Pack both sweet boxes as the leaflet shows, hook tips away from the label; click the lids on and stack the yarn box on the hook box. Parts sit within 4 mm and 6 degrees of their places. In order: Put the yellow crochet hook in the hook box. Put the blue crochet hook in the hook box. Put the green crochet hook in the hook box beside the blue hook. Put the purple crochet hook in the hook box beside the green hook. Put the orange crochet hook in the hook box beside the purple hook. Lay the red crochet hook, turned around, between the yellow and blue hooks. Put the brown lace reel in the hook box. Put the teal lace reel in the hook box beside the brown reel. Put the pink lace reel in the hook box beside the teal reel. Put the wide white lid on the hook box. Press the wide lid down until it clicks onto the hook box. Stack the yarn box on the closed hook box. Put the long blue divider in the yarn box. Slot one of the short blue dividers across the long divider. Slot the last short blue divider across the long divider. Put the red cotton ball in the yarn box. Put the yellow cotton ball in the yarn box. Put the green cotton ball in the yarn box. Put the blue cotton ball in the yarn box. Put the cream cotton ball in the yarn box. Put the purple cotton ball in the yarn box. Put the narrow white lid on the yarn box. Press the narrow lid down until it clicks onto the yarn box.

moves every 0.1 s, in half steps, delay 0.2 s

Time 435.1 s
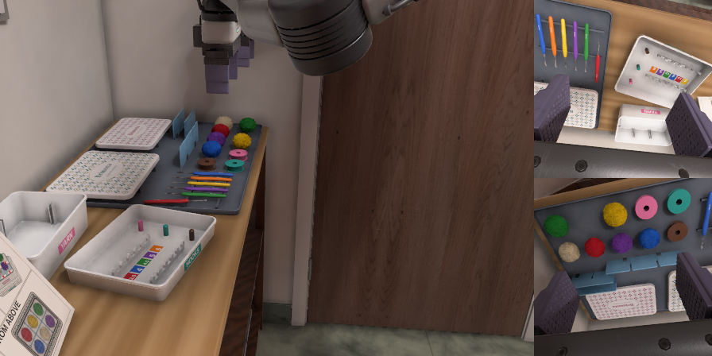C525 R488568574500600500491500400094e562528609 L482558478500600500491500400094e516519404

hold
R508506495
R517514487
R536526475
R554538460
R566548451
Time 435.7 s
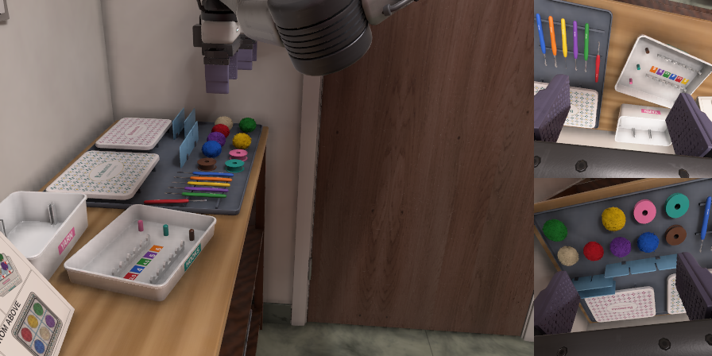C525 R492570571500600500491500400094e564530609 L482558478500600500491500400094e516519404

R571554447
R572554445
R573554443
R574554446
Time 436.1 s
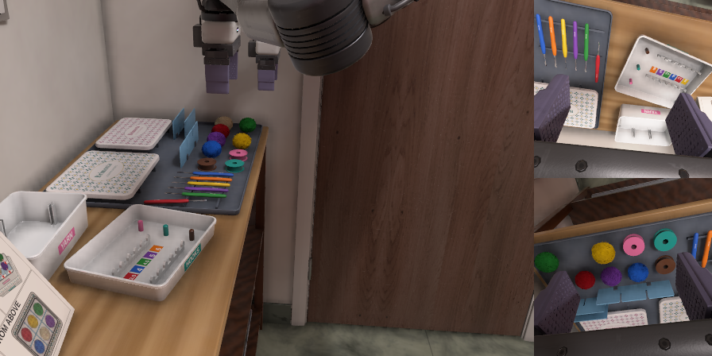C525 R507582559500600500491500400094e573537608 L482558478500600500491500400094e516519404

R575554444
R575554444
R573554443
R572554445
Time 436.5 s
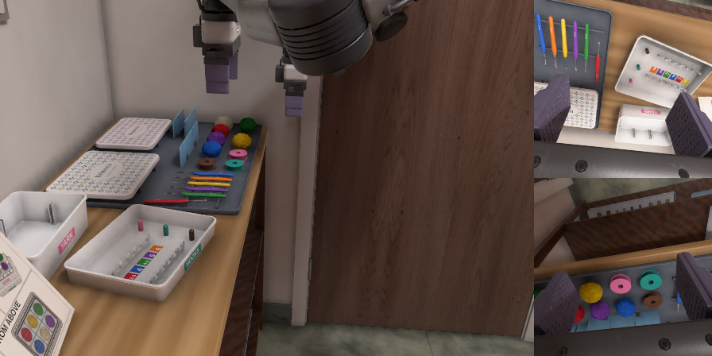C525 R524594547500600500491500400094e582544604 L482558478500600500491500400094e516519404

R574554446
R574554446
R575554444
R575554444
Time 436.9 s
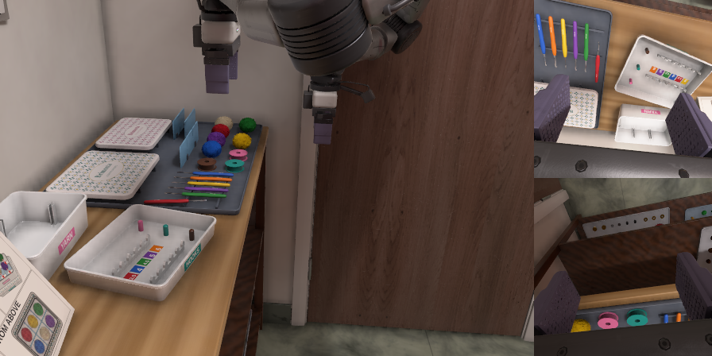C525 R540606535500600500491500400094e591551598 L482558478500600500491500400094e516519404

R573554443e536524468
R572554445
R571554447
R571552447
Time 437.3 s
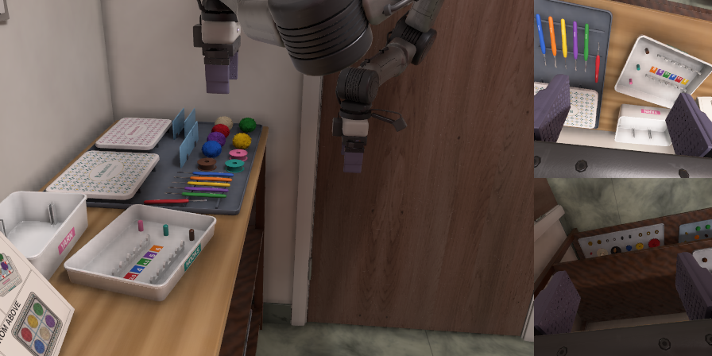C525 R556618522500600500491500400094e599557590 L482558478500600500491500400094e516519404

R569548450
R553538462
R534524474
R517514487
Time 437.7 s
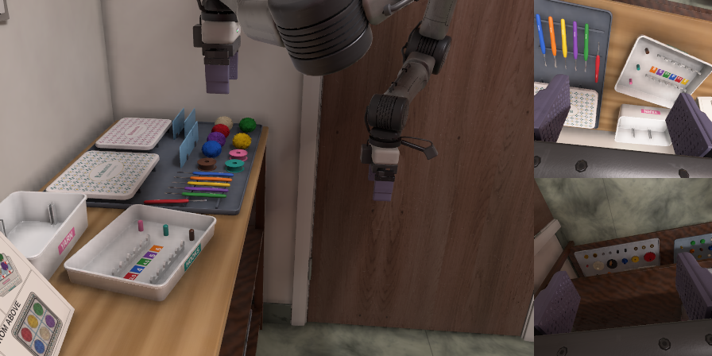C525 R570628512500600500491500400094e607561581 L482558478500600500491500400094e516519404

R507506497
hold
R500498500
hold
B505500494
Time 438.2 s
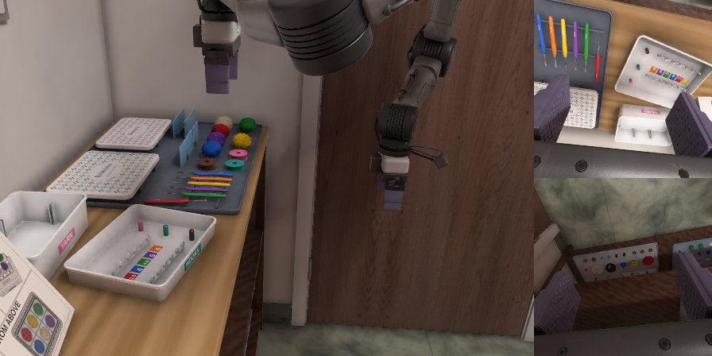C525 R572630510500600500491500400094e608562580 L482558478500600500491500400094e516519404

B518500479
B533500461
B544502449
B547504445
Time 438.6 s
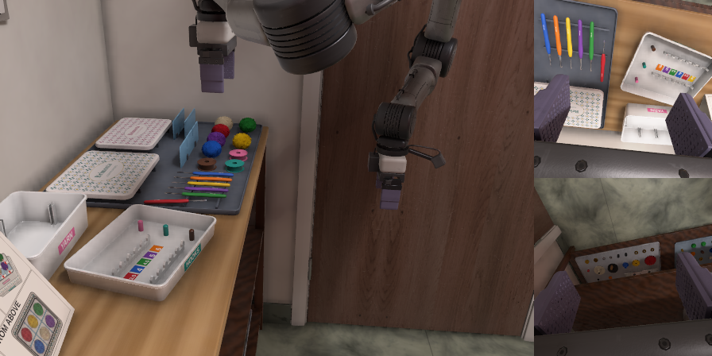C525 R568630513500600500485500401094e607562580 L475558486500600500485500401094e504519411

B542504451
B530504465
B513503483
hold
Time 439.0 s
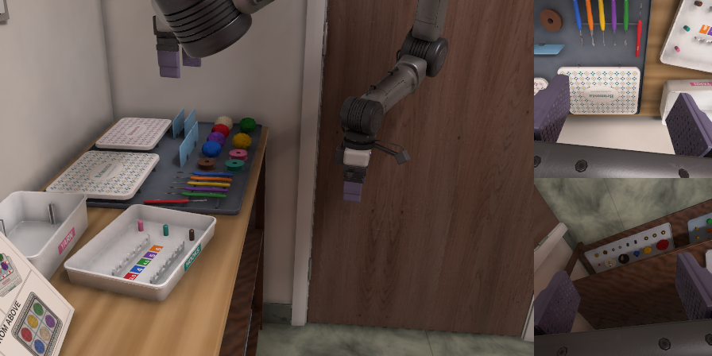C525 R552630520500600500471500404094e602562580 L457558507500600500471500404094e476519428

hold
hold
hold
hold
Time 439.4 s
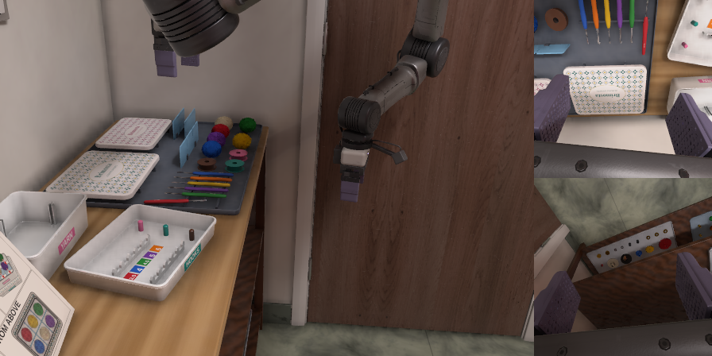C525 R553630520500600500470500404094e603562580 L458558507500600500470500405094e476519428

hold
hold
hold
hold
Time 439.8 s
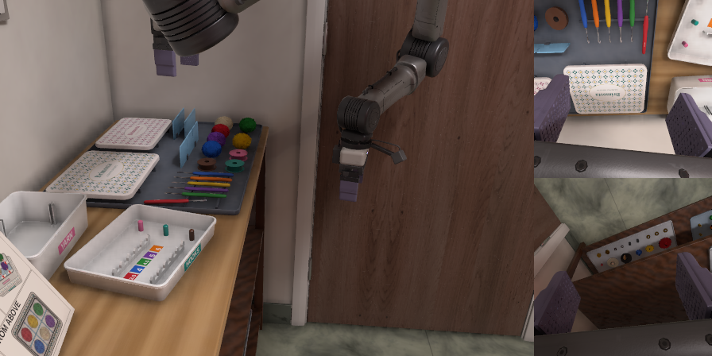C525 R553630520500600500470500405094e603562580 L458558507500600500470500405094e476519428

hold
R500506500e500506500 L500506500e500506500
R500518500e500518500 L500518500e500518500
R500532500e500532500 L500532500e500532500
R500542500e500540500 L500544500e500542500
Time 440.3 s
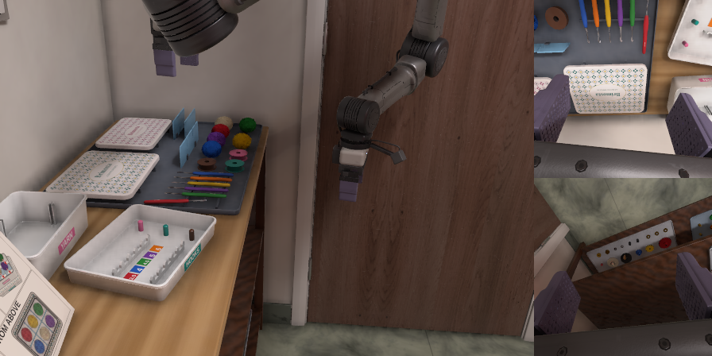C525 R553631520500600500470500405094e603563580 L457559507500600500470500405094e476521428

R500552500e499544497 L500552500e503546499
R500552500e499542497 L500550500e503546499
R500544500e501540498 L500544500e500542500
R500538500e500540500 L500540500e500540500
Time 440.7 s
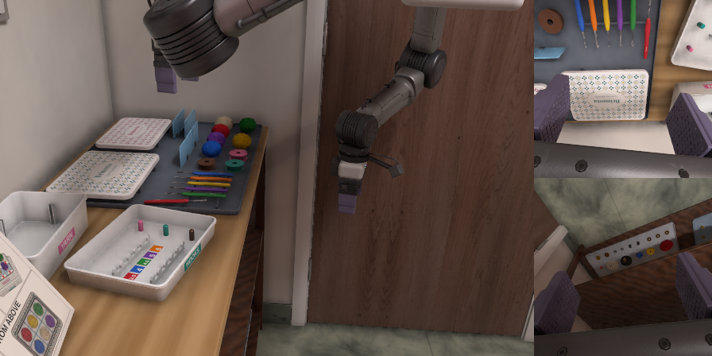C525 R553641520500600500470500405094e602572580 L457569507500600500470500405094e476530428

R500538500e500540500 L500538500e500540500
R500536500e500540500 L500536500e500538500
R500540500e500540500 L500538500e500538500
R500540500e500540500 L500538500e500538500
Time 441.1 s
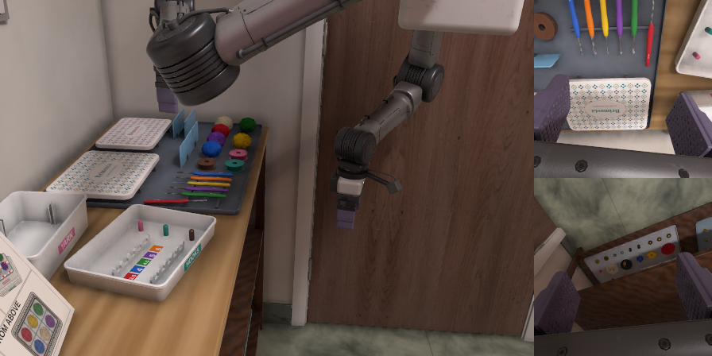C525 R553650520500600500470500405094e602581580 L458578507500600500470500405094e476539428

R500538500e500540500 L500538500e500540500
R500536500e500540500 L500538500e500540500
R500538500e499540502 L500538500e500540500
R500534500e501540503 L500532500e497536501
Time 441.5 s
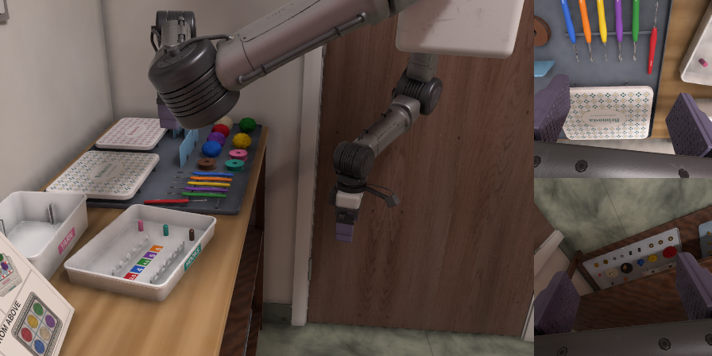C525 R553659520500600500470500405094e603590580 L458587507500600500470500405094e476548428

R500520500e501532503 L500520500e497526501
L500508500
R500502500
hold
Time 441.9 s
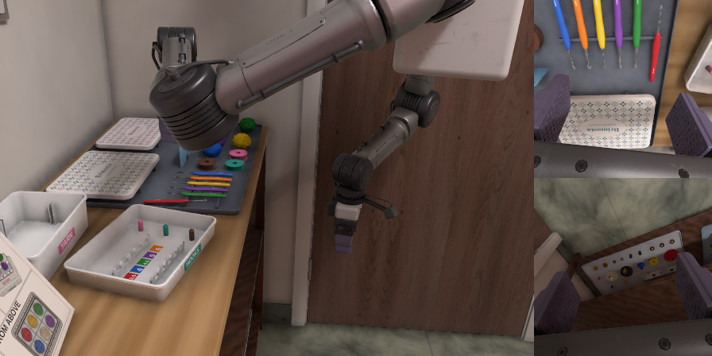C525 R553664519500600500470500405094e603596580 L458593507500600500470500405094e475554428

R500502500
hold
L503504502
L512514507500496500500
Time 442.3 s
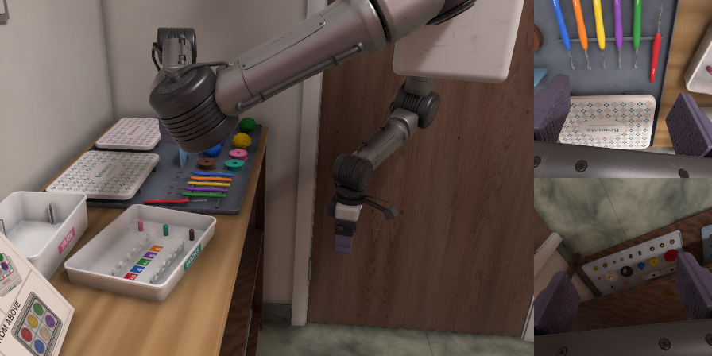C525 R553664520500600500470500405094e603596580 L458593507500600500470500405094e476553428

L527528514500492500460
L546546520500488500500
L558560527500484500460
L562566530500482500500
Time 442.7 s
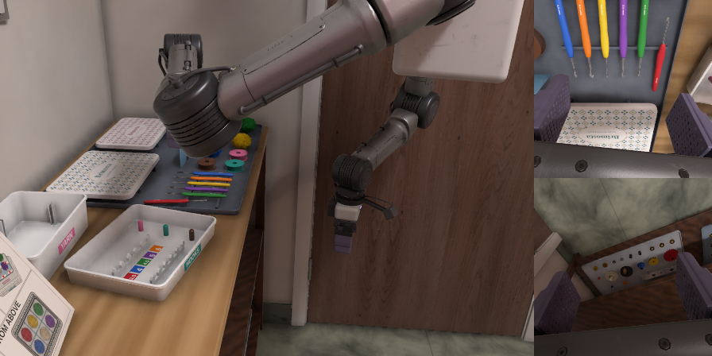C525 R552664520500600500470500405094e603596580 L463598510500600500476500403093e478558430

L556558526500484500460
L541542517500488500460
L523526512500492500460
L510512503500496500460
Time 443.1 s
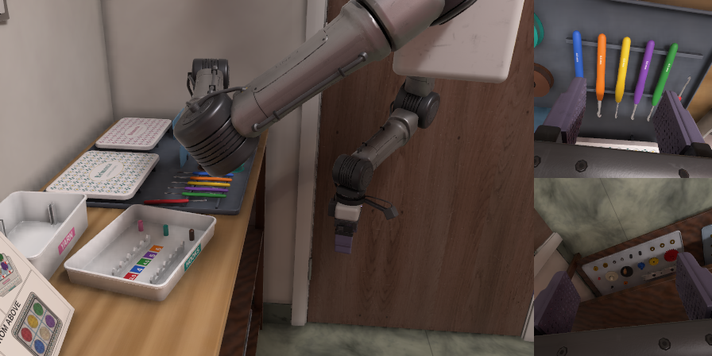C525 R553664520500600500470500405094e603596580 L475611515500600500487500401057e484566434

L502504501500500500468
L500500500
hold
hold
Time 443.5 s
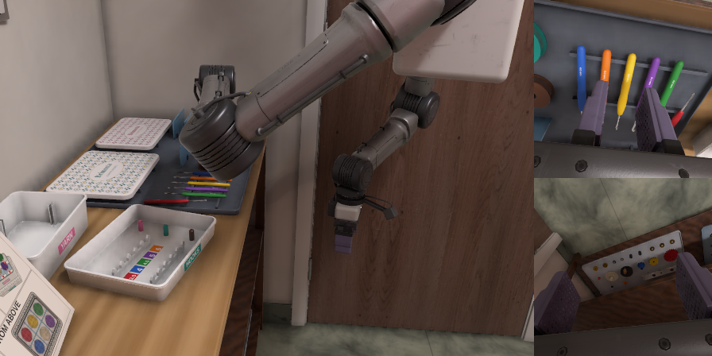C525 R553664520500600500470500405094e603596580 L476612516500600500489500401021e485568435

L489512498
L477528496502498501500
L471544494502496501500
L472554493500496500500
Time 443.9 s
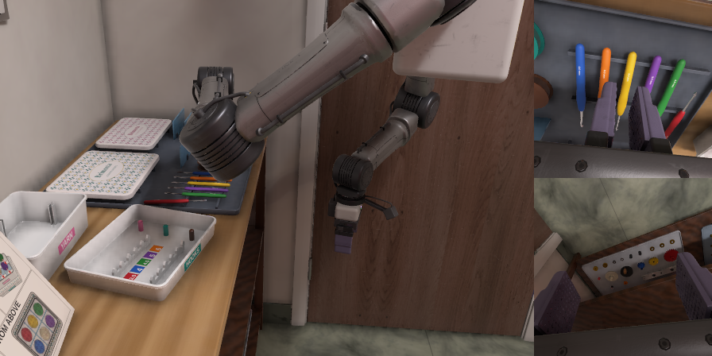C525 R553664520500600500470500405094e603596580 L474615516500600500489500401016e485568435

L483548497
L496536500
L500518500e500500500
hold
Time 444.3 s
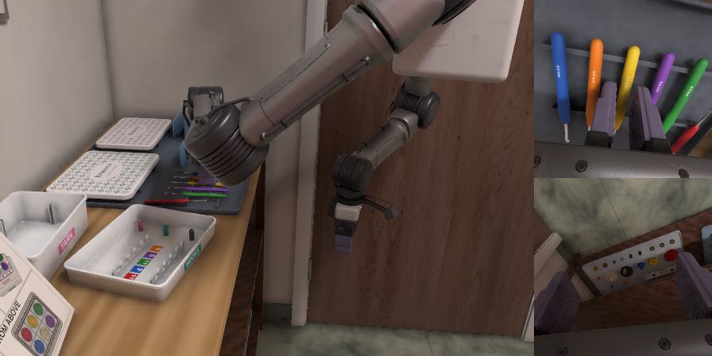C525 R553664520500600500470500405094e603596580 L470625515500600500491500400016e487570435

hold
L500500500500500500484
hold
hold
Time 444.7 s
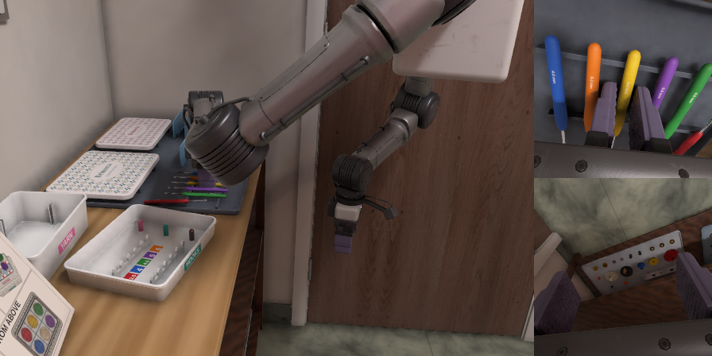C525 R553664520500600500470500405094e603596580 L470626515500600500491500400016e487570435

hold
hold
hold
hold
hold
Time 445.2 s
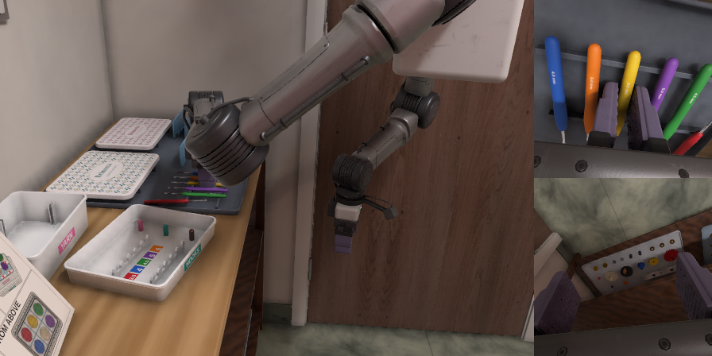C525 R553664520500600500470500405094e603596580 L470626515500600500491500400009e487570435

hold
hold
L499484497
L495468488
L488464458500502500500
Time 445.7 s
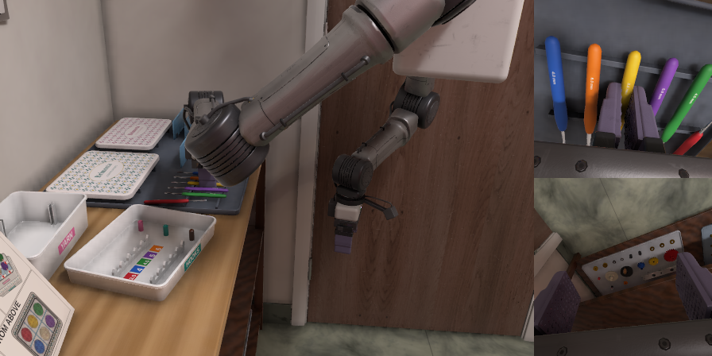C525 R553664520500600500470500405094e603596580 L470625515500600500491500400008e486570435

L481470426500504500500
L477480402500506500500
L474488394500508500500
L473492396498508499500e504470407
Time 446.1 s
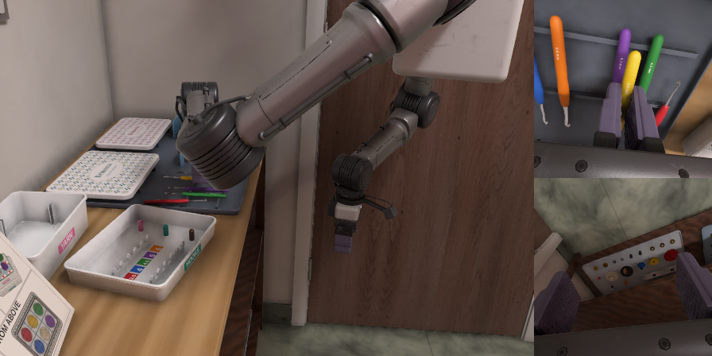C525 R553664520500600500470500405094e603596580 L466618500499600500488500401008e485566421

L473492396498506499500e507466409
L472490395500506500500e514466410
L473490393500506500500e519466413
L474490394500506500500e522462420
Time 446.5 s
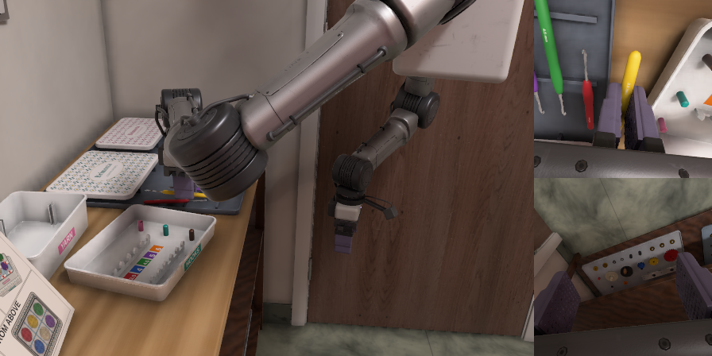C525 R552664520500600500470500405094e603596580 L460616477499600500483500402008e487559400

L473490396500508500500
L472492395500508500500
L473492393498506499500
L474490394498506499500
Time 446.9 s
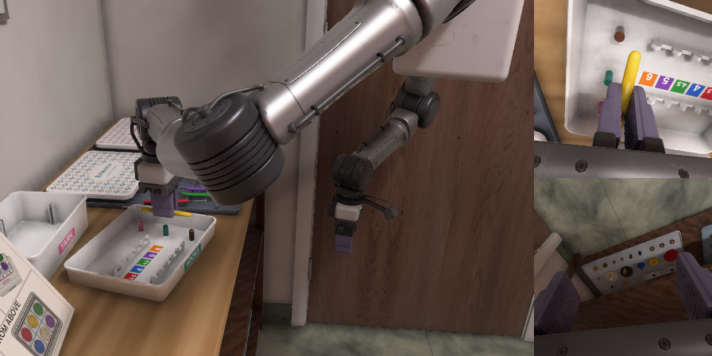C525 R553664520500600500470500405094e603596580 L454614454500600500477500403008e492551383

L473492396500506500500
L475498401500506500500
L478504412500506500500
L486514445
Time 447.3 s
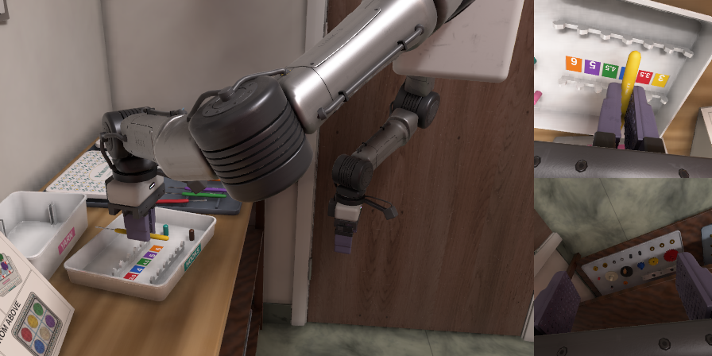C525 R553664519500600500470500405094e603596580 L448612431500600500473500404008e499543371

L494524478
L498520496
L500508500
hold
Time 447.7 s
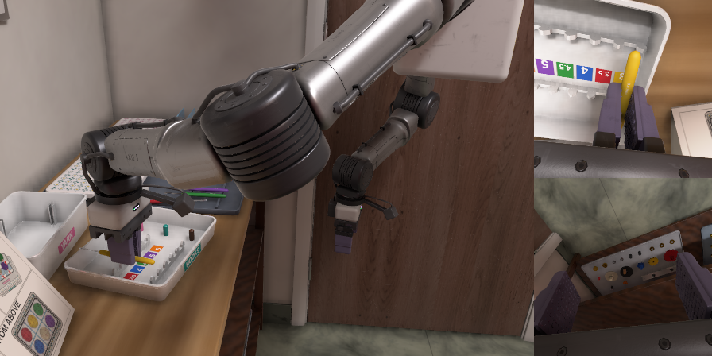C525 R553664520500600500470500405094e603596580 L446616424500600500471500404008e501542369

hold
L500514500
L502528501
L502534501
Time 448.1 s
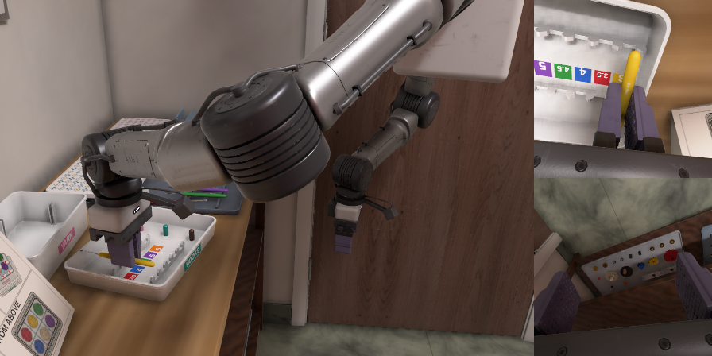C525 R553664520500600500470500405094e603596580 L446617424500600500471500404008e501543369

L500532500
L500528500
L500522500500502500510
L500512500500502500504
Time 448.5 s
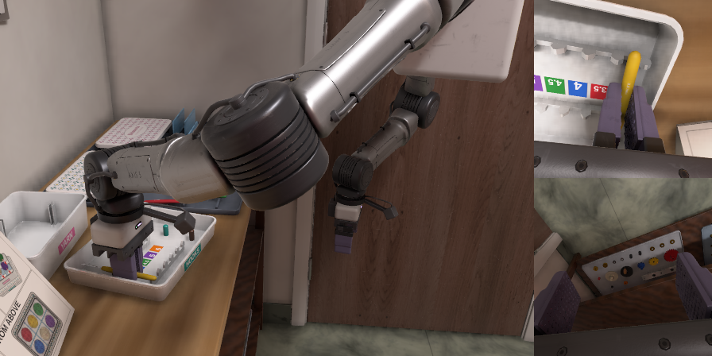C525 R553664520500600500470500405094e603596580 L447624424500600500471500404008e501546371

L500504500
hold
hold
hold
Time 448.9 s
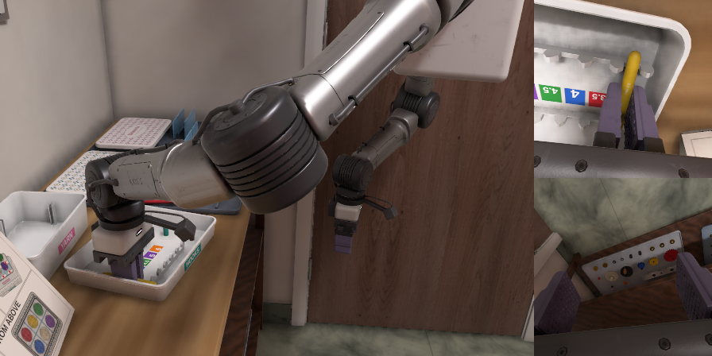C525 R553664520500600500470500405094e603596580 L447626424500600500470500404012e501547372

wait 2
L500482500e497486493
L502464501e498476487
L502442508500498500500
L507430527
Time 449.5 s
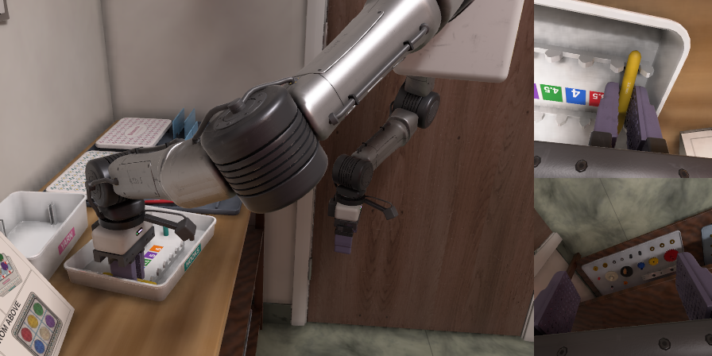C525 R553664520500600500470500405094e603596580 L447623424500600500471500404012e500544370

L516444559500496500500
L525470587500496500500
L529490603500496500500
L530498606500494500503
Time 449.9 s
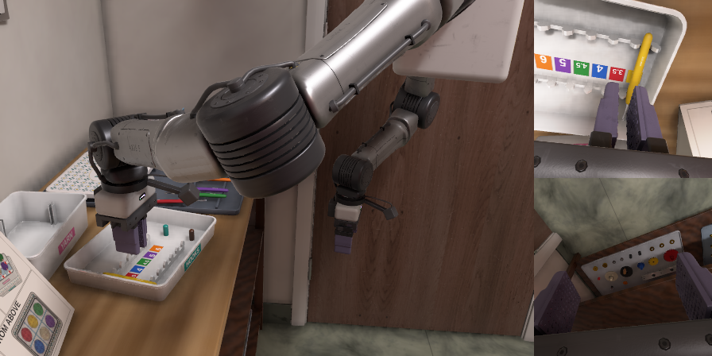C525 R552664519500600500470500405094e603596580 L449611432500600500473500404012e498543372

L529502603500494500500
L530502602500494500500e467532564
L531502604501494498500
L528502605501496498500
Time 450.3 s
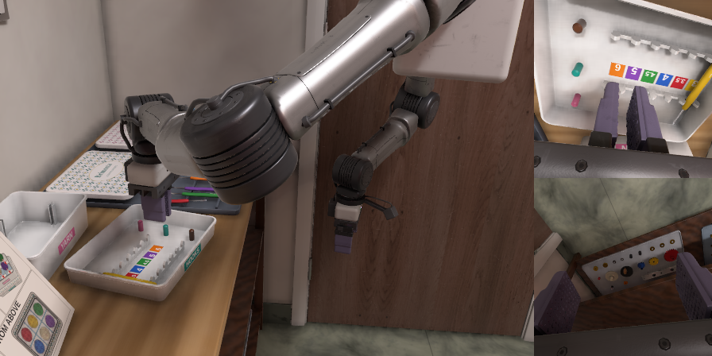C525 R553664519500600500470500405094e603596580 L456611455499600500477500403015e491551385

L529504603500496500500
L532502603500494500500
L530502602500494500500
L529502603500494500503
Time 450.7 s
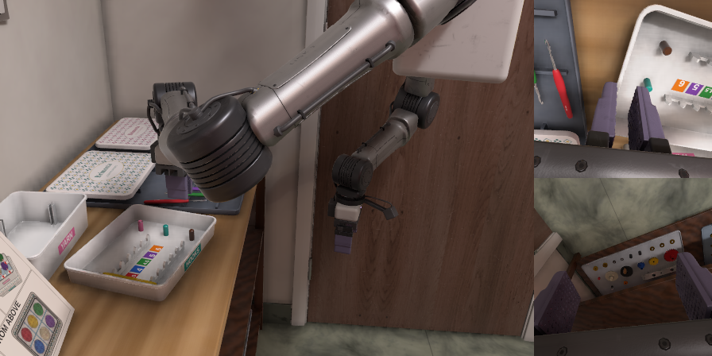C525 R553664520500600500470500405094e603596580 L463611478500600500481500402015e486559403

L529500603500494500500e486520594
L529502603500494500504e491516594
L529502603e496516597
L530502602500496500500e501514596
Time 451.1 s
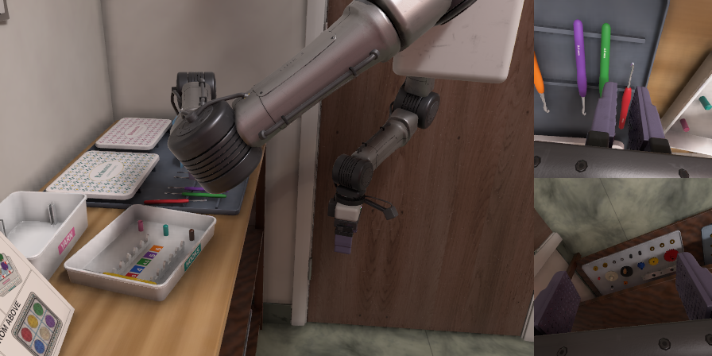C525 R553664520500600500470500405094e603596580 L469611501500600500485500401019e483564423

L529502596502494501500
L525500587502494501500
L520500565
L510500541
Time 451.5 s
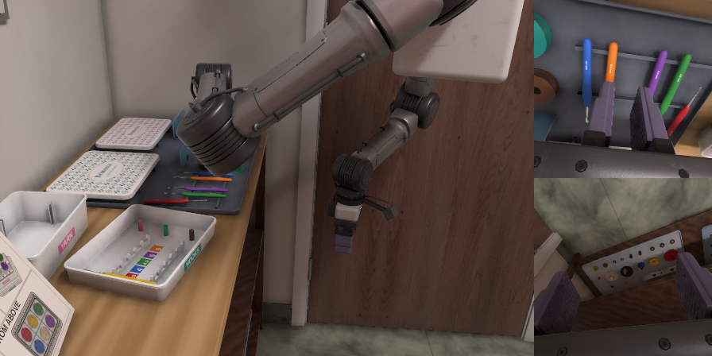C525 R553664520500600500470500405094e603596580 L476612523500600500489500401019e484567443

L503500518
hold
L501500498
hold
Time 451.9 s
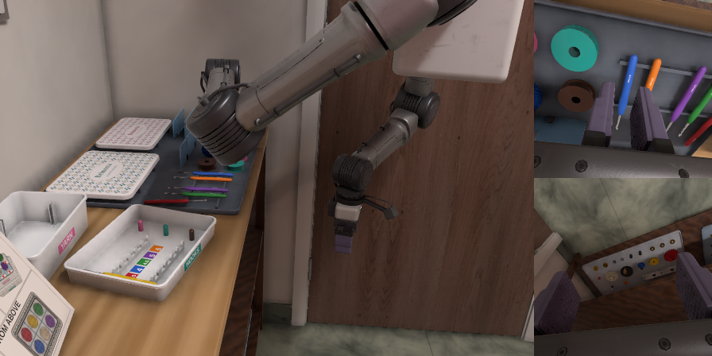C525 R553664520500600500470500405094e603596580 L478612531500600500490500400019e485567449

hold
hold
L488512497500498500500
L477528496500498500497
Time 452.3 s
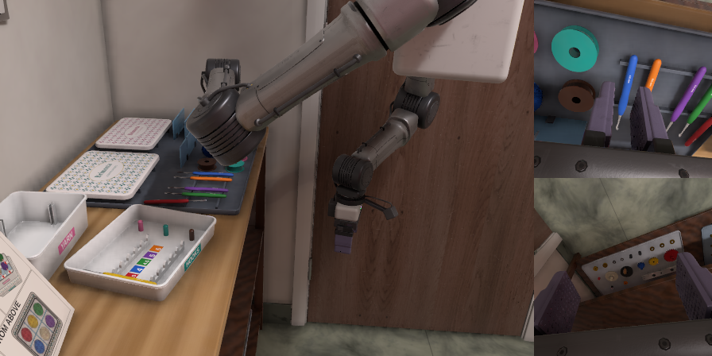C525 R553664520500600500470500405094e603596580 L478612530500600500490500400019e485567449

L470544492
L470556492
L480550495
L494536499
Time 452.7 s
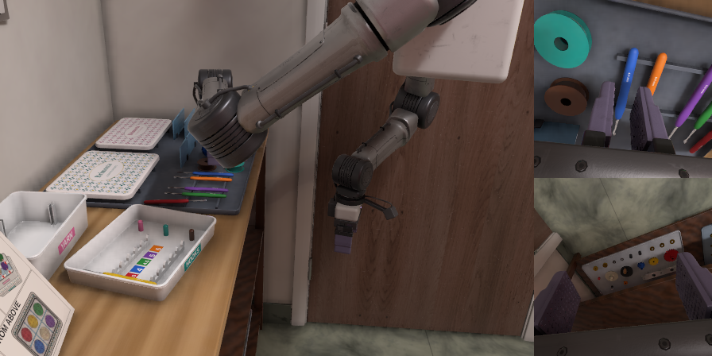C525 R553664520500600500470500405094e603596580 L472621529500600500491500400016e487569449

L500518500
hold
hold
L500500500500500500484
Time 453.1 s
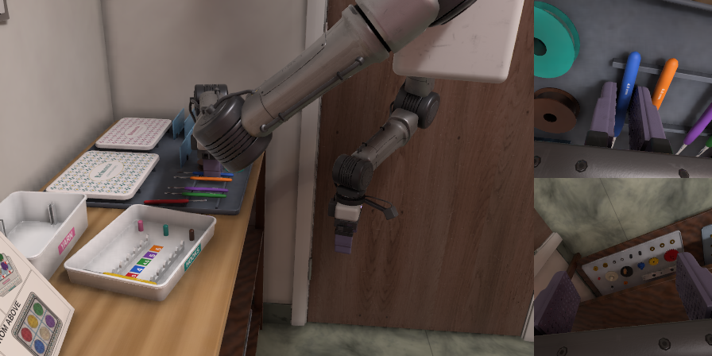C525 R553664520500600500470500405094e603596580 L471626529500600500491500400016e488570449

hold
hold
hold
hold
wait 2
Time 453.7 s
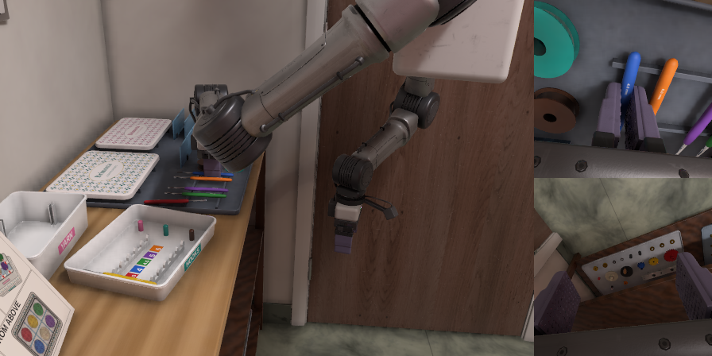C525 R553664520500600500470500405094e603596580 L471626529500600500491500400008e488570449

hold
L498484496e490490494
L497468486
L489464456500502500500
L484472425500504500500
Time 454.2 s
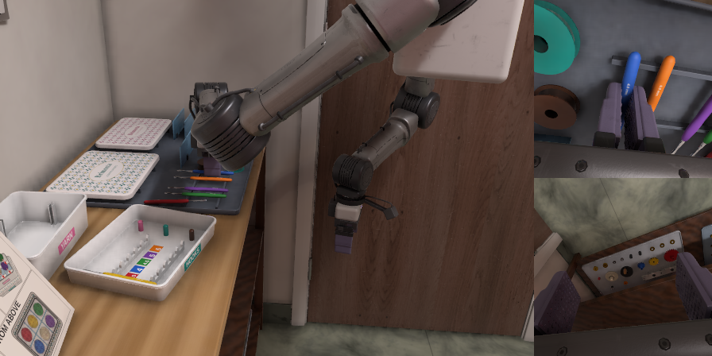C525 R553664520500600500470500405094e603596580 L471622528500600500491500400008e486568447

L480484404498506499500
L479492394498506499500
L477494393500506500500e497480398
L475494392500508500500
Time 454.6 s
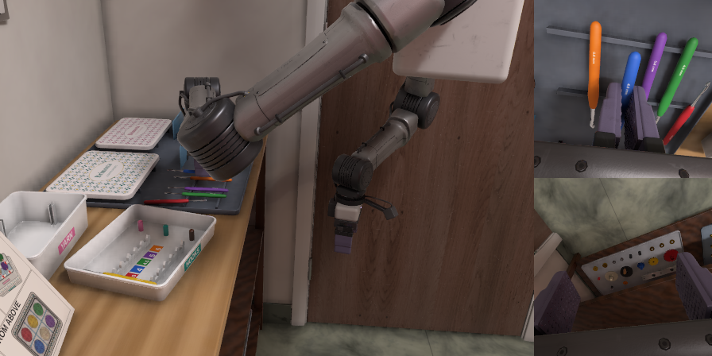C525 R553664519500600500470500405094e603596580 L467618508500600500487500401008e484567429

L475496392498508499500
L475496392498506499500
L477494393500506500500
L477494393500506500500
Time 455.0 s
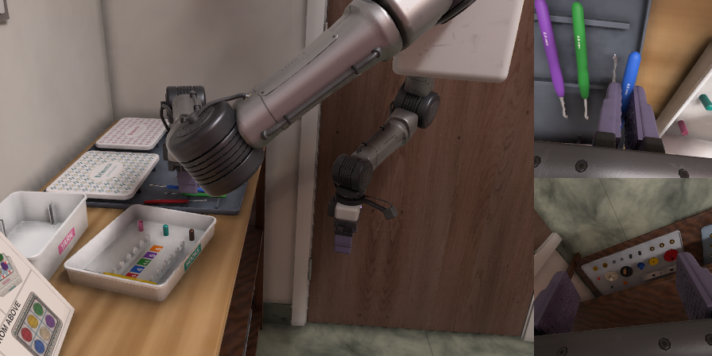C525 R553664520500600500470500405094e603596580 L461617485500600500482500402008e485561407

L477496393500506500500
L475496392500506500500e522458420
L475494392500506500500
L476494395500506500500
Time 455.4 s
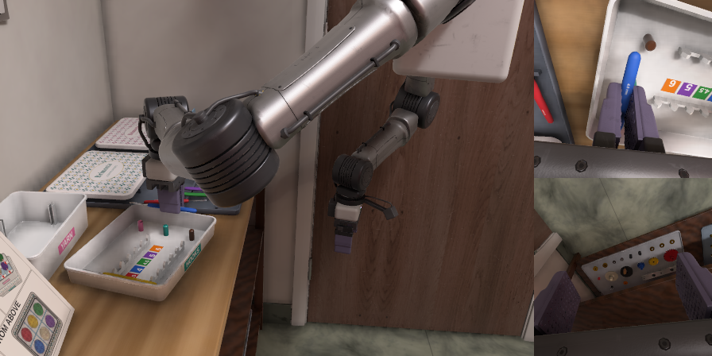C525 R553664520500600500470500405094e603596580 L456616461500600500477500403008e490554388

L479496399498506499500
L481498410498506499500
L487504436500504500500
L491508464500502500500
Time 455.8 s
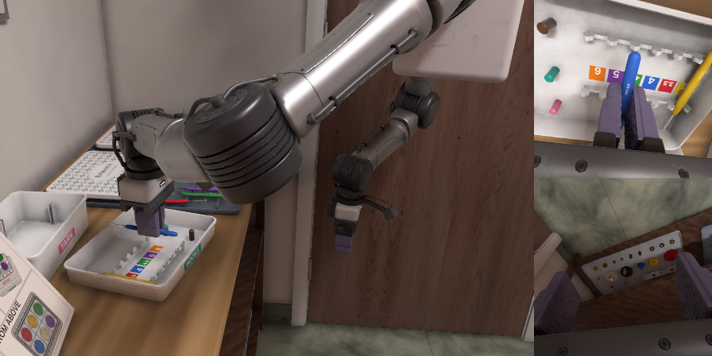C525 R553664519500600500470500405094e603596580 L451615439500600500472500404008e496546375

L495508485
hold
hold
hold
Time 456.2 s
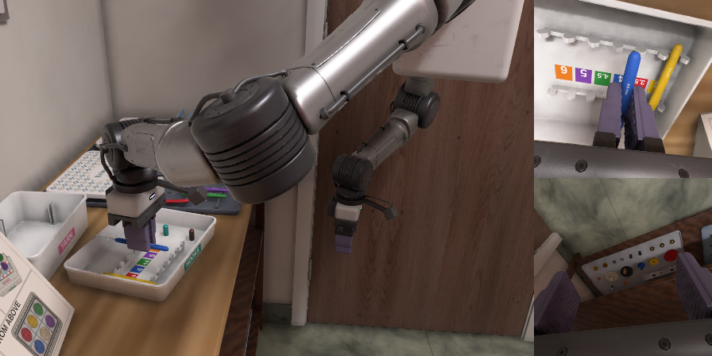C525 R553664520500600500470500405094e603596580 L450616434500600500471500404008e498545373

L502514501
L501528503
L501534503
L501532503
L500528500
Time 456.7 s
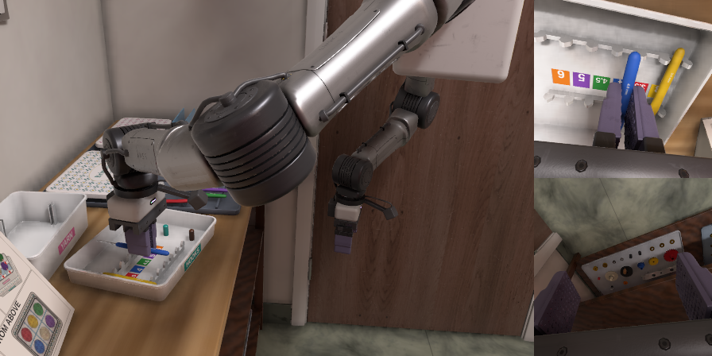C525 R553664520500600500470500405094e603596580 L450620435500600500471500404008e498547374

L501524498500500500510
L501514498500500500504
L500504500
hold
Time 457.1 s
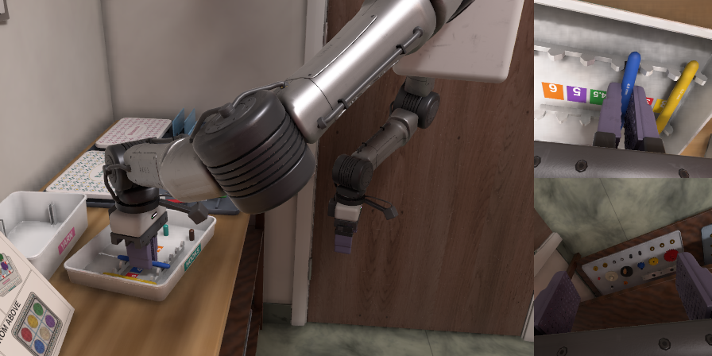C525 R553664520500600500470500405094e603596580 L450626435500600500471500404008e498549376

hold
hold
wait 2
L500484500
L500466500
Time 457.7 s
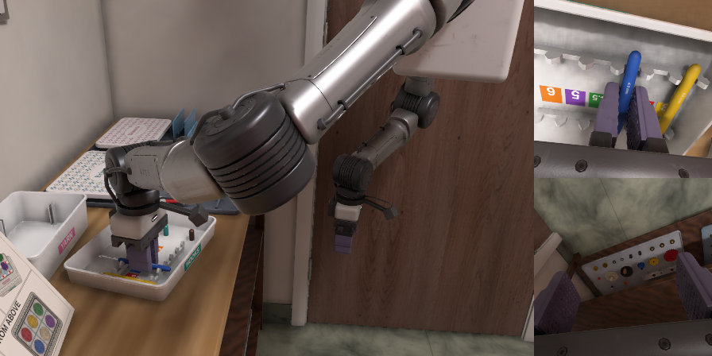C525 R553664520500600500470500405094e603596580 L450626435500600500471500404012e498549376

L502444508
L508432521
L517442550500496500500e483486509
L527466579500494500503
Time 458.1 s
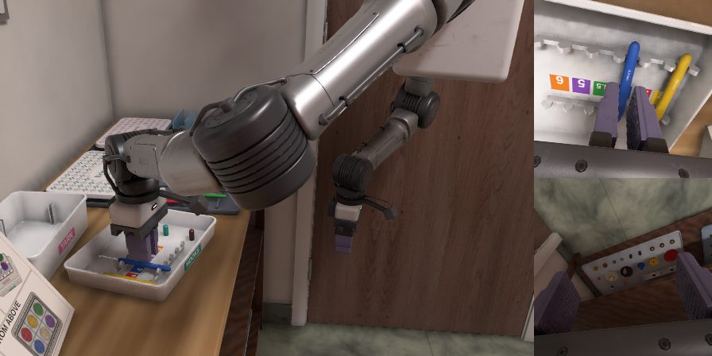C525 R553664519500600500470500405094e603596580 L451617436500600500471500404012e498545374

L533488597500492500500
L536500600501492498504
L537502599501492498500
L537504599500492500500
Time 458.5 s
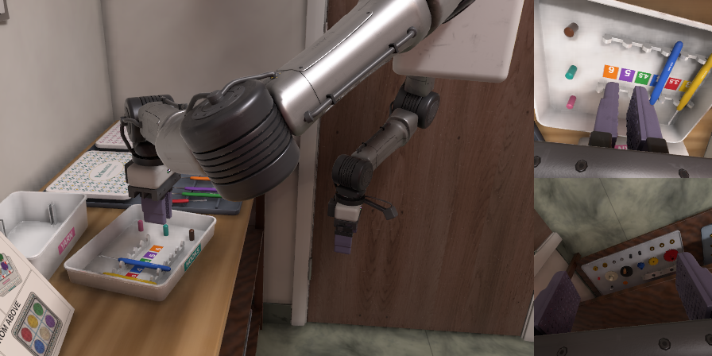C525 R553664520500600500470500405094e603596580 L457610453500600500476500403016e492550383

L537504599500492500500e473534573
L536504600500492500500
L534502599500492500500
L536504596500492500503
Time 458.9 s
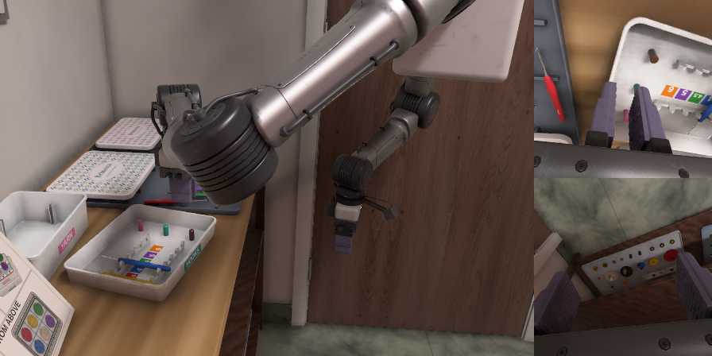C525 R553664520500600500470500405094e603596580 L465611475500600500482500402016e487558399

L535504590500492500500
L531504581500494500500
L523502560502496501500
L513500538
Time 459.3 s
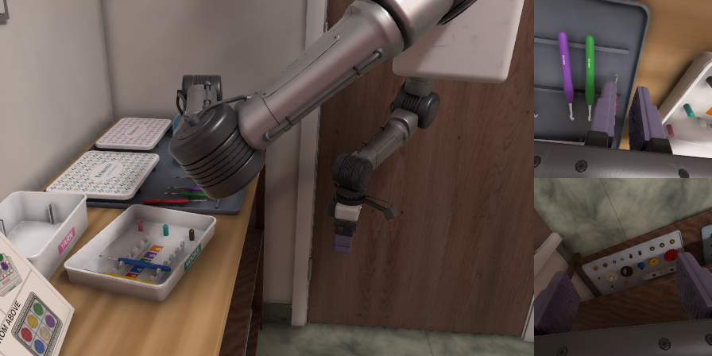C525 R553664520500600500470500405094e603596580 L473612495500600500488500401019e485565417

L507500516
hold
L500500500
hold
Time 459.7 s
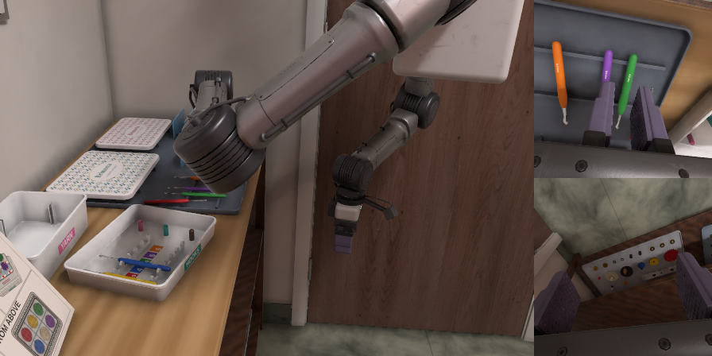C525 R553664520500600500470500405094e603596580 L476612502500600500489500401019e485566421

L497502501
L489514498
L480526495500498500500
L470544492e503502499
L468556491e503504502
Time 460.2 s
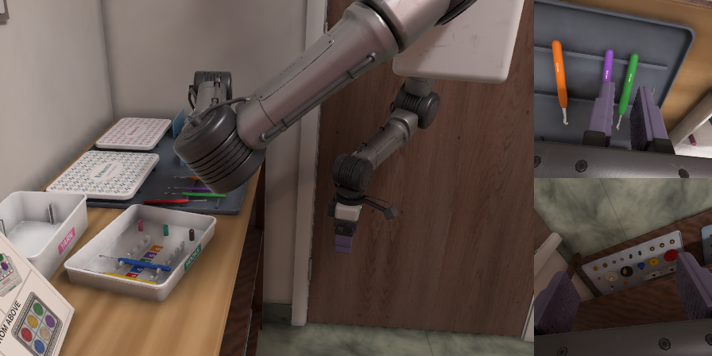C525 R553664520500600500470500405094e603596580 L474614502500600500490500401019e485567421

L480550495500500500500
L494534499
L500518500
hold
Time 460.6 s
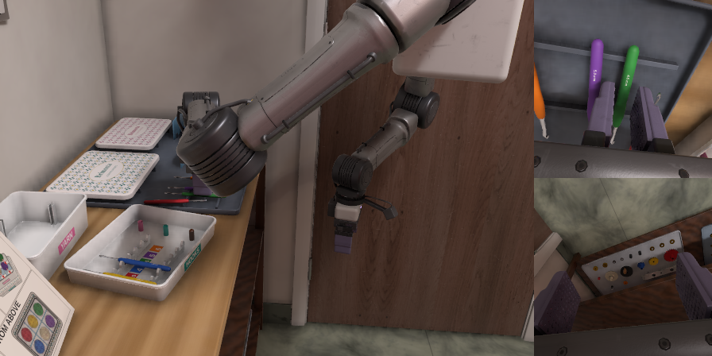C525 R553664520500600500470500405094e603596580 L469624501500600500490500400019e486568422

hold
L500500500500500500481
hold
hold
hold
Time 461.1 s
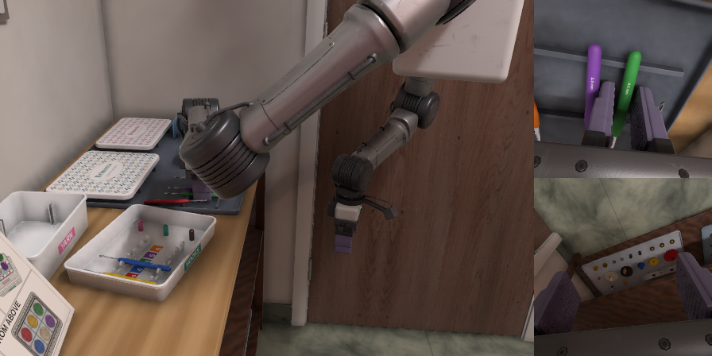C525 R553664520500600500470500405094e603596580 L469626501500600500490500400019e487569422

hold
hold
hold
hold
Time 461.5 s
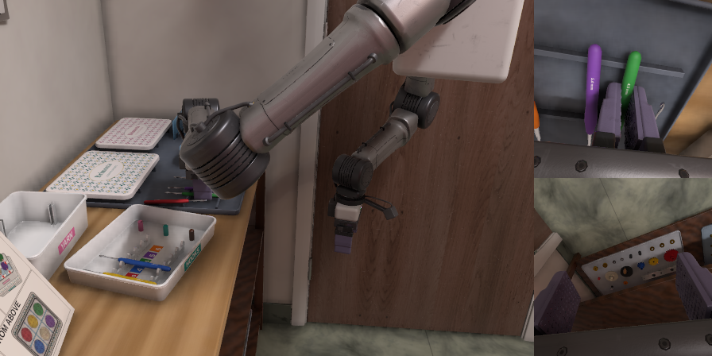C525 R553664520500600500470500405094e603596580 L469626501500600500490500400008e487569422

L499484497
L496468491
L490462466500502500500
L482462440500506500500
L477472417500508500500
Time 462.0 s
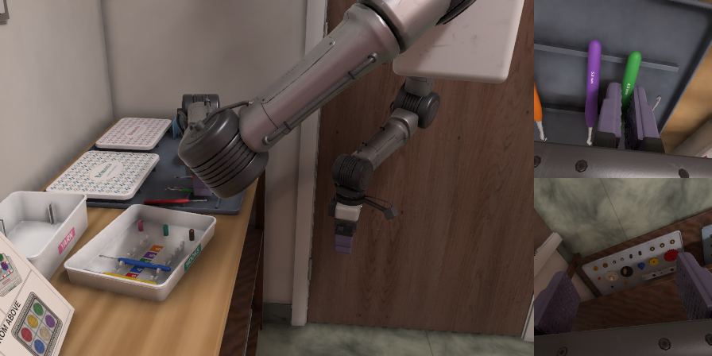C525 R553664520500600500470500405094e603596580 L468622499500600500490500400008e486566418

L474484406499508497500
L475490401498508499500e510464417
L472488402500510500500
L472488402500510500500
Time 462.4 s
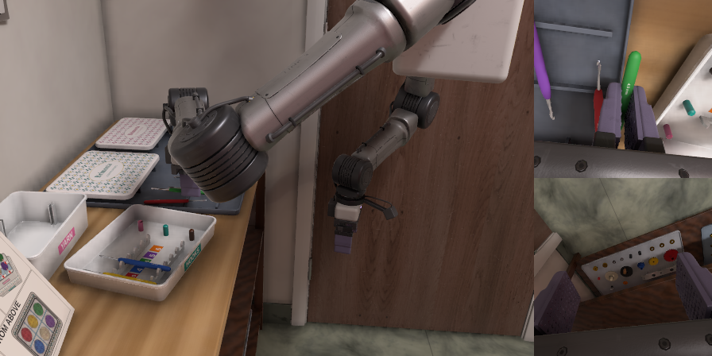C525 R553664519500600500470500405094e603596580 L463616481501600500484500401008e487560401

L472488402500508500500
L475488401500508500500
L474490403500508500500
L476496411500508500500
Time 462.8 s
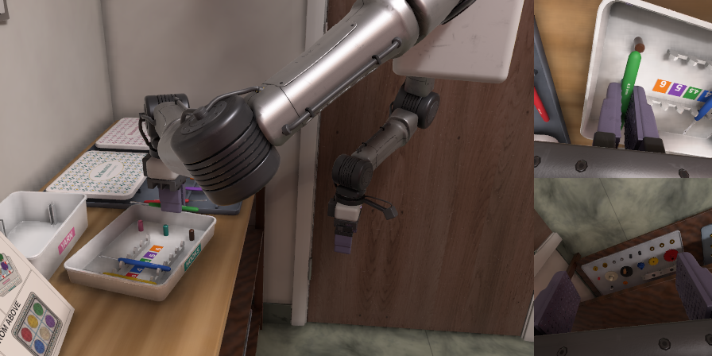C525 R553664520500600500470500405094e603596580 L457614459500600500477500403008e492551384

L479504425498508499500
L486516452
L493524480
L499518497
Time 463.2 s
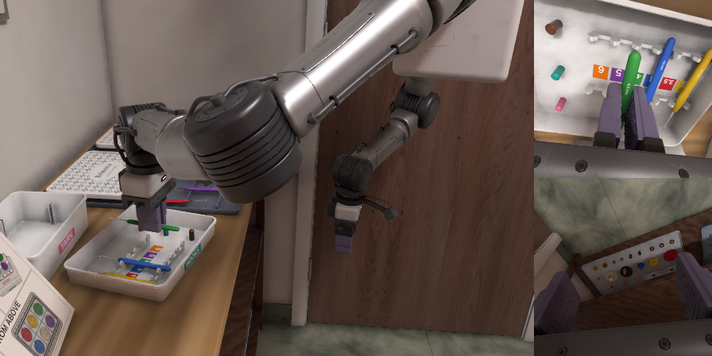C525 R553664519500600500470500405094e603596580 L452613441501600500472500404008e496546376

hold
hold
hold
L500512500
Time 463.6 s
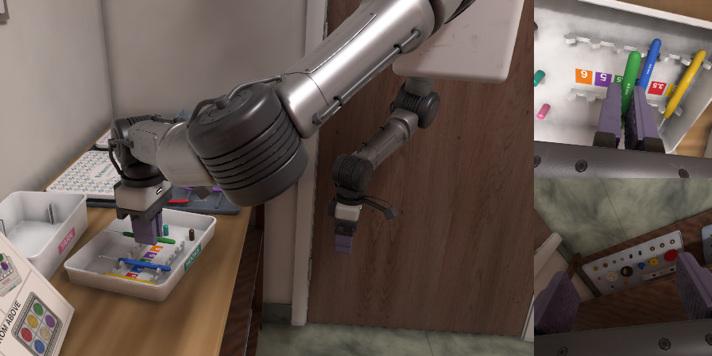C525 R553664520500600500470500405094e603596580 L452616440500600500472500404008e496547376

L500526500502502501500
L500534500e499508506
L500534500
L497530501
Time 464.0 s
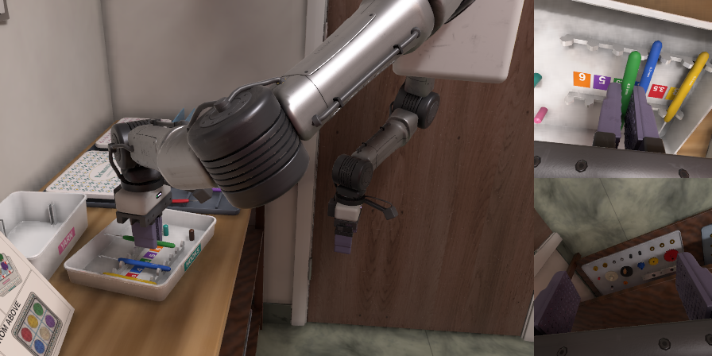C525 R553664520500600500470500405094e603596580 L452620440500600500471500404008e496549377

L500524500500500500510
L500512500500500500504
hold
L500500500
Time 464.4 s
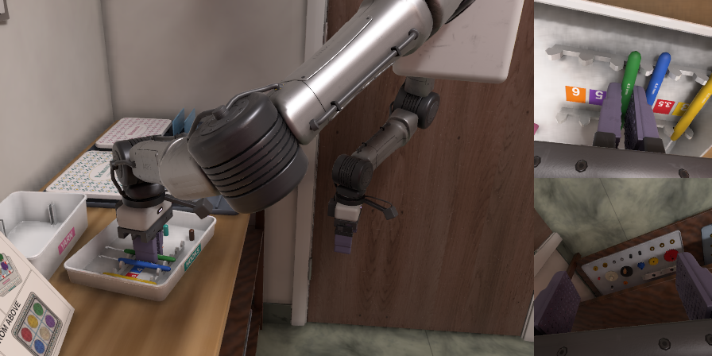C525 R553664520500600500470500405094e603596580 L452626440500600500471500404008e496551378

hold
hold
hold
hold
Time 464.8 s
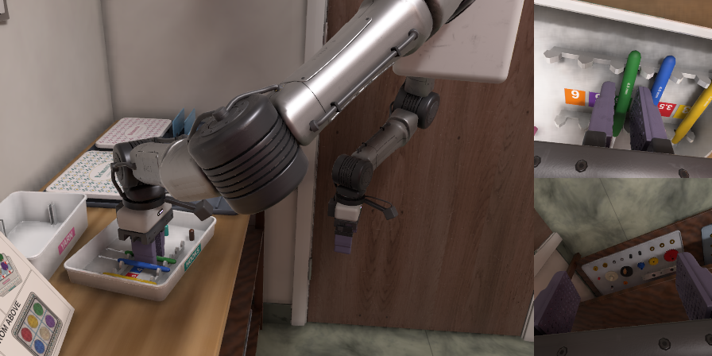C525 R553664520500600500470500405094e603596580 L452626440500600500471500404018e496551378

hold
hold
L500484500
L500464500
L501442505
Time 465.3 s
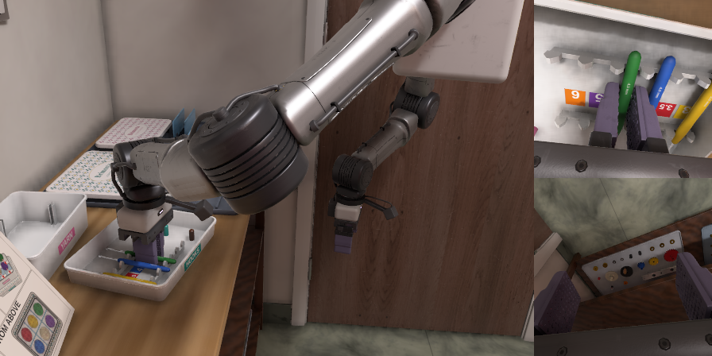C525 R553664520500600500470500405094e603596580 L452626440500600500471500404012e496550378

L504430516500498500500
L515440549500496500500
L527462579500494500503
L533484597500492500500
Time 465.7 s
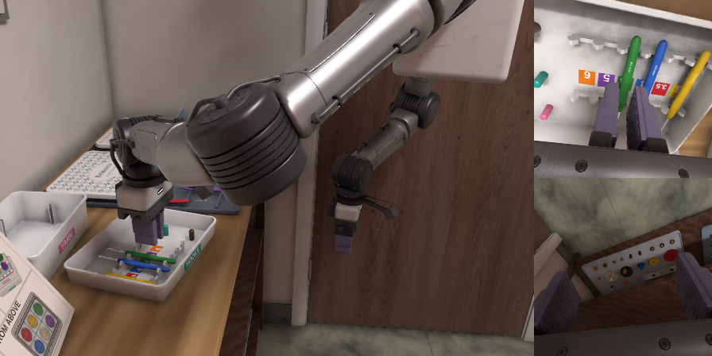C525 R553664519500600500470500405094e603596580 L453613443500600500472500404012e495547377

L535498602500492500504e468530565
L535504602500492500500
L535504602500492500503
L537506603501492498500
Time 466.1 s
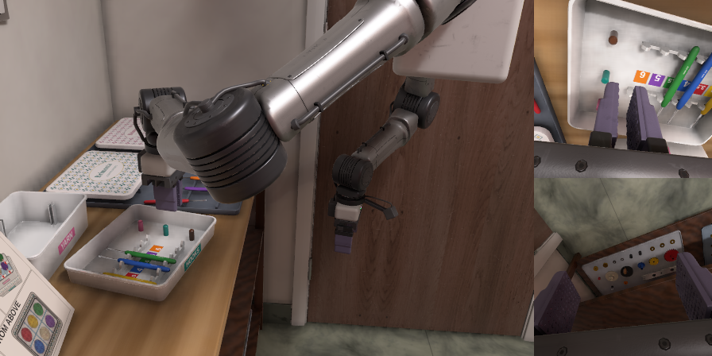C525 R553664520500600500470500405094e603596580 L460610464500600500477500403016e489553390

L537506603501492498500
L535506602500492500500
L534504599500492500503e486526590
L533502594500494500500e488520586
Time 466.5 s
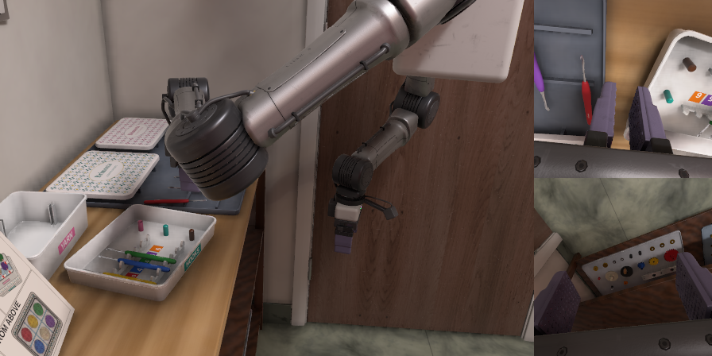C525 R553664520500600500470500405094e603596580 L468611486500600500484500401017e485562409

L529502585500494500500e495518579
L522504562
L514502539500496500500
L506500517
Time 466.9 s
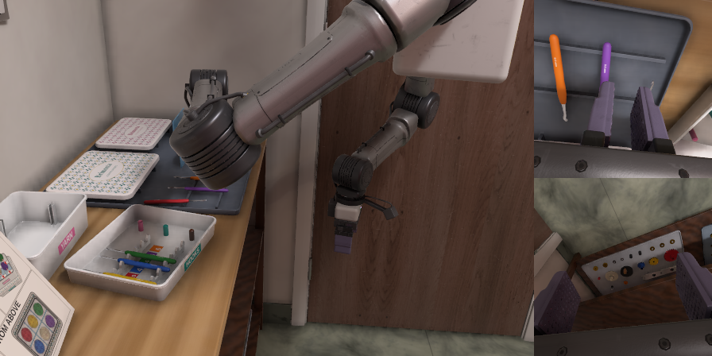C525 R553664520500600500470500405094e603596580 L475612506500600500489500401020e484565426

L501500505
hold
hold
L490512497
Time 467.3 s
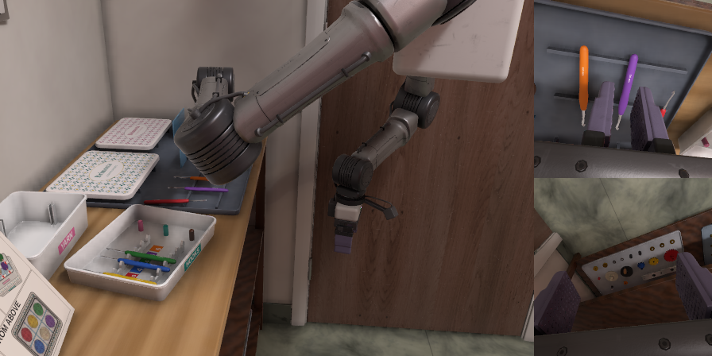C525 R553664520500600500470500405094e603596580 L476612510500600500490500401020e484566428

L478528494
L470546492
L470554492
L481548496
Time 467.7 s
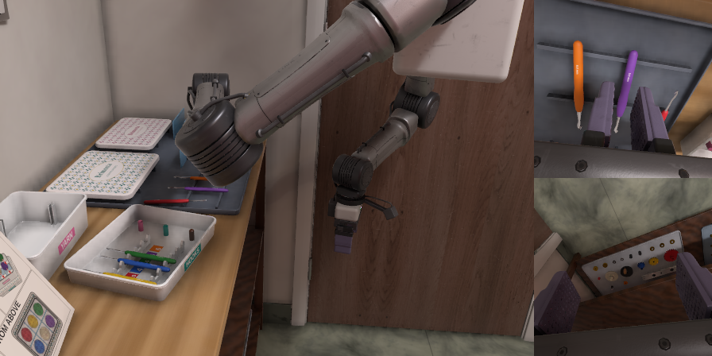C525 R553664520500600500470500405094e603596580 L472618508500600500490500400020e485567428

L494536499
L500518500
L500506500
hold
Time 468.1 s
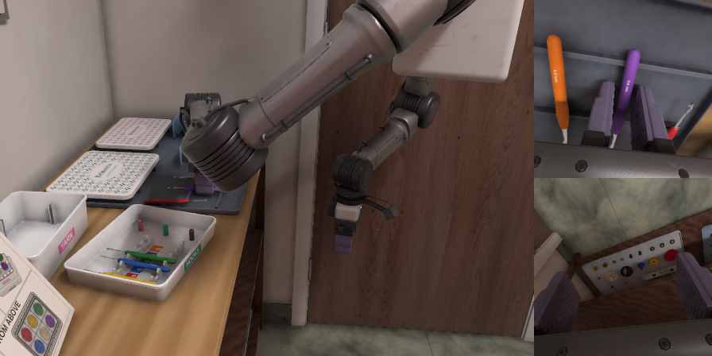C525 R553664520500600500470500405094e603596580 L470626508500600500490500400020e486569429

L500500500502500501480
hold
hold
hold
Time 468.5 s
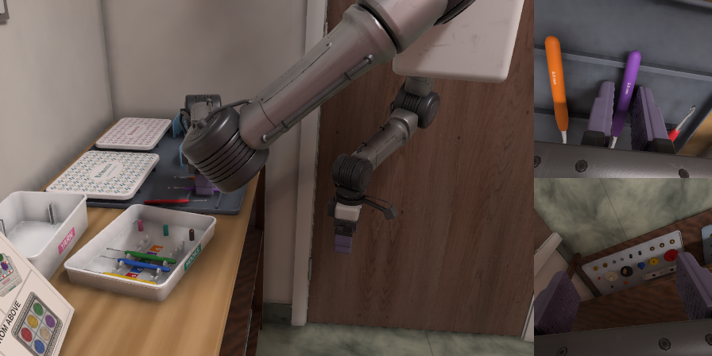C525 R553664520500600500470500405094e603596580 L469626508500600501490501401020e486569428

hold
hold
hold
hold
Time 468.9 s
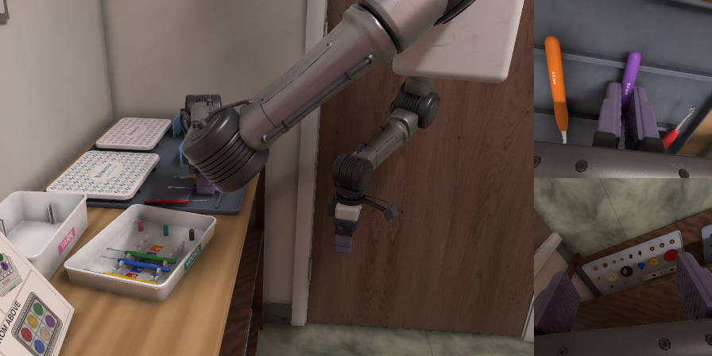C525 R553664520500600500470500405094e603596580 L469626508500600501490501401008e486569428

L499484497
L498470492
L492464467500502500500
L485466440498506499500e488474442
L477476417498508499500e494470424
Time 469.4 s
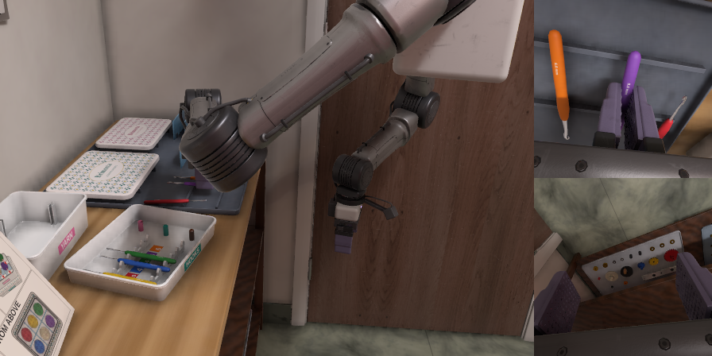C525 R553664520500600500470500405094e603596580 L469621505500600501489501401008e485567424

L474488406500508500500e503472416
L477494402500508500500e510472413
L477494402500510500500
L475492401500510500500
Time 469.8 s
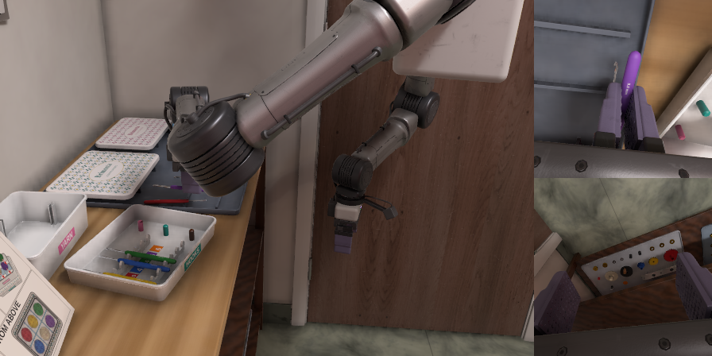C525 R553664520500600500470500405094e603596580 L464617485500600500483500401008e485561407

L475494401498508499500
L477494402498508499500
L476494404500508500500
L477494410500508500500
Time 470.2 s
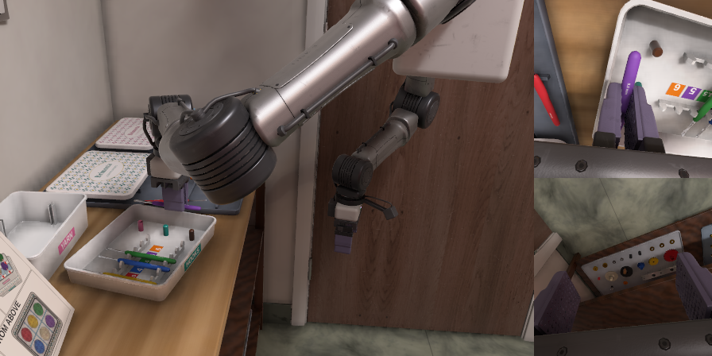C525 R553664520500600500470500405094e603596580 L458615464500600500476500403008e490554390

L480494421500506500500
L485504447500504500500
L493512473
L497510489
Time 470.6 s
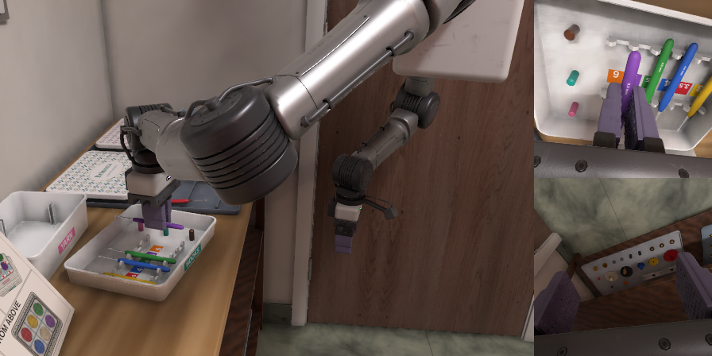C525 R553664519500600500470500405094e603596580 L454615447500600500472500404008e494548379

hold
hold
hold
L501514503500502500500
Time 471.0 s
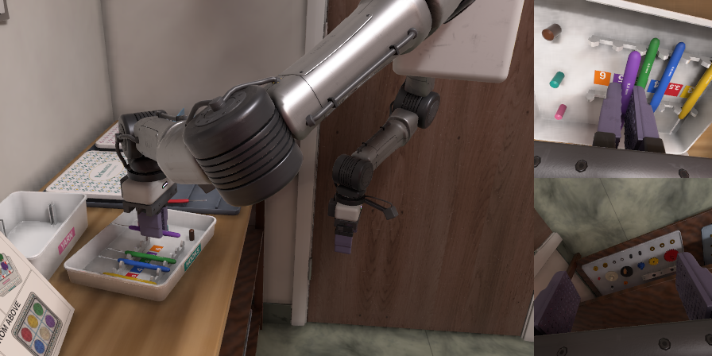C525 R553664520500600500470500405094e603596580 L453616445500600500472500404008e495548378

L501528503
L502536501e498510508
L500534500
L498528499
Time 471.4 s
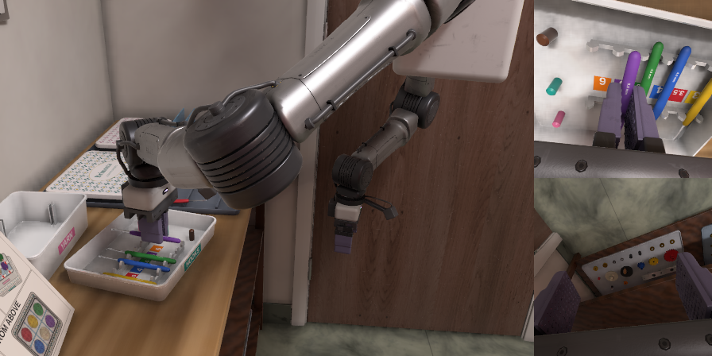C525 R553664520500600500470500405094e603596580 L453621446500600500471500404008e495550380

L500522500500500500510
L502514501500500500504
hold
hold
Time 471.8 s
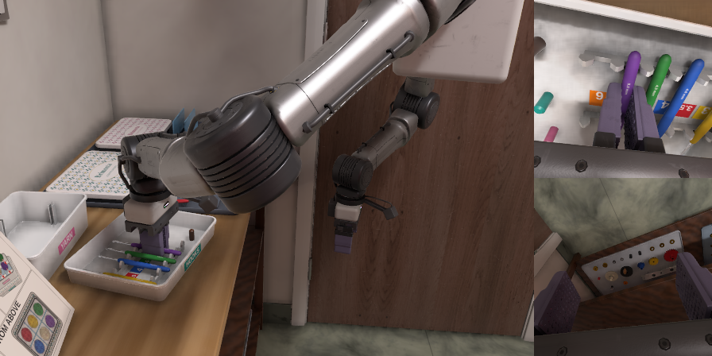C525 R553664520500600500470500405094e603596580 L453626446500600500471500404014e495552381

hold
hold
hold
hold
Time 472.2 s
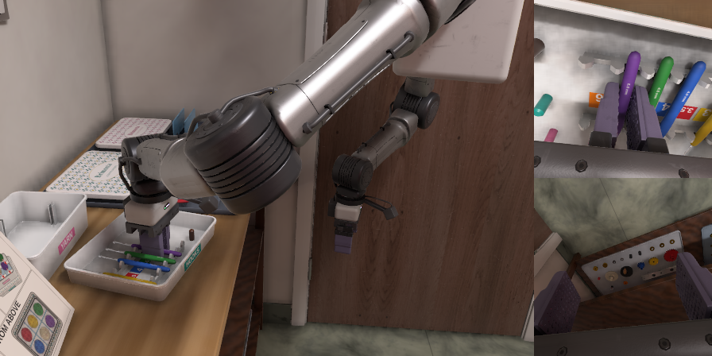C525 R553664520500600500470500405094e603596580 L453626446500600500471500404012e495552381

L500484500
L499466502
L500446507
L507434520500498500500
L515442549500496500500
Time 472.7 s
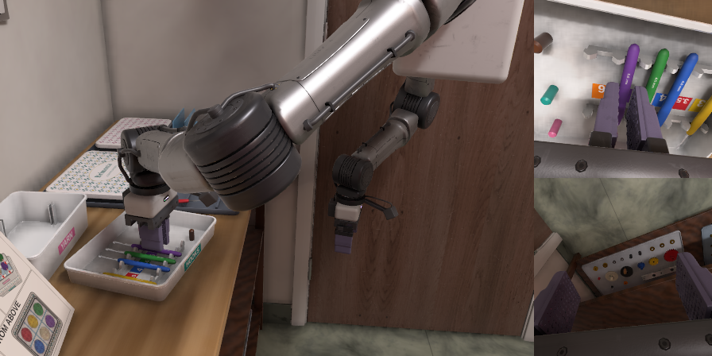C525 R553664520500600500470500405094e603596580 L454619446500600500471500404012e494550380

L524464577500494500503
L527484595500494500500
L530498599500494500500e469528568
L530502599500492500500e472528574
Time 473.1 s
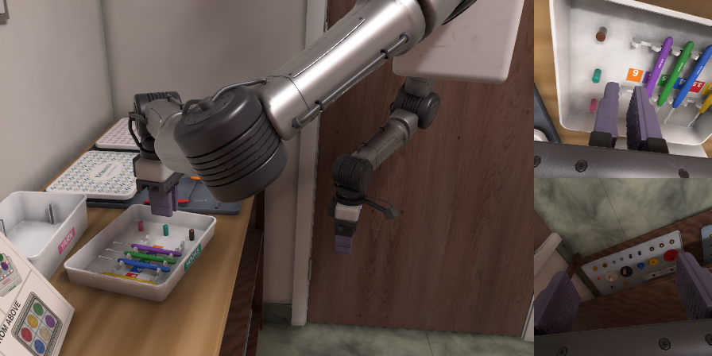C525 R553664520500600500470500405094e603596580 L458610461500600500475500403012e490552387

L531502597500492500500e477530577
L531504597500492500500
L530504599500492500500
L530502599500494500500
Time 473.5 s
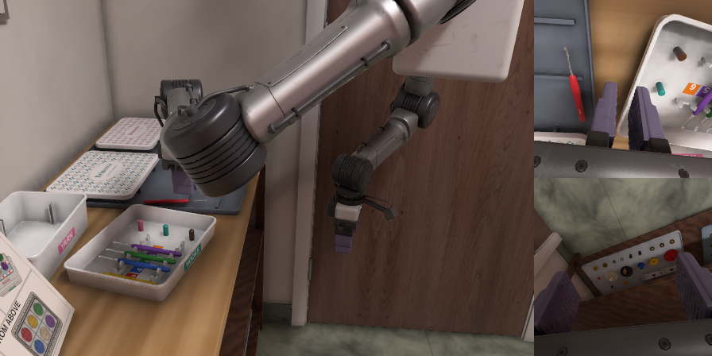C525 R553664520500600500470500405094e603596580 L465611483500600500480500402015e485558404

L531502597500494500503
L531504597500492500500
L531504597500492500504e495516590
L528502591502494501500
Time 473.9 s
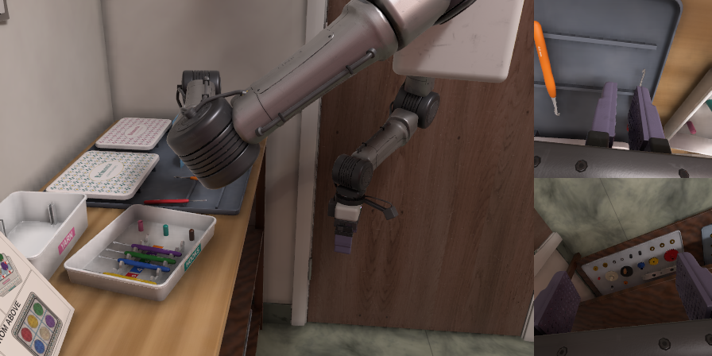C525 R553664520500600500470500405094e603596580 L471612504500600500486500401017e483564423

L523500579502494501500
L517500557
L514500536
L504500516
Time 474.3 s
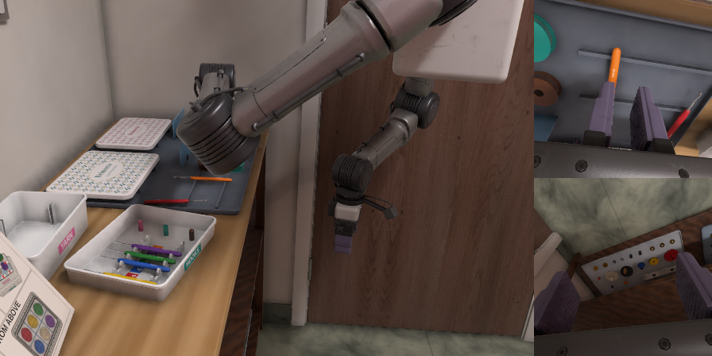C525 R553664520500600500470500405094e603596580 L477612521500600500490500400019e484566440

hold
L500500500
hold
L498502499500498500500
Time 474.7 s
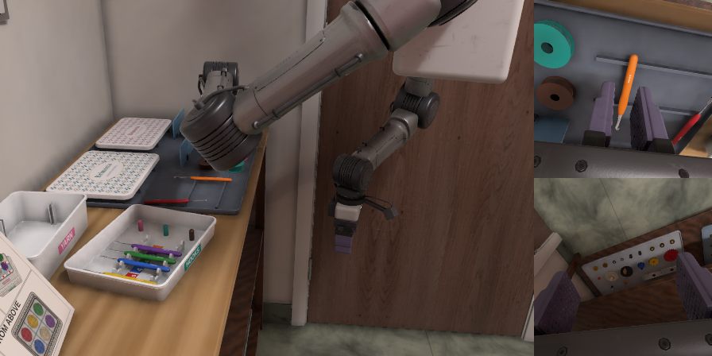C525 R553664520500600500470500405094e603596580 L478612523500600500490500400019e484567442

L489514496
L478526494
L472544493
L469554493
L480550495
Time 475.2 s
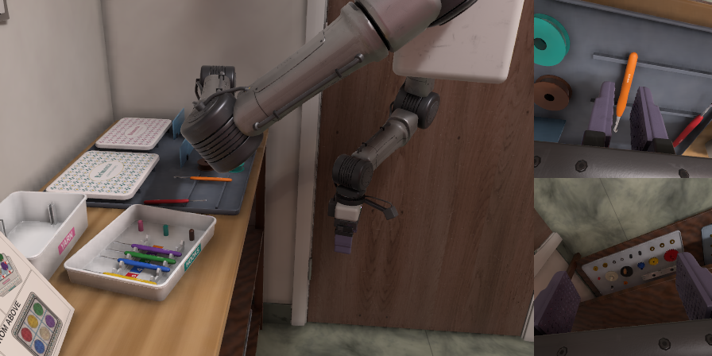C525 R553664520500600500470500405094e603596580 L474616523500600500491500400019e485568442

L494536499
L500518500
L500504500500500500500
hold
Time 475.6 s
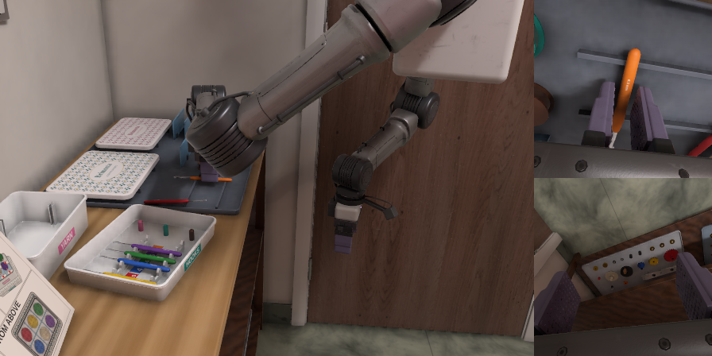C525 R553664520500600500470500405094e603596580 L471626522500600500491500400019e487570442

L500500500500500500481
L500500500
hold
hold
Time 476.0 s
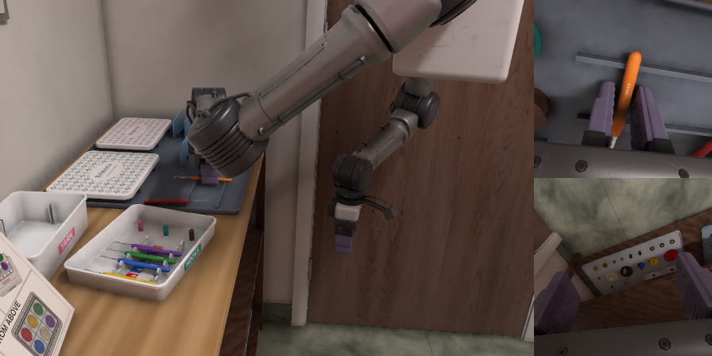C525 R553664520500600500470500405094e603596580 L471626522500600500491500400019e487570442

hold
hold
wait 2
L499484495
L497468486e485484482
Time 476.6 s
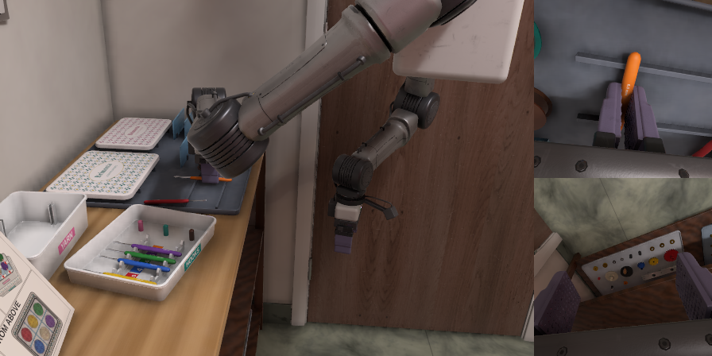C525 R553664520500600500470500405094e603596580 L471626522500600500491500400008e487570442

L489466456500504500500e484480453
L484474425500506500500e488482426
L481484403501508498500
L479492394499508497500
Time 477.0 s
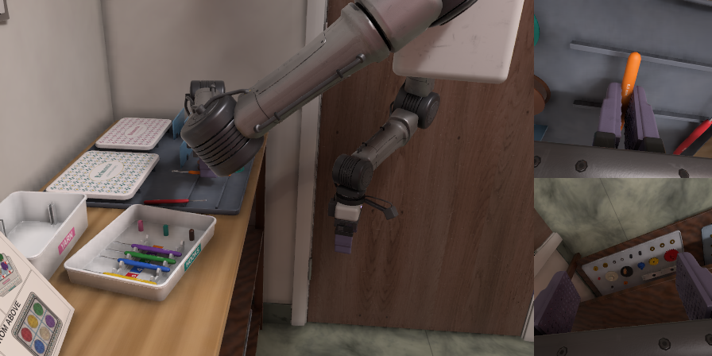C525 R552664520500600500470500405094e603596580 L469620515499600500489500401008e484566432

L477494393498508499500
L477492393500510500500
L477492393500510500500
L478492392500508500500e512464409
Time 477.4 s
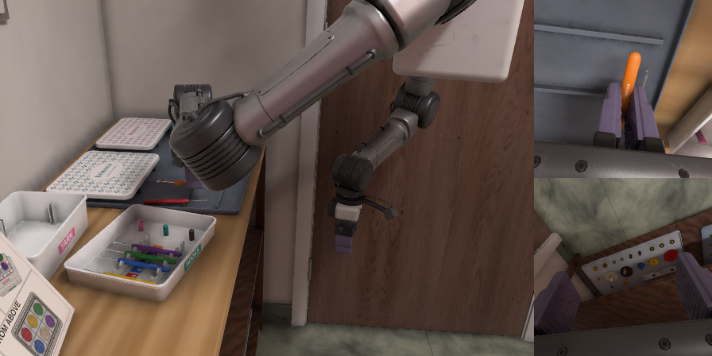C525 R553664520500600500470500405094e603596580 L464618493500600500483500402008e485562411

L477492393500508500500
L476492395500508500500
L479492399498508499500
L481494410498508499500
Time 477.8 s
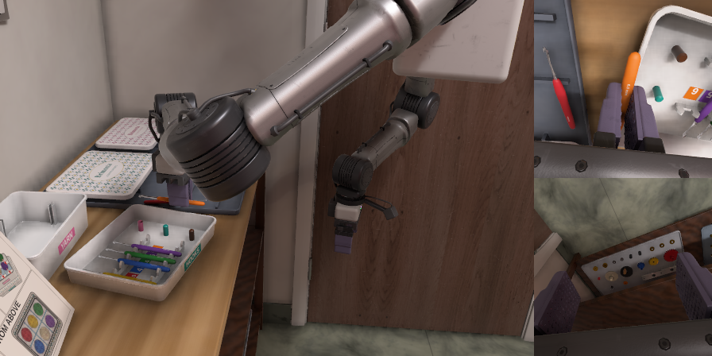C525 R553664520500600500470500405094e603596580 L459616469500600501476501403008e489554391

L486502438
L491510464500502500500
L497508486
hold
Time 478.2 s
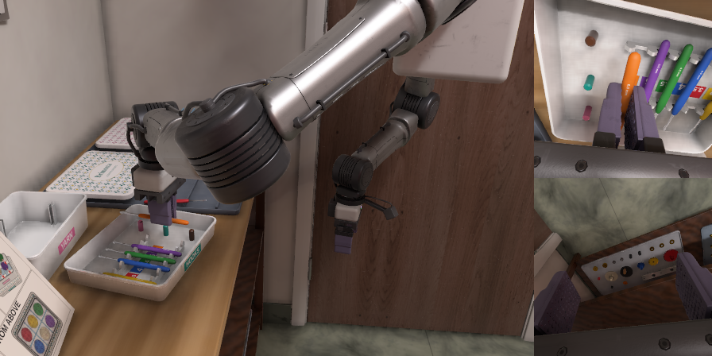C525 R553664519500600500470500405094e603596580 L456615452500600500472500404008e493550382

hold
L500514500
L502528501
L502536501
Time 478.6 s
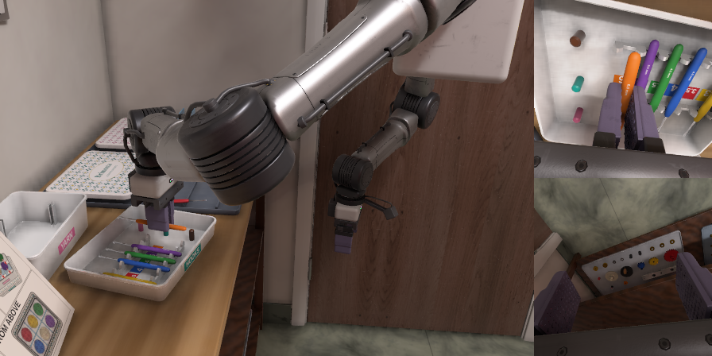C525 R553664519500600500470500405094e603596580 L455616451500600500471500404008e493550382

L500536500499502502500
L500530500
L499522502500500500510
L500512500500500500504
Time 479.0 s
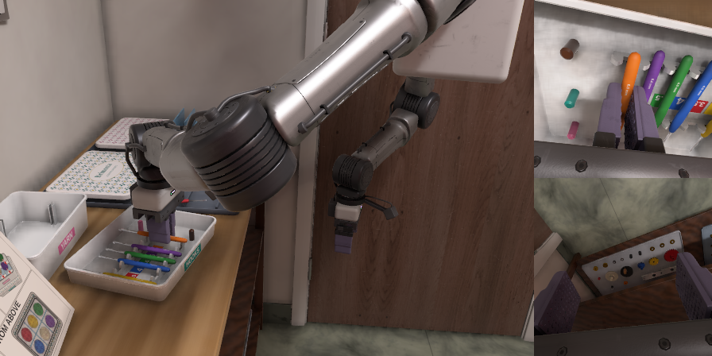C525 R553664520500600500470500405094e603596580 L455624451500600500471500404008e494553383

hold
hold
hold
hold
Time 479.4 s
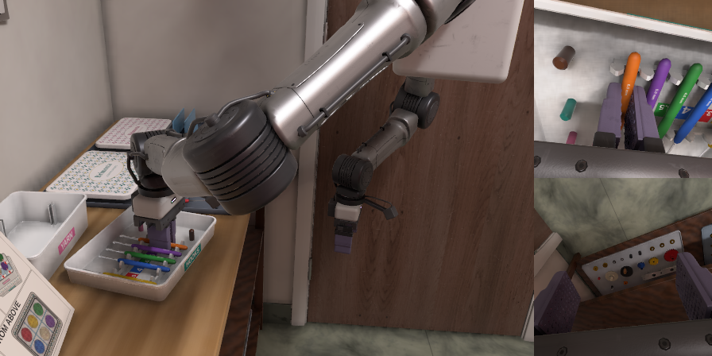C525 R553664520500600500470500405094e603596580 L455626451500600500470500404012e494554384

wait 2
L500484500
L499464502
L497446505500510500500e489472491
L497438510500520500500
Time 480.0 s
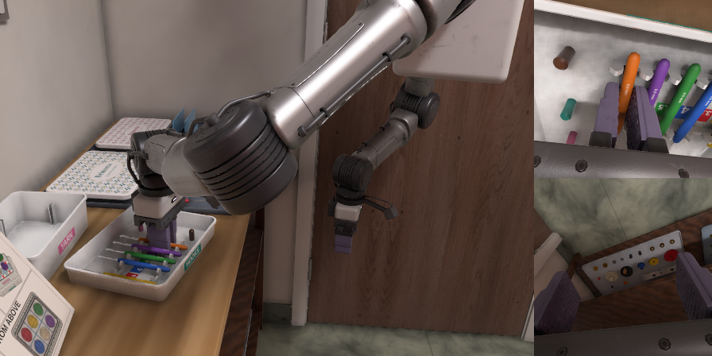C525 R553664520500600500470500405094e603596580 L456624451500600500470500404012e493553383

L495458513500528500500
L494484518500534500500
L498498520501538498500
L496500519501538498500
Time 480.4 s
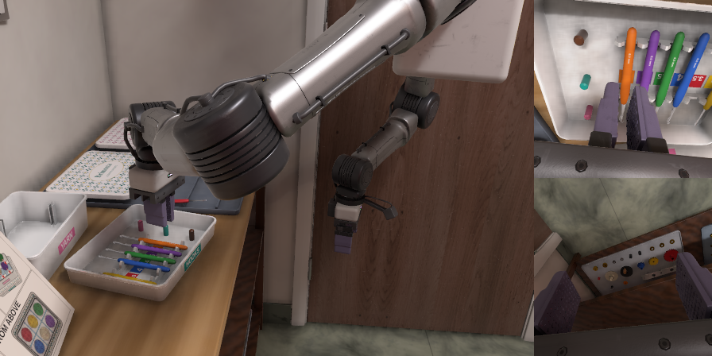C525 R552664519500600500470500405094e603596580 L455614453500600500455500411012e491548383

L494500518500536500500
L493500519499536502500
L496500519500538500500
L496500519500538500500
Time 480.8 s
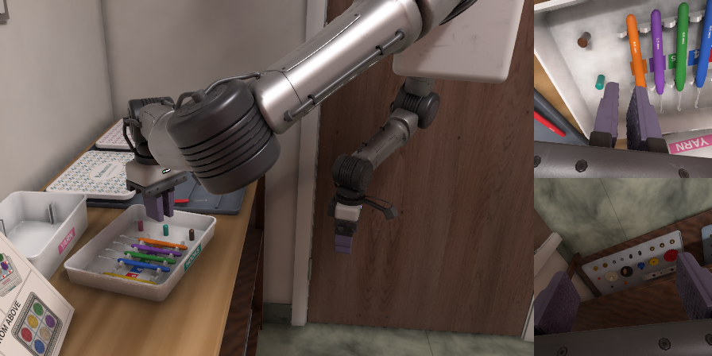C525 R553664520500600500470500405094e603596580 L454613457500600500432500427012e488548386

L494500518500536500500
L494500518500536500500
L496500519500536500500
L496500519500536500500
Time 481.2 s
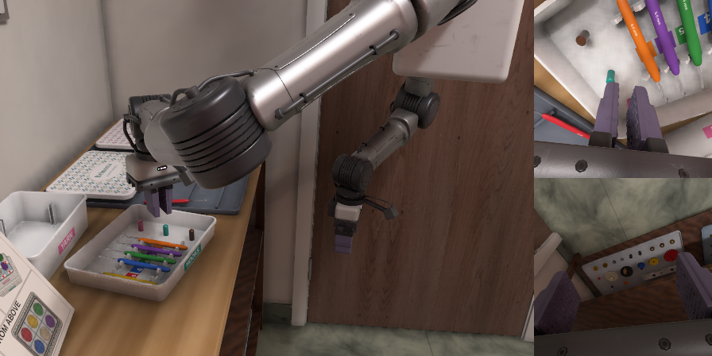C525 R553664520500600500470500405094e603596580 L452614461500600500414500449012e486548390

L496500519500536500500
L494500518500536500500e486492515
L494500518500538500500
L494500518500538500500
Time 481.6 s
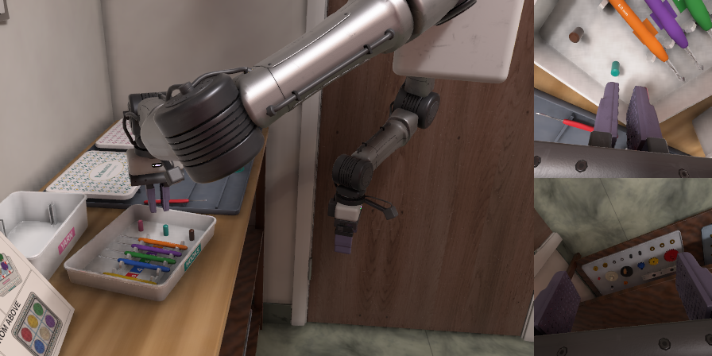C525 R553664520500600500470500405094e603596580 L452614466500600500403500475012e483548393

L496500519500536500500
L496500519500536500500
L496500519501536498500
L494500518501536498503
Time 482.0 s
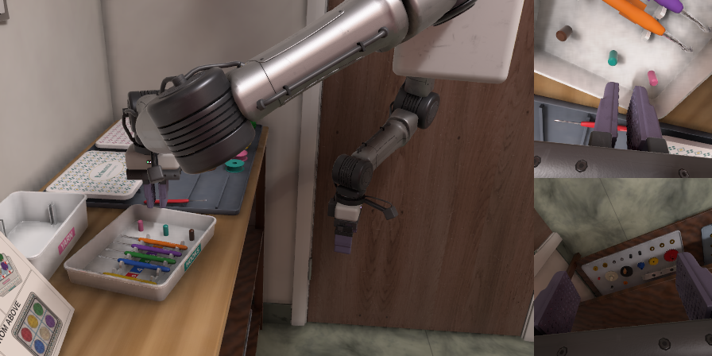C525 R553664520500600500470500405094e603596580 L451614470500600500400500503012e481547397

L496500519501536498500
L496500519501536498500
L496500519503538499500
L496498519503538499503
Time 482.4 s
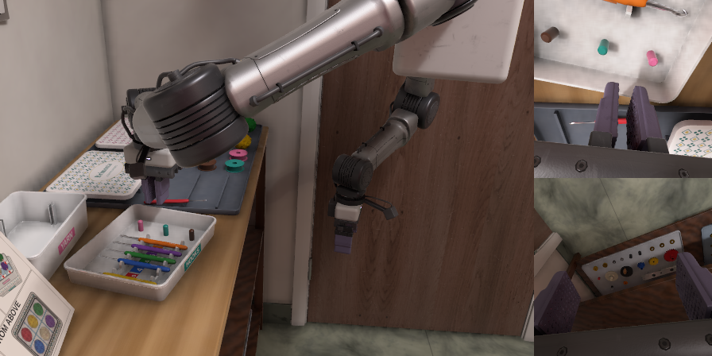C525 R553664520500600500470500405094e603596580 L450614474502600500405501531012e479547401

L496500519501536498500
L494500518501536498500
L497500517502536497500
L497500517502536497500
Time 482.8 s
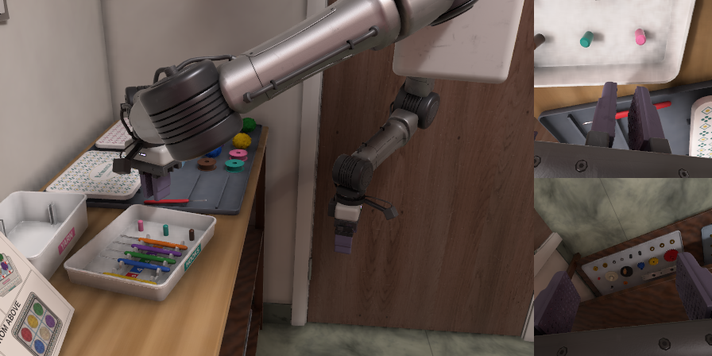C525 R553664520500600500470500405094e603596580 L449614478503600501417502556015e477546405

L496500519501536498500e489490519
L494500518503536499500
L494500518501536498500
L496498519501536498500
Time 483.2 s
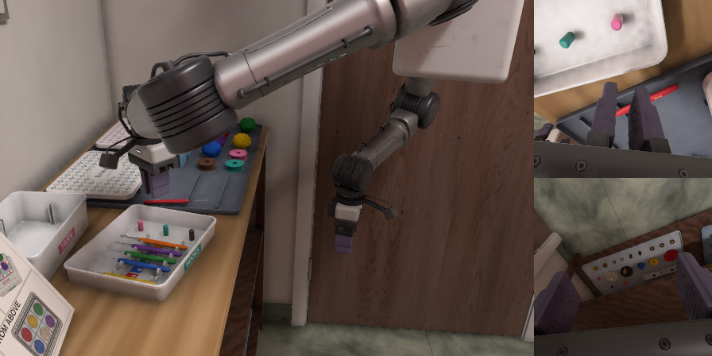C525 R553664520500600500470500405094e603596580 L448614482505600501436502577015e475545409

L496498519501536498500
L497500517502536497500
L495502516502536497500
L496500519503538499500
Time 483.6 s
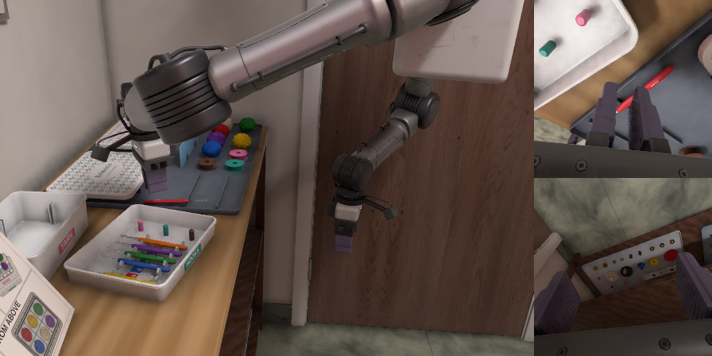C525 R553664520500600500470500405094e603596580 L447613486507600501460502592015e474545413

L496500519503536499500
L494500518501536498500
L495500516501534498500
L496498514503530499500
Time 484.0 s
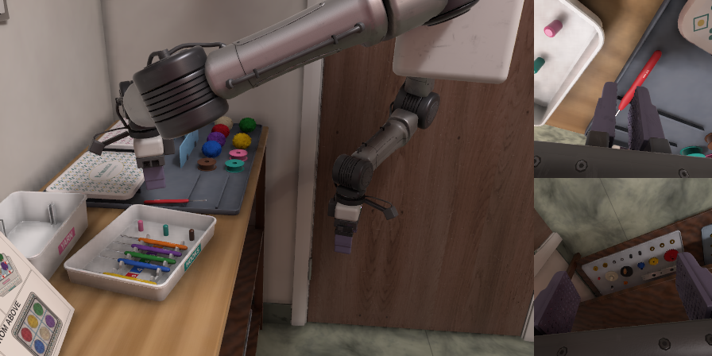C525 R553664520500600500470500405094e603596580 L446614489509600500487501599015e473544418

L498500511500524500500
L498500508500514500500
L500500504500506500500
hold
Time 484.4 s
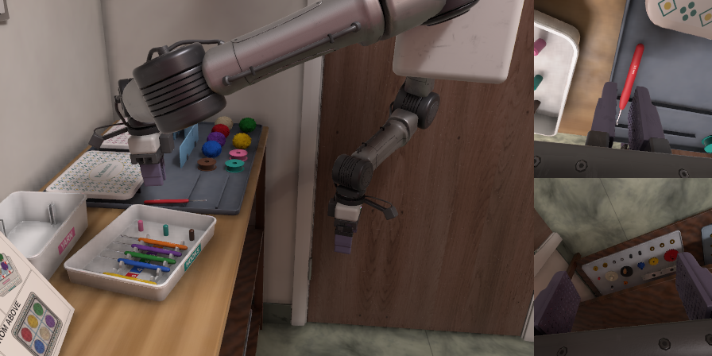C525 R553664519500600500470500405094e603596580 L445614492509600499508501600015e472544421

hold
hold
L510512503
L522526506
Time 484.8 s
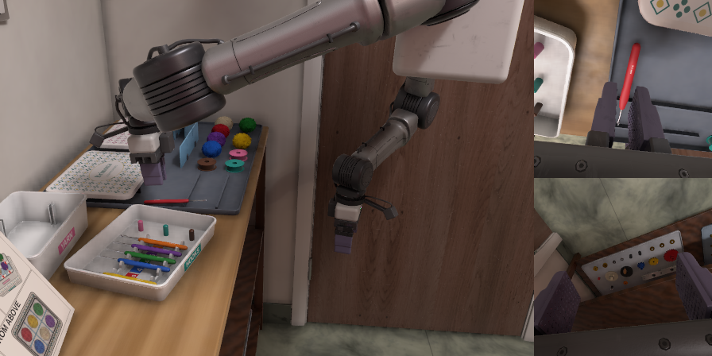C525 R553664520500600500470500405094e603596580 L445613492509600499509500600015e472544421

L530544508500498500500
L532552509e509522508
L520546505
L506534501500498500500
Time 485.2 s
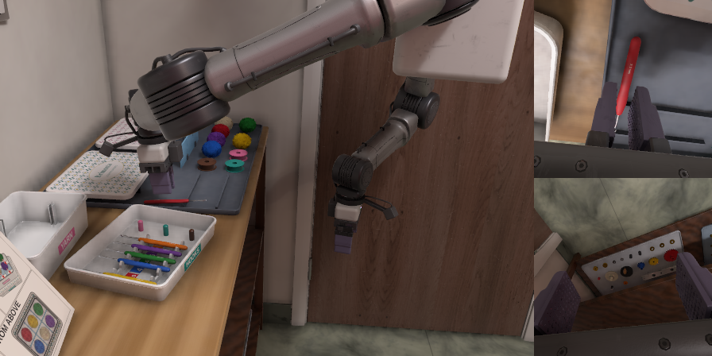C525 R553664520500600500470500405094e603596580 L451622494509600499509500600015e474548423

L498518499
hold
hold
L502500501500500500485
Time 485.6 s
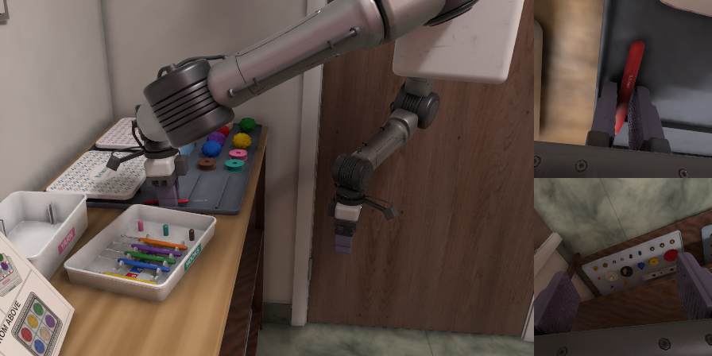C525 R553664520500600500470500405094e603596580 L452627494509600499508500600015e474551424

hold
L500500500
hold
hold
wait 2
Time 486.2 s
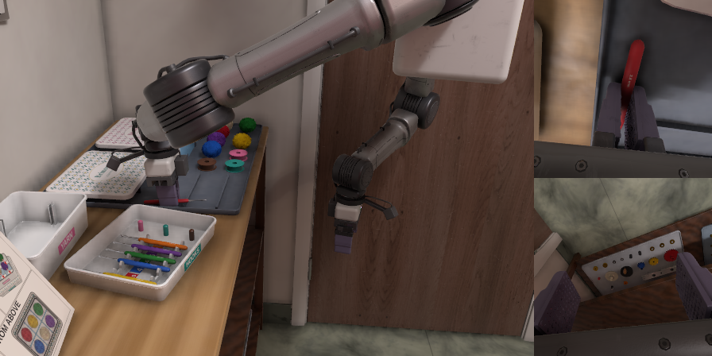C525 R553664520500600500470500405094e603596580 L452627494509600499508500600008e474551424

hold
L500484500
L501464498500498500500
L498448492500490500500
L496444484500478500500
L498462476501470498500
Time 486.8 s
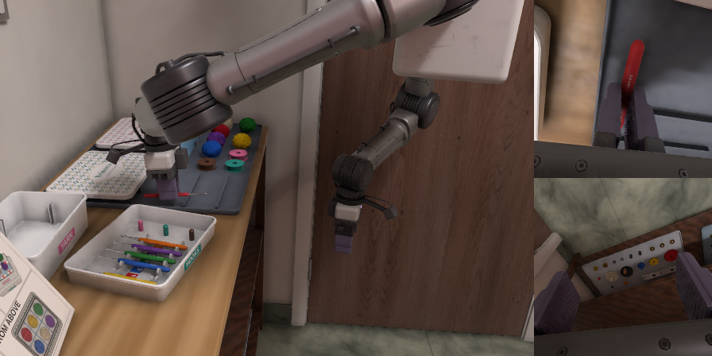C525 R553664520500600500470500405094e603596580 L452620494509600499504500600008e473548421

L499486474501466498500
L500500472500464500500
L499502474500464500500
L497500473500464500500
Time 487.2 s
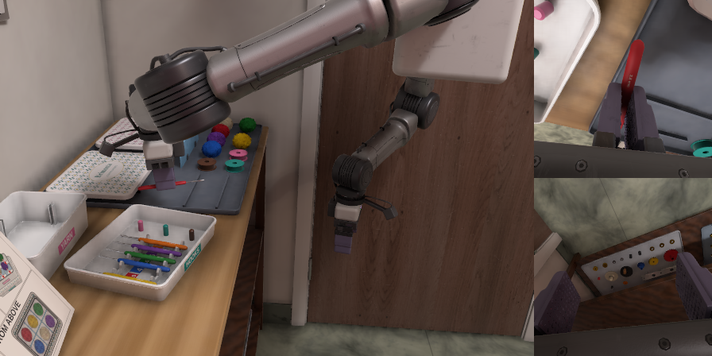C525 R553664520500600500470500405094e603596580 L451615488509600502479500598008e474546414

L496500472500464500500
L497500473500464500500e507494472
L499500474500464500500
L497500473500462500500
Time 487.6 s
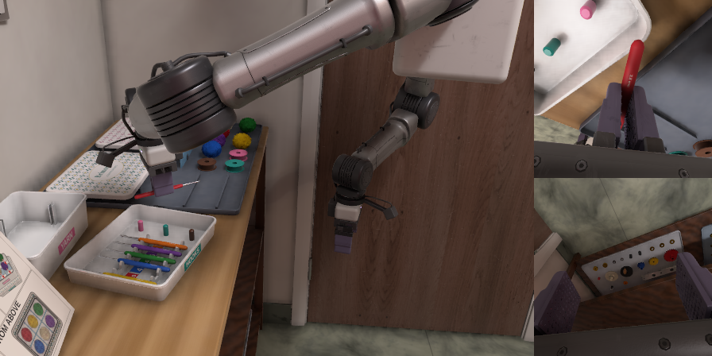C525 R553664520500600500470500405094e603596580 L451615482508600505453500588008e476546407

L498502471500462500500
L498500471500464500500
L496500472500464500500
L497500473500464500500
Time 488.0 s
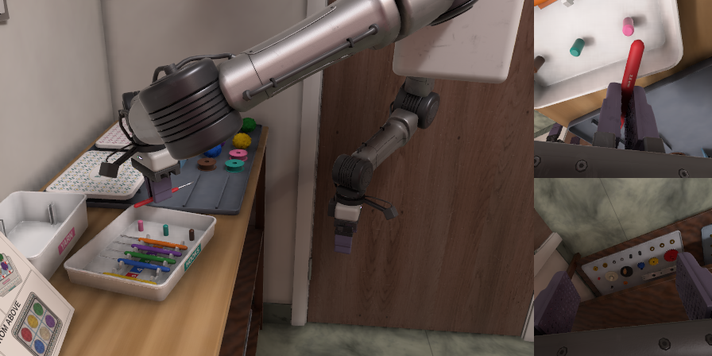C525 R553664520500600500470500405094e603596580 L450615476507600507430500572008e479546401

L497500473500464500500
L497502473500464500500
L498502471500464500500
L498500471500464500500
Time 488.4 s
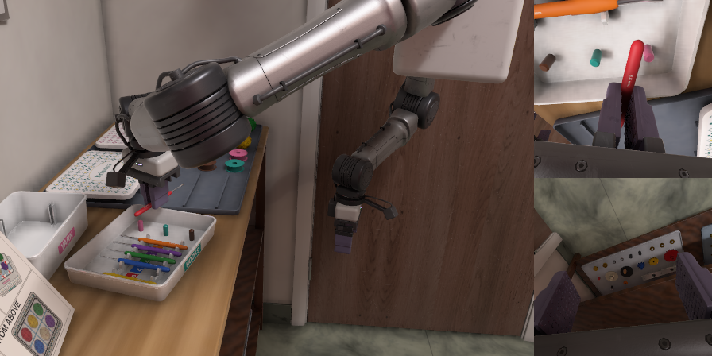C525 R553664520500600500470500405094e603596580 L449615470504600508413500550008e482546395

L496500472498464499500
L497500473498464499500
L497500473498464499500
L498500471498464499500
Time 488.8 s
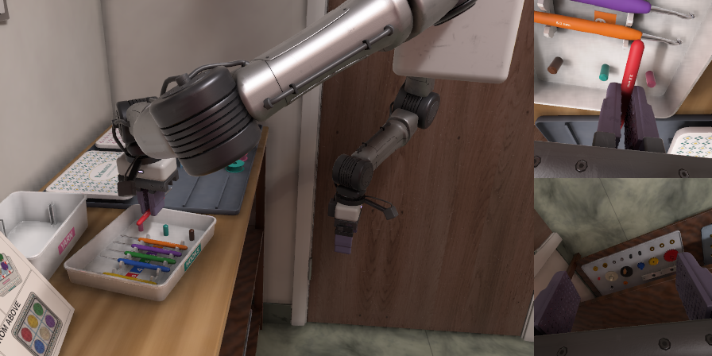C525 R553664520500600500470500405094e603596580 L449615464502600509403500524008e484546390

L498500471498464499500
L497500470498464499500e510492480
L497502473498464499500e508490482
L496500472498464499500
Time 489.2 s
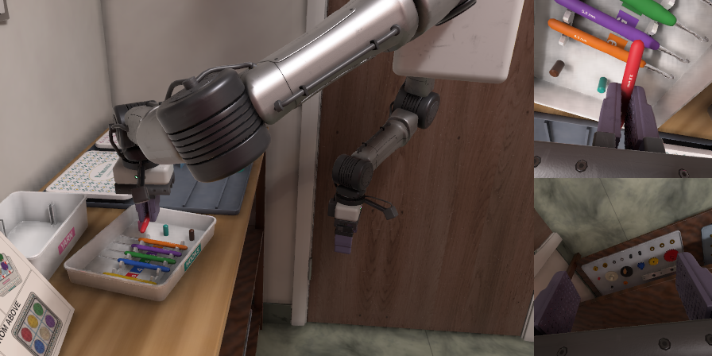C525 R553664520500600500470500405094e603596580 L448615457501600508400501496008e487545386

L498500471497464498500
L498500471497464498500
L498500471498462499500
L498502471498462499500
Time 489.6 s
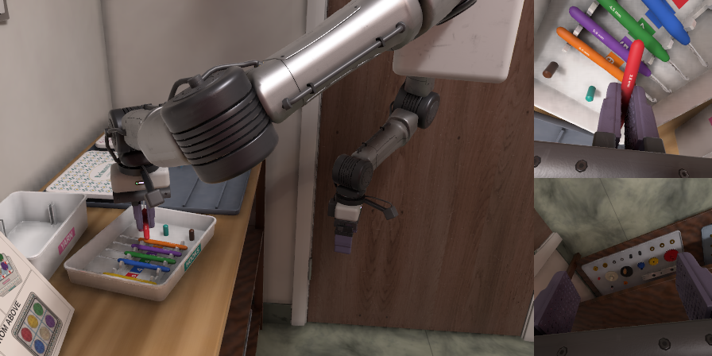C525 R553664520500600500470500405094e603596580 L448615451500600506405502469008e489544382

L498502471497464498500
L498500471497464498500
L497500473498464499500
L498500471498464499500
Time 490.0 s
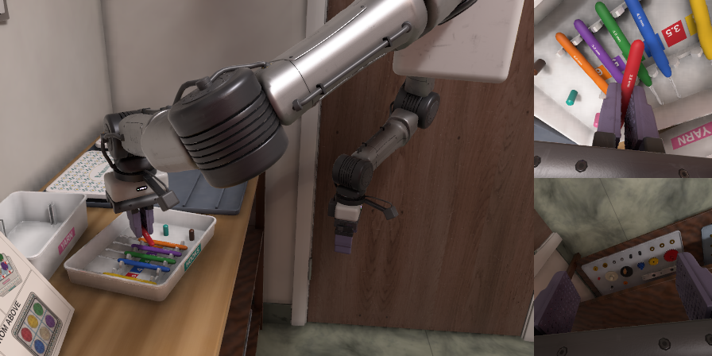C525 R553664520500600500470500405094e603596580 L447615445500600504418502443008e492544379

L497500470498464499500
L498500471498464499500
L497500473498464499500
L498500471498464499500
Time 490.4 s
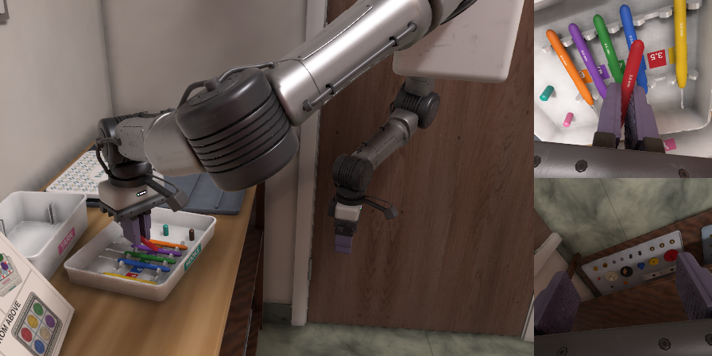C525 R553664520500600500470500405094e603596580 L447616438499600503436502423008e494543376

L498500471498464499500
L497500473498466499500
L498502476498470499500
L499504483498478499500
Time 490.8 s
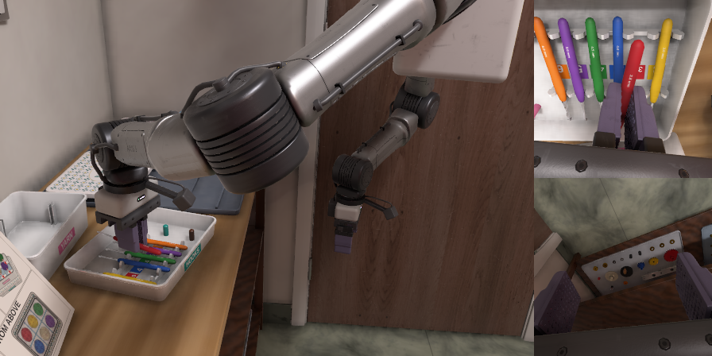C525 R553664520500600500470500405094e603596580 L447616432500600501460501408008e496542373

L499506490498486499500
hold
hold
hold
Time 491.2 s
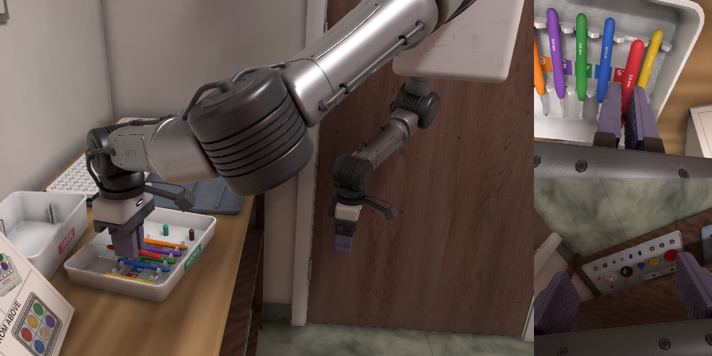C525 R553664520500600500470500405094e603596580 L446616430500600500471500404008e497542372

L502514501
L502528501e496506507
L502534501
L500532500
L500528500
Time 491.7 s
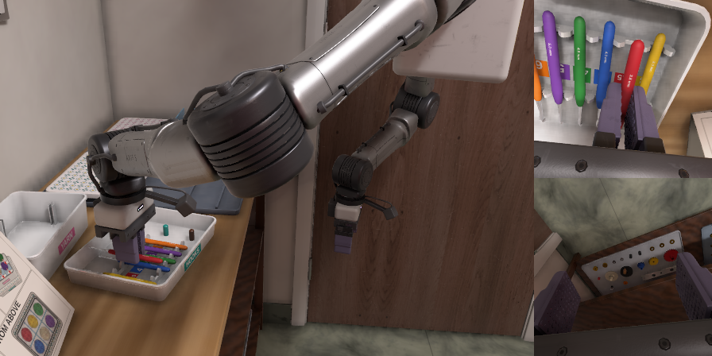C525 R553664520500600500470500405094e603596580 L447620430500600500471500404008e497544373

L500522500499498502510
L500512500499498502504
L500504500500500500500
hold
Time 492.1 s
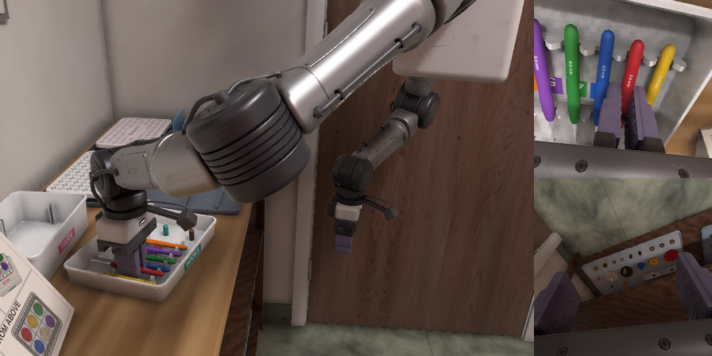C525 R553664520500600500470500405094e603596580 L447626430500600500471500404008e497546375

hold
hold
hold
hold
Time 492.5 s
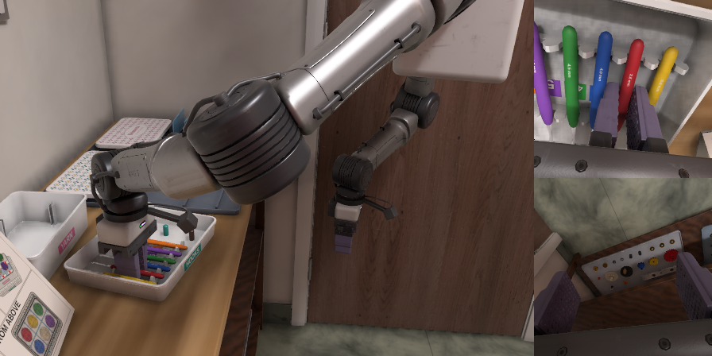C525 R553664520500600500470500405094e603596580 L447626430500600500471500404012e497546375

L501484498
L500466500
L500444507
L504432521500500500505
L509442552500498500500
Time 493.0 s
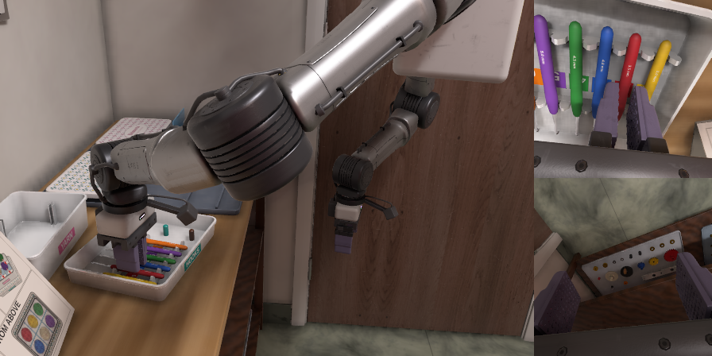C525 R553664519500600500470500405094e603596580 L447619430500600500471500404012e497543373

L516464584500496500509
L519484602500494500500
L521498606501494498504e463526559
L520504603501494498500
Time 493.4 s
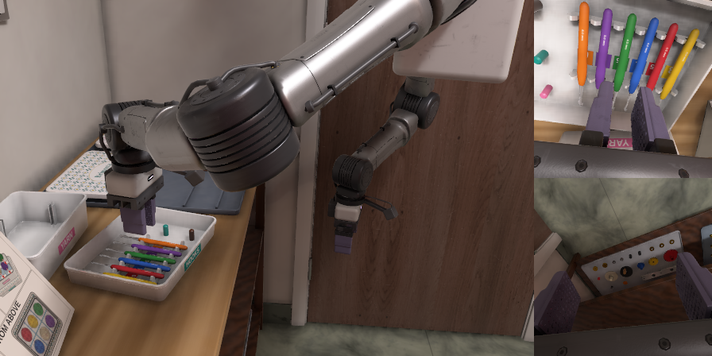C525 R553664520500600500470500405094e603596580 L450610446499600500474500403021e492545379

L519502602500496500505
L520502603500496500500
L521502606500494500504
L520504603500494500500
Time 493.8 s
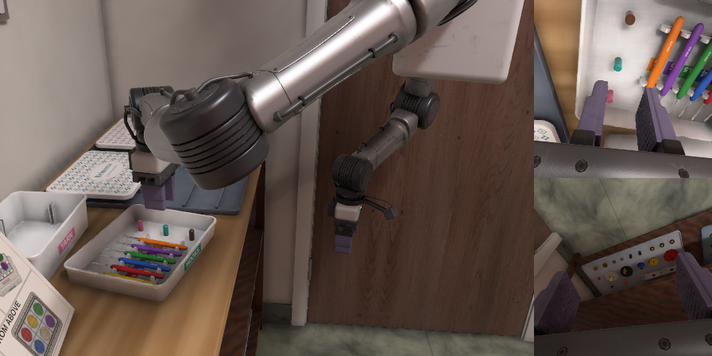C525 R553664519500600500470500405094e603596580 L454611469500600500477500403030e485551394

L520504603500496500504
L520502603500496500500e480518588
L520502603502494501505e484514590
L520502603500494500500
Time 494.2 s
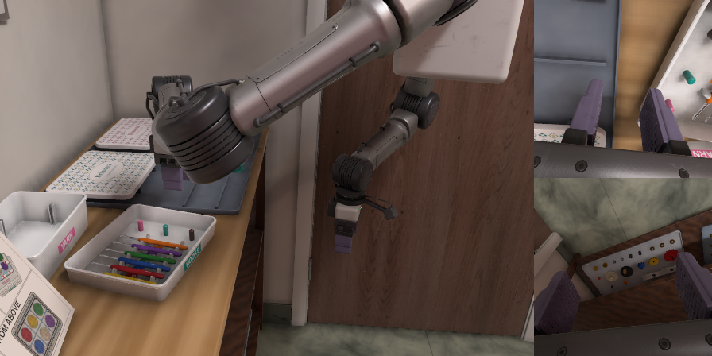C525 R553664520500600500470500405094e603596580 L459611491500600500481500402038e480557413

L520502603500496500504
L519502605502496501500
L520502603502494501505
L520502603500494500500
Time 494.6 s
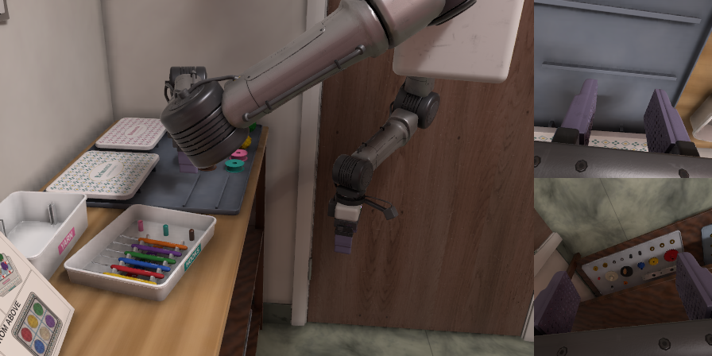C525 R553664520500600500470500405094e603596580 L463612514500600500485500401047e479560434

L521502601500496500503e511496599
L520502596500496500500e514492594
L516502584502496501500e516494586
L512502563
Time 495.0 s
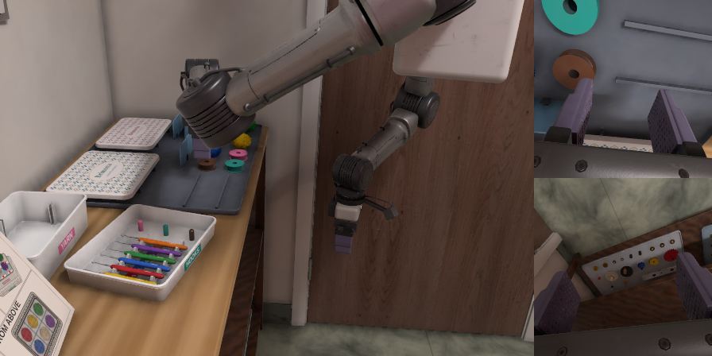C525 R553664520500600500470500405094e603596580 L468612536500600500489500401055e482560456

L507500539500498500500
L503500518
hold
hold
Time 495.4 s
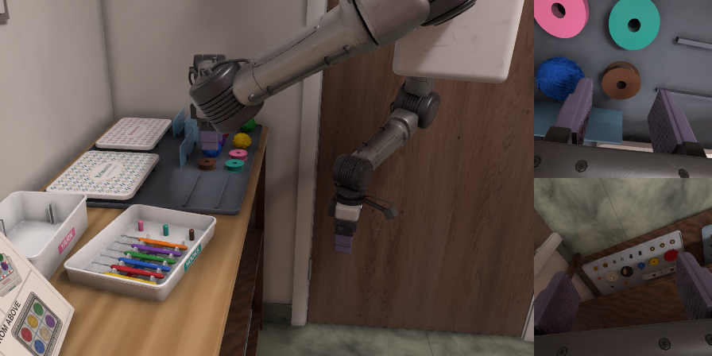C525 R553664520500600500470500405094e603596580 L470613546500600500491500400055e485559466

hold
hold
L489512498
L479528497
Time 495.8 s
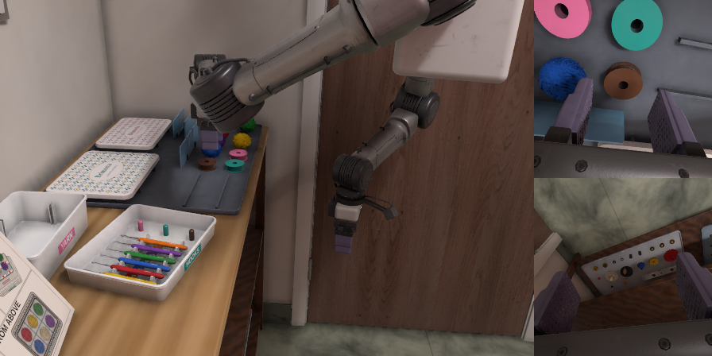C525 R553664520500600500470500405094e603596580 L470613546500600500491500400055e485559466

L480540498
L489546498
L496542500
L498534499501500503500
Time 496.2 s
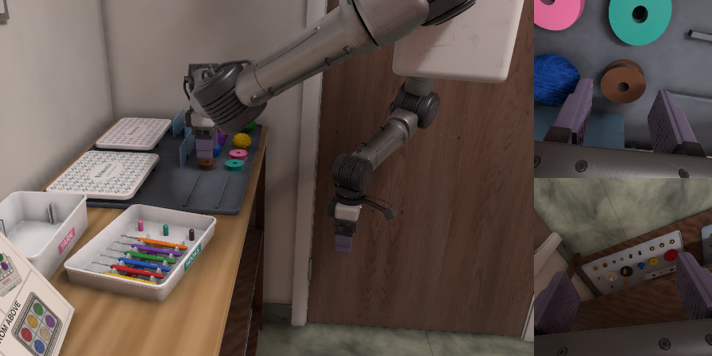C525 R552664520500600500470500405094e603596580 L466621546501600500491500400055e487561468

L500518500
hold
hold
L500500500500500500487
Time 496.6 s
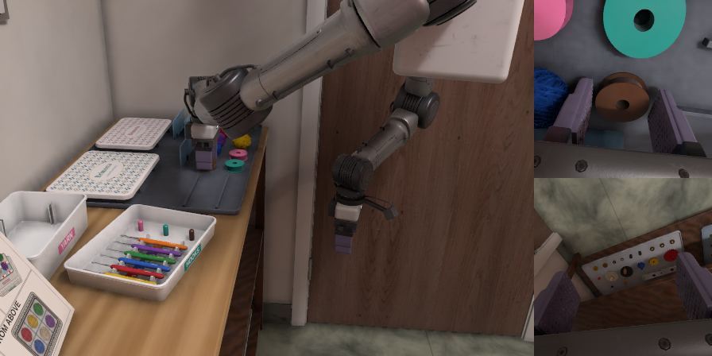C525 R553664520500600500470500405094e603596580 L466625546499600500491500400055e488563468

L500500500
hold
hold
hold
hold
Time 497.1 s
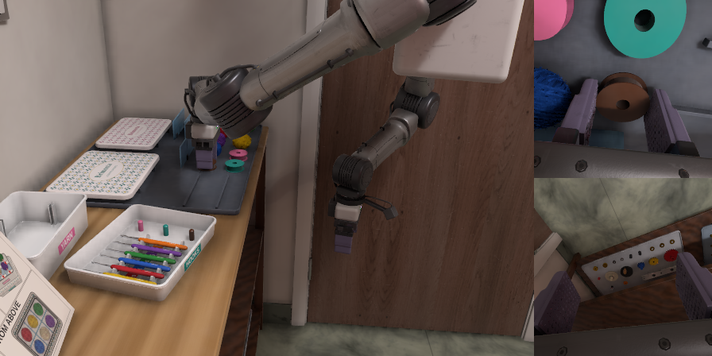C525 R553664520500600500470500405094e603596580 L466625546499600500491500400047e488563468

L500500500500500500494
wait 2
L501486498
L500470493
L498456471500502500500
L499454446501504498500e467490434
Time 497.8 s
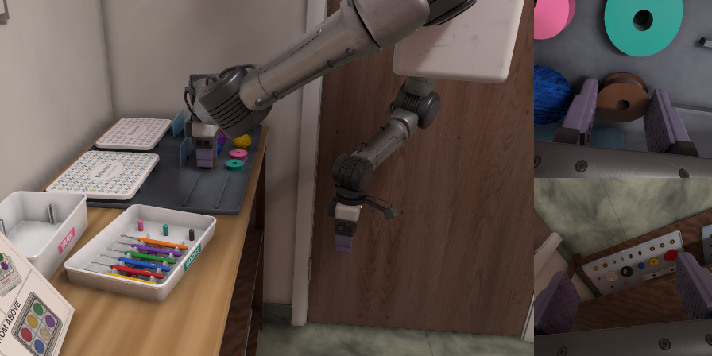C525 R553664520500600500470500405094e603596580 L466622545499600500491500400047e487562467

L500468421501504498500
L502486403498506499500
L503496397498508499500
L503500397498508499500
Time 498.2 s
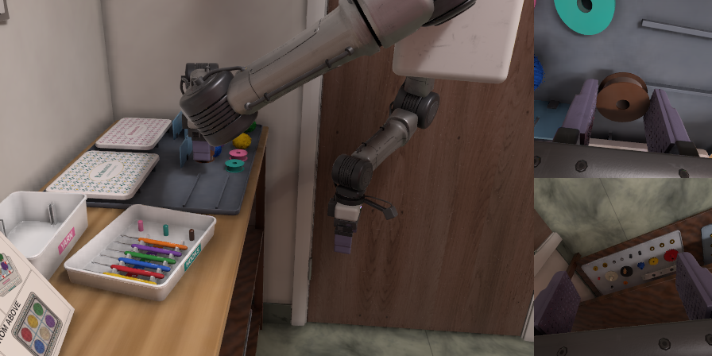C525 R552664519500600500470500405094e603596580 L466615529499600501487500401047e481562449

L503500397498506499500
L503498397500506500500e500490398
L502498399500508500500e504484400
L502498399498508499500e509484403
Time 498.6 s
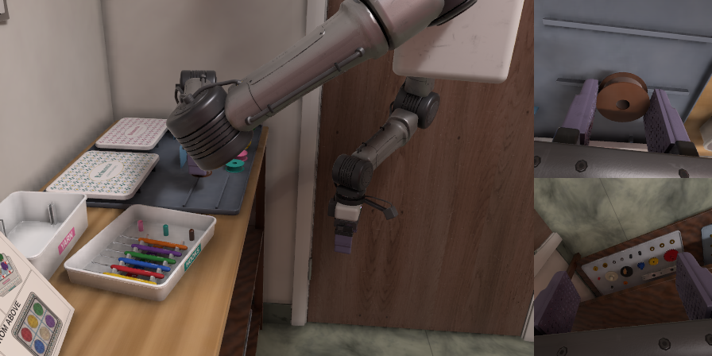C525 R553664520500600500470500405094e603596580 L467614507499600500482500402047e480561426

L502498399499506497500e515482404
L502498399501506498500e519478405
L502496399500506500500
L504498400498506499500
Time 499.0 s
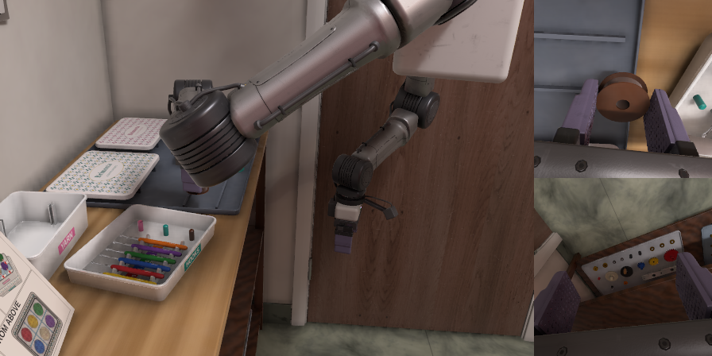C525 R553664520500600500470500405094e603596580 L467614485500600501477501403047e483557405

L501498408500506500500
L501500419500506500500
L502506445
L500512472500502500500
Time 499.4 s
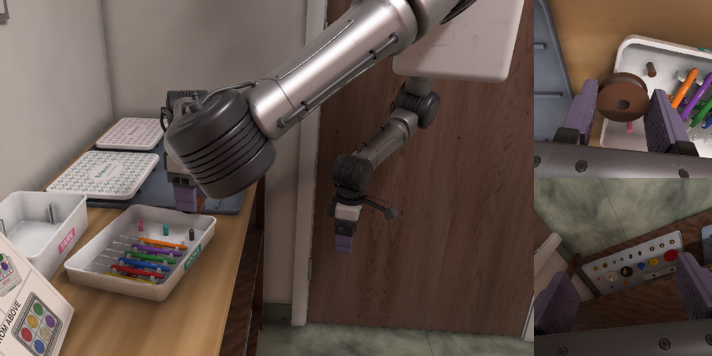C525 R553664519500600500470500405094e603596580 L467613464500600501472500404047e490551387

L499510490
hold
hold
hold
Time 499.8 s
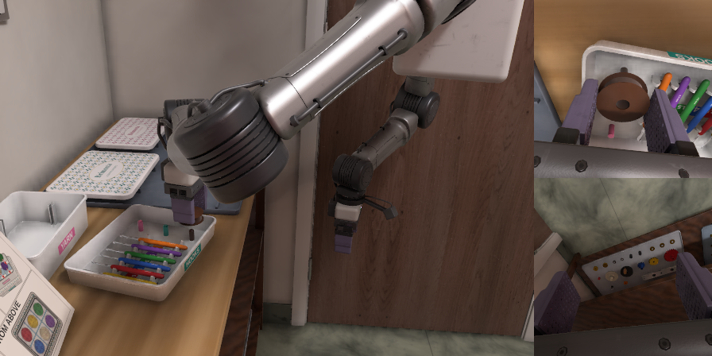C525 R553664520500600500470500405094e603596580 L467615461500600501471500404047e491551384

L500510500
L500522500
L500528500
L500528500
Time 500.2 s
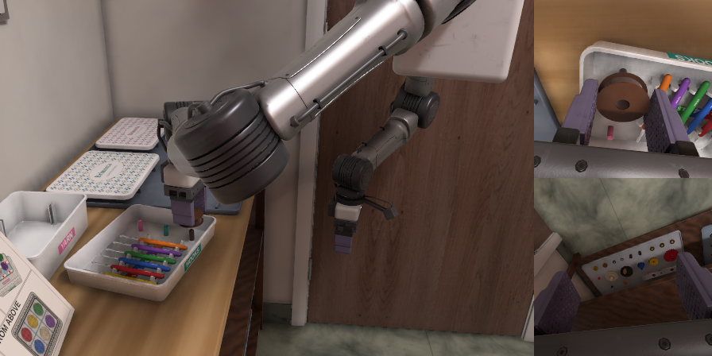C525 R553664520500600500470500405094e603596580 L467617460500600501471500404047e492552385

L500524500
L500518500498502499510
L500510500498502499504
L500504500500500500500
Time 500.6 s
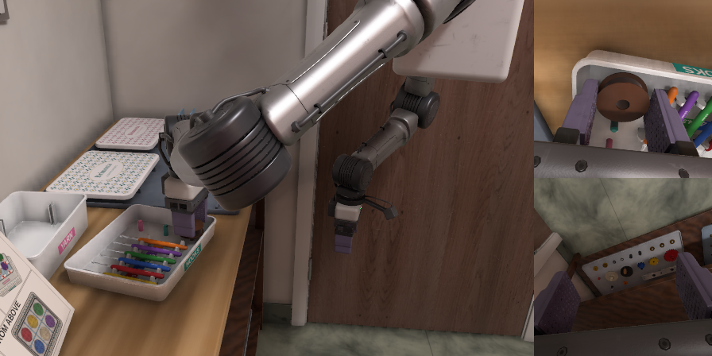C525 R553664520500600500470500405094e603596580 L467623460500600500471500404047e492554386

hold
hold
hold
hold
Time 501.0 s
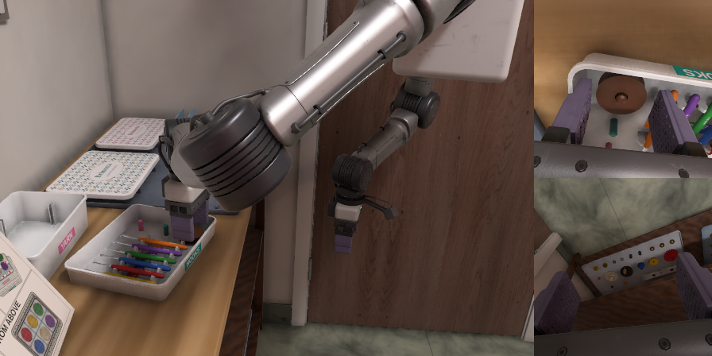C525 R553664519500600500470500405094e603596580 L467623460500600500471500404051e492554386

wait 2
L501484503
L502470508
L507462532500498500500e482492515
L515464558500496500500e474502536
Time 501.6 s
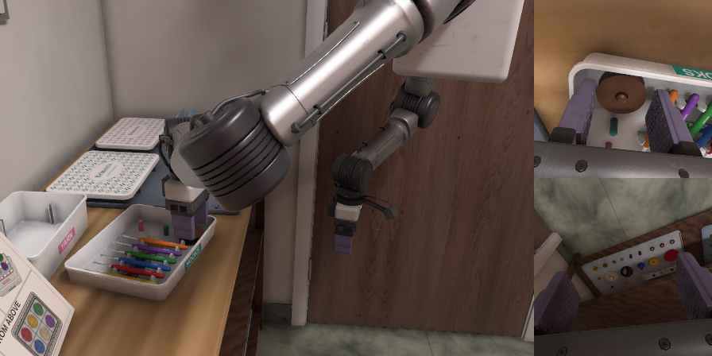C525 R553664520500600500470500405094e603596580 L467621461500600500471500404051e492553386

L519476581500494500500
L524490593500494500503
L525498599500494500500
L525498599500492500500
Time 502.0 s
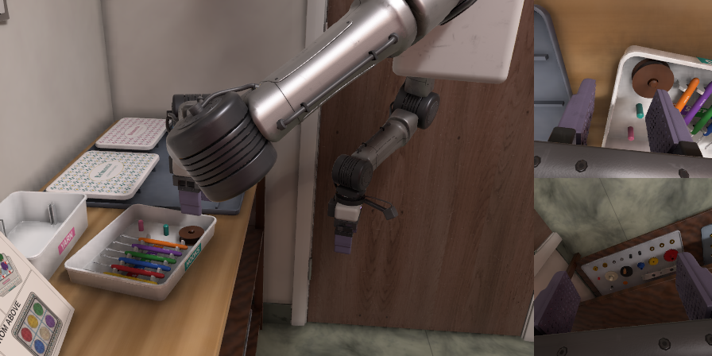C525 R552664520500600500470500405094e603596580 L471615474500600500474500403051e486556397

L525498599500492500500
L523498598500494500500e488522591
L526498597500494500500e490516592
L526496597502494501500e496514593
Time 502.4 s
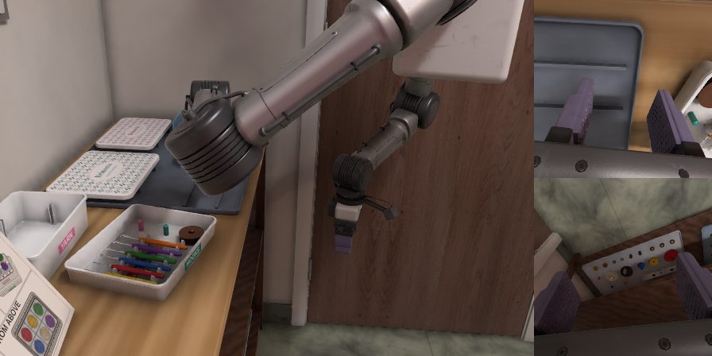C525 R553664520500600500470500405094e603596580 L476614496500600500479500402054e483563417

L526496597502494501500e502514594
L526498597500492500503e506512596
L525498599500492500500
L524496596500494500500
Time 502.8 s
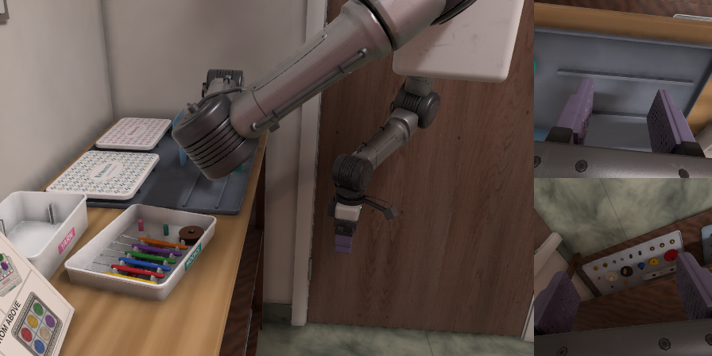C525 R553664520500600500470500405094e603596580 L482614517500600500484500401054e483566438

L522496588500494500500
L520498577502494501500
L515498558
L511500537500498500500
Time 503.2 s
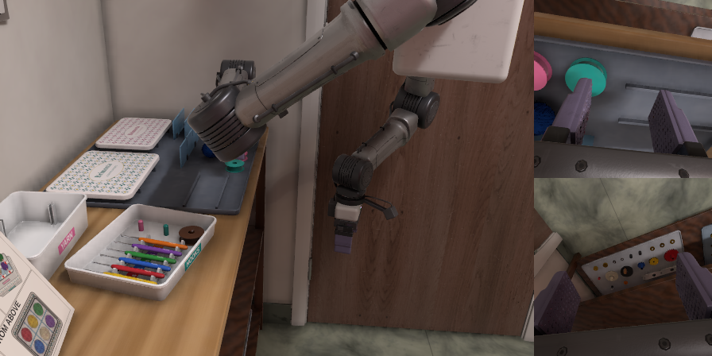C525 R553664520500600500470500405094e603596580 L487613537500600499490499401057e487567458

L504500516
hold
hold
hold
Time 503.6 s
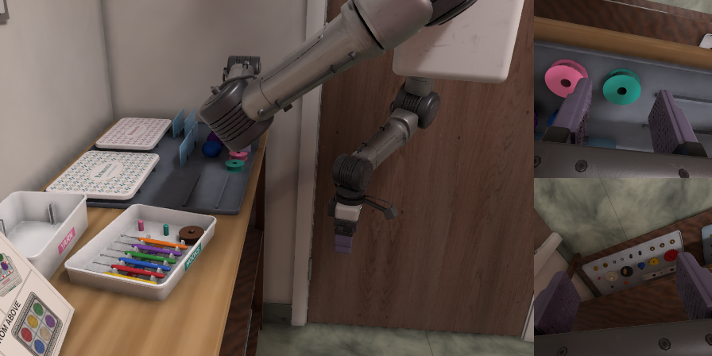C525 R553664520500600500470500405094e603596580 L489613544500600499491499400057e489566463

L489512498
L480526498
L480540498e502504497
L487548499502500501500e505506499
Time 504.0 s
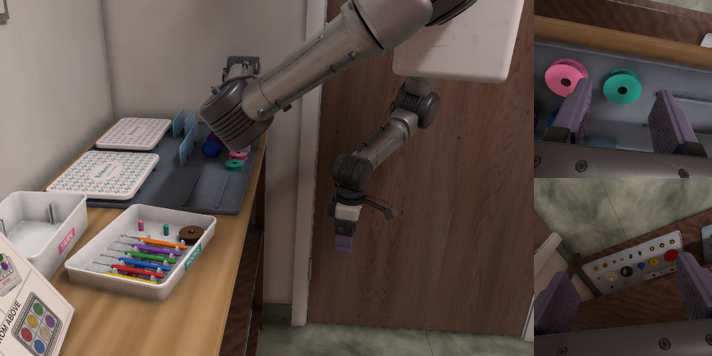C525 R553664520500600500470500405094e603596580 L488615544500600500491500400057e489567463

L494542499
L500532500
L500518500
hold
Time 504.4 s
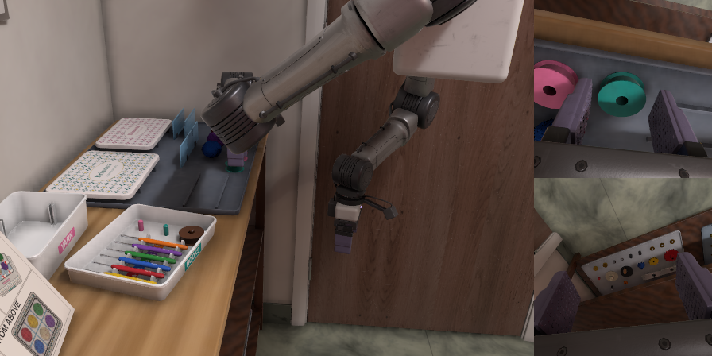C525 R553664520500600500470500405094e603596580 L485624544500600500491500400057e491568463

hold
L500500500500500500485
hold
hold
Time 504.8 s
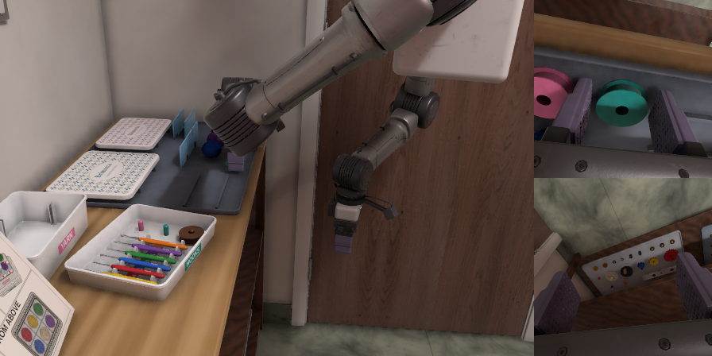C525 R553664520500600500470500405094e603596580 L485625544500600500491500400057e491569463

hold
hold
hold
hold
L500500500500500500494
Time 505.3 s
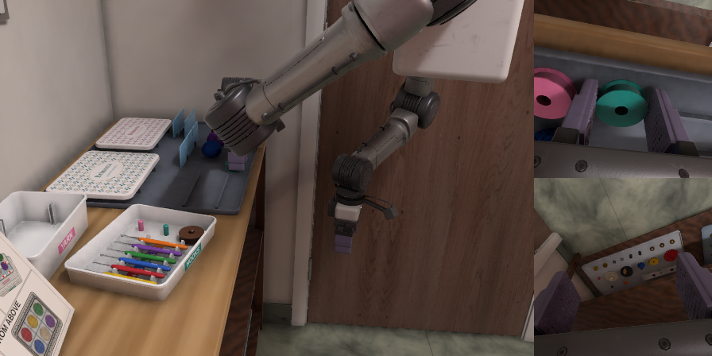C525 R553664520500600500470500405094e603596580 L485625544500600500491500400047e491569463

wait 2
L499484497
L498470492
L488460470500502500500
L479460446500504500500
L471474423500506500500
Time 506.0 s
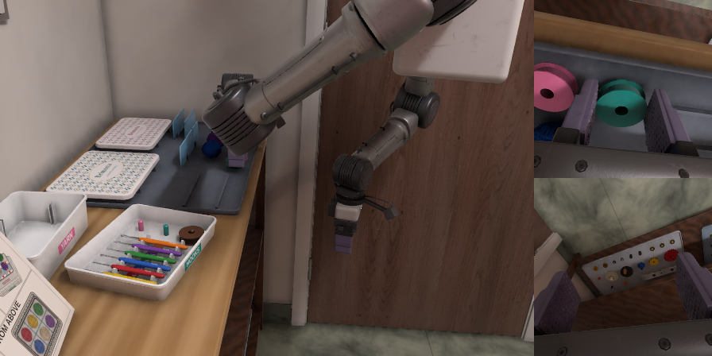C525 R553664520500600500470500405094e603596580 L485621542500600500491500400047e488567459

L468490409498506499500
L467498403498508499500e480488409
L466498405498508499500e482484408
L466496405500506500500e489484410
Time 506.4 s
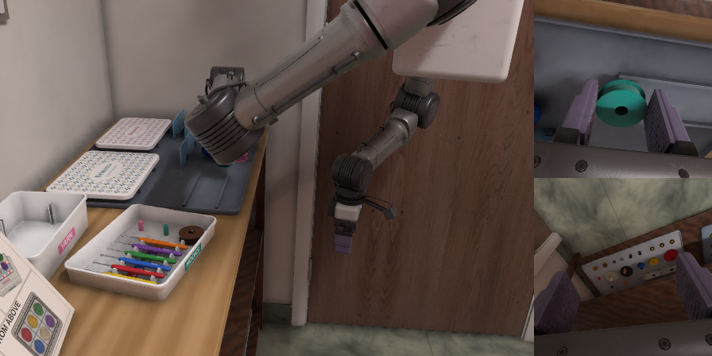C525 R553664520500600500470500405094e603596580 L479616525500600500486500401047e483566441

L466496405500506500500e494482408
L467496403500508500500
L466496405500508500500
L466496405498506499500
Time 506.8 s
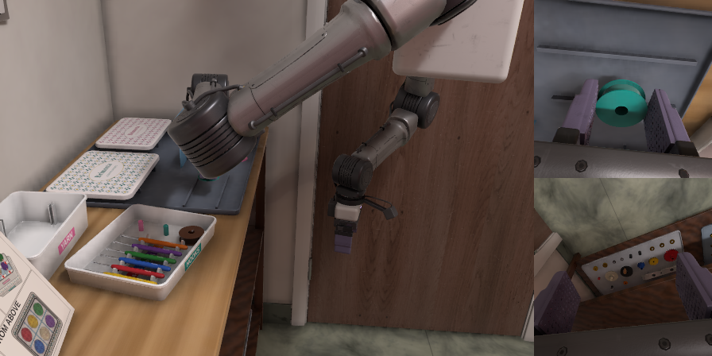C525 R553664520500600500470500405094e603596580 L471615504499600500481500402047e482562421

L466498405498506499500
L466498405500506500500
L467496406500506500500
L469498412500506500500e515468432
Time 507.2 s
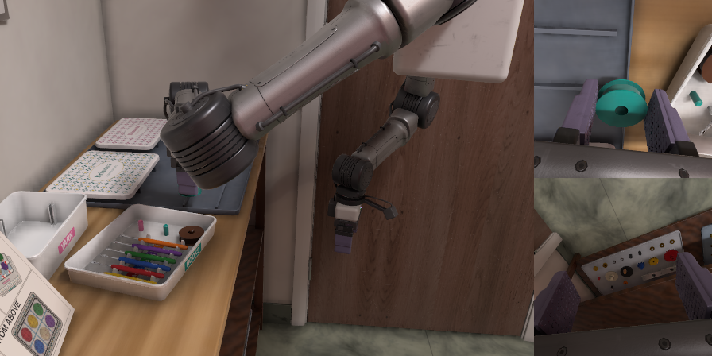C525 R553664520500600500470500405094e603596580 L463615483500600500476500403047e484557402

L473502424500506500500e512470444
L482512452
L492520479
L499516495
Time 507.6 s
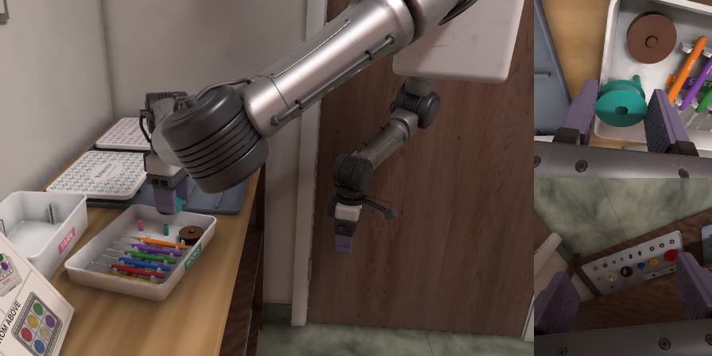C525 R552664519500600500470500405094e603596580 L457614465500600500471500404047e487551391

hold
L498500499
hold
hold
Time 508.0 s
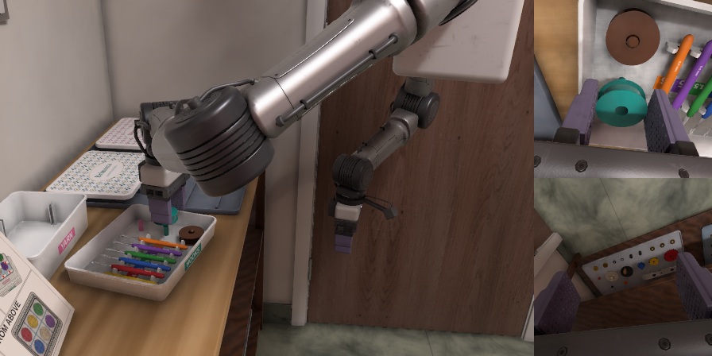C525 R553664520500600500470500405094e603596580 L456617464500600500471500404047e487552390

L499510502
L497520501
L500526500
L502528501500502500500
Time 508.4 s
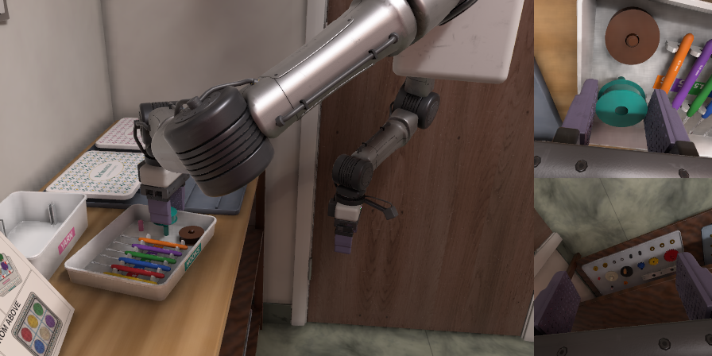C525 R553664520500600500470500405094e603596580 L456619464500600500471500404047e488553391

L502526501
L500520500498500499510
L498508499500500500504
L498502499500500500500
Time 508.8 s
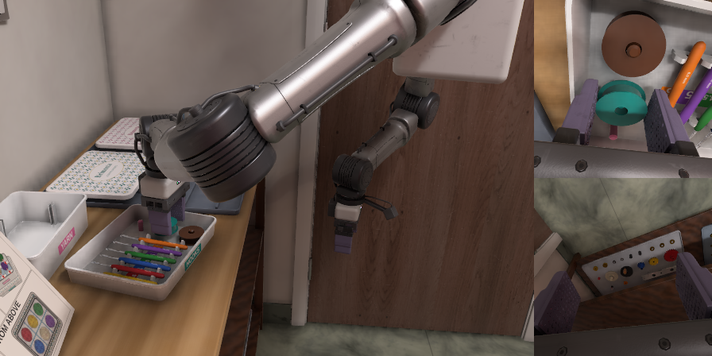C525 R553664520500600500470500405094e603596580 L456624464500600500471500404047e488555393

hold
hold
hold
hold
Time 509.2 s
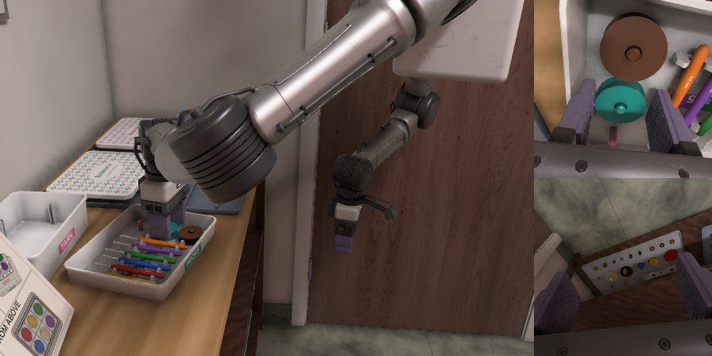C525 R553664520500600500470500405094e603596580 L456625464500600500471500404051e488555393

hold
L502484501
L503466507
L508450526500498500500
L516446551500496500500
L525462580500496500500
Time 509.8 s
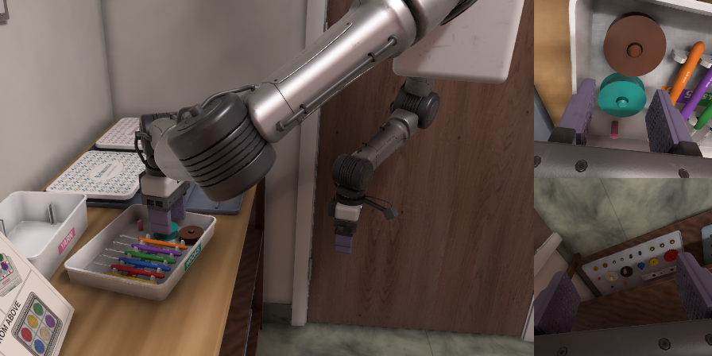C525 R553664519500600500470500405094e603596580 L456620465500600500471500404051e487553393

L531484597500494500500
L535498602500494500500e480522581
L533500601500494500503e482520585
L533498601500494500500e486522590
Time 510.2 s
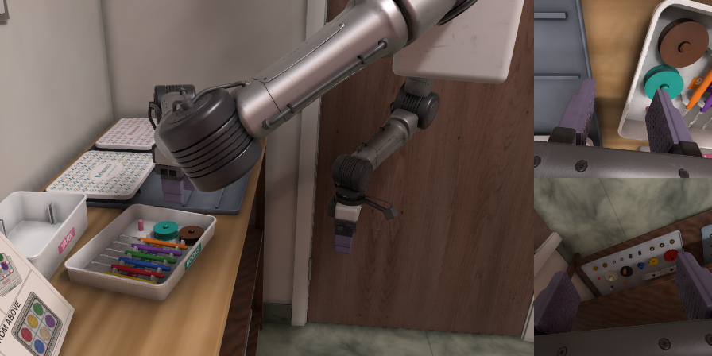C525 R553664520500600500470500405094e603596580 L462613483500600500475500403051e483557407

L533500601500494500500e491522590
L535500602500494500500
L535500602500494500500
L533498601500494500500
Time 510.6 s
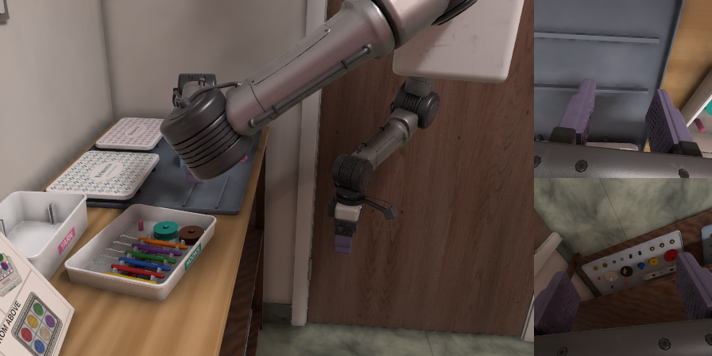C525 R553664520500600500470500405094e603596580 L470613505500600500479500402054e481562427

L533498601502494501500
L535498602502494501500
L535500602500494500503e516498598
L533500601500494500500e520492600
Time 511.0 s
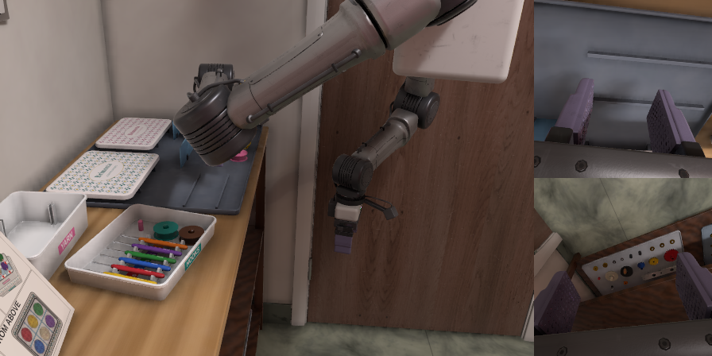C525 R553664520500600500470500405094e603596580 L477613527500600500484500401054e483565449

L531498600502494501500
L530498595502496501500
L529498585500496500500
L522498562500496500500
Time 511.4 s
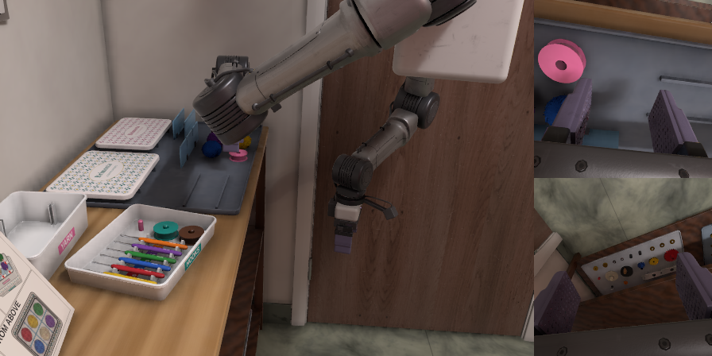C525 R552664520500600500470500405094e603596580 L485613549500600500489500401057e489563470

L513500540
L504500516
L501500505
L500500500
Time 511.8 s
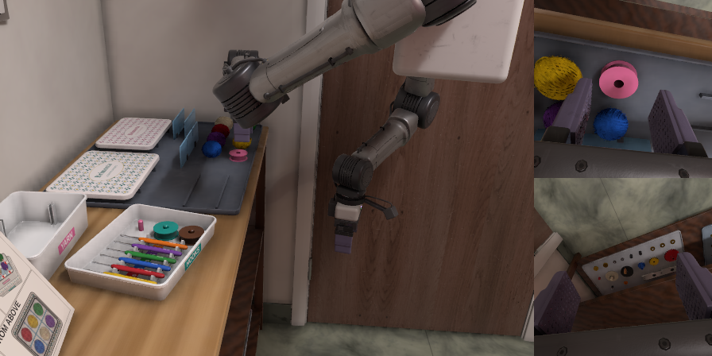C525 R553664520500600500470500405094e603596580 L489613562500600499491499400057e494561480

hold
L498502499
L488512497
L479526497
L481540496
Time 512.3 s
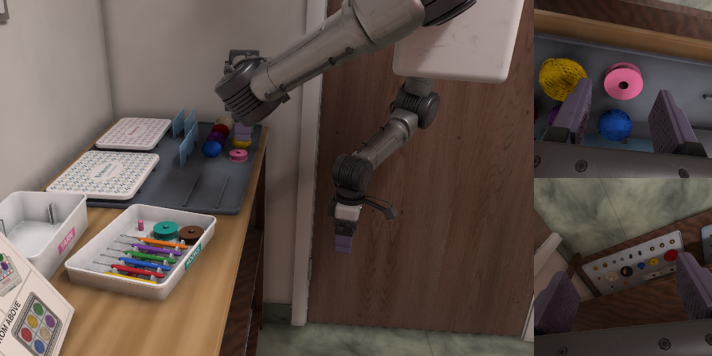C525 R553664520500600500470500405094e603596580 L488613562500600500491500400057e494561480

L489548498
L496544500
L499532502502498501500
L499516502
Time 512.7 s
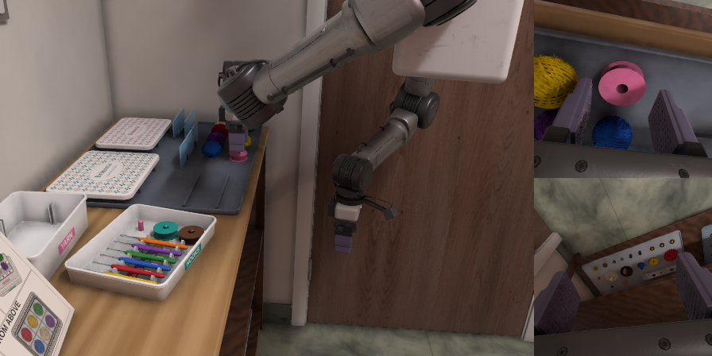C525 R553664520500600500470500405094e603596580 L485622561500600499491499400057e497563481

L500504500500500500500
hold
L500500500500500500485
hold
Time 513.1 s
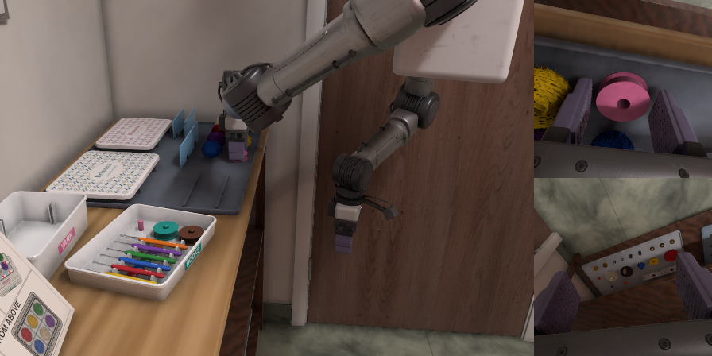C525 R553664520500600500470500405094e603596580 L485625561500600500491500400057e498564482

hold
hold
hold
hold
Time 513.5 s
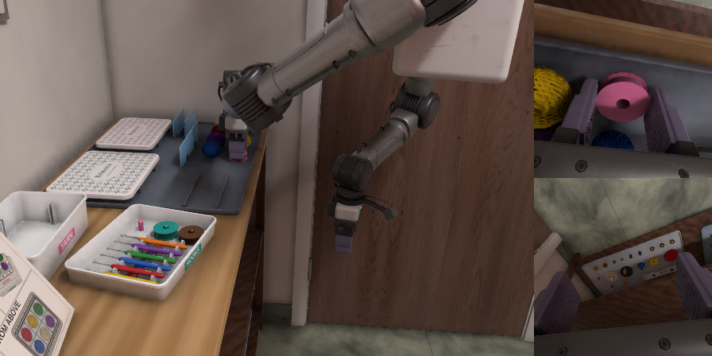C525 R553664520500600500470500405094e603596580 L485625561500600500491500400047e498564482

L500500500500500500494
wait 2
L500486500e490490497
L499468497
L493444491
L491430480500502500500
L477442452500504500500
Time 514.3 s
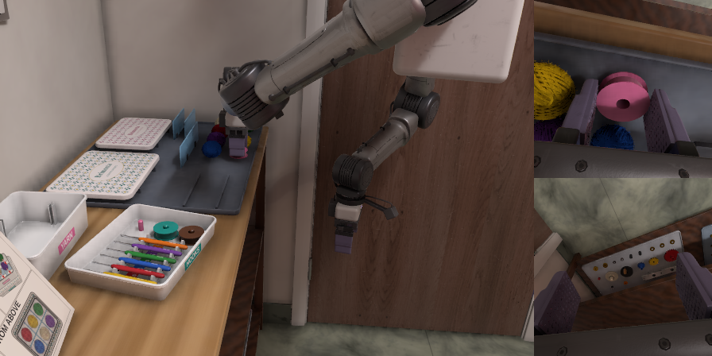C525 R553664520500600500470500405094e603596580 L485620561500600500491500400047e494562480

L466466424499504497500
L459490408499506497500e459502413
L457502407500506500500e465500410
L456506409500506500500
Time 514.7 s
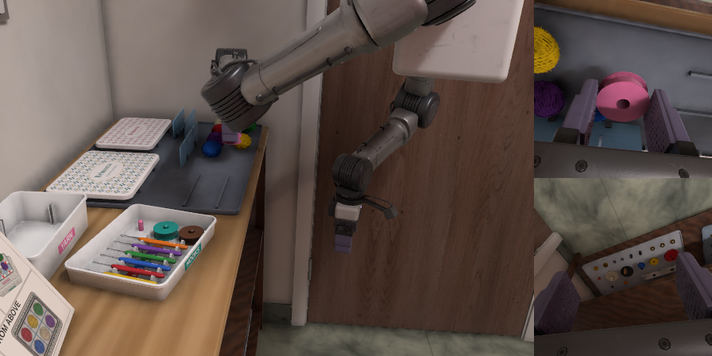C525 R553664520500600500470500405094e603596580 L479610549500600501489501401047e485561464

L457506407498506499500
L458508406498506499500
L457508407500506500500
L457506407500506500500
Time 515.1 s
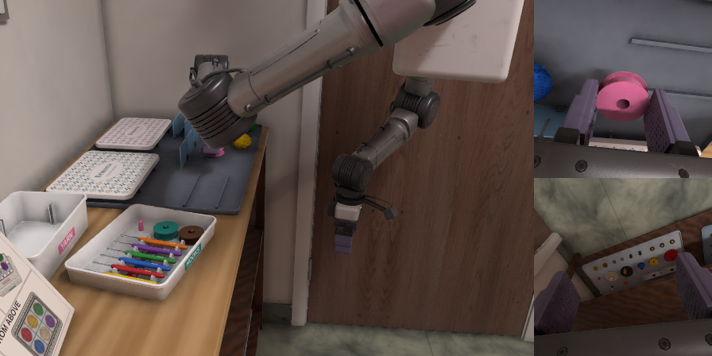C525 R553664520500600500470500405094e603596580 L470611528500600500484500401047e481561445

L457506407500506500500e491484418
L456506409
L456506409500504500500
L459506408498506499500
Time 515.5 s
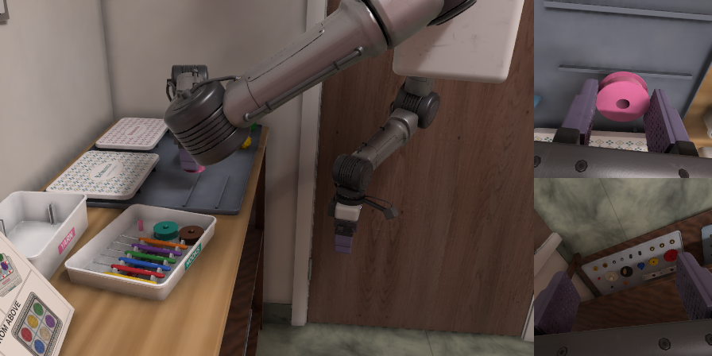C525 R553664520500600500470500405094e603596580 L460612508500600501479501402047e479559426

L457506407498506499500
L457506407500506500500
L456506409499506502500
L460506414499506502500e509478442
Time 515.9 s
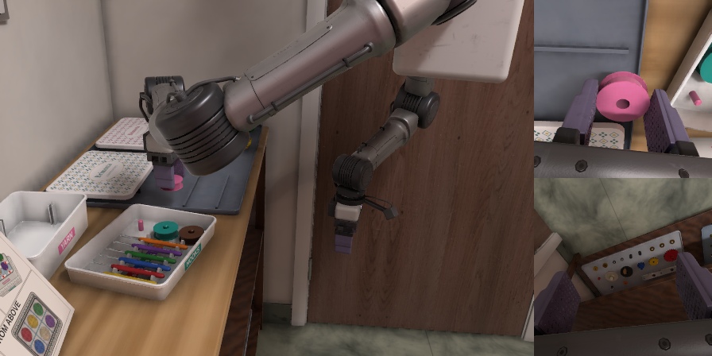C525 R553664520500600500470500405094e603596580 L451613488501600500475500403047e481556410

L466506424500504500500e508478451
L476512451500502500500
L488518477
L497514493
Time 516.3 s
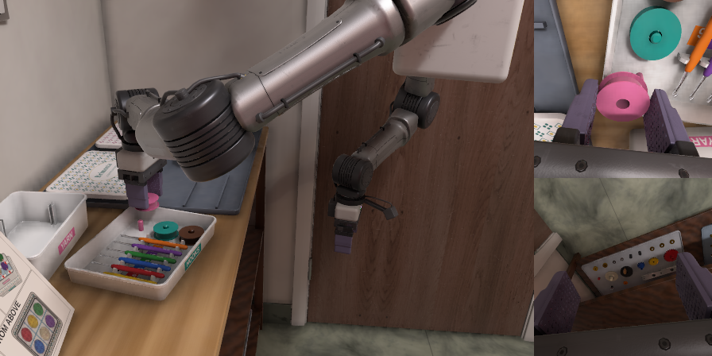C525 R553664519500600500470500405094e603596580 L442615470500600500472500404047e482552400

hold
hold
hold
L502510501500502500500
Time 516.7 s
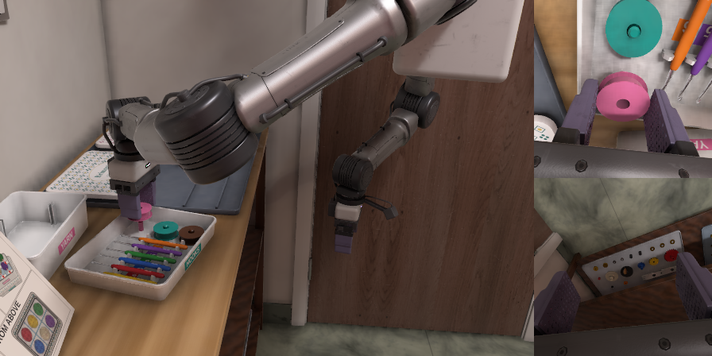C525 R553664520500600500470500405094e603596580 L441617468500600500472500404047e483553400

L501522503
L500528500
L500526500
L500522500
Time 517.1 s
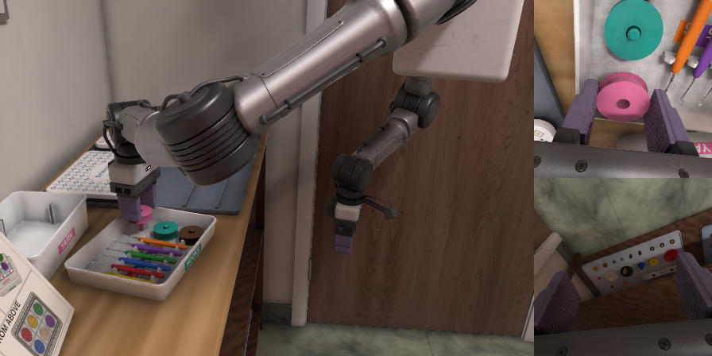C525 R553664520500600500470500405094e603596580 L441620469500600500471500404047e483554401

L500518500500500500510
L500510500500500500504
hold
L500500500
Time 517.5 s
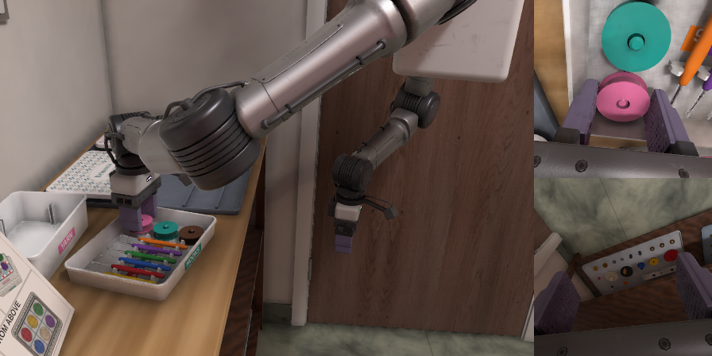C525 R553664520500600500470500405094e603596580 L441625468500600500471500404047e484556402

hold
hold
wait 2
L500488500
L500472500
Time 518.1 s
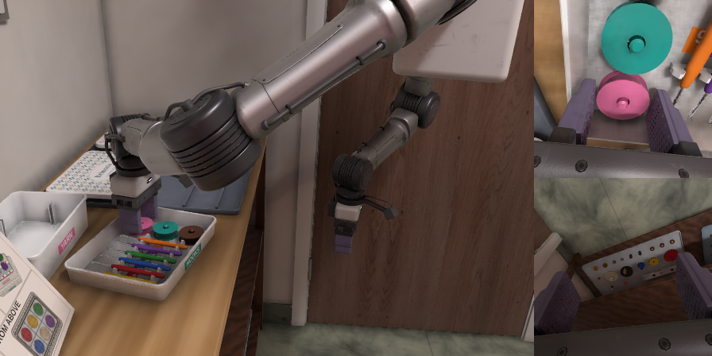C525 R553664520500600500470500405094e603596580 L441625468500600500471500404051e484556402

L497452501
L493438500
L486432501
L483438501
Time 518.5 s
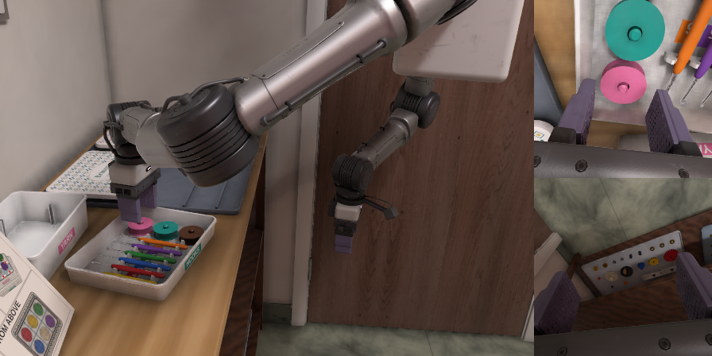C525 R553664520500600500470500405094e603596580 L441615469500600500471500404051e483552400

L485454502501502498500
L489472503
L495486501
hold
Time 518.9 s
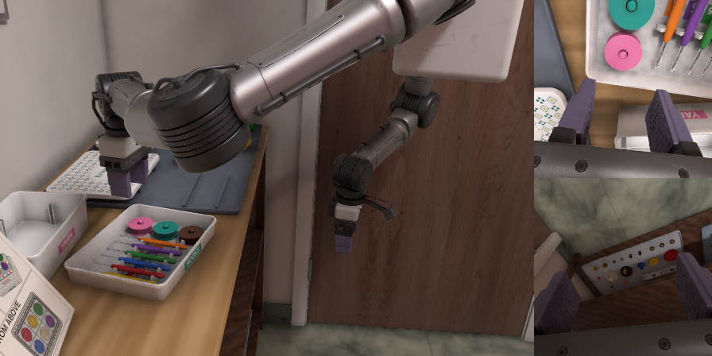C525 R553664520500600500470500405094e603596580 L438605469500600500470500405051e480548400

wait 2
R495500501
R480502502e477500507
R462504505497498501500e451498515
R446502510e434494521
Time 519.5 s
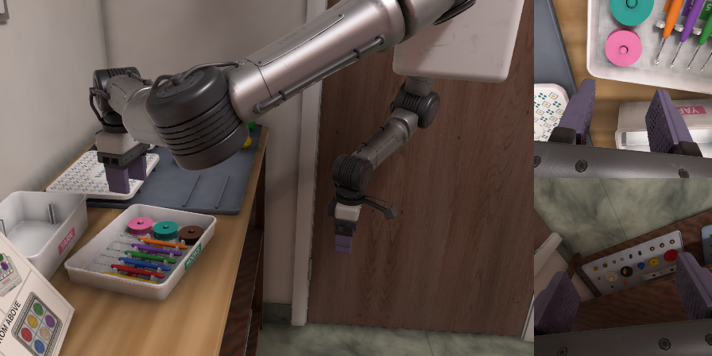C525 R552664520500600500470500405094e600596581 L438604469500600500470501405051e480548400

R437500516e423490524
R434500521e419486526
R435498524e423482524 Le497492498
R444496525501502498500e434480521
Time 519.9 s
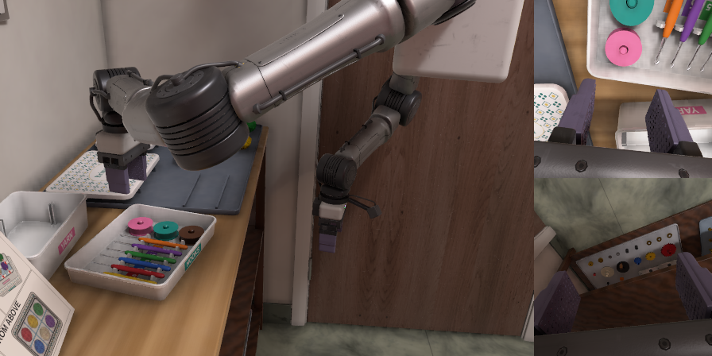C525 R540665522500600499471499404094e585594586 L437604469500600500470500405051e480548400

R459496518e451484515
R478498510e474490508 L500500500
Re492496502
R500500500502500501500
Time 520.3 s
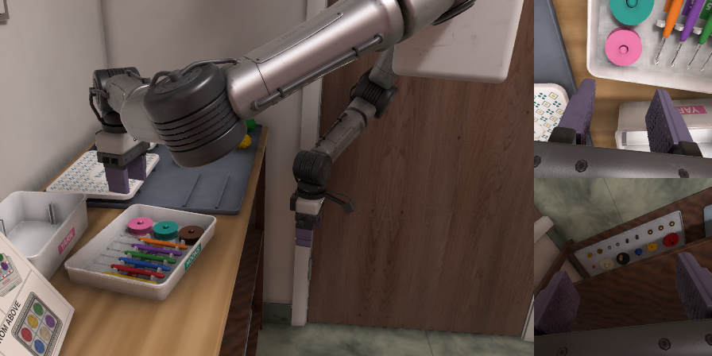C525 R529664527500600500470500405094e574591589 L437604469500600500470500405051e480547400

hold
hold
B500500503
B500500514
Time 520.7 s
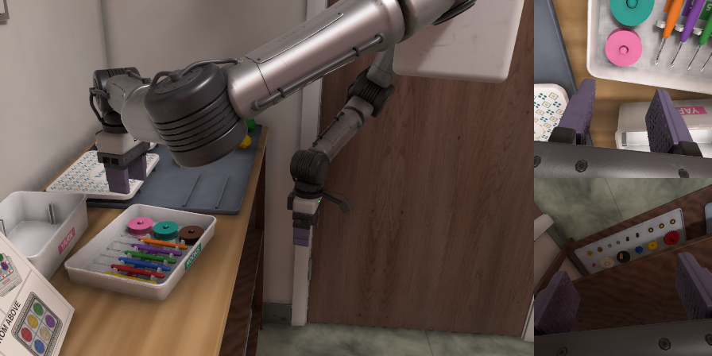C525 R529664527500600500470500405094e574591589 L437604469500600500470500405051e480547400

B500500532
B500500547
B500500555
B500500552
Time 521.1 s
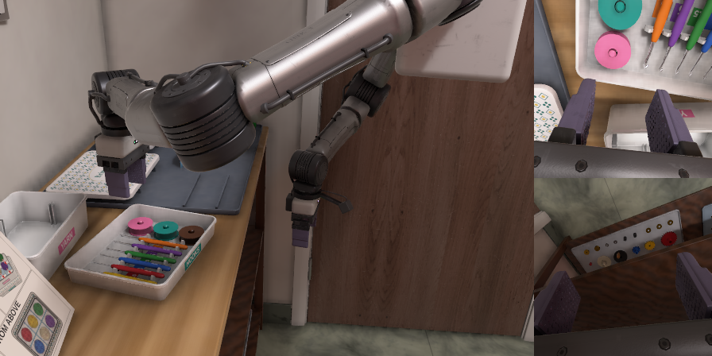C525 R526664524500600500477500403094e565591588 L439604460500600500476501403051e488547391

B500500540
B500500522
hold
hold
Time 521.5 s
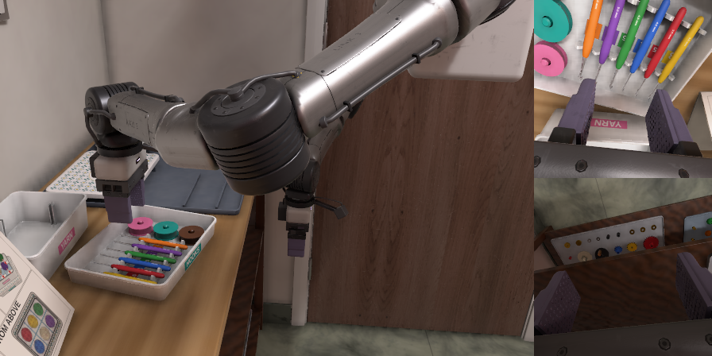C525 R522664514500600500490500400094e553591585 L444604439500600500490501400051e500547380

hold
hold
R500498500 L500500500
R500484500 L498500508
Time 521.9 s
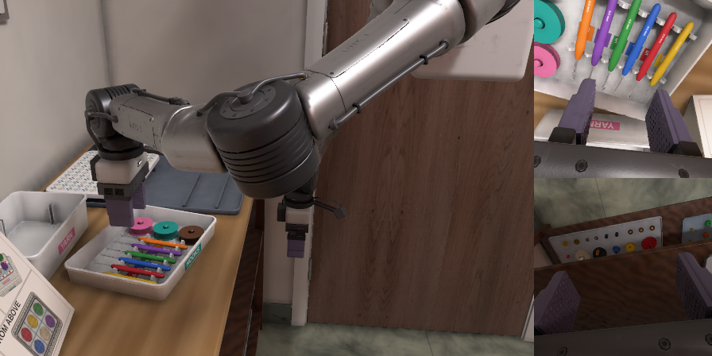C525 R522664515500600500491500400094e553591585 L445604439500600501490501400051e500547380

R500466500 L495502516502500501500
R499448502 L495502520
R500438500 L495502520501500503504
R500434500 L491502527501500503500
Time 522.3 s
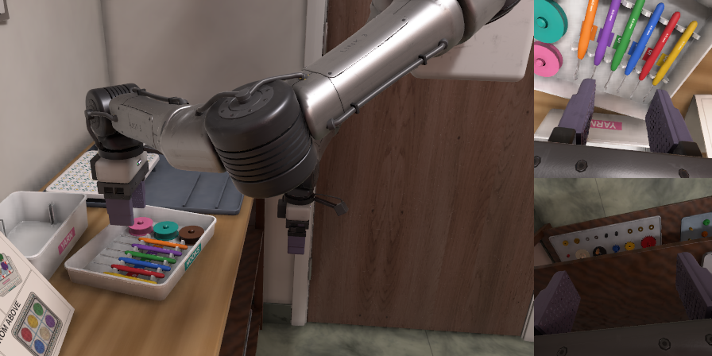C525 R522659515500600500491500400094e553590587 L444605441500600501490501400051e499548382

R500434500 L489504535501500503508
R500434500e485488514 L488504544502500504500
R500434500e482488510 L490504545502500504504
R500434500e485488510 L487504546502500504500
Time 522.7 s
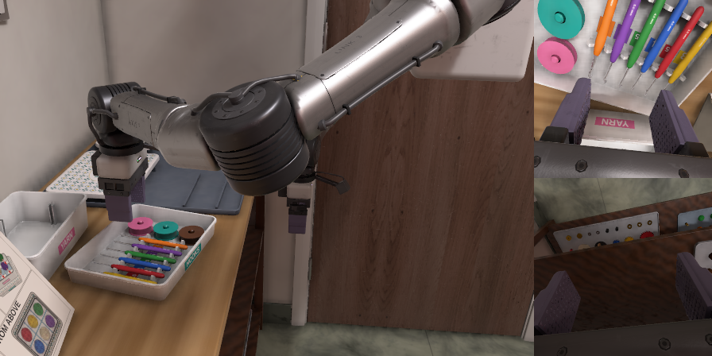C525 R522644515500600500491500400094e551587590 L442605448498600502490502400059e497549388

R498434499 L486504547502500504504
R492428502 L487506550502500504500
R480424507500500500500 L487506550502500504504
R451434515499500502500 L487504550502500504500
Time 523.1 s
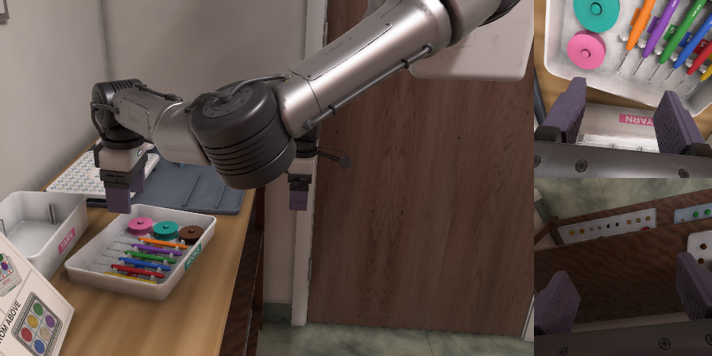C525 R522630515500600500491500400094e548585592 L439606458495600504490503401067e493551396

R423450524498500503500 L487504550504500505504
R403468531497500505500 L485504549
R396482534496500507500e459464518 L485504549502500504503
R396486534498500508500 L487504550502500504500
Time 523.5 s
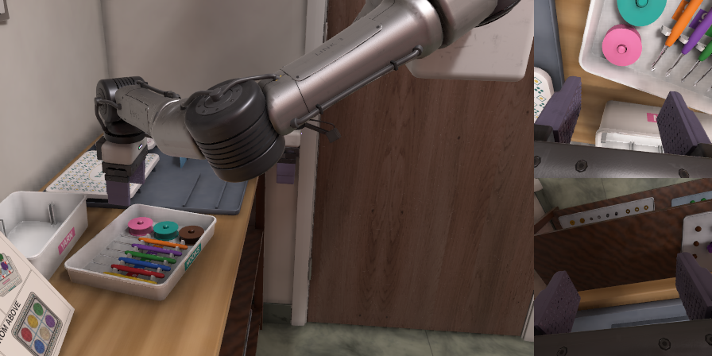C525 R509616519498600499491499400094e540579595 L436607470493600506490505401075e491553405

R396486534499500506500 L487506550502500504504
R396486531497498505500 L487504550504502505500
R396486531496498507500 L487504550504502505504e489496542
R396486534498500508500 L485504549502500504500
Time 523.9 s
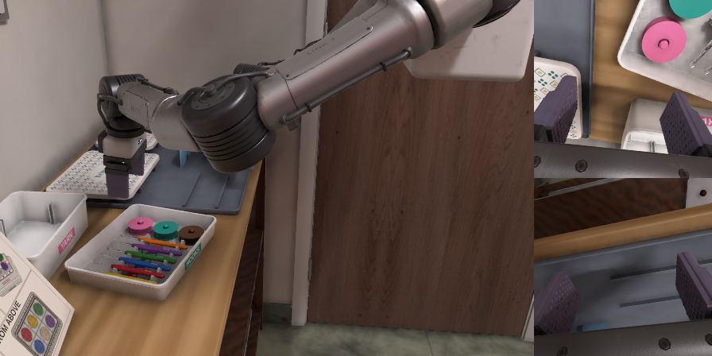C525 R486613526493600497491496400094e532572596 L433609481490599508490507401082e489554415

R396486534498500508500 L486504547502500504503
R396486534496500507500 L487504546502500504500
R396488534496500507500 L489504542502500504503
R397486532498500508500 L489504542502500504500
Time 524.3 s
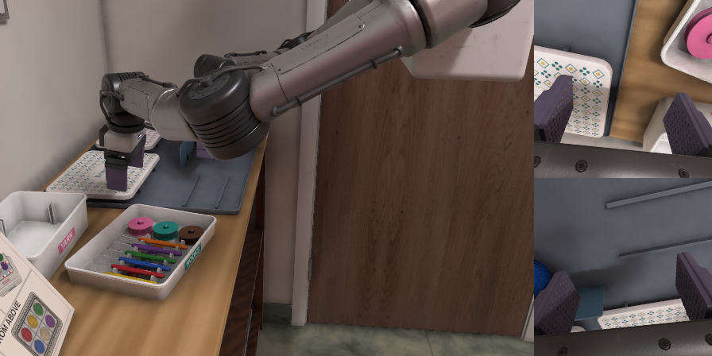C525 R463610534488599494492493401094e524567595 L430609491487599510489509401089e487553425

R397486532499500506500 L489502538502500504500
R403492531499500506500e455470473 L492502530
R415498526499500506500e461472472 L493502519
R446512517 L495502516502500501500
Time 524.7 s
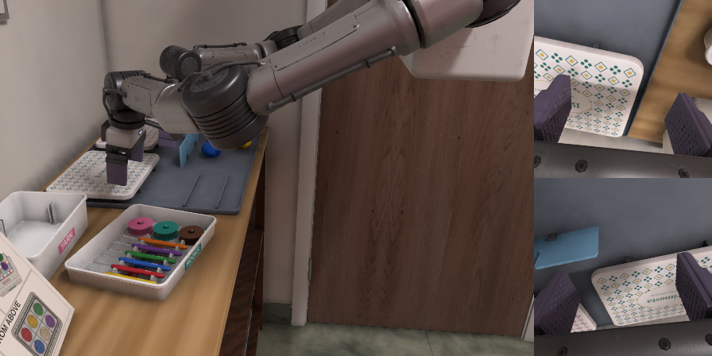C525 R441607541485598492492491401094e514561589 L428610500485598512489510401092e486553433

R475524506498500503500 L498500515
R495522501
L501500503
hold
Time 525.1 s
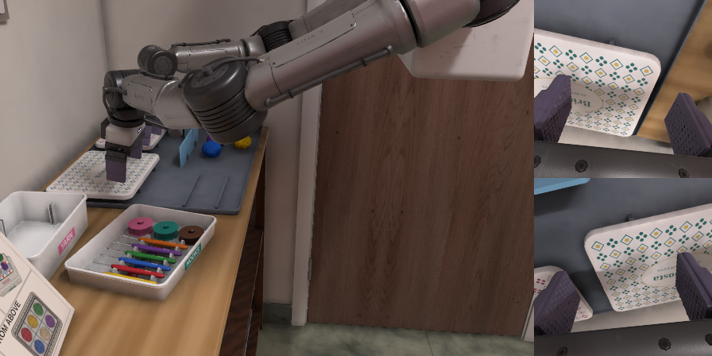C525 R430610544482598491493489401094e511560586 L427611504485598512489511401092e486553436

hold
R493510500 L492512502
R484524500 L485524502499500502500
R476538497 L478538506
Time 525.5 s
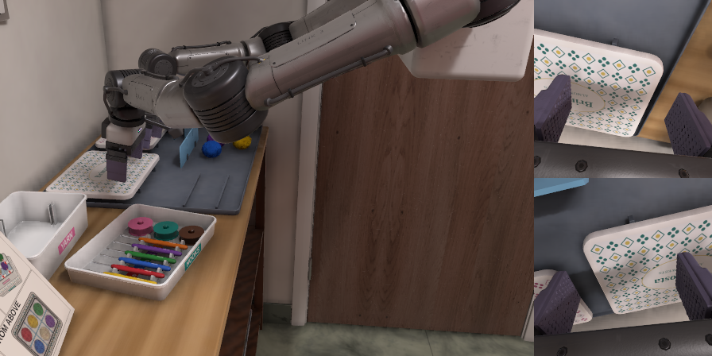C525 R430611544481598491493489401094e511560585 L427611504485598512489511401092e487553437

R476546497 L476546505
R485540498503500499500 L485540505
R497528498 L495528504
R500514493 L500516507
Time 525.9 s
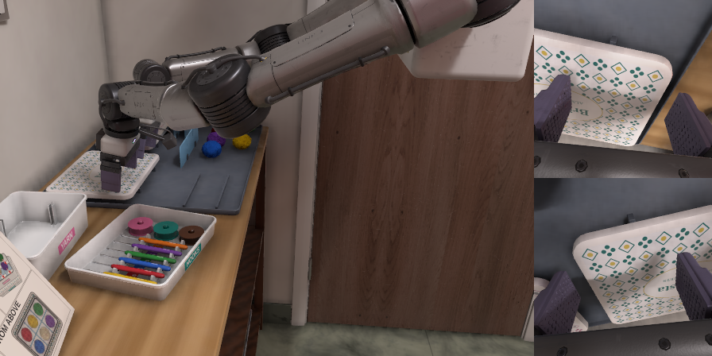C525 R425619544482598491493490401094e508561578 L422619505484598512489510401092e488553447

R500506488 L503506511
R498500487 L502500513
R499498486 L501498514
R499498486 L502498515
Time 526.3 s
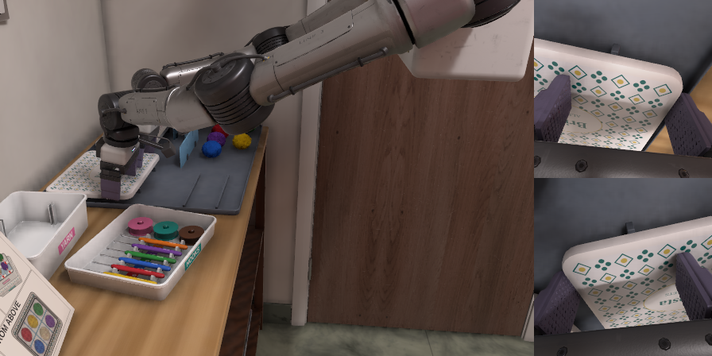C525 R425622543482598493492491401094e508562576 L422622506484598511489510401093e489554450

hold
hold
R499482486 L503480514
R500462484 L503460514
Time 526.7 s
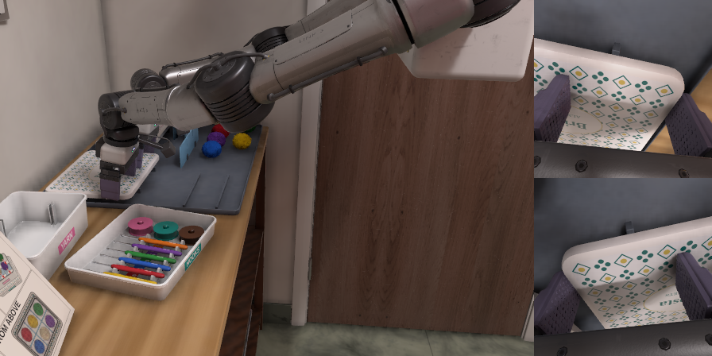C525 R425622543482598493492492401094e508562575 L422622506484598510490509401093e489553451

R503440476 L506438506
R510428464495500501500 L511428493e481482438
R522438439495502501500 L524438468504504500500
R535460418497502501500e497502493 L534460446503508499500
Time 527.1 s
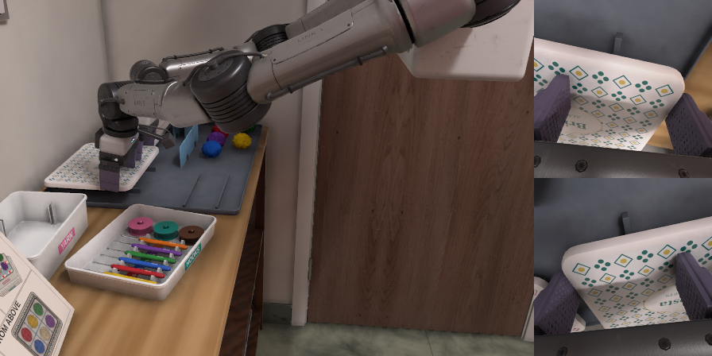C525 R426613542482598494492492401094e508559579 L422613505483598510490509401093e486551441

R543480404497502501500e498508480 L542480434504508498500
R544492403496504500500 L543492432504508498500
R544496403496504500500 L541496431505508499500
R545496401496504500500 L541496431504508500500
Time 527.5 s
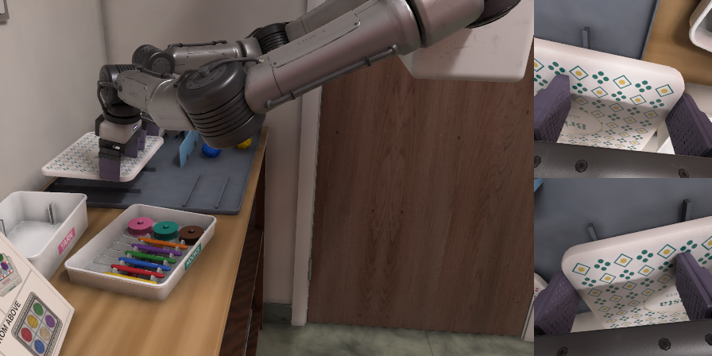C525 R433606527481598494488492401094e508561577 L429606490484598511486509401093e487552419

R545496401496504500500 L542496429503508499500
R547496402496504500500 L541496431504508498500
R545496404496504500500 L541498431505508499500e530492418
R545496401496504502500 L543496432505508499500
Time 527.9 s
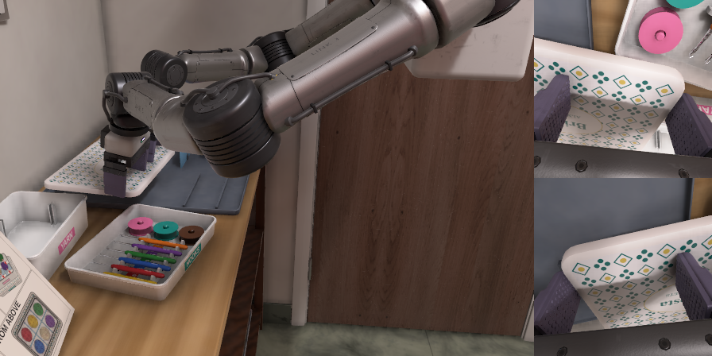C525 R442606509482598495484492402094e508565568 L436606472484598511482508402094e493553399

R545496401496504502500 L541496431503508499500
R544496403496504500500e498508441 L543496432503510499500
R545496404496504500500 L542498434505510499500
R544494403497504501500 L542496434505508499500
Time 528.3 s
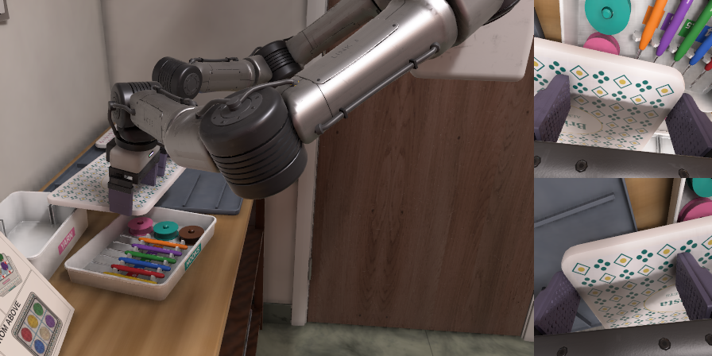C525 R452605490481598496479492403094e508568557 L444605454484598512478508403094e501550382

R544494403496504500500 L543496432504508498500
R544498403495504501500 L543498432504508498500
R540510410496504502500 L538512439505508499500
R535524421496504502500 L536526451505508499500
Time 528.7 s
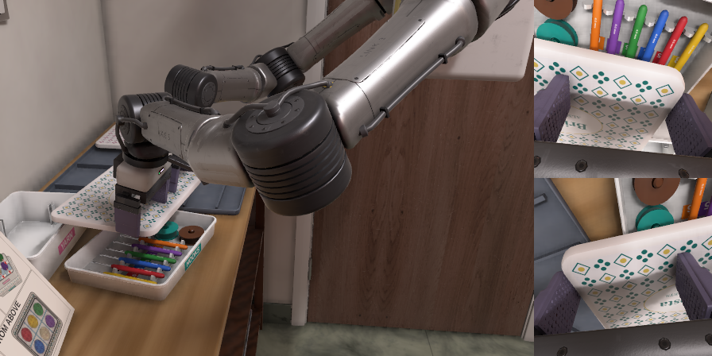C525 R461605472481598496475492404094e510570543 L452605436485598512473508404094e512546367

R522530448 L524534475
R509528473 L513532501
R501516487 L505520515
hold
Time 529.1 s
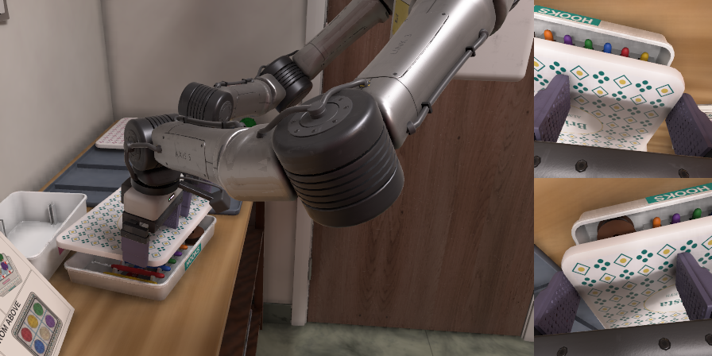C525 R467611460481598497472492404094e513572535 L457610425486598513470509405094e518545361

hold
hold
hold
R502504489e497498498 L509508517
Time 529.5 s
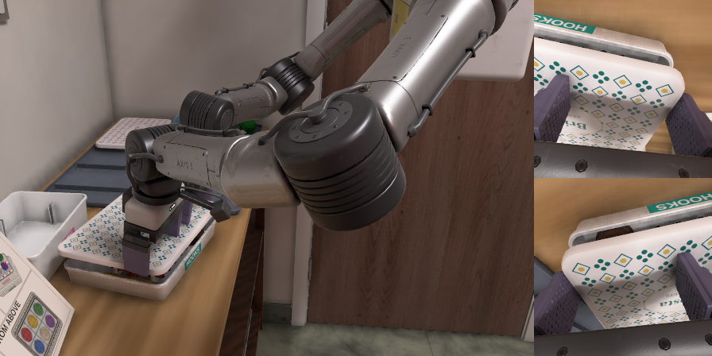C525 R467612460481598497472492404094e513573534 L457612425486598513470508405094e518546362

R504512489498500503500 L509516517506504501500
R503516490 L509520517
R504518489 L509522517
R500516488 L507520516
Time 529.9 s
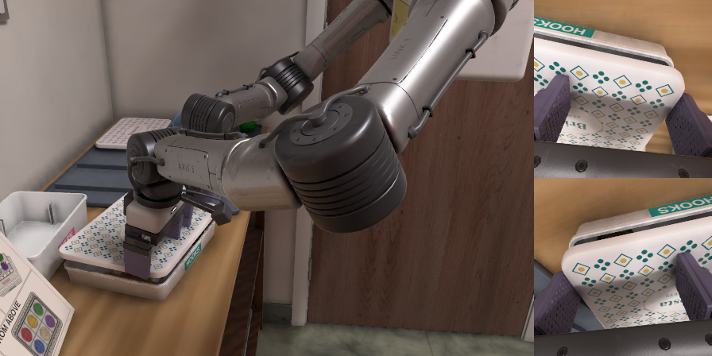C525 R468615460480598498472492404094e513573535 L457614425485598514470509405094e519547362

R498512487 L505516515
R497506489 L502508515
R496500491 L501504517
R497498489496498500500 L501502517505502496500e490498506
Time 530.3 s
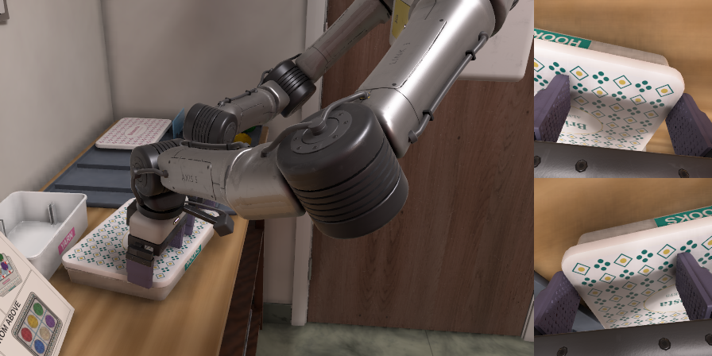C525 R468618461480598498472492404094e514574534 L458618425485598514470509405094e519548363

R498498487495498497500 L504502516504502493500
hold
R498496487496500500500
hold
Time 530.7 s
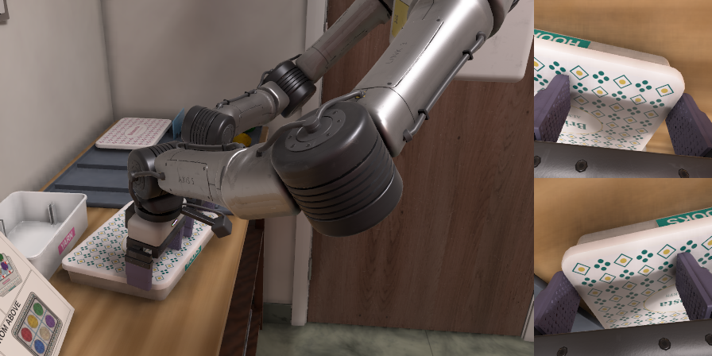C525 R468619461482598498472492404094e514574534 L457619425487598514470509405094e517548363

hold
R501496491 L504498509
R502496497 L502498504
R503492502496498502500 L501494498
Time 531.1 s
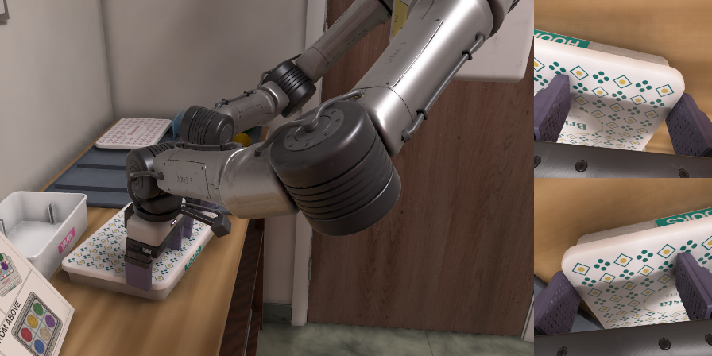C525 R468619461482598498472493404094e514574534 L457619425487598514470509405094e517548363

R497490510 L493490496502500501500
R471492518 L468490502
R444494520499500502500 L443494513
R428496523 L427494522
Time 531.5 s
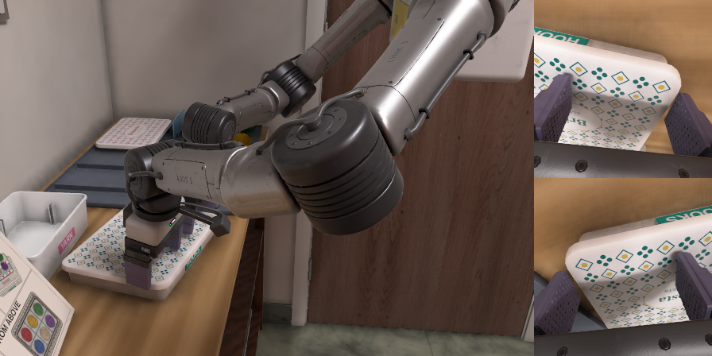C525 R467617462481598496473491404094e513574536 L456618425487598515470510405092e516548364

R428498523 L428496523499500502500
R450506514 L450504514
R475512506 L475514506
R492516502e497494498 L493518500
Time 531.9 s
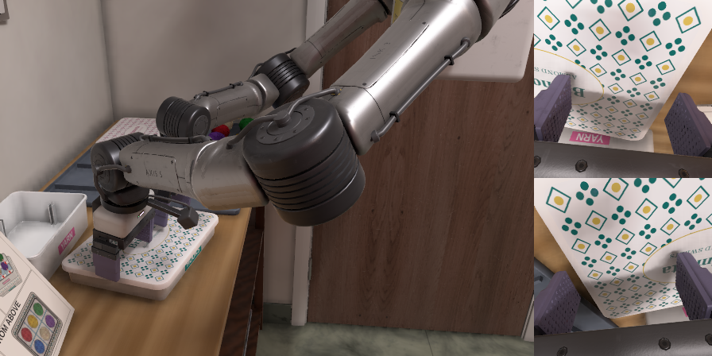C525 R453617467481598496473490404094e509569535 L441617429487598515469510405092e508550373

R499516502e498496499 L500518500
R499516502 L500516500
R502518501 L500518500
L504518500
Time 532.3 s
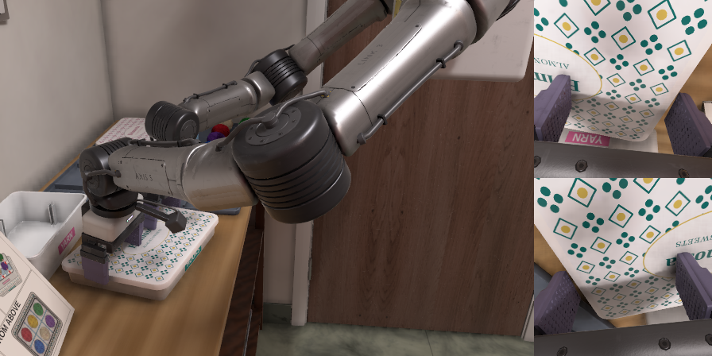C525 R451620467481598495473490404094e509568534 L439620429487598515469511405092e508551375

L504516500
hold
hold
R505498503 L504500500
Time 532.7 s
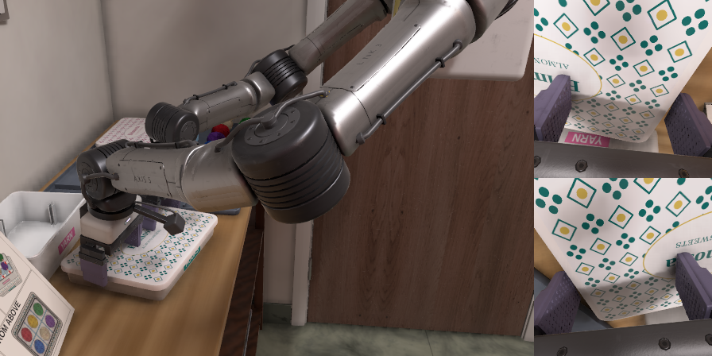C525 R450620467480598493473488404094e509568535 L439620429487598517469512406092e508551375

R504478505 L502484501496502502500
R501446514504498498500 L492468505493512503500
R496426530503494495500 L482460508493524503489
R493442563506488490500 L475468515495532501500
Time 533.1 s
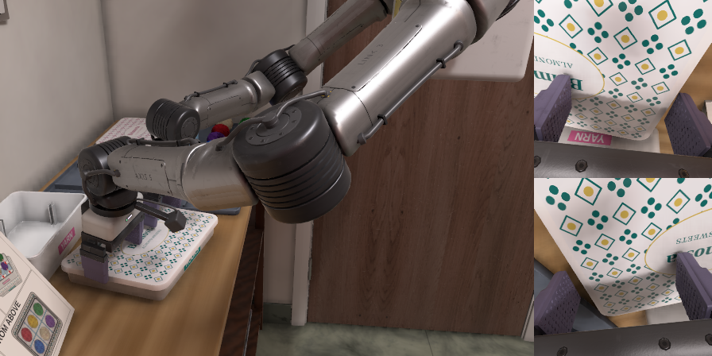C525 R451615468481598495474490404094e508568537 L439617430487598515465510407092e507550374

R493466594508484482500 L476482516493534500483
R497482603508482479500e485484572 L479488516492534502500
R498486594506482482500 L477486515492534502490
R497490568505486487500 L475484511493534500500e474484524
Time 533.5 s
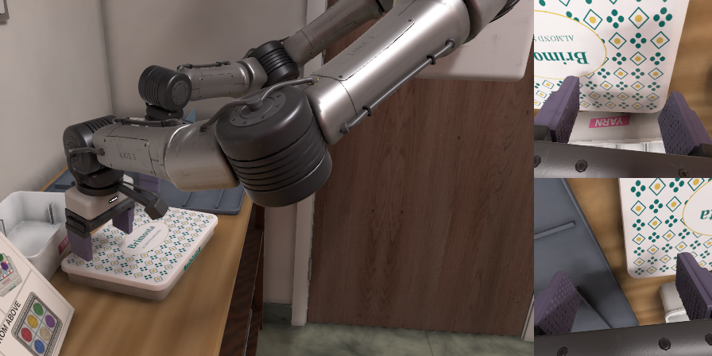C525 R450606486493600498483497401094e505564550 L434612433489599513443505418075e502547378

R498494543503492490500 L475484511493536500494e474482524
R498498520 L475486511493536500500
L477486515495534501493
R502500501 L477486515495534501500
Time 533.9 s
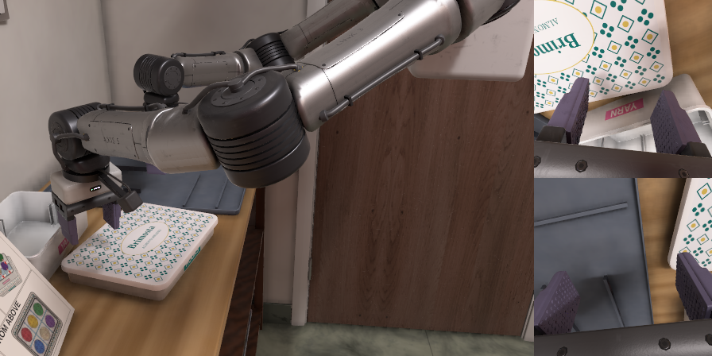C525 R450604496500600500490500400094e504563557 L429608435492599510423500436061e496544384

L477486512492534502493
L477486512492534502500
L476484513493534500494
L476486513493534500500
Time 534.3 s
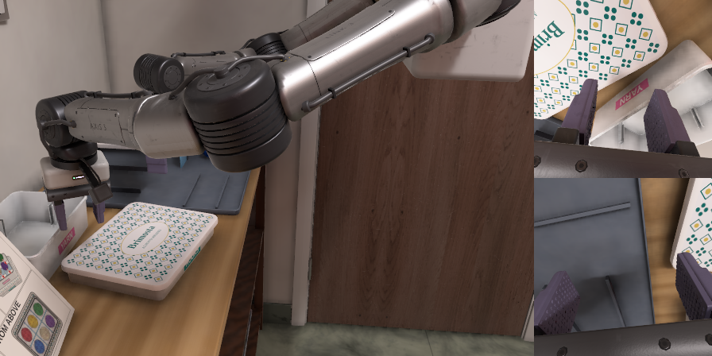C525 R450604496500600500490500400094e504563557 L423605438493600507409497459047e492542389

L474484512495536501493
L476486513495536501500
L477486512492534502494
L478496513492532502500
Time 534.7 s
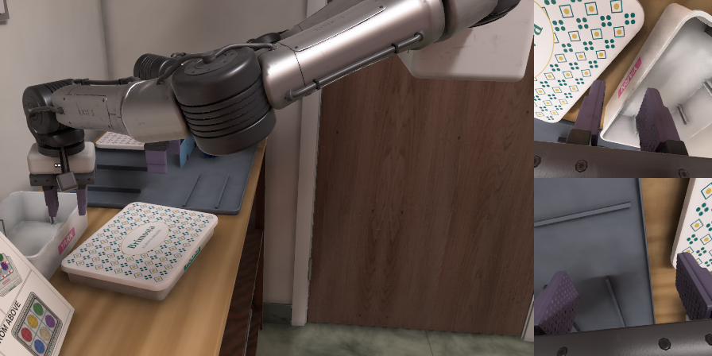C525 R450604496500600500490500400094e504563557 L418602441494600504401495485034e488540396

L479504511495528501500
L487516506497518501500
L495526501
L500520500
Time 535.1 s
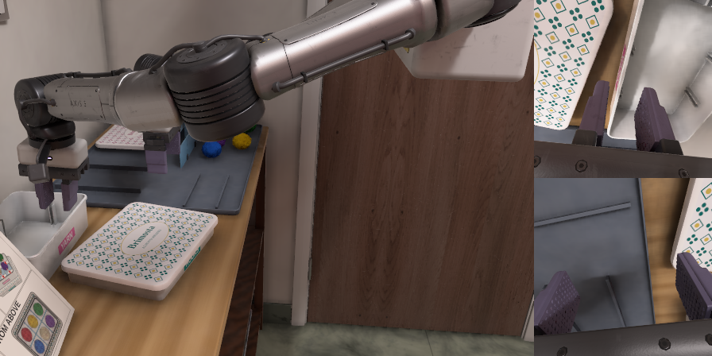C525 R450604496500600500490500400094e504563557 L414603444494600501400494505028e485539402

hold
L500500500
hold
L500502500
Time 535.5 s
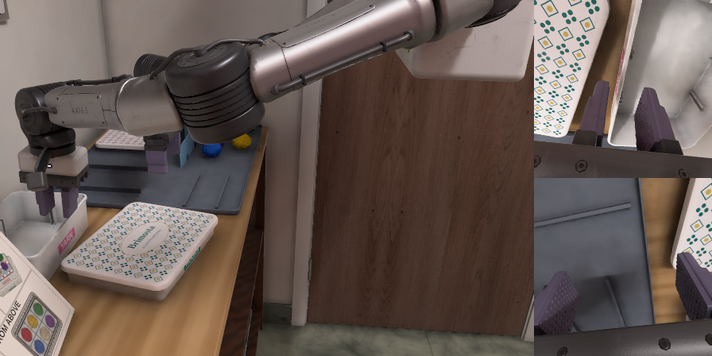C525 R450604496500600500490500400094e504563557 L414605444494600501400494506028e486541403

L501510510
L500522519
L499536518
R500500500 L497544512
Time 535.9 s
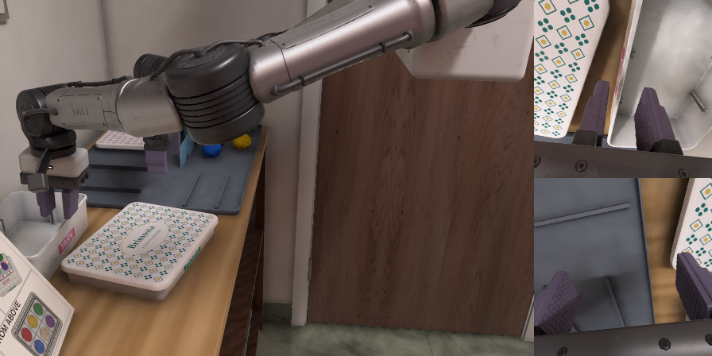C525 R450604496500600500490500400094e504563557 L414607446494600501400494505028e485542405

L499540506e497512524
L499530502
L498516499
hold
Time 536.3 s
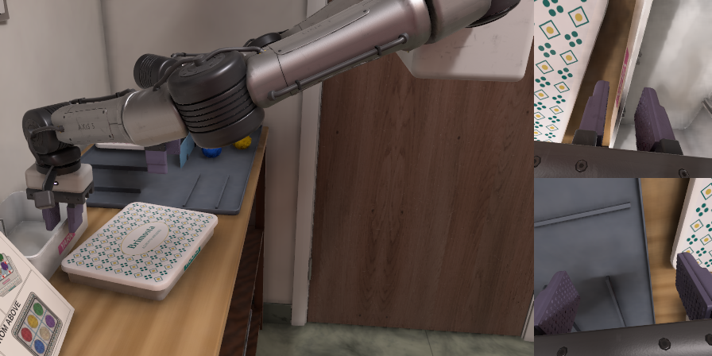C525 R450604496500600500490500400094e504562557 L413616447494600501400494506028e485545410

hold
L500500500500500500472
hold
hold
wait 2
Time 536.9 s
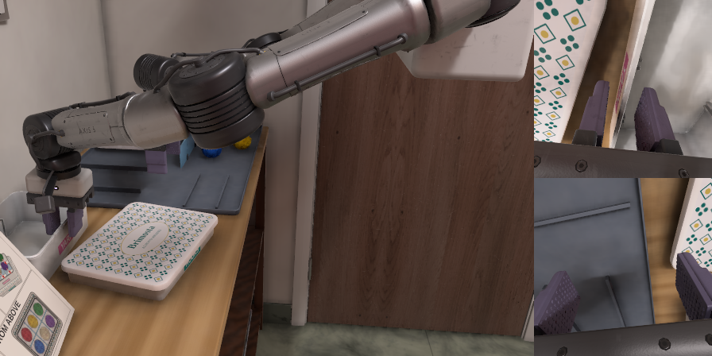C525 R450604496500600500490500400094e504563557 L413617447494600501400494506026e485545411

hold
hold
hold
hold
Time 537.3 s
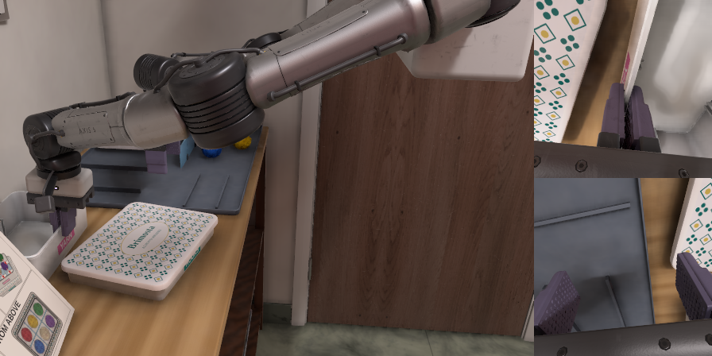C525 R450604496500600500490500400094e504563557 L413617447494600501400494506003e485545411

hold
L500482500
L503462499
L516440496499502502500
L538432495500506500500
L568450491500510500500
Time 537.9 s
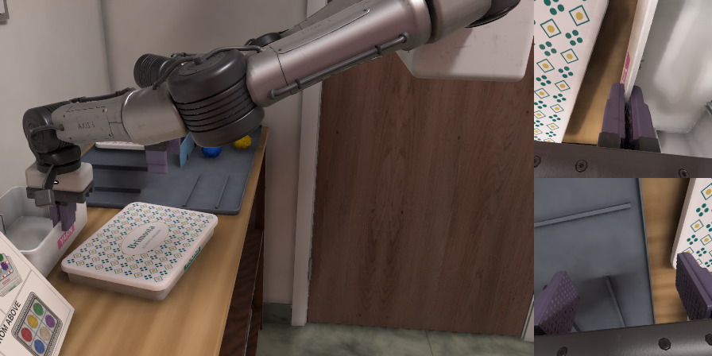C525 R450604496500600500490500400094e504563557 L414611447494600501400494506003e485542405

L591476491500512500500
L603494491501512498500e538494420
L604498490501514498500e537494429
L602498489501514498500e540496436
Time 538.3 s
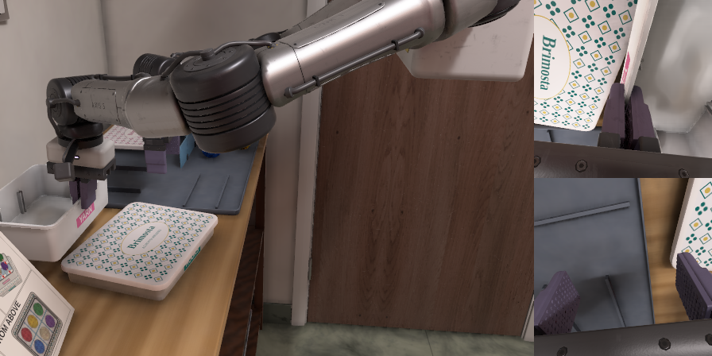C525 R450604496500600500490500400094e504563557 L430602446493600501401493513003e492539387

L599500489501514498500e541498443
L598502491500512500500e539498451
L592500490500512500500
L570500492501510498500
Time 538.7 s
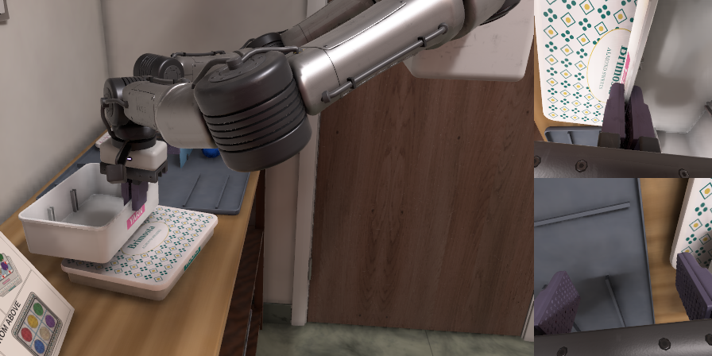C525 R450604496500600500490500400094e504562557 L452602443493600502403493523003e501539374

L544500496499506497500
L522500499
hold
hold
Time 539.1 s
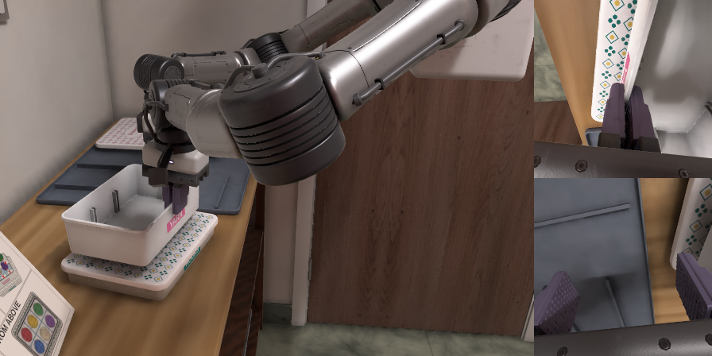C525 R450604496500600500490500400094e504562557 L465601442494600502404494529003e505538370

hold
L499512502501500503500
L500524504
L501526503
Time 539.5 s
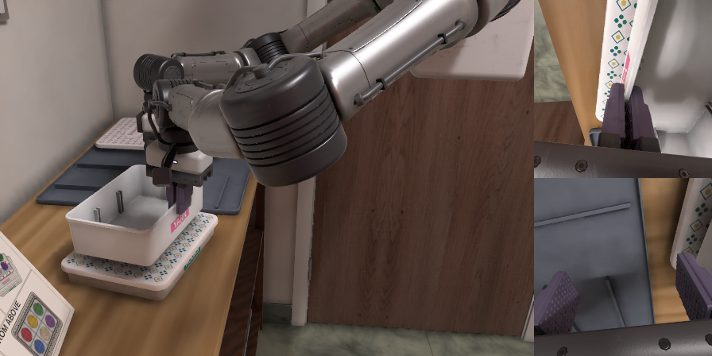C525 R450604496500600500490500400094e504562557 L466603442494600502404493529003e505539370

L499520502500500500515
L498510499
hold
hold
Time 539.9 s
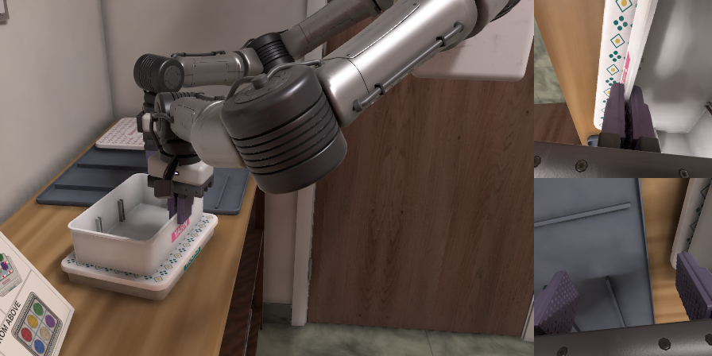C525 R450604496500600500490500400094e504562557 L466607442494600502405493529004e505541371

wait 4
L500500500500500500482
hold
hold
hold
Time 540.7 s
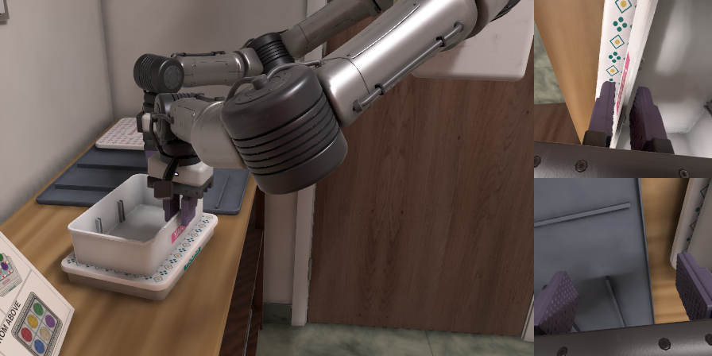C525 R450604496500600500490500400094e504562557 L466607442493600502405493529018e505541371

hold
hold
L502500501
L503500499
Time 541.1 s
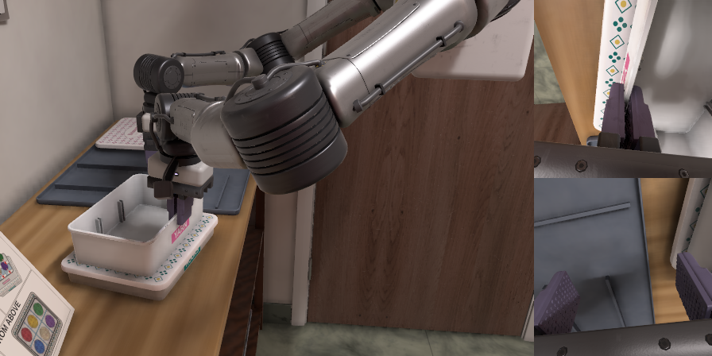C525 R450604496500600500490500400094e504562557 L466607442493600502405493529003e505541371

L503500499500500500515
hold
hold
hold
hold
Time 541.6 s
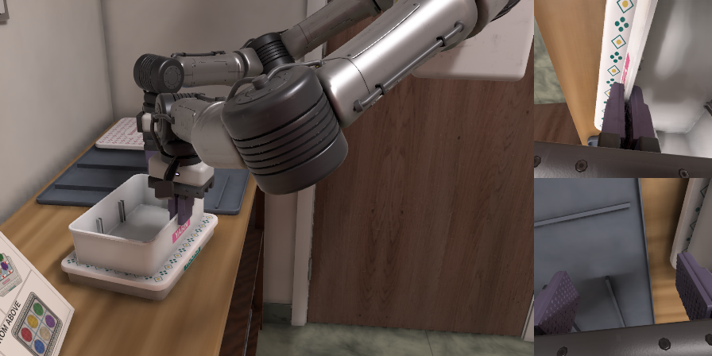C525 R450604496500600500490500400094e504562557 L466607442494600502404493529003e505541371

hold
hold
hold
hold
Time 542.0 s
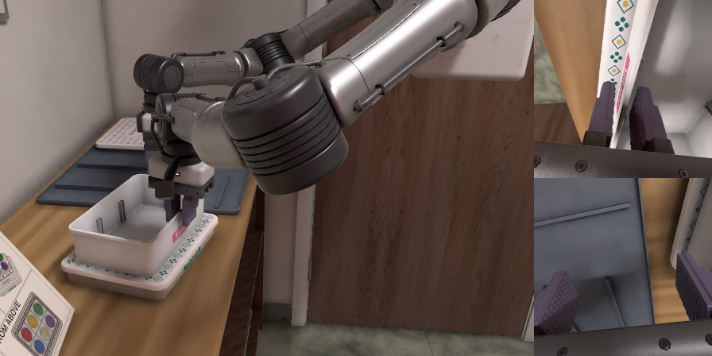C525 R450604496500600500490500400094e504562557 L466607442493600502405493529018e505541371

hold
R500492500 L500488500
R500480500 L500474500
R500468500 L500458500
R498462499 L500448500
R498466499 L500454500
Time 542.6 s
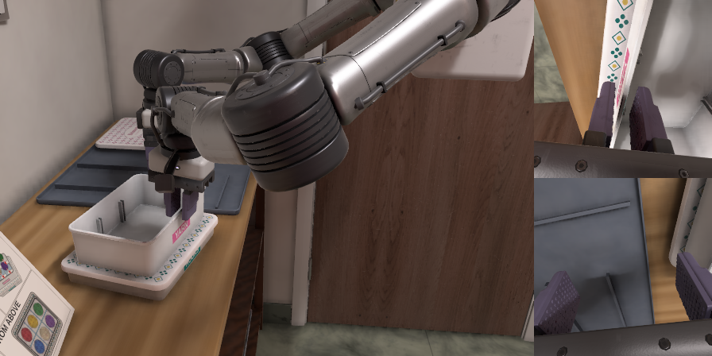C525 R450600496500600500490500400094e503561558 L466602442493600502404493529018e505539370

R500478500 L498470499
R502490501 L502486501
hold
L500500500
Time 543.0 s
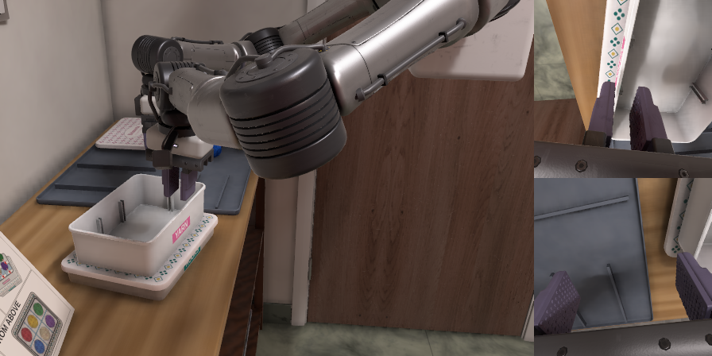C525 R450595496500600500490500400094e502560558 L466594442493600502405493529018e505536369

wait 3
R498500503
R490498520503498499500e493486517
R475496550503494499500e484466542
R458490587503492499500e480446565
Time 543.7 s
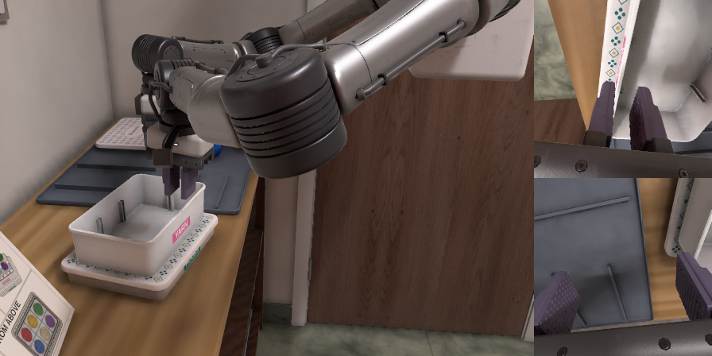C525 R449595497500600500490500400094e502558559 L466594442493600502405493529018e505536369

R448482618503494499500e482428585
R446474638e487418592
R449466644498502499500e496414593
R458462633498506499500e505418582
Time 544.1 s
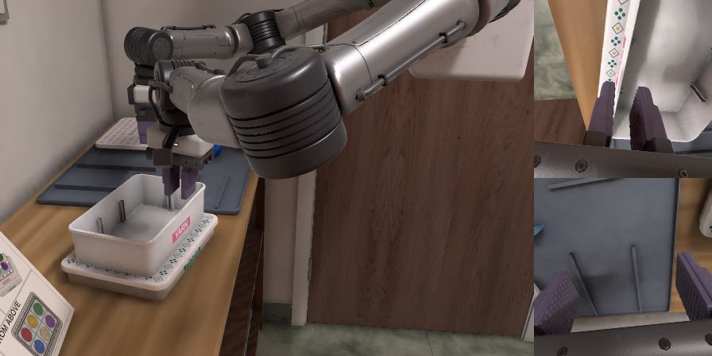C525 R440592518500600503495503400094e498544577 L466594442493600502405493529018e505536369

R471466608497508501500e507438562
R484478567e510460541
R494490526497502501500
R497498505
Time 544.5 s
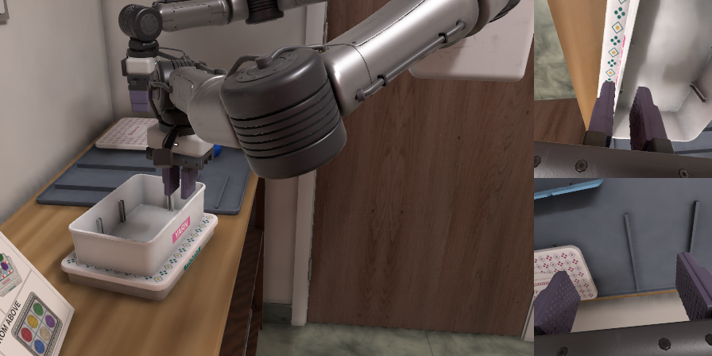C525 R432585544500600501491501400094e499530590 L466595442493600502405493529018e505536368

hold
R500500500
hold
B499500504
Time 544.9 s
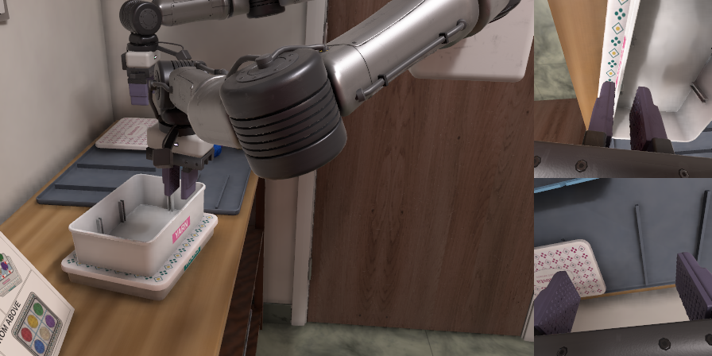C525 R432584546500600500491500400094e500530591 L466594442493600502405493529018e505536369

B497500514
B494500526
B491500537
B488500547
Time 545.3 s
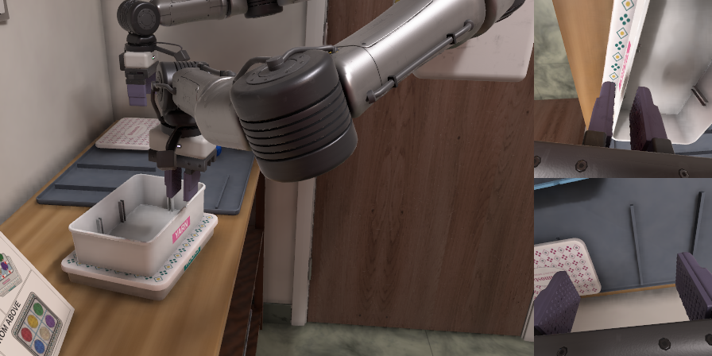C525 R431584540500600500495500400094e497530587 L469594437493600502403493525018e511536365

B486501556
B484502564
B483502570
B482503574
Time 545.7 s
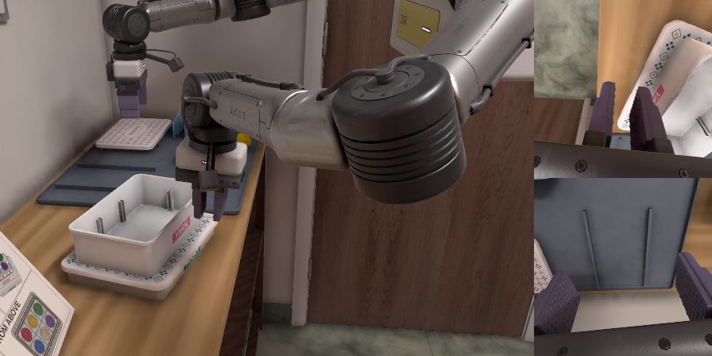C525 R430584513500600500511500401094e488530571 L485594418493600501401493509018e538536354

B481505577
B481506577
B482507576
B484508573
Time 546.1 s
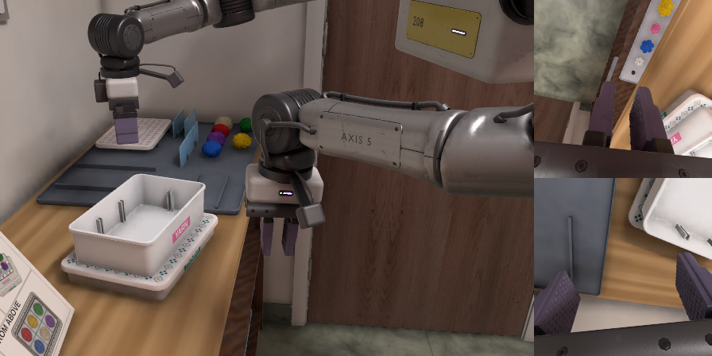C525 R438584474500600500534500406094e480530544 L513594395493600499401493485018e579536345

B485508568
B487507562
R501500503 B489507555
B492507545
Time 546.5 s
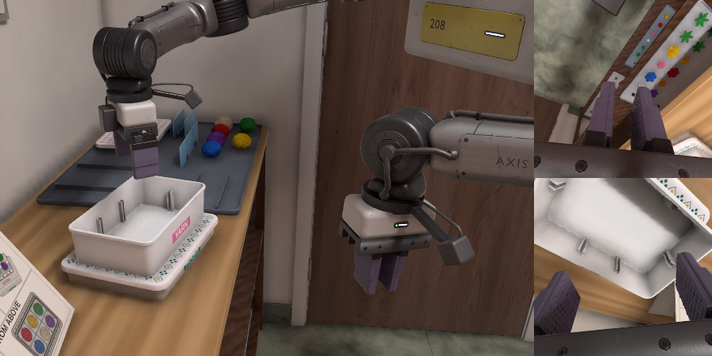C525 R452584440500600500553500415094e478530516 L542594378493600498407493465018e617536343

B494505535
B496503524
B498502512
hold
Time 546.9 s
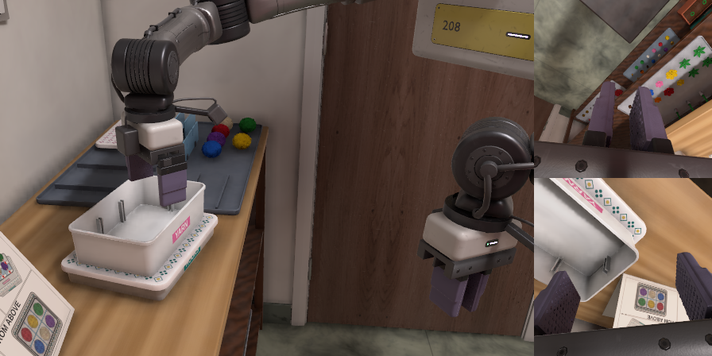C525 R462584422500600500562500422094e479530501 L558594371494600497411493455018e637536344

hold
hold
hold
R501500503
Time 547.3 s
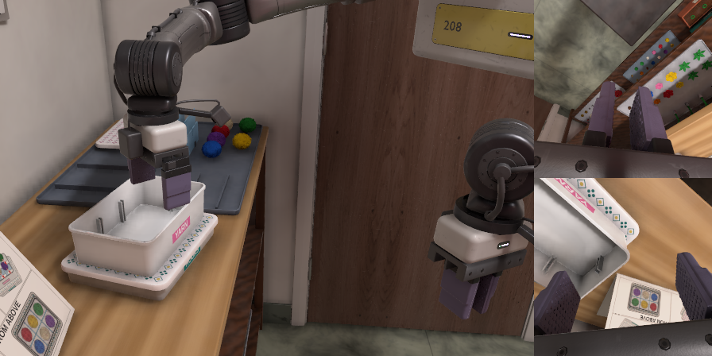C525 R462584422500600500562500422094e479530501 L559594371494600497411493454018e638536345

R500502516500498500500
R497506533500494500494
R495510560500490500500
R496512581500488500489
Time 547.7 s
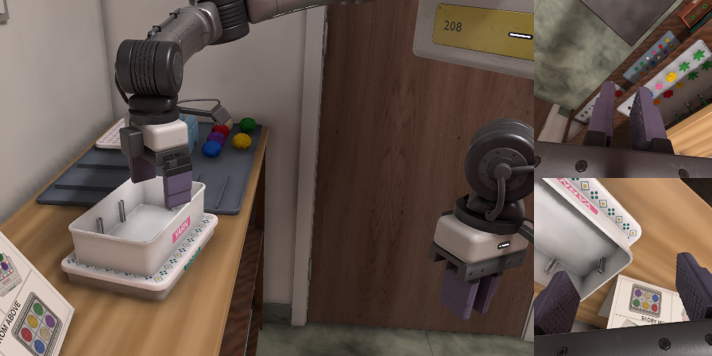C525 R462585425500600500564500423094e478530505 L559594370494600497411493454018e638536345

R494516596500486500500
R495518602500484500488
R494516604500484500500
R493516605501484498495e502488599
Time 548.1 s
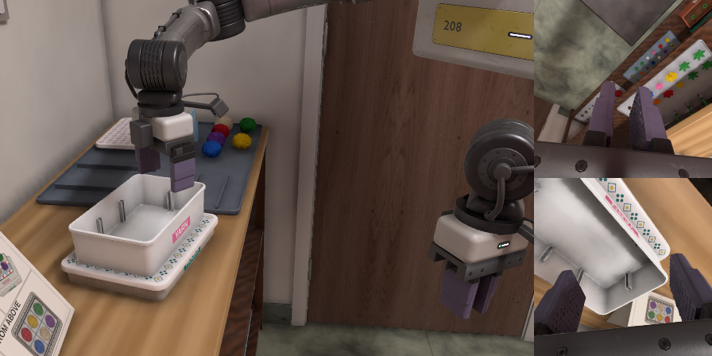C525 R461588445500600499572500430078e476531525 L559594371494600497411493454018e638536345

R493516603501486498500
R493516603500486500495
R494516604500484500500
R494516604503484499495
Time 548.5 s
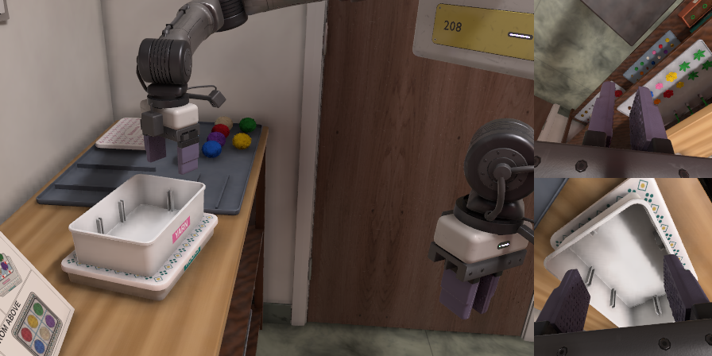C525 R460591468500600499579500439068e478529546 L559594370494600497411493454018e638536345

R494516604503484499500
R494518604500484500495
R493516605500484500500
R494516604500484500495
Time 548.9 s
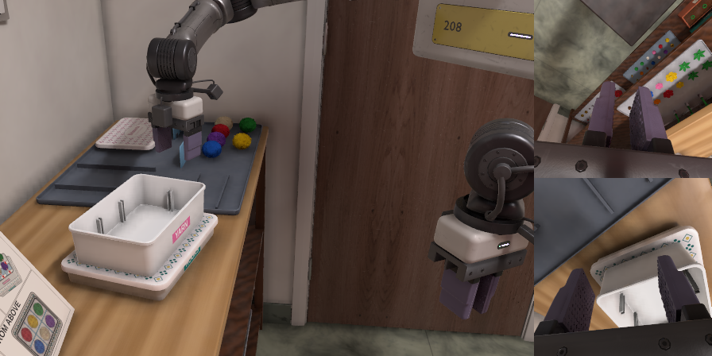C525 R458595491500600500586500450058e484526565 L559594370494600497411493454018e638536345

R493516603500484500500
R493516603500486500494
R494516604500486500500
R494516604500484500495
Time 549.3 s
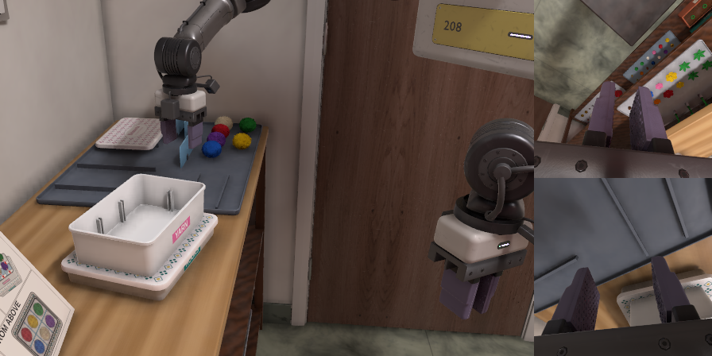C525 R457599513500600500592500460047e492521581 L559594370494600497411493454018e638536345

R494516604500484500500
R494516604500484500495
R494516604500484500500
R493516603502486501495
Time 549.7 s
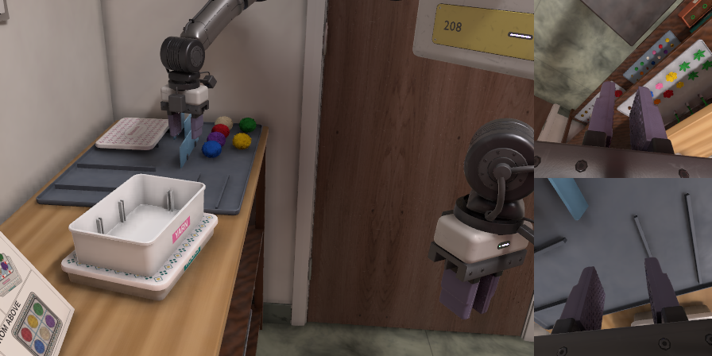C525 R456602536500600500596500472037e501515592 L559594370494600497411493454018e638536345

R493516603502486501500
R493516603500484500496
R496516597500484500500
R496514586500486500500
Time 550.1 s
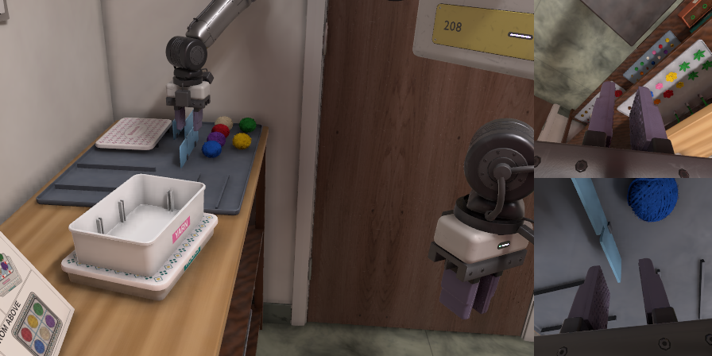C525 R455606559500600500599500483028e507510598 L559594370494600497411493454018e638536345

R496510562500490500500
R497506540
R499502518502498501500
hold
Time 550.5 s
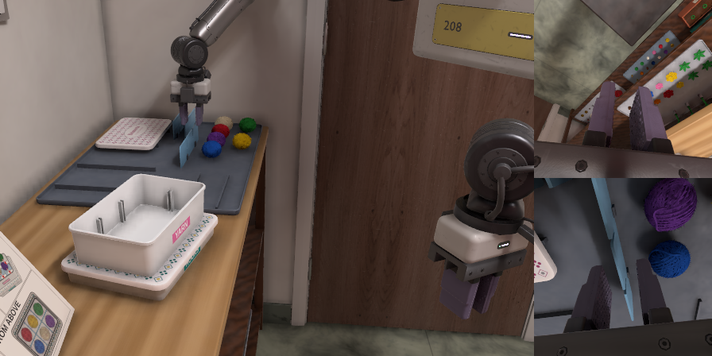C525 R454608573500600500600500491028e510508600 L559594371494600497411493454018e638536345

hold
R497506486
R491516476
R491530476
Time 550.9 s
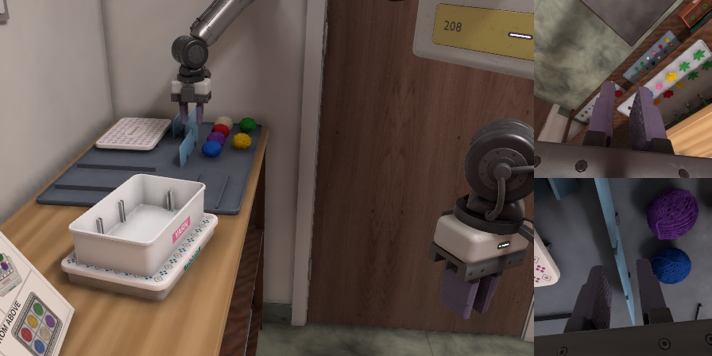C525 R454609573499600500600501491028e509508600 L559595371494600497411493454018e638536345

R494540483
R498540492
R501530498
R502516501
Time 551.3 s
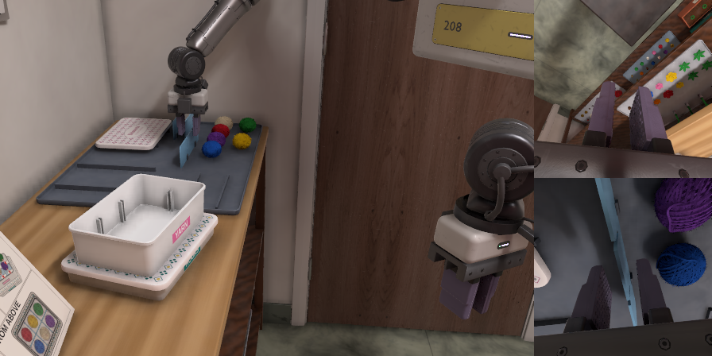C525 R452616569500600500600500491028e505514596 L559594370494600497411493454018e638536345

hold
hold
R500500500500500500472
hold
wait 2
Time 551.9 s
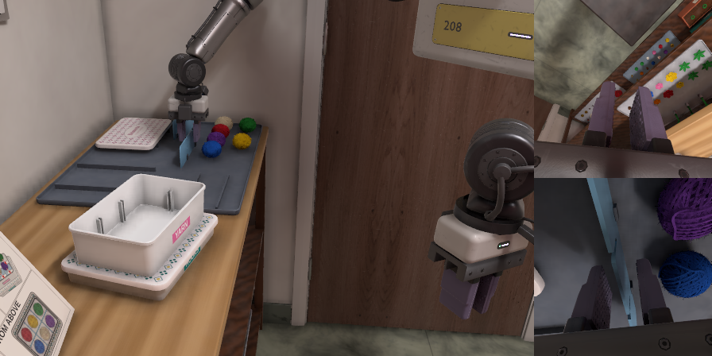C525 R452618569499600500600501491028e505515595 L559594370494600497411493454018e638536345

hold
hold
hold
hold
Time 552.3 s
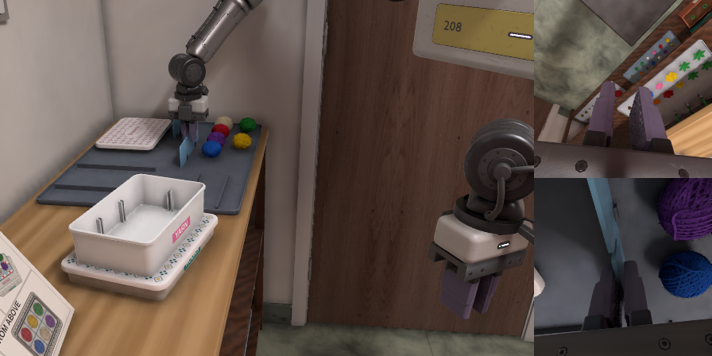C525 R452618569499600500600501491003e505515595 L559594371494600497411493454018e638536345

hold
hold
R500484500
R499464497
R499440486
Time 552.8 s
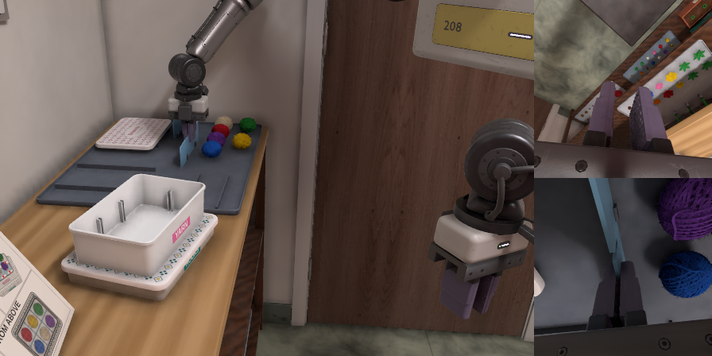C525 R453617569499600500600501491002e505514596 L559594370494600497411493454018e638536345

R498426468498502499500
R498436441
R498454413501504498500
R498468397501506498500
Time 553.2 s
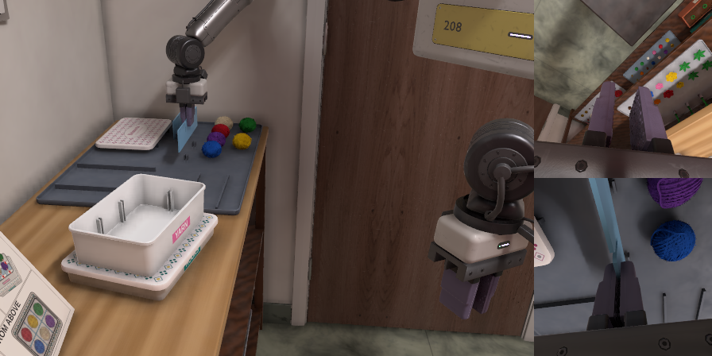C525 R452603562499600500600501490002e508509599 L559595371494600497411493454018e638536345

R498474394500506500500
R497476396500504500500
R497476396498504499500e462524461
R497476396498506499500e459520455
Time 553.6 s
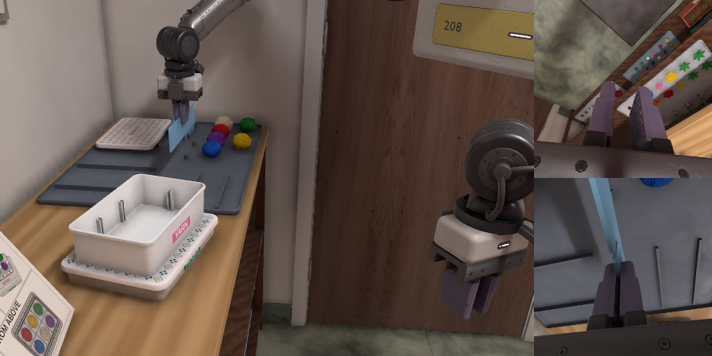C525 R452597540500600501599500486002e502514593 L559595371494600497411493454018e638536345

R497476396e458518449
R498476397500504500500
R498476397500506500500
R497478396500506500500
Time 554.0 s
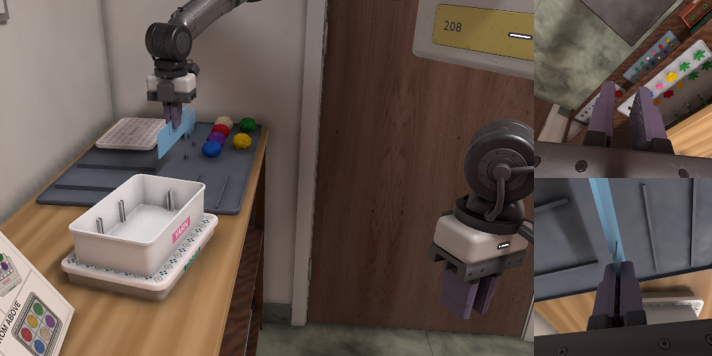C525 R451591517500600500598500483002e493519582 L559595371494600497411493454018e638536345

R497478396500504500500
R497476396500504500500
R498476397499506502500
R498474397499506502500
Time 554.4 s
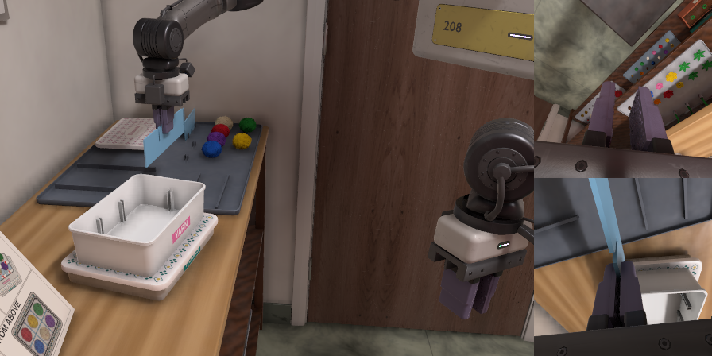C525 R450586494500600500598500479002e484523566 L559594371494600497411493454018e638536345

R498476397500504500500
R498476394500504500500
R497478396500504500500e479498406
R497482396500504500500
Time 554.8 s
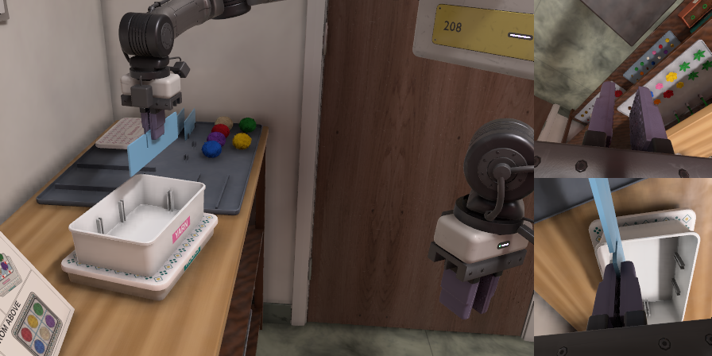C525 R450581471500600500597500475002e477525547 L559594371494600497411493454018e638536345

R498494401499506502500
R500526421
R500556449500502500500
R500558477
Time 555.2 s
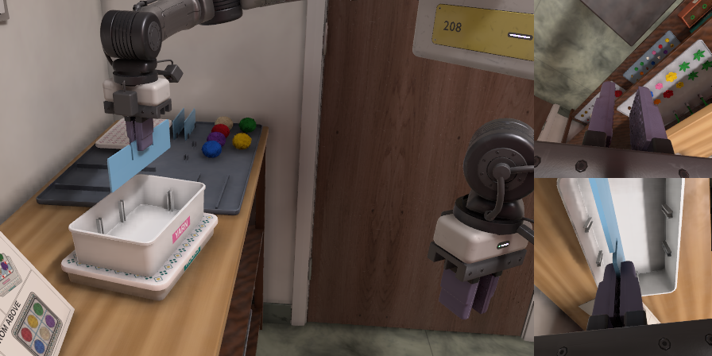C525 R449581450500600500596500472002e475527527 L559594370494600497411493454018e638536345

R499540495
R499520502
hold
hold
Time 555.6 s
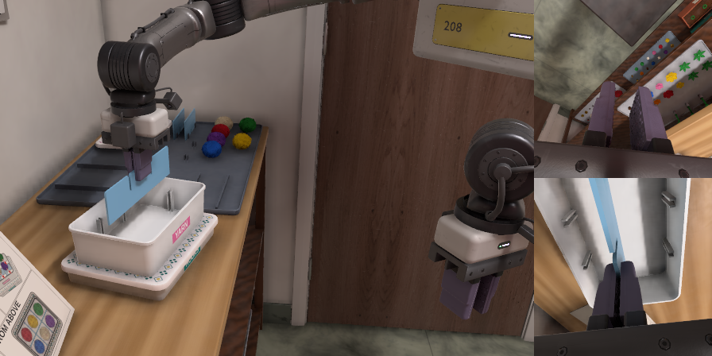C525 R449590447500600500596500471002e476531523 L559594371494600497411493454018e638536344

hold
hold
R499500502
hold
R499500502
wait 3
R502512501
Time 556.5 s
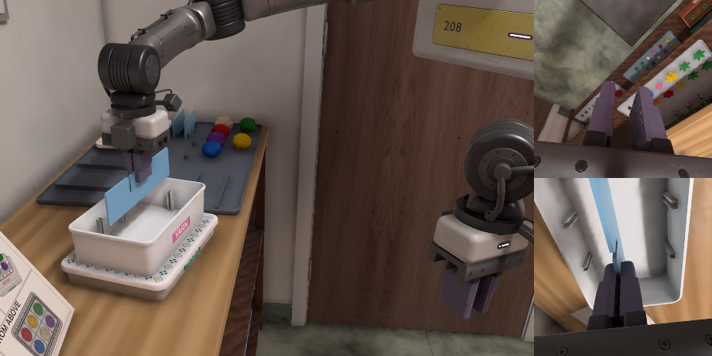C525 R449590447500600500596500471002e476531523 L559594371494600497411493454018e638536345

R503526502500502500500
R502534501
R500534500
R500524500
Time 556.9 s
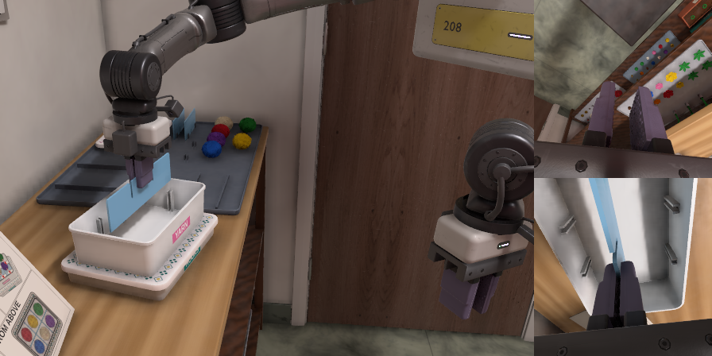C525 R449595448500600500596500470002e477533523 L559595371494600497411493454018e638536345

R501512498
R498504499
R496502500
R495502501
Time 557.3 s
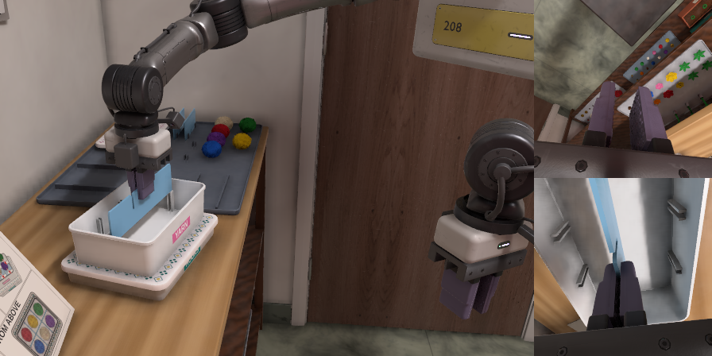C525 R449598447500600500596500470002e477535522 L559594371494600497411493454018e638536345

hold
R500502500
R503502499
R505502499
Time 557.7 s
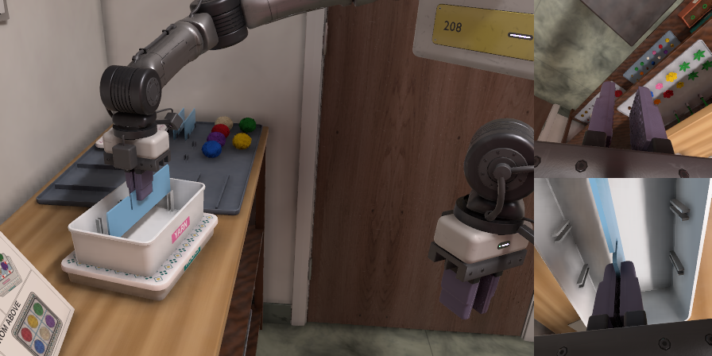C525 R449599448500600500596500470002e477535522 L559594371494600497411493454018e638536345

hold
R500504500
R497506501
hold
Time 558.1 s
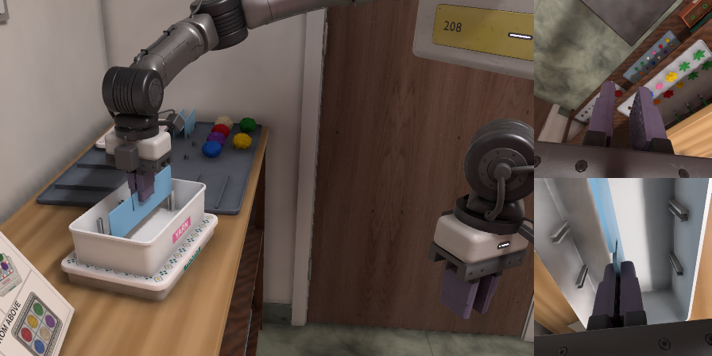C525 R449599447500600500596500470002e477536522 L559594371494600497411493454018e638536345

hold
hold
R500508500
R500516500e501500498
R500520500
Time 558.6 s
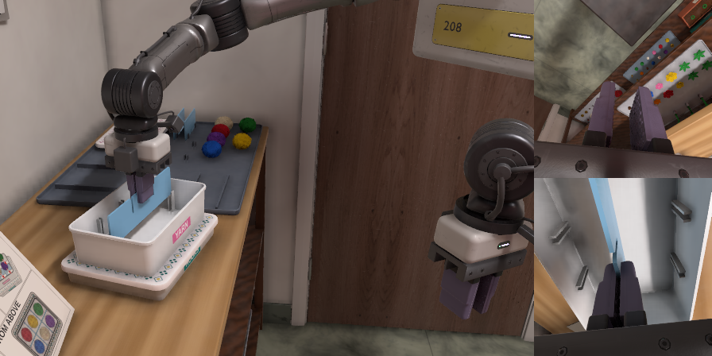C525 R449600447500600500596500470002e478536522 L559594371494600497411493454018e638536345

R499520502
R499524502
R500524500
R501520498
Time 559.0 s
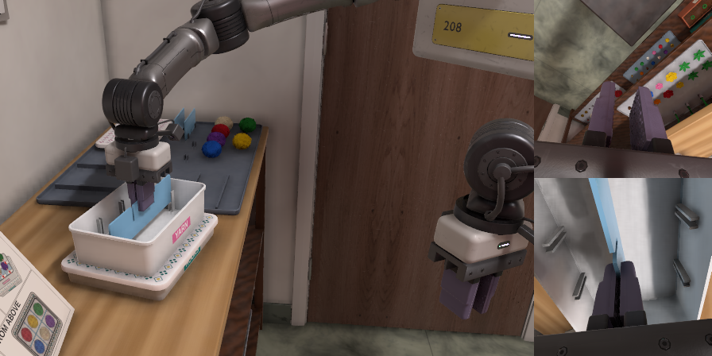C525 R449605448500600500596500470002e478538521 L559594371494600497411493454018e638536345

R500518500500500500510
R500512500
hold
hold
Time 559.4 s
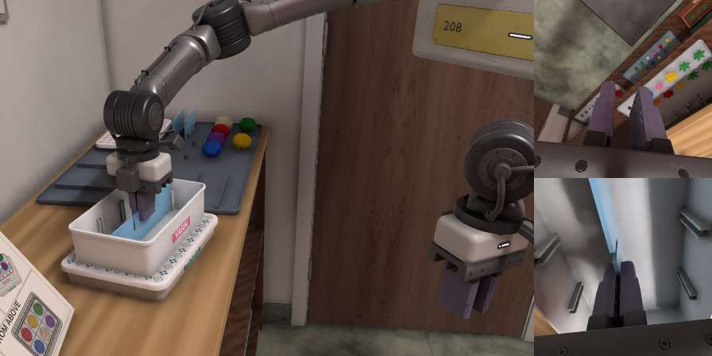C525 R449609448500600500595500470002e479540520 L559594371494600497411493454018e638536345

hold
hold
hold
hold
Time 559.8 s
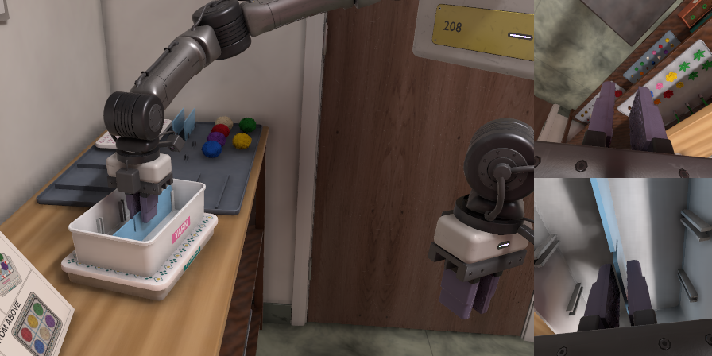C525 R449609447500600500595500470012e479540520 L559594371494600497411493454018e638536345

hold
R500482500
R499462502
R497438505500502500500
R499428513500508500500
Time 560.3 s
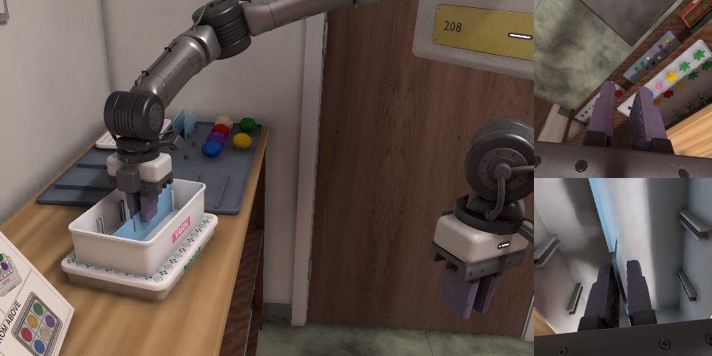C525 R449606448500600500596500470012e478538521 L559594370494600497411493454018e638536345

R496442537500520500500
R496468558500532500500e495476560
R494490569500536500500
R494502569500538500503
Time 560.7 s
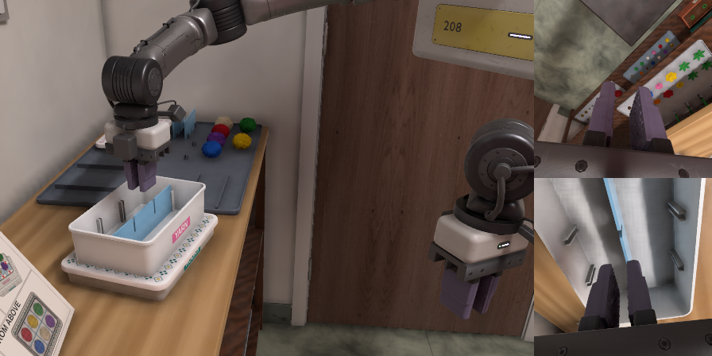C525 R448594453500600500592500460012e476532530 L559594370494600497411493454018e638536345

R495508567500538500500
R495508567498538499500
R494508569498538499500
R494508569501538498500
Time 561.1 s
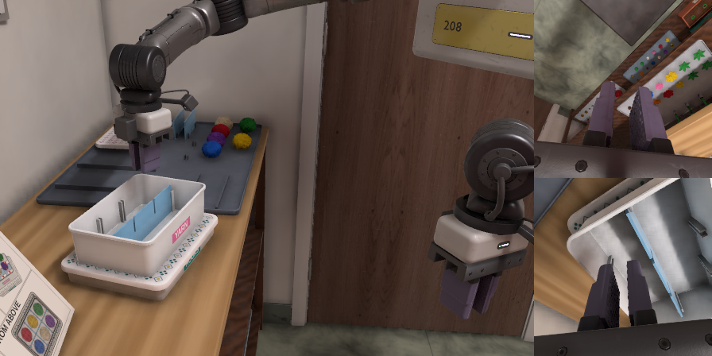C525 R447594468499600500577500436015e478531544 L559594370494600497411493454018e638536345

R492508568501536498500
R494508569500536500500
R494508569500538500500
R494508569500538500503
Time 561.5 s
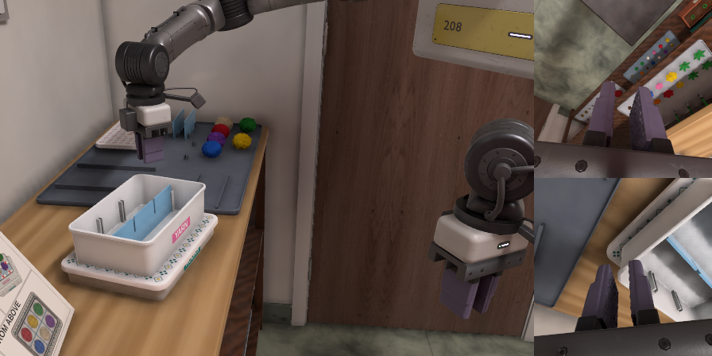C525 R446596483500600500555500417015e481530556 L559594370494600497411493454018e638536345

R495506567500538500500
R495508567500536500500
R494508569500536500500
R494508569500538500500
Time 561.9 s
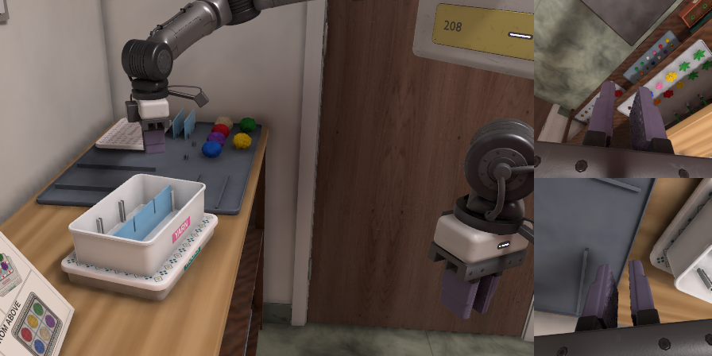C525 R445597498500600500529500404018e485528567 L559594370494600497411493454018e638536345

R494506569500538500500
R495508567500538500500
R493508566500538500500
R494508569500536500503
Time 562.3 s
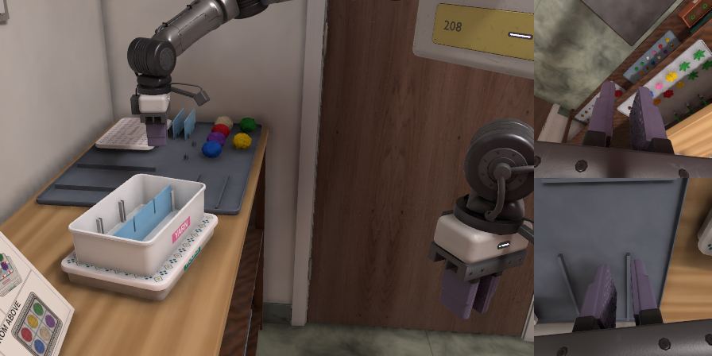C525 R444599513500600500501500400018e490525577 L559594370494600497411493454018e638536345

R494506569500536500500
R494506569501538498500
R494506569501538498500
R494508569500538500500
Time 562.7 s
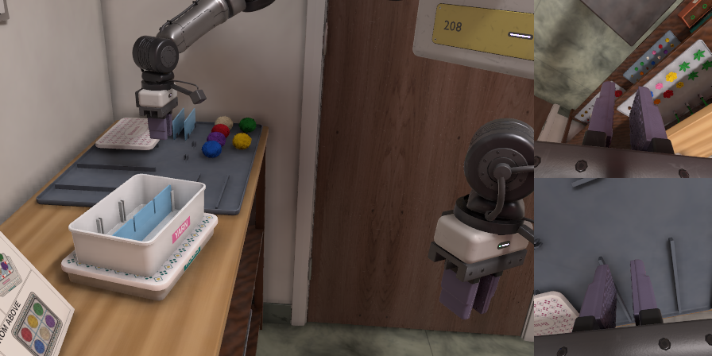C525 R443601528500600500472500404018e495522584 L559594371494600497411493454018e638536345

R494508569500538500500
R494508569500536500500
R495508567500536500500
R495506567500538500500
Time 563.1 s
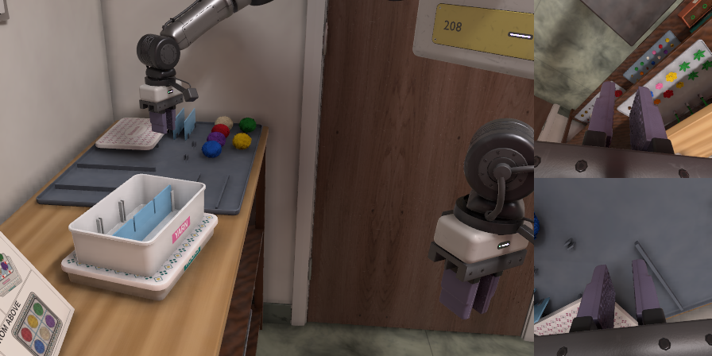C525 R441602543500600500446500416021e499518589 L559594371494600497411493454018e638536345

R494506569500538500500
R494508569500538500503
R494508569502536501500
R494506569502536501500
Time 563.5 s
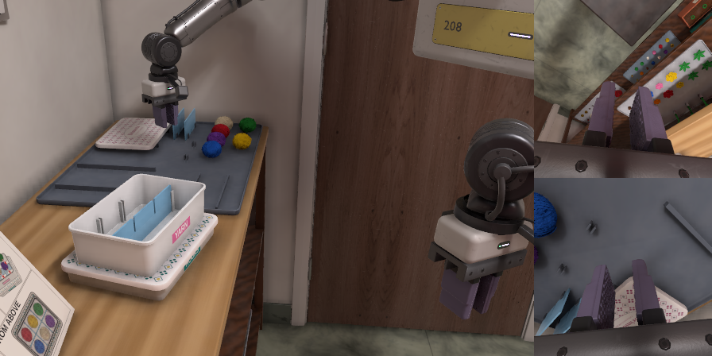C525 R440604559500600500424500435021e502515593 L559594371494600497411493454018e638536345

R495508567500538500500
R494508569500538500500
R494506569500538500500
R493506566500536500500
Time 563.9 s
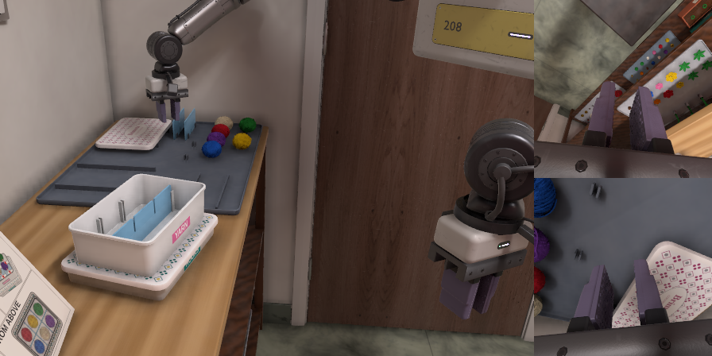C525 R439605573500600500409500459024e504514595 L559594371494600497411493454018e638536345

R493508566500536500500
R495508567500538500503
R494508564500536500500
R496506558502532501500
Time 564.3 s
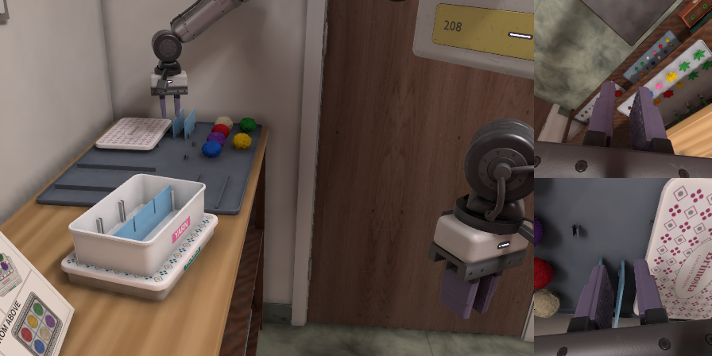C525 R438607588500600500401500487024e504514595 L559594370494600497411493454018e638536345

R496504542502524501500
R497502528500514500500
R499502513500506500500
hold
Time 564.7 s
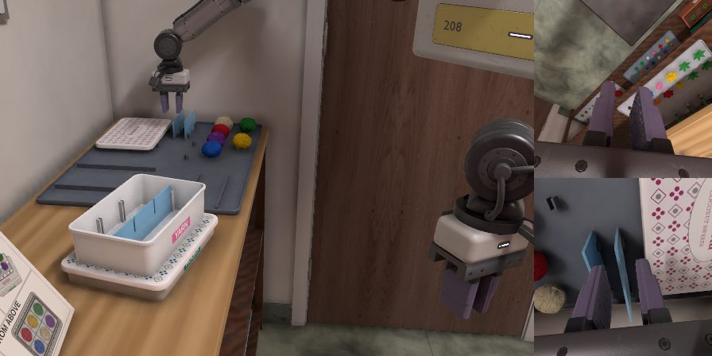C525 R437608599500600500400500508027e504515595 L559594371494600497411493454018e638536345

hold
hold
R505510508
R511520513
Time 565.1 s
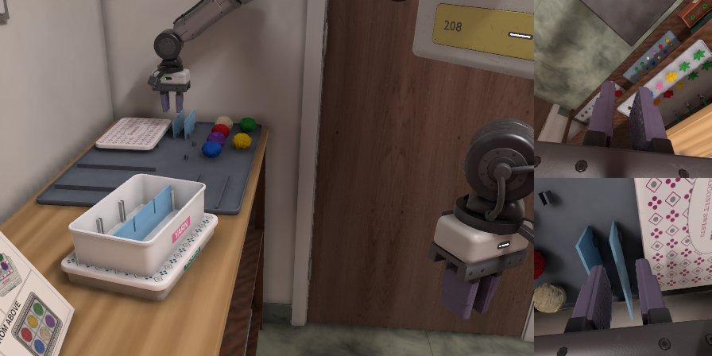C525 R437608600500600500400500510027e504515595 L559594370494600497411493454018e638536345

R510532511500498500500
R506538506
R502536501
R500526500
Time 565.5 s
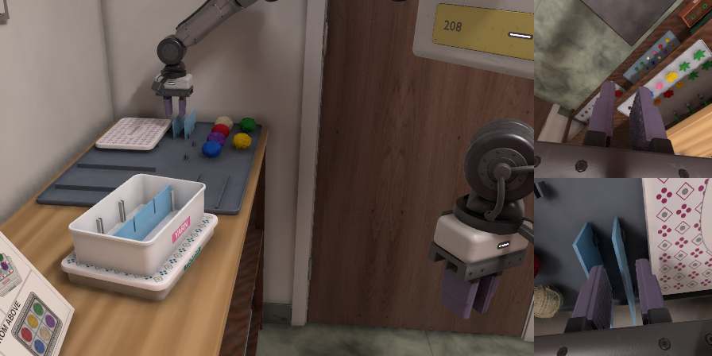C525 R439615603500600500400500509027e503519593 L559595371494600497411493454018e638536345

R499516502
hold
R500500500
R501498498500500500473
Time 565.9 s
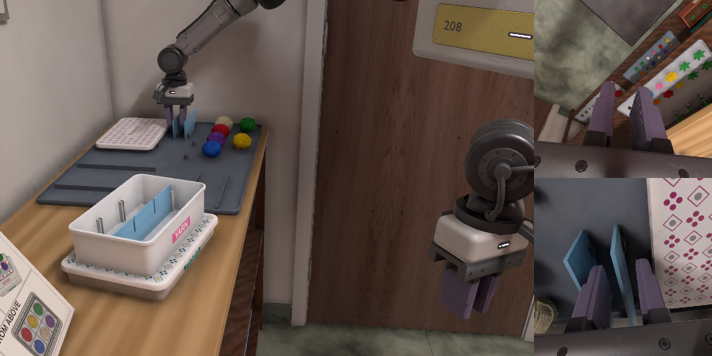C525 R439618603500600500400500509027e502522592 L559594371494600497411493454018e638536345

hold
R500500500
hold
hold
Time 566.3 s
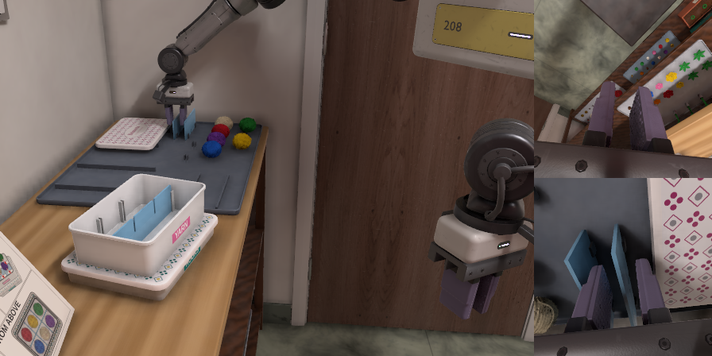C525 R439618603500600500400500509024e502521592 L559594371494600497411493454018e638536345

hold
hold
hold
hold
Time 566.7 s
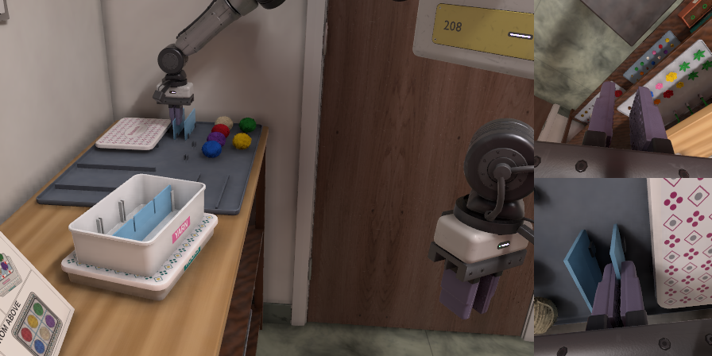C525 R439618603500600500400500509002e502521592 L559594371494600497411493454018e638536345

hold
R499484497
R501466491500498500500
R503452472500492500500
R505448445500488500500
R507460418500482500500
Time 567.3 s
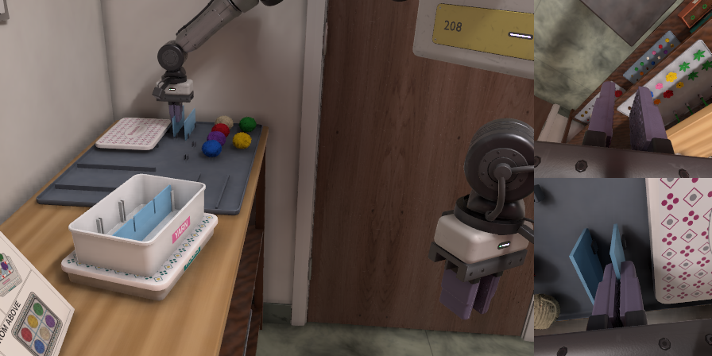C525 R439614601500600500400500507002e504516595 L559594371494600497411493454018e638536345

R510476401498476499500
R508482396498476499500
R508482396500476500500
R508484396500476500500
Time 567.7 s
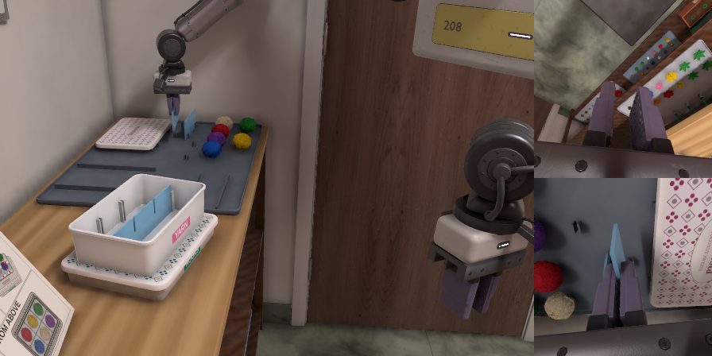C525 R441606583500600500400500492002e505512596 L559594370494600497411493454018e638536345

R509484394498476499500
R509482394498476499500
R508482396500474500500
R510484397501474498500
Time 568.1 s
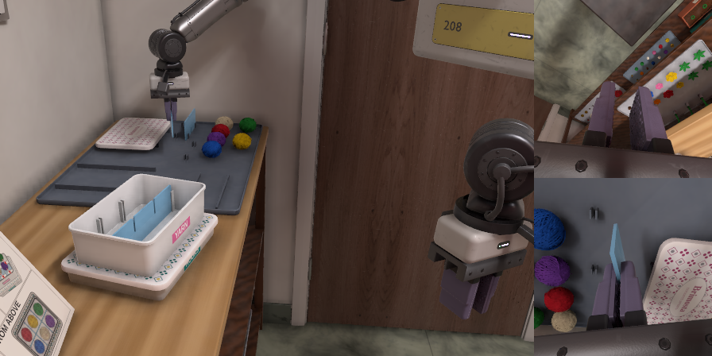C525 R442602560500600500403500474002e503514594 L559594370494600497411493454018e638536345

R511484395500476500500
R508484396500476500500
R508484396500476500500
R508484396500476500500e466526452
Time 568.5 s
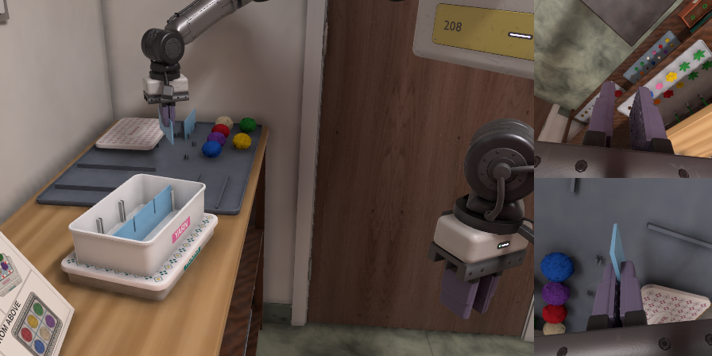C525 R444598537500600500410500456002e497520588 L559594370494600497411493454018e638536345

R510482397498476499500
R508482396498474499500
R511484395500474500500
R511484395500476500500
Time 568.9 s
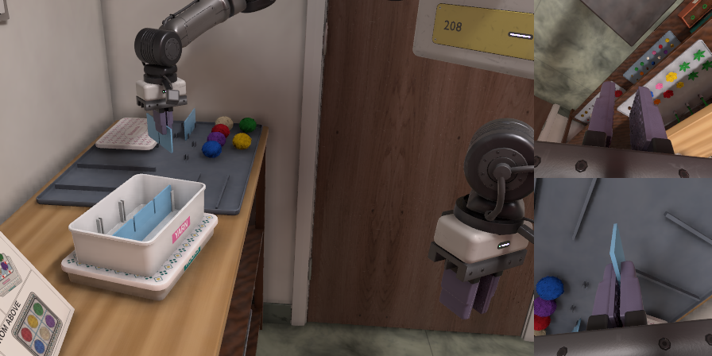C525 R446594514500600500420500440002e490526576 L559594370494600497411493454018e638536345

R508482396500476500500
R508484396500476500500
R508484396500476500500e472516418
R511482395500476500500e474508415
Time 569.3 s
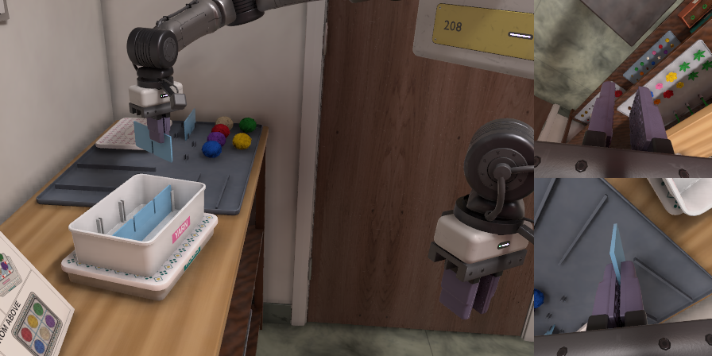C525 R448590491500600500433500426002e483532561 L559594371494600497411493454018e638536345

R510482397500476500500
R508484396499476502500
R508484396499474502500
R510482397500474500500
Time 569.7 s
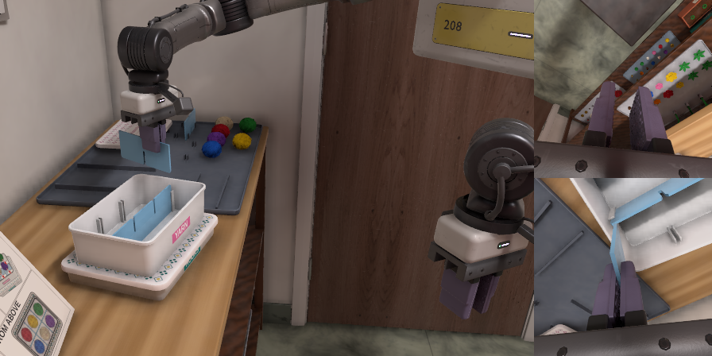C525 R450587468500600500447500415002e478534541 L559594371494600497411493454018e638536345

R509486398500476500500
R508504407500480500500
R507522425500484500500
R505532456499490502500e506508455
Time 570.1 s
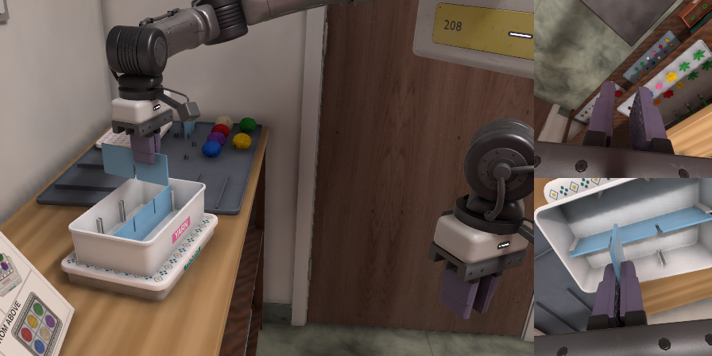C525 R452584445500600500464500407002e478535520 L559594370494600497411493454018e638536345

R502532485499496502500
R500520500
hold
hold
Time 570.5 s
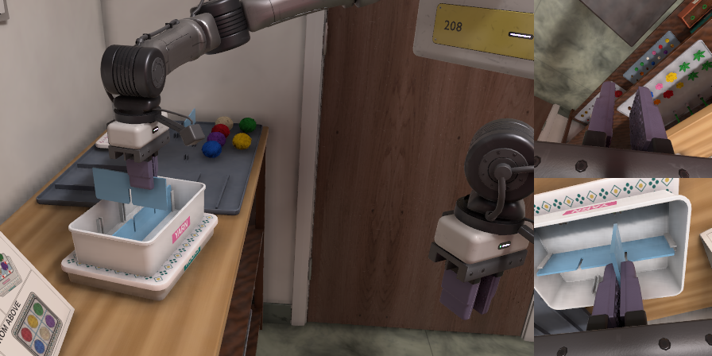C525 R453590437500600500470500405002e479537514 L559595371494600497411493454018e638536345

hold
R499512502
R497524501
R500532500
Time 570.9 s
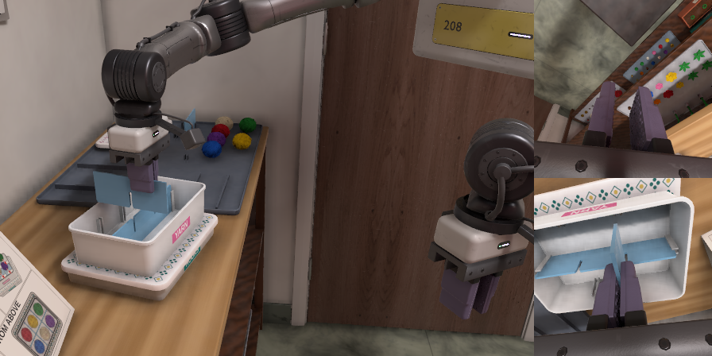C525 R453591437500600500470500405002e479538514 L559594370494600497411493454018e638536345

R500532500
R499524502
R499514502
R498506499
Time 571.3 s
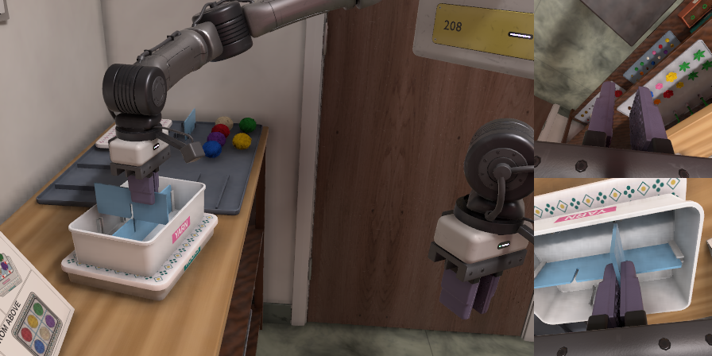C525 R453597437500600500470500405002e480541513 L559594370494600497411493454018e638536345

R499502495
R499502495
hold
R500502500
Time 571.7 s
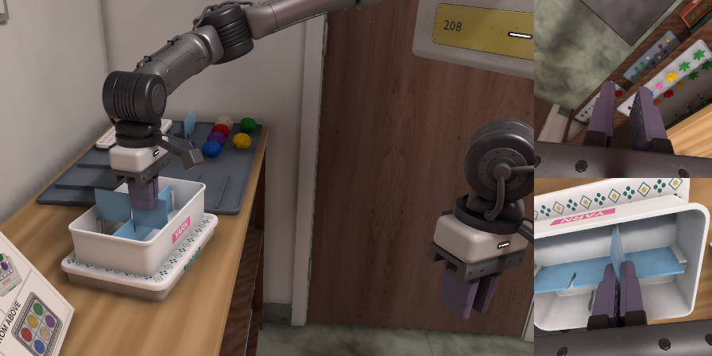C525 R452599437500600500470500405002e480541513 L559594371494600497411493454018e638536345

R501502503
R501502505
hold
R502504501
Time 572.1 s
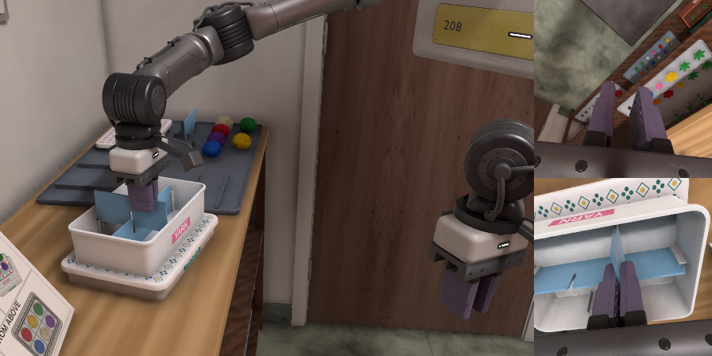C525 R452599437500600500470500405002e480541513 L559594370494600497411493454018e638536345

R499506497
hold
hold
hold
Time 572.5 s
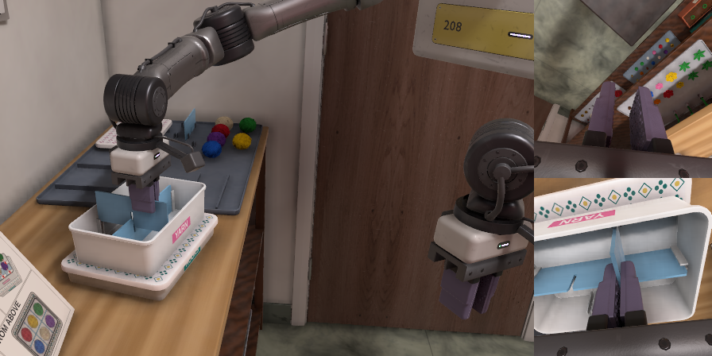C525 R452600437500600500470500405002e480542513 L559594371494600497411493454018e638536345

R500508500
R500516500
R501520498
R500522500
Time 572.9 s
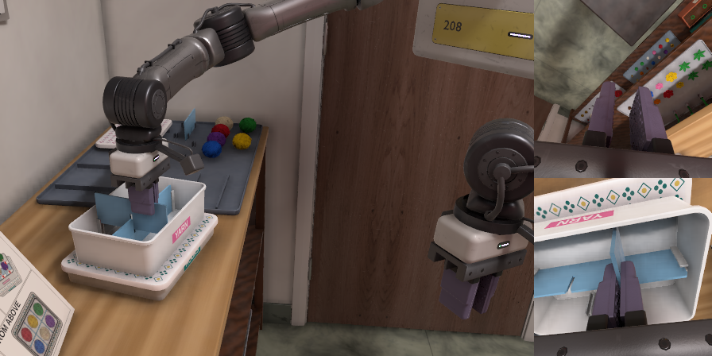C525 R452602437500600500470500405002e481542512 L559594370494600497411493454018e638536345

R500522500
R500522500
R500522500
R500520500500500500510
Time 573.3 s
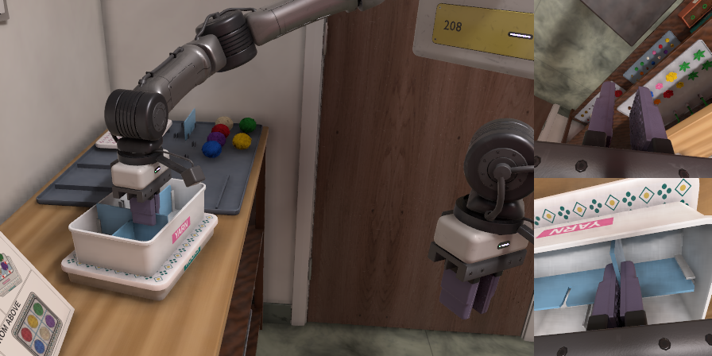C525 R452606437500600500470500405002e482545511 L559594371494600497411493454018e638536345

R500510500
R500502500
hold
hold
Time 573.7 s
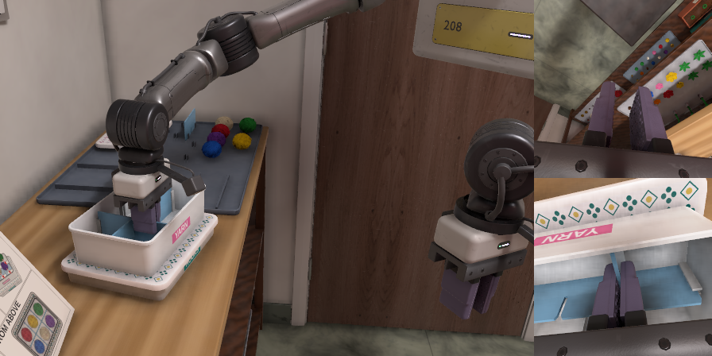C525 R452609437500600500470500405002e483546511 L559594370494600497411493454018e638536345

hold
hold
hold
R500484500
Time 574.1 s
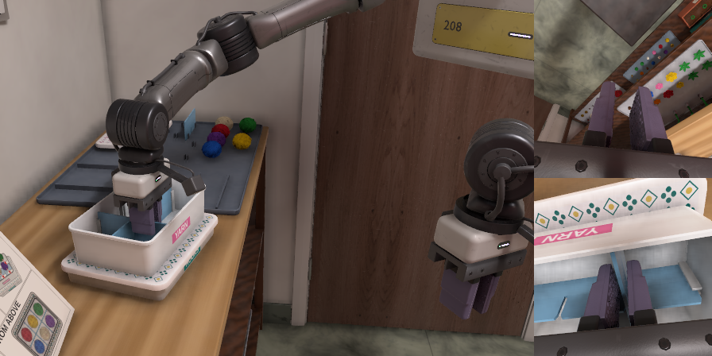C525 R452609437500600500470500405012e482546511 L559594370494600497411493454018e638536345

R500466500
R499444506e485470517
R498434520500504500500e482464531
R495444551501512498500
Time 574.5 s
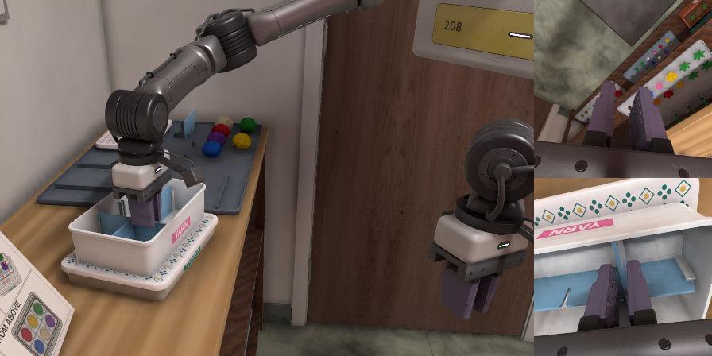C525 R453602437500600500470500405012e481543513 L559594370494600497411493454018e638536345

R494466580501520498503
R495488599500524500500
R496504605500524500500
R496512605501524498500
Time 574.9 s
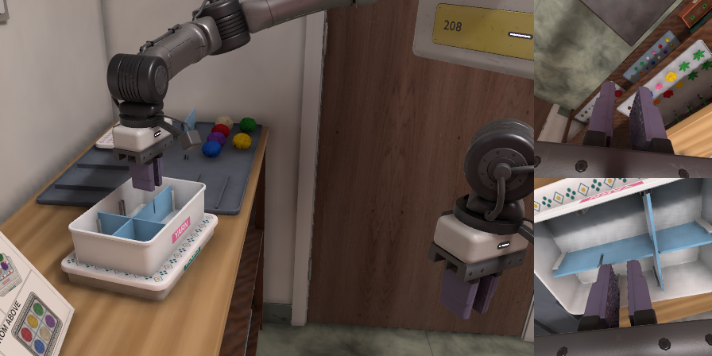C525 R451594453499600500458500409012e478538529 L559594371494600497411493454018e638536345

R494512604501526498503
R494510604500526500500
R493510605500524500500e519478590
R494512604500524500500e522476585
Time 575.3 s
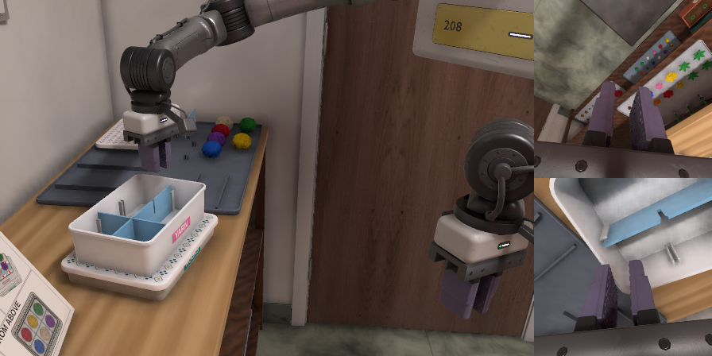C525 R451596476500600500441500419016e481537550 L559594370494600497411493454018e638536345

R494510604500526500500e525476583
R496510605501526498503e529474577
R496510605501524498500e530472571
R494510604500524500500e532470568
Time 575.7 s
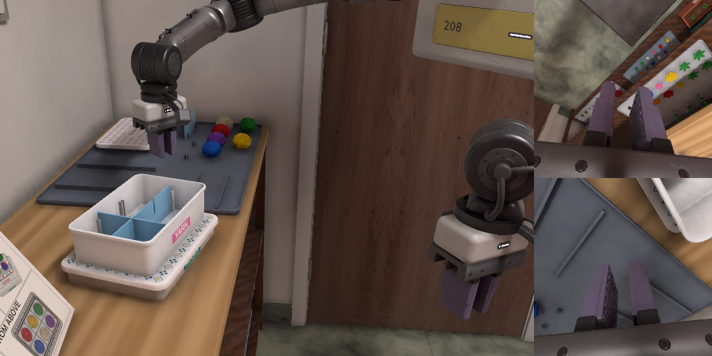C525 R450598499500600500427500432019e487532568 L559594371494600497411493454018e638536345

R494512604500526500500e532466563
R494510604500526500500
R494510604500524500500
R493510605500524500503
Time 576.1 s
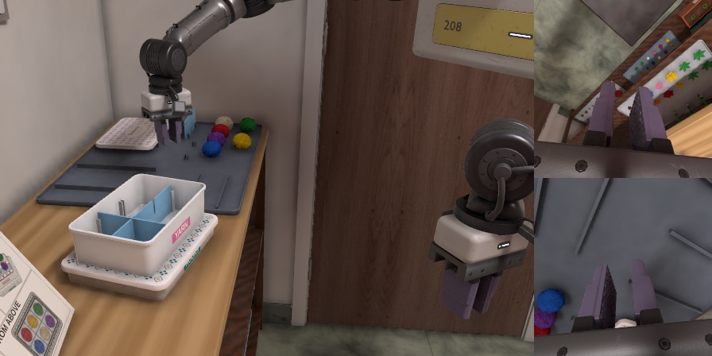C525 R449600521500600500415500447019e494524582 L559595371494600497411493454018e638536345

R493510605500526500500
R494510604500526500500
R494510604500524500504
R494510604500524500500
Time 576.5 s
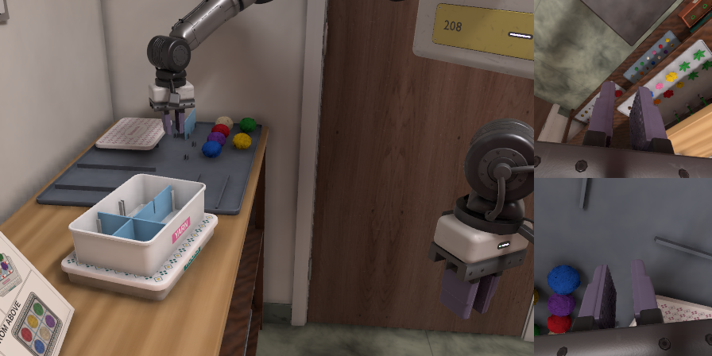C525 R447603545500600500407500464020e501517592 L559594371494600497411493454018e638536345

R496510605500526500500
R494510604500526500500
R494510604500524500500
R496510605500524500500
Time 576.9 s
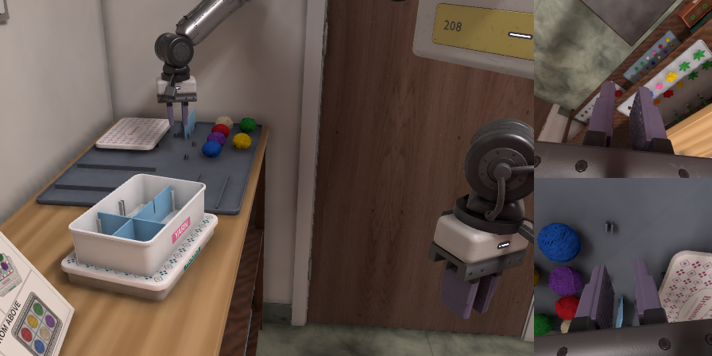C525 R446605567500600500401500483023e506511597 L559594371494600497411493454018e638536345

R494510604502524501503
R494510596502524501500
R496508586500522500500
R497506563500516500500
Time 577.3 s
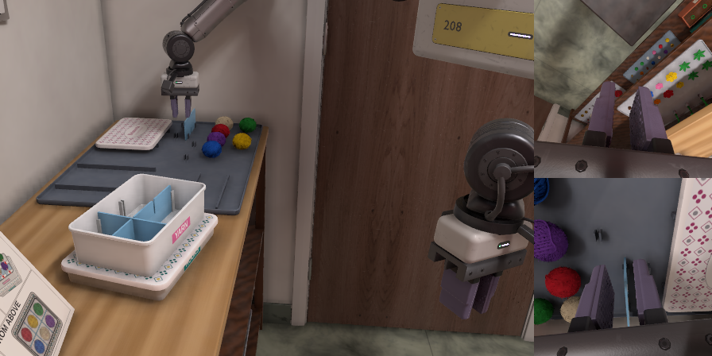C525 R445607590500600500400500501023e507509598 L559594371494600497411493454018e638536345

R497504540500510500500
R499502518
hold
R500500500
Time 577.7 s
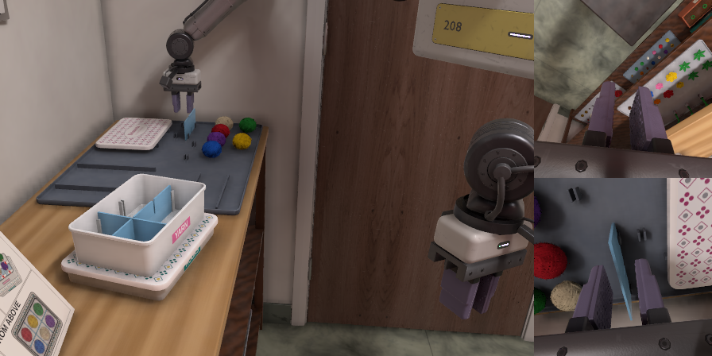C525 R445608600500600499400500510026e507509598 L559594371494600497411493454018e638536345

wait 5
R501502498
hold
hold
hold
R506506513
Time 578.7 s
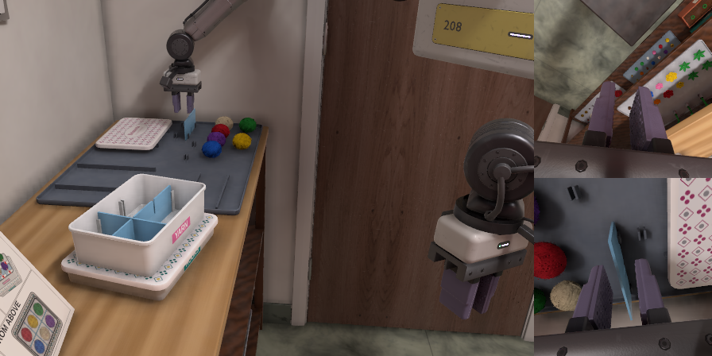C525 R445608600500600500400500510026e507509598 L559594370494600497411493454018e638536345

R512514523
R510528522
R506540513500498500500
R504540505
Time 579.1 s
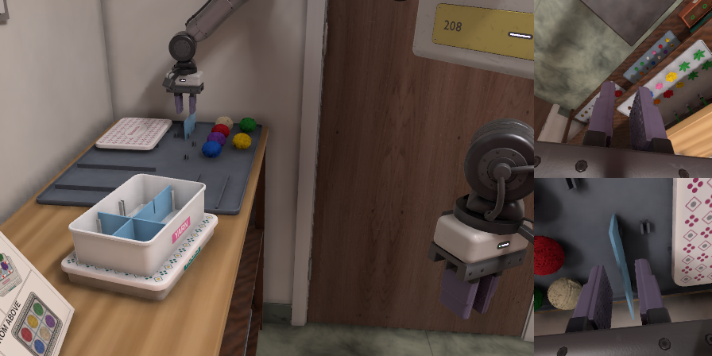C525 R447612603500600500400500510026e507511598 L559595371494600497411493454018e638536345

R503530502
R499514502
R499504502
hold
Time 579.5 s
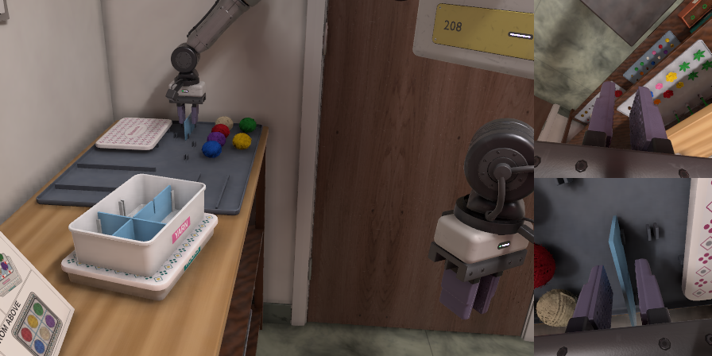C525 R447618604500600500400500509026e505515596 L559594370494600497411493454018e638536345

R500500500500500500474
hold
hold
hold
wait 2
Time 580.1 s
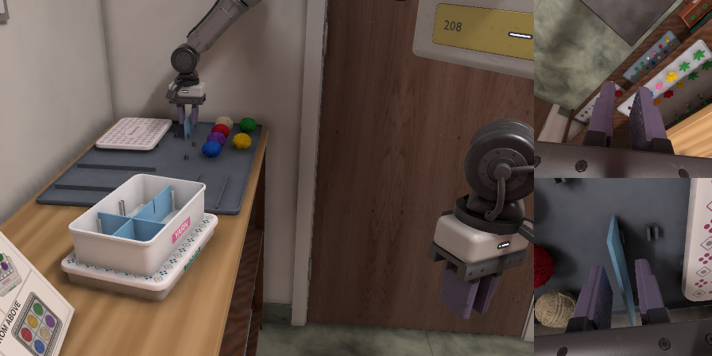C525 R447618604500600500400500509023e505515596 L559594371494600497411493454018e638536345

hold
hold
hold
hold
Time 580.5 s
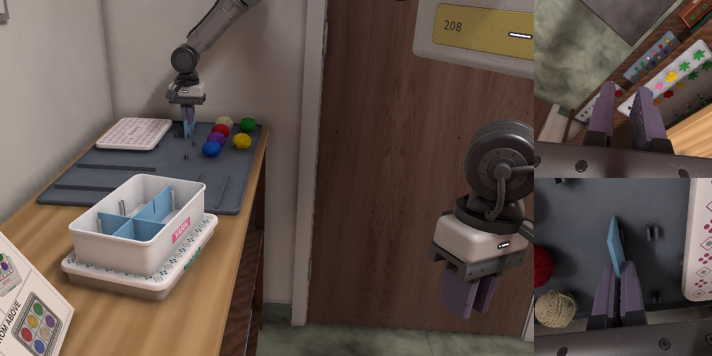C525 R447618604500600500400500509002e505515596 L559594370494600497411493454018e638536345

R499484497
R501464491500498500500
R502448469500492500500
R505442445501486498500
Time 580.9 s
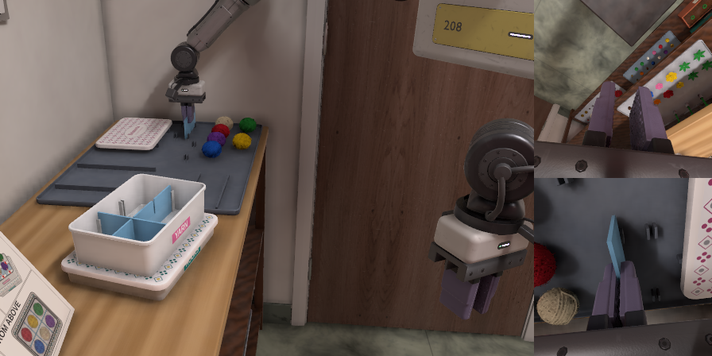C525 R447614603500600500400500508002e506512597 L559594370494600497411493454018e638536345

R506454415501478498500
R507474397500474500500
R509484391500472500500
R509484391498472499500
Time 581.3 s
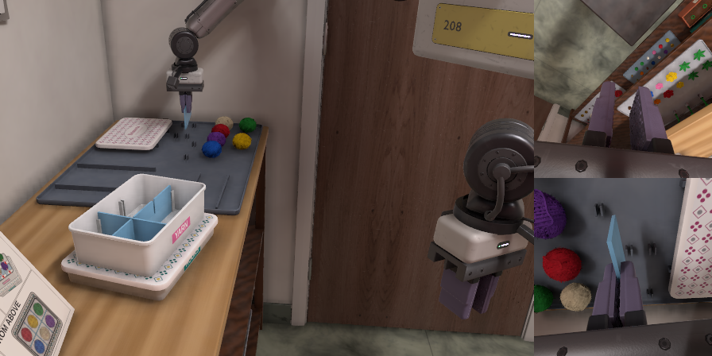C525 R448605586500600501400500493002e509506599 L559595371494600497411493454018e638536345

R509484391498472499500
R509484391498472499500
R507484390500472500500
R507486390500472500500
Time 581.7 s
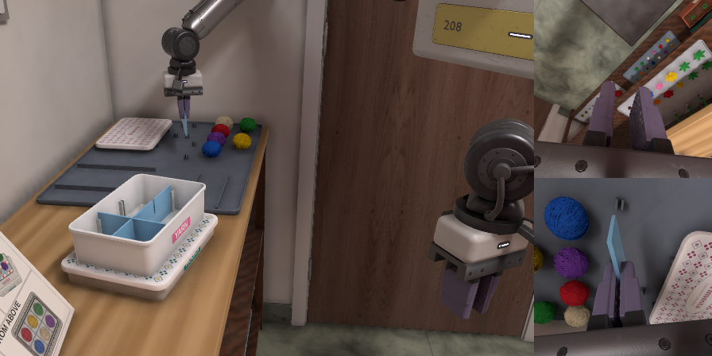C525 R450601562500600500404500472002e507508598 L559594371494600497411493454018e638536345

R509486391500472500500
R509484391498472499500
R509484391498472499500
R509484391500472500500e464538455
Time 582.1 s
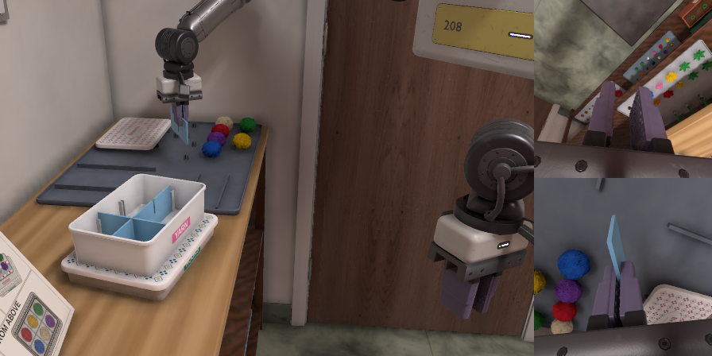C525 R452598539500600500412500452002e501516592 L559594371494600497411493454018e638536345

R509486391500472500500
R507484390500472500500
R509484391500472500500
R509484391500472500500
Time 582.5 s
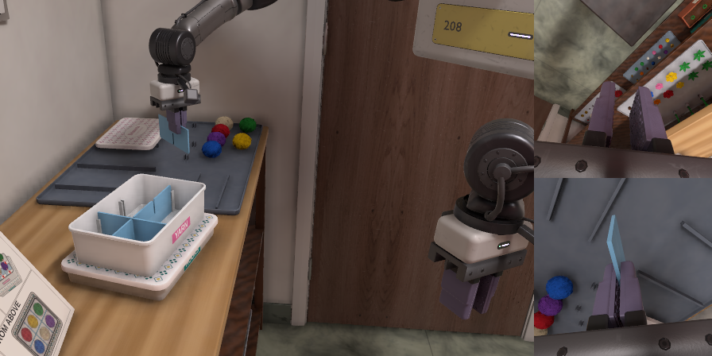C525 R453594515500600501425500434002e493525582 L559594371494600497411493454018e638536345

R508484393500472500500
R508484393498472499500
R509484391498472499500e467520418
R509486391500472500500
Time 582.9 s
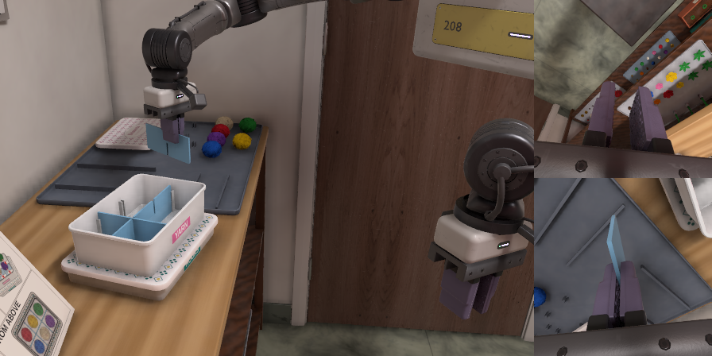C525 R455591491500600500440500420002e486533565 L559594370494600497411493454018e638536345

R509484391499472502500
R509484394499472502500
R509488398500474500500
R507496409500478500500
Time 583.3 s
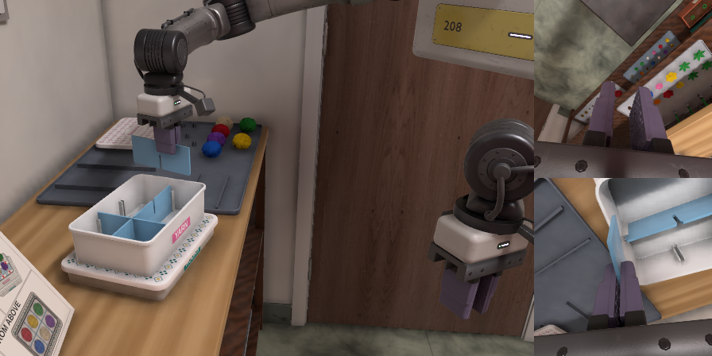C525 R457587467500600500459500409002e480537545 L559594370494600497411493454018e638536345

R504512442500484500500
R503524476
R500520496
hold
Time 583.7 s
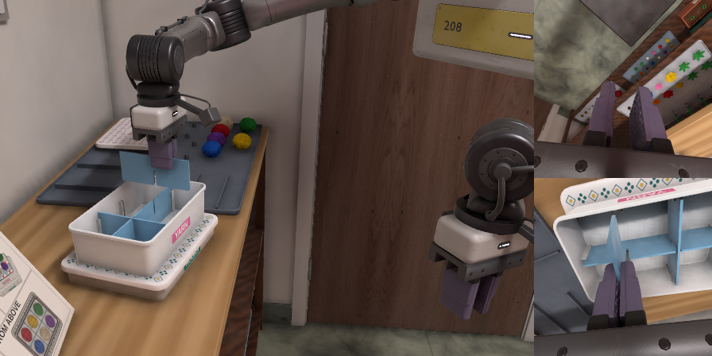C525 R458589453500600500470500405002e479539532 L559594370494600497411493454018e638536345

hold
R500498500
hold
hold
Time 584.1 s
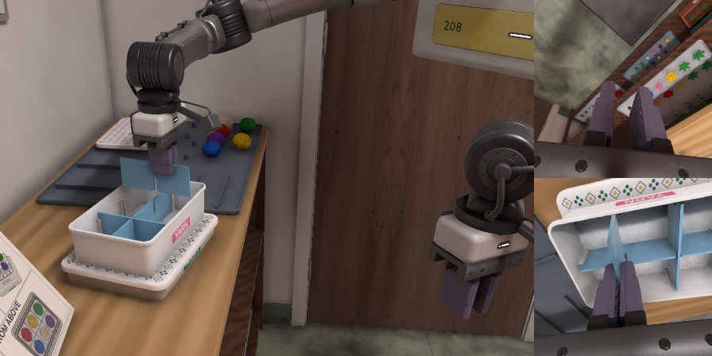C525 R458590453500600500470500405002e479540532 L559594370494600497411493454018e638536345

R501512503
R501524503
R501534503
R502534501
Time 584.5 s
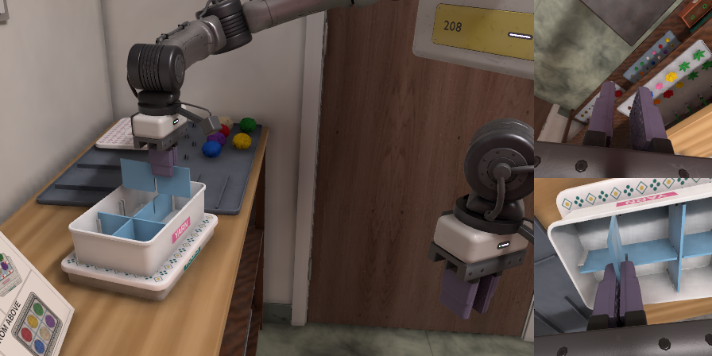C525 R458593454500600500470500405002e479541532 L559594370494600497411493454018e638536345

R503538502
R503540502
R504538500
R503538499
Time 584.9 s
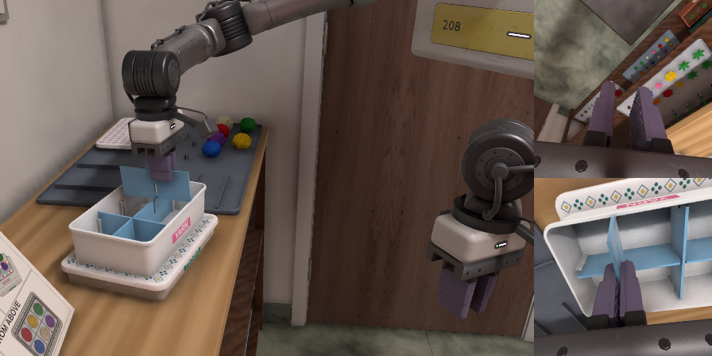C525 R458594454505600499471500404002e480542532 L558595371494600497411493454018e638536345

R504538498
hold
R501518503
hold
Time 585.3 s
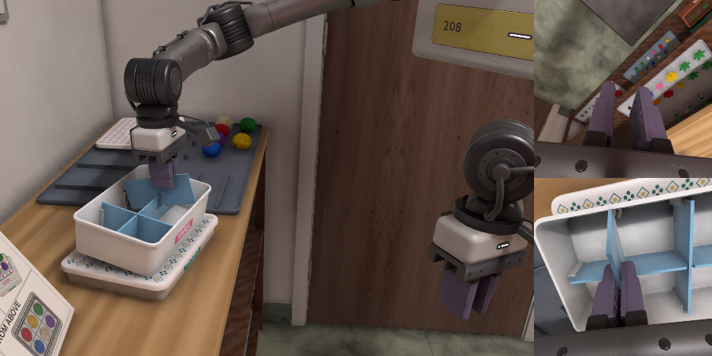C525 R458597453503600499471500404002e480543531 L559595371494600497411493454018e638536345

R501518505
R503518507
R501522505
R502524504
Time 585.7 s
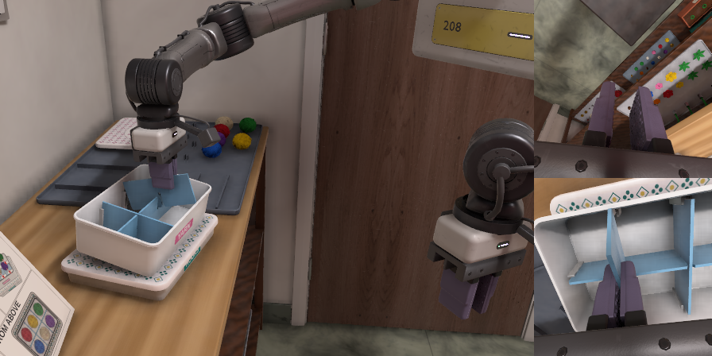C525 R458597453503600499471499404002e480543532 L559594370494600497411493454018e638536345

R503524502
hold
hold
R505510503e497494501
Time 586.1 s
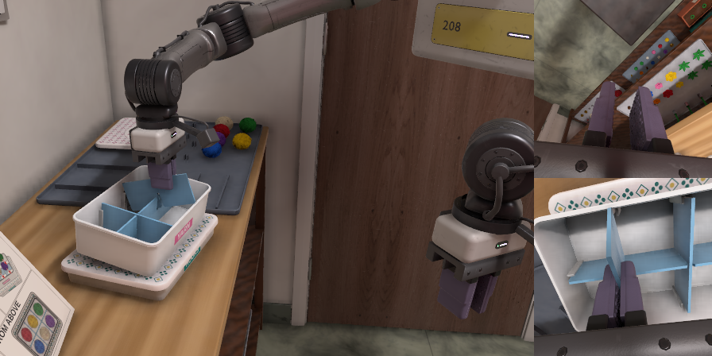C525 R457597453503600499470500404002e480543532 L558594371494600497411493454018e638536345

R506502501
R504500500
R503504499
R499504497
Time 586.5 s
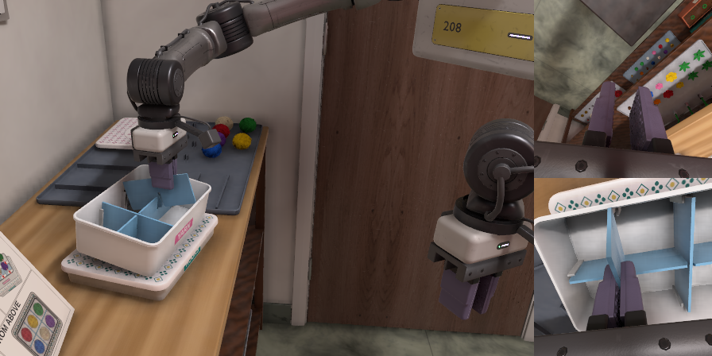C525 R458597453500600500470500405002e480542532 L559594370494600497411493454018e638536345

R500504496
R503504499
R503504502
R503504507
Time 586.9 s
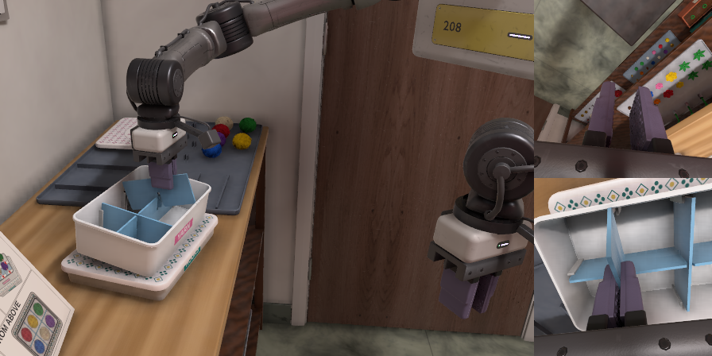C525 R458597453501600500470500405002e480542531 L559594370494600497411493454018e638536344

R505504508
R505506508
R503506507
R502506504
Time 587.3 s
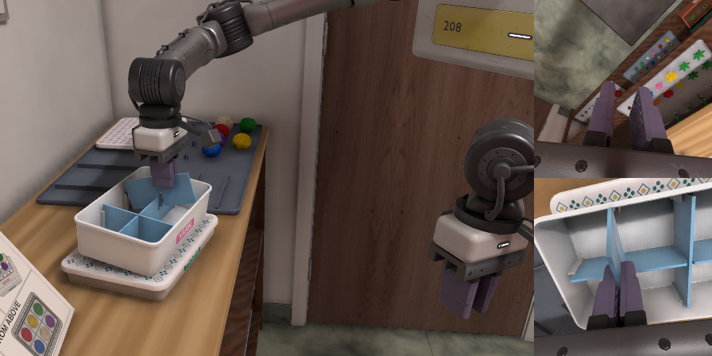C525 R458597454500600499470500405002e480542532 L559594370494600497411493454018e638536345

R502508501
R501512498
R501514498
hold
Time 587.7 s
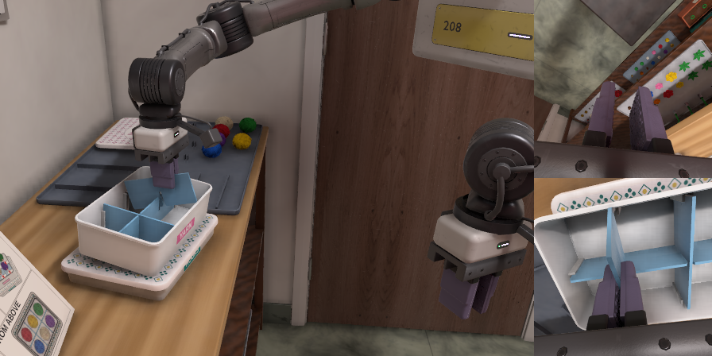C525 R458597454502600500470500405002e480542532 L559594371494600497411493454018e638536344

R500512500
hold
hold
R500494500
R500478500
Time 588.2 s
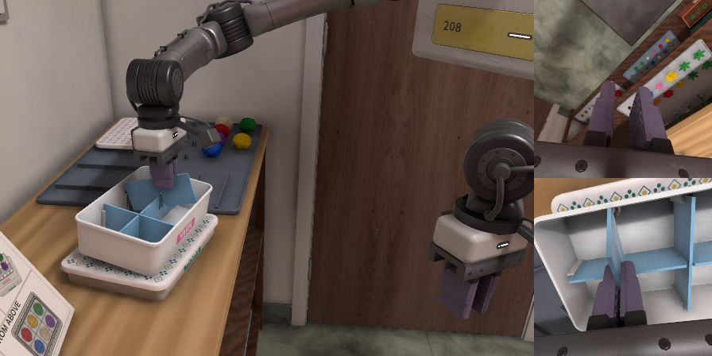C525 R458597454502600500471500404002e480542532 L559595371494600497411493454018e638536345

R503466499
R500464500
R497476501
hold
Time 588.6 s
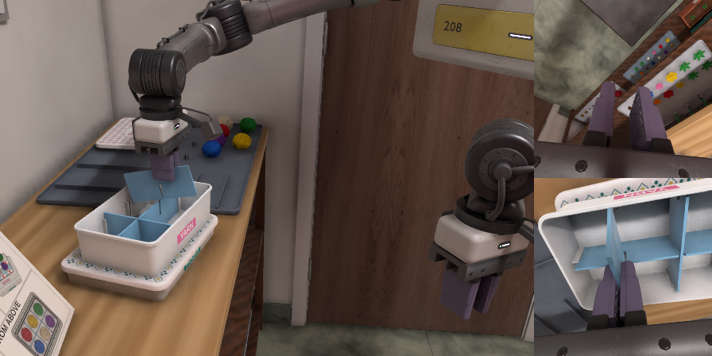C525 R458591454500600500470500405002e479540532 L559594371494600497411493454018e638536344

hold
hold
R504504498501500505500
R508506498503502514500
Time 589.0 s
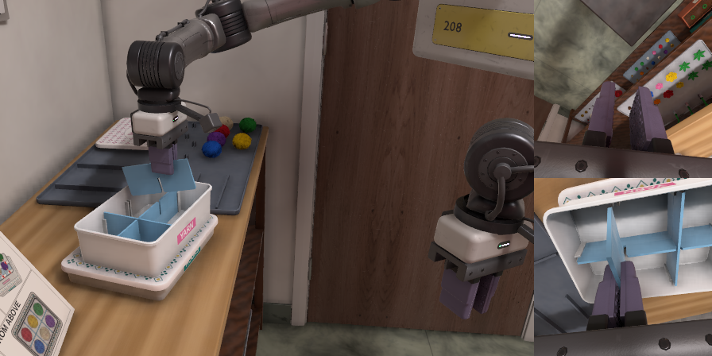C525 R458590454500600500470500405002e479539532 L559594370494600497411493454018e638536344

R512512495507502520500
R514518497507504523500
R508532498504502516500
R504542500
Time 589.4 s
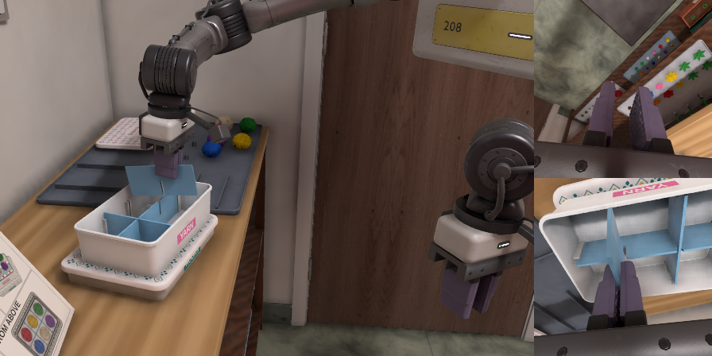C525 R460592453487599504468500405002e479540531 L559594370494600497411493454018e638536345

R502534501
R503536502
R508534502
R507528504
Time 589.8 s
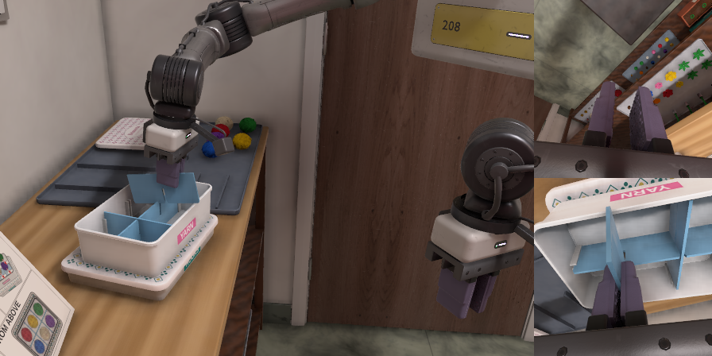C525 R460596453486599504468500405003e480542531 L558594371494600497411493454018e638536345

R503522507
R499520509
R500520507
R501520503
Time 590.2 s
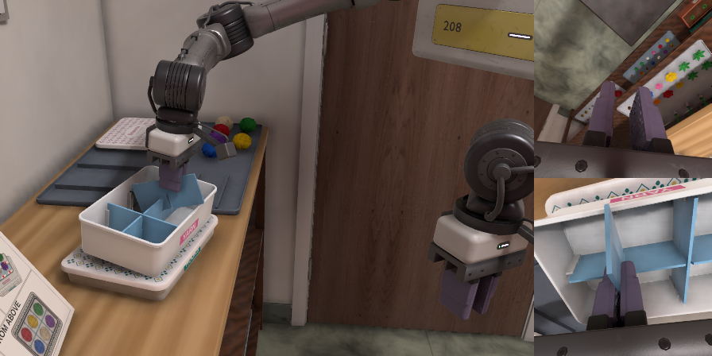C525 R461597453486599503468499405002e480543531 L559594370494600497411493454018e638536344

R500520500504500505500
hold
R503522502
R505524503
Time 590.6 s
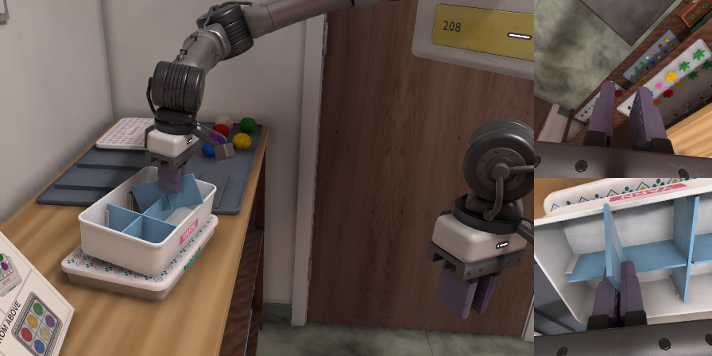C525 R460598453486599504468500405002e480543531 L558594371494600497411493454018e638536345

R505524503
R505524503
hold
hold
R508512502
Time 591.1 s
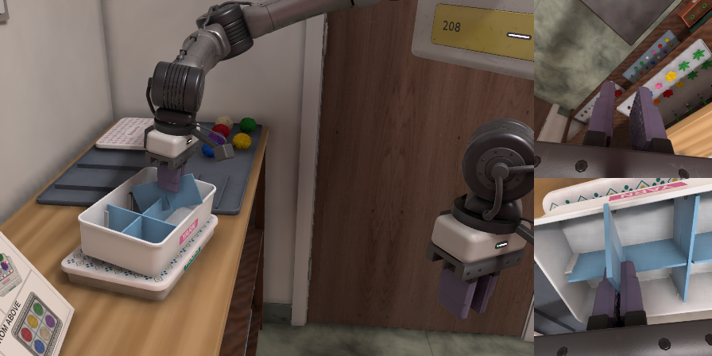C525 R460598453486599504468499405002e480543531 L558594371494600497411493454018e638536345

R508502502e497492501
R507500504
R503504507
R501504505
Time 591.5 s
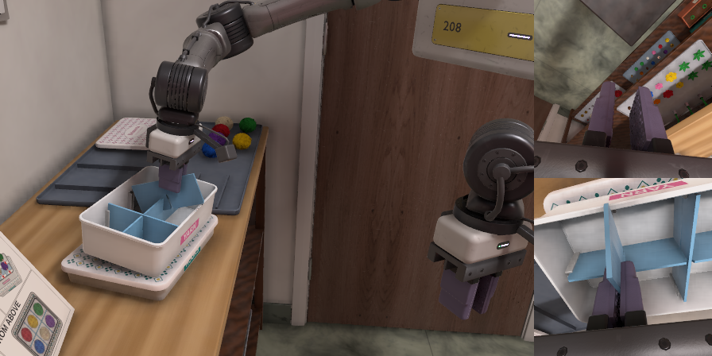C525 R461597453484599505468499405002e480542531 L559594370494600497411493454018e638536344

R501504505
R502504501
R501506498
R500506496
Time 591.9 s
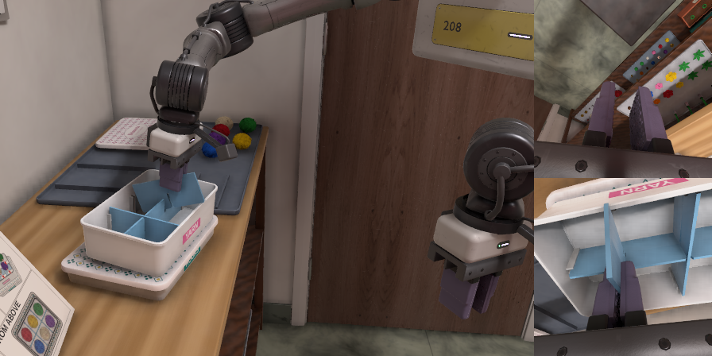C525 R461597454484599505468500405002e480542532 L559594370494600497411493454018e638536344

R500504493
R500504493
R499506495
R500506500
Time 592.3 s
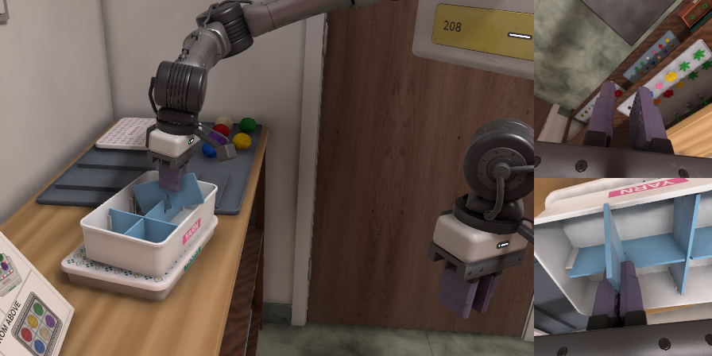C525 R460597453485599505468500405002e480542530 L559594371494600497411493454018e638536345

R502508501
R503510502
R502514504
R502514504
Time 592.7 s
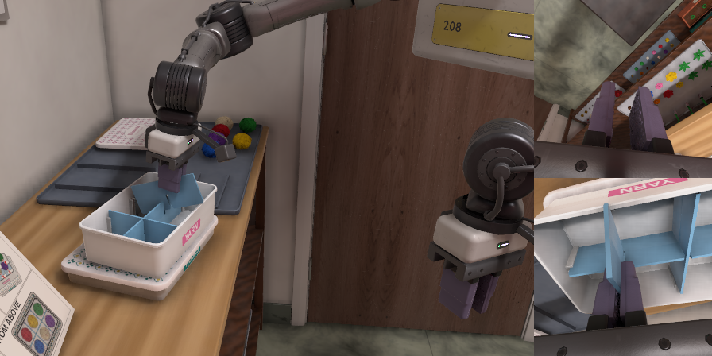C525 R460597453485599505468500405002e480542531 L559594370494600497411493454018e638536345

hold
hold
R503496502
R502480504
R502466501
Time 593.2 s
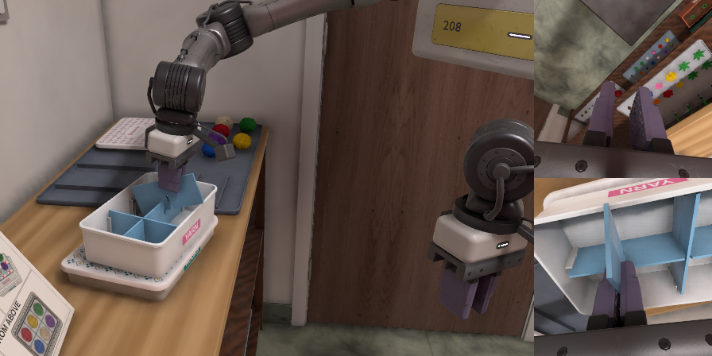C525 R460597453485599504468499405002e480542531 L559594370494600497411493454018e638536345

R498464499
R498478499
hold
R502500501
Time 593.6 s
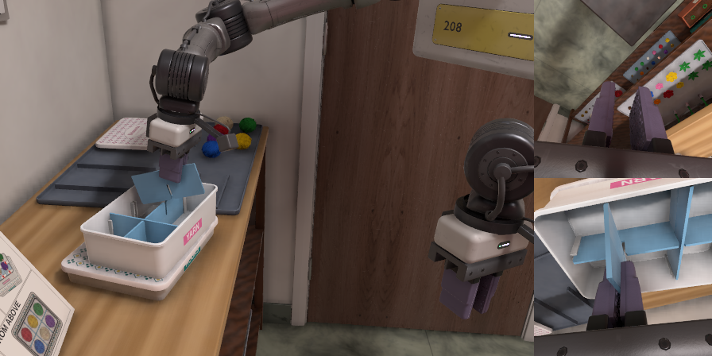C525 R460591453484599505468500405002e479540531 L559594370494600497411493454018e638536345

hold
hold
R500500500501500505500
R503502499503500511500
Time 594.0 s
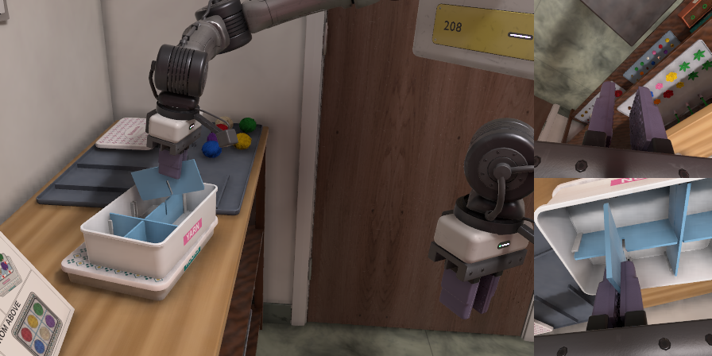C525 R461591453484599505468500405002e479540532 L559594370494600497411493454018e638536345

R508504498507500520500
R511504497510502527500
R513508498510502527500
R511514497508500526500
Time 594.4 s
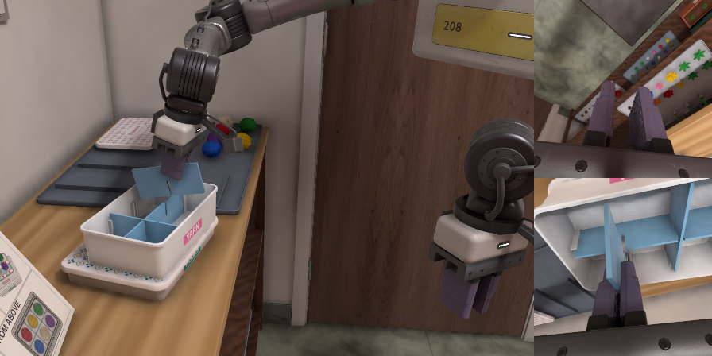C525 R462591453470595510468500405002e479540530 L559594371494600497411493454018e638536345

R507526500506500517500
R502536501e504510493
R501536503
R502538501
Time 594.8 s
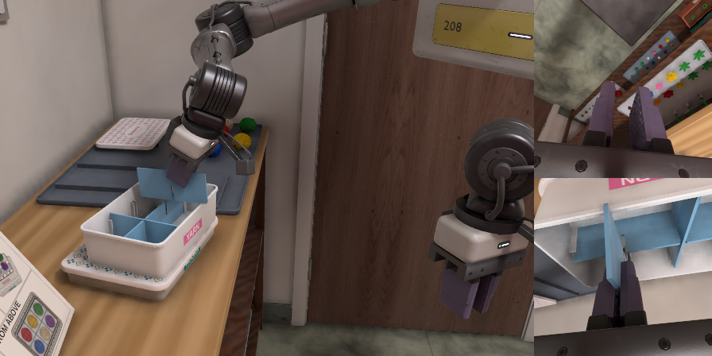C525 R463594452460591513468500405002e479542527 L558594371494600497411493454018e638536345

R504536500
R503534499
R499524497
hold
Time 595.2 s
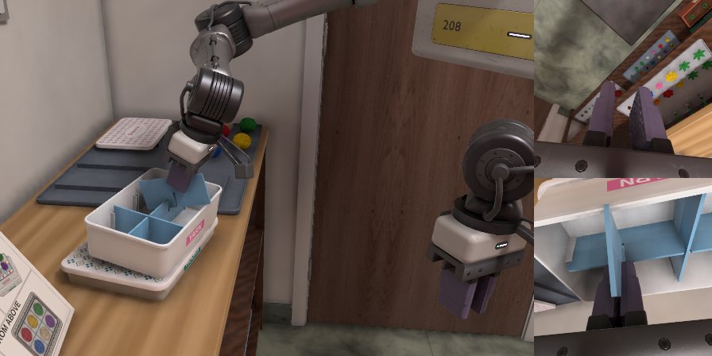C525 R464597452461591513468500405003e480543527 L559595370494600497411493454018e638536345

R499518502
R500520504
R500520507
R502522508
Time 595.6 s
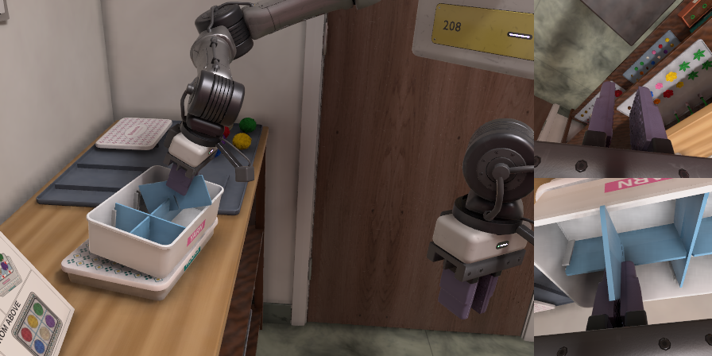C525 R463597452461591513468500405002e480543526 L559594371494600497411493454018e638536345

R501524505
R500526504
hold
R502526504
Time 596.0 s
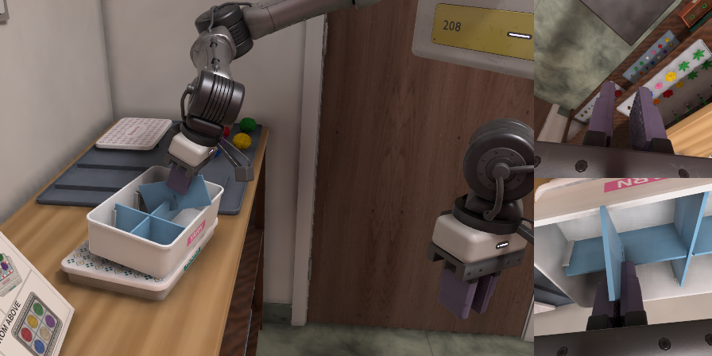C525 R463597452461591513468499405002e480543527 L558594371494600497411493454018e638536345

hold
hold
hold
R502512504
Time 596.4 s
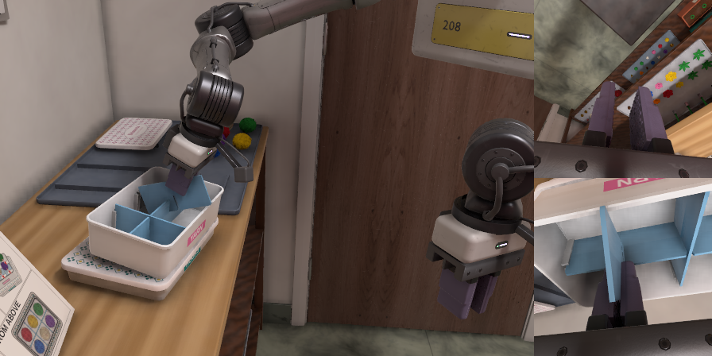C525 R463597452461591513468499405002e480543527 L558594371494600497411493454018e638536345

R502500504
R501500503
R500502500
R499504497
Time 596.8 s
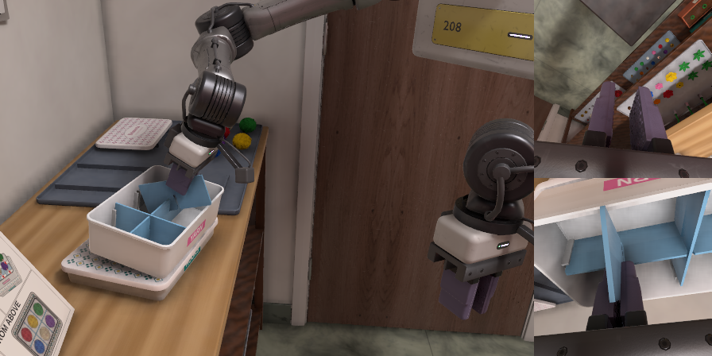C525 R463597452459590514467500405002e480543526 L559594370494600497411493454018e638536345

R500504496
R500504500
R501504503
R501504505
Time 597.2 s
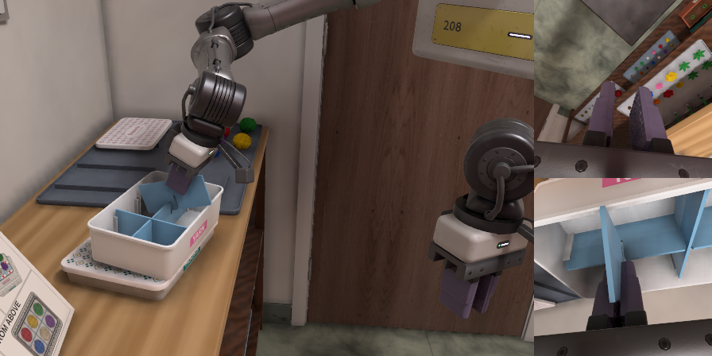C525 R463597452459590514468500405002e480543526 L559594371494600497411493454018e638536345

R502504508
R504504509
R504506509
R501506503
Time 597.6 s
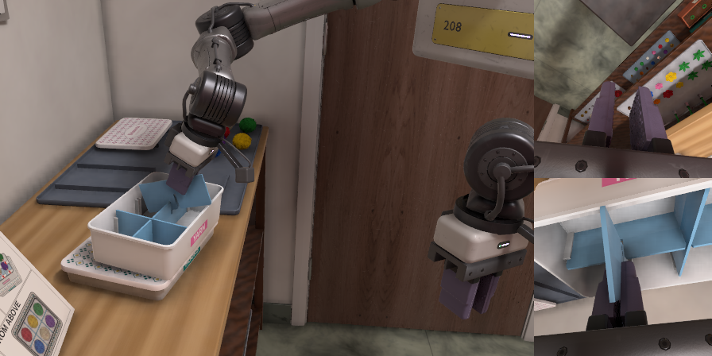C525 R463597453459590514467499406002e480543527 L559594370494600497411493454018e638536345

R500508500
R499510497
R499512497
R499512497
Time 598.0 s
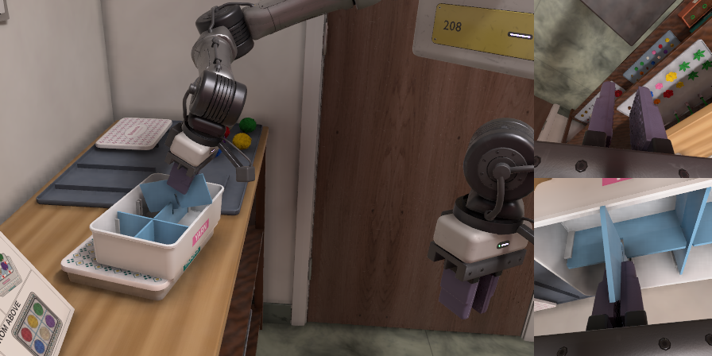C525 R464597453460591514468500405002e480543527 L559594371494600497411493454018e638536345

hold
hold
hold
R499492502
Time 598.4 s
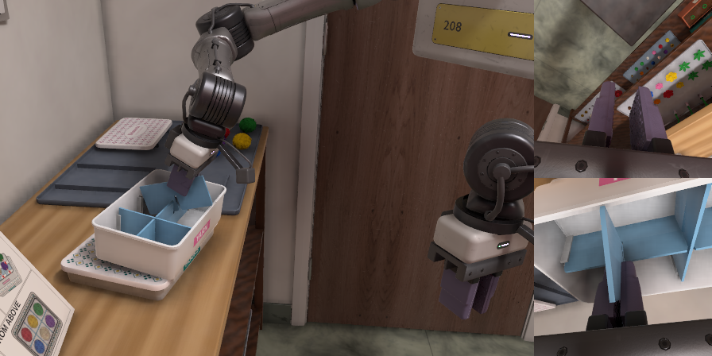C525 R464598452460591514468500405002e480543527 L559594371494600497411493454018e638536345

R499476502
R499466502
R498466499
R498480499e494484499
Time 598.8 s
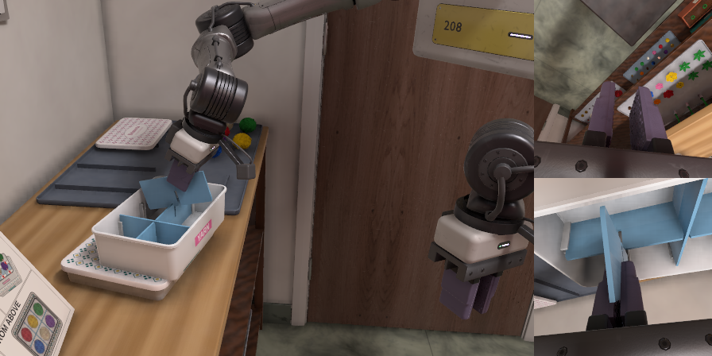C525 R464593452459590514467500405002e479542527 L559594371494600497411493454018e638536345

hold
hold
R502500501
R500500500
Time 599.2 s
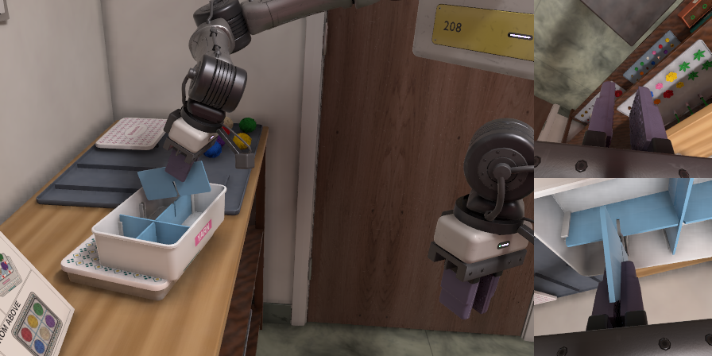C525 R463591452459590514467500405002e479540527 L559594371494600497411493454018e638536344

R497502493501498505500
R495506485505498512500
R492510474506498517500
R489512468507498523500
R486510473507498523500
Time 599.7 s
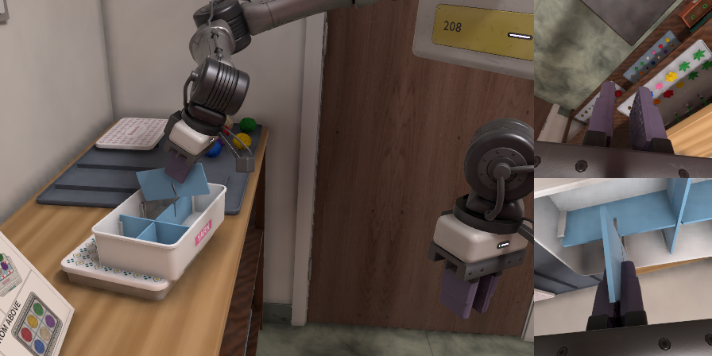C525 R463591450454587516468500405002e479541523 L559594371494600497411493454018e638536344

R485508482506498517500
R481504493503498511500
R478502501
R476500505
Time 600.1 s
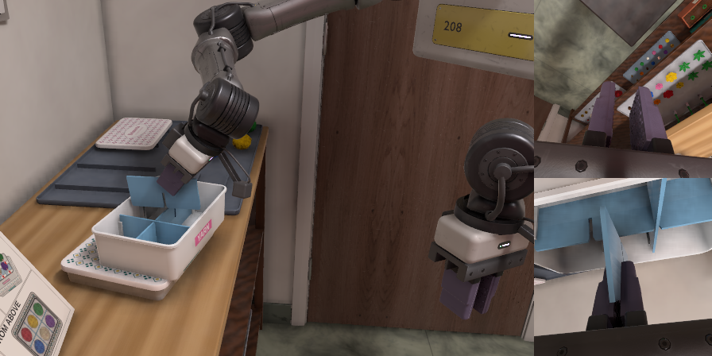C525 R459594445441579519470500405002e480542516 L559594370494600497411493454018e638536345

R475500504
R475500504500498500500
R476500505
R479500504
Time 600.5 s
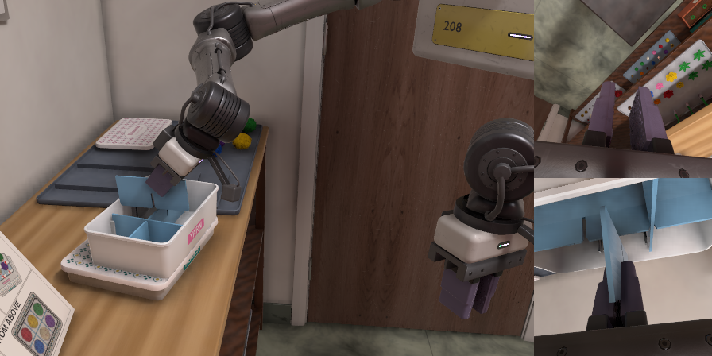C525 R454594446440578519470500405002e480541517 L559594371494600497411493454018e638536345

R482500503
R492498502501500503500
R506498506501500505500
R515498518502500508500
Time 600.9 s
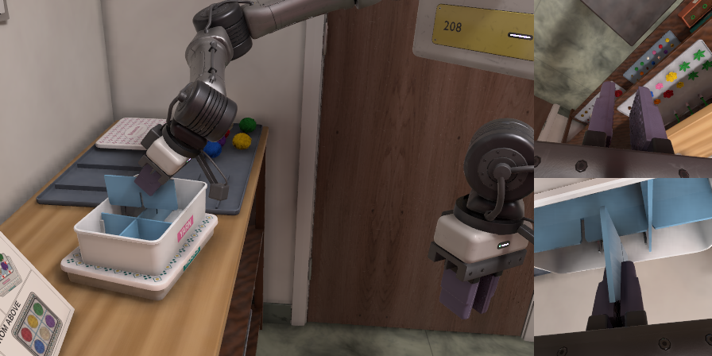C525 R450594447440578518471500404002e479541518 L559594370494600497411493454018e638536345

R516500533502500508500e496494526
R513500538503500507500
R509500531503500507500
R506502517
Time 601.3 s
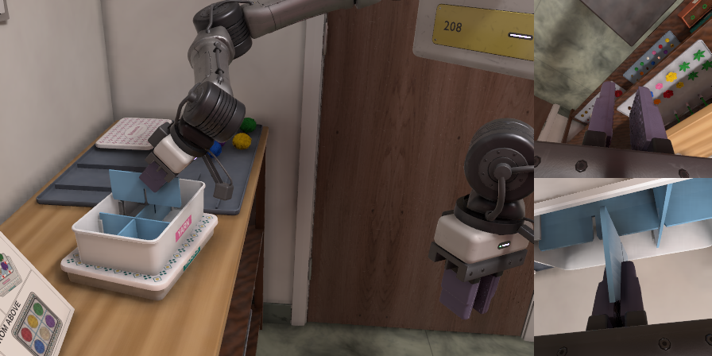C525 R453593452436574519471500404002e479540523 L559594370494600497411493454018e638536345

hold
hold
hold
hold
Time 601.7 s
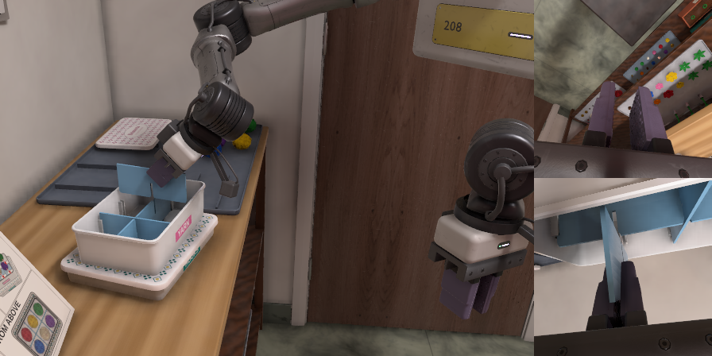C525 R454594455434572520471500404002e479540525 L559594370494600497411493454018e638536345

hold
R500502500500498500500
R501504503500496500500
R502506504500496500500
R501506503500496500500
R501508503
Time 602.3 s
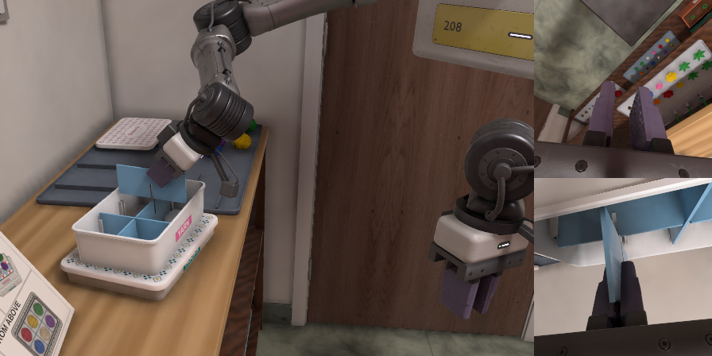C525 R454594455434572519473500404002e479540525 L559594370494600497411493454018e638536345

R501508503500498500500
R501510503
R499512502
R500512500
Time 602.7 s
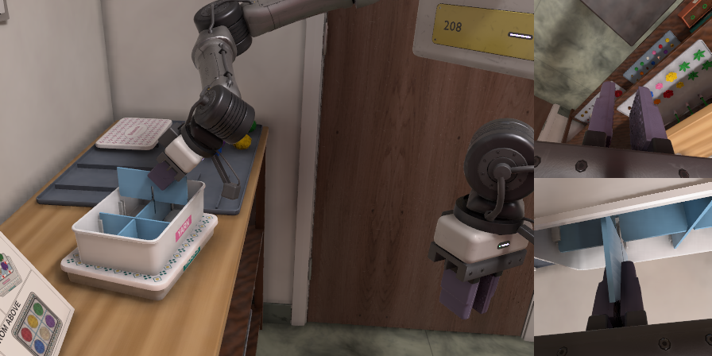C525 R454596456433572518475500403002e479541526 L559594371494600497411493454018e638536345

R501510498
R500510500
R500510500
R500510500
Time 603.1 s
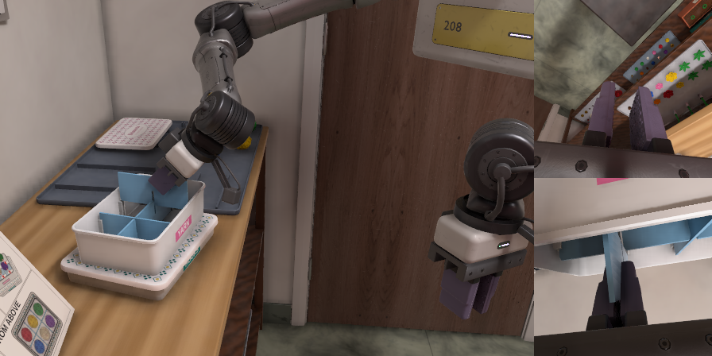C525 R454598456433572518474500403002e480542526 L559594370494600497411493454018e638536345

R500510500
R500512500
R500512500
R500510500
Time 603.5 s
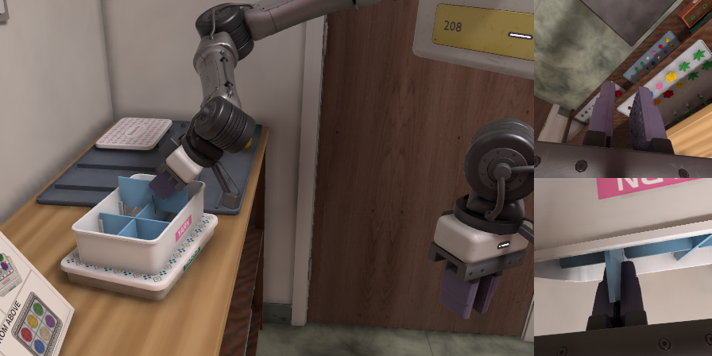C525 R454601456433572518474500403002e480543525 L559594370494600497411493454018e638536345

R500510500
R500510500
R500510500
R501510498
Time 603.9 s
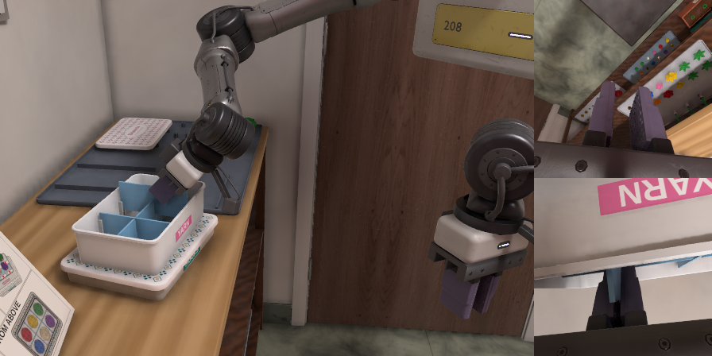C525 R454603456433572518474500403002e481545525 L559594370494600497411493454018e638536345

R501508498
R499506497500502500500
R498504499500504500500
R498502499
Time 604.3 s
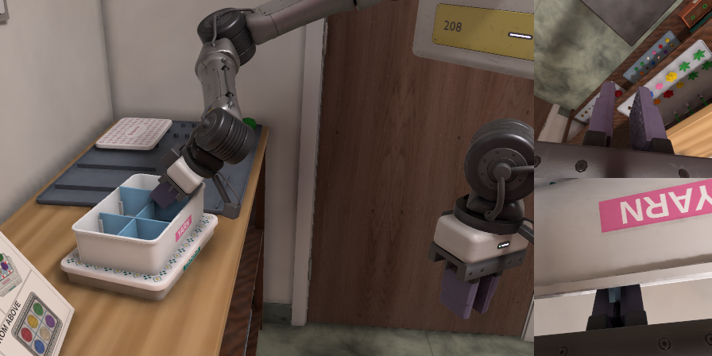C525 R454605456433572518474500403002e481546524 L559594370494600497411493454018e638536345

R499502497500504500500
hold
R499502497500502500500
R499502497500502500500
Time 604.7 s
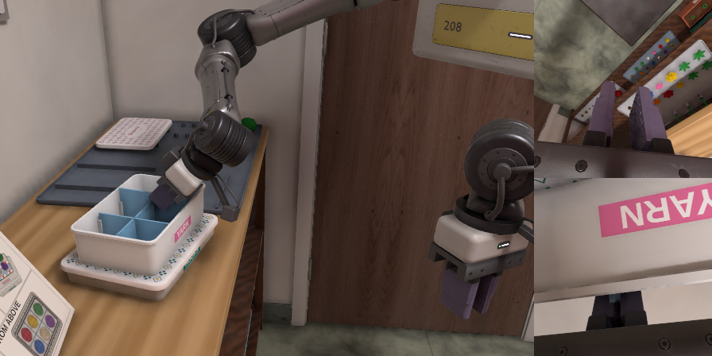C525 R454606455434572520472500404002e481546523 L559594371494600497411493454018e638536345

R499502497500504500500e500496493
hold
R500500500
hold
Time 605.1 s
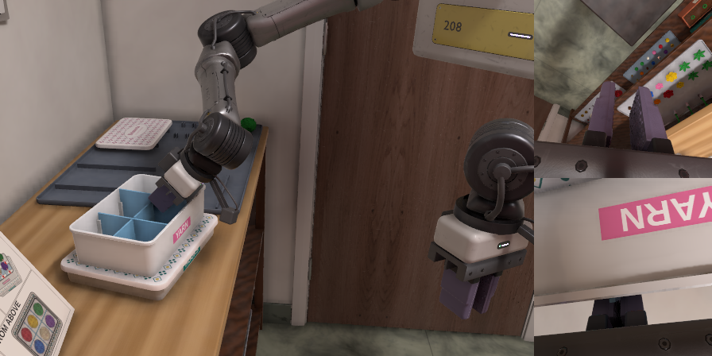C525 R454606455434572521470500405002e481546522 L559594370494600497411493454018e638536345

hold
R499502502
R499502502500498500510
R499502502
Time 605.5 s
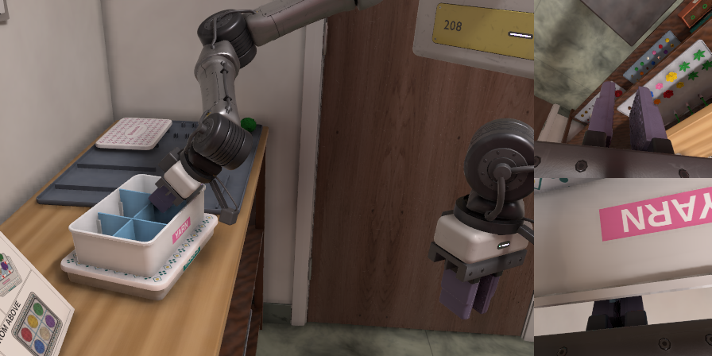C525 R454606455434572521470500405002e481546522 L559594370494600497411493454018e638536345

hold
hold
hold
hold
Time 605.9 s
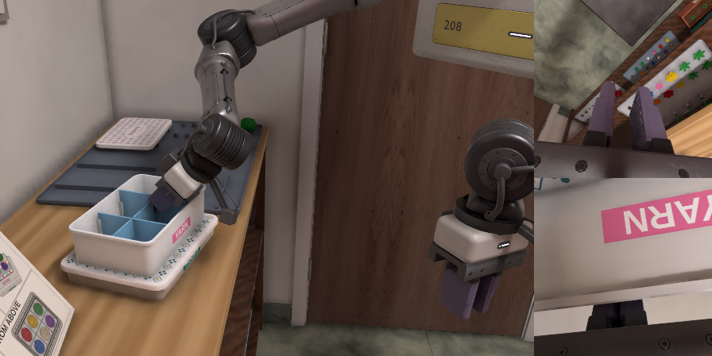C525 R454606455434573520471500404002e481546523 L559594370494600497411493454018e638536345

hold
hold
hold
hold
hold
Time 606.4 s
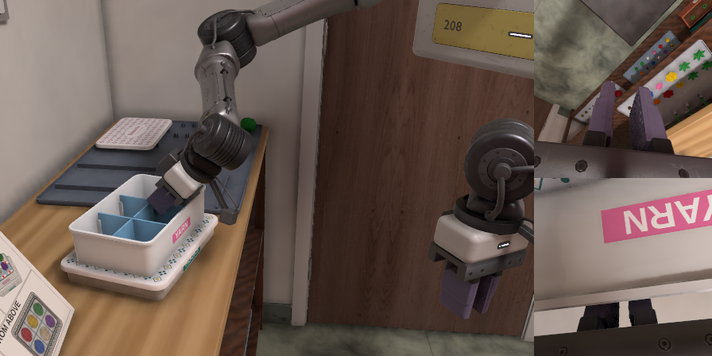C525 R454606455434572520471500404012e481546523 L559594371494600497411493454018e638536345

hold
R500488500
R502476501
R502468501497500493500
R502466501493500484500
R502468501493502477500
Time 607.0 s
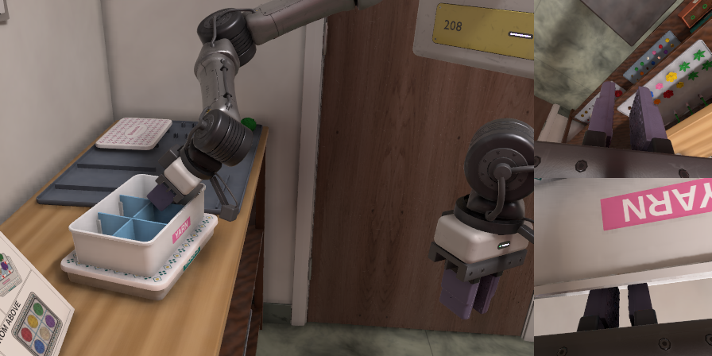C525 R454603455435573520471500404012e481544524 L559594370494600497411493454018e638536345

R504474500493500473500
R506478501492500470500
R505478503491500472500e493480519
R503480502492500474500
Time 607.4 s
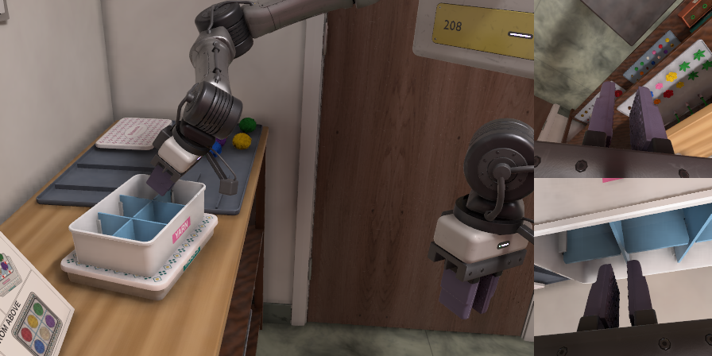C525 R455597455449585516470500404012e479541528 L559594370494600497411493454018e638536345

R503484502493500480500
R505494515495500488500
R506502534499498495504
R506508560500498496500
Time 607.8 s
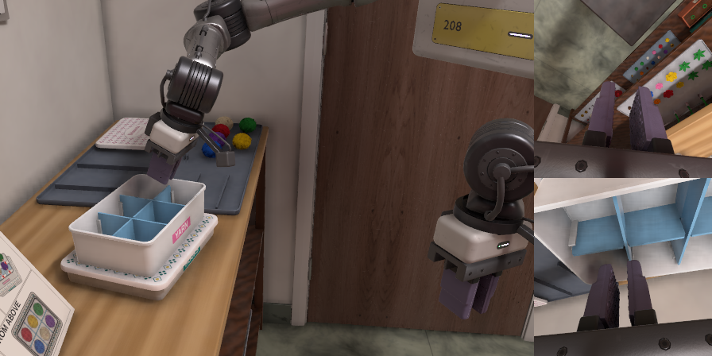C525 R456592456464593511470500404012e478538533 L559594370494600497411493454018e638536345

R508508581499498495508
R510510597500496493500
R511512602500494493510
R511512602498496492500
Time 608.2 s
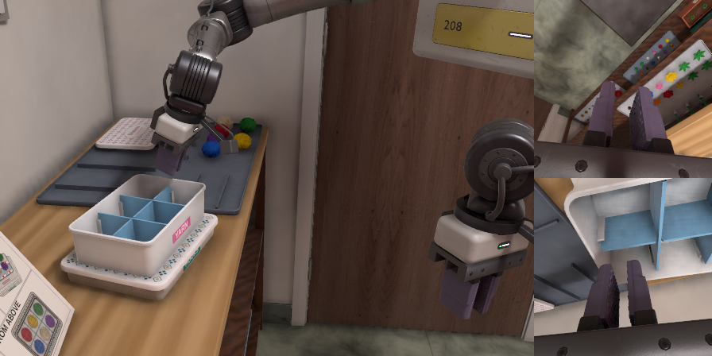C525 R457594470468594509472500404018e481536549 L559594370494600497411493454018e638536345

R512510605498496492504
R512510605499496490500
R512510605499496490503
R511510602500496493500
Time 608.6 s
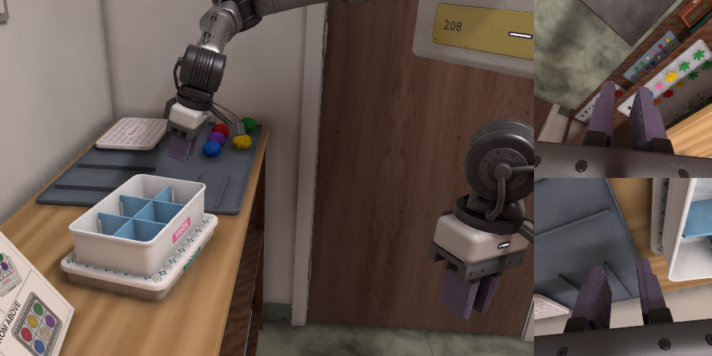C525 R460596493473596507476500403028e487530570 L559594370494600497411493454018e638536345

R511512602500496493504
R511512602498496492500
R510510604498496492503
R510510604498496492500
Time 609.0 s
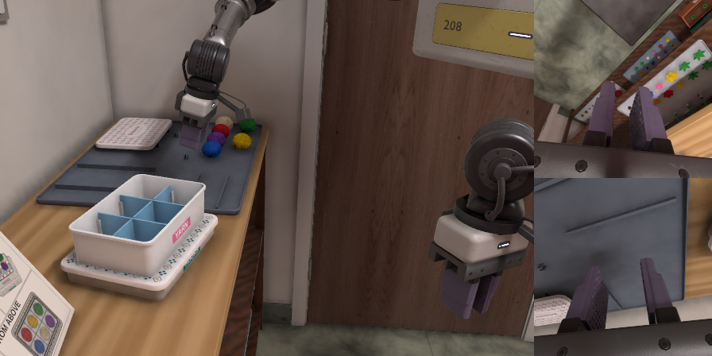C525 R463599516479598505479501402035e497521587 L559594370494600497411493454018e638536345

R513510603500496493504
R513510603500496493500
R511510602499496490504
R510510604498494492500e544462535
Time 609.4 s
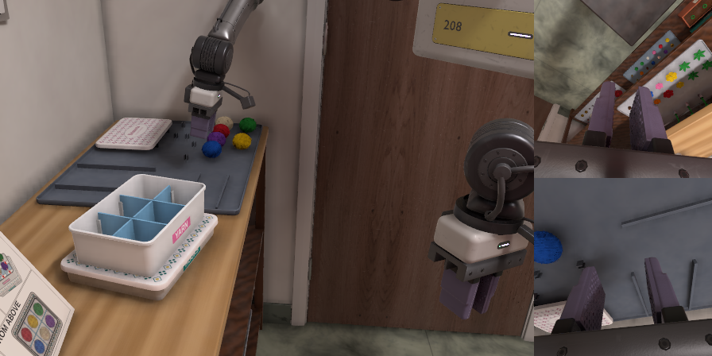C525 R466601538484599504482501402042e507509598 L559594371494600497411493454018e638536345

R510510604500494493503
R513510603500496493500
R513512603499496490504
R510510604498496492500
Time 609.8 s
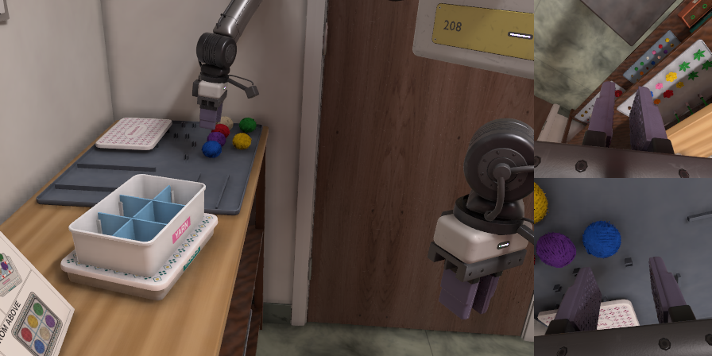C525 R468603561490600502486501401049e516501604 L559595371494600497411493454018e638536345

R510510604500496493503
R511508595500496493500
R510508585500496493500
R508506565
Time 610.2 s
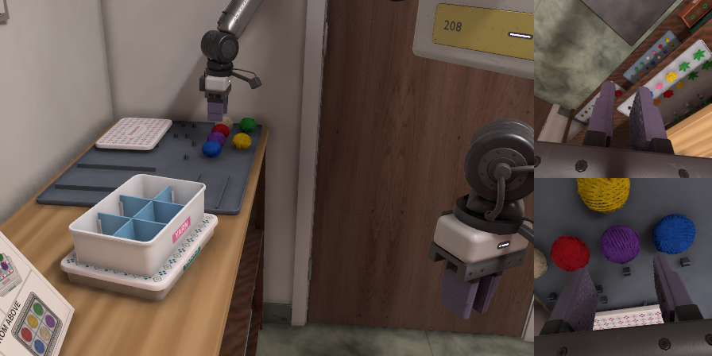C525 R471606584497600501489500401056e520496606 L559594371494600497411493454018e638536345

R504504540499498497500
R501502517
hold
hold
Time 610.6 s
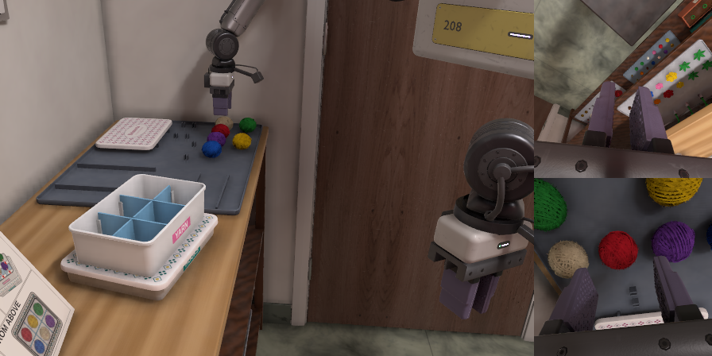C525 R473607596500600500491500400056e522496607 L559594371494600497411493454018e638536345

R495516501
R491532504
R491546504
R492552505
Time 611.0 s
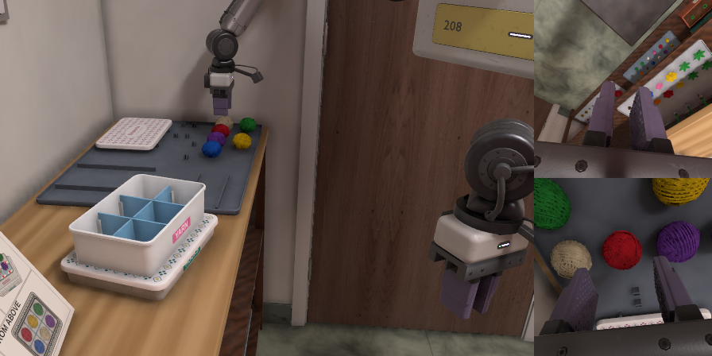C525 R472609597500600500491500400056e519498606 L559595371494600497411493454018e638536345

R496546502
R498534499
R500516500
R500504500
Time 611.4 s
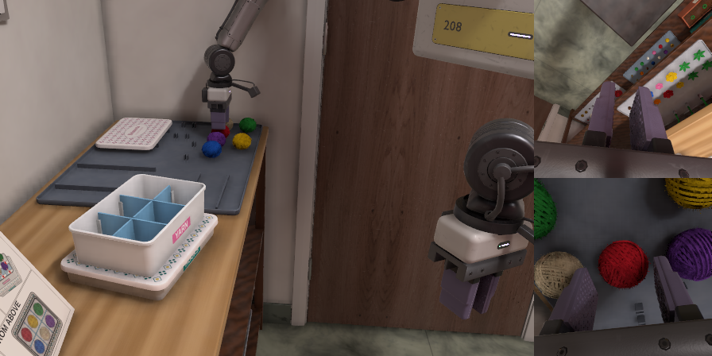C525 R471619597500600500491500400056e514505603 L559594370494600497411493454018e638536345

hold
R500500500500500500486
hold
hold
hold
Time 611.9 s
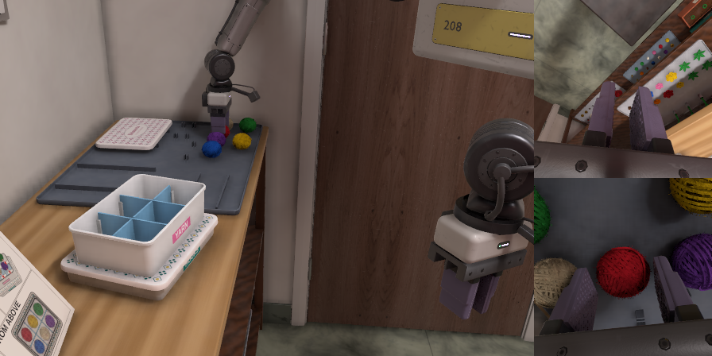C525 R471621597500600500491500400056e514505603 L559594370494600497411493454018e638536345

hold
hold
hold
hold
R500482500
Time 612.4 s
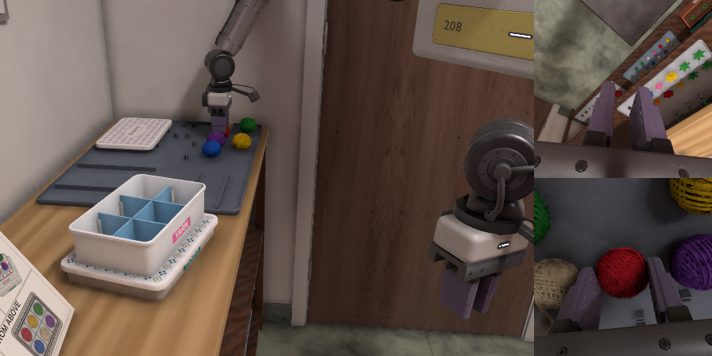C525 R471621597500600500491500400046e514505603 L559594370494600497411493454018e638536345

R500462500
R498436496
R497418486
R492424455500502500500e533466515
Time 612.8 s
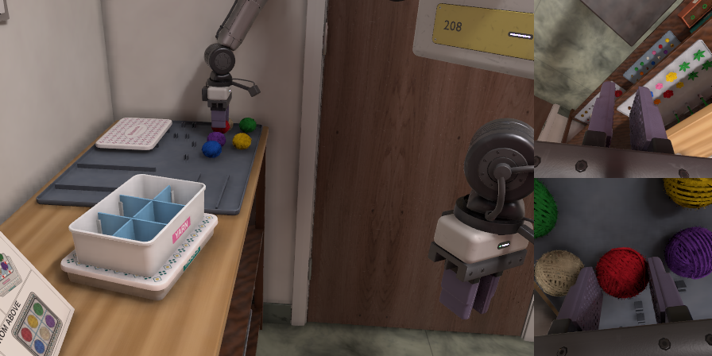C525 R471613597500600500491500400046e518500605 L559594370494600497411493454018e638536345

R483442423
R479468402501504498500
R477484393
R476492391498504499500
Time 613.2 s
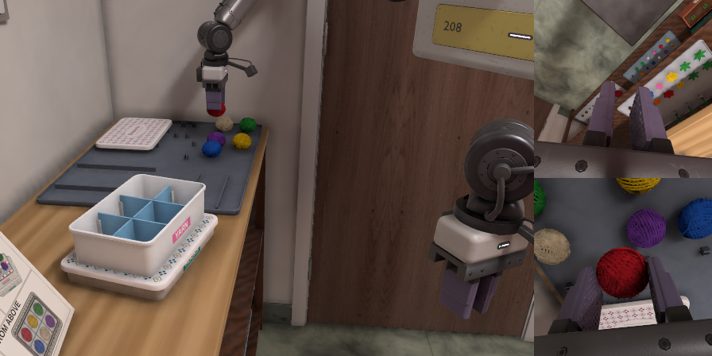C525 R467600582500600501489501401046e521496606 L559594370494600497411493454018e638536345

R478492392497504501500
R478492392500504500500
R478492392500504500500
R476492391500504500500
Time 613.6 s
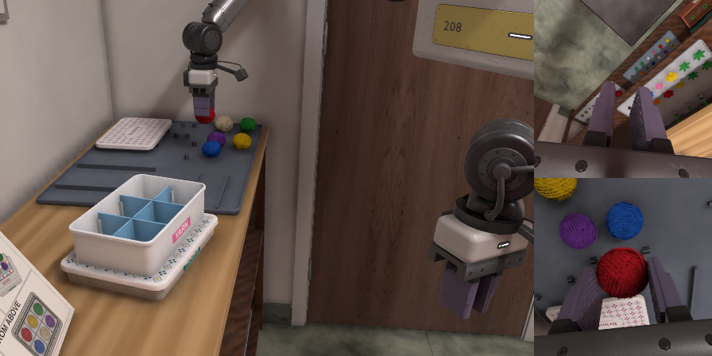C525 R462598559500600500486500401046e512503602 L559594371494600497411493454018e638536345

R478492392500504500500
R477492393500504500500
R478492392499504502500
R478492392499504502500
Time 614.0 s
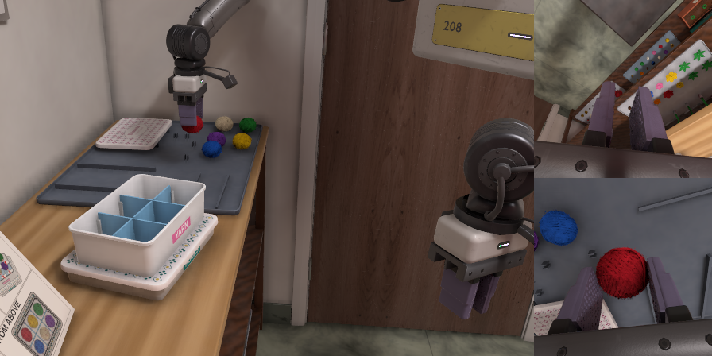C525 R457596535500600501483501401046e502514593 L559594371494600497411493454018e638536345

R477492393500504500500e451540434
R477492393
R475490392500504500500
R478492392
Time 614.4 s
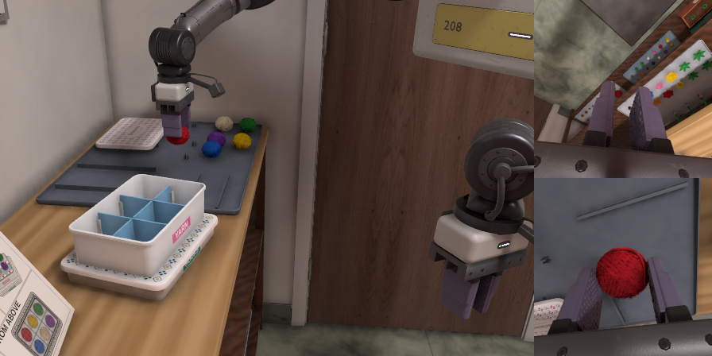C525 R452594511500600500480500402046e491524579 L559594370494600497411493454018e638536345

R478492392499504502500
R478492392499504502500
R477492393500504500500e468518404
R477490393500504500500e471512399
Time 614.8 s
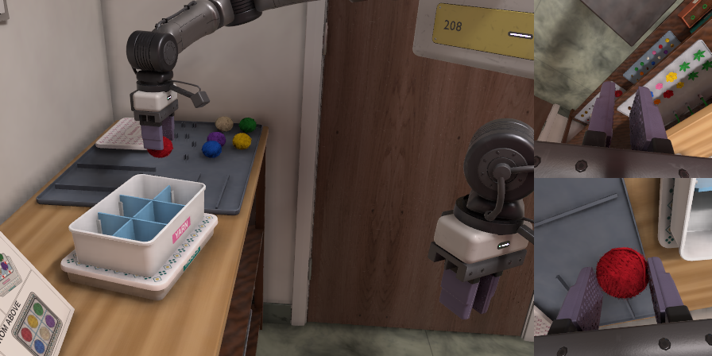C525 R447592488500600500477500403046e483531559 L559595370494600497411493454018e638536345

R477490393499504502500e479512399
R480492393499504502500e485510396
R480492393500504500500
R477492393500504500500
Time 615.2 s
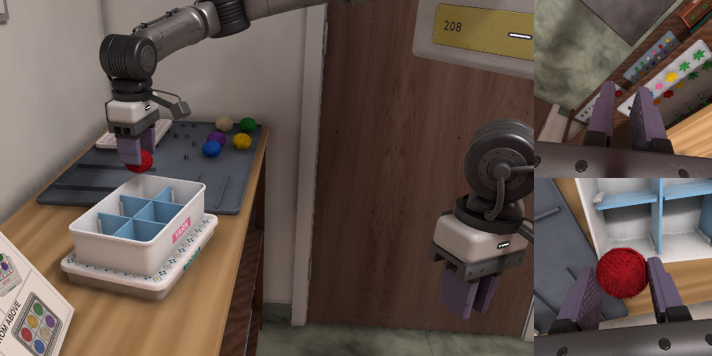C525 R442590464500600500474500403046e478534537 L559594371494600497411493454018e638536345

R477492393499504502500
R479496399499504502500
R482502413
R489516444
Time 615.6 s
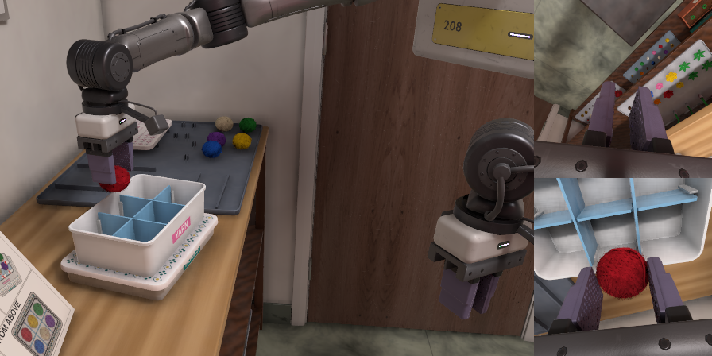C525 R437589441500600500471500404046e478534511 L559594370494600497411493454018e638536345

R494526475
R496520495
hold
R500500500
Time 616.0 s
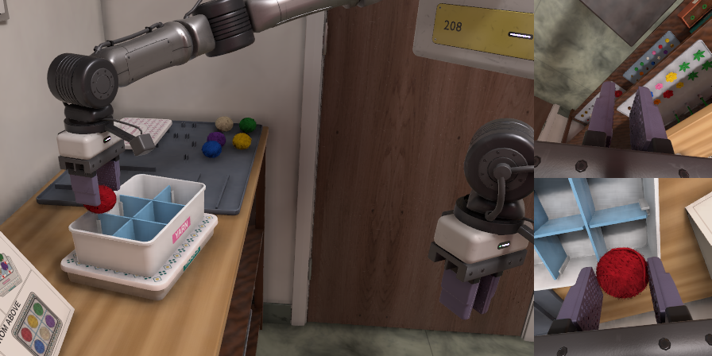C525 R435592433500600500471500404046e481535500 L559595371494600497411493454018e638536345

R500500500500502500500
hold
hold
R500514500
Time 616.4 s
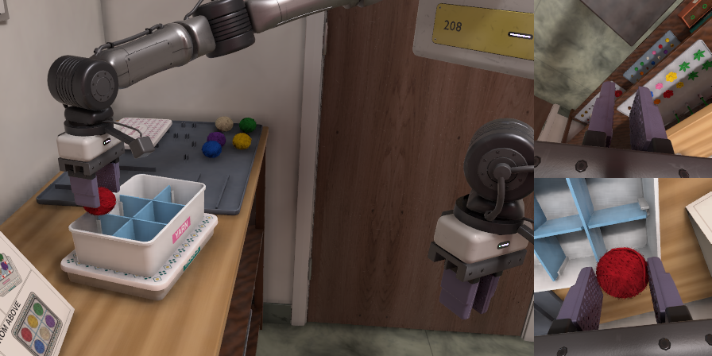C525 R435592433500600500470500405046e481535500 L559594371494600497411493454018e638536345

R501530503
R502542501
R500542500
R500536500
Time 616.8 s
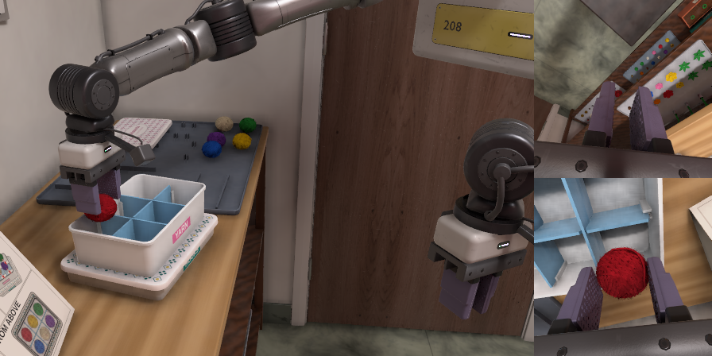C525 R435598433500600500470500405046e482538498 L559594371494600497411493454018e638536345

R500530500500500500510
R500518500500500500504
R500504500
hold
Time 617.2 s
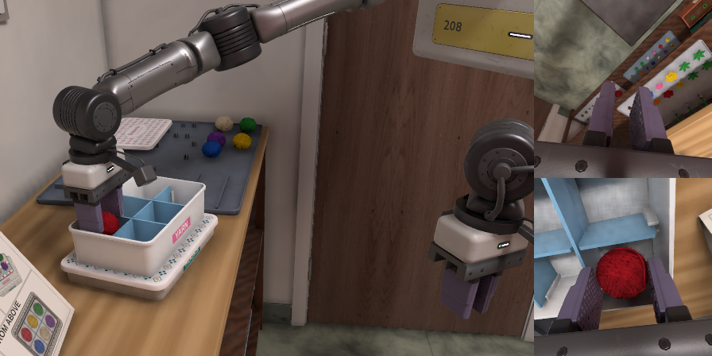C525 R435605433500600500470500405048e484541496 L559594371494600497411493454018e638536345

hold
hold
hold
hold
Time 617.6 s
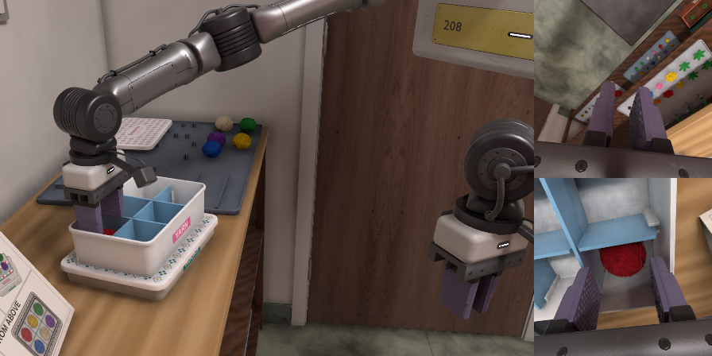C525 R435604433500600500470500405050e484541497 L559594370494600497411493454018e638536345

hold
R501484503
R505468512500498500500e483482529
R513466540
R524474573500498500500
R534490595501496498500
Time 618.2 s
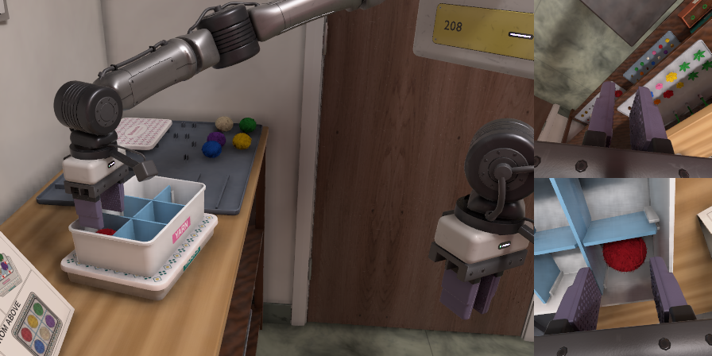C525 R436600435500600500471500404050e481538504 L559594370494600497411493454018e638536345

R538500601501494498503
R538504604
R538502604498496499500e502488618
R537502606499496497500
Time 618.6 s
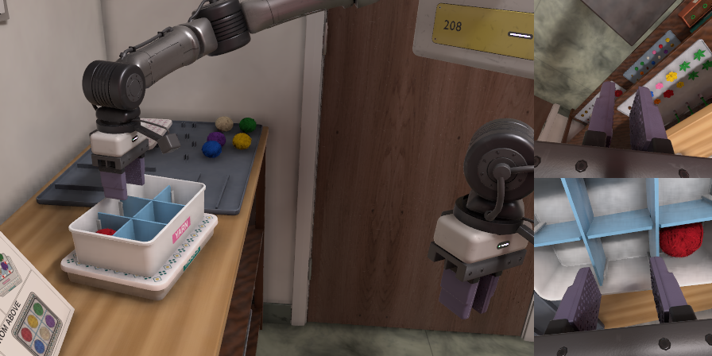C525 R443598455499600500474500404050e479539531 L559594370494600497411493454018e638536345

R537504606501496498500
R538504604501496498500
R540504605501494498500
R538504604
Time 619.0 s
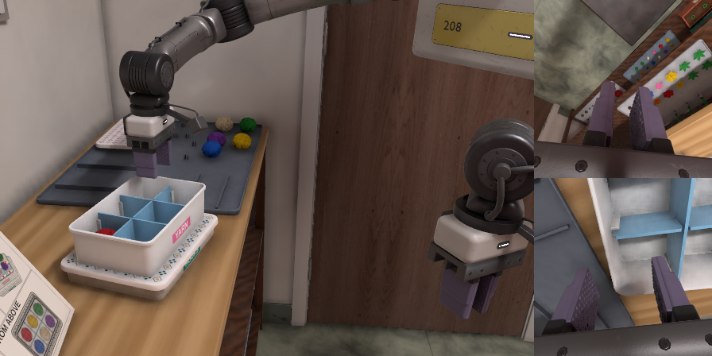C525 R452598478499600500476500403053e482535555 L559594371494600497411493454018e638536345

R538504604500496500500
R537502603500496500500
R537502603501496498500
R537502603501496498500
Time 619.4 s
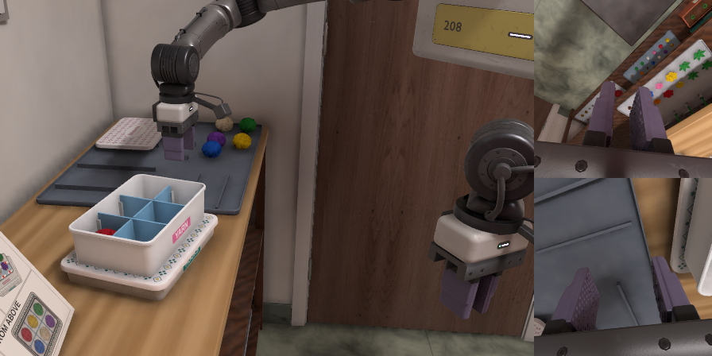C525 R460599501499600500480500402053e490528576 L559594371494600497411493454018e638536345

R537502603500494500503
R538502604
R538504604501496498500
R537502603499496497500
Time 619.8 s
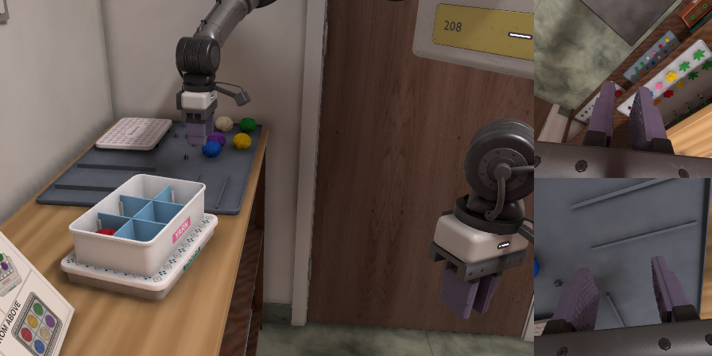C525 R468599523499600500484500401053e501516592 L559594370494600497411493454018e638536345

R537502603498496499500
R537502603500496500500e554442539
R537502603500496500500e556444535
R538502601500496500500e553444529
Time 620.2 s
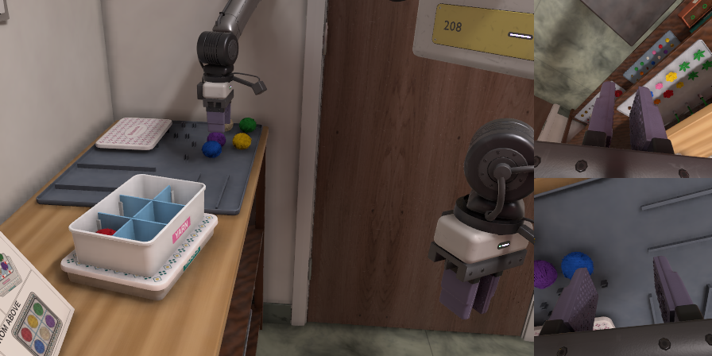C525 R477600546500600500487500401056e513502602 L559594371494600497411493454018e638536345

R538504601501496498500e546450520
R533512594501496498500
R529522580500496500500
R517530550
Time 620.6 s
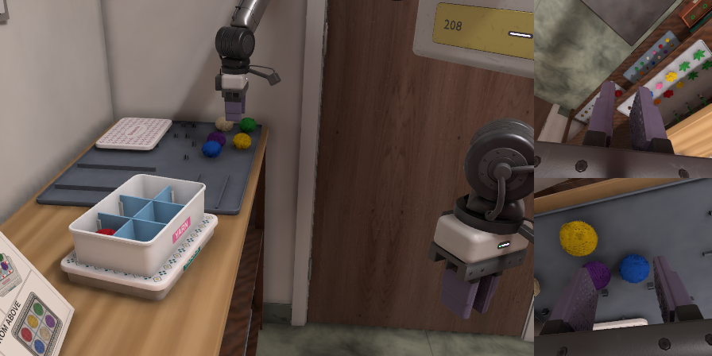C525 R485601568500600500490500401056e523492607 L559595371494600497411493454018e638536345

R508532518
R501520503
hold
hold
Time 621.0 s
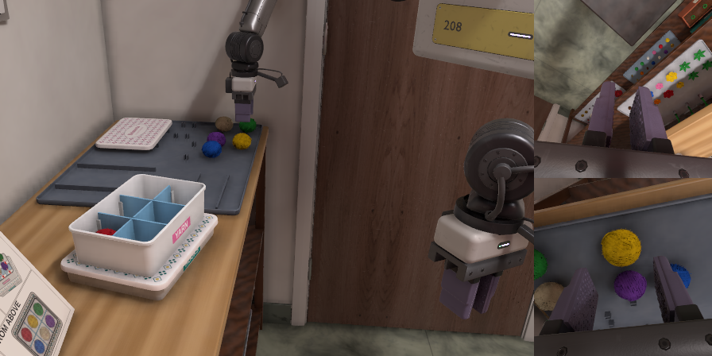C525 R488607577500600499491499400056e522492607 L559594370494600497411493454018e638536345

hold
R496516502
R490532506
R490546506
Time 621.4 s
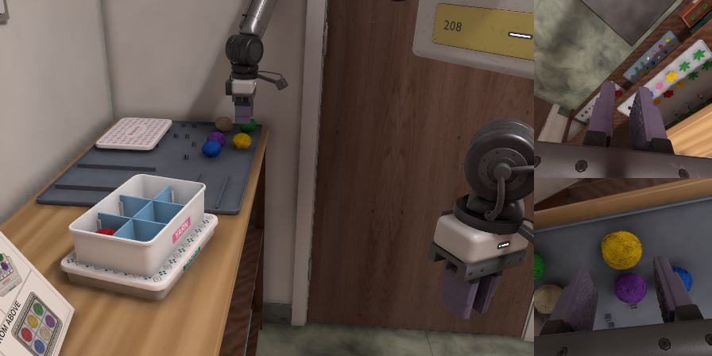C525 R488607578500600500491500400056e522493606 L559594371494600497411493454018e638536345

R492552505502500501500
R496546502
R498532499
R500516500
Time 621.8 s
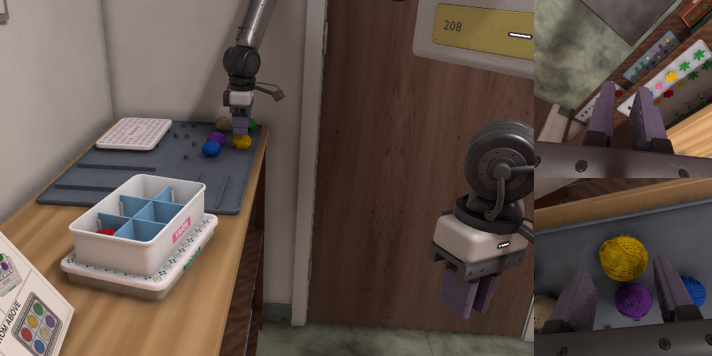C525 R486617579500600500491500400056e516500604 L559594371494600497411493454018e638536345

hold
hold
R500500500500500500486
hold
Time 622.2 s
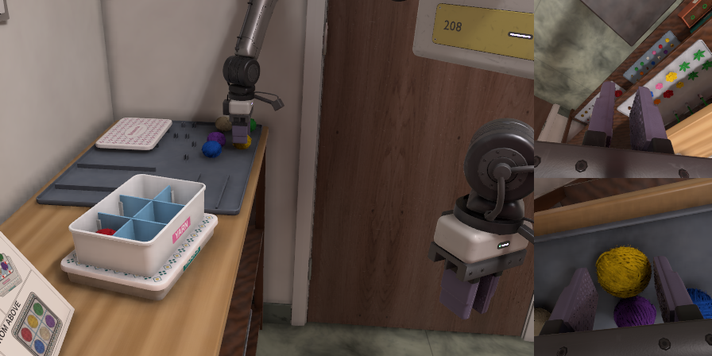C525 R486620579500600500491500400056e515502603 L559594371494600497411493454018e638536345

hold
hold
hold
hold
hold
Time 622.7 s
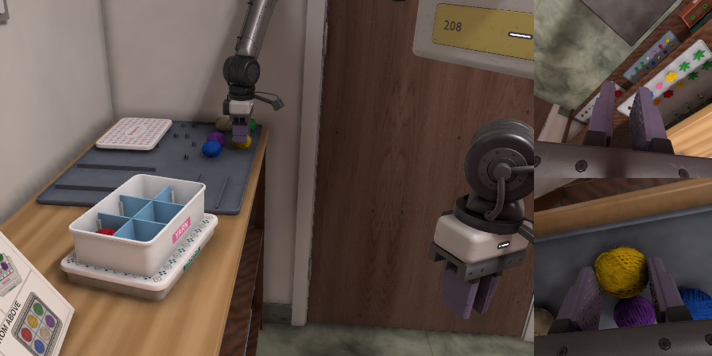C525 R486620579500600500491500400045e515502603 L559594370494600497411493454018e638536345

hold
R499482497
R499464495
R492444479
R484434456500502500500
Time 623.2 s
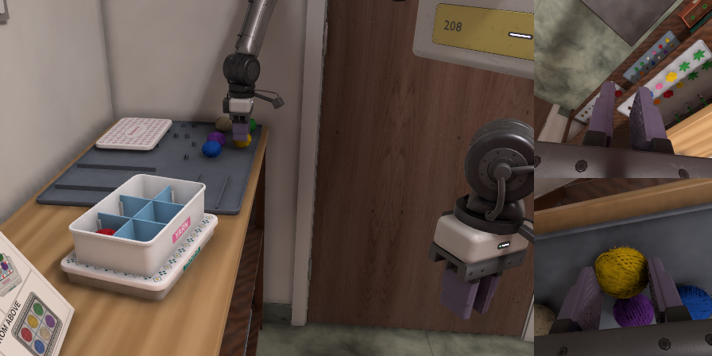C525 R486617578500600500491500400045e516499604 L559594370494600497411493454018e638536345

R474444426500504500500
R467466406498504499500
R463480397498504499500
R463482394500504500500
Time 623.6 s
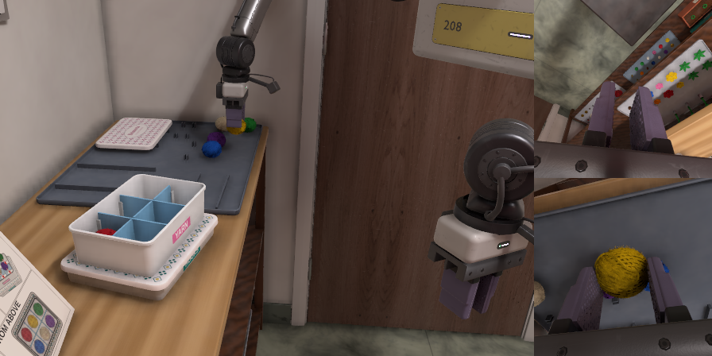C525 R481605564500600500489500401045e517498604 L559595371494600497411493454018e638536345

R464482395500506500500
R463482397500506500500
R463484397500504500500
R463484397500504500500
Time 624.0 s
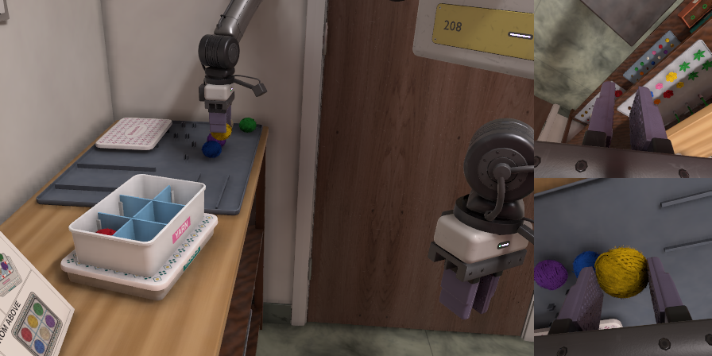C525 R473601541500600500485500401045e508509598 L559594371494600497411493454018e638536345

R464482395500506500500
R463482397499506502500e449546437
R465482398499504502500
R463482397500504500500
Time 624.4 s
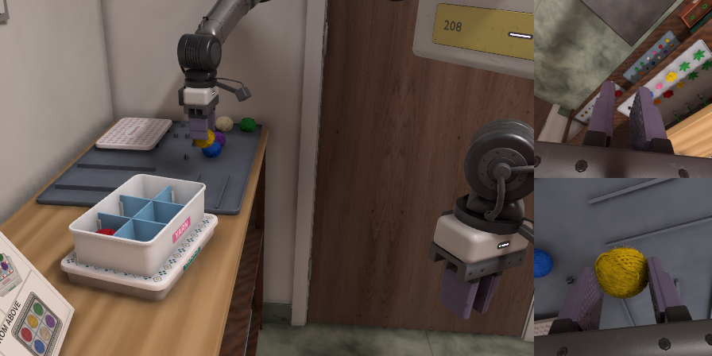C525 R465597518500600500481500402045e497520587 L559594371494600497411493454018e638536345

R465484398500504500500
R464482395499504502500
R464482395499504502500
R463482397500506500500
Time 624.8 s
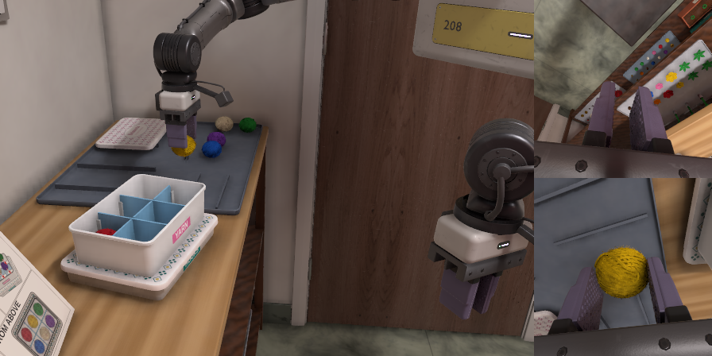C525 R457593496500600500478500402045e487529569 L559594370494600497411493454018e638536345

R463482397500506500500e466512401
R465484398500504500500
R465482398499504502500
R465484398499504502500
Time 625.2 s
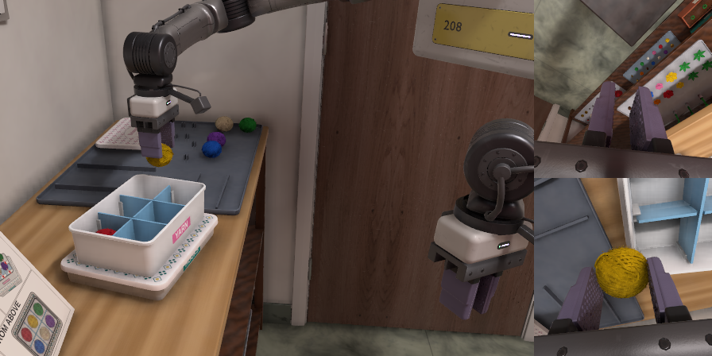C525 R449590473501600500474501403045e479532548 L559595370494600497411493454018e638536345

R467494403499504502500
R472508418500504500500
R483522450
R492530482
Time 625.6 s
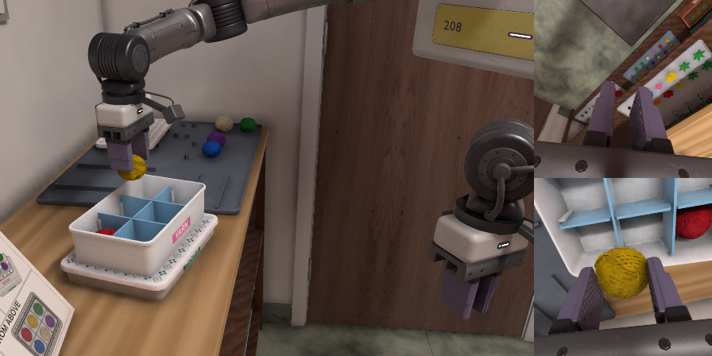C525 R442588452501600500471500404045e477534525 L559594370494600497411493454018e638536345

R497522501
R499508502
hold
R500500500
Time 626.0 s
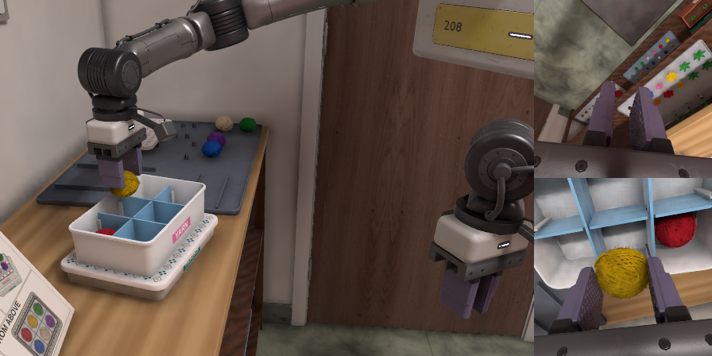C525 R441592450500600500471500404045e478536522 L559595371494600497411493454018e638536345

R501504503
R499516502
R498528499
R501538498
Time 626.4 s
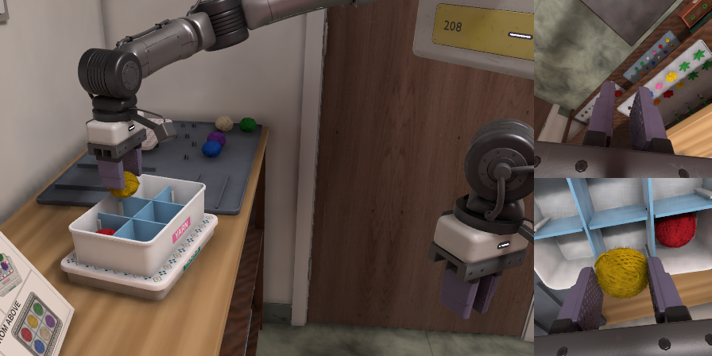C525 R440594450500600500471500404045e478537522 L559594371494600497411493454018e638536345

R500542500
R500538500
R500528500499500502510
R500516500499500502504
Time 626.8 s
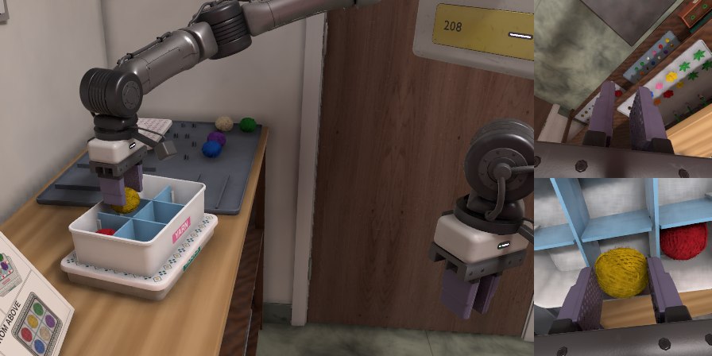C525 R440602450501600500471500404045e479541520 L559595371494600497411493454018e638536345

hold
R500500500
hold
hold
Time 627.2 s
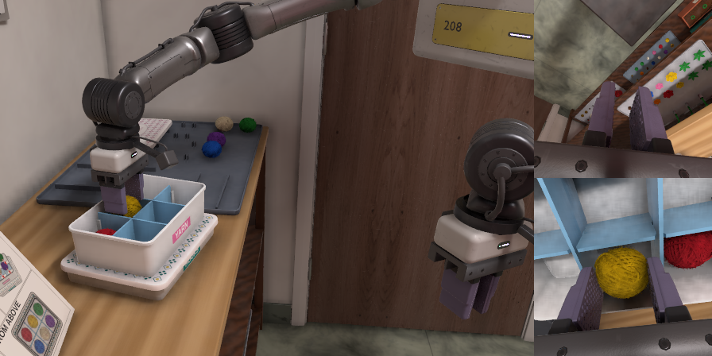C525 R440604450500600500471500404049e480542520 L559594371494600497411493454018e638536345

hold
hold
hold
hold
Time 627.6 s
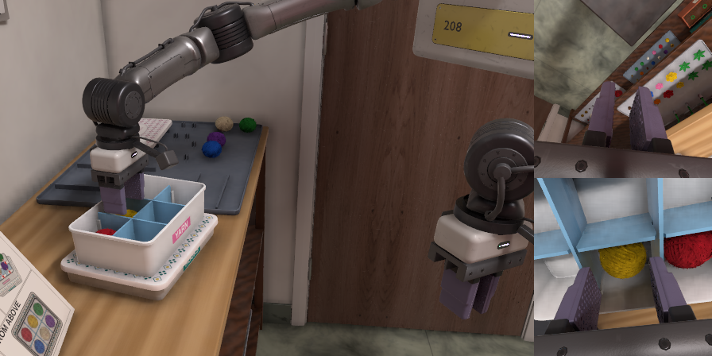C525 R440604450500600500471500404049e480542520 L559594371494600497411493454018e638536345

R501484503e494484506
R503468511
R510464541
R523472572501498498500
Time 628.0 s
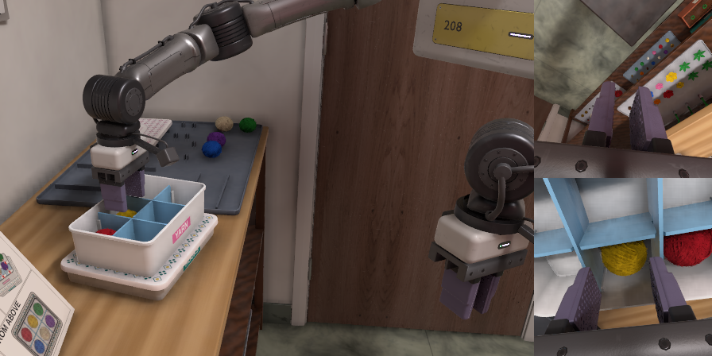C525 R441601451500600500471500404049e479539522 L559594370494600497411493454018e638536345

R530488595501496498500
R532502603500496500503
R533508605500496500500
R534508607501496498500
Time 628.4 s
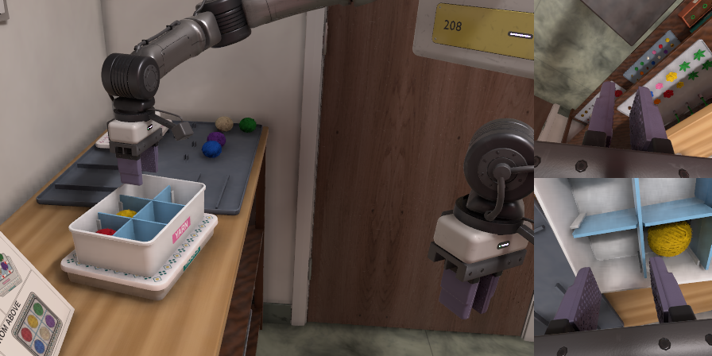C525 R447597469499600500473500404049e479537543 L559594371494600497411493454018e638536345

R534508607501496498500
R533508605500496500500
R533508605500496500500e532462591
R533506605501496498500
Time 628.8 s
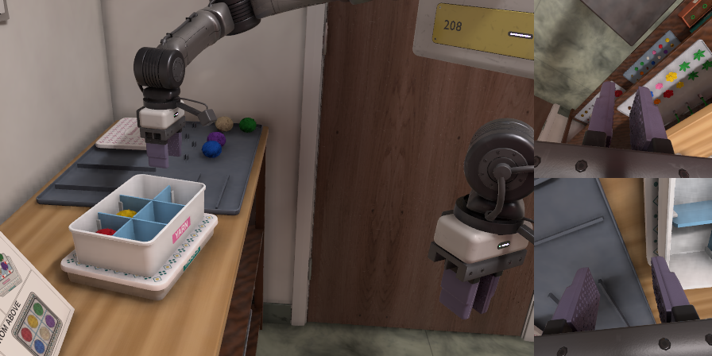C525 R454599492499600500476500403052e485533565 L559594370494600497411493454018e638536345

R533506605
R534508607501496498500
R534508607500496500500
R533506605500496500500
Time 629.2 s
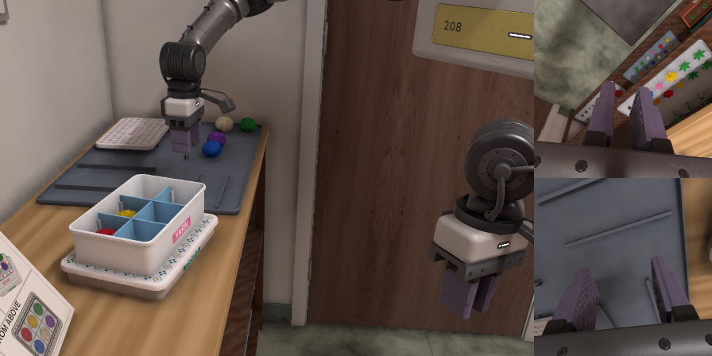C525 R462601515500600500479500402052e494523583 L559594370494600497411493454018e638536345

R531506604500496500500
R531506604500496500503
R533508605501496498500
R533506605501496498500
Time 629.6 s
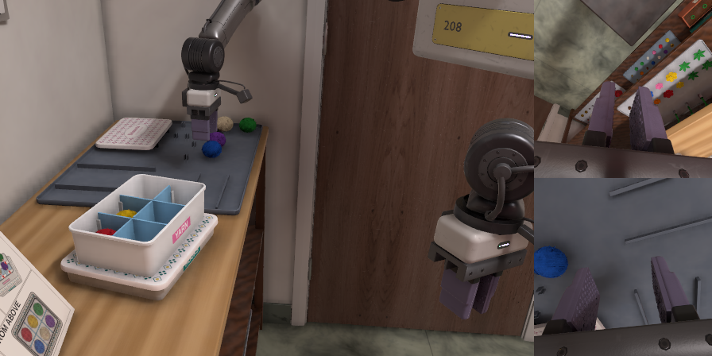C525 R469602538499600500482500402052e505511596 L559594370494600497411493454018e638536345

R533506605500496500500
R533506605500496500500
R534506604e542458523
R532506603500496500500e540460519
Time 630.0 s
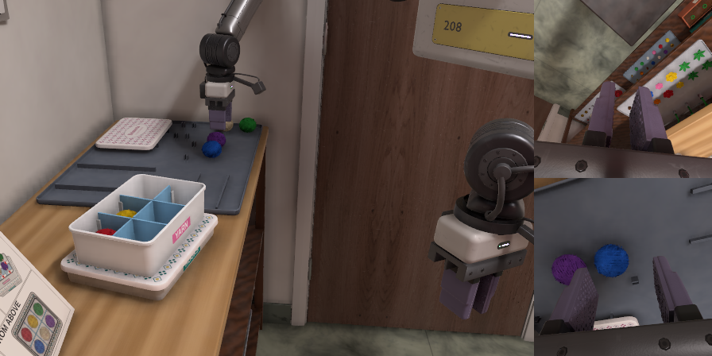C525 R476604562500600500485500401055e515499603 L559594371494600497411493454018e638536345

R531508604e534462513
R532508607500496500500e532468512
R533506605500496500500e531474511
R534506604500496500500e529478510
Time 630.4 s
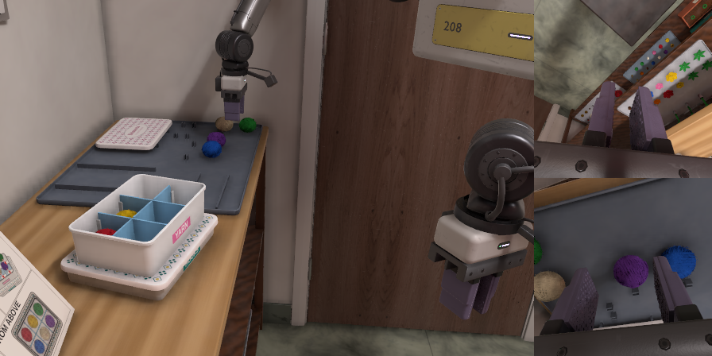C525 R483605585500600500488500401055e523491607 L559594371494600497411493454018e638536344

R531506600e526490511
R526504590501496498500e527500514
R520504565
R513504540502498501500
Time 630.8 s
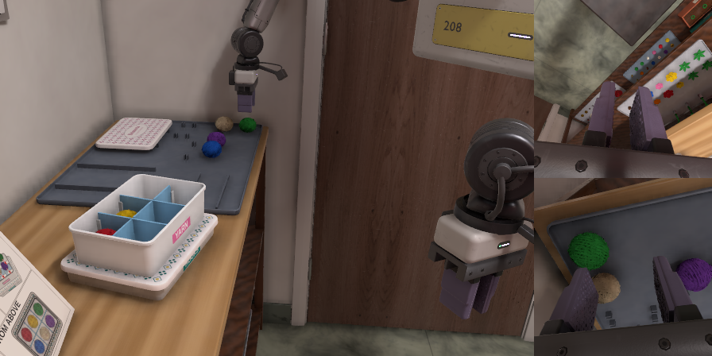C525 R490606606500600500490500400055e530489610 L559594371494600497411493454018e638536345

R507502520
R503500507500500500500
hold
hold
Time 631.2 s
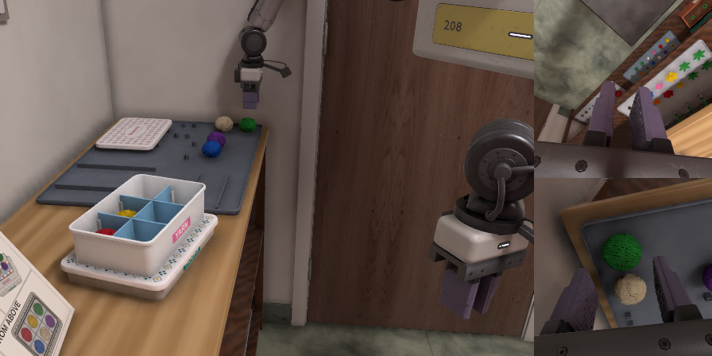C525 R492607612500600500491500400055e532489611 L559594370494600497411493454018e638536345

R492514502
R486530503
R486546503
R491554504
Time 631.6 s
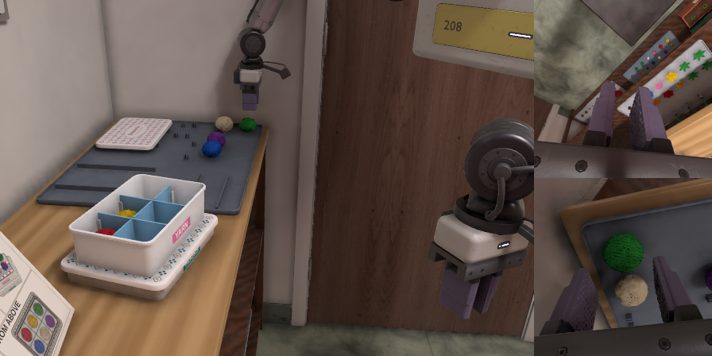C525 R491610612500600500491500400055e530492610 L559595371494600497411493454018e638536345

R495546501
R497532501
R499516502
R500506500
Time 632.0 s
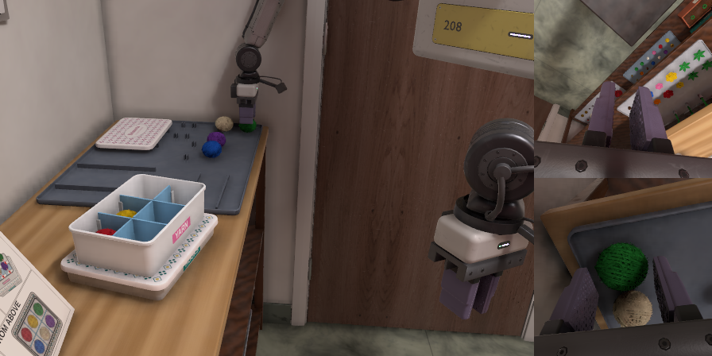C525 R490620613500600500491500400055e524499609 L559594370494600497411493454018e638536345

hold
R500500500500500500487
hold
hold
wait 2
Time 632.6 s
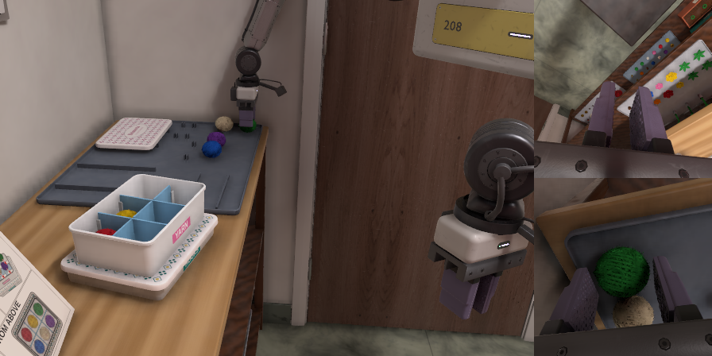C525 R489621613500600500491500400055e523500608 L559594370494600497411493454018e638536345

hold
hold
hold
R500482500500500500496
R500462496
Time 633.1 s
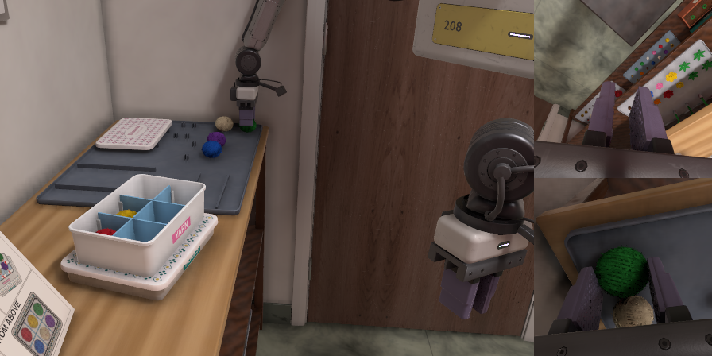C525 R489621613500600500491500400046e523500608 L559594371494600497411493454018e638536345

R494442478
R486434452500502500500
R478450424500504500500
R471472404
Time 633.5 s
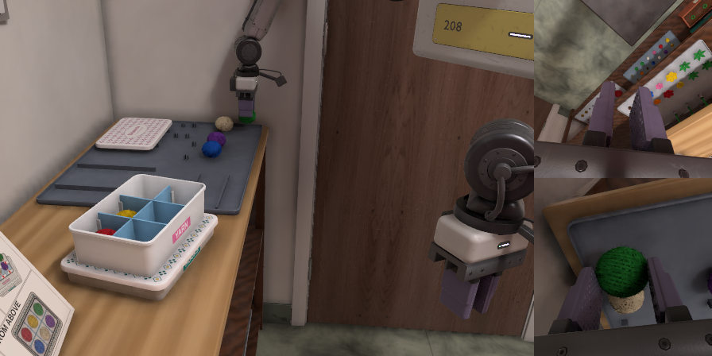C525 R488609608499600500490500400046e527491609 L559595371494600497411493454018e638536345

R468484393498504499500
R468486390498506499500e477518491
R468488393e478528494
R468488393500504500500
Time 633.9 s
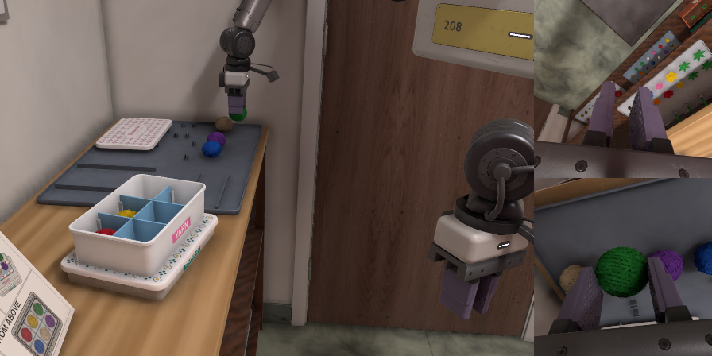C525 R481604586500600500487500401046e523491607 L559595370494600497411493454018e638536345

R468488393500506500500
R470488394
R470486394500504500500
R469486396500504500500
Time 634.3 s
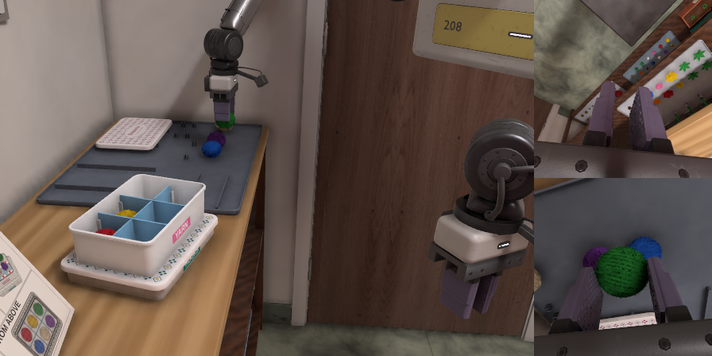C525 R474601562500600500484500401046e516499604 L559594370494600497411493454018e638536345

R467488395500504500500
R468488393500504500500
R468488393499504502500
R469488396499504502500
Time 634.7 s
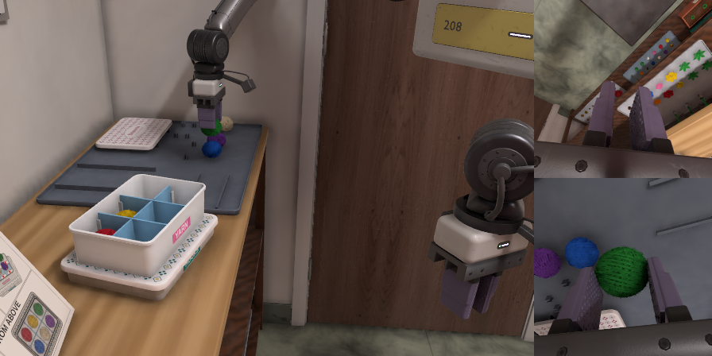C525 R467598539500600501481501402046e506510597 L559594371494600497411493454018e638536345

R469486396500504500500
R468486393500504500500
R468488393500504500500
R468488393500504500500e452538420
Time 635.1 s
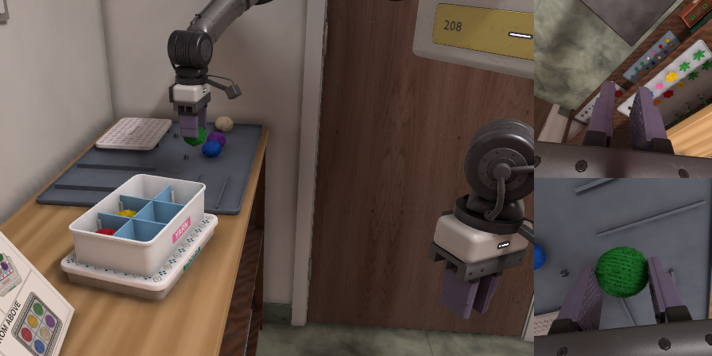C525 R460595516500600500477500403045e495522584 L559594371494600497411493454018e638536345

R469486396499504502500
R469486396499506502500
R470488394
R470488394500504500500
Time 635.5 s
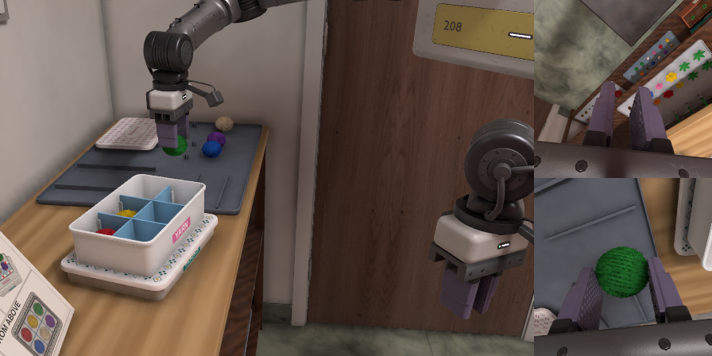C525 R453593493500600500474500404045e485530566 L559594371494600497411493454018e638536345

R470488398500504500500
R474490410499504502500
R482504440
R491516469
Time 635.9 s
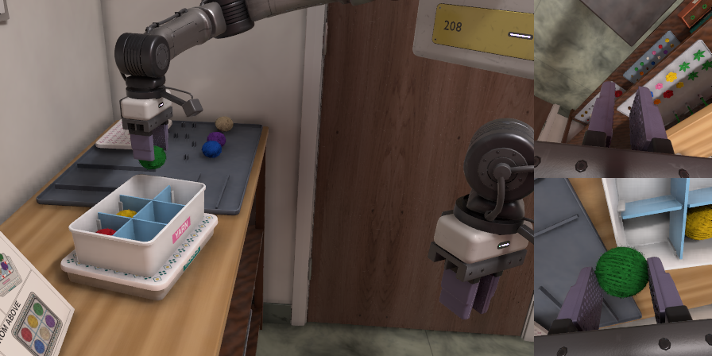C525 R447590471500600500471500404045e479535545 L559594370494600497411493454018e638536345

R496514491500500500500
hold
hold
hold
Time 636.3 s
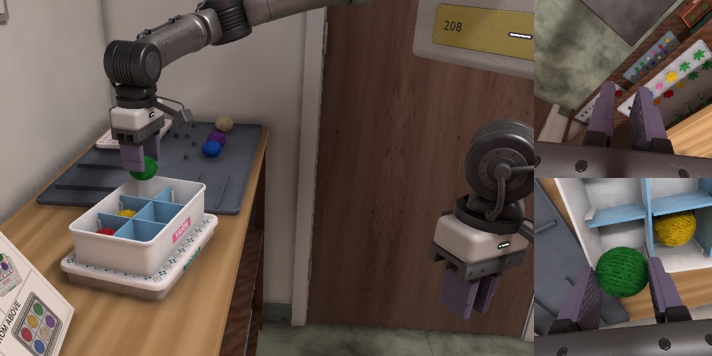C525 R445592466500600500471500404045e479537540 L559594370494600497411493454018e638536345

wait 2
R500516500
R503532499
R503540499
R502542501
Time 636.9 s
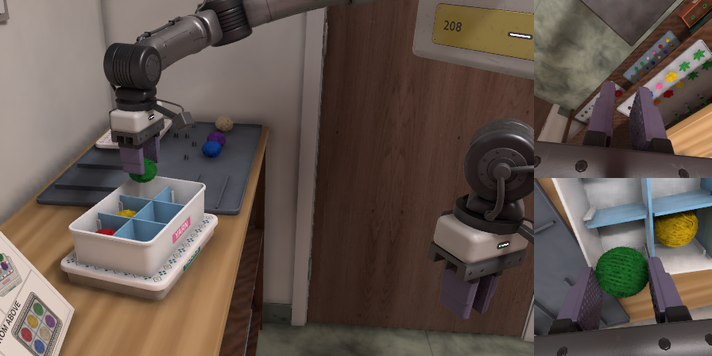C525 R445596466500600500470500404045e479538540 L559594371494600497411493454018e638536345

R500538500e503510495
R500530500500500500510e501506494
R498516499500500500504
R500506500
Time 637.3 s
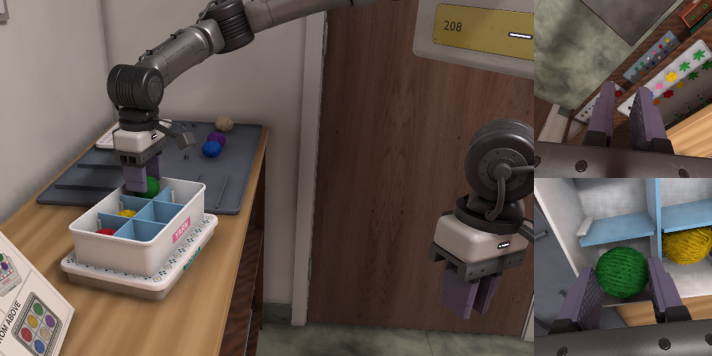C525 R446604466500600500470500404045e480541539 L559594371494600497411493454018e638536345

hold
hold
hold
hold
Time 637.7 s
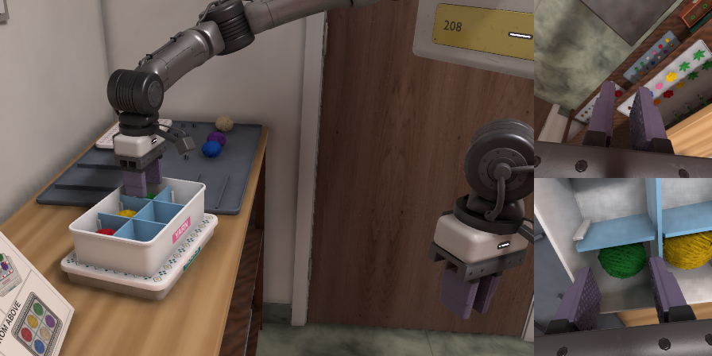C525 R446605466500600500470500404049e480541538 L559594371494600497411493454018e638536345

hold
R501484503
R502470508
R507466535500498500500
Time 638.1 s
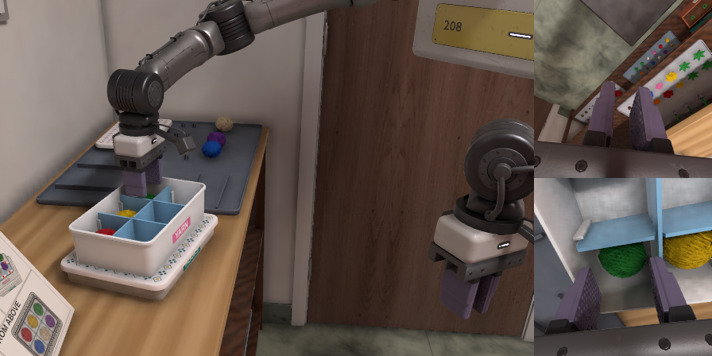C525 R446603467500600500471500404049e480541539 L559594370494600497411493454018e638536345

R515472560
R520488584500496500500
R524504593500494500503
R524512596501494498500
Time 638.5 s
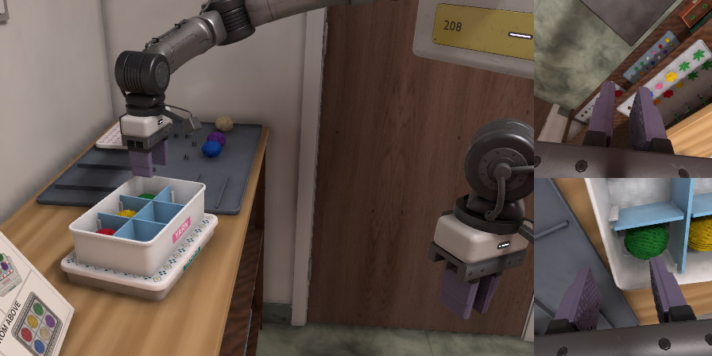C525 R449598478499600500472500404049e482537552 L559594371494600497411493454018e638536345

R523512598501494498500
R523510598498494499500
R525510599498492499500
R525510599501492498500
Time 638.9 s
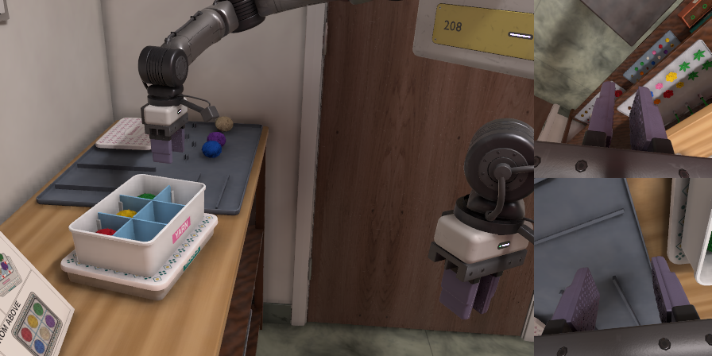C525 R454600500500600500477500403052e488532571 L559594370494600497411493454018e638536345

R524510596501494498500
R524512596500494500500
R525512599500494500503
R524510600500494500500
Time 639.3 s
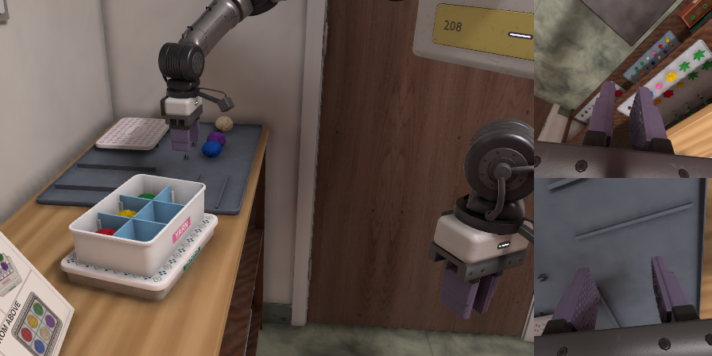C525 R460602521500600500482500402052e496523586 L559594370494600497411493454018e638536345

R523510598500494500500
R523510598500494500500
R524510596500494500500
R523510590500494500500
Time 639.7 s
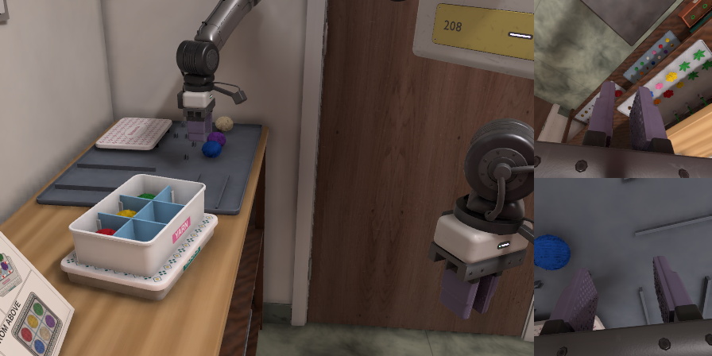C525 R465605543500600500487500401055e505511596 L559594370494600497411493454018e638536345

R520508579
R515506558501498498500e522480518
R509504536501498498500
R502502515500498500500
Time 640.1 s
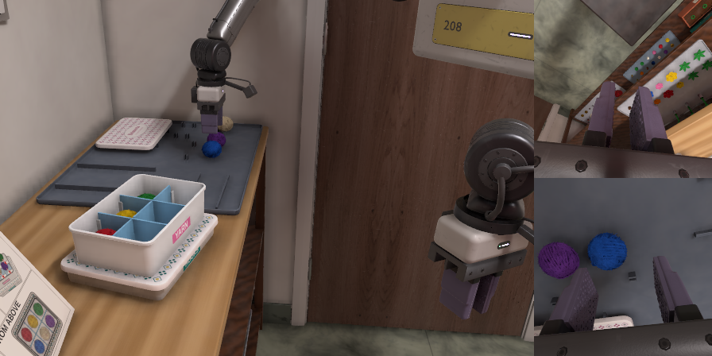C525 R470607560500600500490500400055e511503601 L559594371494600497411493454018e638536345

hold
hold
hold
R495514501
R488532505
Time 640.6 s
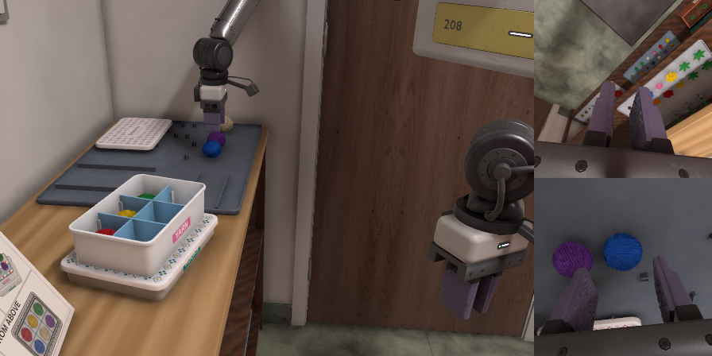C525 R470607562500600500491500400055e512503602 L559595371494600497411493454018e638536345

R488546505
R492552502
R495546501
R499534502
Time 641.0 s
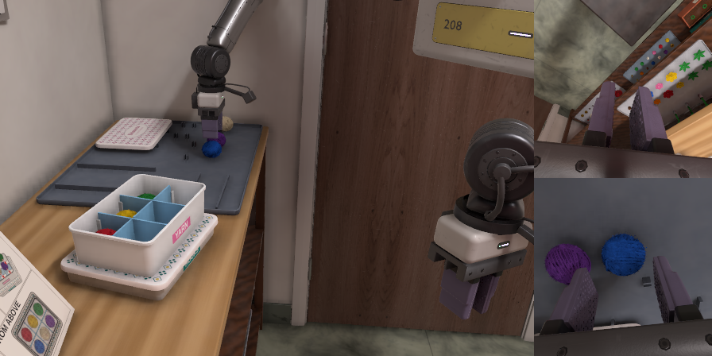C525 R468614563500600500491500400055e508509599 L559594371494600497411493454018e638536345

R500518500
hold
hold
R500500500500500500487
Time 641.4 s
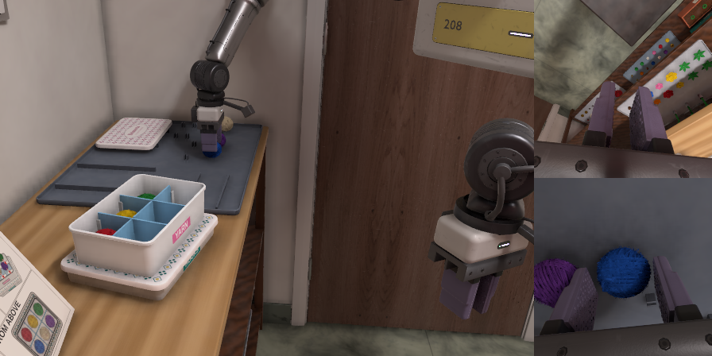C525 R468621563500600500491500400055e507512597 L559594371494600497411493454018e638536345

hold
hold
hold
hold
hold
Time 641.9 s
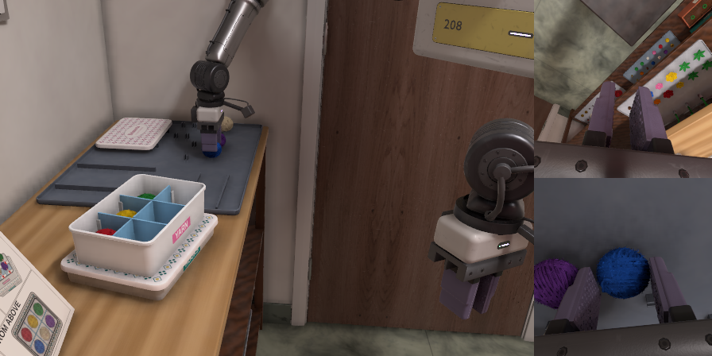C525 R468621563500600500491500400047e507512597 L559594370494600497411493454018e638536345

R500498500500500500495
hold
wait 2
R500484500
R499466495
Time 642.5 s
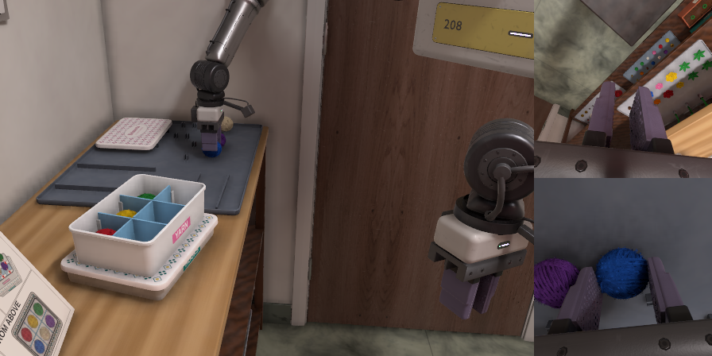C525 R468620563500600500491500400046e507511598 L559594370494600497411493454018e638536345

R498446480
R496436460500502500500
R491444432
R489462410500504500500
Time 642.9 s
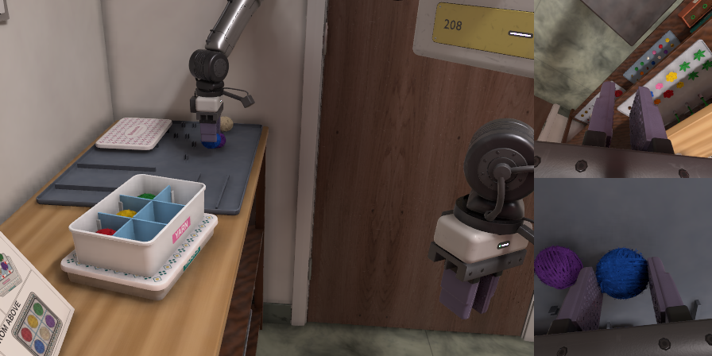C525 R467610559500600500490500400046e509507600 L559595371494600497411493454018e638536345

R489474398500504500500
R490478396500506500500
R489480398
R489478398500504500500
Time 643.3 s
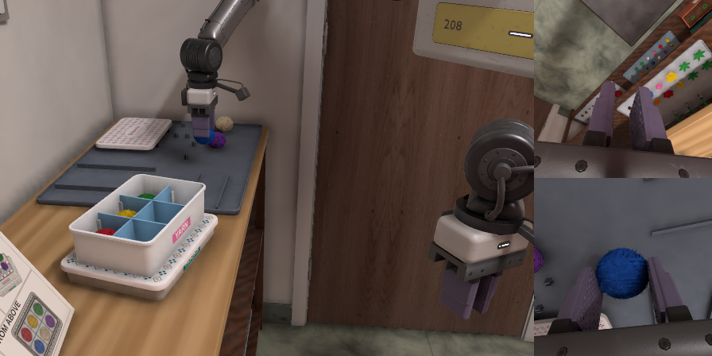C525 R465603538500600500487500401046e504513595 L559594370494600497411493454018e638536345

R490478396500504500500
R490480396500504500500
R489480398500506500500
R489480398
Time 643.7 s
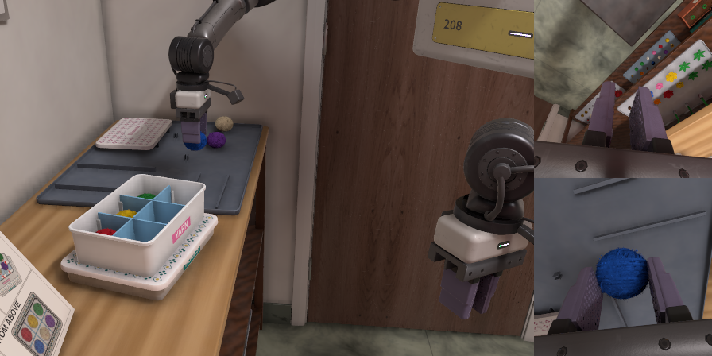C525 R462598515500600501484501401046e495523584 L559594371494600497411493454018e638536345

R489478398499504502500
R489478398499504502500
R489480398498504499500
R489480398500504500500e468522413
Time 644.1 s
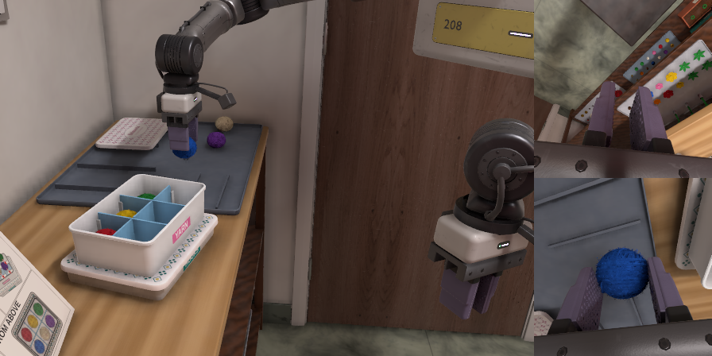C525 R459593493500600500480500402046e487531568 L559594371494600497411493454018e638536345

R490478396500506500500e469514407
R489478398e474512406
R489478398500504500500e481512403
R489480398499506502500e485506403
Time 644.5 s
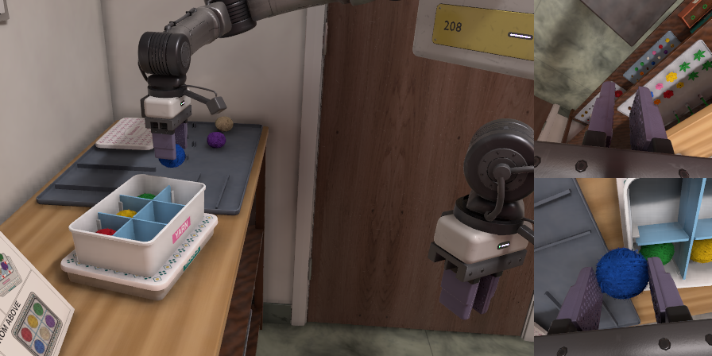C525 R457589470500600500477500403046e480535548 L559594371494600497411493454018e638536345

R490480396
R490480399499504502500
R490482399500504500500
R489490401500504500500
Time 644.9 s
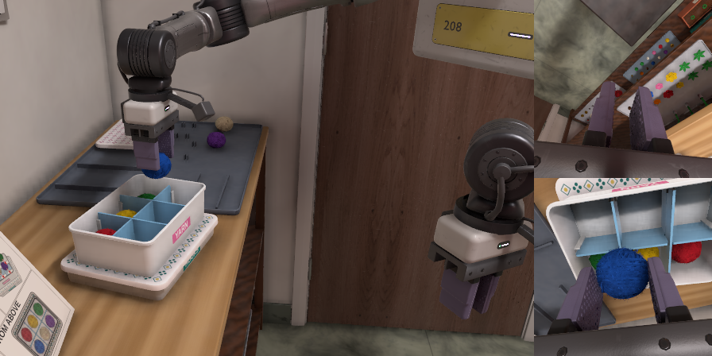C525 R454584447500600500473500404046e478536526 L559594370494600497411493454018e638536345

R492518416499504502500
R495546439
R497550470500502500500
R498538492
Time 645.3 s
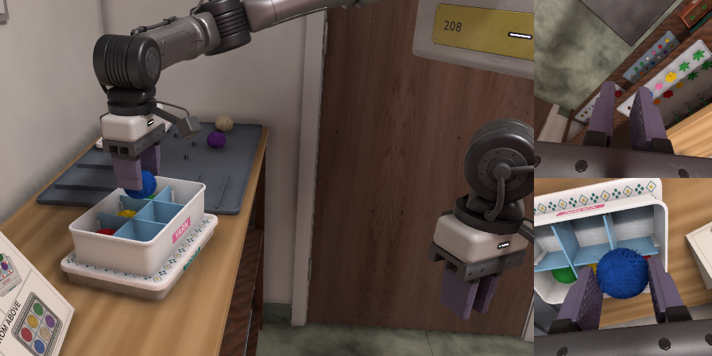C525 R452587429500600500471500404046e480538506 L559594370494600497411493454018e638536345

R497522501
hold
hold
hold
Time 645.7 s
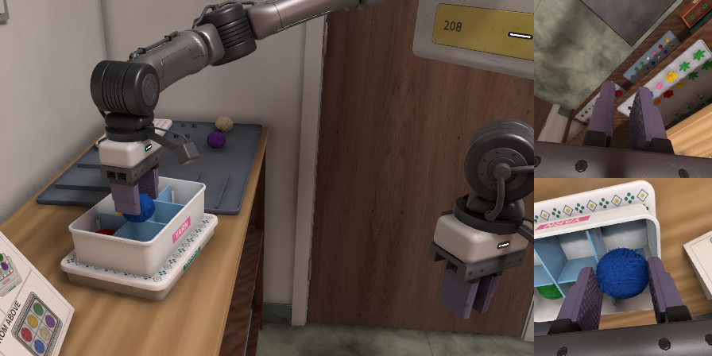C525 R452593428500600500470500405046e482540503 L559594371494600497411493454018e638536345

R502514501
R501530503
R502540501
R500542500e506512494
R500536500e505508496
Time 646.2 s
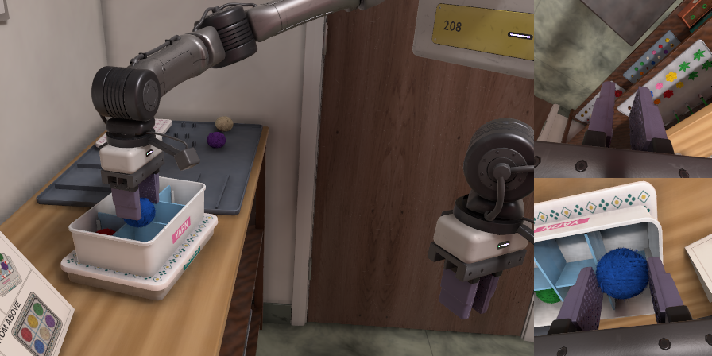C525 R452597428500600500470500405046e483542503 L559594371494600497411493454018e638536345

R499528502499500502510
R500516500499500502504
R500506500500500500500
hold
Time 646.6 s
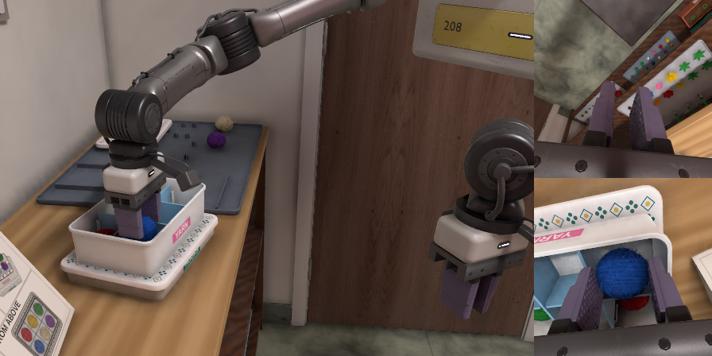C525 R452604428500600500470500404046e484544502 L559594370494600497411493454018e638536345

hold
hold
hold
hold
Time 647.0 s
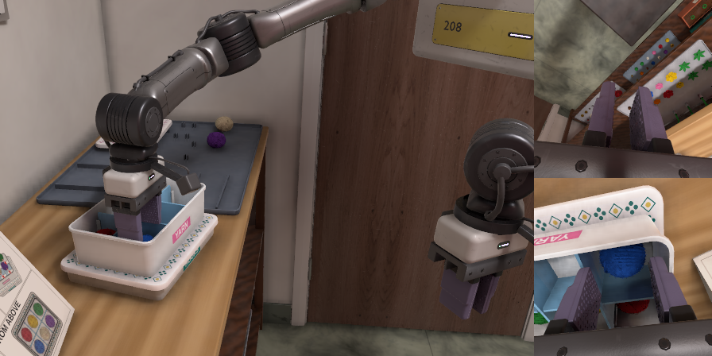C525 R452604428500600500470500404050e484544502 L559594371494600497411493454018e638536345

R501484503
R502470513
R503466541500498500500
R507474574
R510488597500498500500
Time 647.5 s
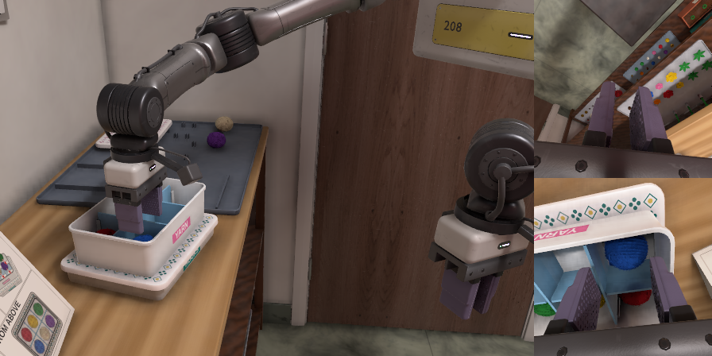C525 R453599432500600500471500404050e482542508 L559594370494600497411493454018e638536345

R512500605501496498500
R513502608501496498500
R513502608500496500503e502484610
R512504609500496500500
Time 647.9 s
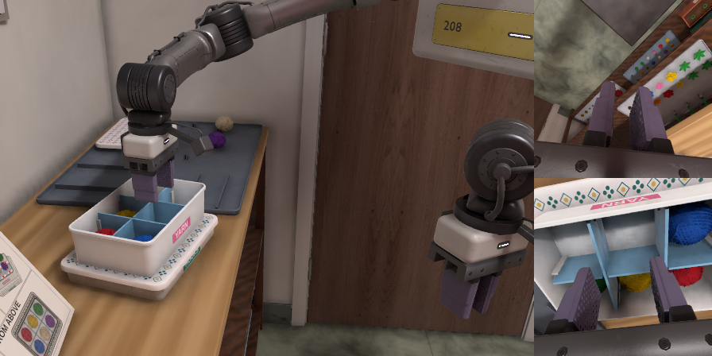C525 R455598454500600500473500404050e480542531 L559594370494600497411493454018e638536345

R512504609501496498500
R513502608
R513502608500496500500
R513502608500496500500
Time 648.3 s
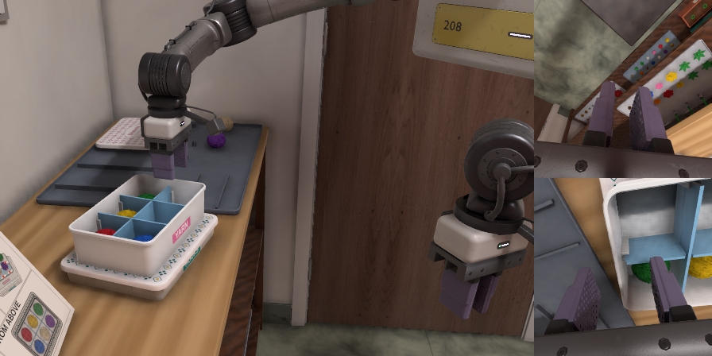C525 R458598478500600500476500403050e483537554 L559594371494600497411493454018e638536345

R513502608501496498500
R511502607
R511502607500496500500
R513502608500496500500
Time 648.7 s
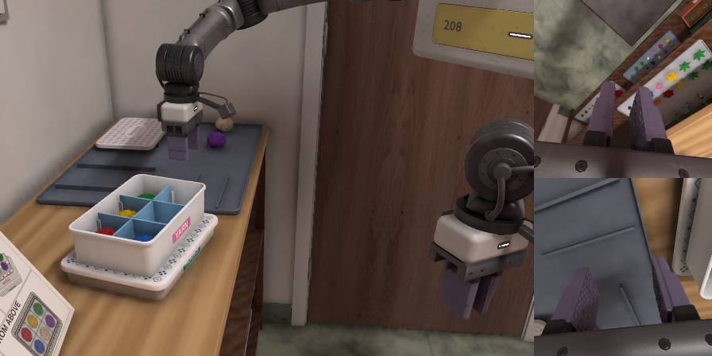C525 R461599501500600500478500402053e490530574 L559594370494600497411493454018e638536345

R513502608
R511502607501498498500
R513502608500496500500
R513502608500496500500
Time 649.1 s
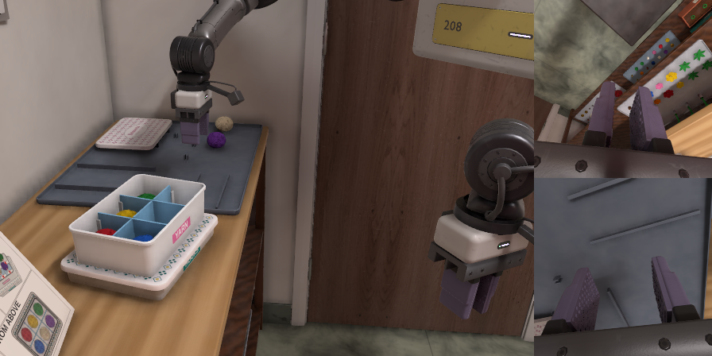C525 R464599525500600500481500402053e499518590 L559594371494600497411493454018e638536345

R512502609500496500500
R511502607500496500500
R511502607500496500503e543452533
R513502608
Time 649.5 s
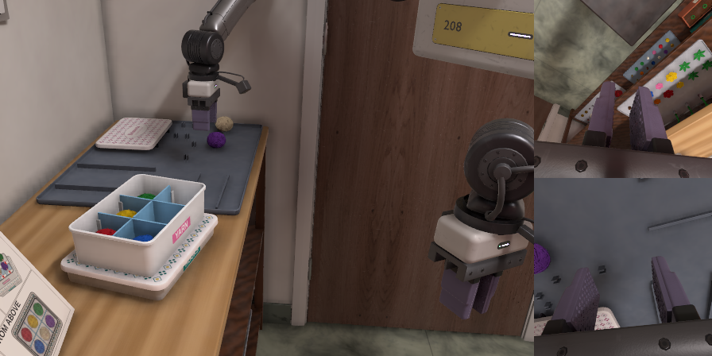C525 R467599548499600500484500401053e509505600 L559594371494600497411493454018e638536345

R513502608500498500500
R513502608501496498500
R511500607501496498500
R511500607502496501500
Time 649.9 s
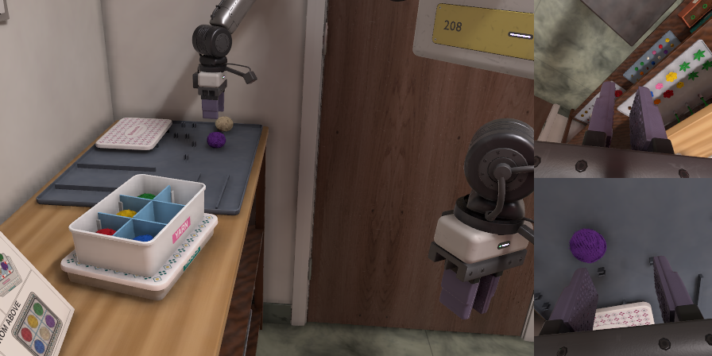C525 R470600572500600500486500401056e518496605 L559594371494600497411493454018e638536345

R513502608
R513502608500496500500
R511504607
R510512597500498500500
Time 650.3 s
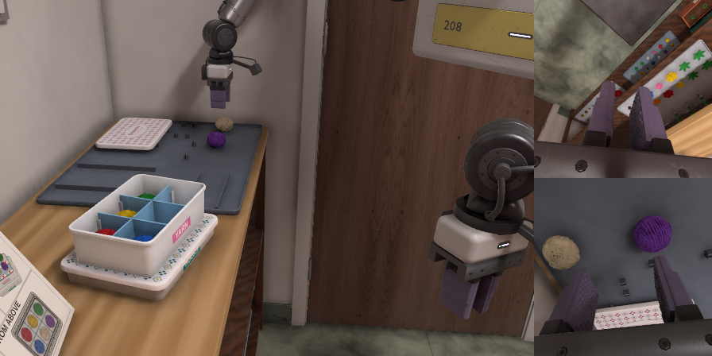C525 R473600596500600500489500401056e523491607 L559594370494600497411493454018e638536345

R510522581500496500500
R505528550
R502530520
R501520503
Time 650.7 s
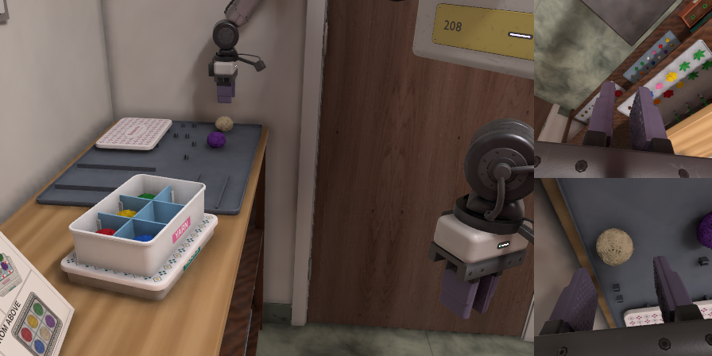C525 R475604613500600499491499400056e525494608 L559595371494600497411493454018e638536345

R500506500
hold
hold
R493514503
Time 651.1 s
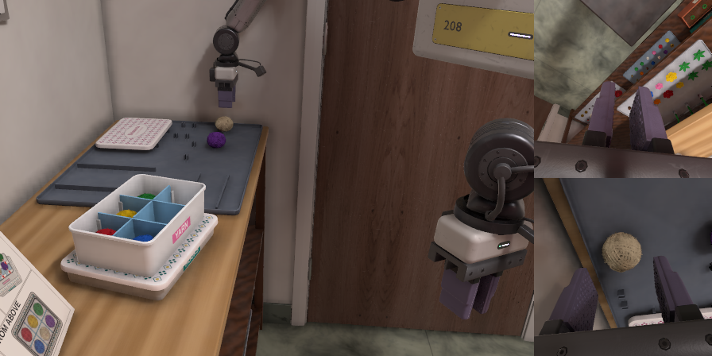C525 R475607614500600500491500400056e523495608 L559594371494600497411493454018e638536345

R488532505
R486546503
R489552503503500499500
R495546501
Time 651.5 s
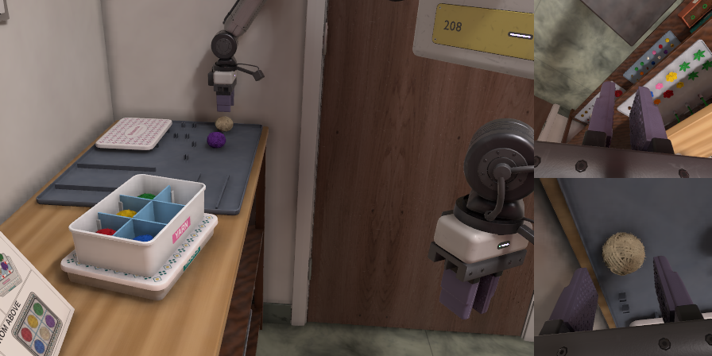C525 R473613614500600499491499400056e520500606 L559594371494600497411493454018e638536345

R500534500
R501518503
hold
R500500500
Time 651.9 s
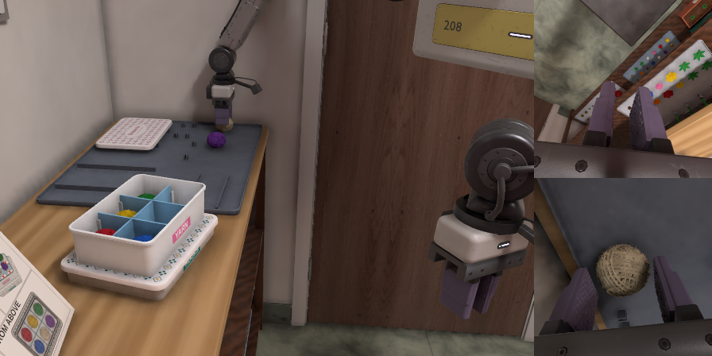C525 R472621615500600501491501400056e515506604 L559594370494600497411493454018e638536345

R501500498500500500486
R500500500
hold
hold
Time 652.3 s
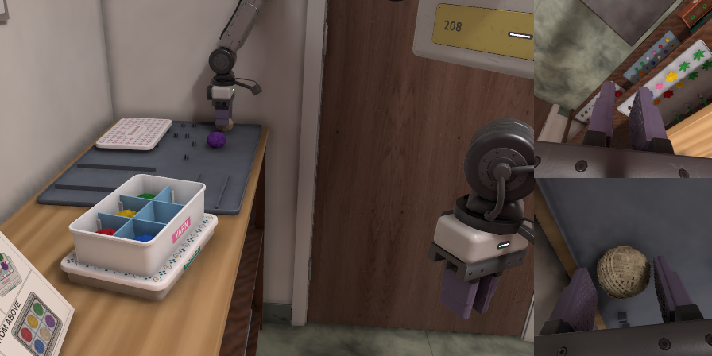C525 R472621615500600501491501400052e515506604 L559594370494600497411493454018e638536345

hold
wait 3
R501484498
R500464496
R498442480500502500500
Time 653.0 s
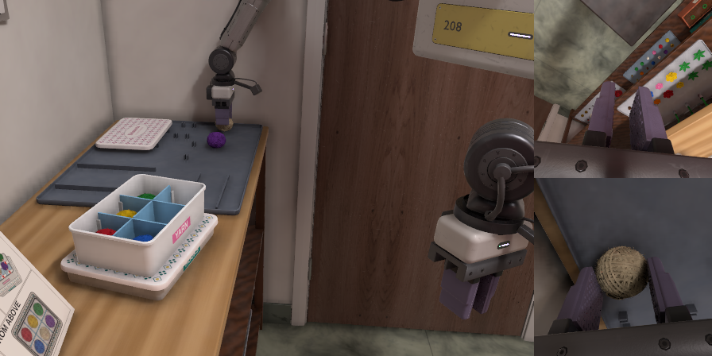C525 R472620615500600501491501400046e516505604 L559594370494600497411493454018e638536345

R496434456
R493448426498502499500e521466508
R492470404498504499500e506486501
R490482392
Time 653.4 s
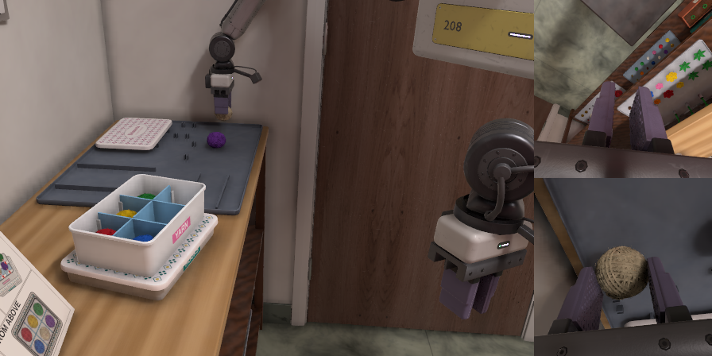C525 R471608608500600501490501400046e521496607 L559595371494600497411493454018e638536345

R491486390500504500500
R493488391
R492488393497504501500
R490488392497506501500
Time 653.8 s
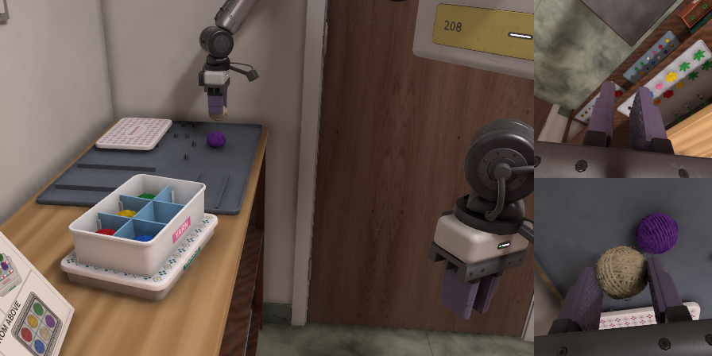C525 R469604585500600501488501401046e518497605 L559594371494600497411493454018e638536345

R490488392500504500500
R490488392500504500500
R492488393500504500500
R492488393500504500500
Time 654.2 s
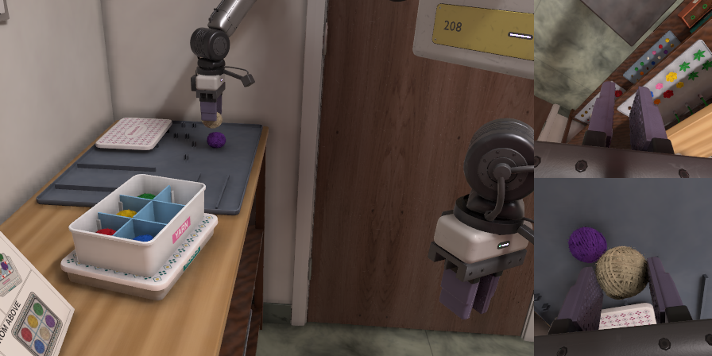C525 R467601561500600501484501401046e512503602 L559594371494600497411493454018e638536345

R492488393
R490488392498504499500
R492488393
R492488393500504500500
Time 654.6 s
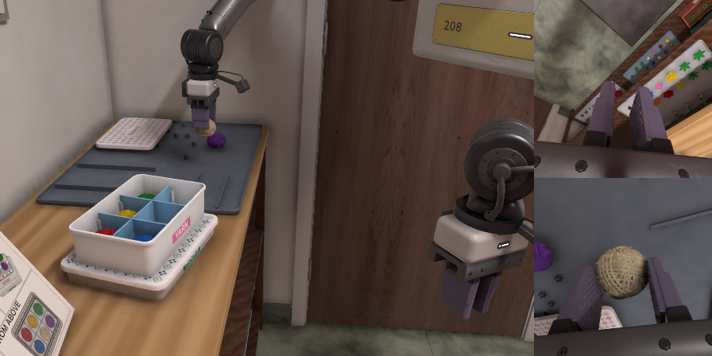C525 R465598537500600501482501402045e504513595 L559594371494600497411493454018e638536345

R493488391
R490488392500504500500e452542432
R492488393500504500500e453538426
R490486392499504502500
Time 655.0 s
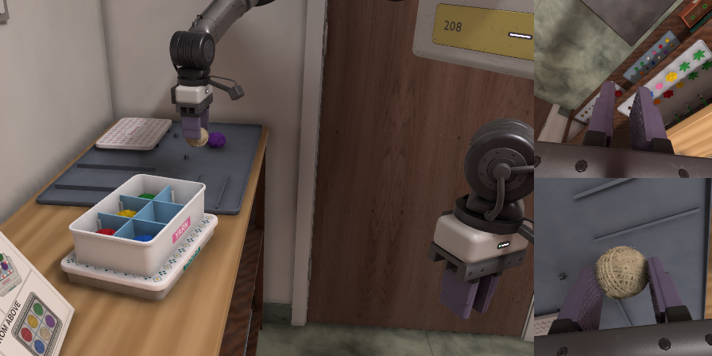C525 R463596514500600500479500402045e493524582 L559594371494600497411493454018e638536345

R492488393
R492486393500504500500
R492486393500504500500
R492488393500504500500
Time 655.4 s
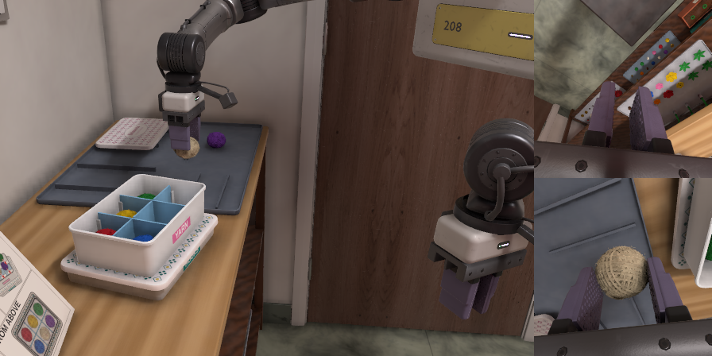C525 R461593490500600500476500403045e485532564 L559595371494600497411493454018e638536345

R492488393
R492488393499504502500
R492488393499504502500
R492494400500504500500
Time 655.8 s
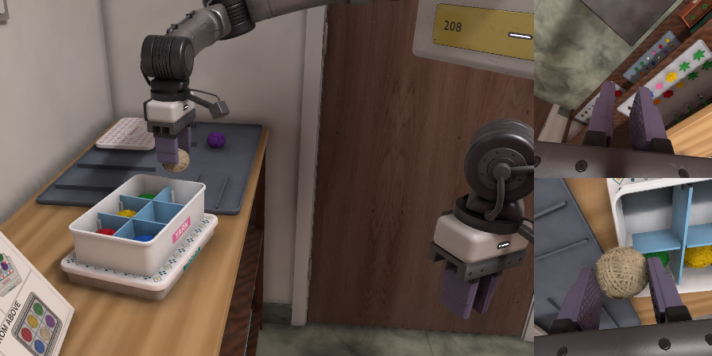C525 R459590466500600501473501404045e479537542 L559594371494600497411493454018e638536345

R493504414e496502412
R495518446
R497526477
R499520497
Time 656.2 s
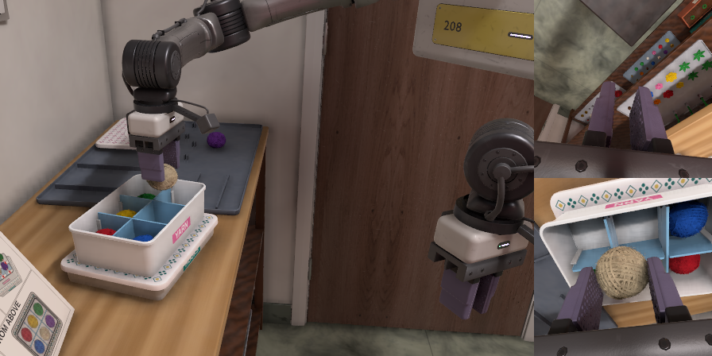C525 R457590446500600501471501404045e478538524 L559594370494600497411493454018e638536345

hold
hold
R500500500
R502502501500502500500
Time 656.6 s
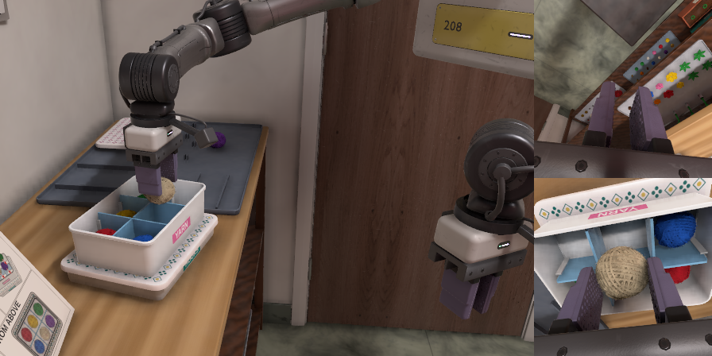C525 R457593445500600500471500404045e479539523 L559594371494600497411493454018e638536345

R502514501
R500528500
R500538500
R500540500
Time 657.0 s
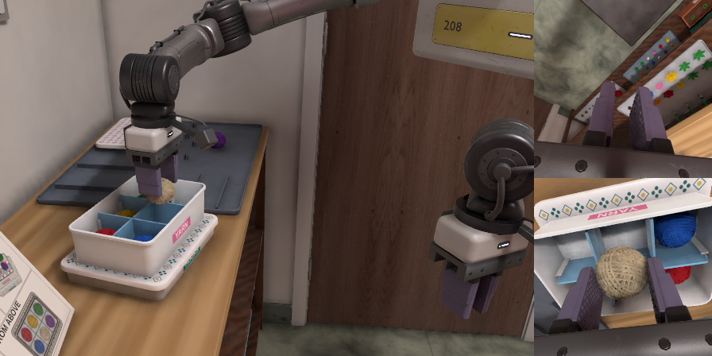C525 R457595445500600500470500405045e479541523 L559594371494600497411493454018e638536345

R500538500
R501530498500500500510
R500516500500500500504
hold
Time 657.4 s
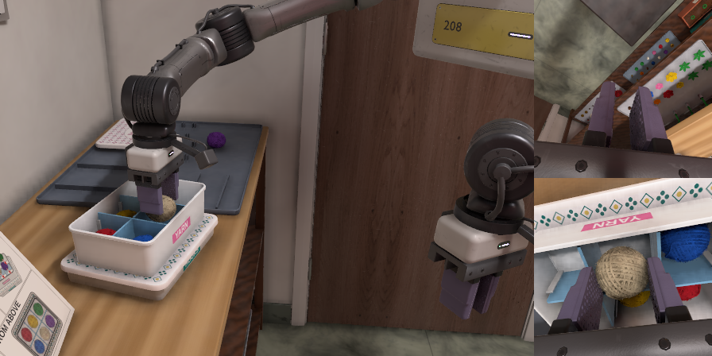C525 R457603445500600501470501405045e481545521 L559594371494600497411493454018e638536345

hold
hold
hold
hold
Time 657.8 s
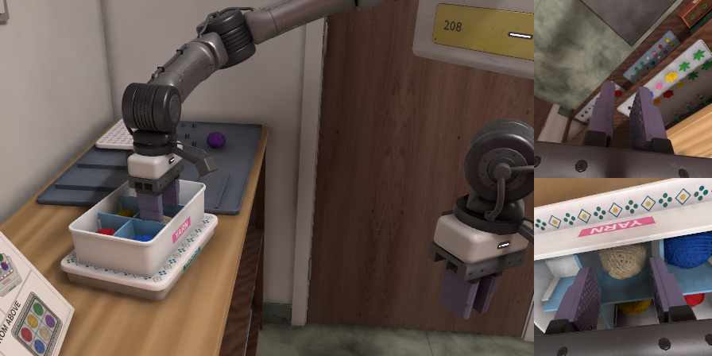C525 R457605445500600501470501405049e481545521 L559594370494600497411493454018e638536345

hold
R499484502
R502468508
R504460533500498500500
R505464561500496500500
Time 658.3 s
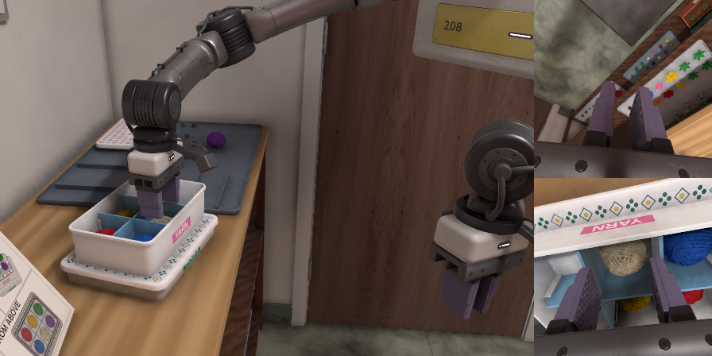C525 R457601445500600500470500405049e480544523 L559594370494600497411493454018e638536345

R507480586500496500500e496478589
R511500599500496500503e503480597
R510508604500496500500
R512510605501496498500
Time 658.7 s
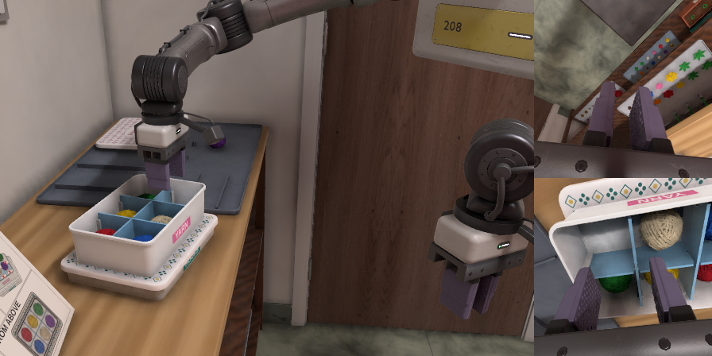C525 R459596462499600500473500404049e480539541 L559595371494600497411493454018e638536345

R511508602501496498500
R511510602500496500500
R510510604500494500500
R510508604
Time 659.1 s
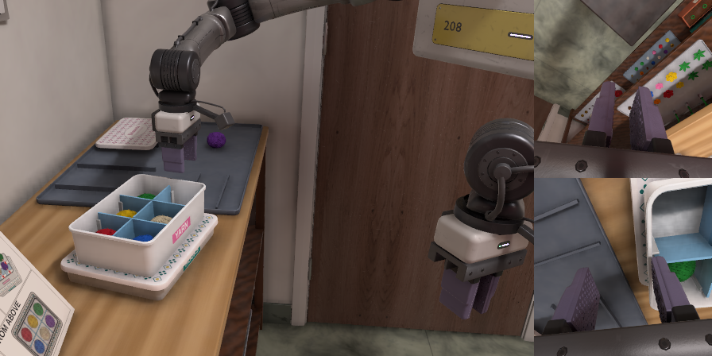C525 R461598485500600500476500403052e485535562 L559594370494600497411493454018e638536345

R511508602501496498500
R511508602501494498500
R510508604500494500500
R510508604500496500503
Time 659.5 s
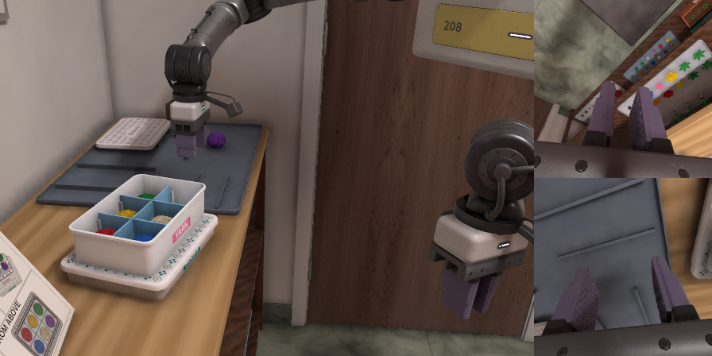C525 R464600508500600500480500402052e492527579 L559594370494600497411493454018e638536345

R510508604500496500500
R510508604500496500500
R510508601500496500500
R511508602500496500500
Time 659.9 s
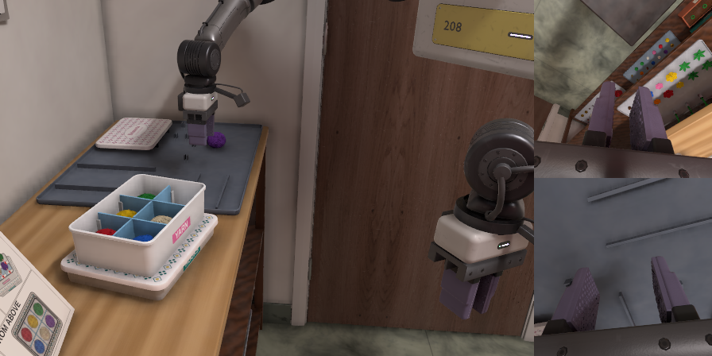C525 R467602531500600500483500401055e502516593 L559594371494600497411493454018e638536345

R510508604501496498500
R510508604501494498500
R510508604500494500500
R511508602500496500500e533464522
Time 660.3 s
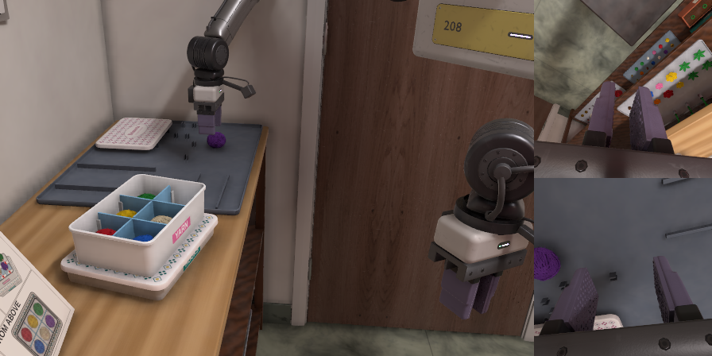C525 R469604553500600500487500401055e510505600 L559594371494600497411493454018e638536345

R508508596500496500500
R508508584
R507508562500498500500
R504508537
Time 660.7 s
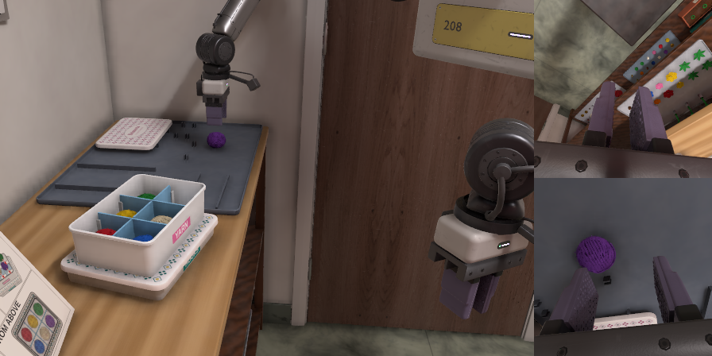C525 R471606574500600500490500401055e516498604 L559594371494600497411493454018e638536345

R501504514
hold
R500500500
hold
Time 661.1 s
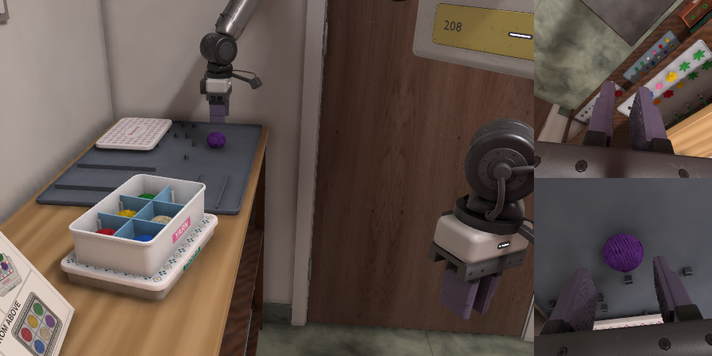C525 R472607579500600500491500400055e517497604 L559594370494600497411493454018e638536345

R500504500
R495516501
R488530505
R488544505
R491552504
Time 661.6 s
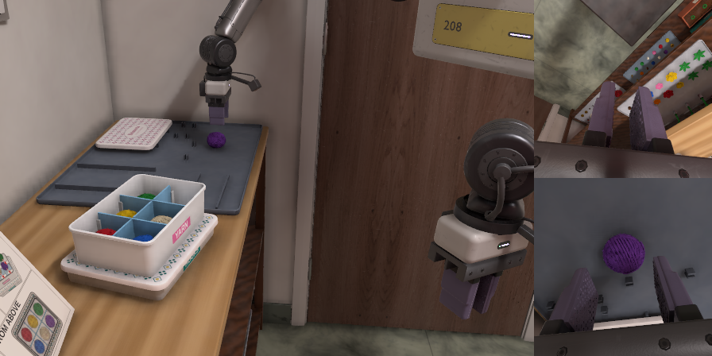C525 R471610580500600500491500400055e515500603 L559594371494600497411493454018e638536345

R495546501
R498534499
R500518500
hold
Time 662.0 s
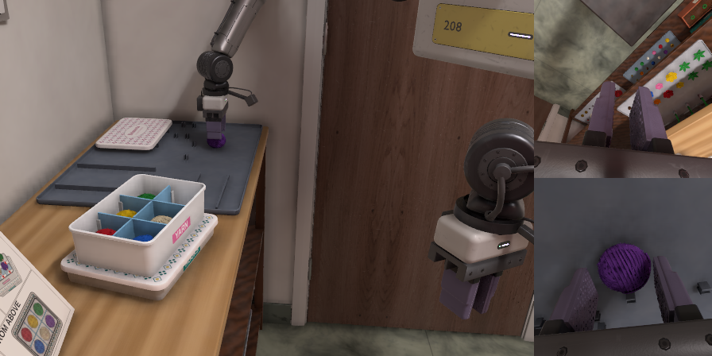C525 R469620580500600500490500400055e511506601 L559594370494600497411493454018e638536345

hold
R500498500502498501487
R500500500
R500500500500500500500
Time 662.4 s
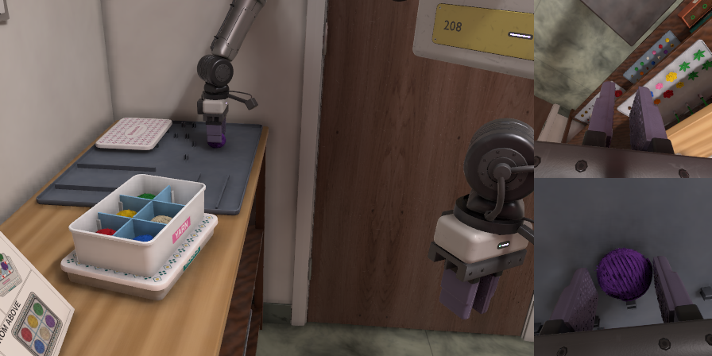C525 R469621580500600500491500400055e510507601 L559594371494600497411493454018e638536345

hold
hold
hold
hold
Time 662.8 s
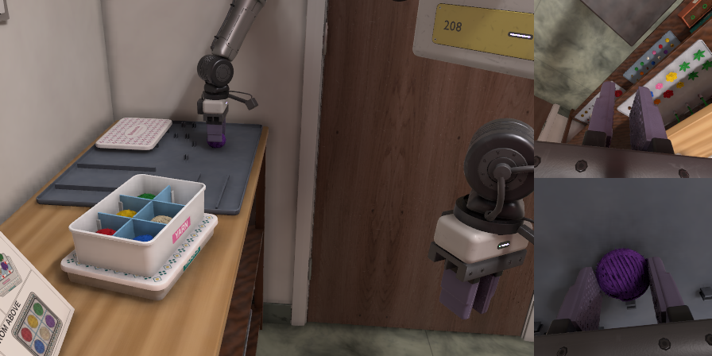C525 R469621580500600500491500400046e510507601 L559594370494600497411493454018e638536345

R500500500500500500495
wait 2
R501484498
R500468493
R497454473500502500500
R497448447
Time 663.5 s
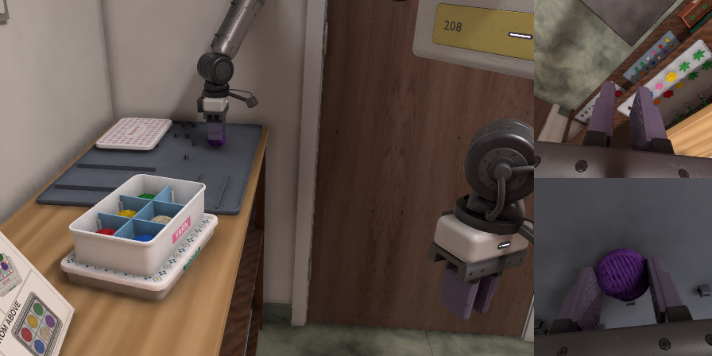C525 R469617579500600500491500400046e512504601 L559594370494600497411493454018e638536345

R494458420500504500500
R494474404500506500500
R496480397498506499500
R497480396498504499500
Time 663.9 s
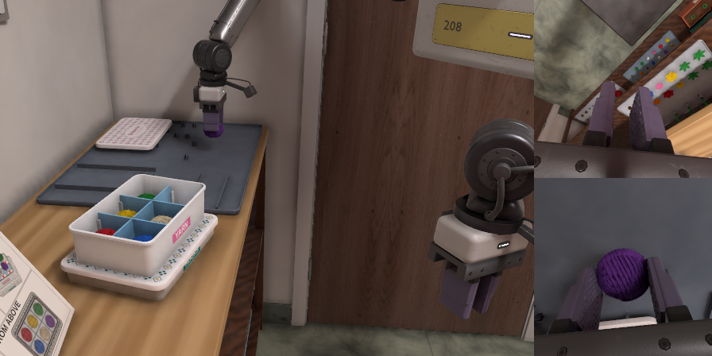C525 R468608564500600501488501401046e511504601 L559595371494600497411493454018e638536345

R494480396500504500500
R494482396500506500500
R496482397500506500500
R495480399500504500500
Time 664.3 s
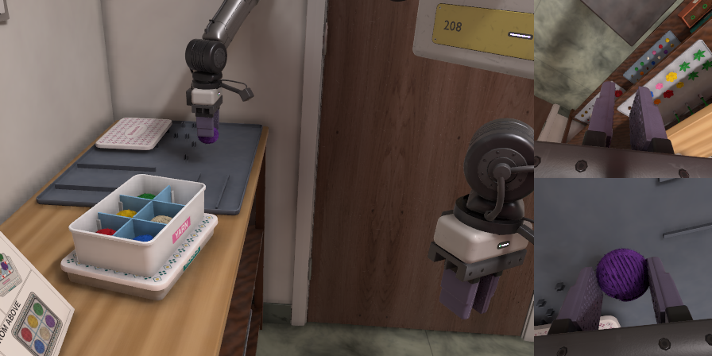C525 R467604541500600500484500401046e505511596 L559594371494600497411493454018e638536345

R495480399500504500500
R496480397500506500500
R494480396e459542443
R494480396498504499500e457536435
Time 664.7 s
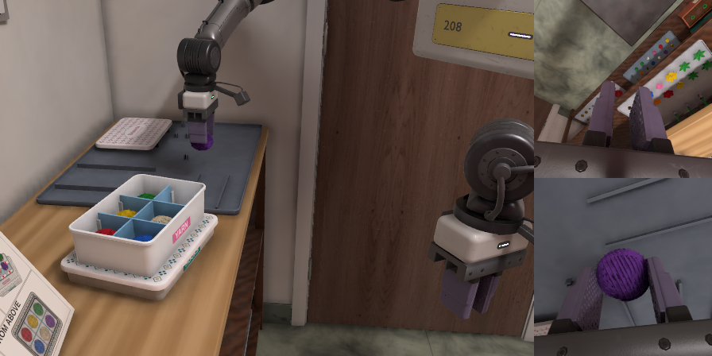C525 R466599519500600501480501402046e497522587 L559594371494600497411493454018e638536345

R496482397498506499500e458534429
R495482399500506500500
R495480399499506502500
R496480397
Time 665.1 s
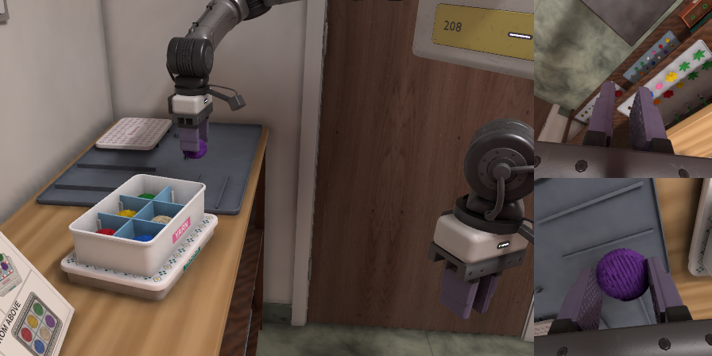C525 R465595496500600500476500403046e488529572 L559594371494600497411493454018e638536345

R496480397500504500500
R493480398500506500500
R493484405500506500500
R496492416
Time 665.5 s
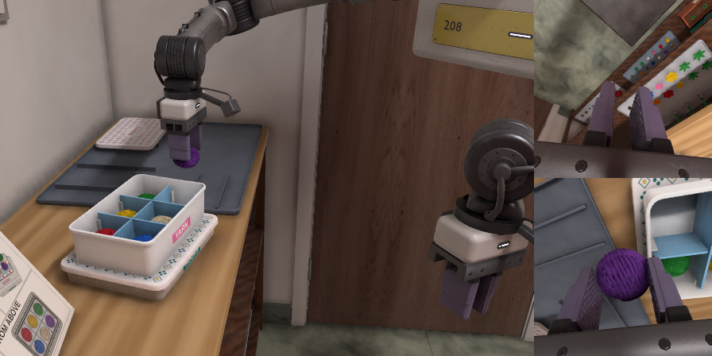C525 R463591474500600500472500404046e481535553 L559594370494600497411493454018e638536345

R498508448499502502500
R500520477
R500518496
R500506500500500500500
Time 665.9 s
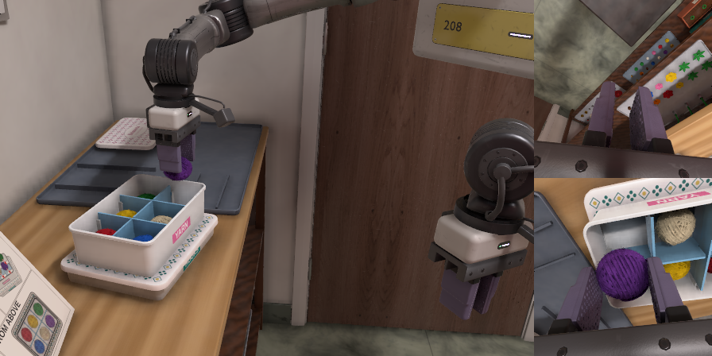C525 R463592461500600500470500404046e480539541 L559594370494600497411493454018e638536345

hold
hold
hold
hold
R500516500
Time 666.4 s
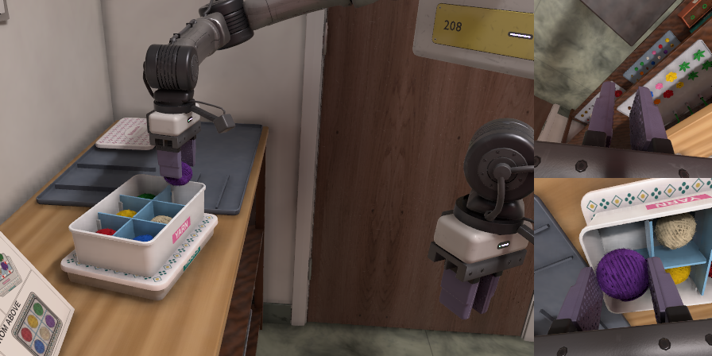C525 R463593461500600500470500404046e480539541 L559594371494600497411493454018e638536345

R500530500
R500540500e503510495
R500540500e503510495
R500536500e503512495
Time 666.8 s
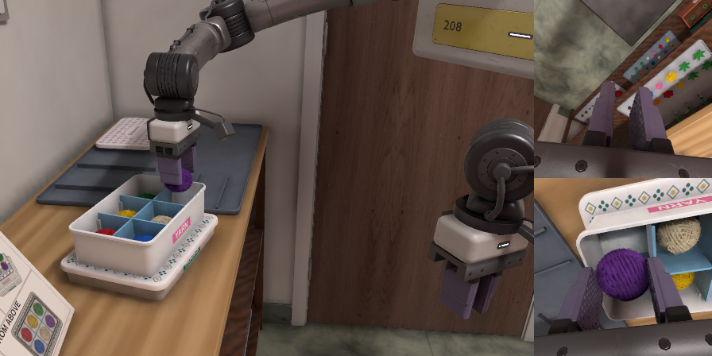C525 R463598461500600500470500404046e480541540 L559594370494600497411493454018e638536345

R500530500500500500510
R500516500500500500504
R500506500
R500500500
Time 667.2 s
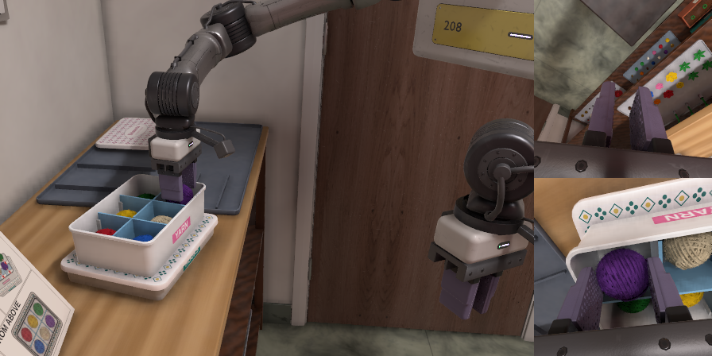C525 R463604461500600500470500405046e481543539 L559594371494600497411493454018e638536345

hold
hold
hold
hold
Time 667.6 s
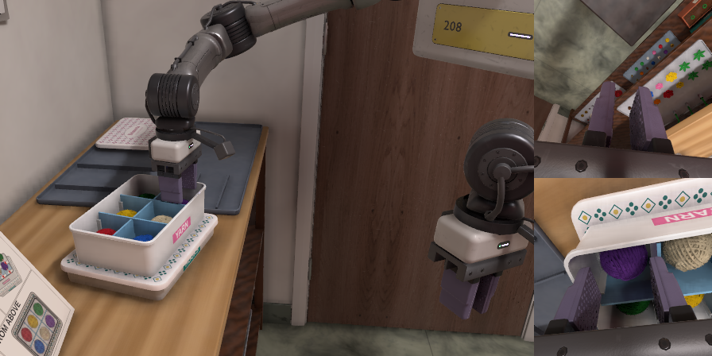C525 R463604461500600500470500404050e481543539 L559594370494600497411493454018e638536345

hold
R500490500 L502494501501494498500
R500480500 L504488500502488497500
R498468499 L509480501503480495500
R498460499 L513472501505472491500
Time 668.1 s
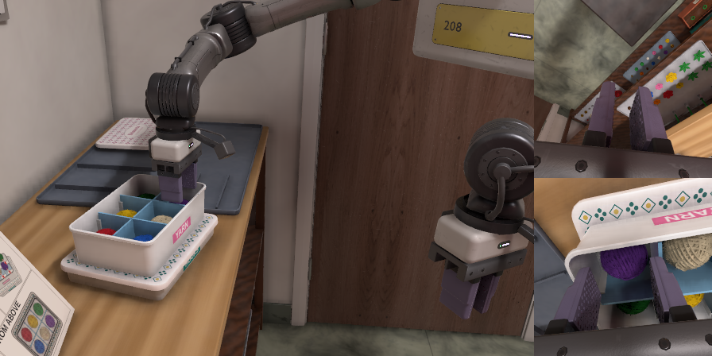C525 R463603461500600500470500404050e481542540 L559594371495600497413494452018e638536344

R500466500 L513468501506468490500
R502478501 L513466501506466490500
R500490500 L515466502506466490500
L515466502506466490500
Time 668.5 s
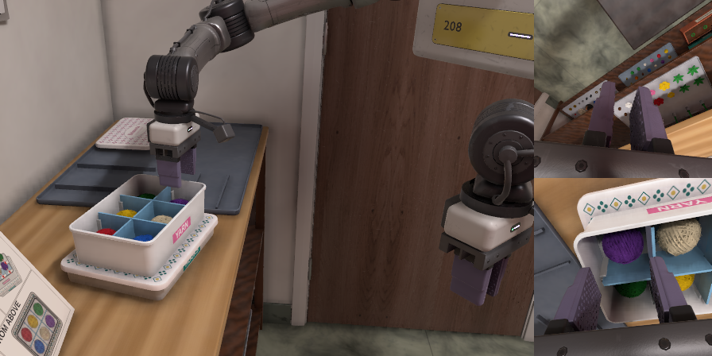C525 R462596461500600500470500404050e480540541 L562587371501600500425501434018e638534344

R500500500 L513464501506466490500
L513464501506466490500
L515466502507466488500
L515466502507464488500
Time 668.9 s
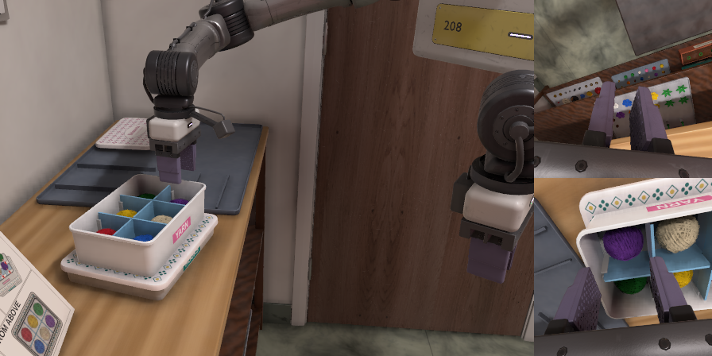C525 R462595461500600500470500404050e480540540 L565580371508599506445510417018e639531343

L515466502506464490500
L513464501506466490500
L515464502506466490500
L511466504506466490500
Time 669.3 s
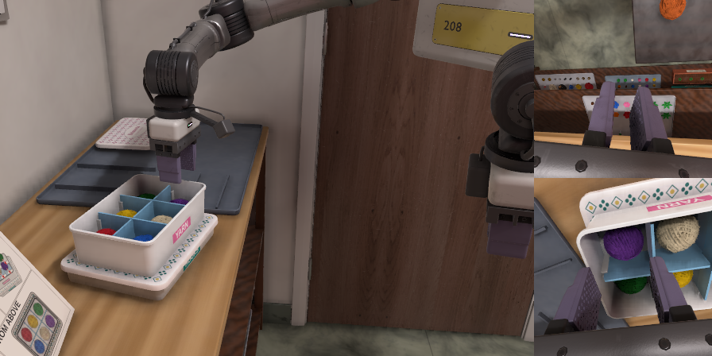C525 R462595461500600500470500404050e480540540 L568572372513598514470518406018e641528342

L503466511505466491500e502484497
L493464519500464496500e490480497
L475466534494464499500
L461468547490466501500
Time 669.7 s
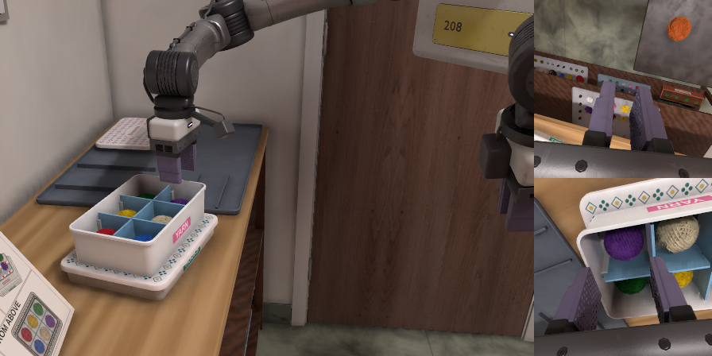C525 R462595461500600500470500404050e480540540 L570564373515597521497522403018e641525342

L454468554486468503500
L451470555486468503500
L451470555486468503500
L451468555486466503500
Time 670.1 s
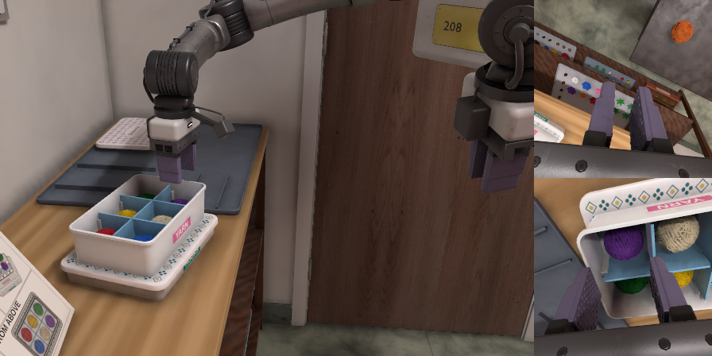C525 R462595461500600500470500404050e480540540 L562557384509598516522514403018e629523342

L451468555488466505500
L452470553488468505500
L456470551488470505500e428468520
L461474547489472503500e435448520
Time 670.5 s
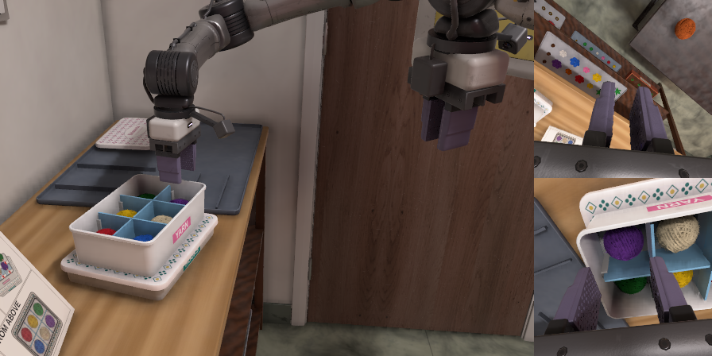C525 R462595461500600500470500404050e480540540 L551550396503600508546506411018e612520345

L468480534492478502500e450456517
L481488521496486502500
L491494511499494502500
hold
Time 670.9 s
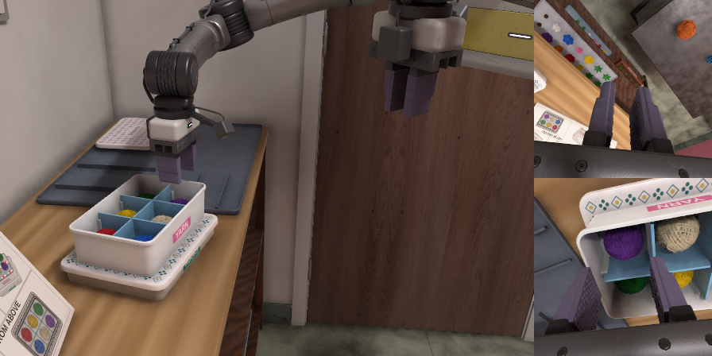C525 R462595461500600500470500404050e480539540 L543545404500600500561500421018e601512349

hold
hold
hold
R500498493500498500500
R501496479498492503500
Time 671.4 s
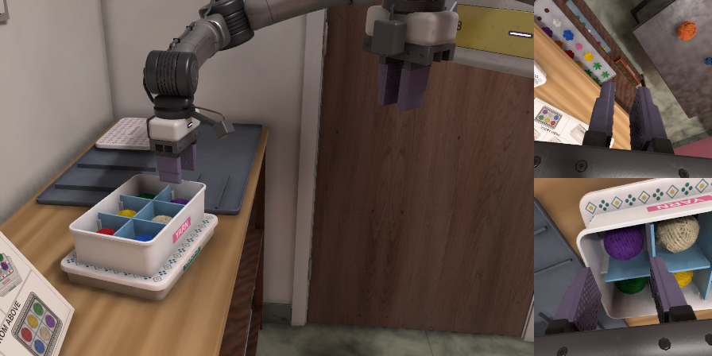C525 R462595461500600500470500404050e480539540 L542545405500600500562500422018e601512349

R501492459498484508500e498510468
R504488438496476511500e501520452
R507482418495472513500e503520437 L501498498
R512476402494466518500e505518421
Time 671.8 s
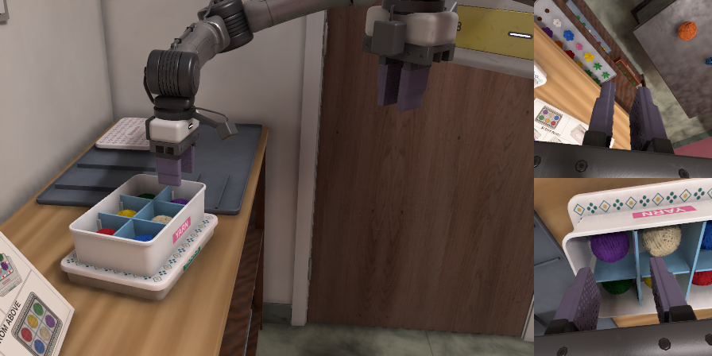C525 R463593453495600498481497402050e480541534 L542545405500600500562500422018e601512349

R515468388492460521500e510522413
R524464382494458522500e517522405
R534458376494458522500e523520398
R541452376493458524500e532520396
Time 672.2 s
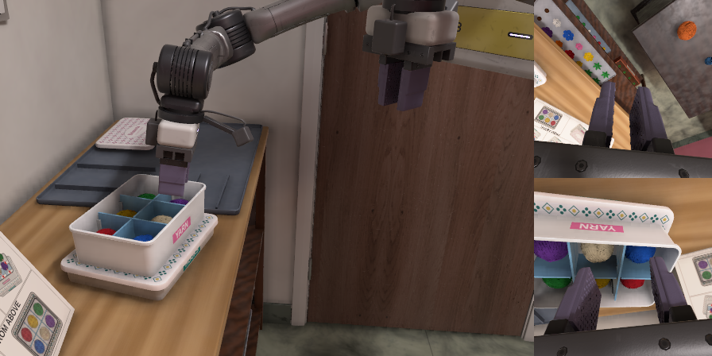C525 R466587429483598490511492401050e482546515 L543544405500600500562500422018e601512349

R545450380495460525500e537516399
R551448391496464523500e542514402
R555448400497468521500e544510410
R554452413498472520500e545506420
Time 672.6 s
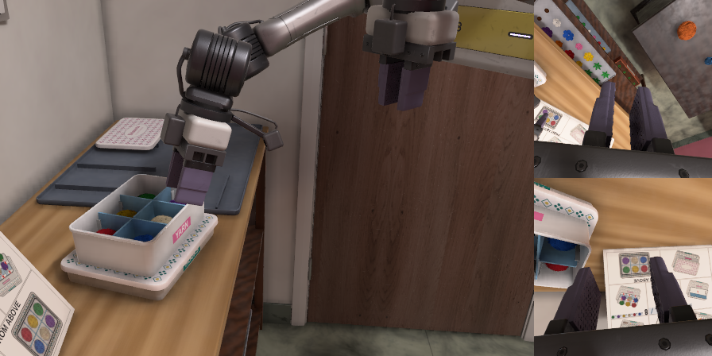C525 R476576403471593479541493409050e489549493 L543545405500600500562500422018e601512349

R548456426498476515500e543504432
R542464441497480512500e537502445
R534472458498484511500e532502458
R524480472500490507500e522500471
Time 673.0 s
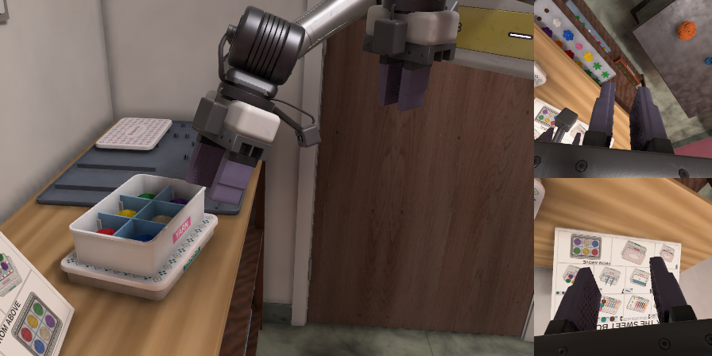C525 R486566386464589472558498419050e499550477 L543544405500600500562500422018e601512349

R513490487e511500486
R505496496499498502500
hold
hold
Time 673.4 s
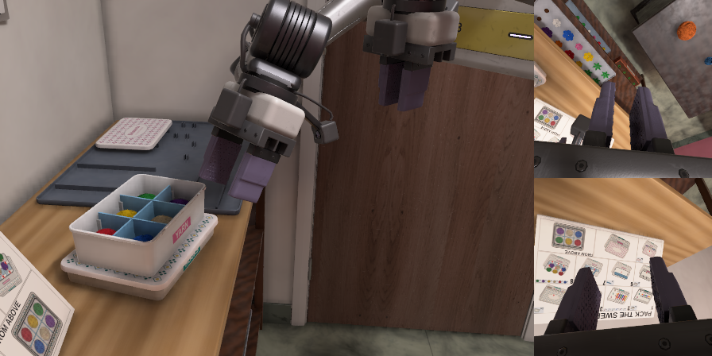C525 R490563382463588470562500422050e502550473 L543544405500600500562500422018e601512349

hold
B500500499
B501499494
B502498485
R497498501 B503497476
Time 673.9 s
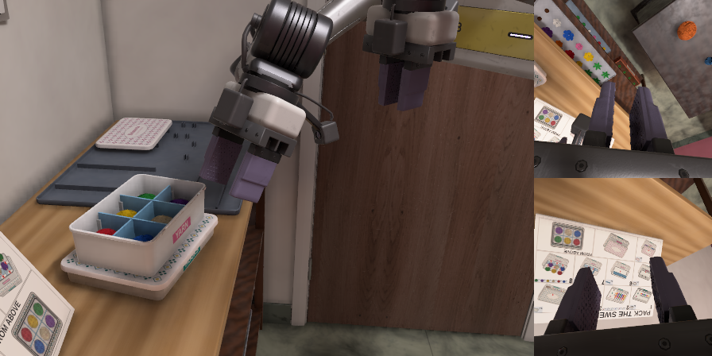C525 R490563383462588470562500422050e501550474 L542544405500600500562500422018e600512349

B504497467
B505496458
L500500500 B506495450
B508494444
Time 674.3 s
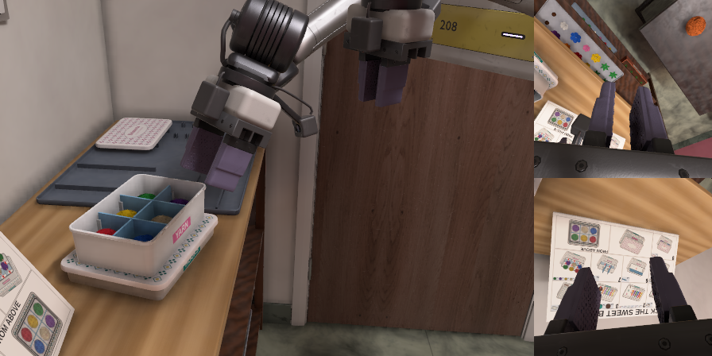C525 R479563393460588473556500417050e498550485 L534544411500600500556500417018e584512351

B509493438
B510493432
B511494427
B512494424
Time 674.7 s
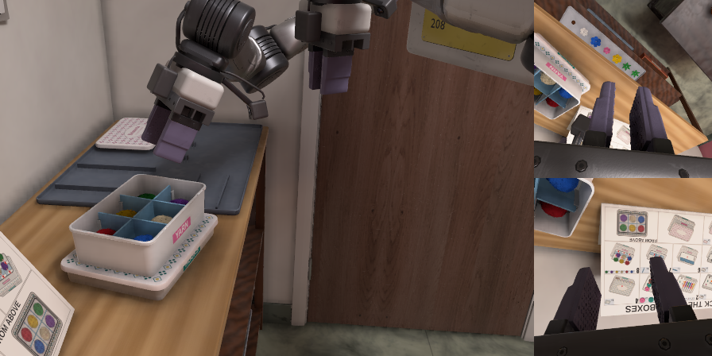C525 R460563418456588481540500408050e495550506 L517544427500600500540500408018e555512359

B513494421
B514495419
B515496419
B515497420
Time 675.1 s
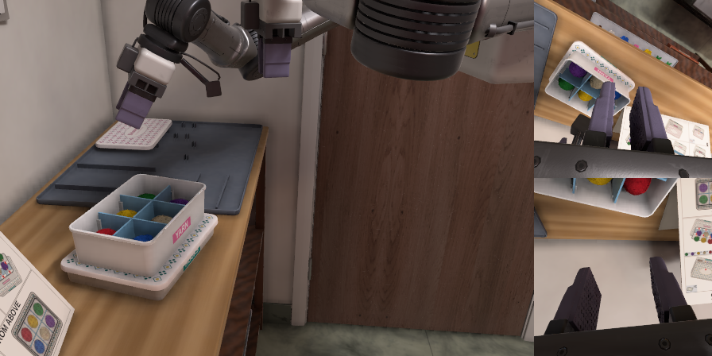C525 R442563455453588491517500402050e497550532 L500544449500600500517500401018e519512375

B514498422
B513498424
B513499428
B512501433
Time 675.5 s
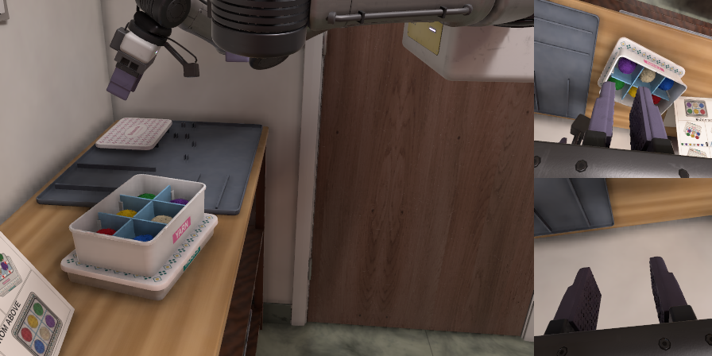C525 R433563494452588503493500400050e504550556 L487544475500600500493500400018e489512398

B510501439
B509501446
B508501453
B507501460
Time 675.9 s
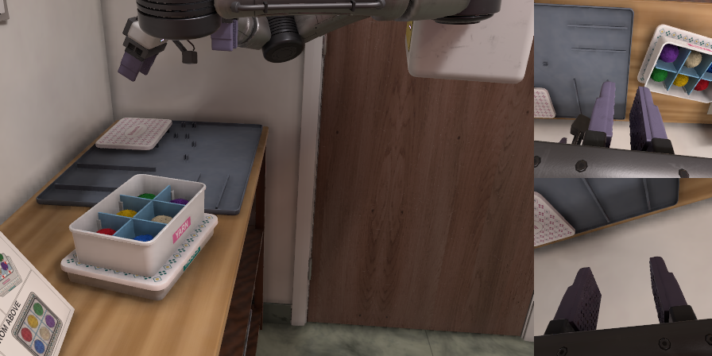C525 R432563526453588512474500404050e514550571 L481544497500600500473500404018e468512419

B505501469
B503501478
B502501487
hold
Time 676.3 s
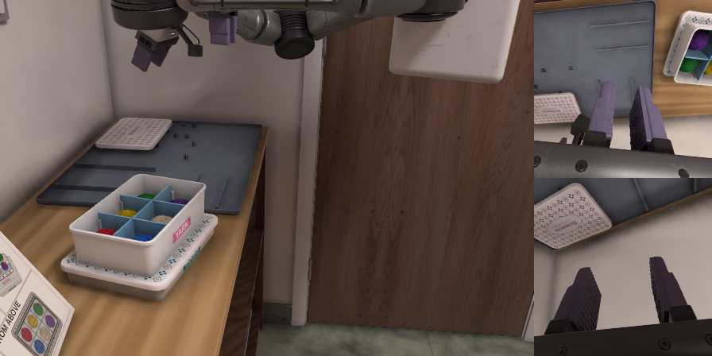C525 R435563544455588518463500407050e520550579 L480544509500600500463500407018e460512432

hold
hold
hold
hold
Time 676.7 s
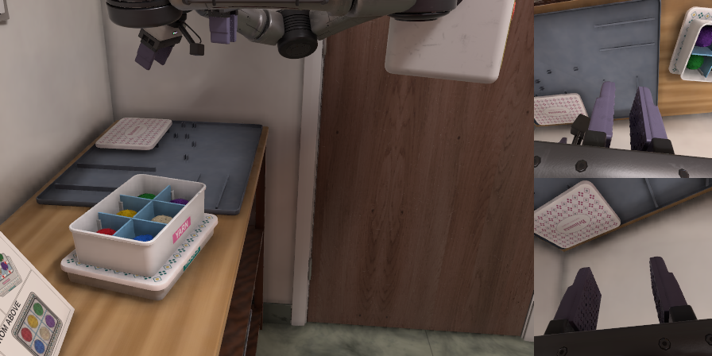C525 R435563546456588518461500408050e520550579 L480544510500600500461500408018e459512433

hold
R500504500 L500504500
R500514500e500514500 L500514500e500514500
R500526500e500528500 L500526500e500526500
R500538500e500538500 L500536500e500538500
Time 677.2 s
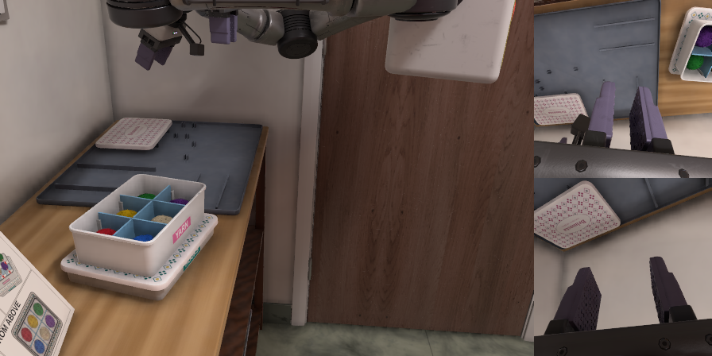C525 R435564546456588518461500408050e520551579 L480545511500600500461500408018e459513433

R500546500e502542501 L500546500e500544500
R500552500e503546499 L500552500e500548500
R502546501e503544499 L500546500e500544500
R500538500e500538500 L500538500e500538500
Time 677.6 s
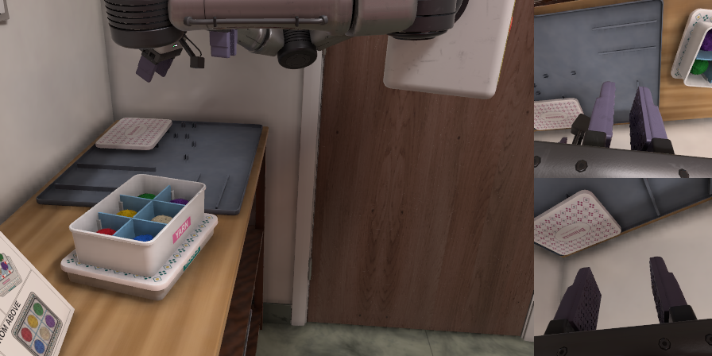C525 R435573546456588518461500408050e521560579 L480554510500600500461500408018e459523433

R500536500e499538502 L500536500e500536500
R500538500e500540500 L500540500e500540500
R500538500e500538500 L500538500e500538500
R500538500e500538500 L500538500e500538500
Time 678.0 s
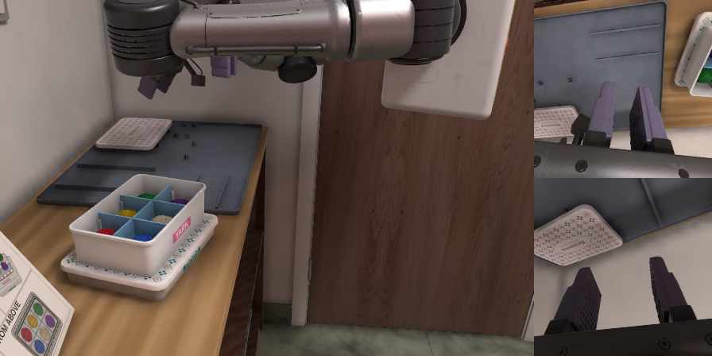C525 R435582546456588518461500408050e521569579 L480563511500600500461500408018e459532432

R500540500e500540500 L500540500e500540500
R500542500e500540500 L500542500e500540500
R500540500e500538500 L500540500e500538500
R500536500e500538500 L500536500e500538500
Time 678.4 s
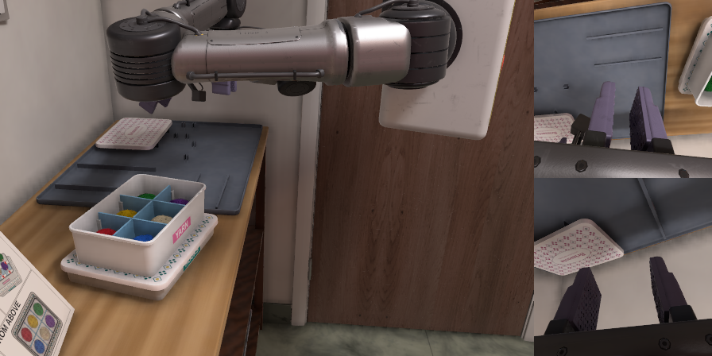C525 R435591546456588518461500408050e521578579 L480572510500600500461500408018e459540432

R500536500e500538500 L500536500e500538500
R500536500e498538499 L500536500e500536500
R500536500e498538499 L500536500e500538500
R500534500e497536501 L500534500e500536500
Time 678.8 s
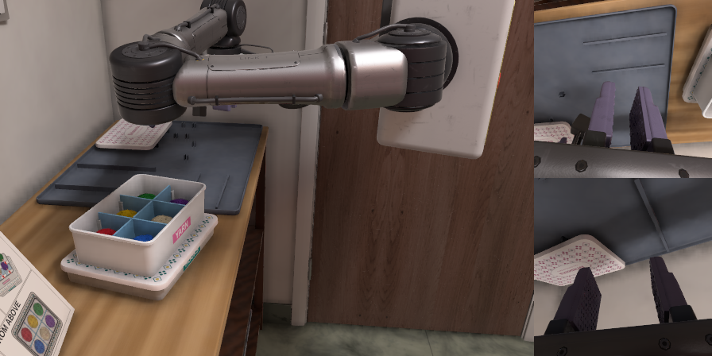C525 R435599546456588518461500408050e521586579 L480581510500600500461500408018e459548432

R500524500e497530501 L500526500e499530502
R500512500e497516501 L500512500
hold
hold
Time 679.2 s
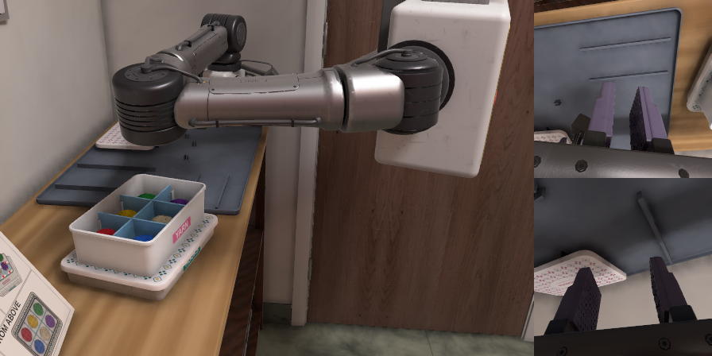C525 R435606546456588519461500408050e520592579 L480587510500600500461500408018e459555433

hold
hold
R499502513500498500500 L490506513501498503500
R496502530497496501507 L476510528503496507512
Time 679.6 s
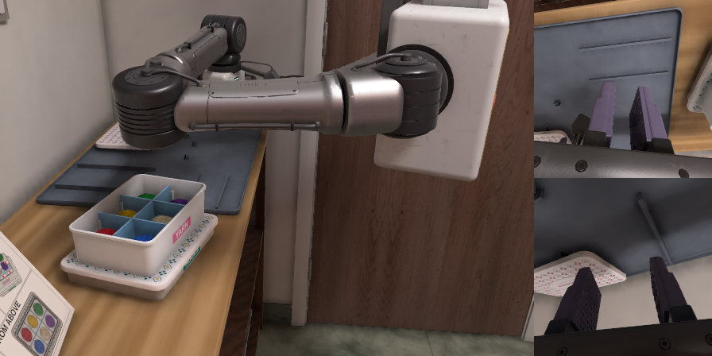C525 R435606546456588518461500408050e520592579 L480587510500600500461500408018e459555433

R494504550496494502500 L460516548507494509500
R492504565496492502513 L446524563509490512523
R492506577495490501500 L436528573511488516500
R490504583493490503506 L431528578512488519520
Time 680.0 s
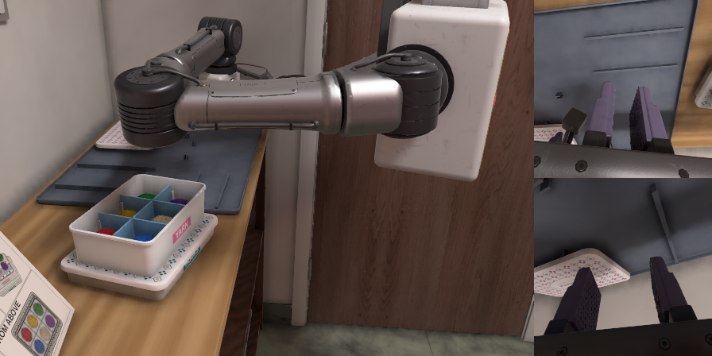C525 R434606554454588515465498406059e523593585 L474590518495600503465501406026e459556439

R490506587493490503500 L430528579510488518500
R490506587495490504507 L430528579510488518513e506508560
R490506587495490504500 L430528579512488519500e508504561
R490506587493488503506 L430528579512488519512
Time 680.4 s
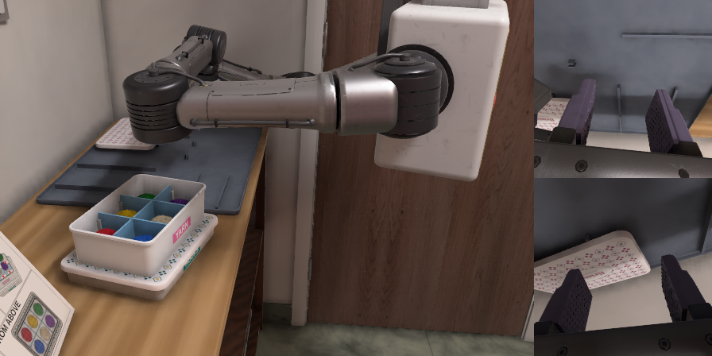C525 R432607572452587508472493404073e529592594 L459596535482598510473505404055e460559451

R490504587493488503500 L430528579512486519500
R489504589493490503506 L429528581512486519511
R492504588493490503500 L429526581512488519500
R492506584495490504504 L431526578512488519510
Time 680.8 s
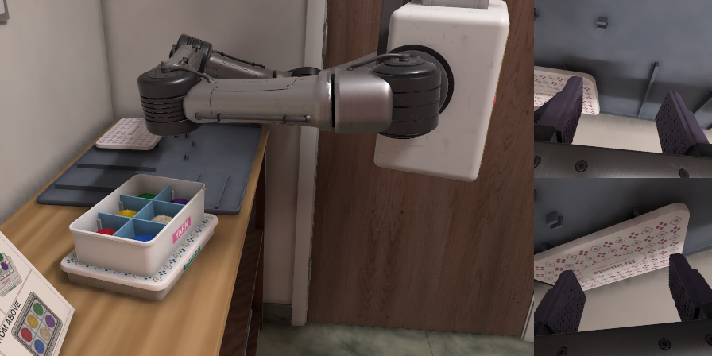C525 R430609591449586499481488403086e532590601 L444602552468594515482510402076e464561466

R492506577496490502500 L436526573512488519500e534508576
R492504565496492502500 L442522566510490518504
R495502548496494502500 L457514549506494513500
R498502531 L473510530505496508500
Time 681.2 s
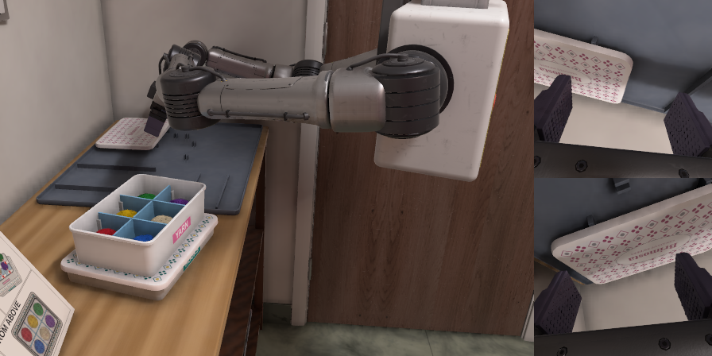C525 R428610609448585492489483402092e532585603 L429608569455587519489516402094e471564483

R499502513 L486506512
hold
L500500500
R500500500
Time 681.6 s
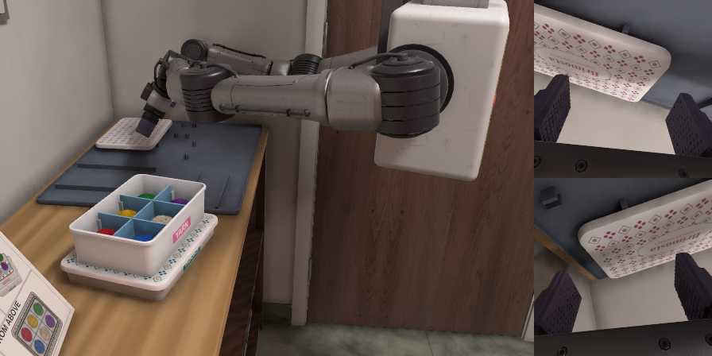C525 R428610615447584489491482402092e531584604 L424610575451585520491518402094e475565489

hold
hold
R492510498 L492510502
R483524497 L482524503
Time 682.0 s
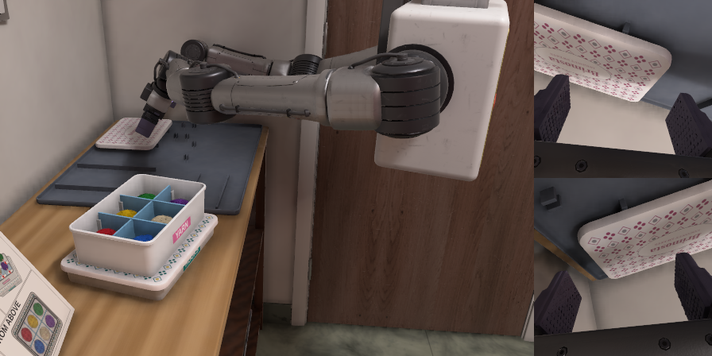C525 R428610615447584490491482402092e531584604 L424610575451585520491518402094e475565489

R477538496500498500500 L479538504499498502500
R476546497 L476544505
R484540495 L485540505
R495526497 L495528504
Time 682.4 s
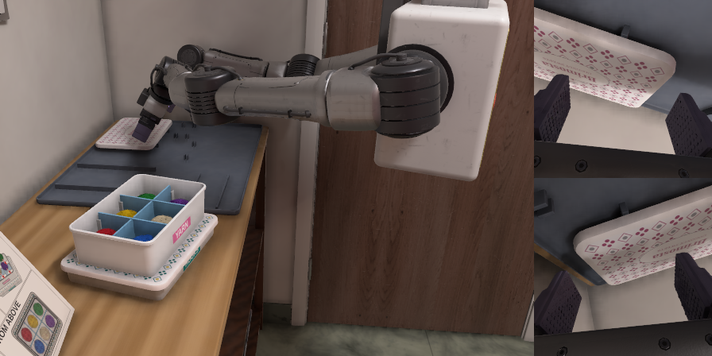C525 R424616614448584489492482402092e526582598 L420616576450584520492518402094e479568494

R500514493 L500514507
R498504487 L502506513
R498500487 L502500513
R498500487 L503498514
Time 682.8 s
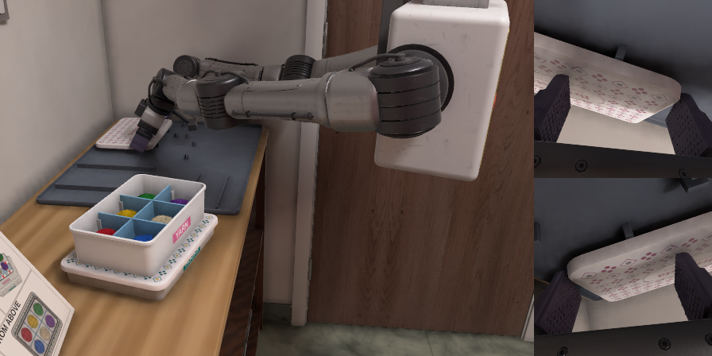C525 R422621613448584489492482402092e526584597 L419621577450584520492518402094e483570498

L503498514
hold
L506498513504502500500
L506498510
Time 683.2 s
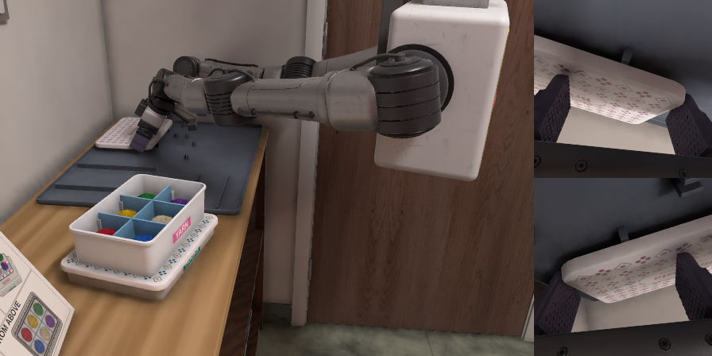C525 R423621613448585491491484402093e526584597 L419622578450585518492516402094e485570501

hold
hold
hold
R499482483 L507482509
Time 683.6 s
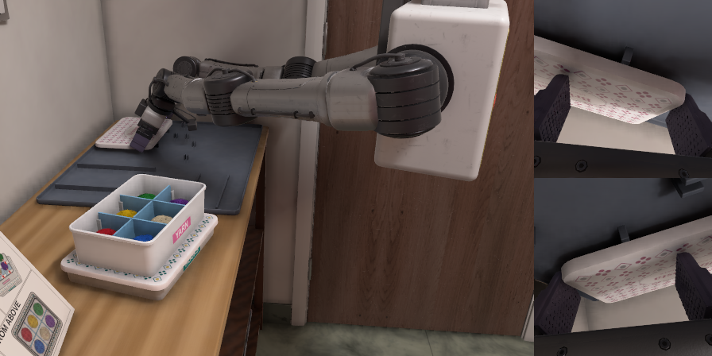C525 R423621613448585491491484402093e526584597 L419622578450584518492516402094e485570501

R499466474495500501500 L507466500
R503462453495502501500 L506460478504504500500
R508466432496504500500e516518512 L508462458504508500500e435484410
R513472412496506500500 L513468438504508498500e436484397
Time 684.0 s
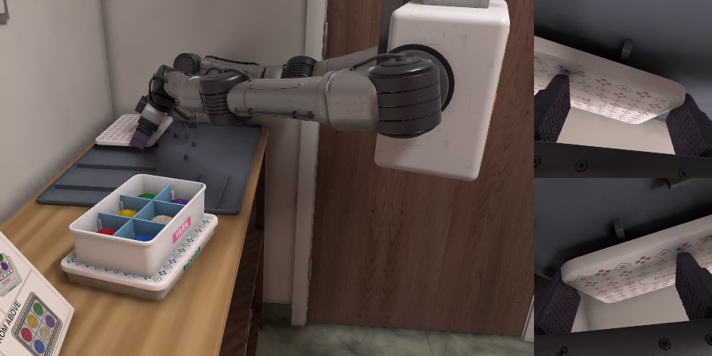C525 R423617611447585491490483402094e528585599 L419617576449584518491516402094e478568492

R515478400495506501500 L516476426504510498500e443488389
R518480395495506501500 L516480421505510499500
R518480395496508500500 L515480420505510499500
R517480394496508500500 L515480420504510498500
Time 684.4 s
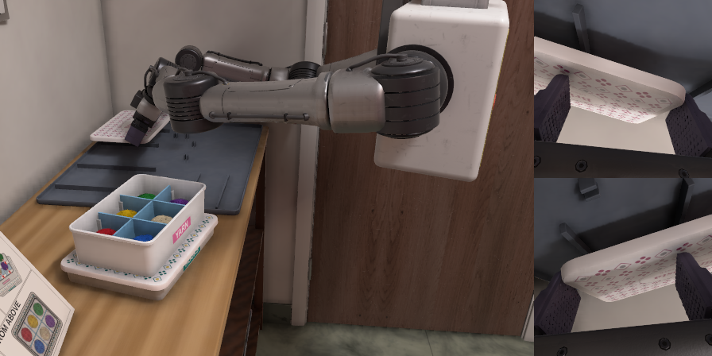C525 R426611595447584494485484403093e531590600 L421611560451584522486516402094e465565469

R517482394495506501500 L515478420503510499500
R517482394495506501500 L515480420503510499500e485488403
R519482393496508500500 L516480421504510498500e492488404
R518480392496508500500 L515480420504510498500e497486407
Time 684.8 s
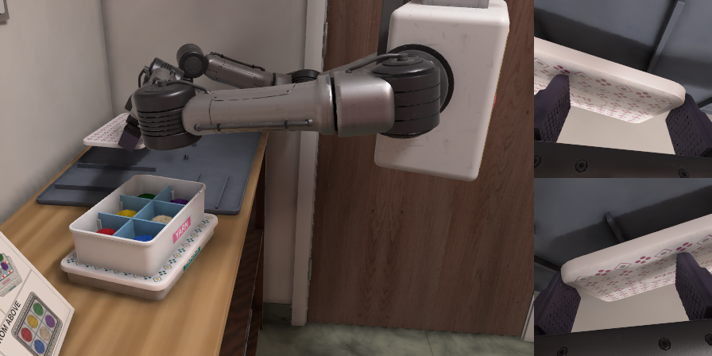C525 R430607575446584498478483404093e530594595 L423607540452584525479516404094e460563446

R517478394495508501500 L515480420505510499500
R517480394495508501500 L515480420505510499500
R519480393497506501500 L516480421504512498500
R518480395497506501500 L516480421504512498500
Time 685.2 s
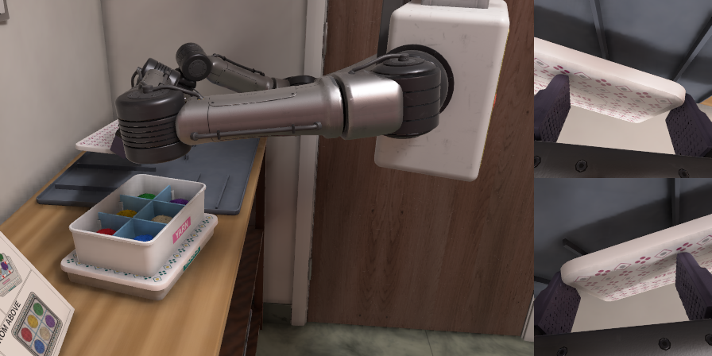C525 R435603555447584501471483406093e526596587 L425603521454584528473517405094e460561425

R517478394495508501500 L516480421504510498500
R517480394495508501500e475496441 L516480421504510498500e528484414
R517478394496508502500e474492438 L516480421505510499500e532482414
R517478394496508502500e475492432 L515480423505510499500
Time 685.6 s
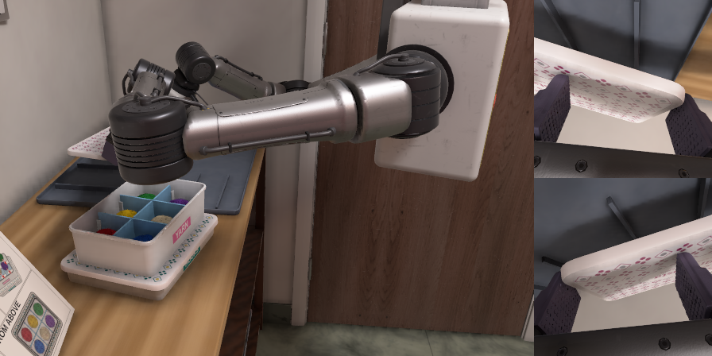C525 R439599535447585505465484408094e521595576 L427599502456585531466516407094e465558405

R518480395495508501500e477492428 L516480421504510498500
R518480395495508501500 L516480421504512498500
R517480394495508501500e478484427 L517480424504512498500
R517478394496508502500e475462441 L517482424505510499500
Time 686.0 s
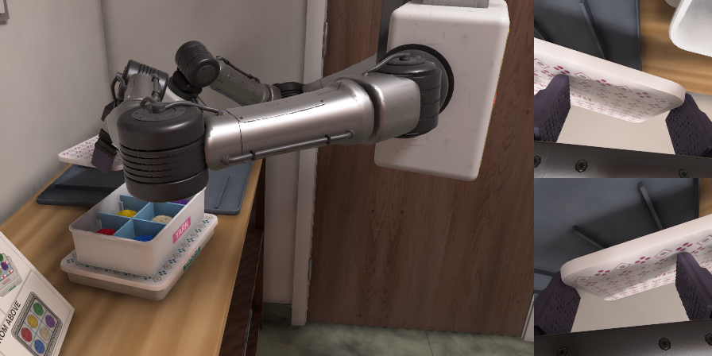C525 R443595514447585509459484410094e516593562 L429595482459585534460516410094e474555387

R516478398496508502500e470442452 L518482427505510499500
R512490417e477448468 L517492445504510498500
R507510446495502501500e487468483 L512510472
R503514472e494484494 L509516496
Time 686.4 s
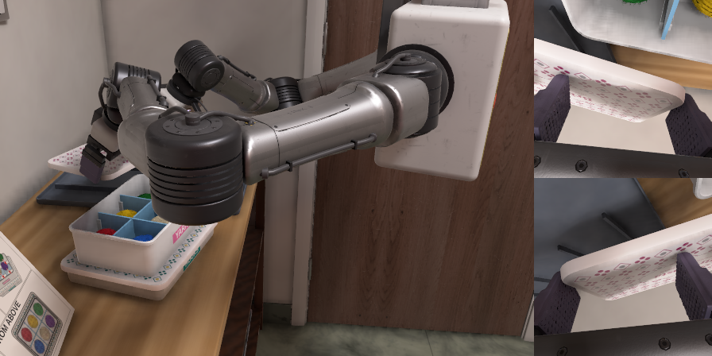C525 R446591495448584513453484413094e510583552 L430591463461584536454516413094e486553373

R499506486
hold
L508500510
hold
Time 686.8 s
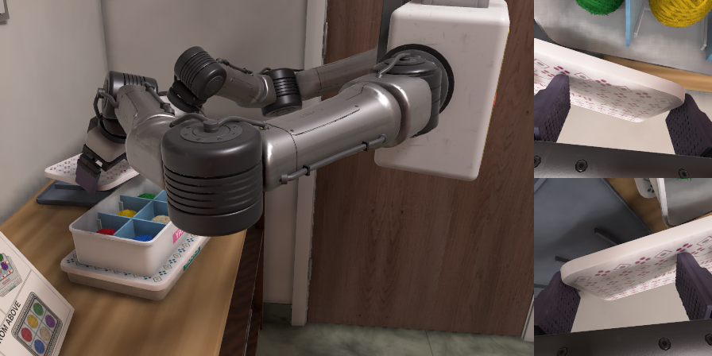C525 R447593491449585513452484414094e509581552 L431593460461585537453516413094e487554371

hold
B499500501
B495498511
B489496528
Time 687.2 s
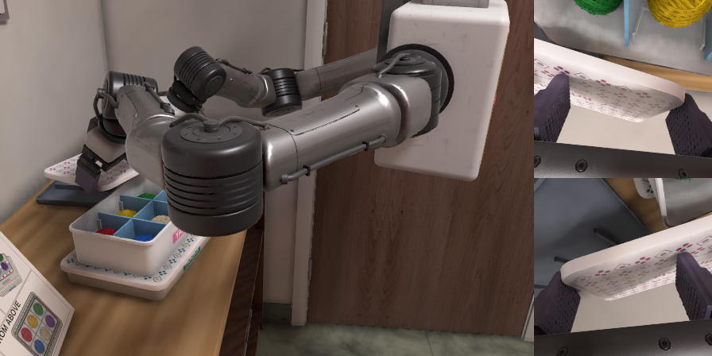C525 R447593491449585513452484414094e509581552 L431593460461585537453516413094e488554371

B482494544
B477493554
B476495554
B480497545
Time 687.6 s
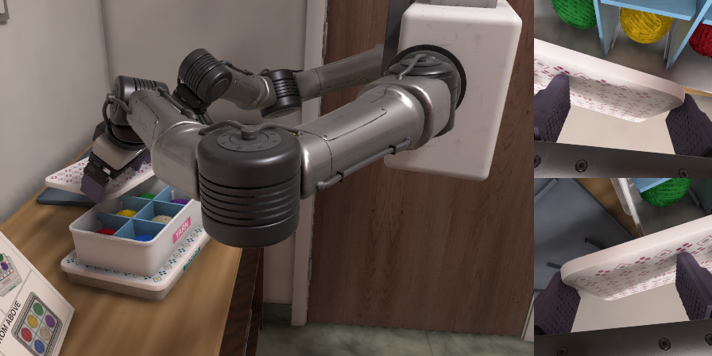C525 R453593477448585508461484409094e510581542 L440593445458585533462516409094e510554360

B487498529
hold
hold
hold
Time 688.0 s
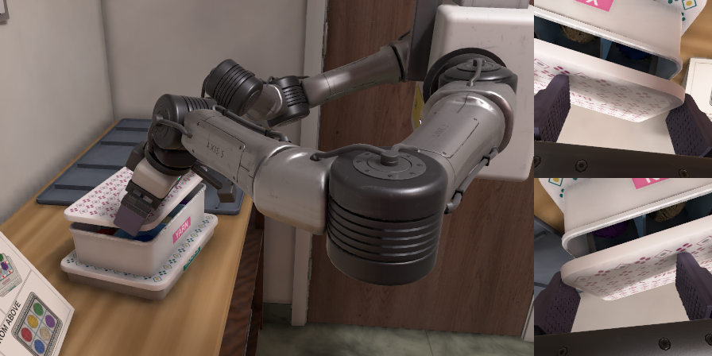C525 R465594460447585501472484405094e511581533 L455594426454585527473516405094e529554352

hold
R504500486495500501500
hold
hold
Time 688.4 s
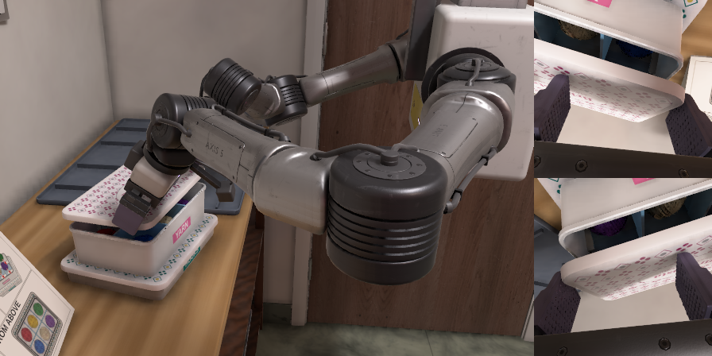C525 R463593461447585502471484406094e511581533 L453593427454585528472516405094e528554352

hold
hold
hold
R502500489495500504500 L508502514504502500500
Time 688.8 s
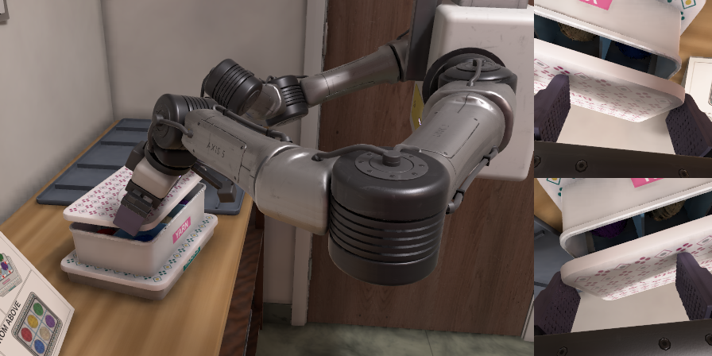C525 R463593461447585502471484406094e511581533 L453593427454585528472516405094e528554352

R502502489e498494503 L507504516505502503500
R502504489496500507500e495488509 L508506514
R502504489e496490507 L508506514506504501500
R502504489497500505500 L507506516507504504500
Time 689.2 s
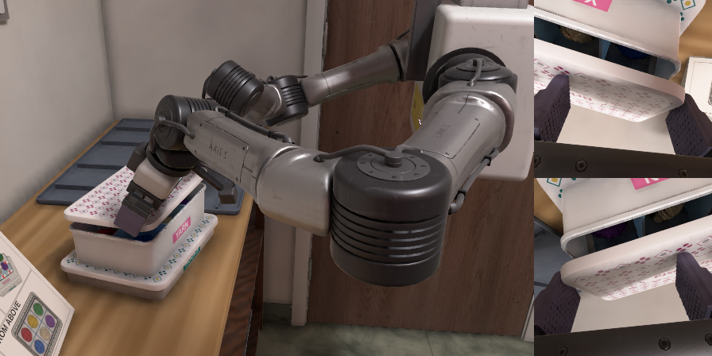C525 R464594461446584502471484406094e511580534 L454594427453584528472516405094e528554352

R502504489497498505500 L507506516
R503504488496498507500 L508506514505502503500
R502504489 L508508514505502503500
R503510488495500504500 L508512514
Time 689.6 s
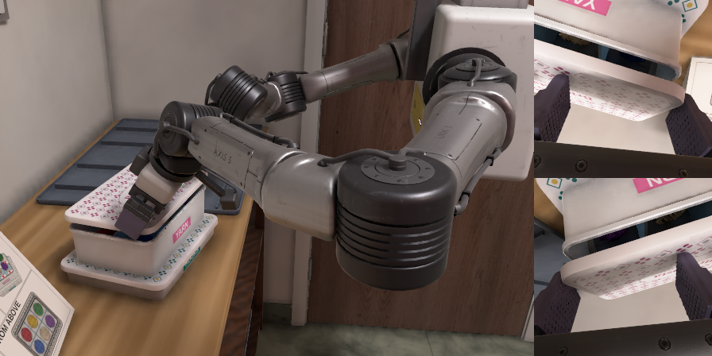C525 R464595461443582503471484406094e510580535 L454595427451582529471516406094e530555351

R502514489495500504500 L506518513504502500500
R500516488 L506518513
R500514488 L505516515
R497508489 L503512514
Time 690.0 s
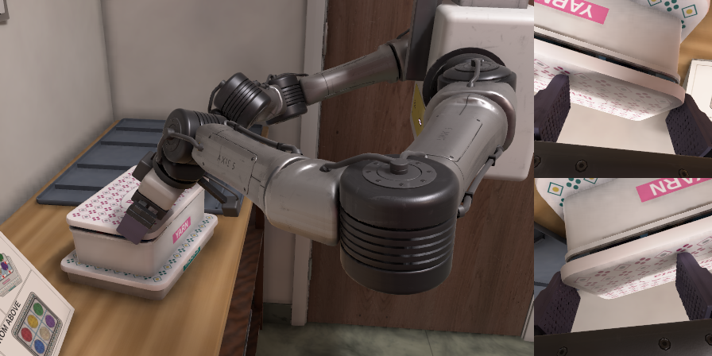C525 R464598461441581504471484406094e511582536 L454598427449581529471515406094e530556351

R496502491 L502506515
R497500489494498499500 L502502515503502495500
R499500490493498496500 L505502515502502492500
R500500488493498496500 L506502513504502493500
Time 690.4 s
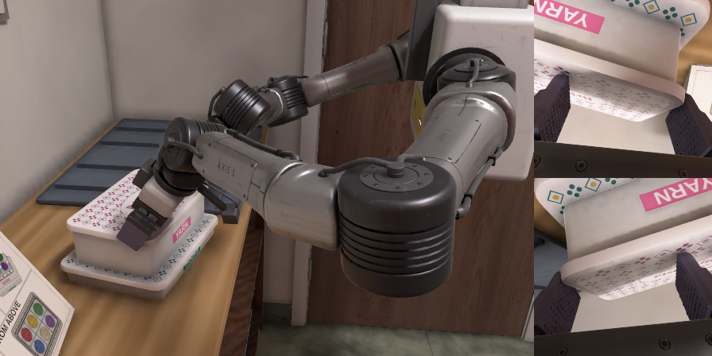C525 R464600461442581504471484406094e511582536 L454600427449581529471515406094e529556351

hold
hold
R501498494 L505500508
R503496499 L502498501
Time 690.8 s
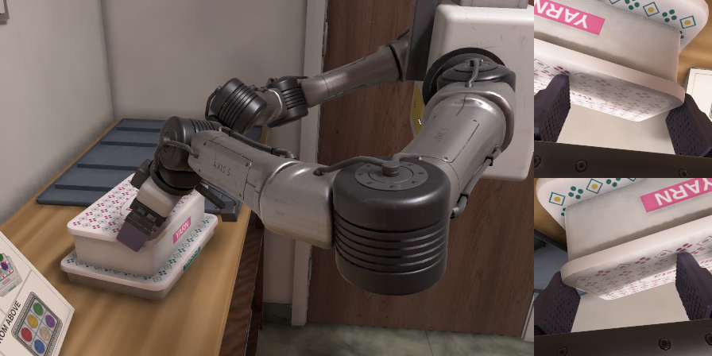C525 R464600461444583503471484406094e511583536 L454600427452583529471516406094e529556351

R502494504496500500500 L499496497504502498500
R498492508497500498500 L497492493502500497500
R483492513498500496500 L481492496500498496500
R465492516498500496500 L465492505499498495500
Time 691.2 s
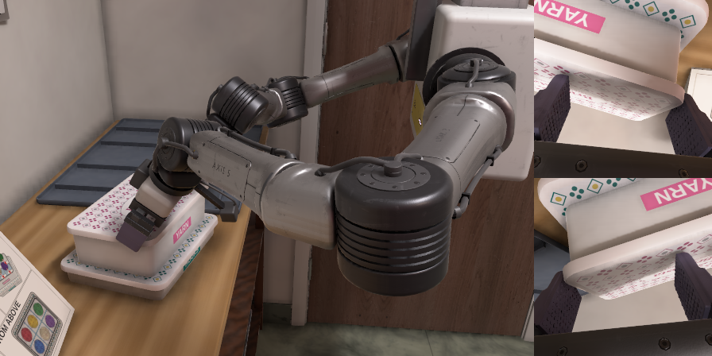C525 R465600461444583501472482406092e511583537 L454600427453583530470517406094e529556351

R447494519499498497500e492480509 L447494515
R439496520 L438496519
R454504515500500500500 L454504515
R478514506 L478514506
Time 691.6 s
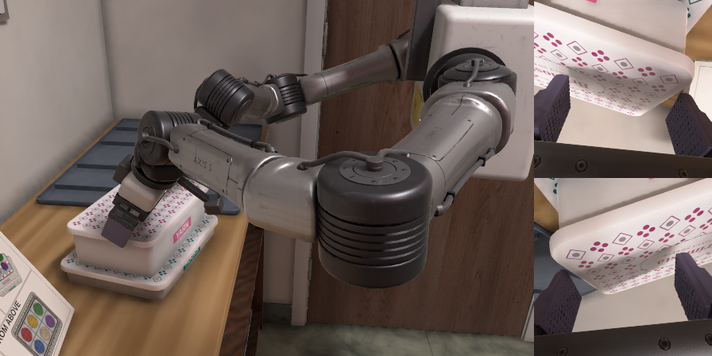C525 R456598465446584500472482406092e510579539 L445598428455584529472518406094e521556357

R496518500 L497520498
R503518499 L503518499
R503516499 L503514499
R503514499 L504516500
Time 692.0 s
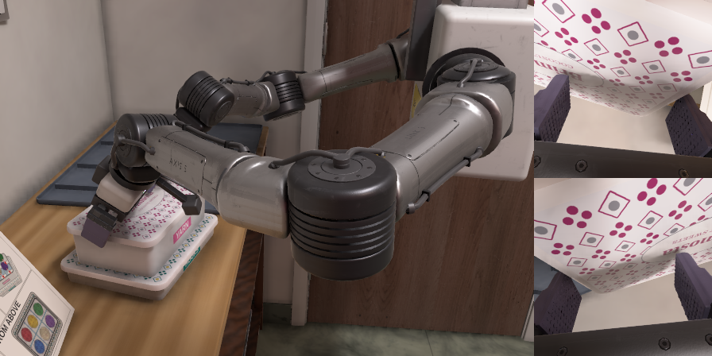C525 R451601466446584500472482406092e510580538 L440601429455584529472518406094e519558358

R504514500 L504516500
L504516500498500499500
hold
L504514500
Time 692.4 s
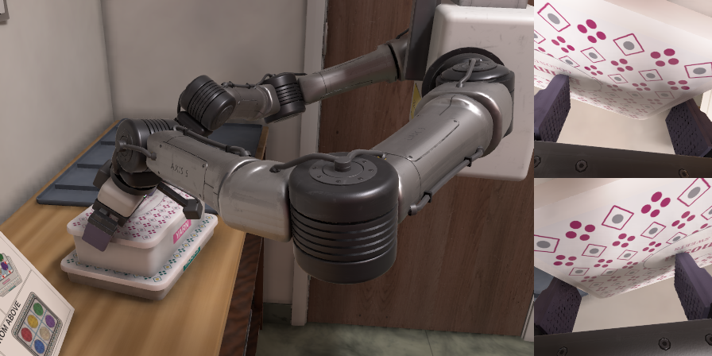C525 R451602466446584499472480406092e511581539 L440602430455584531472519406094e520558358

R504510500 L504512500
R503498499 L503502502
R501488498504502498500 L502492504496502500500
R499488495 L502490508
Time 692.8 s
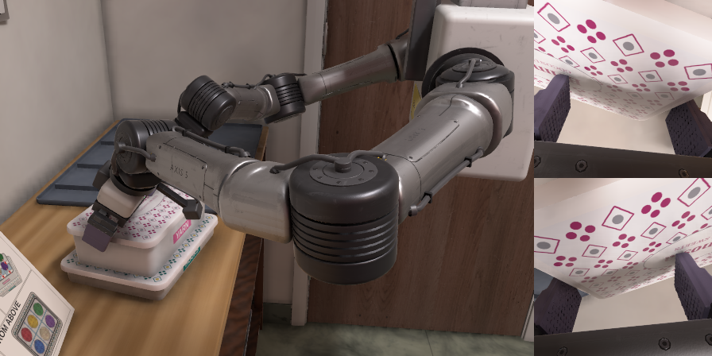C525 R451602466446584499472481406092e511581539 L440602430455584531472520406094e520558358

R496496491 L500494512
R497500489 L500500512e491492507
R499500490 L503500511
R499500490
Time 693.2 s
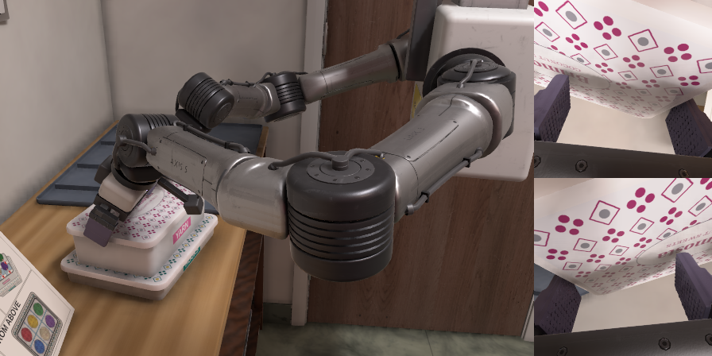C525 R451600465447585501471482406093e510580536 L441601431455584530471518406094e518557359

hold
hold
R498500492 L502500513
R497500493496500502500 L500500512
L500500512
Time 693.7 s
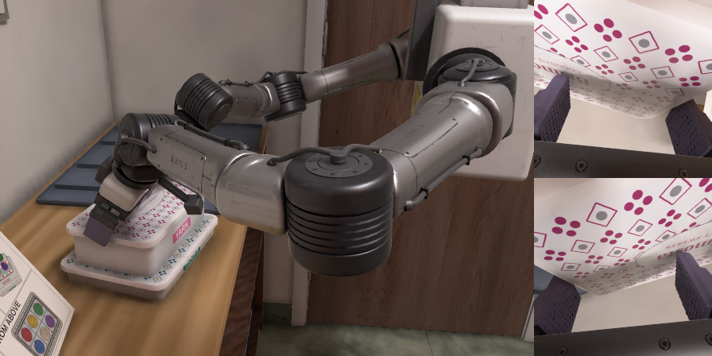C525 R451601465447585502470484406093e510579536 L441601431455584529471517406094e518557359

hold
hold
hold
hold
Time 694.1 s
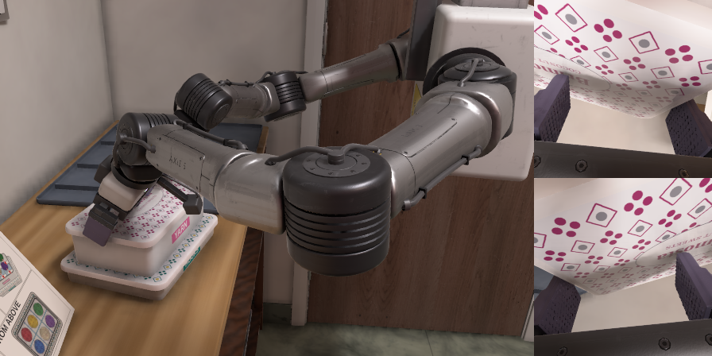C525 R450601465447585502470484406093e510579536 L440601431455584529471516406094e518557359

R501500494 L500500507
R501498498 L501498503
R503498502 L499498497
R504498505 L499498495
L499498495
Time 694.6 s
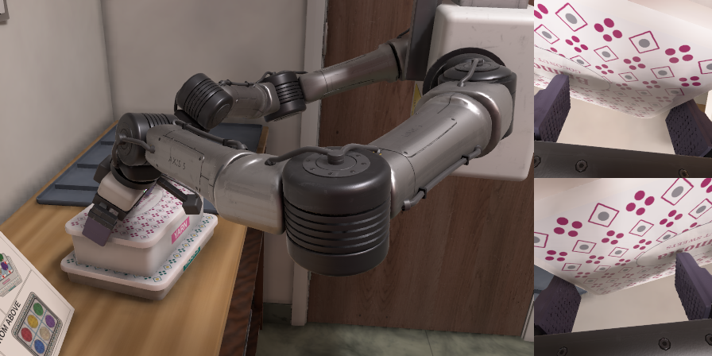C525 R451600465446584501471483406092e510579537 L440601431455584529471517406094e518557359

hold
hold
hold
hold
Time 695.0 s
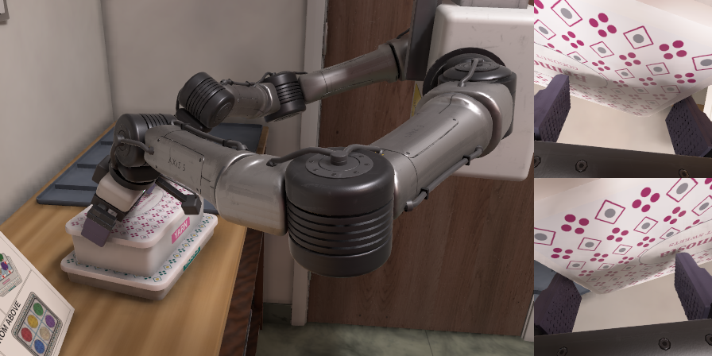C525 R451600466446584501471482406092e510580537 L440600431455584530471518406094e518557359

R501482503 L499484497
R503464502 L502464497
R517444499e491470504 L516442493
R536434494 L533432487
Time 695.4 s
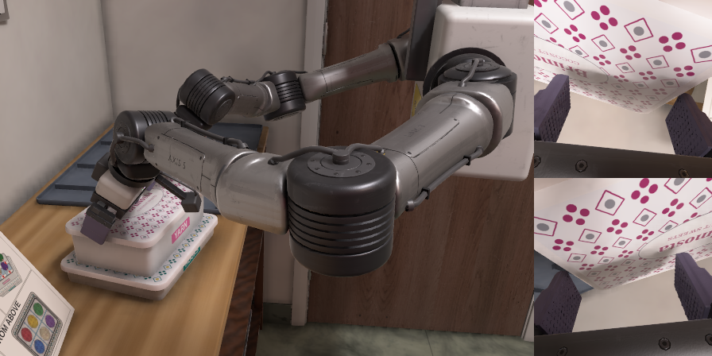C525 R451596466446584501471482406092e510578538 L440597430455584530471518406094e519556358

R560438485e491466499 L560440477
R581450474e489450503 L581454474
R586460472e487432506 L587460475
R579464477e488424500 L579464477
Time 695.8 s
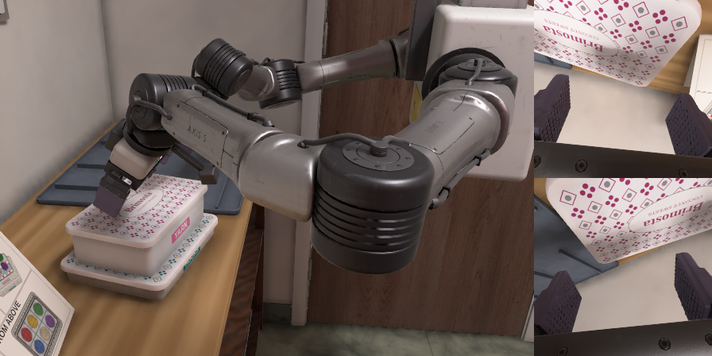C525 R464583463446584500471481406092e507570538 L452584426455584530471518406094e528552352

R559474484e493434500 L557474483
R538484487e497452498 L537484489
R518492492e499478497 L516492496
Re500492500 L505498499
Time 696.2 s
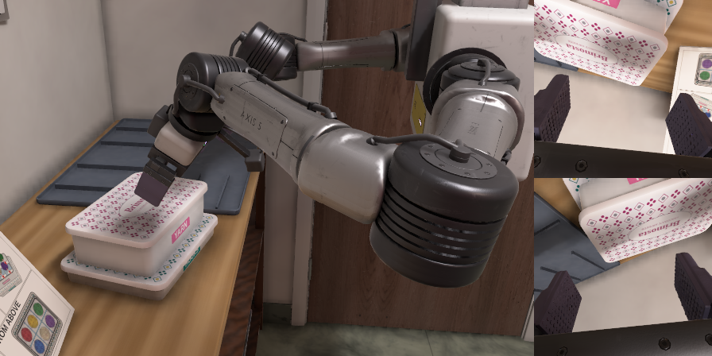C525 R477577459446584501471482406092e506556539 L465578422455584530471518406094e539550346

hold
hold
hold
hold
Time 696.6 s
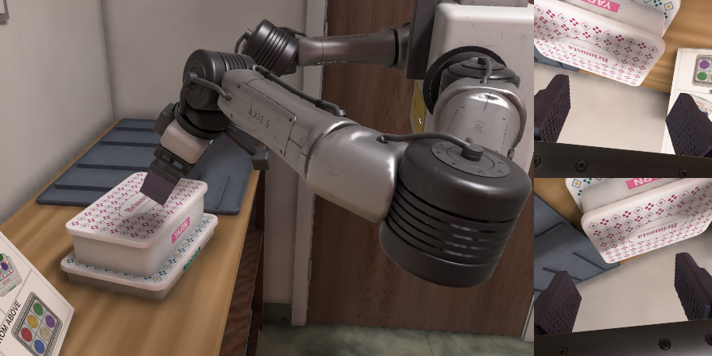C525 R477577459446584500471482406092e506555538 L466577421455584530471518406094e539549346

hold
hold
hold
hold
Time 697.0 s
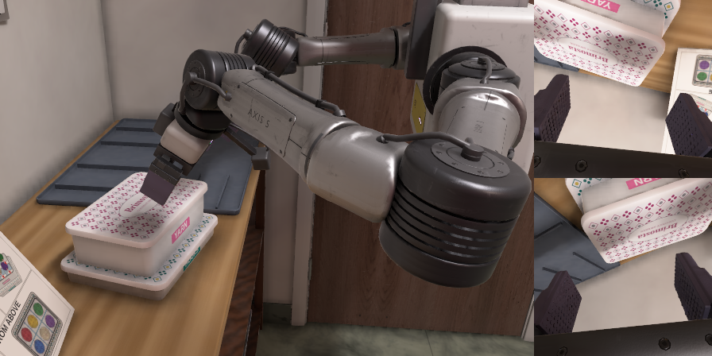C525 R477577459446584500471482406092e506555538 L466577421455584530471518406094e539549346

hold
hold
hold
hold
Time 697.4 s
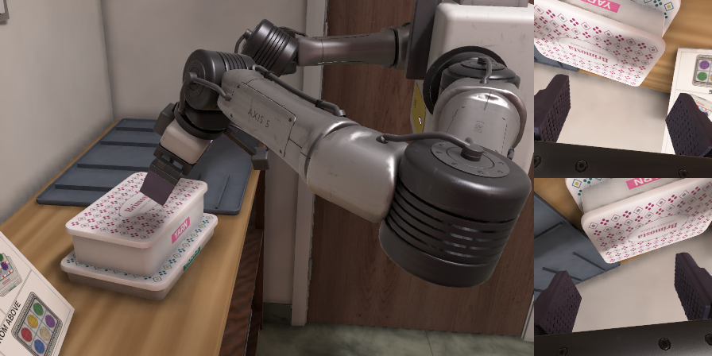C525 R477577459446584500471482406092e506555538 L466577421455584530471518406094e539549346

done
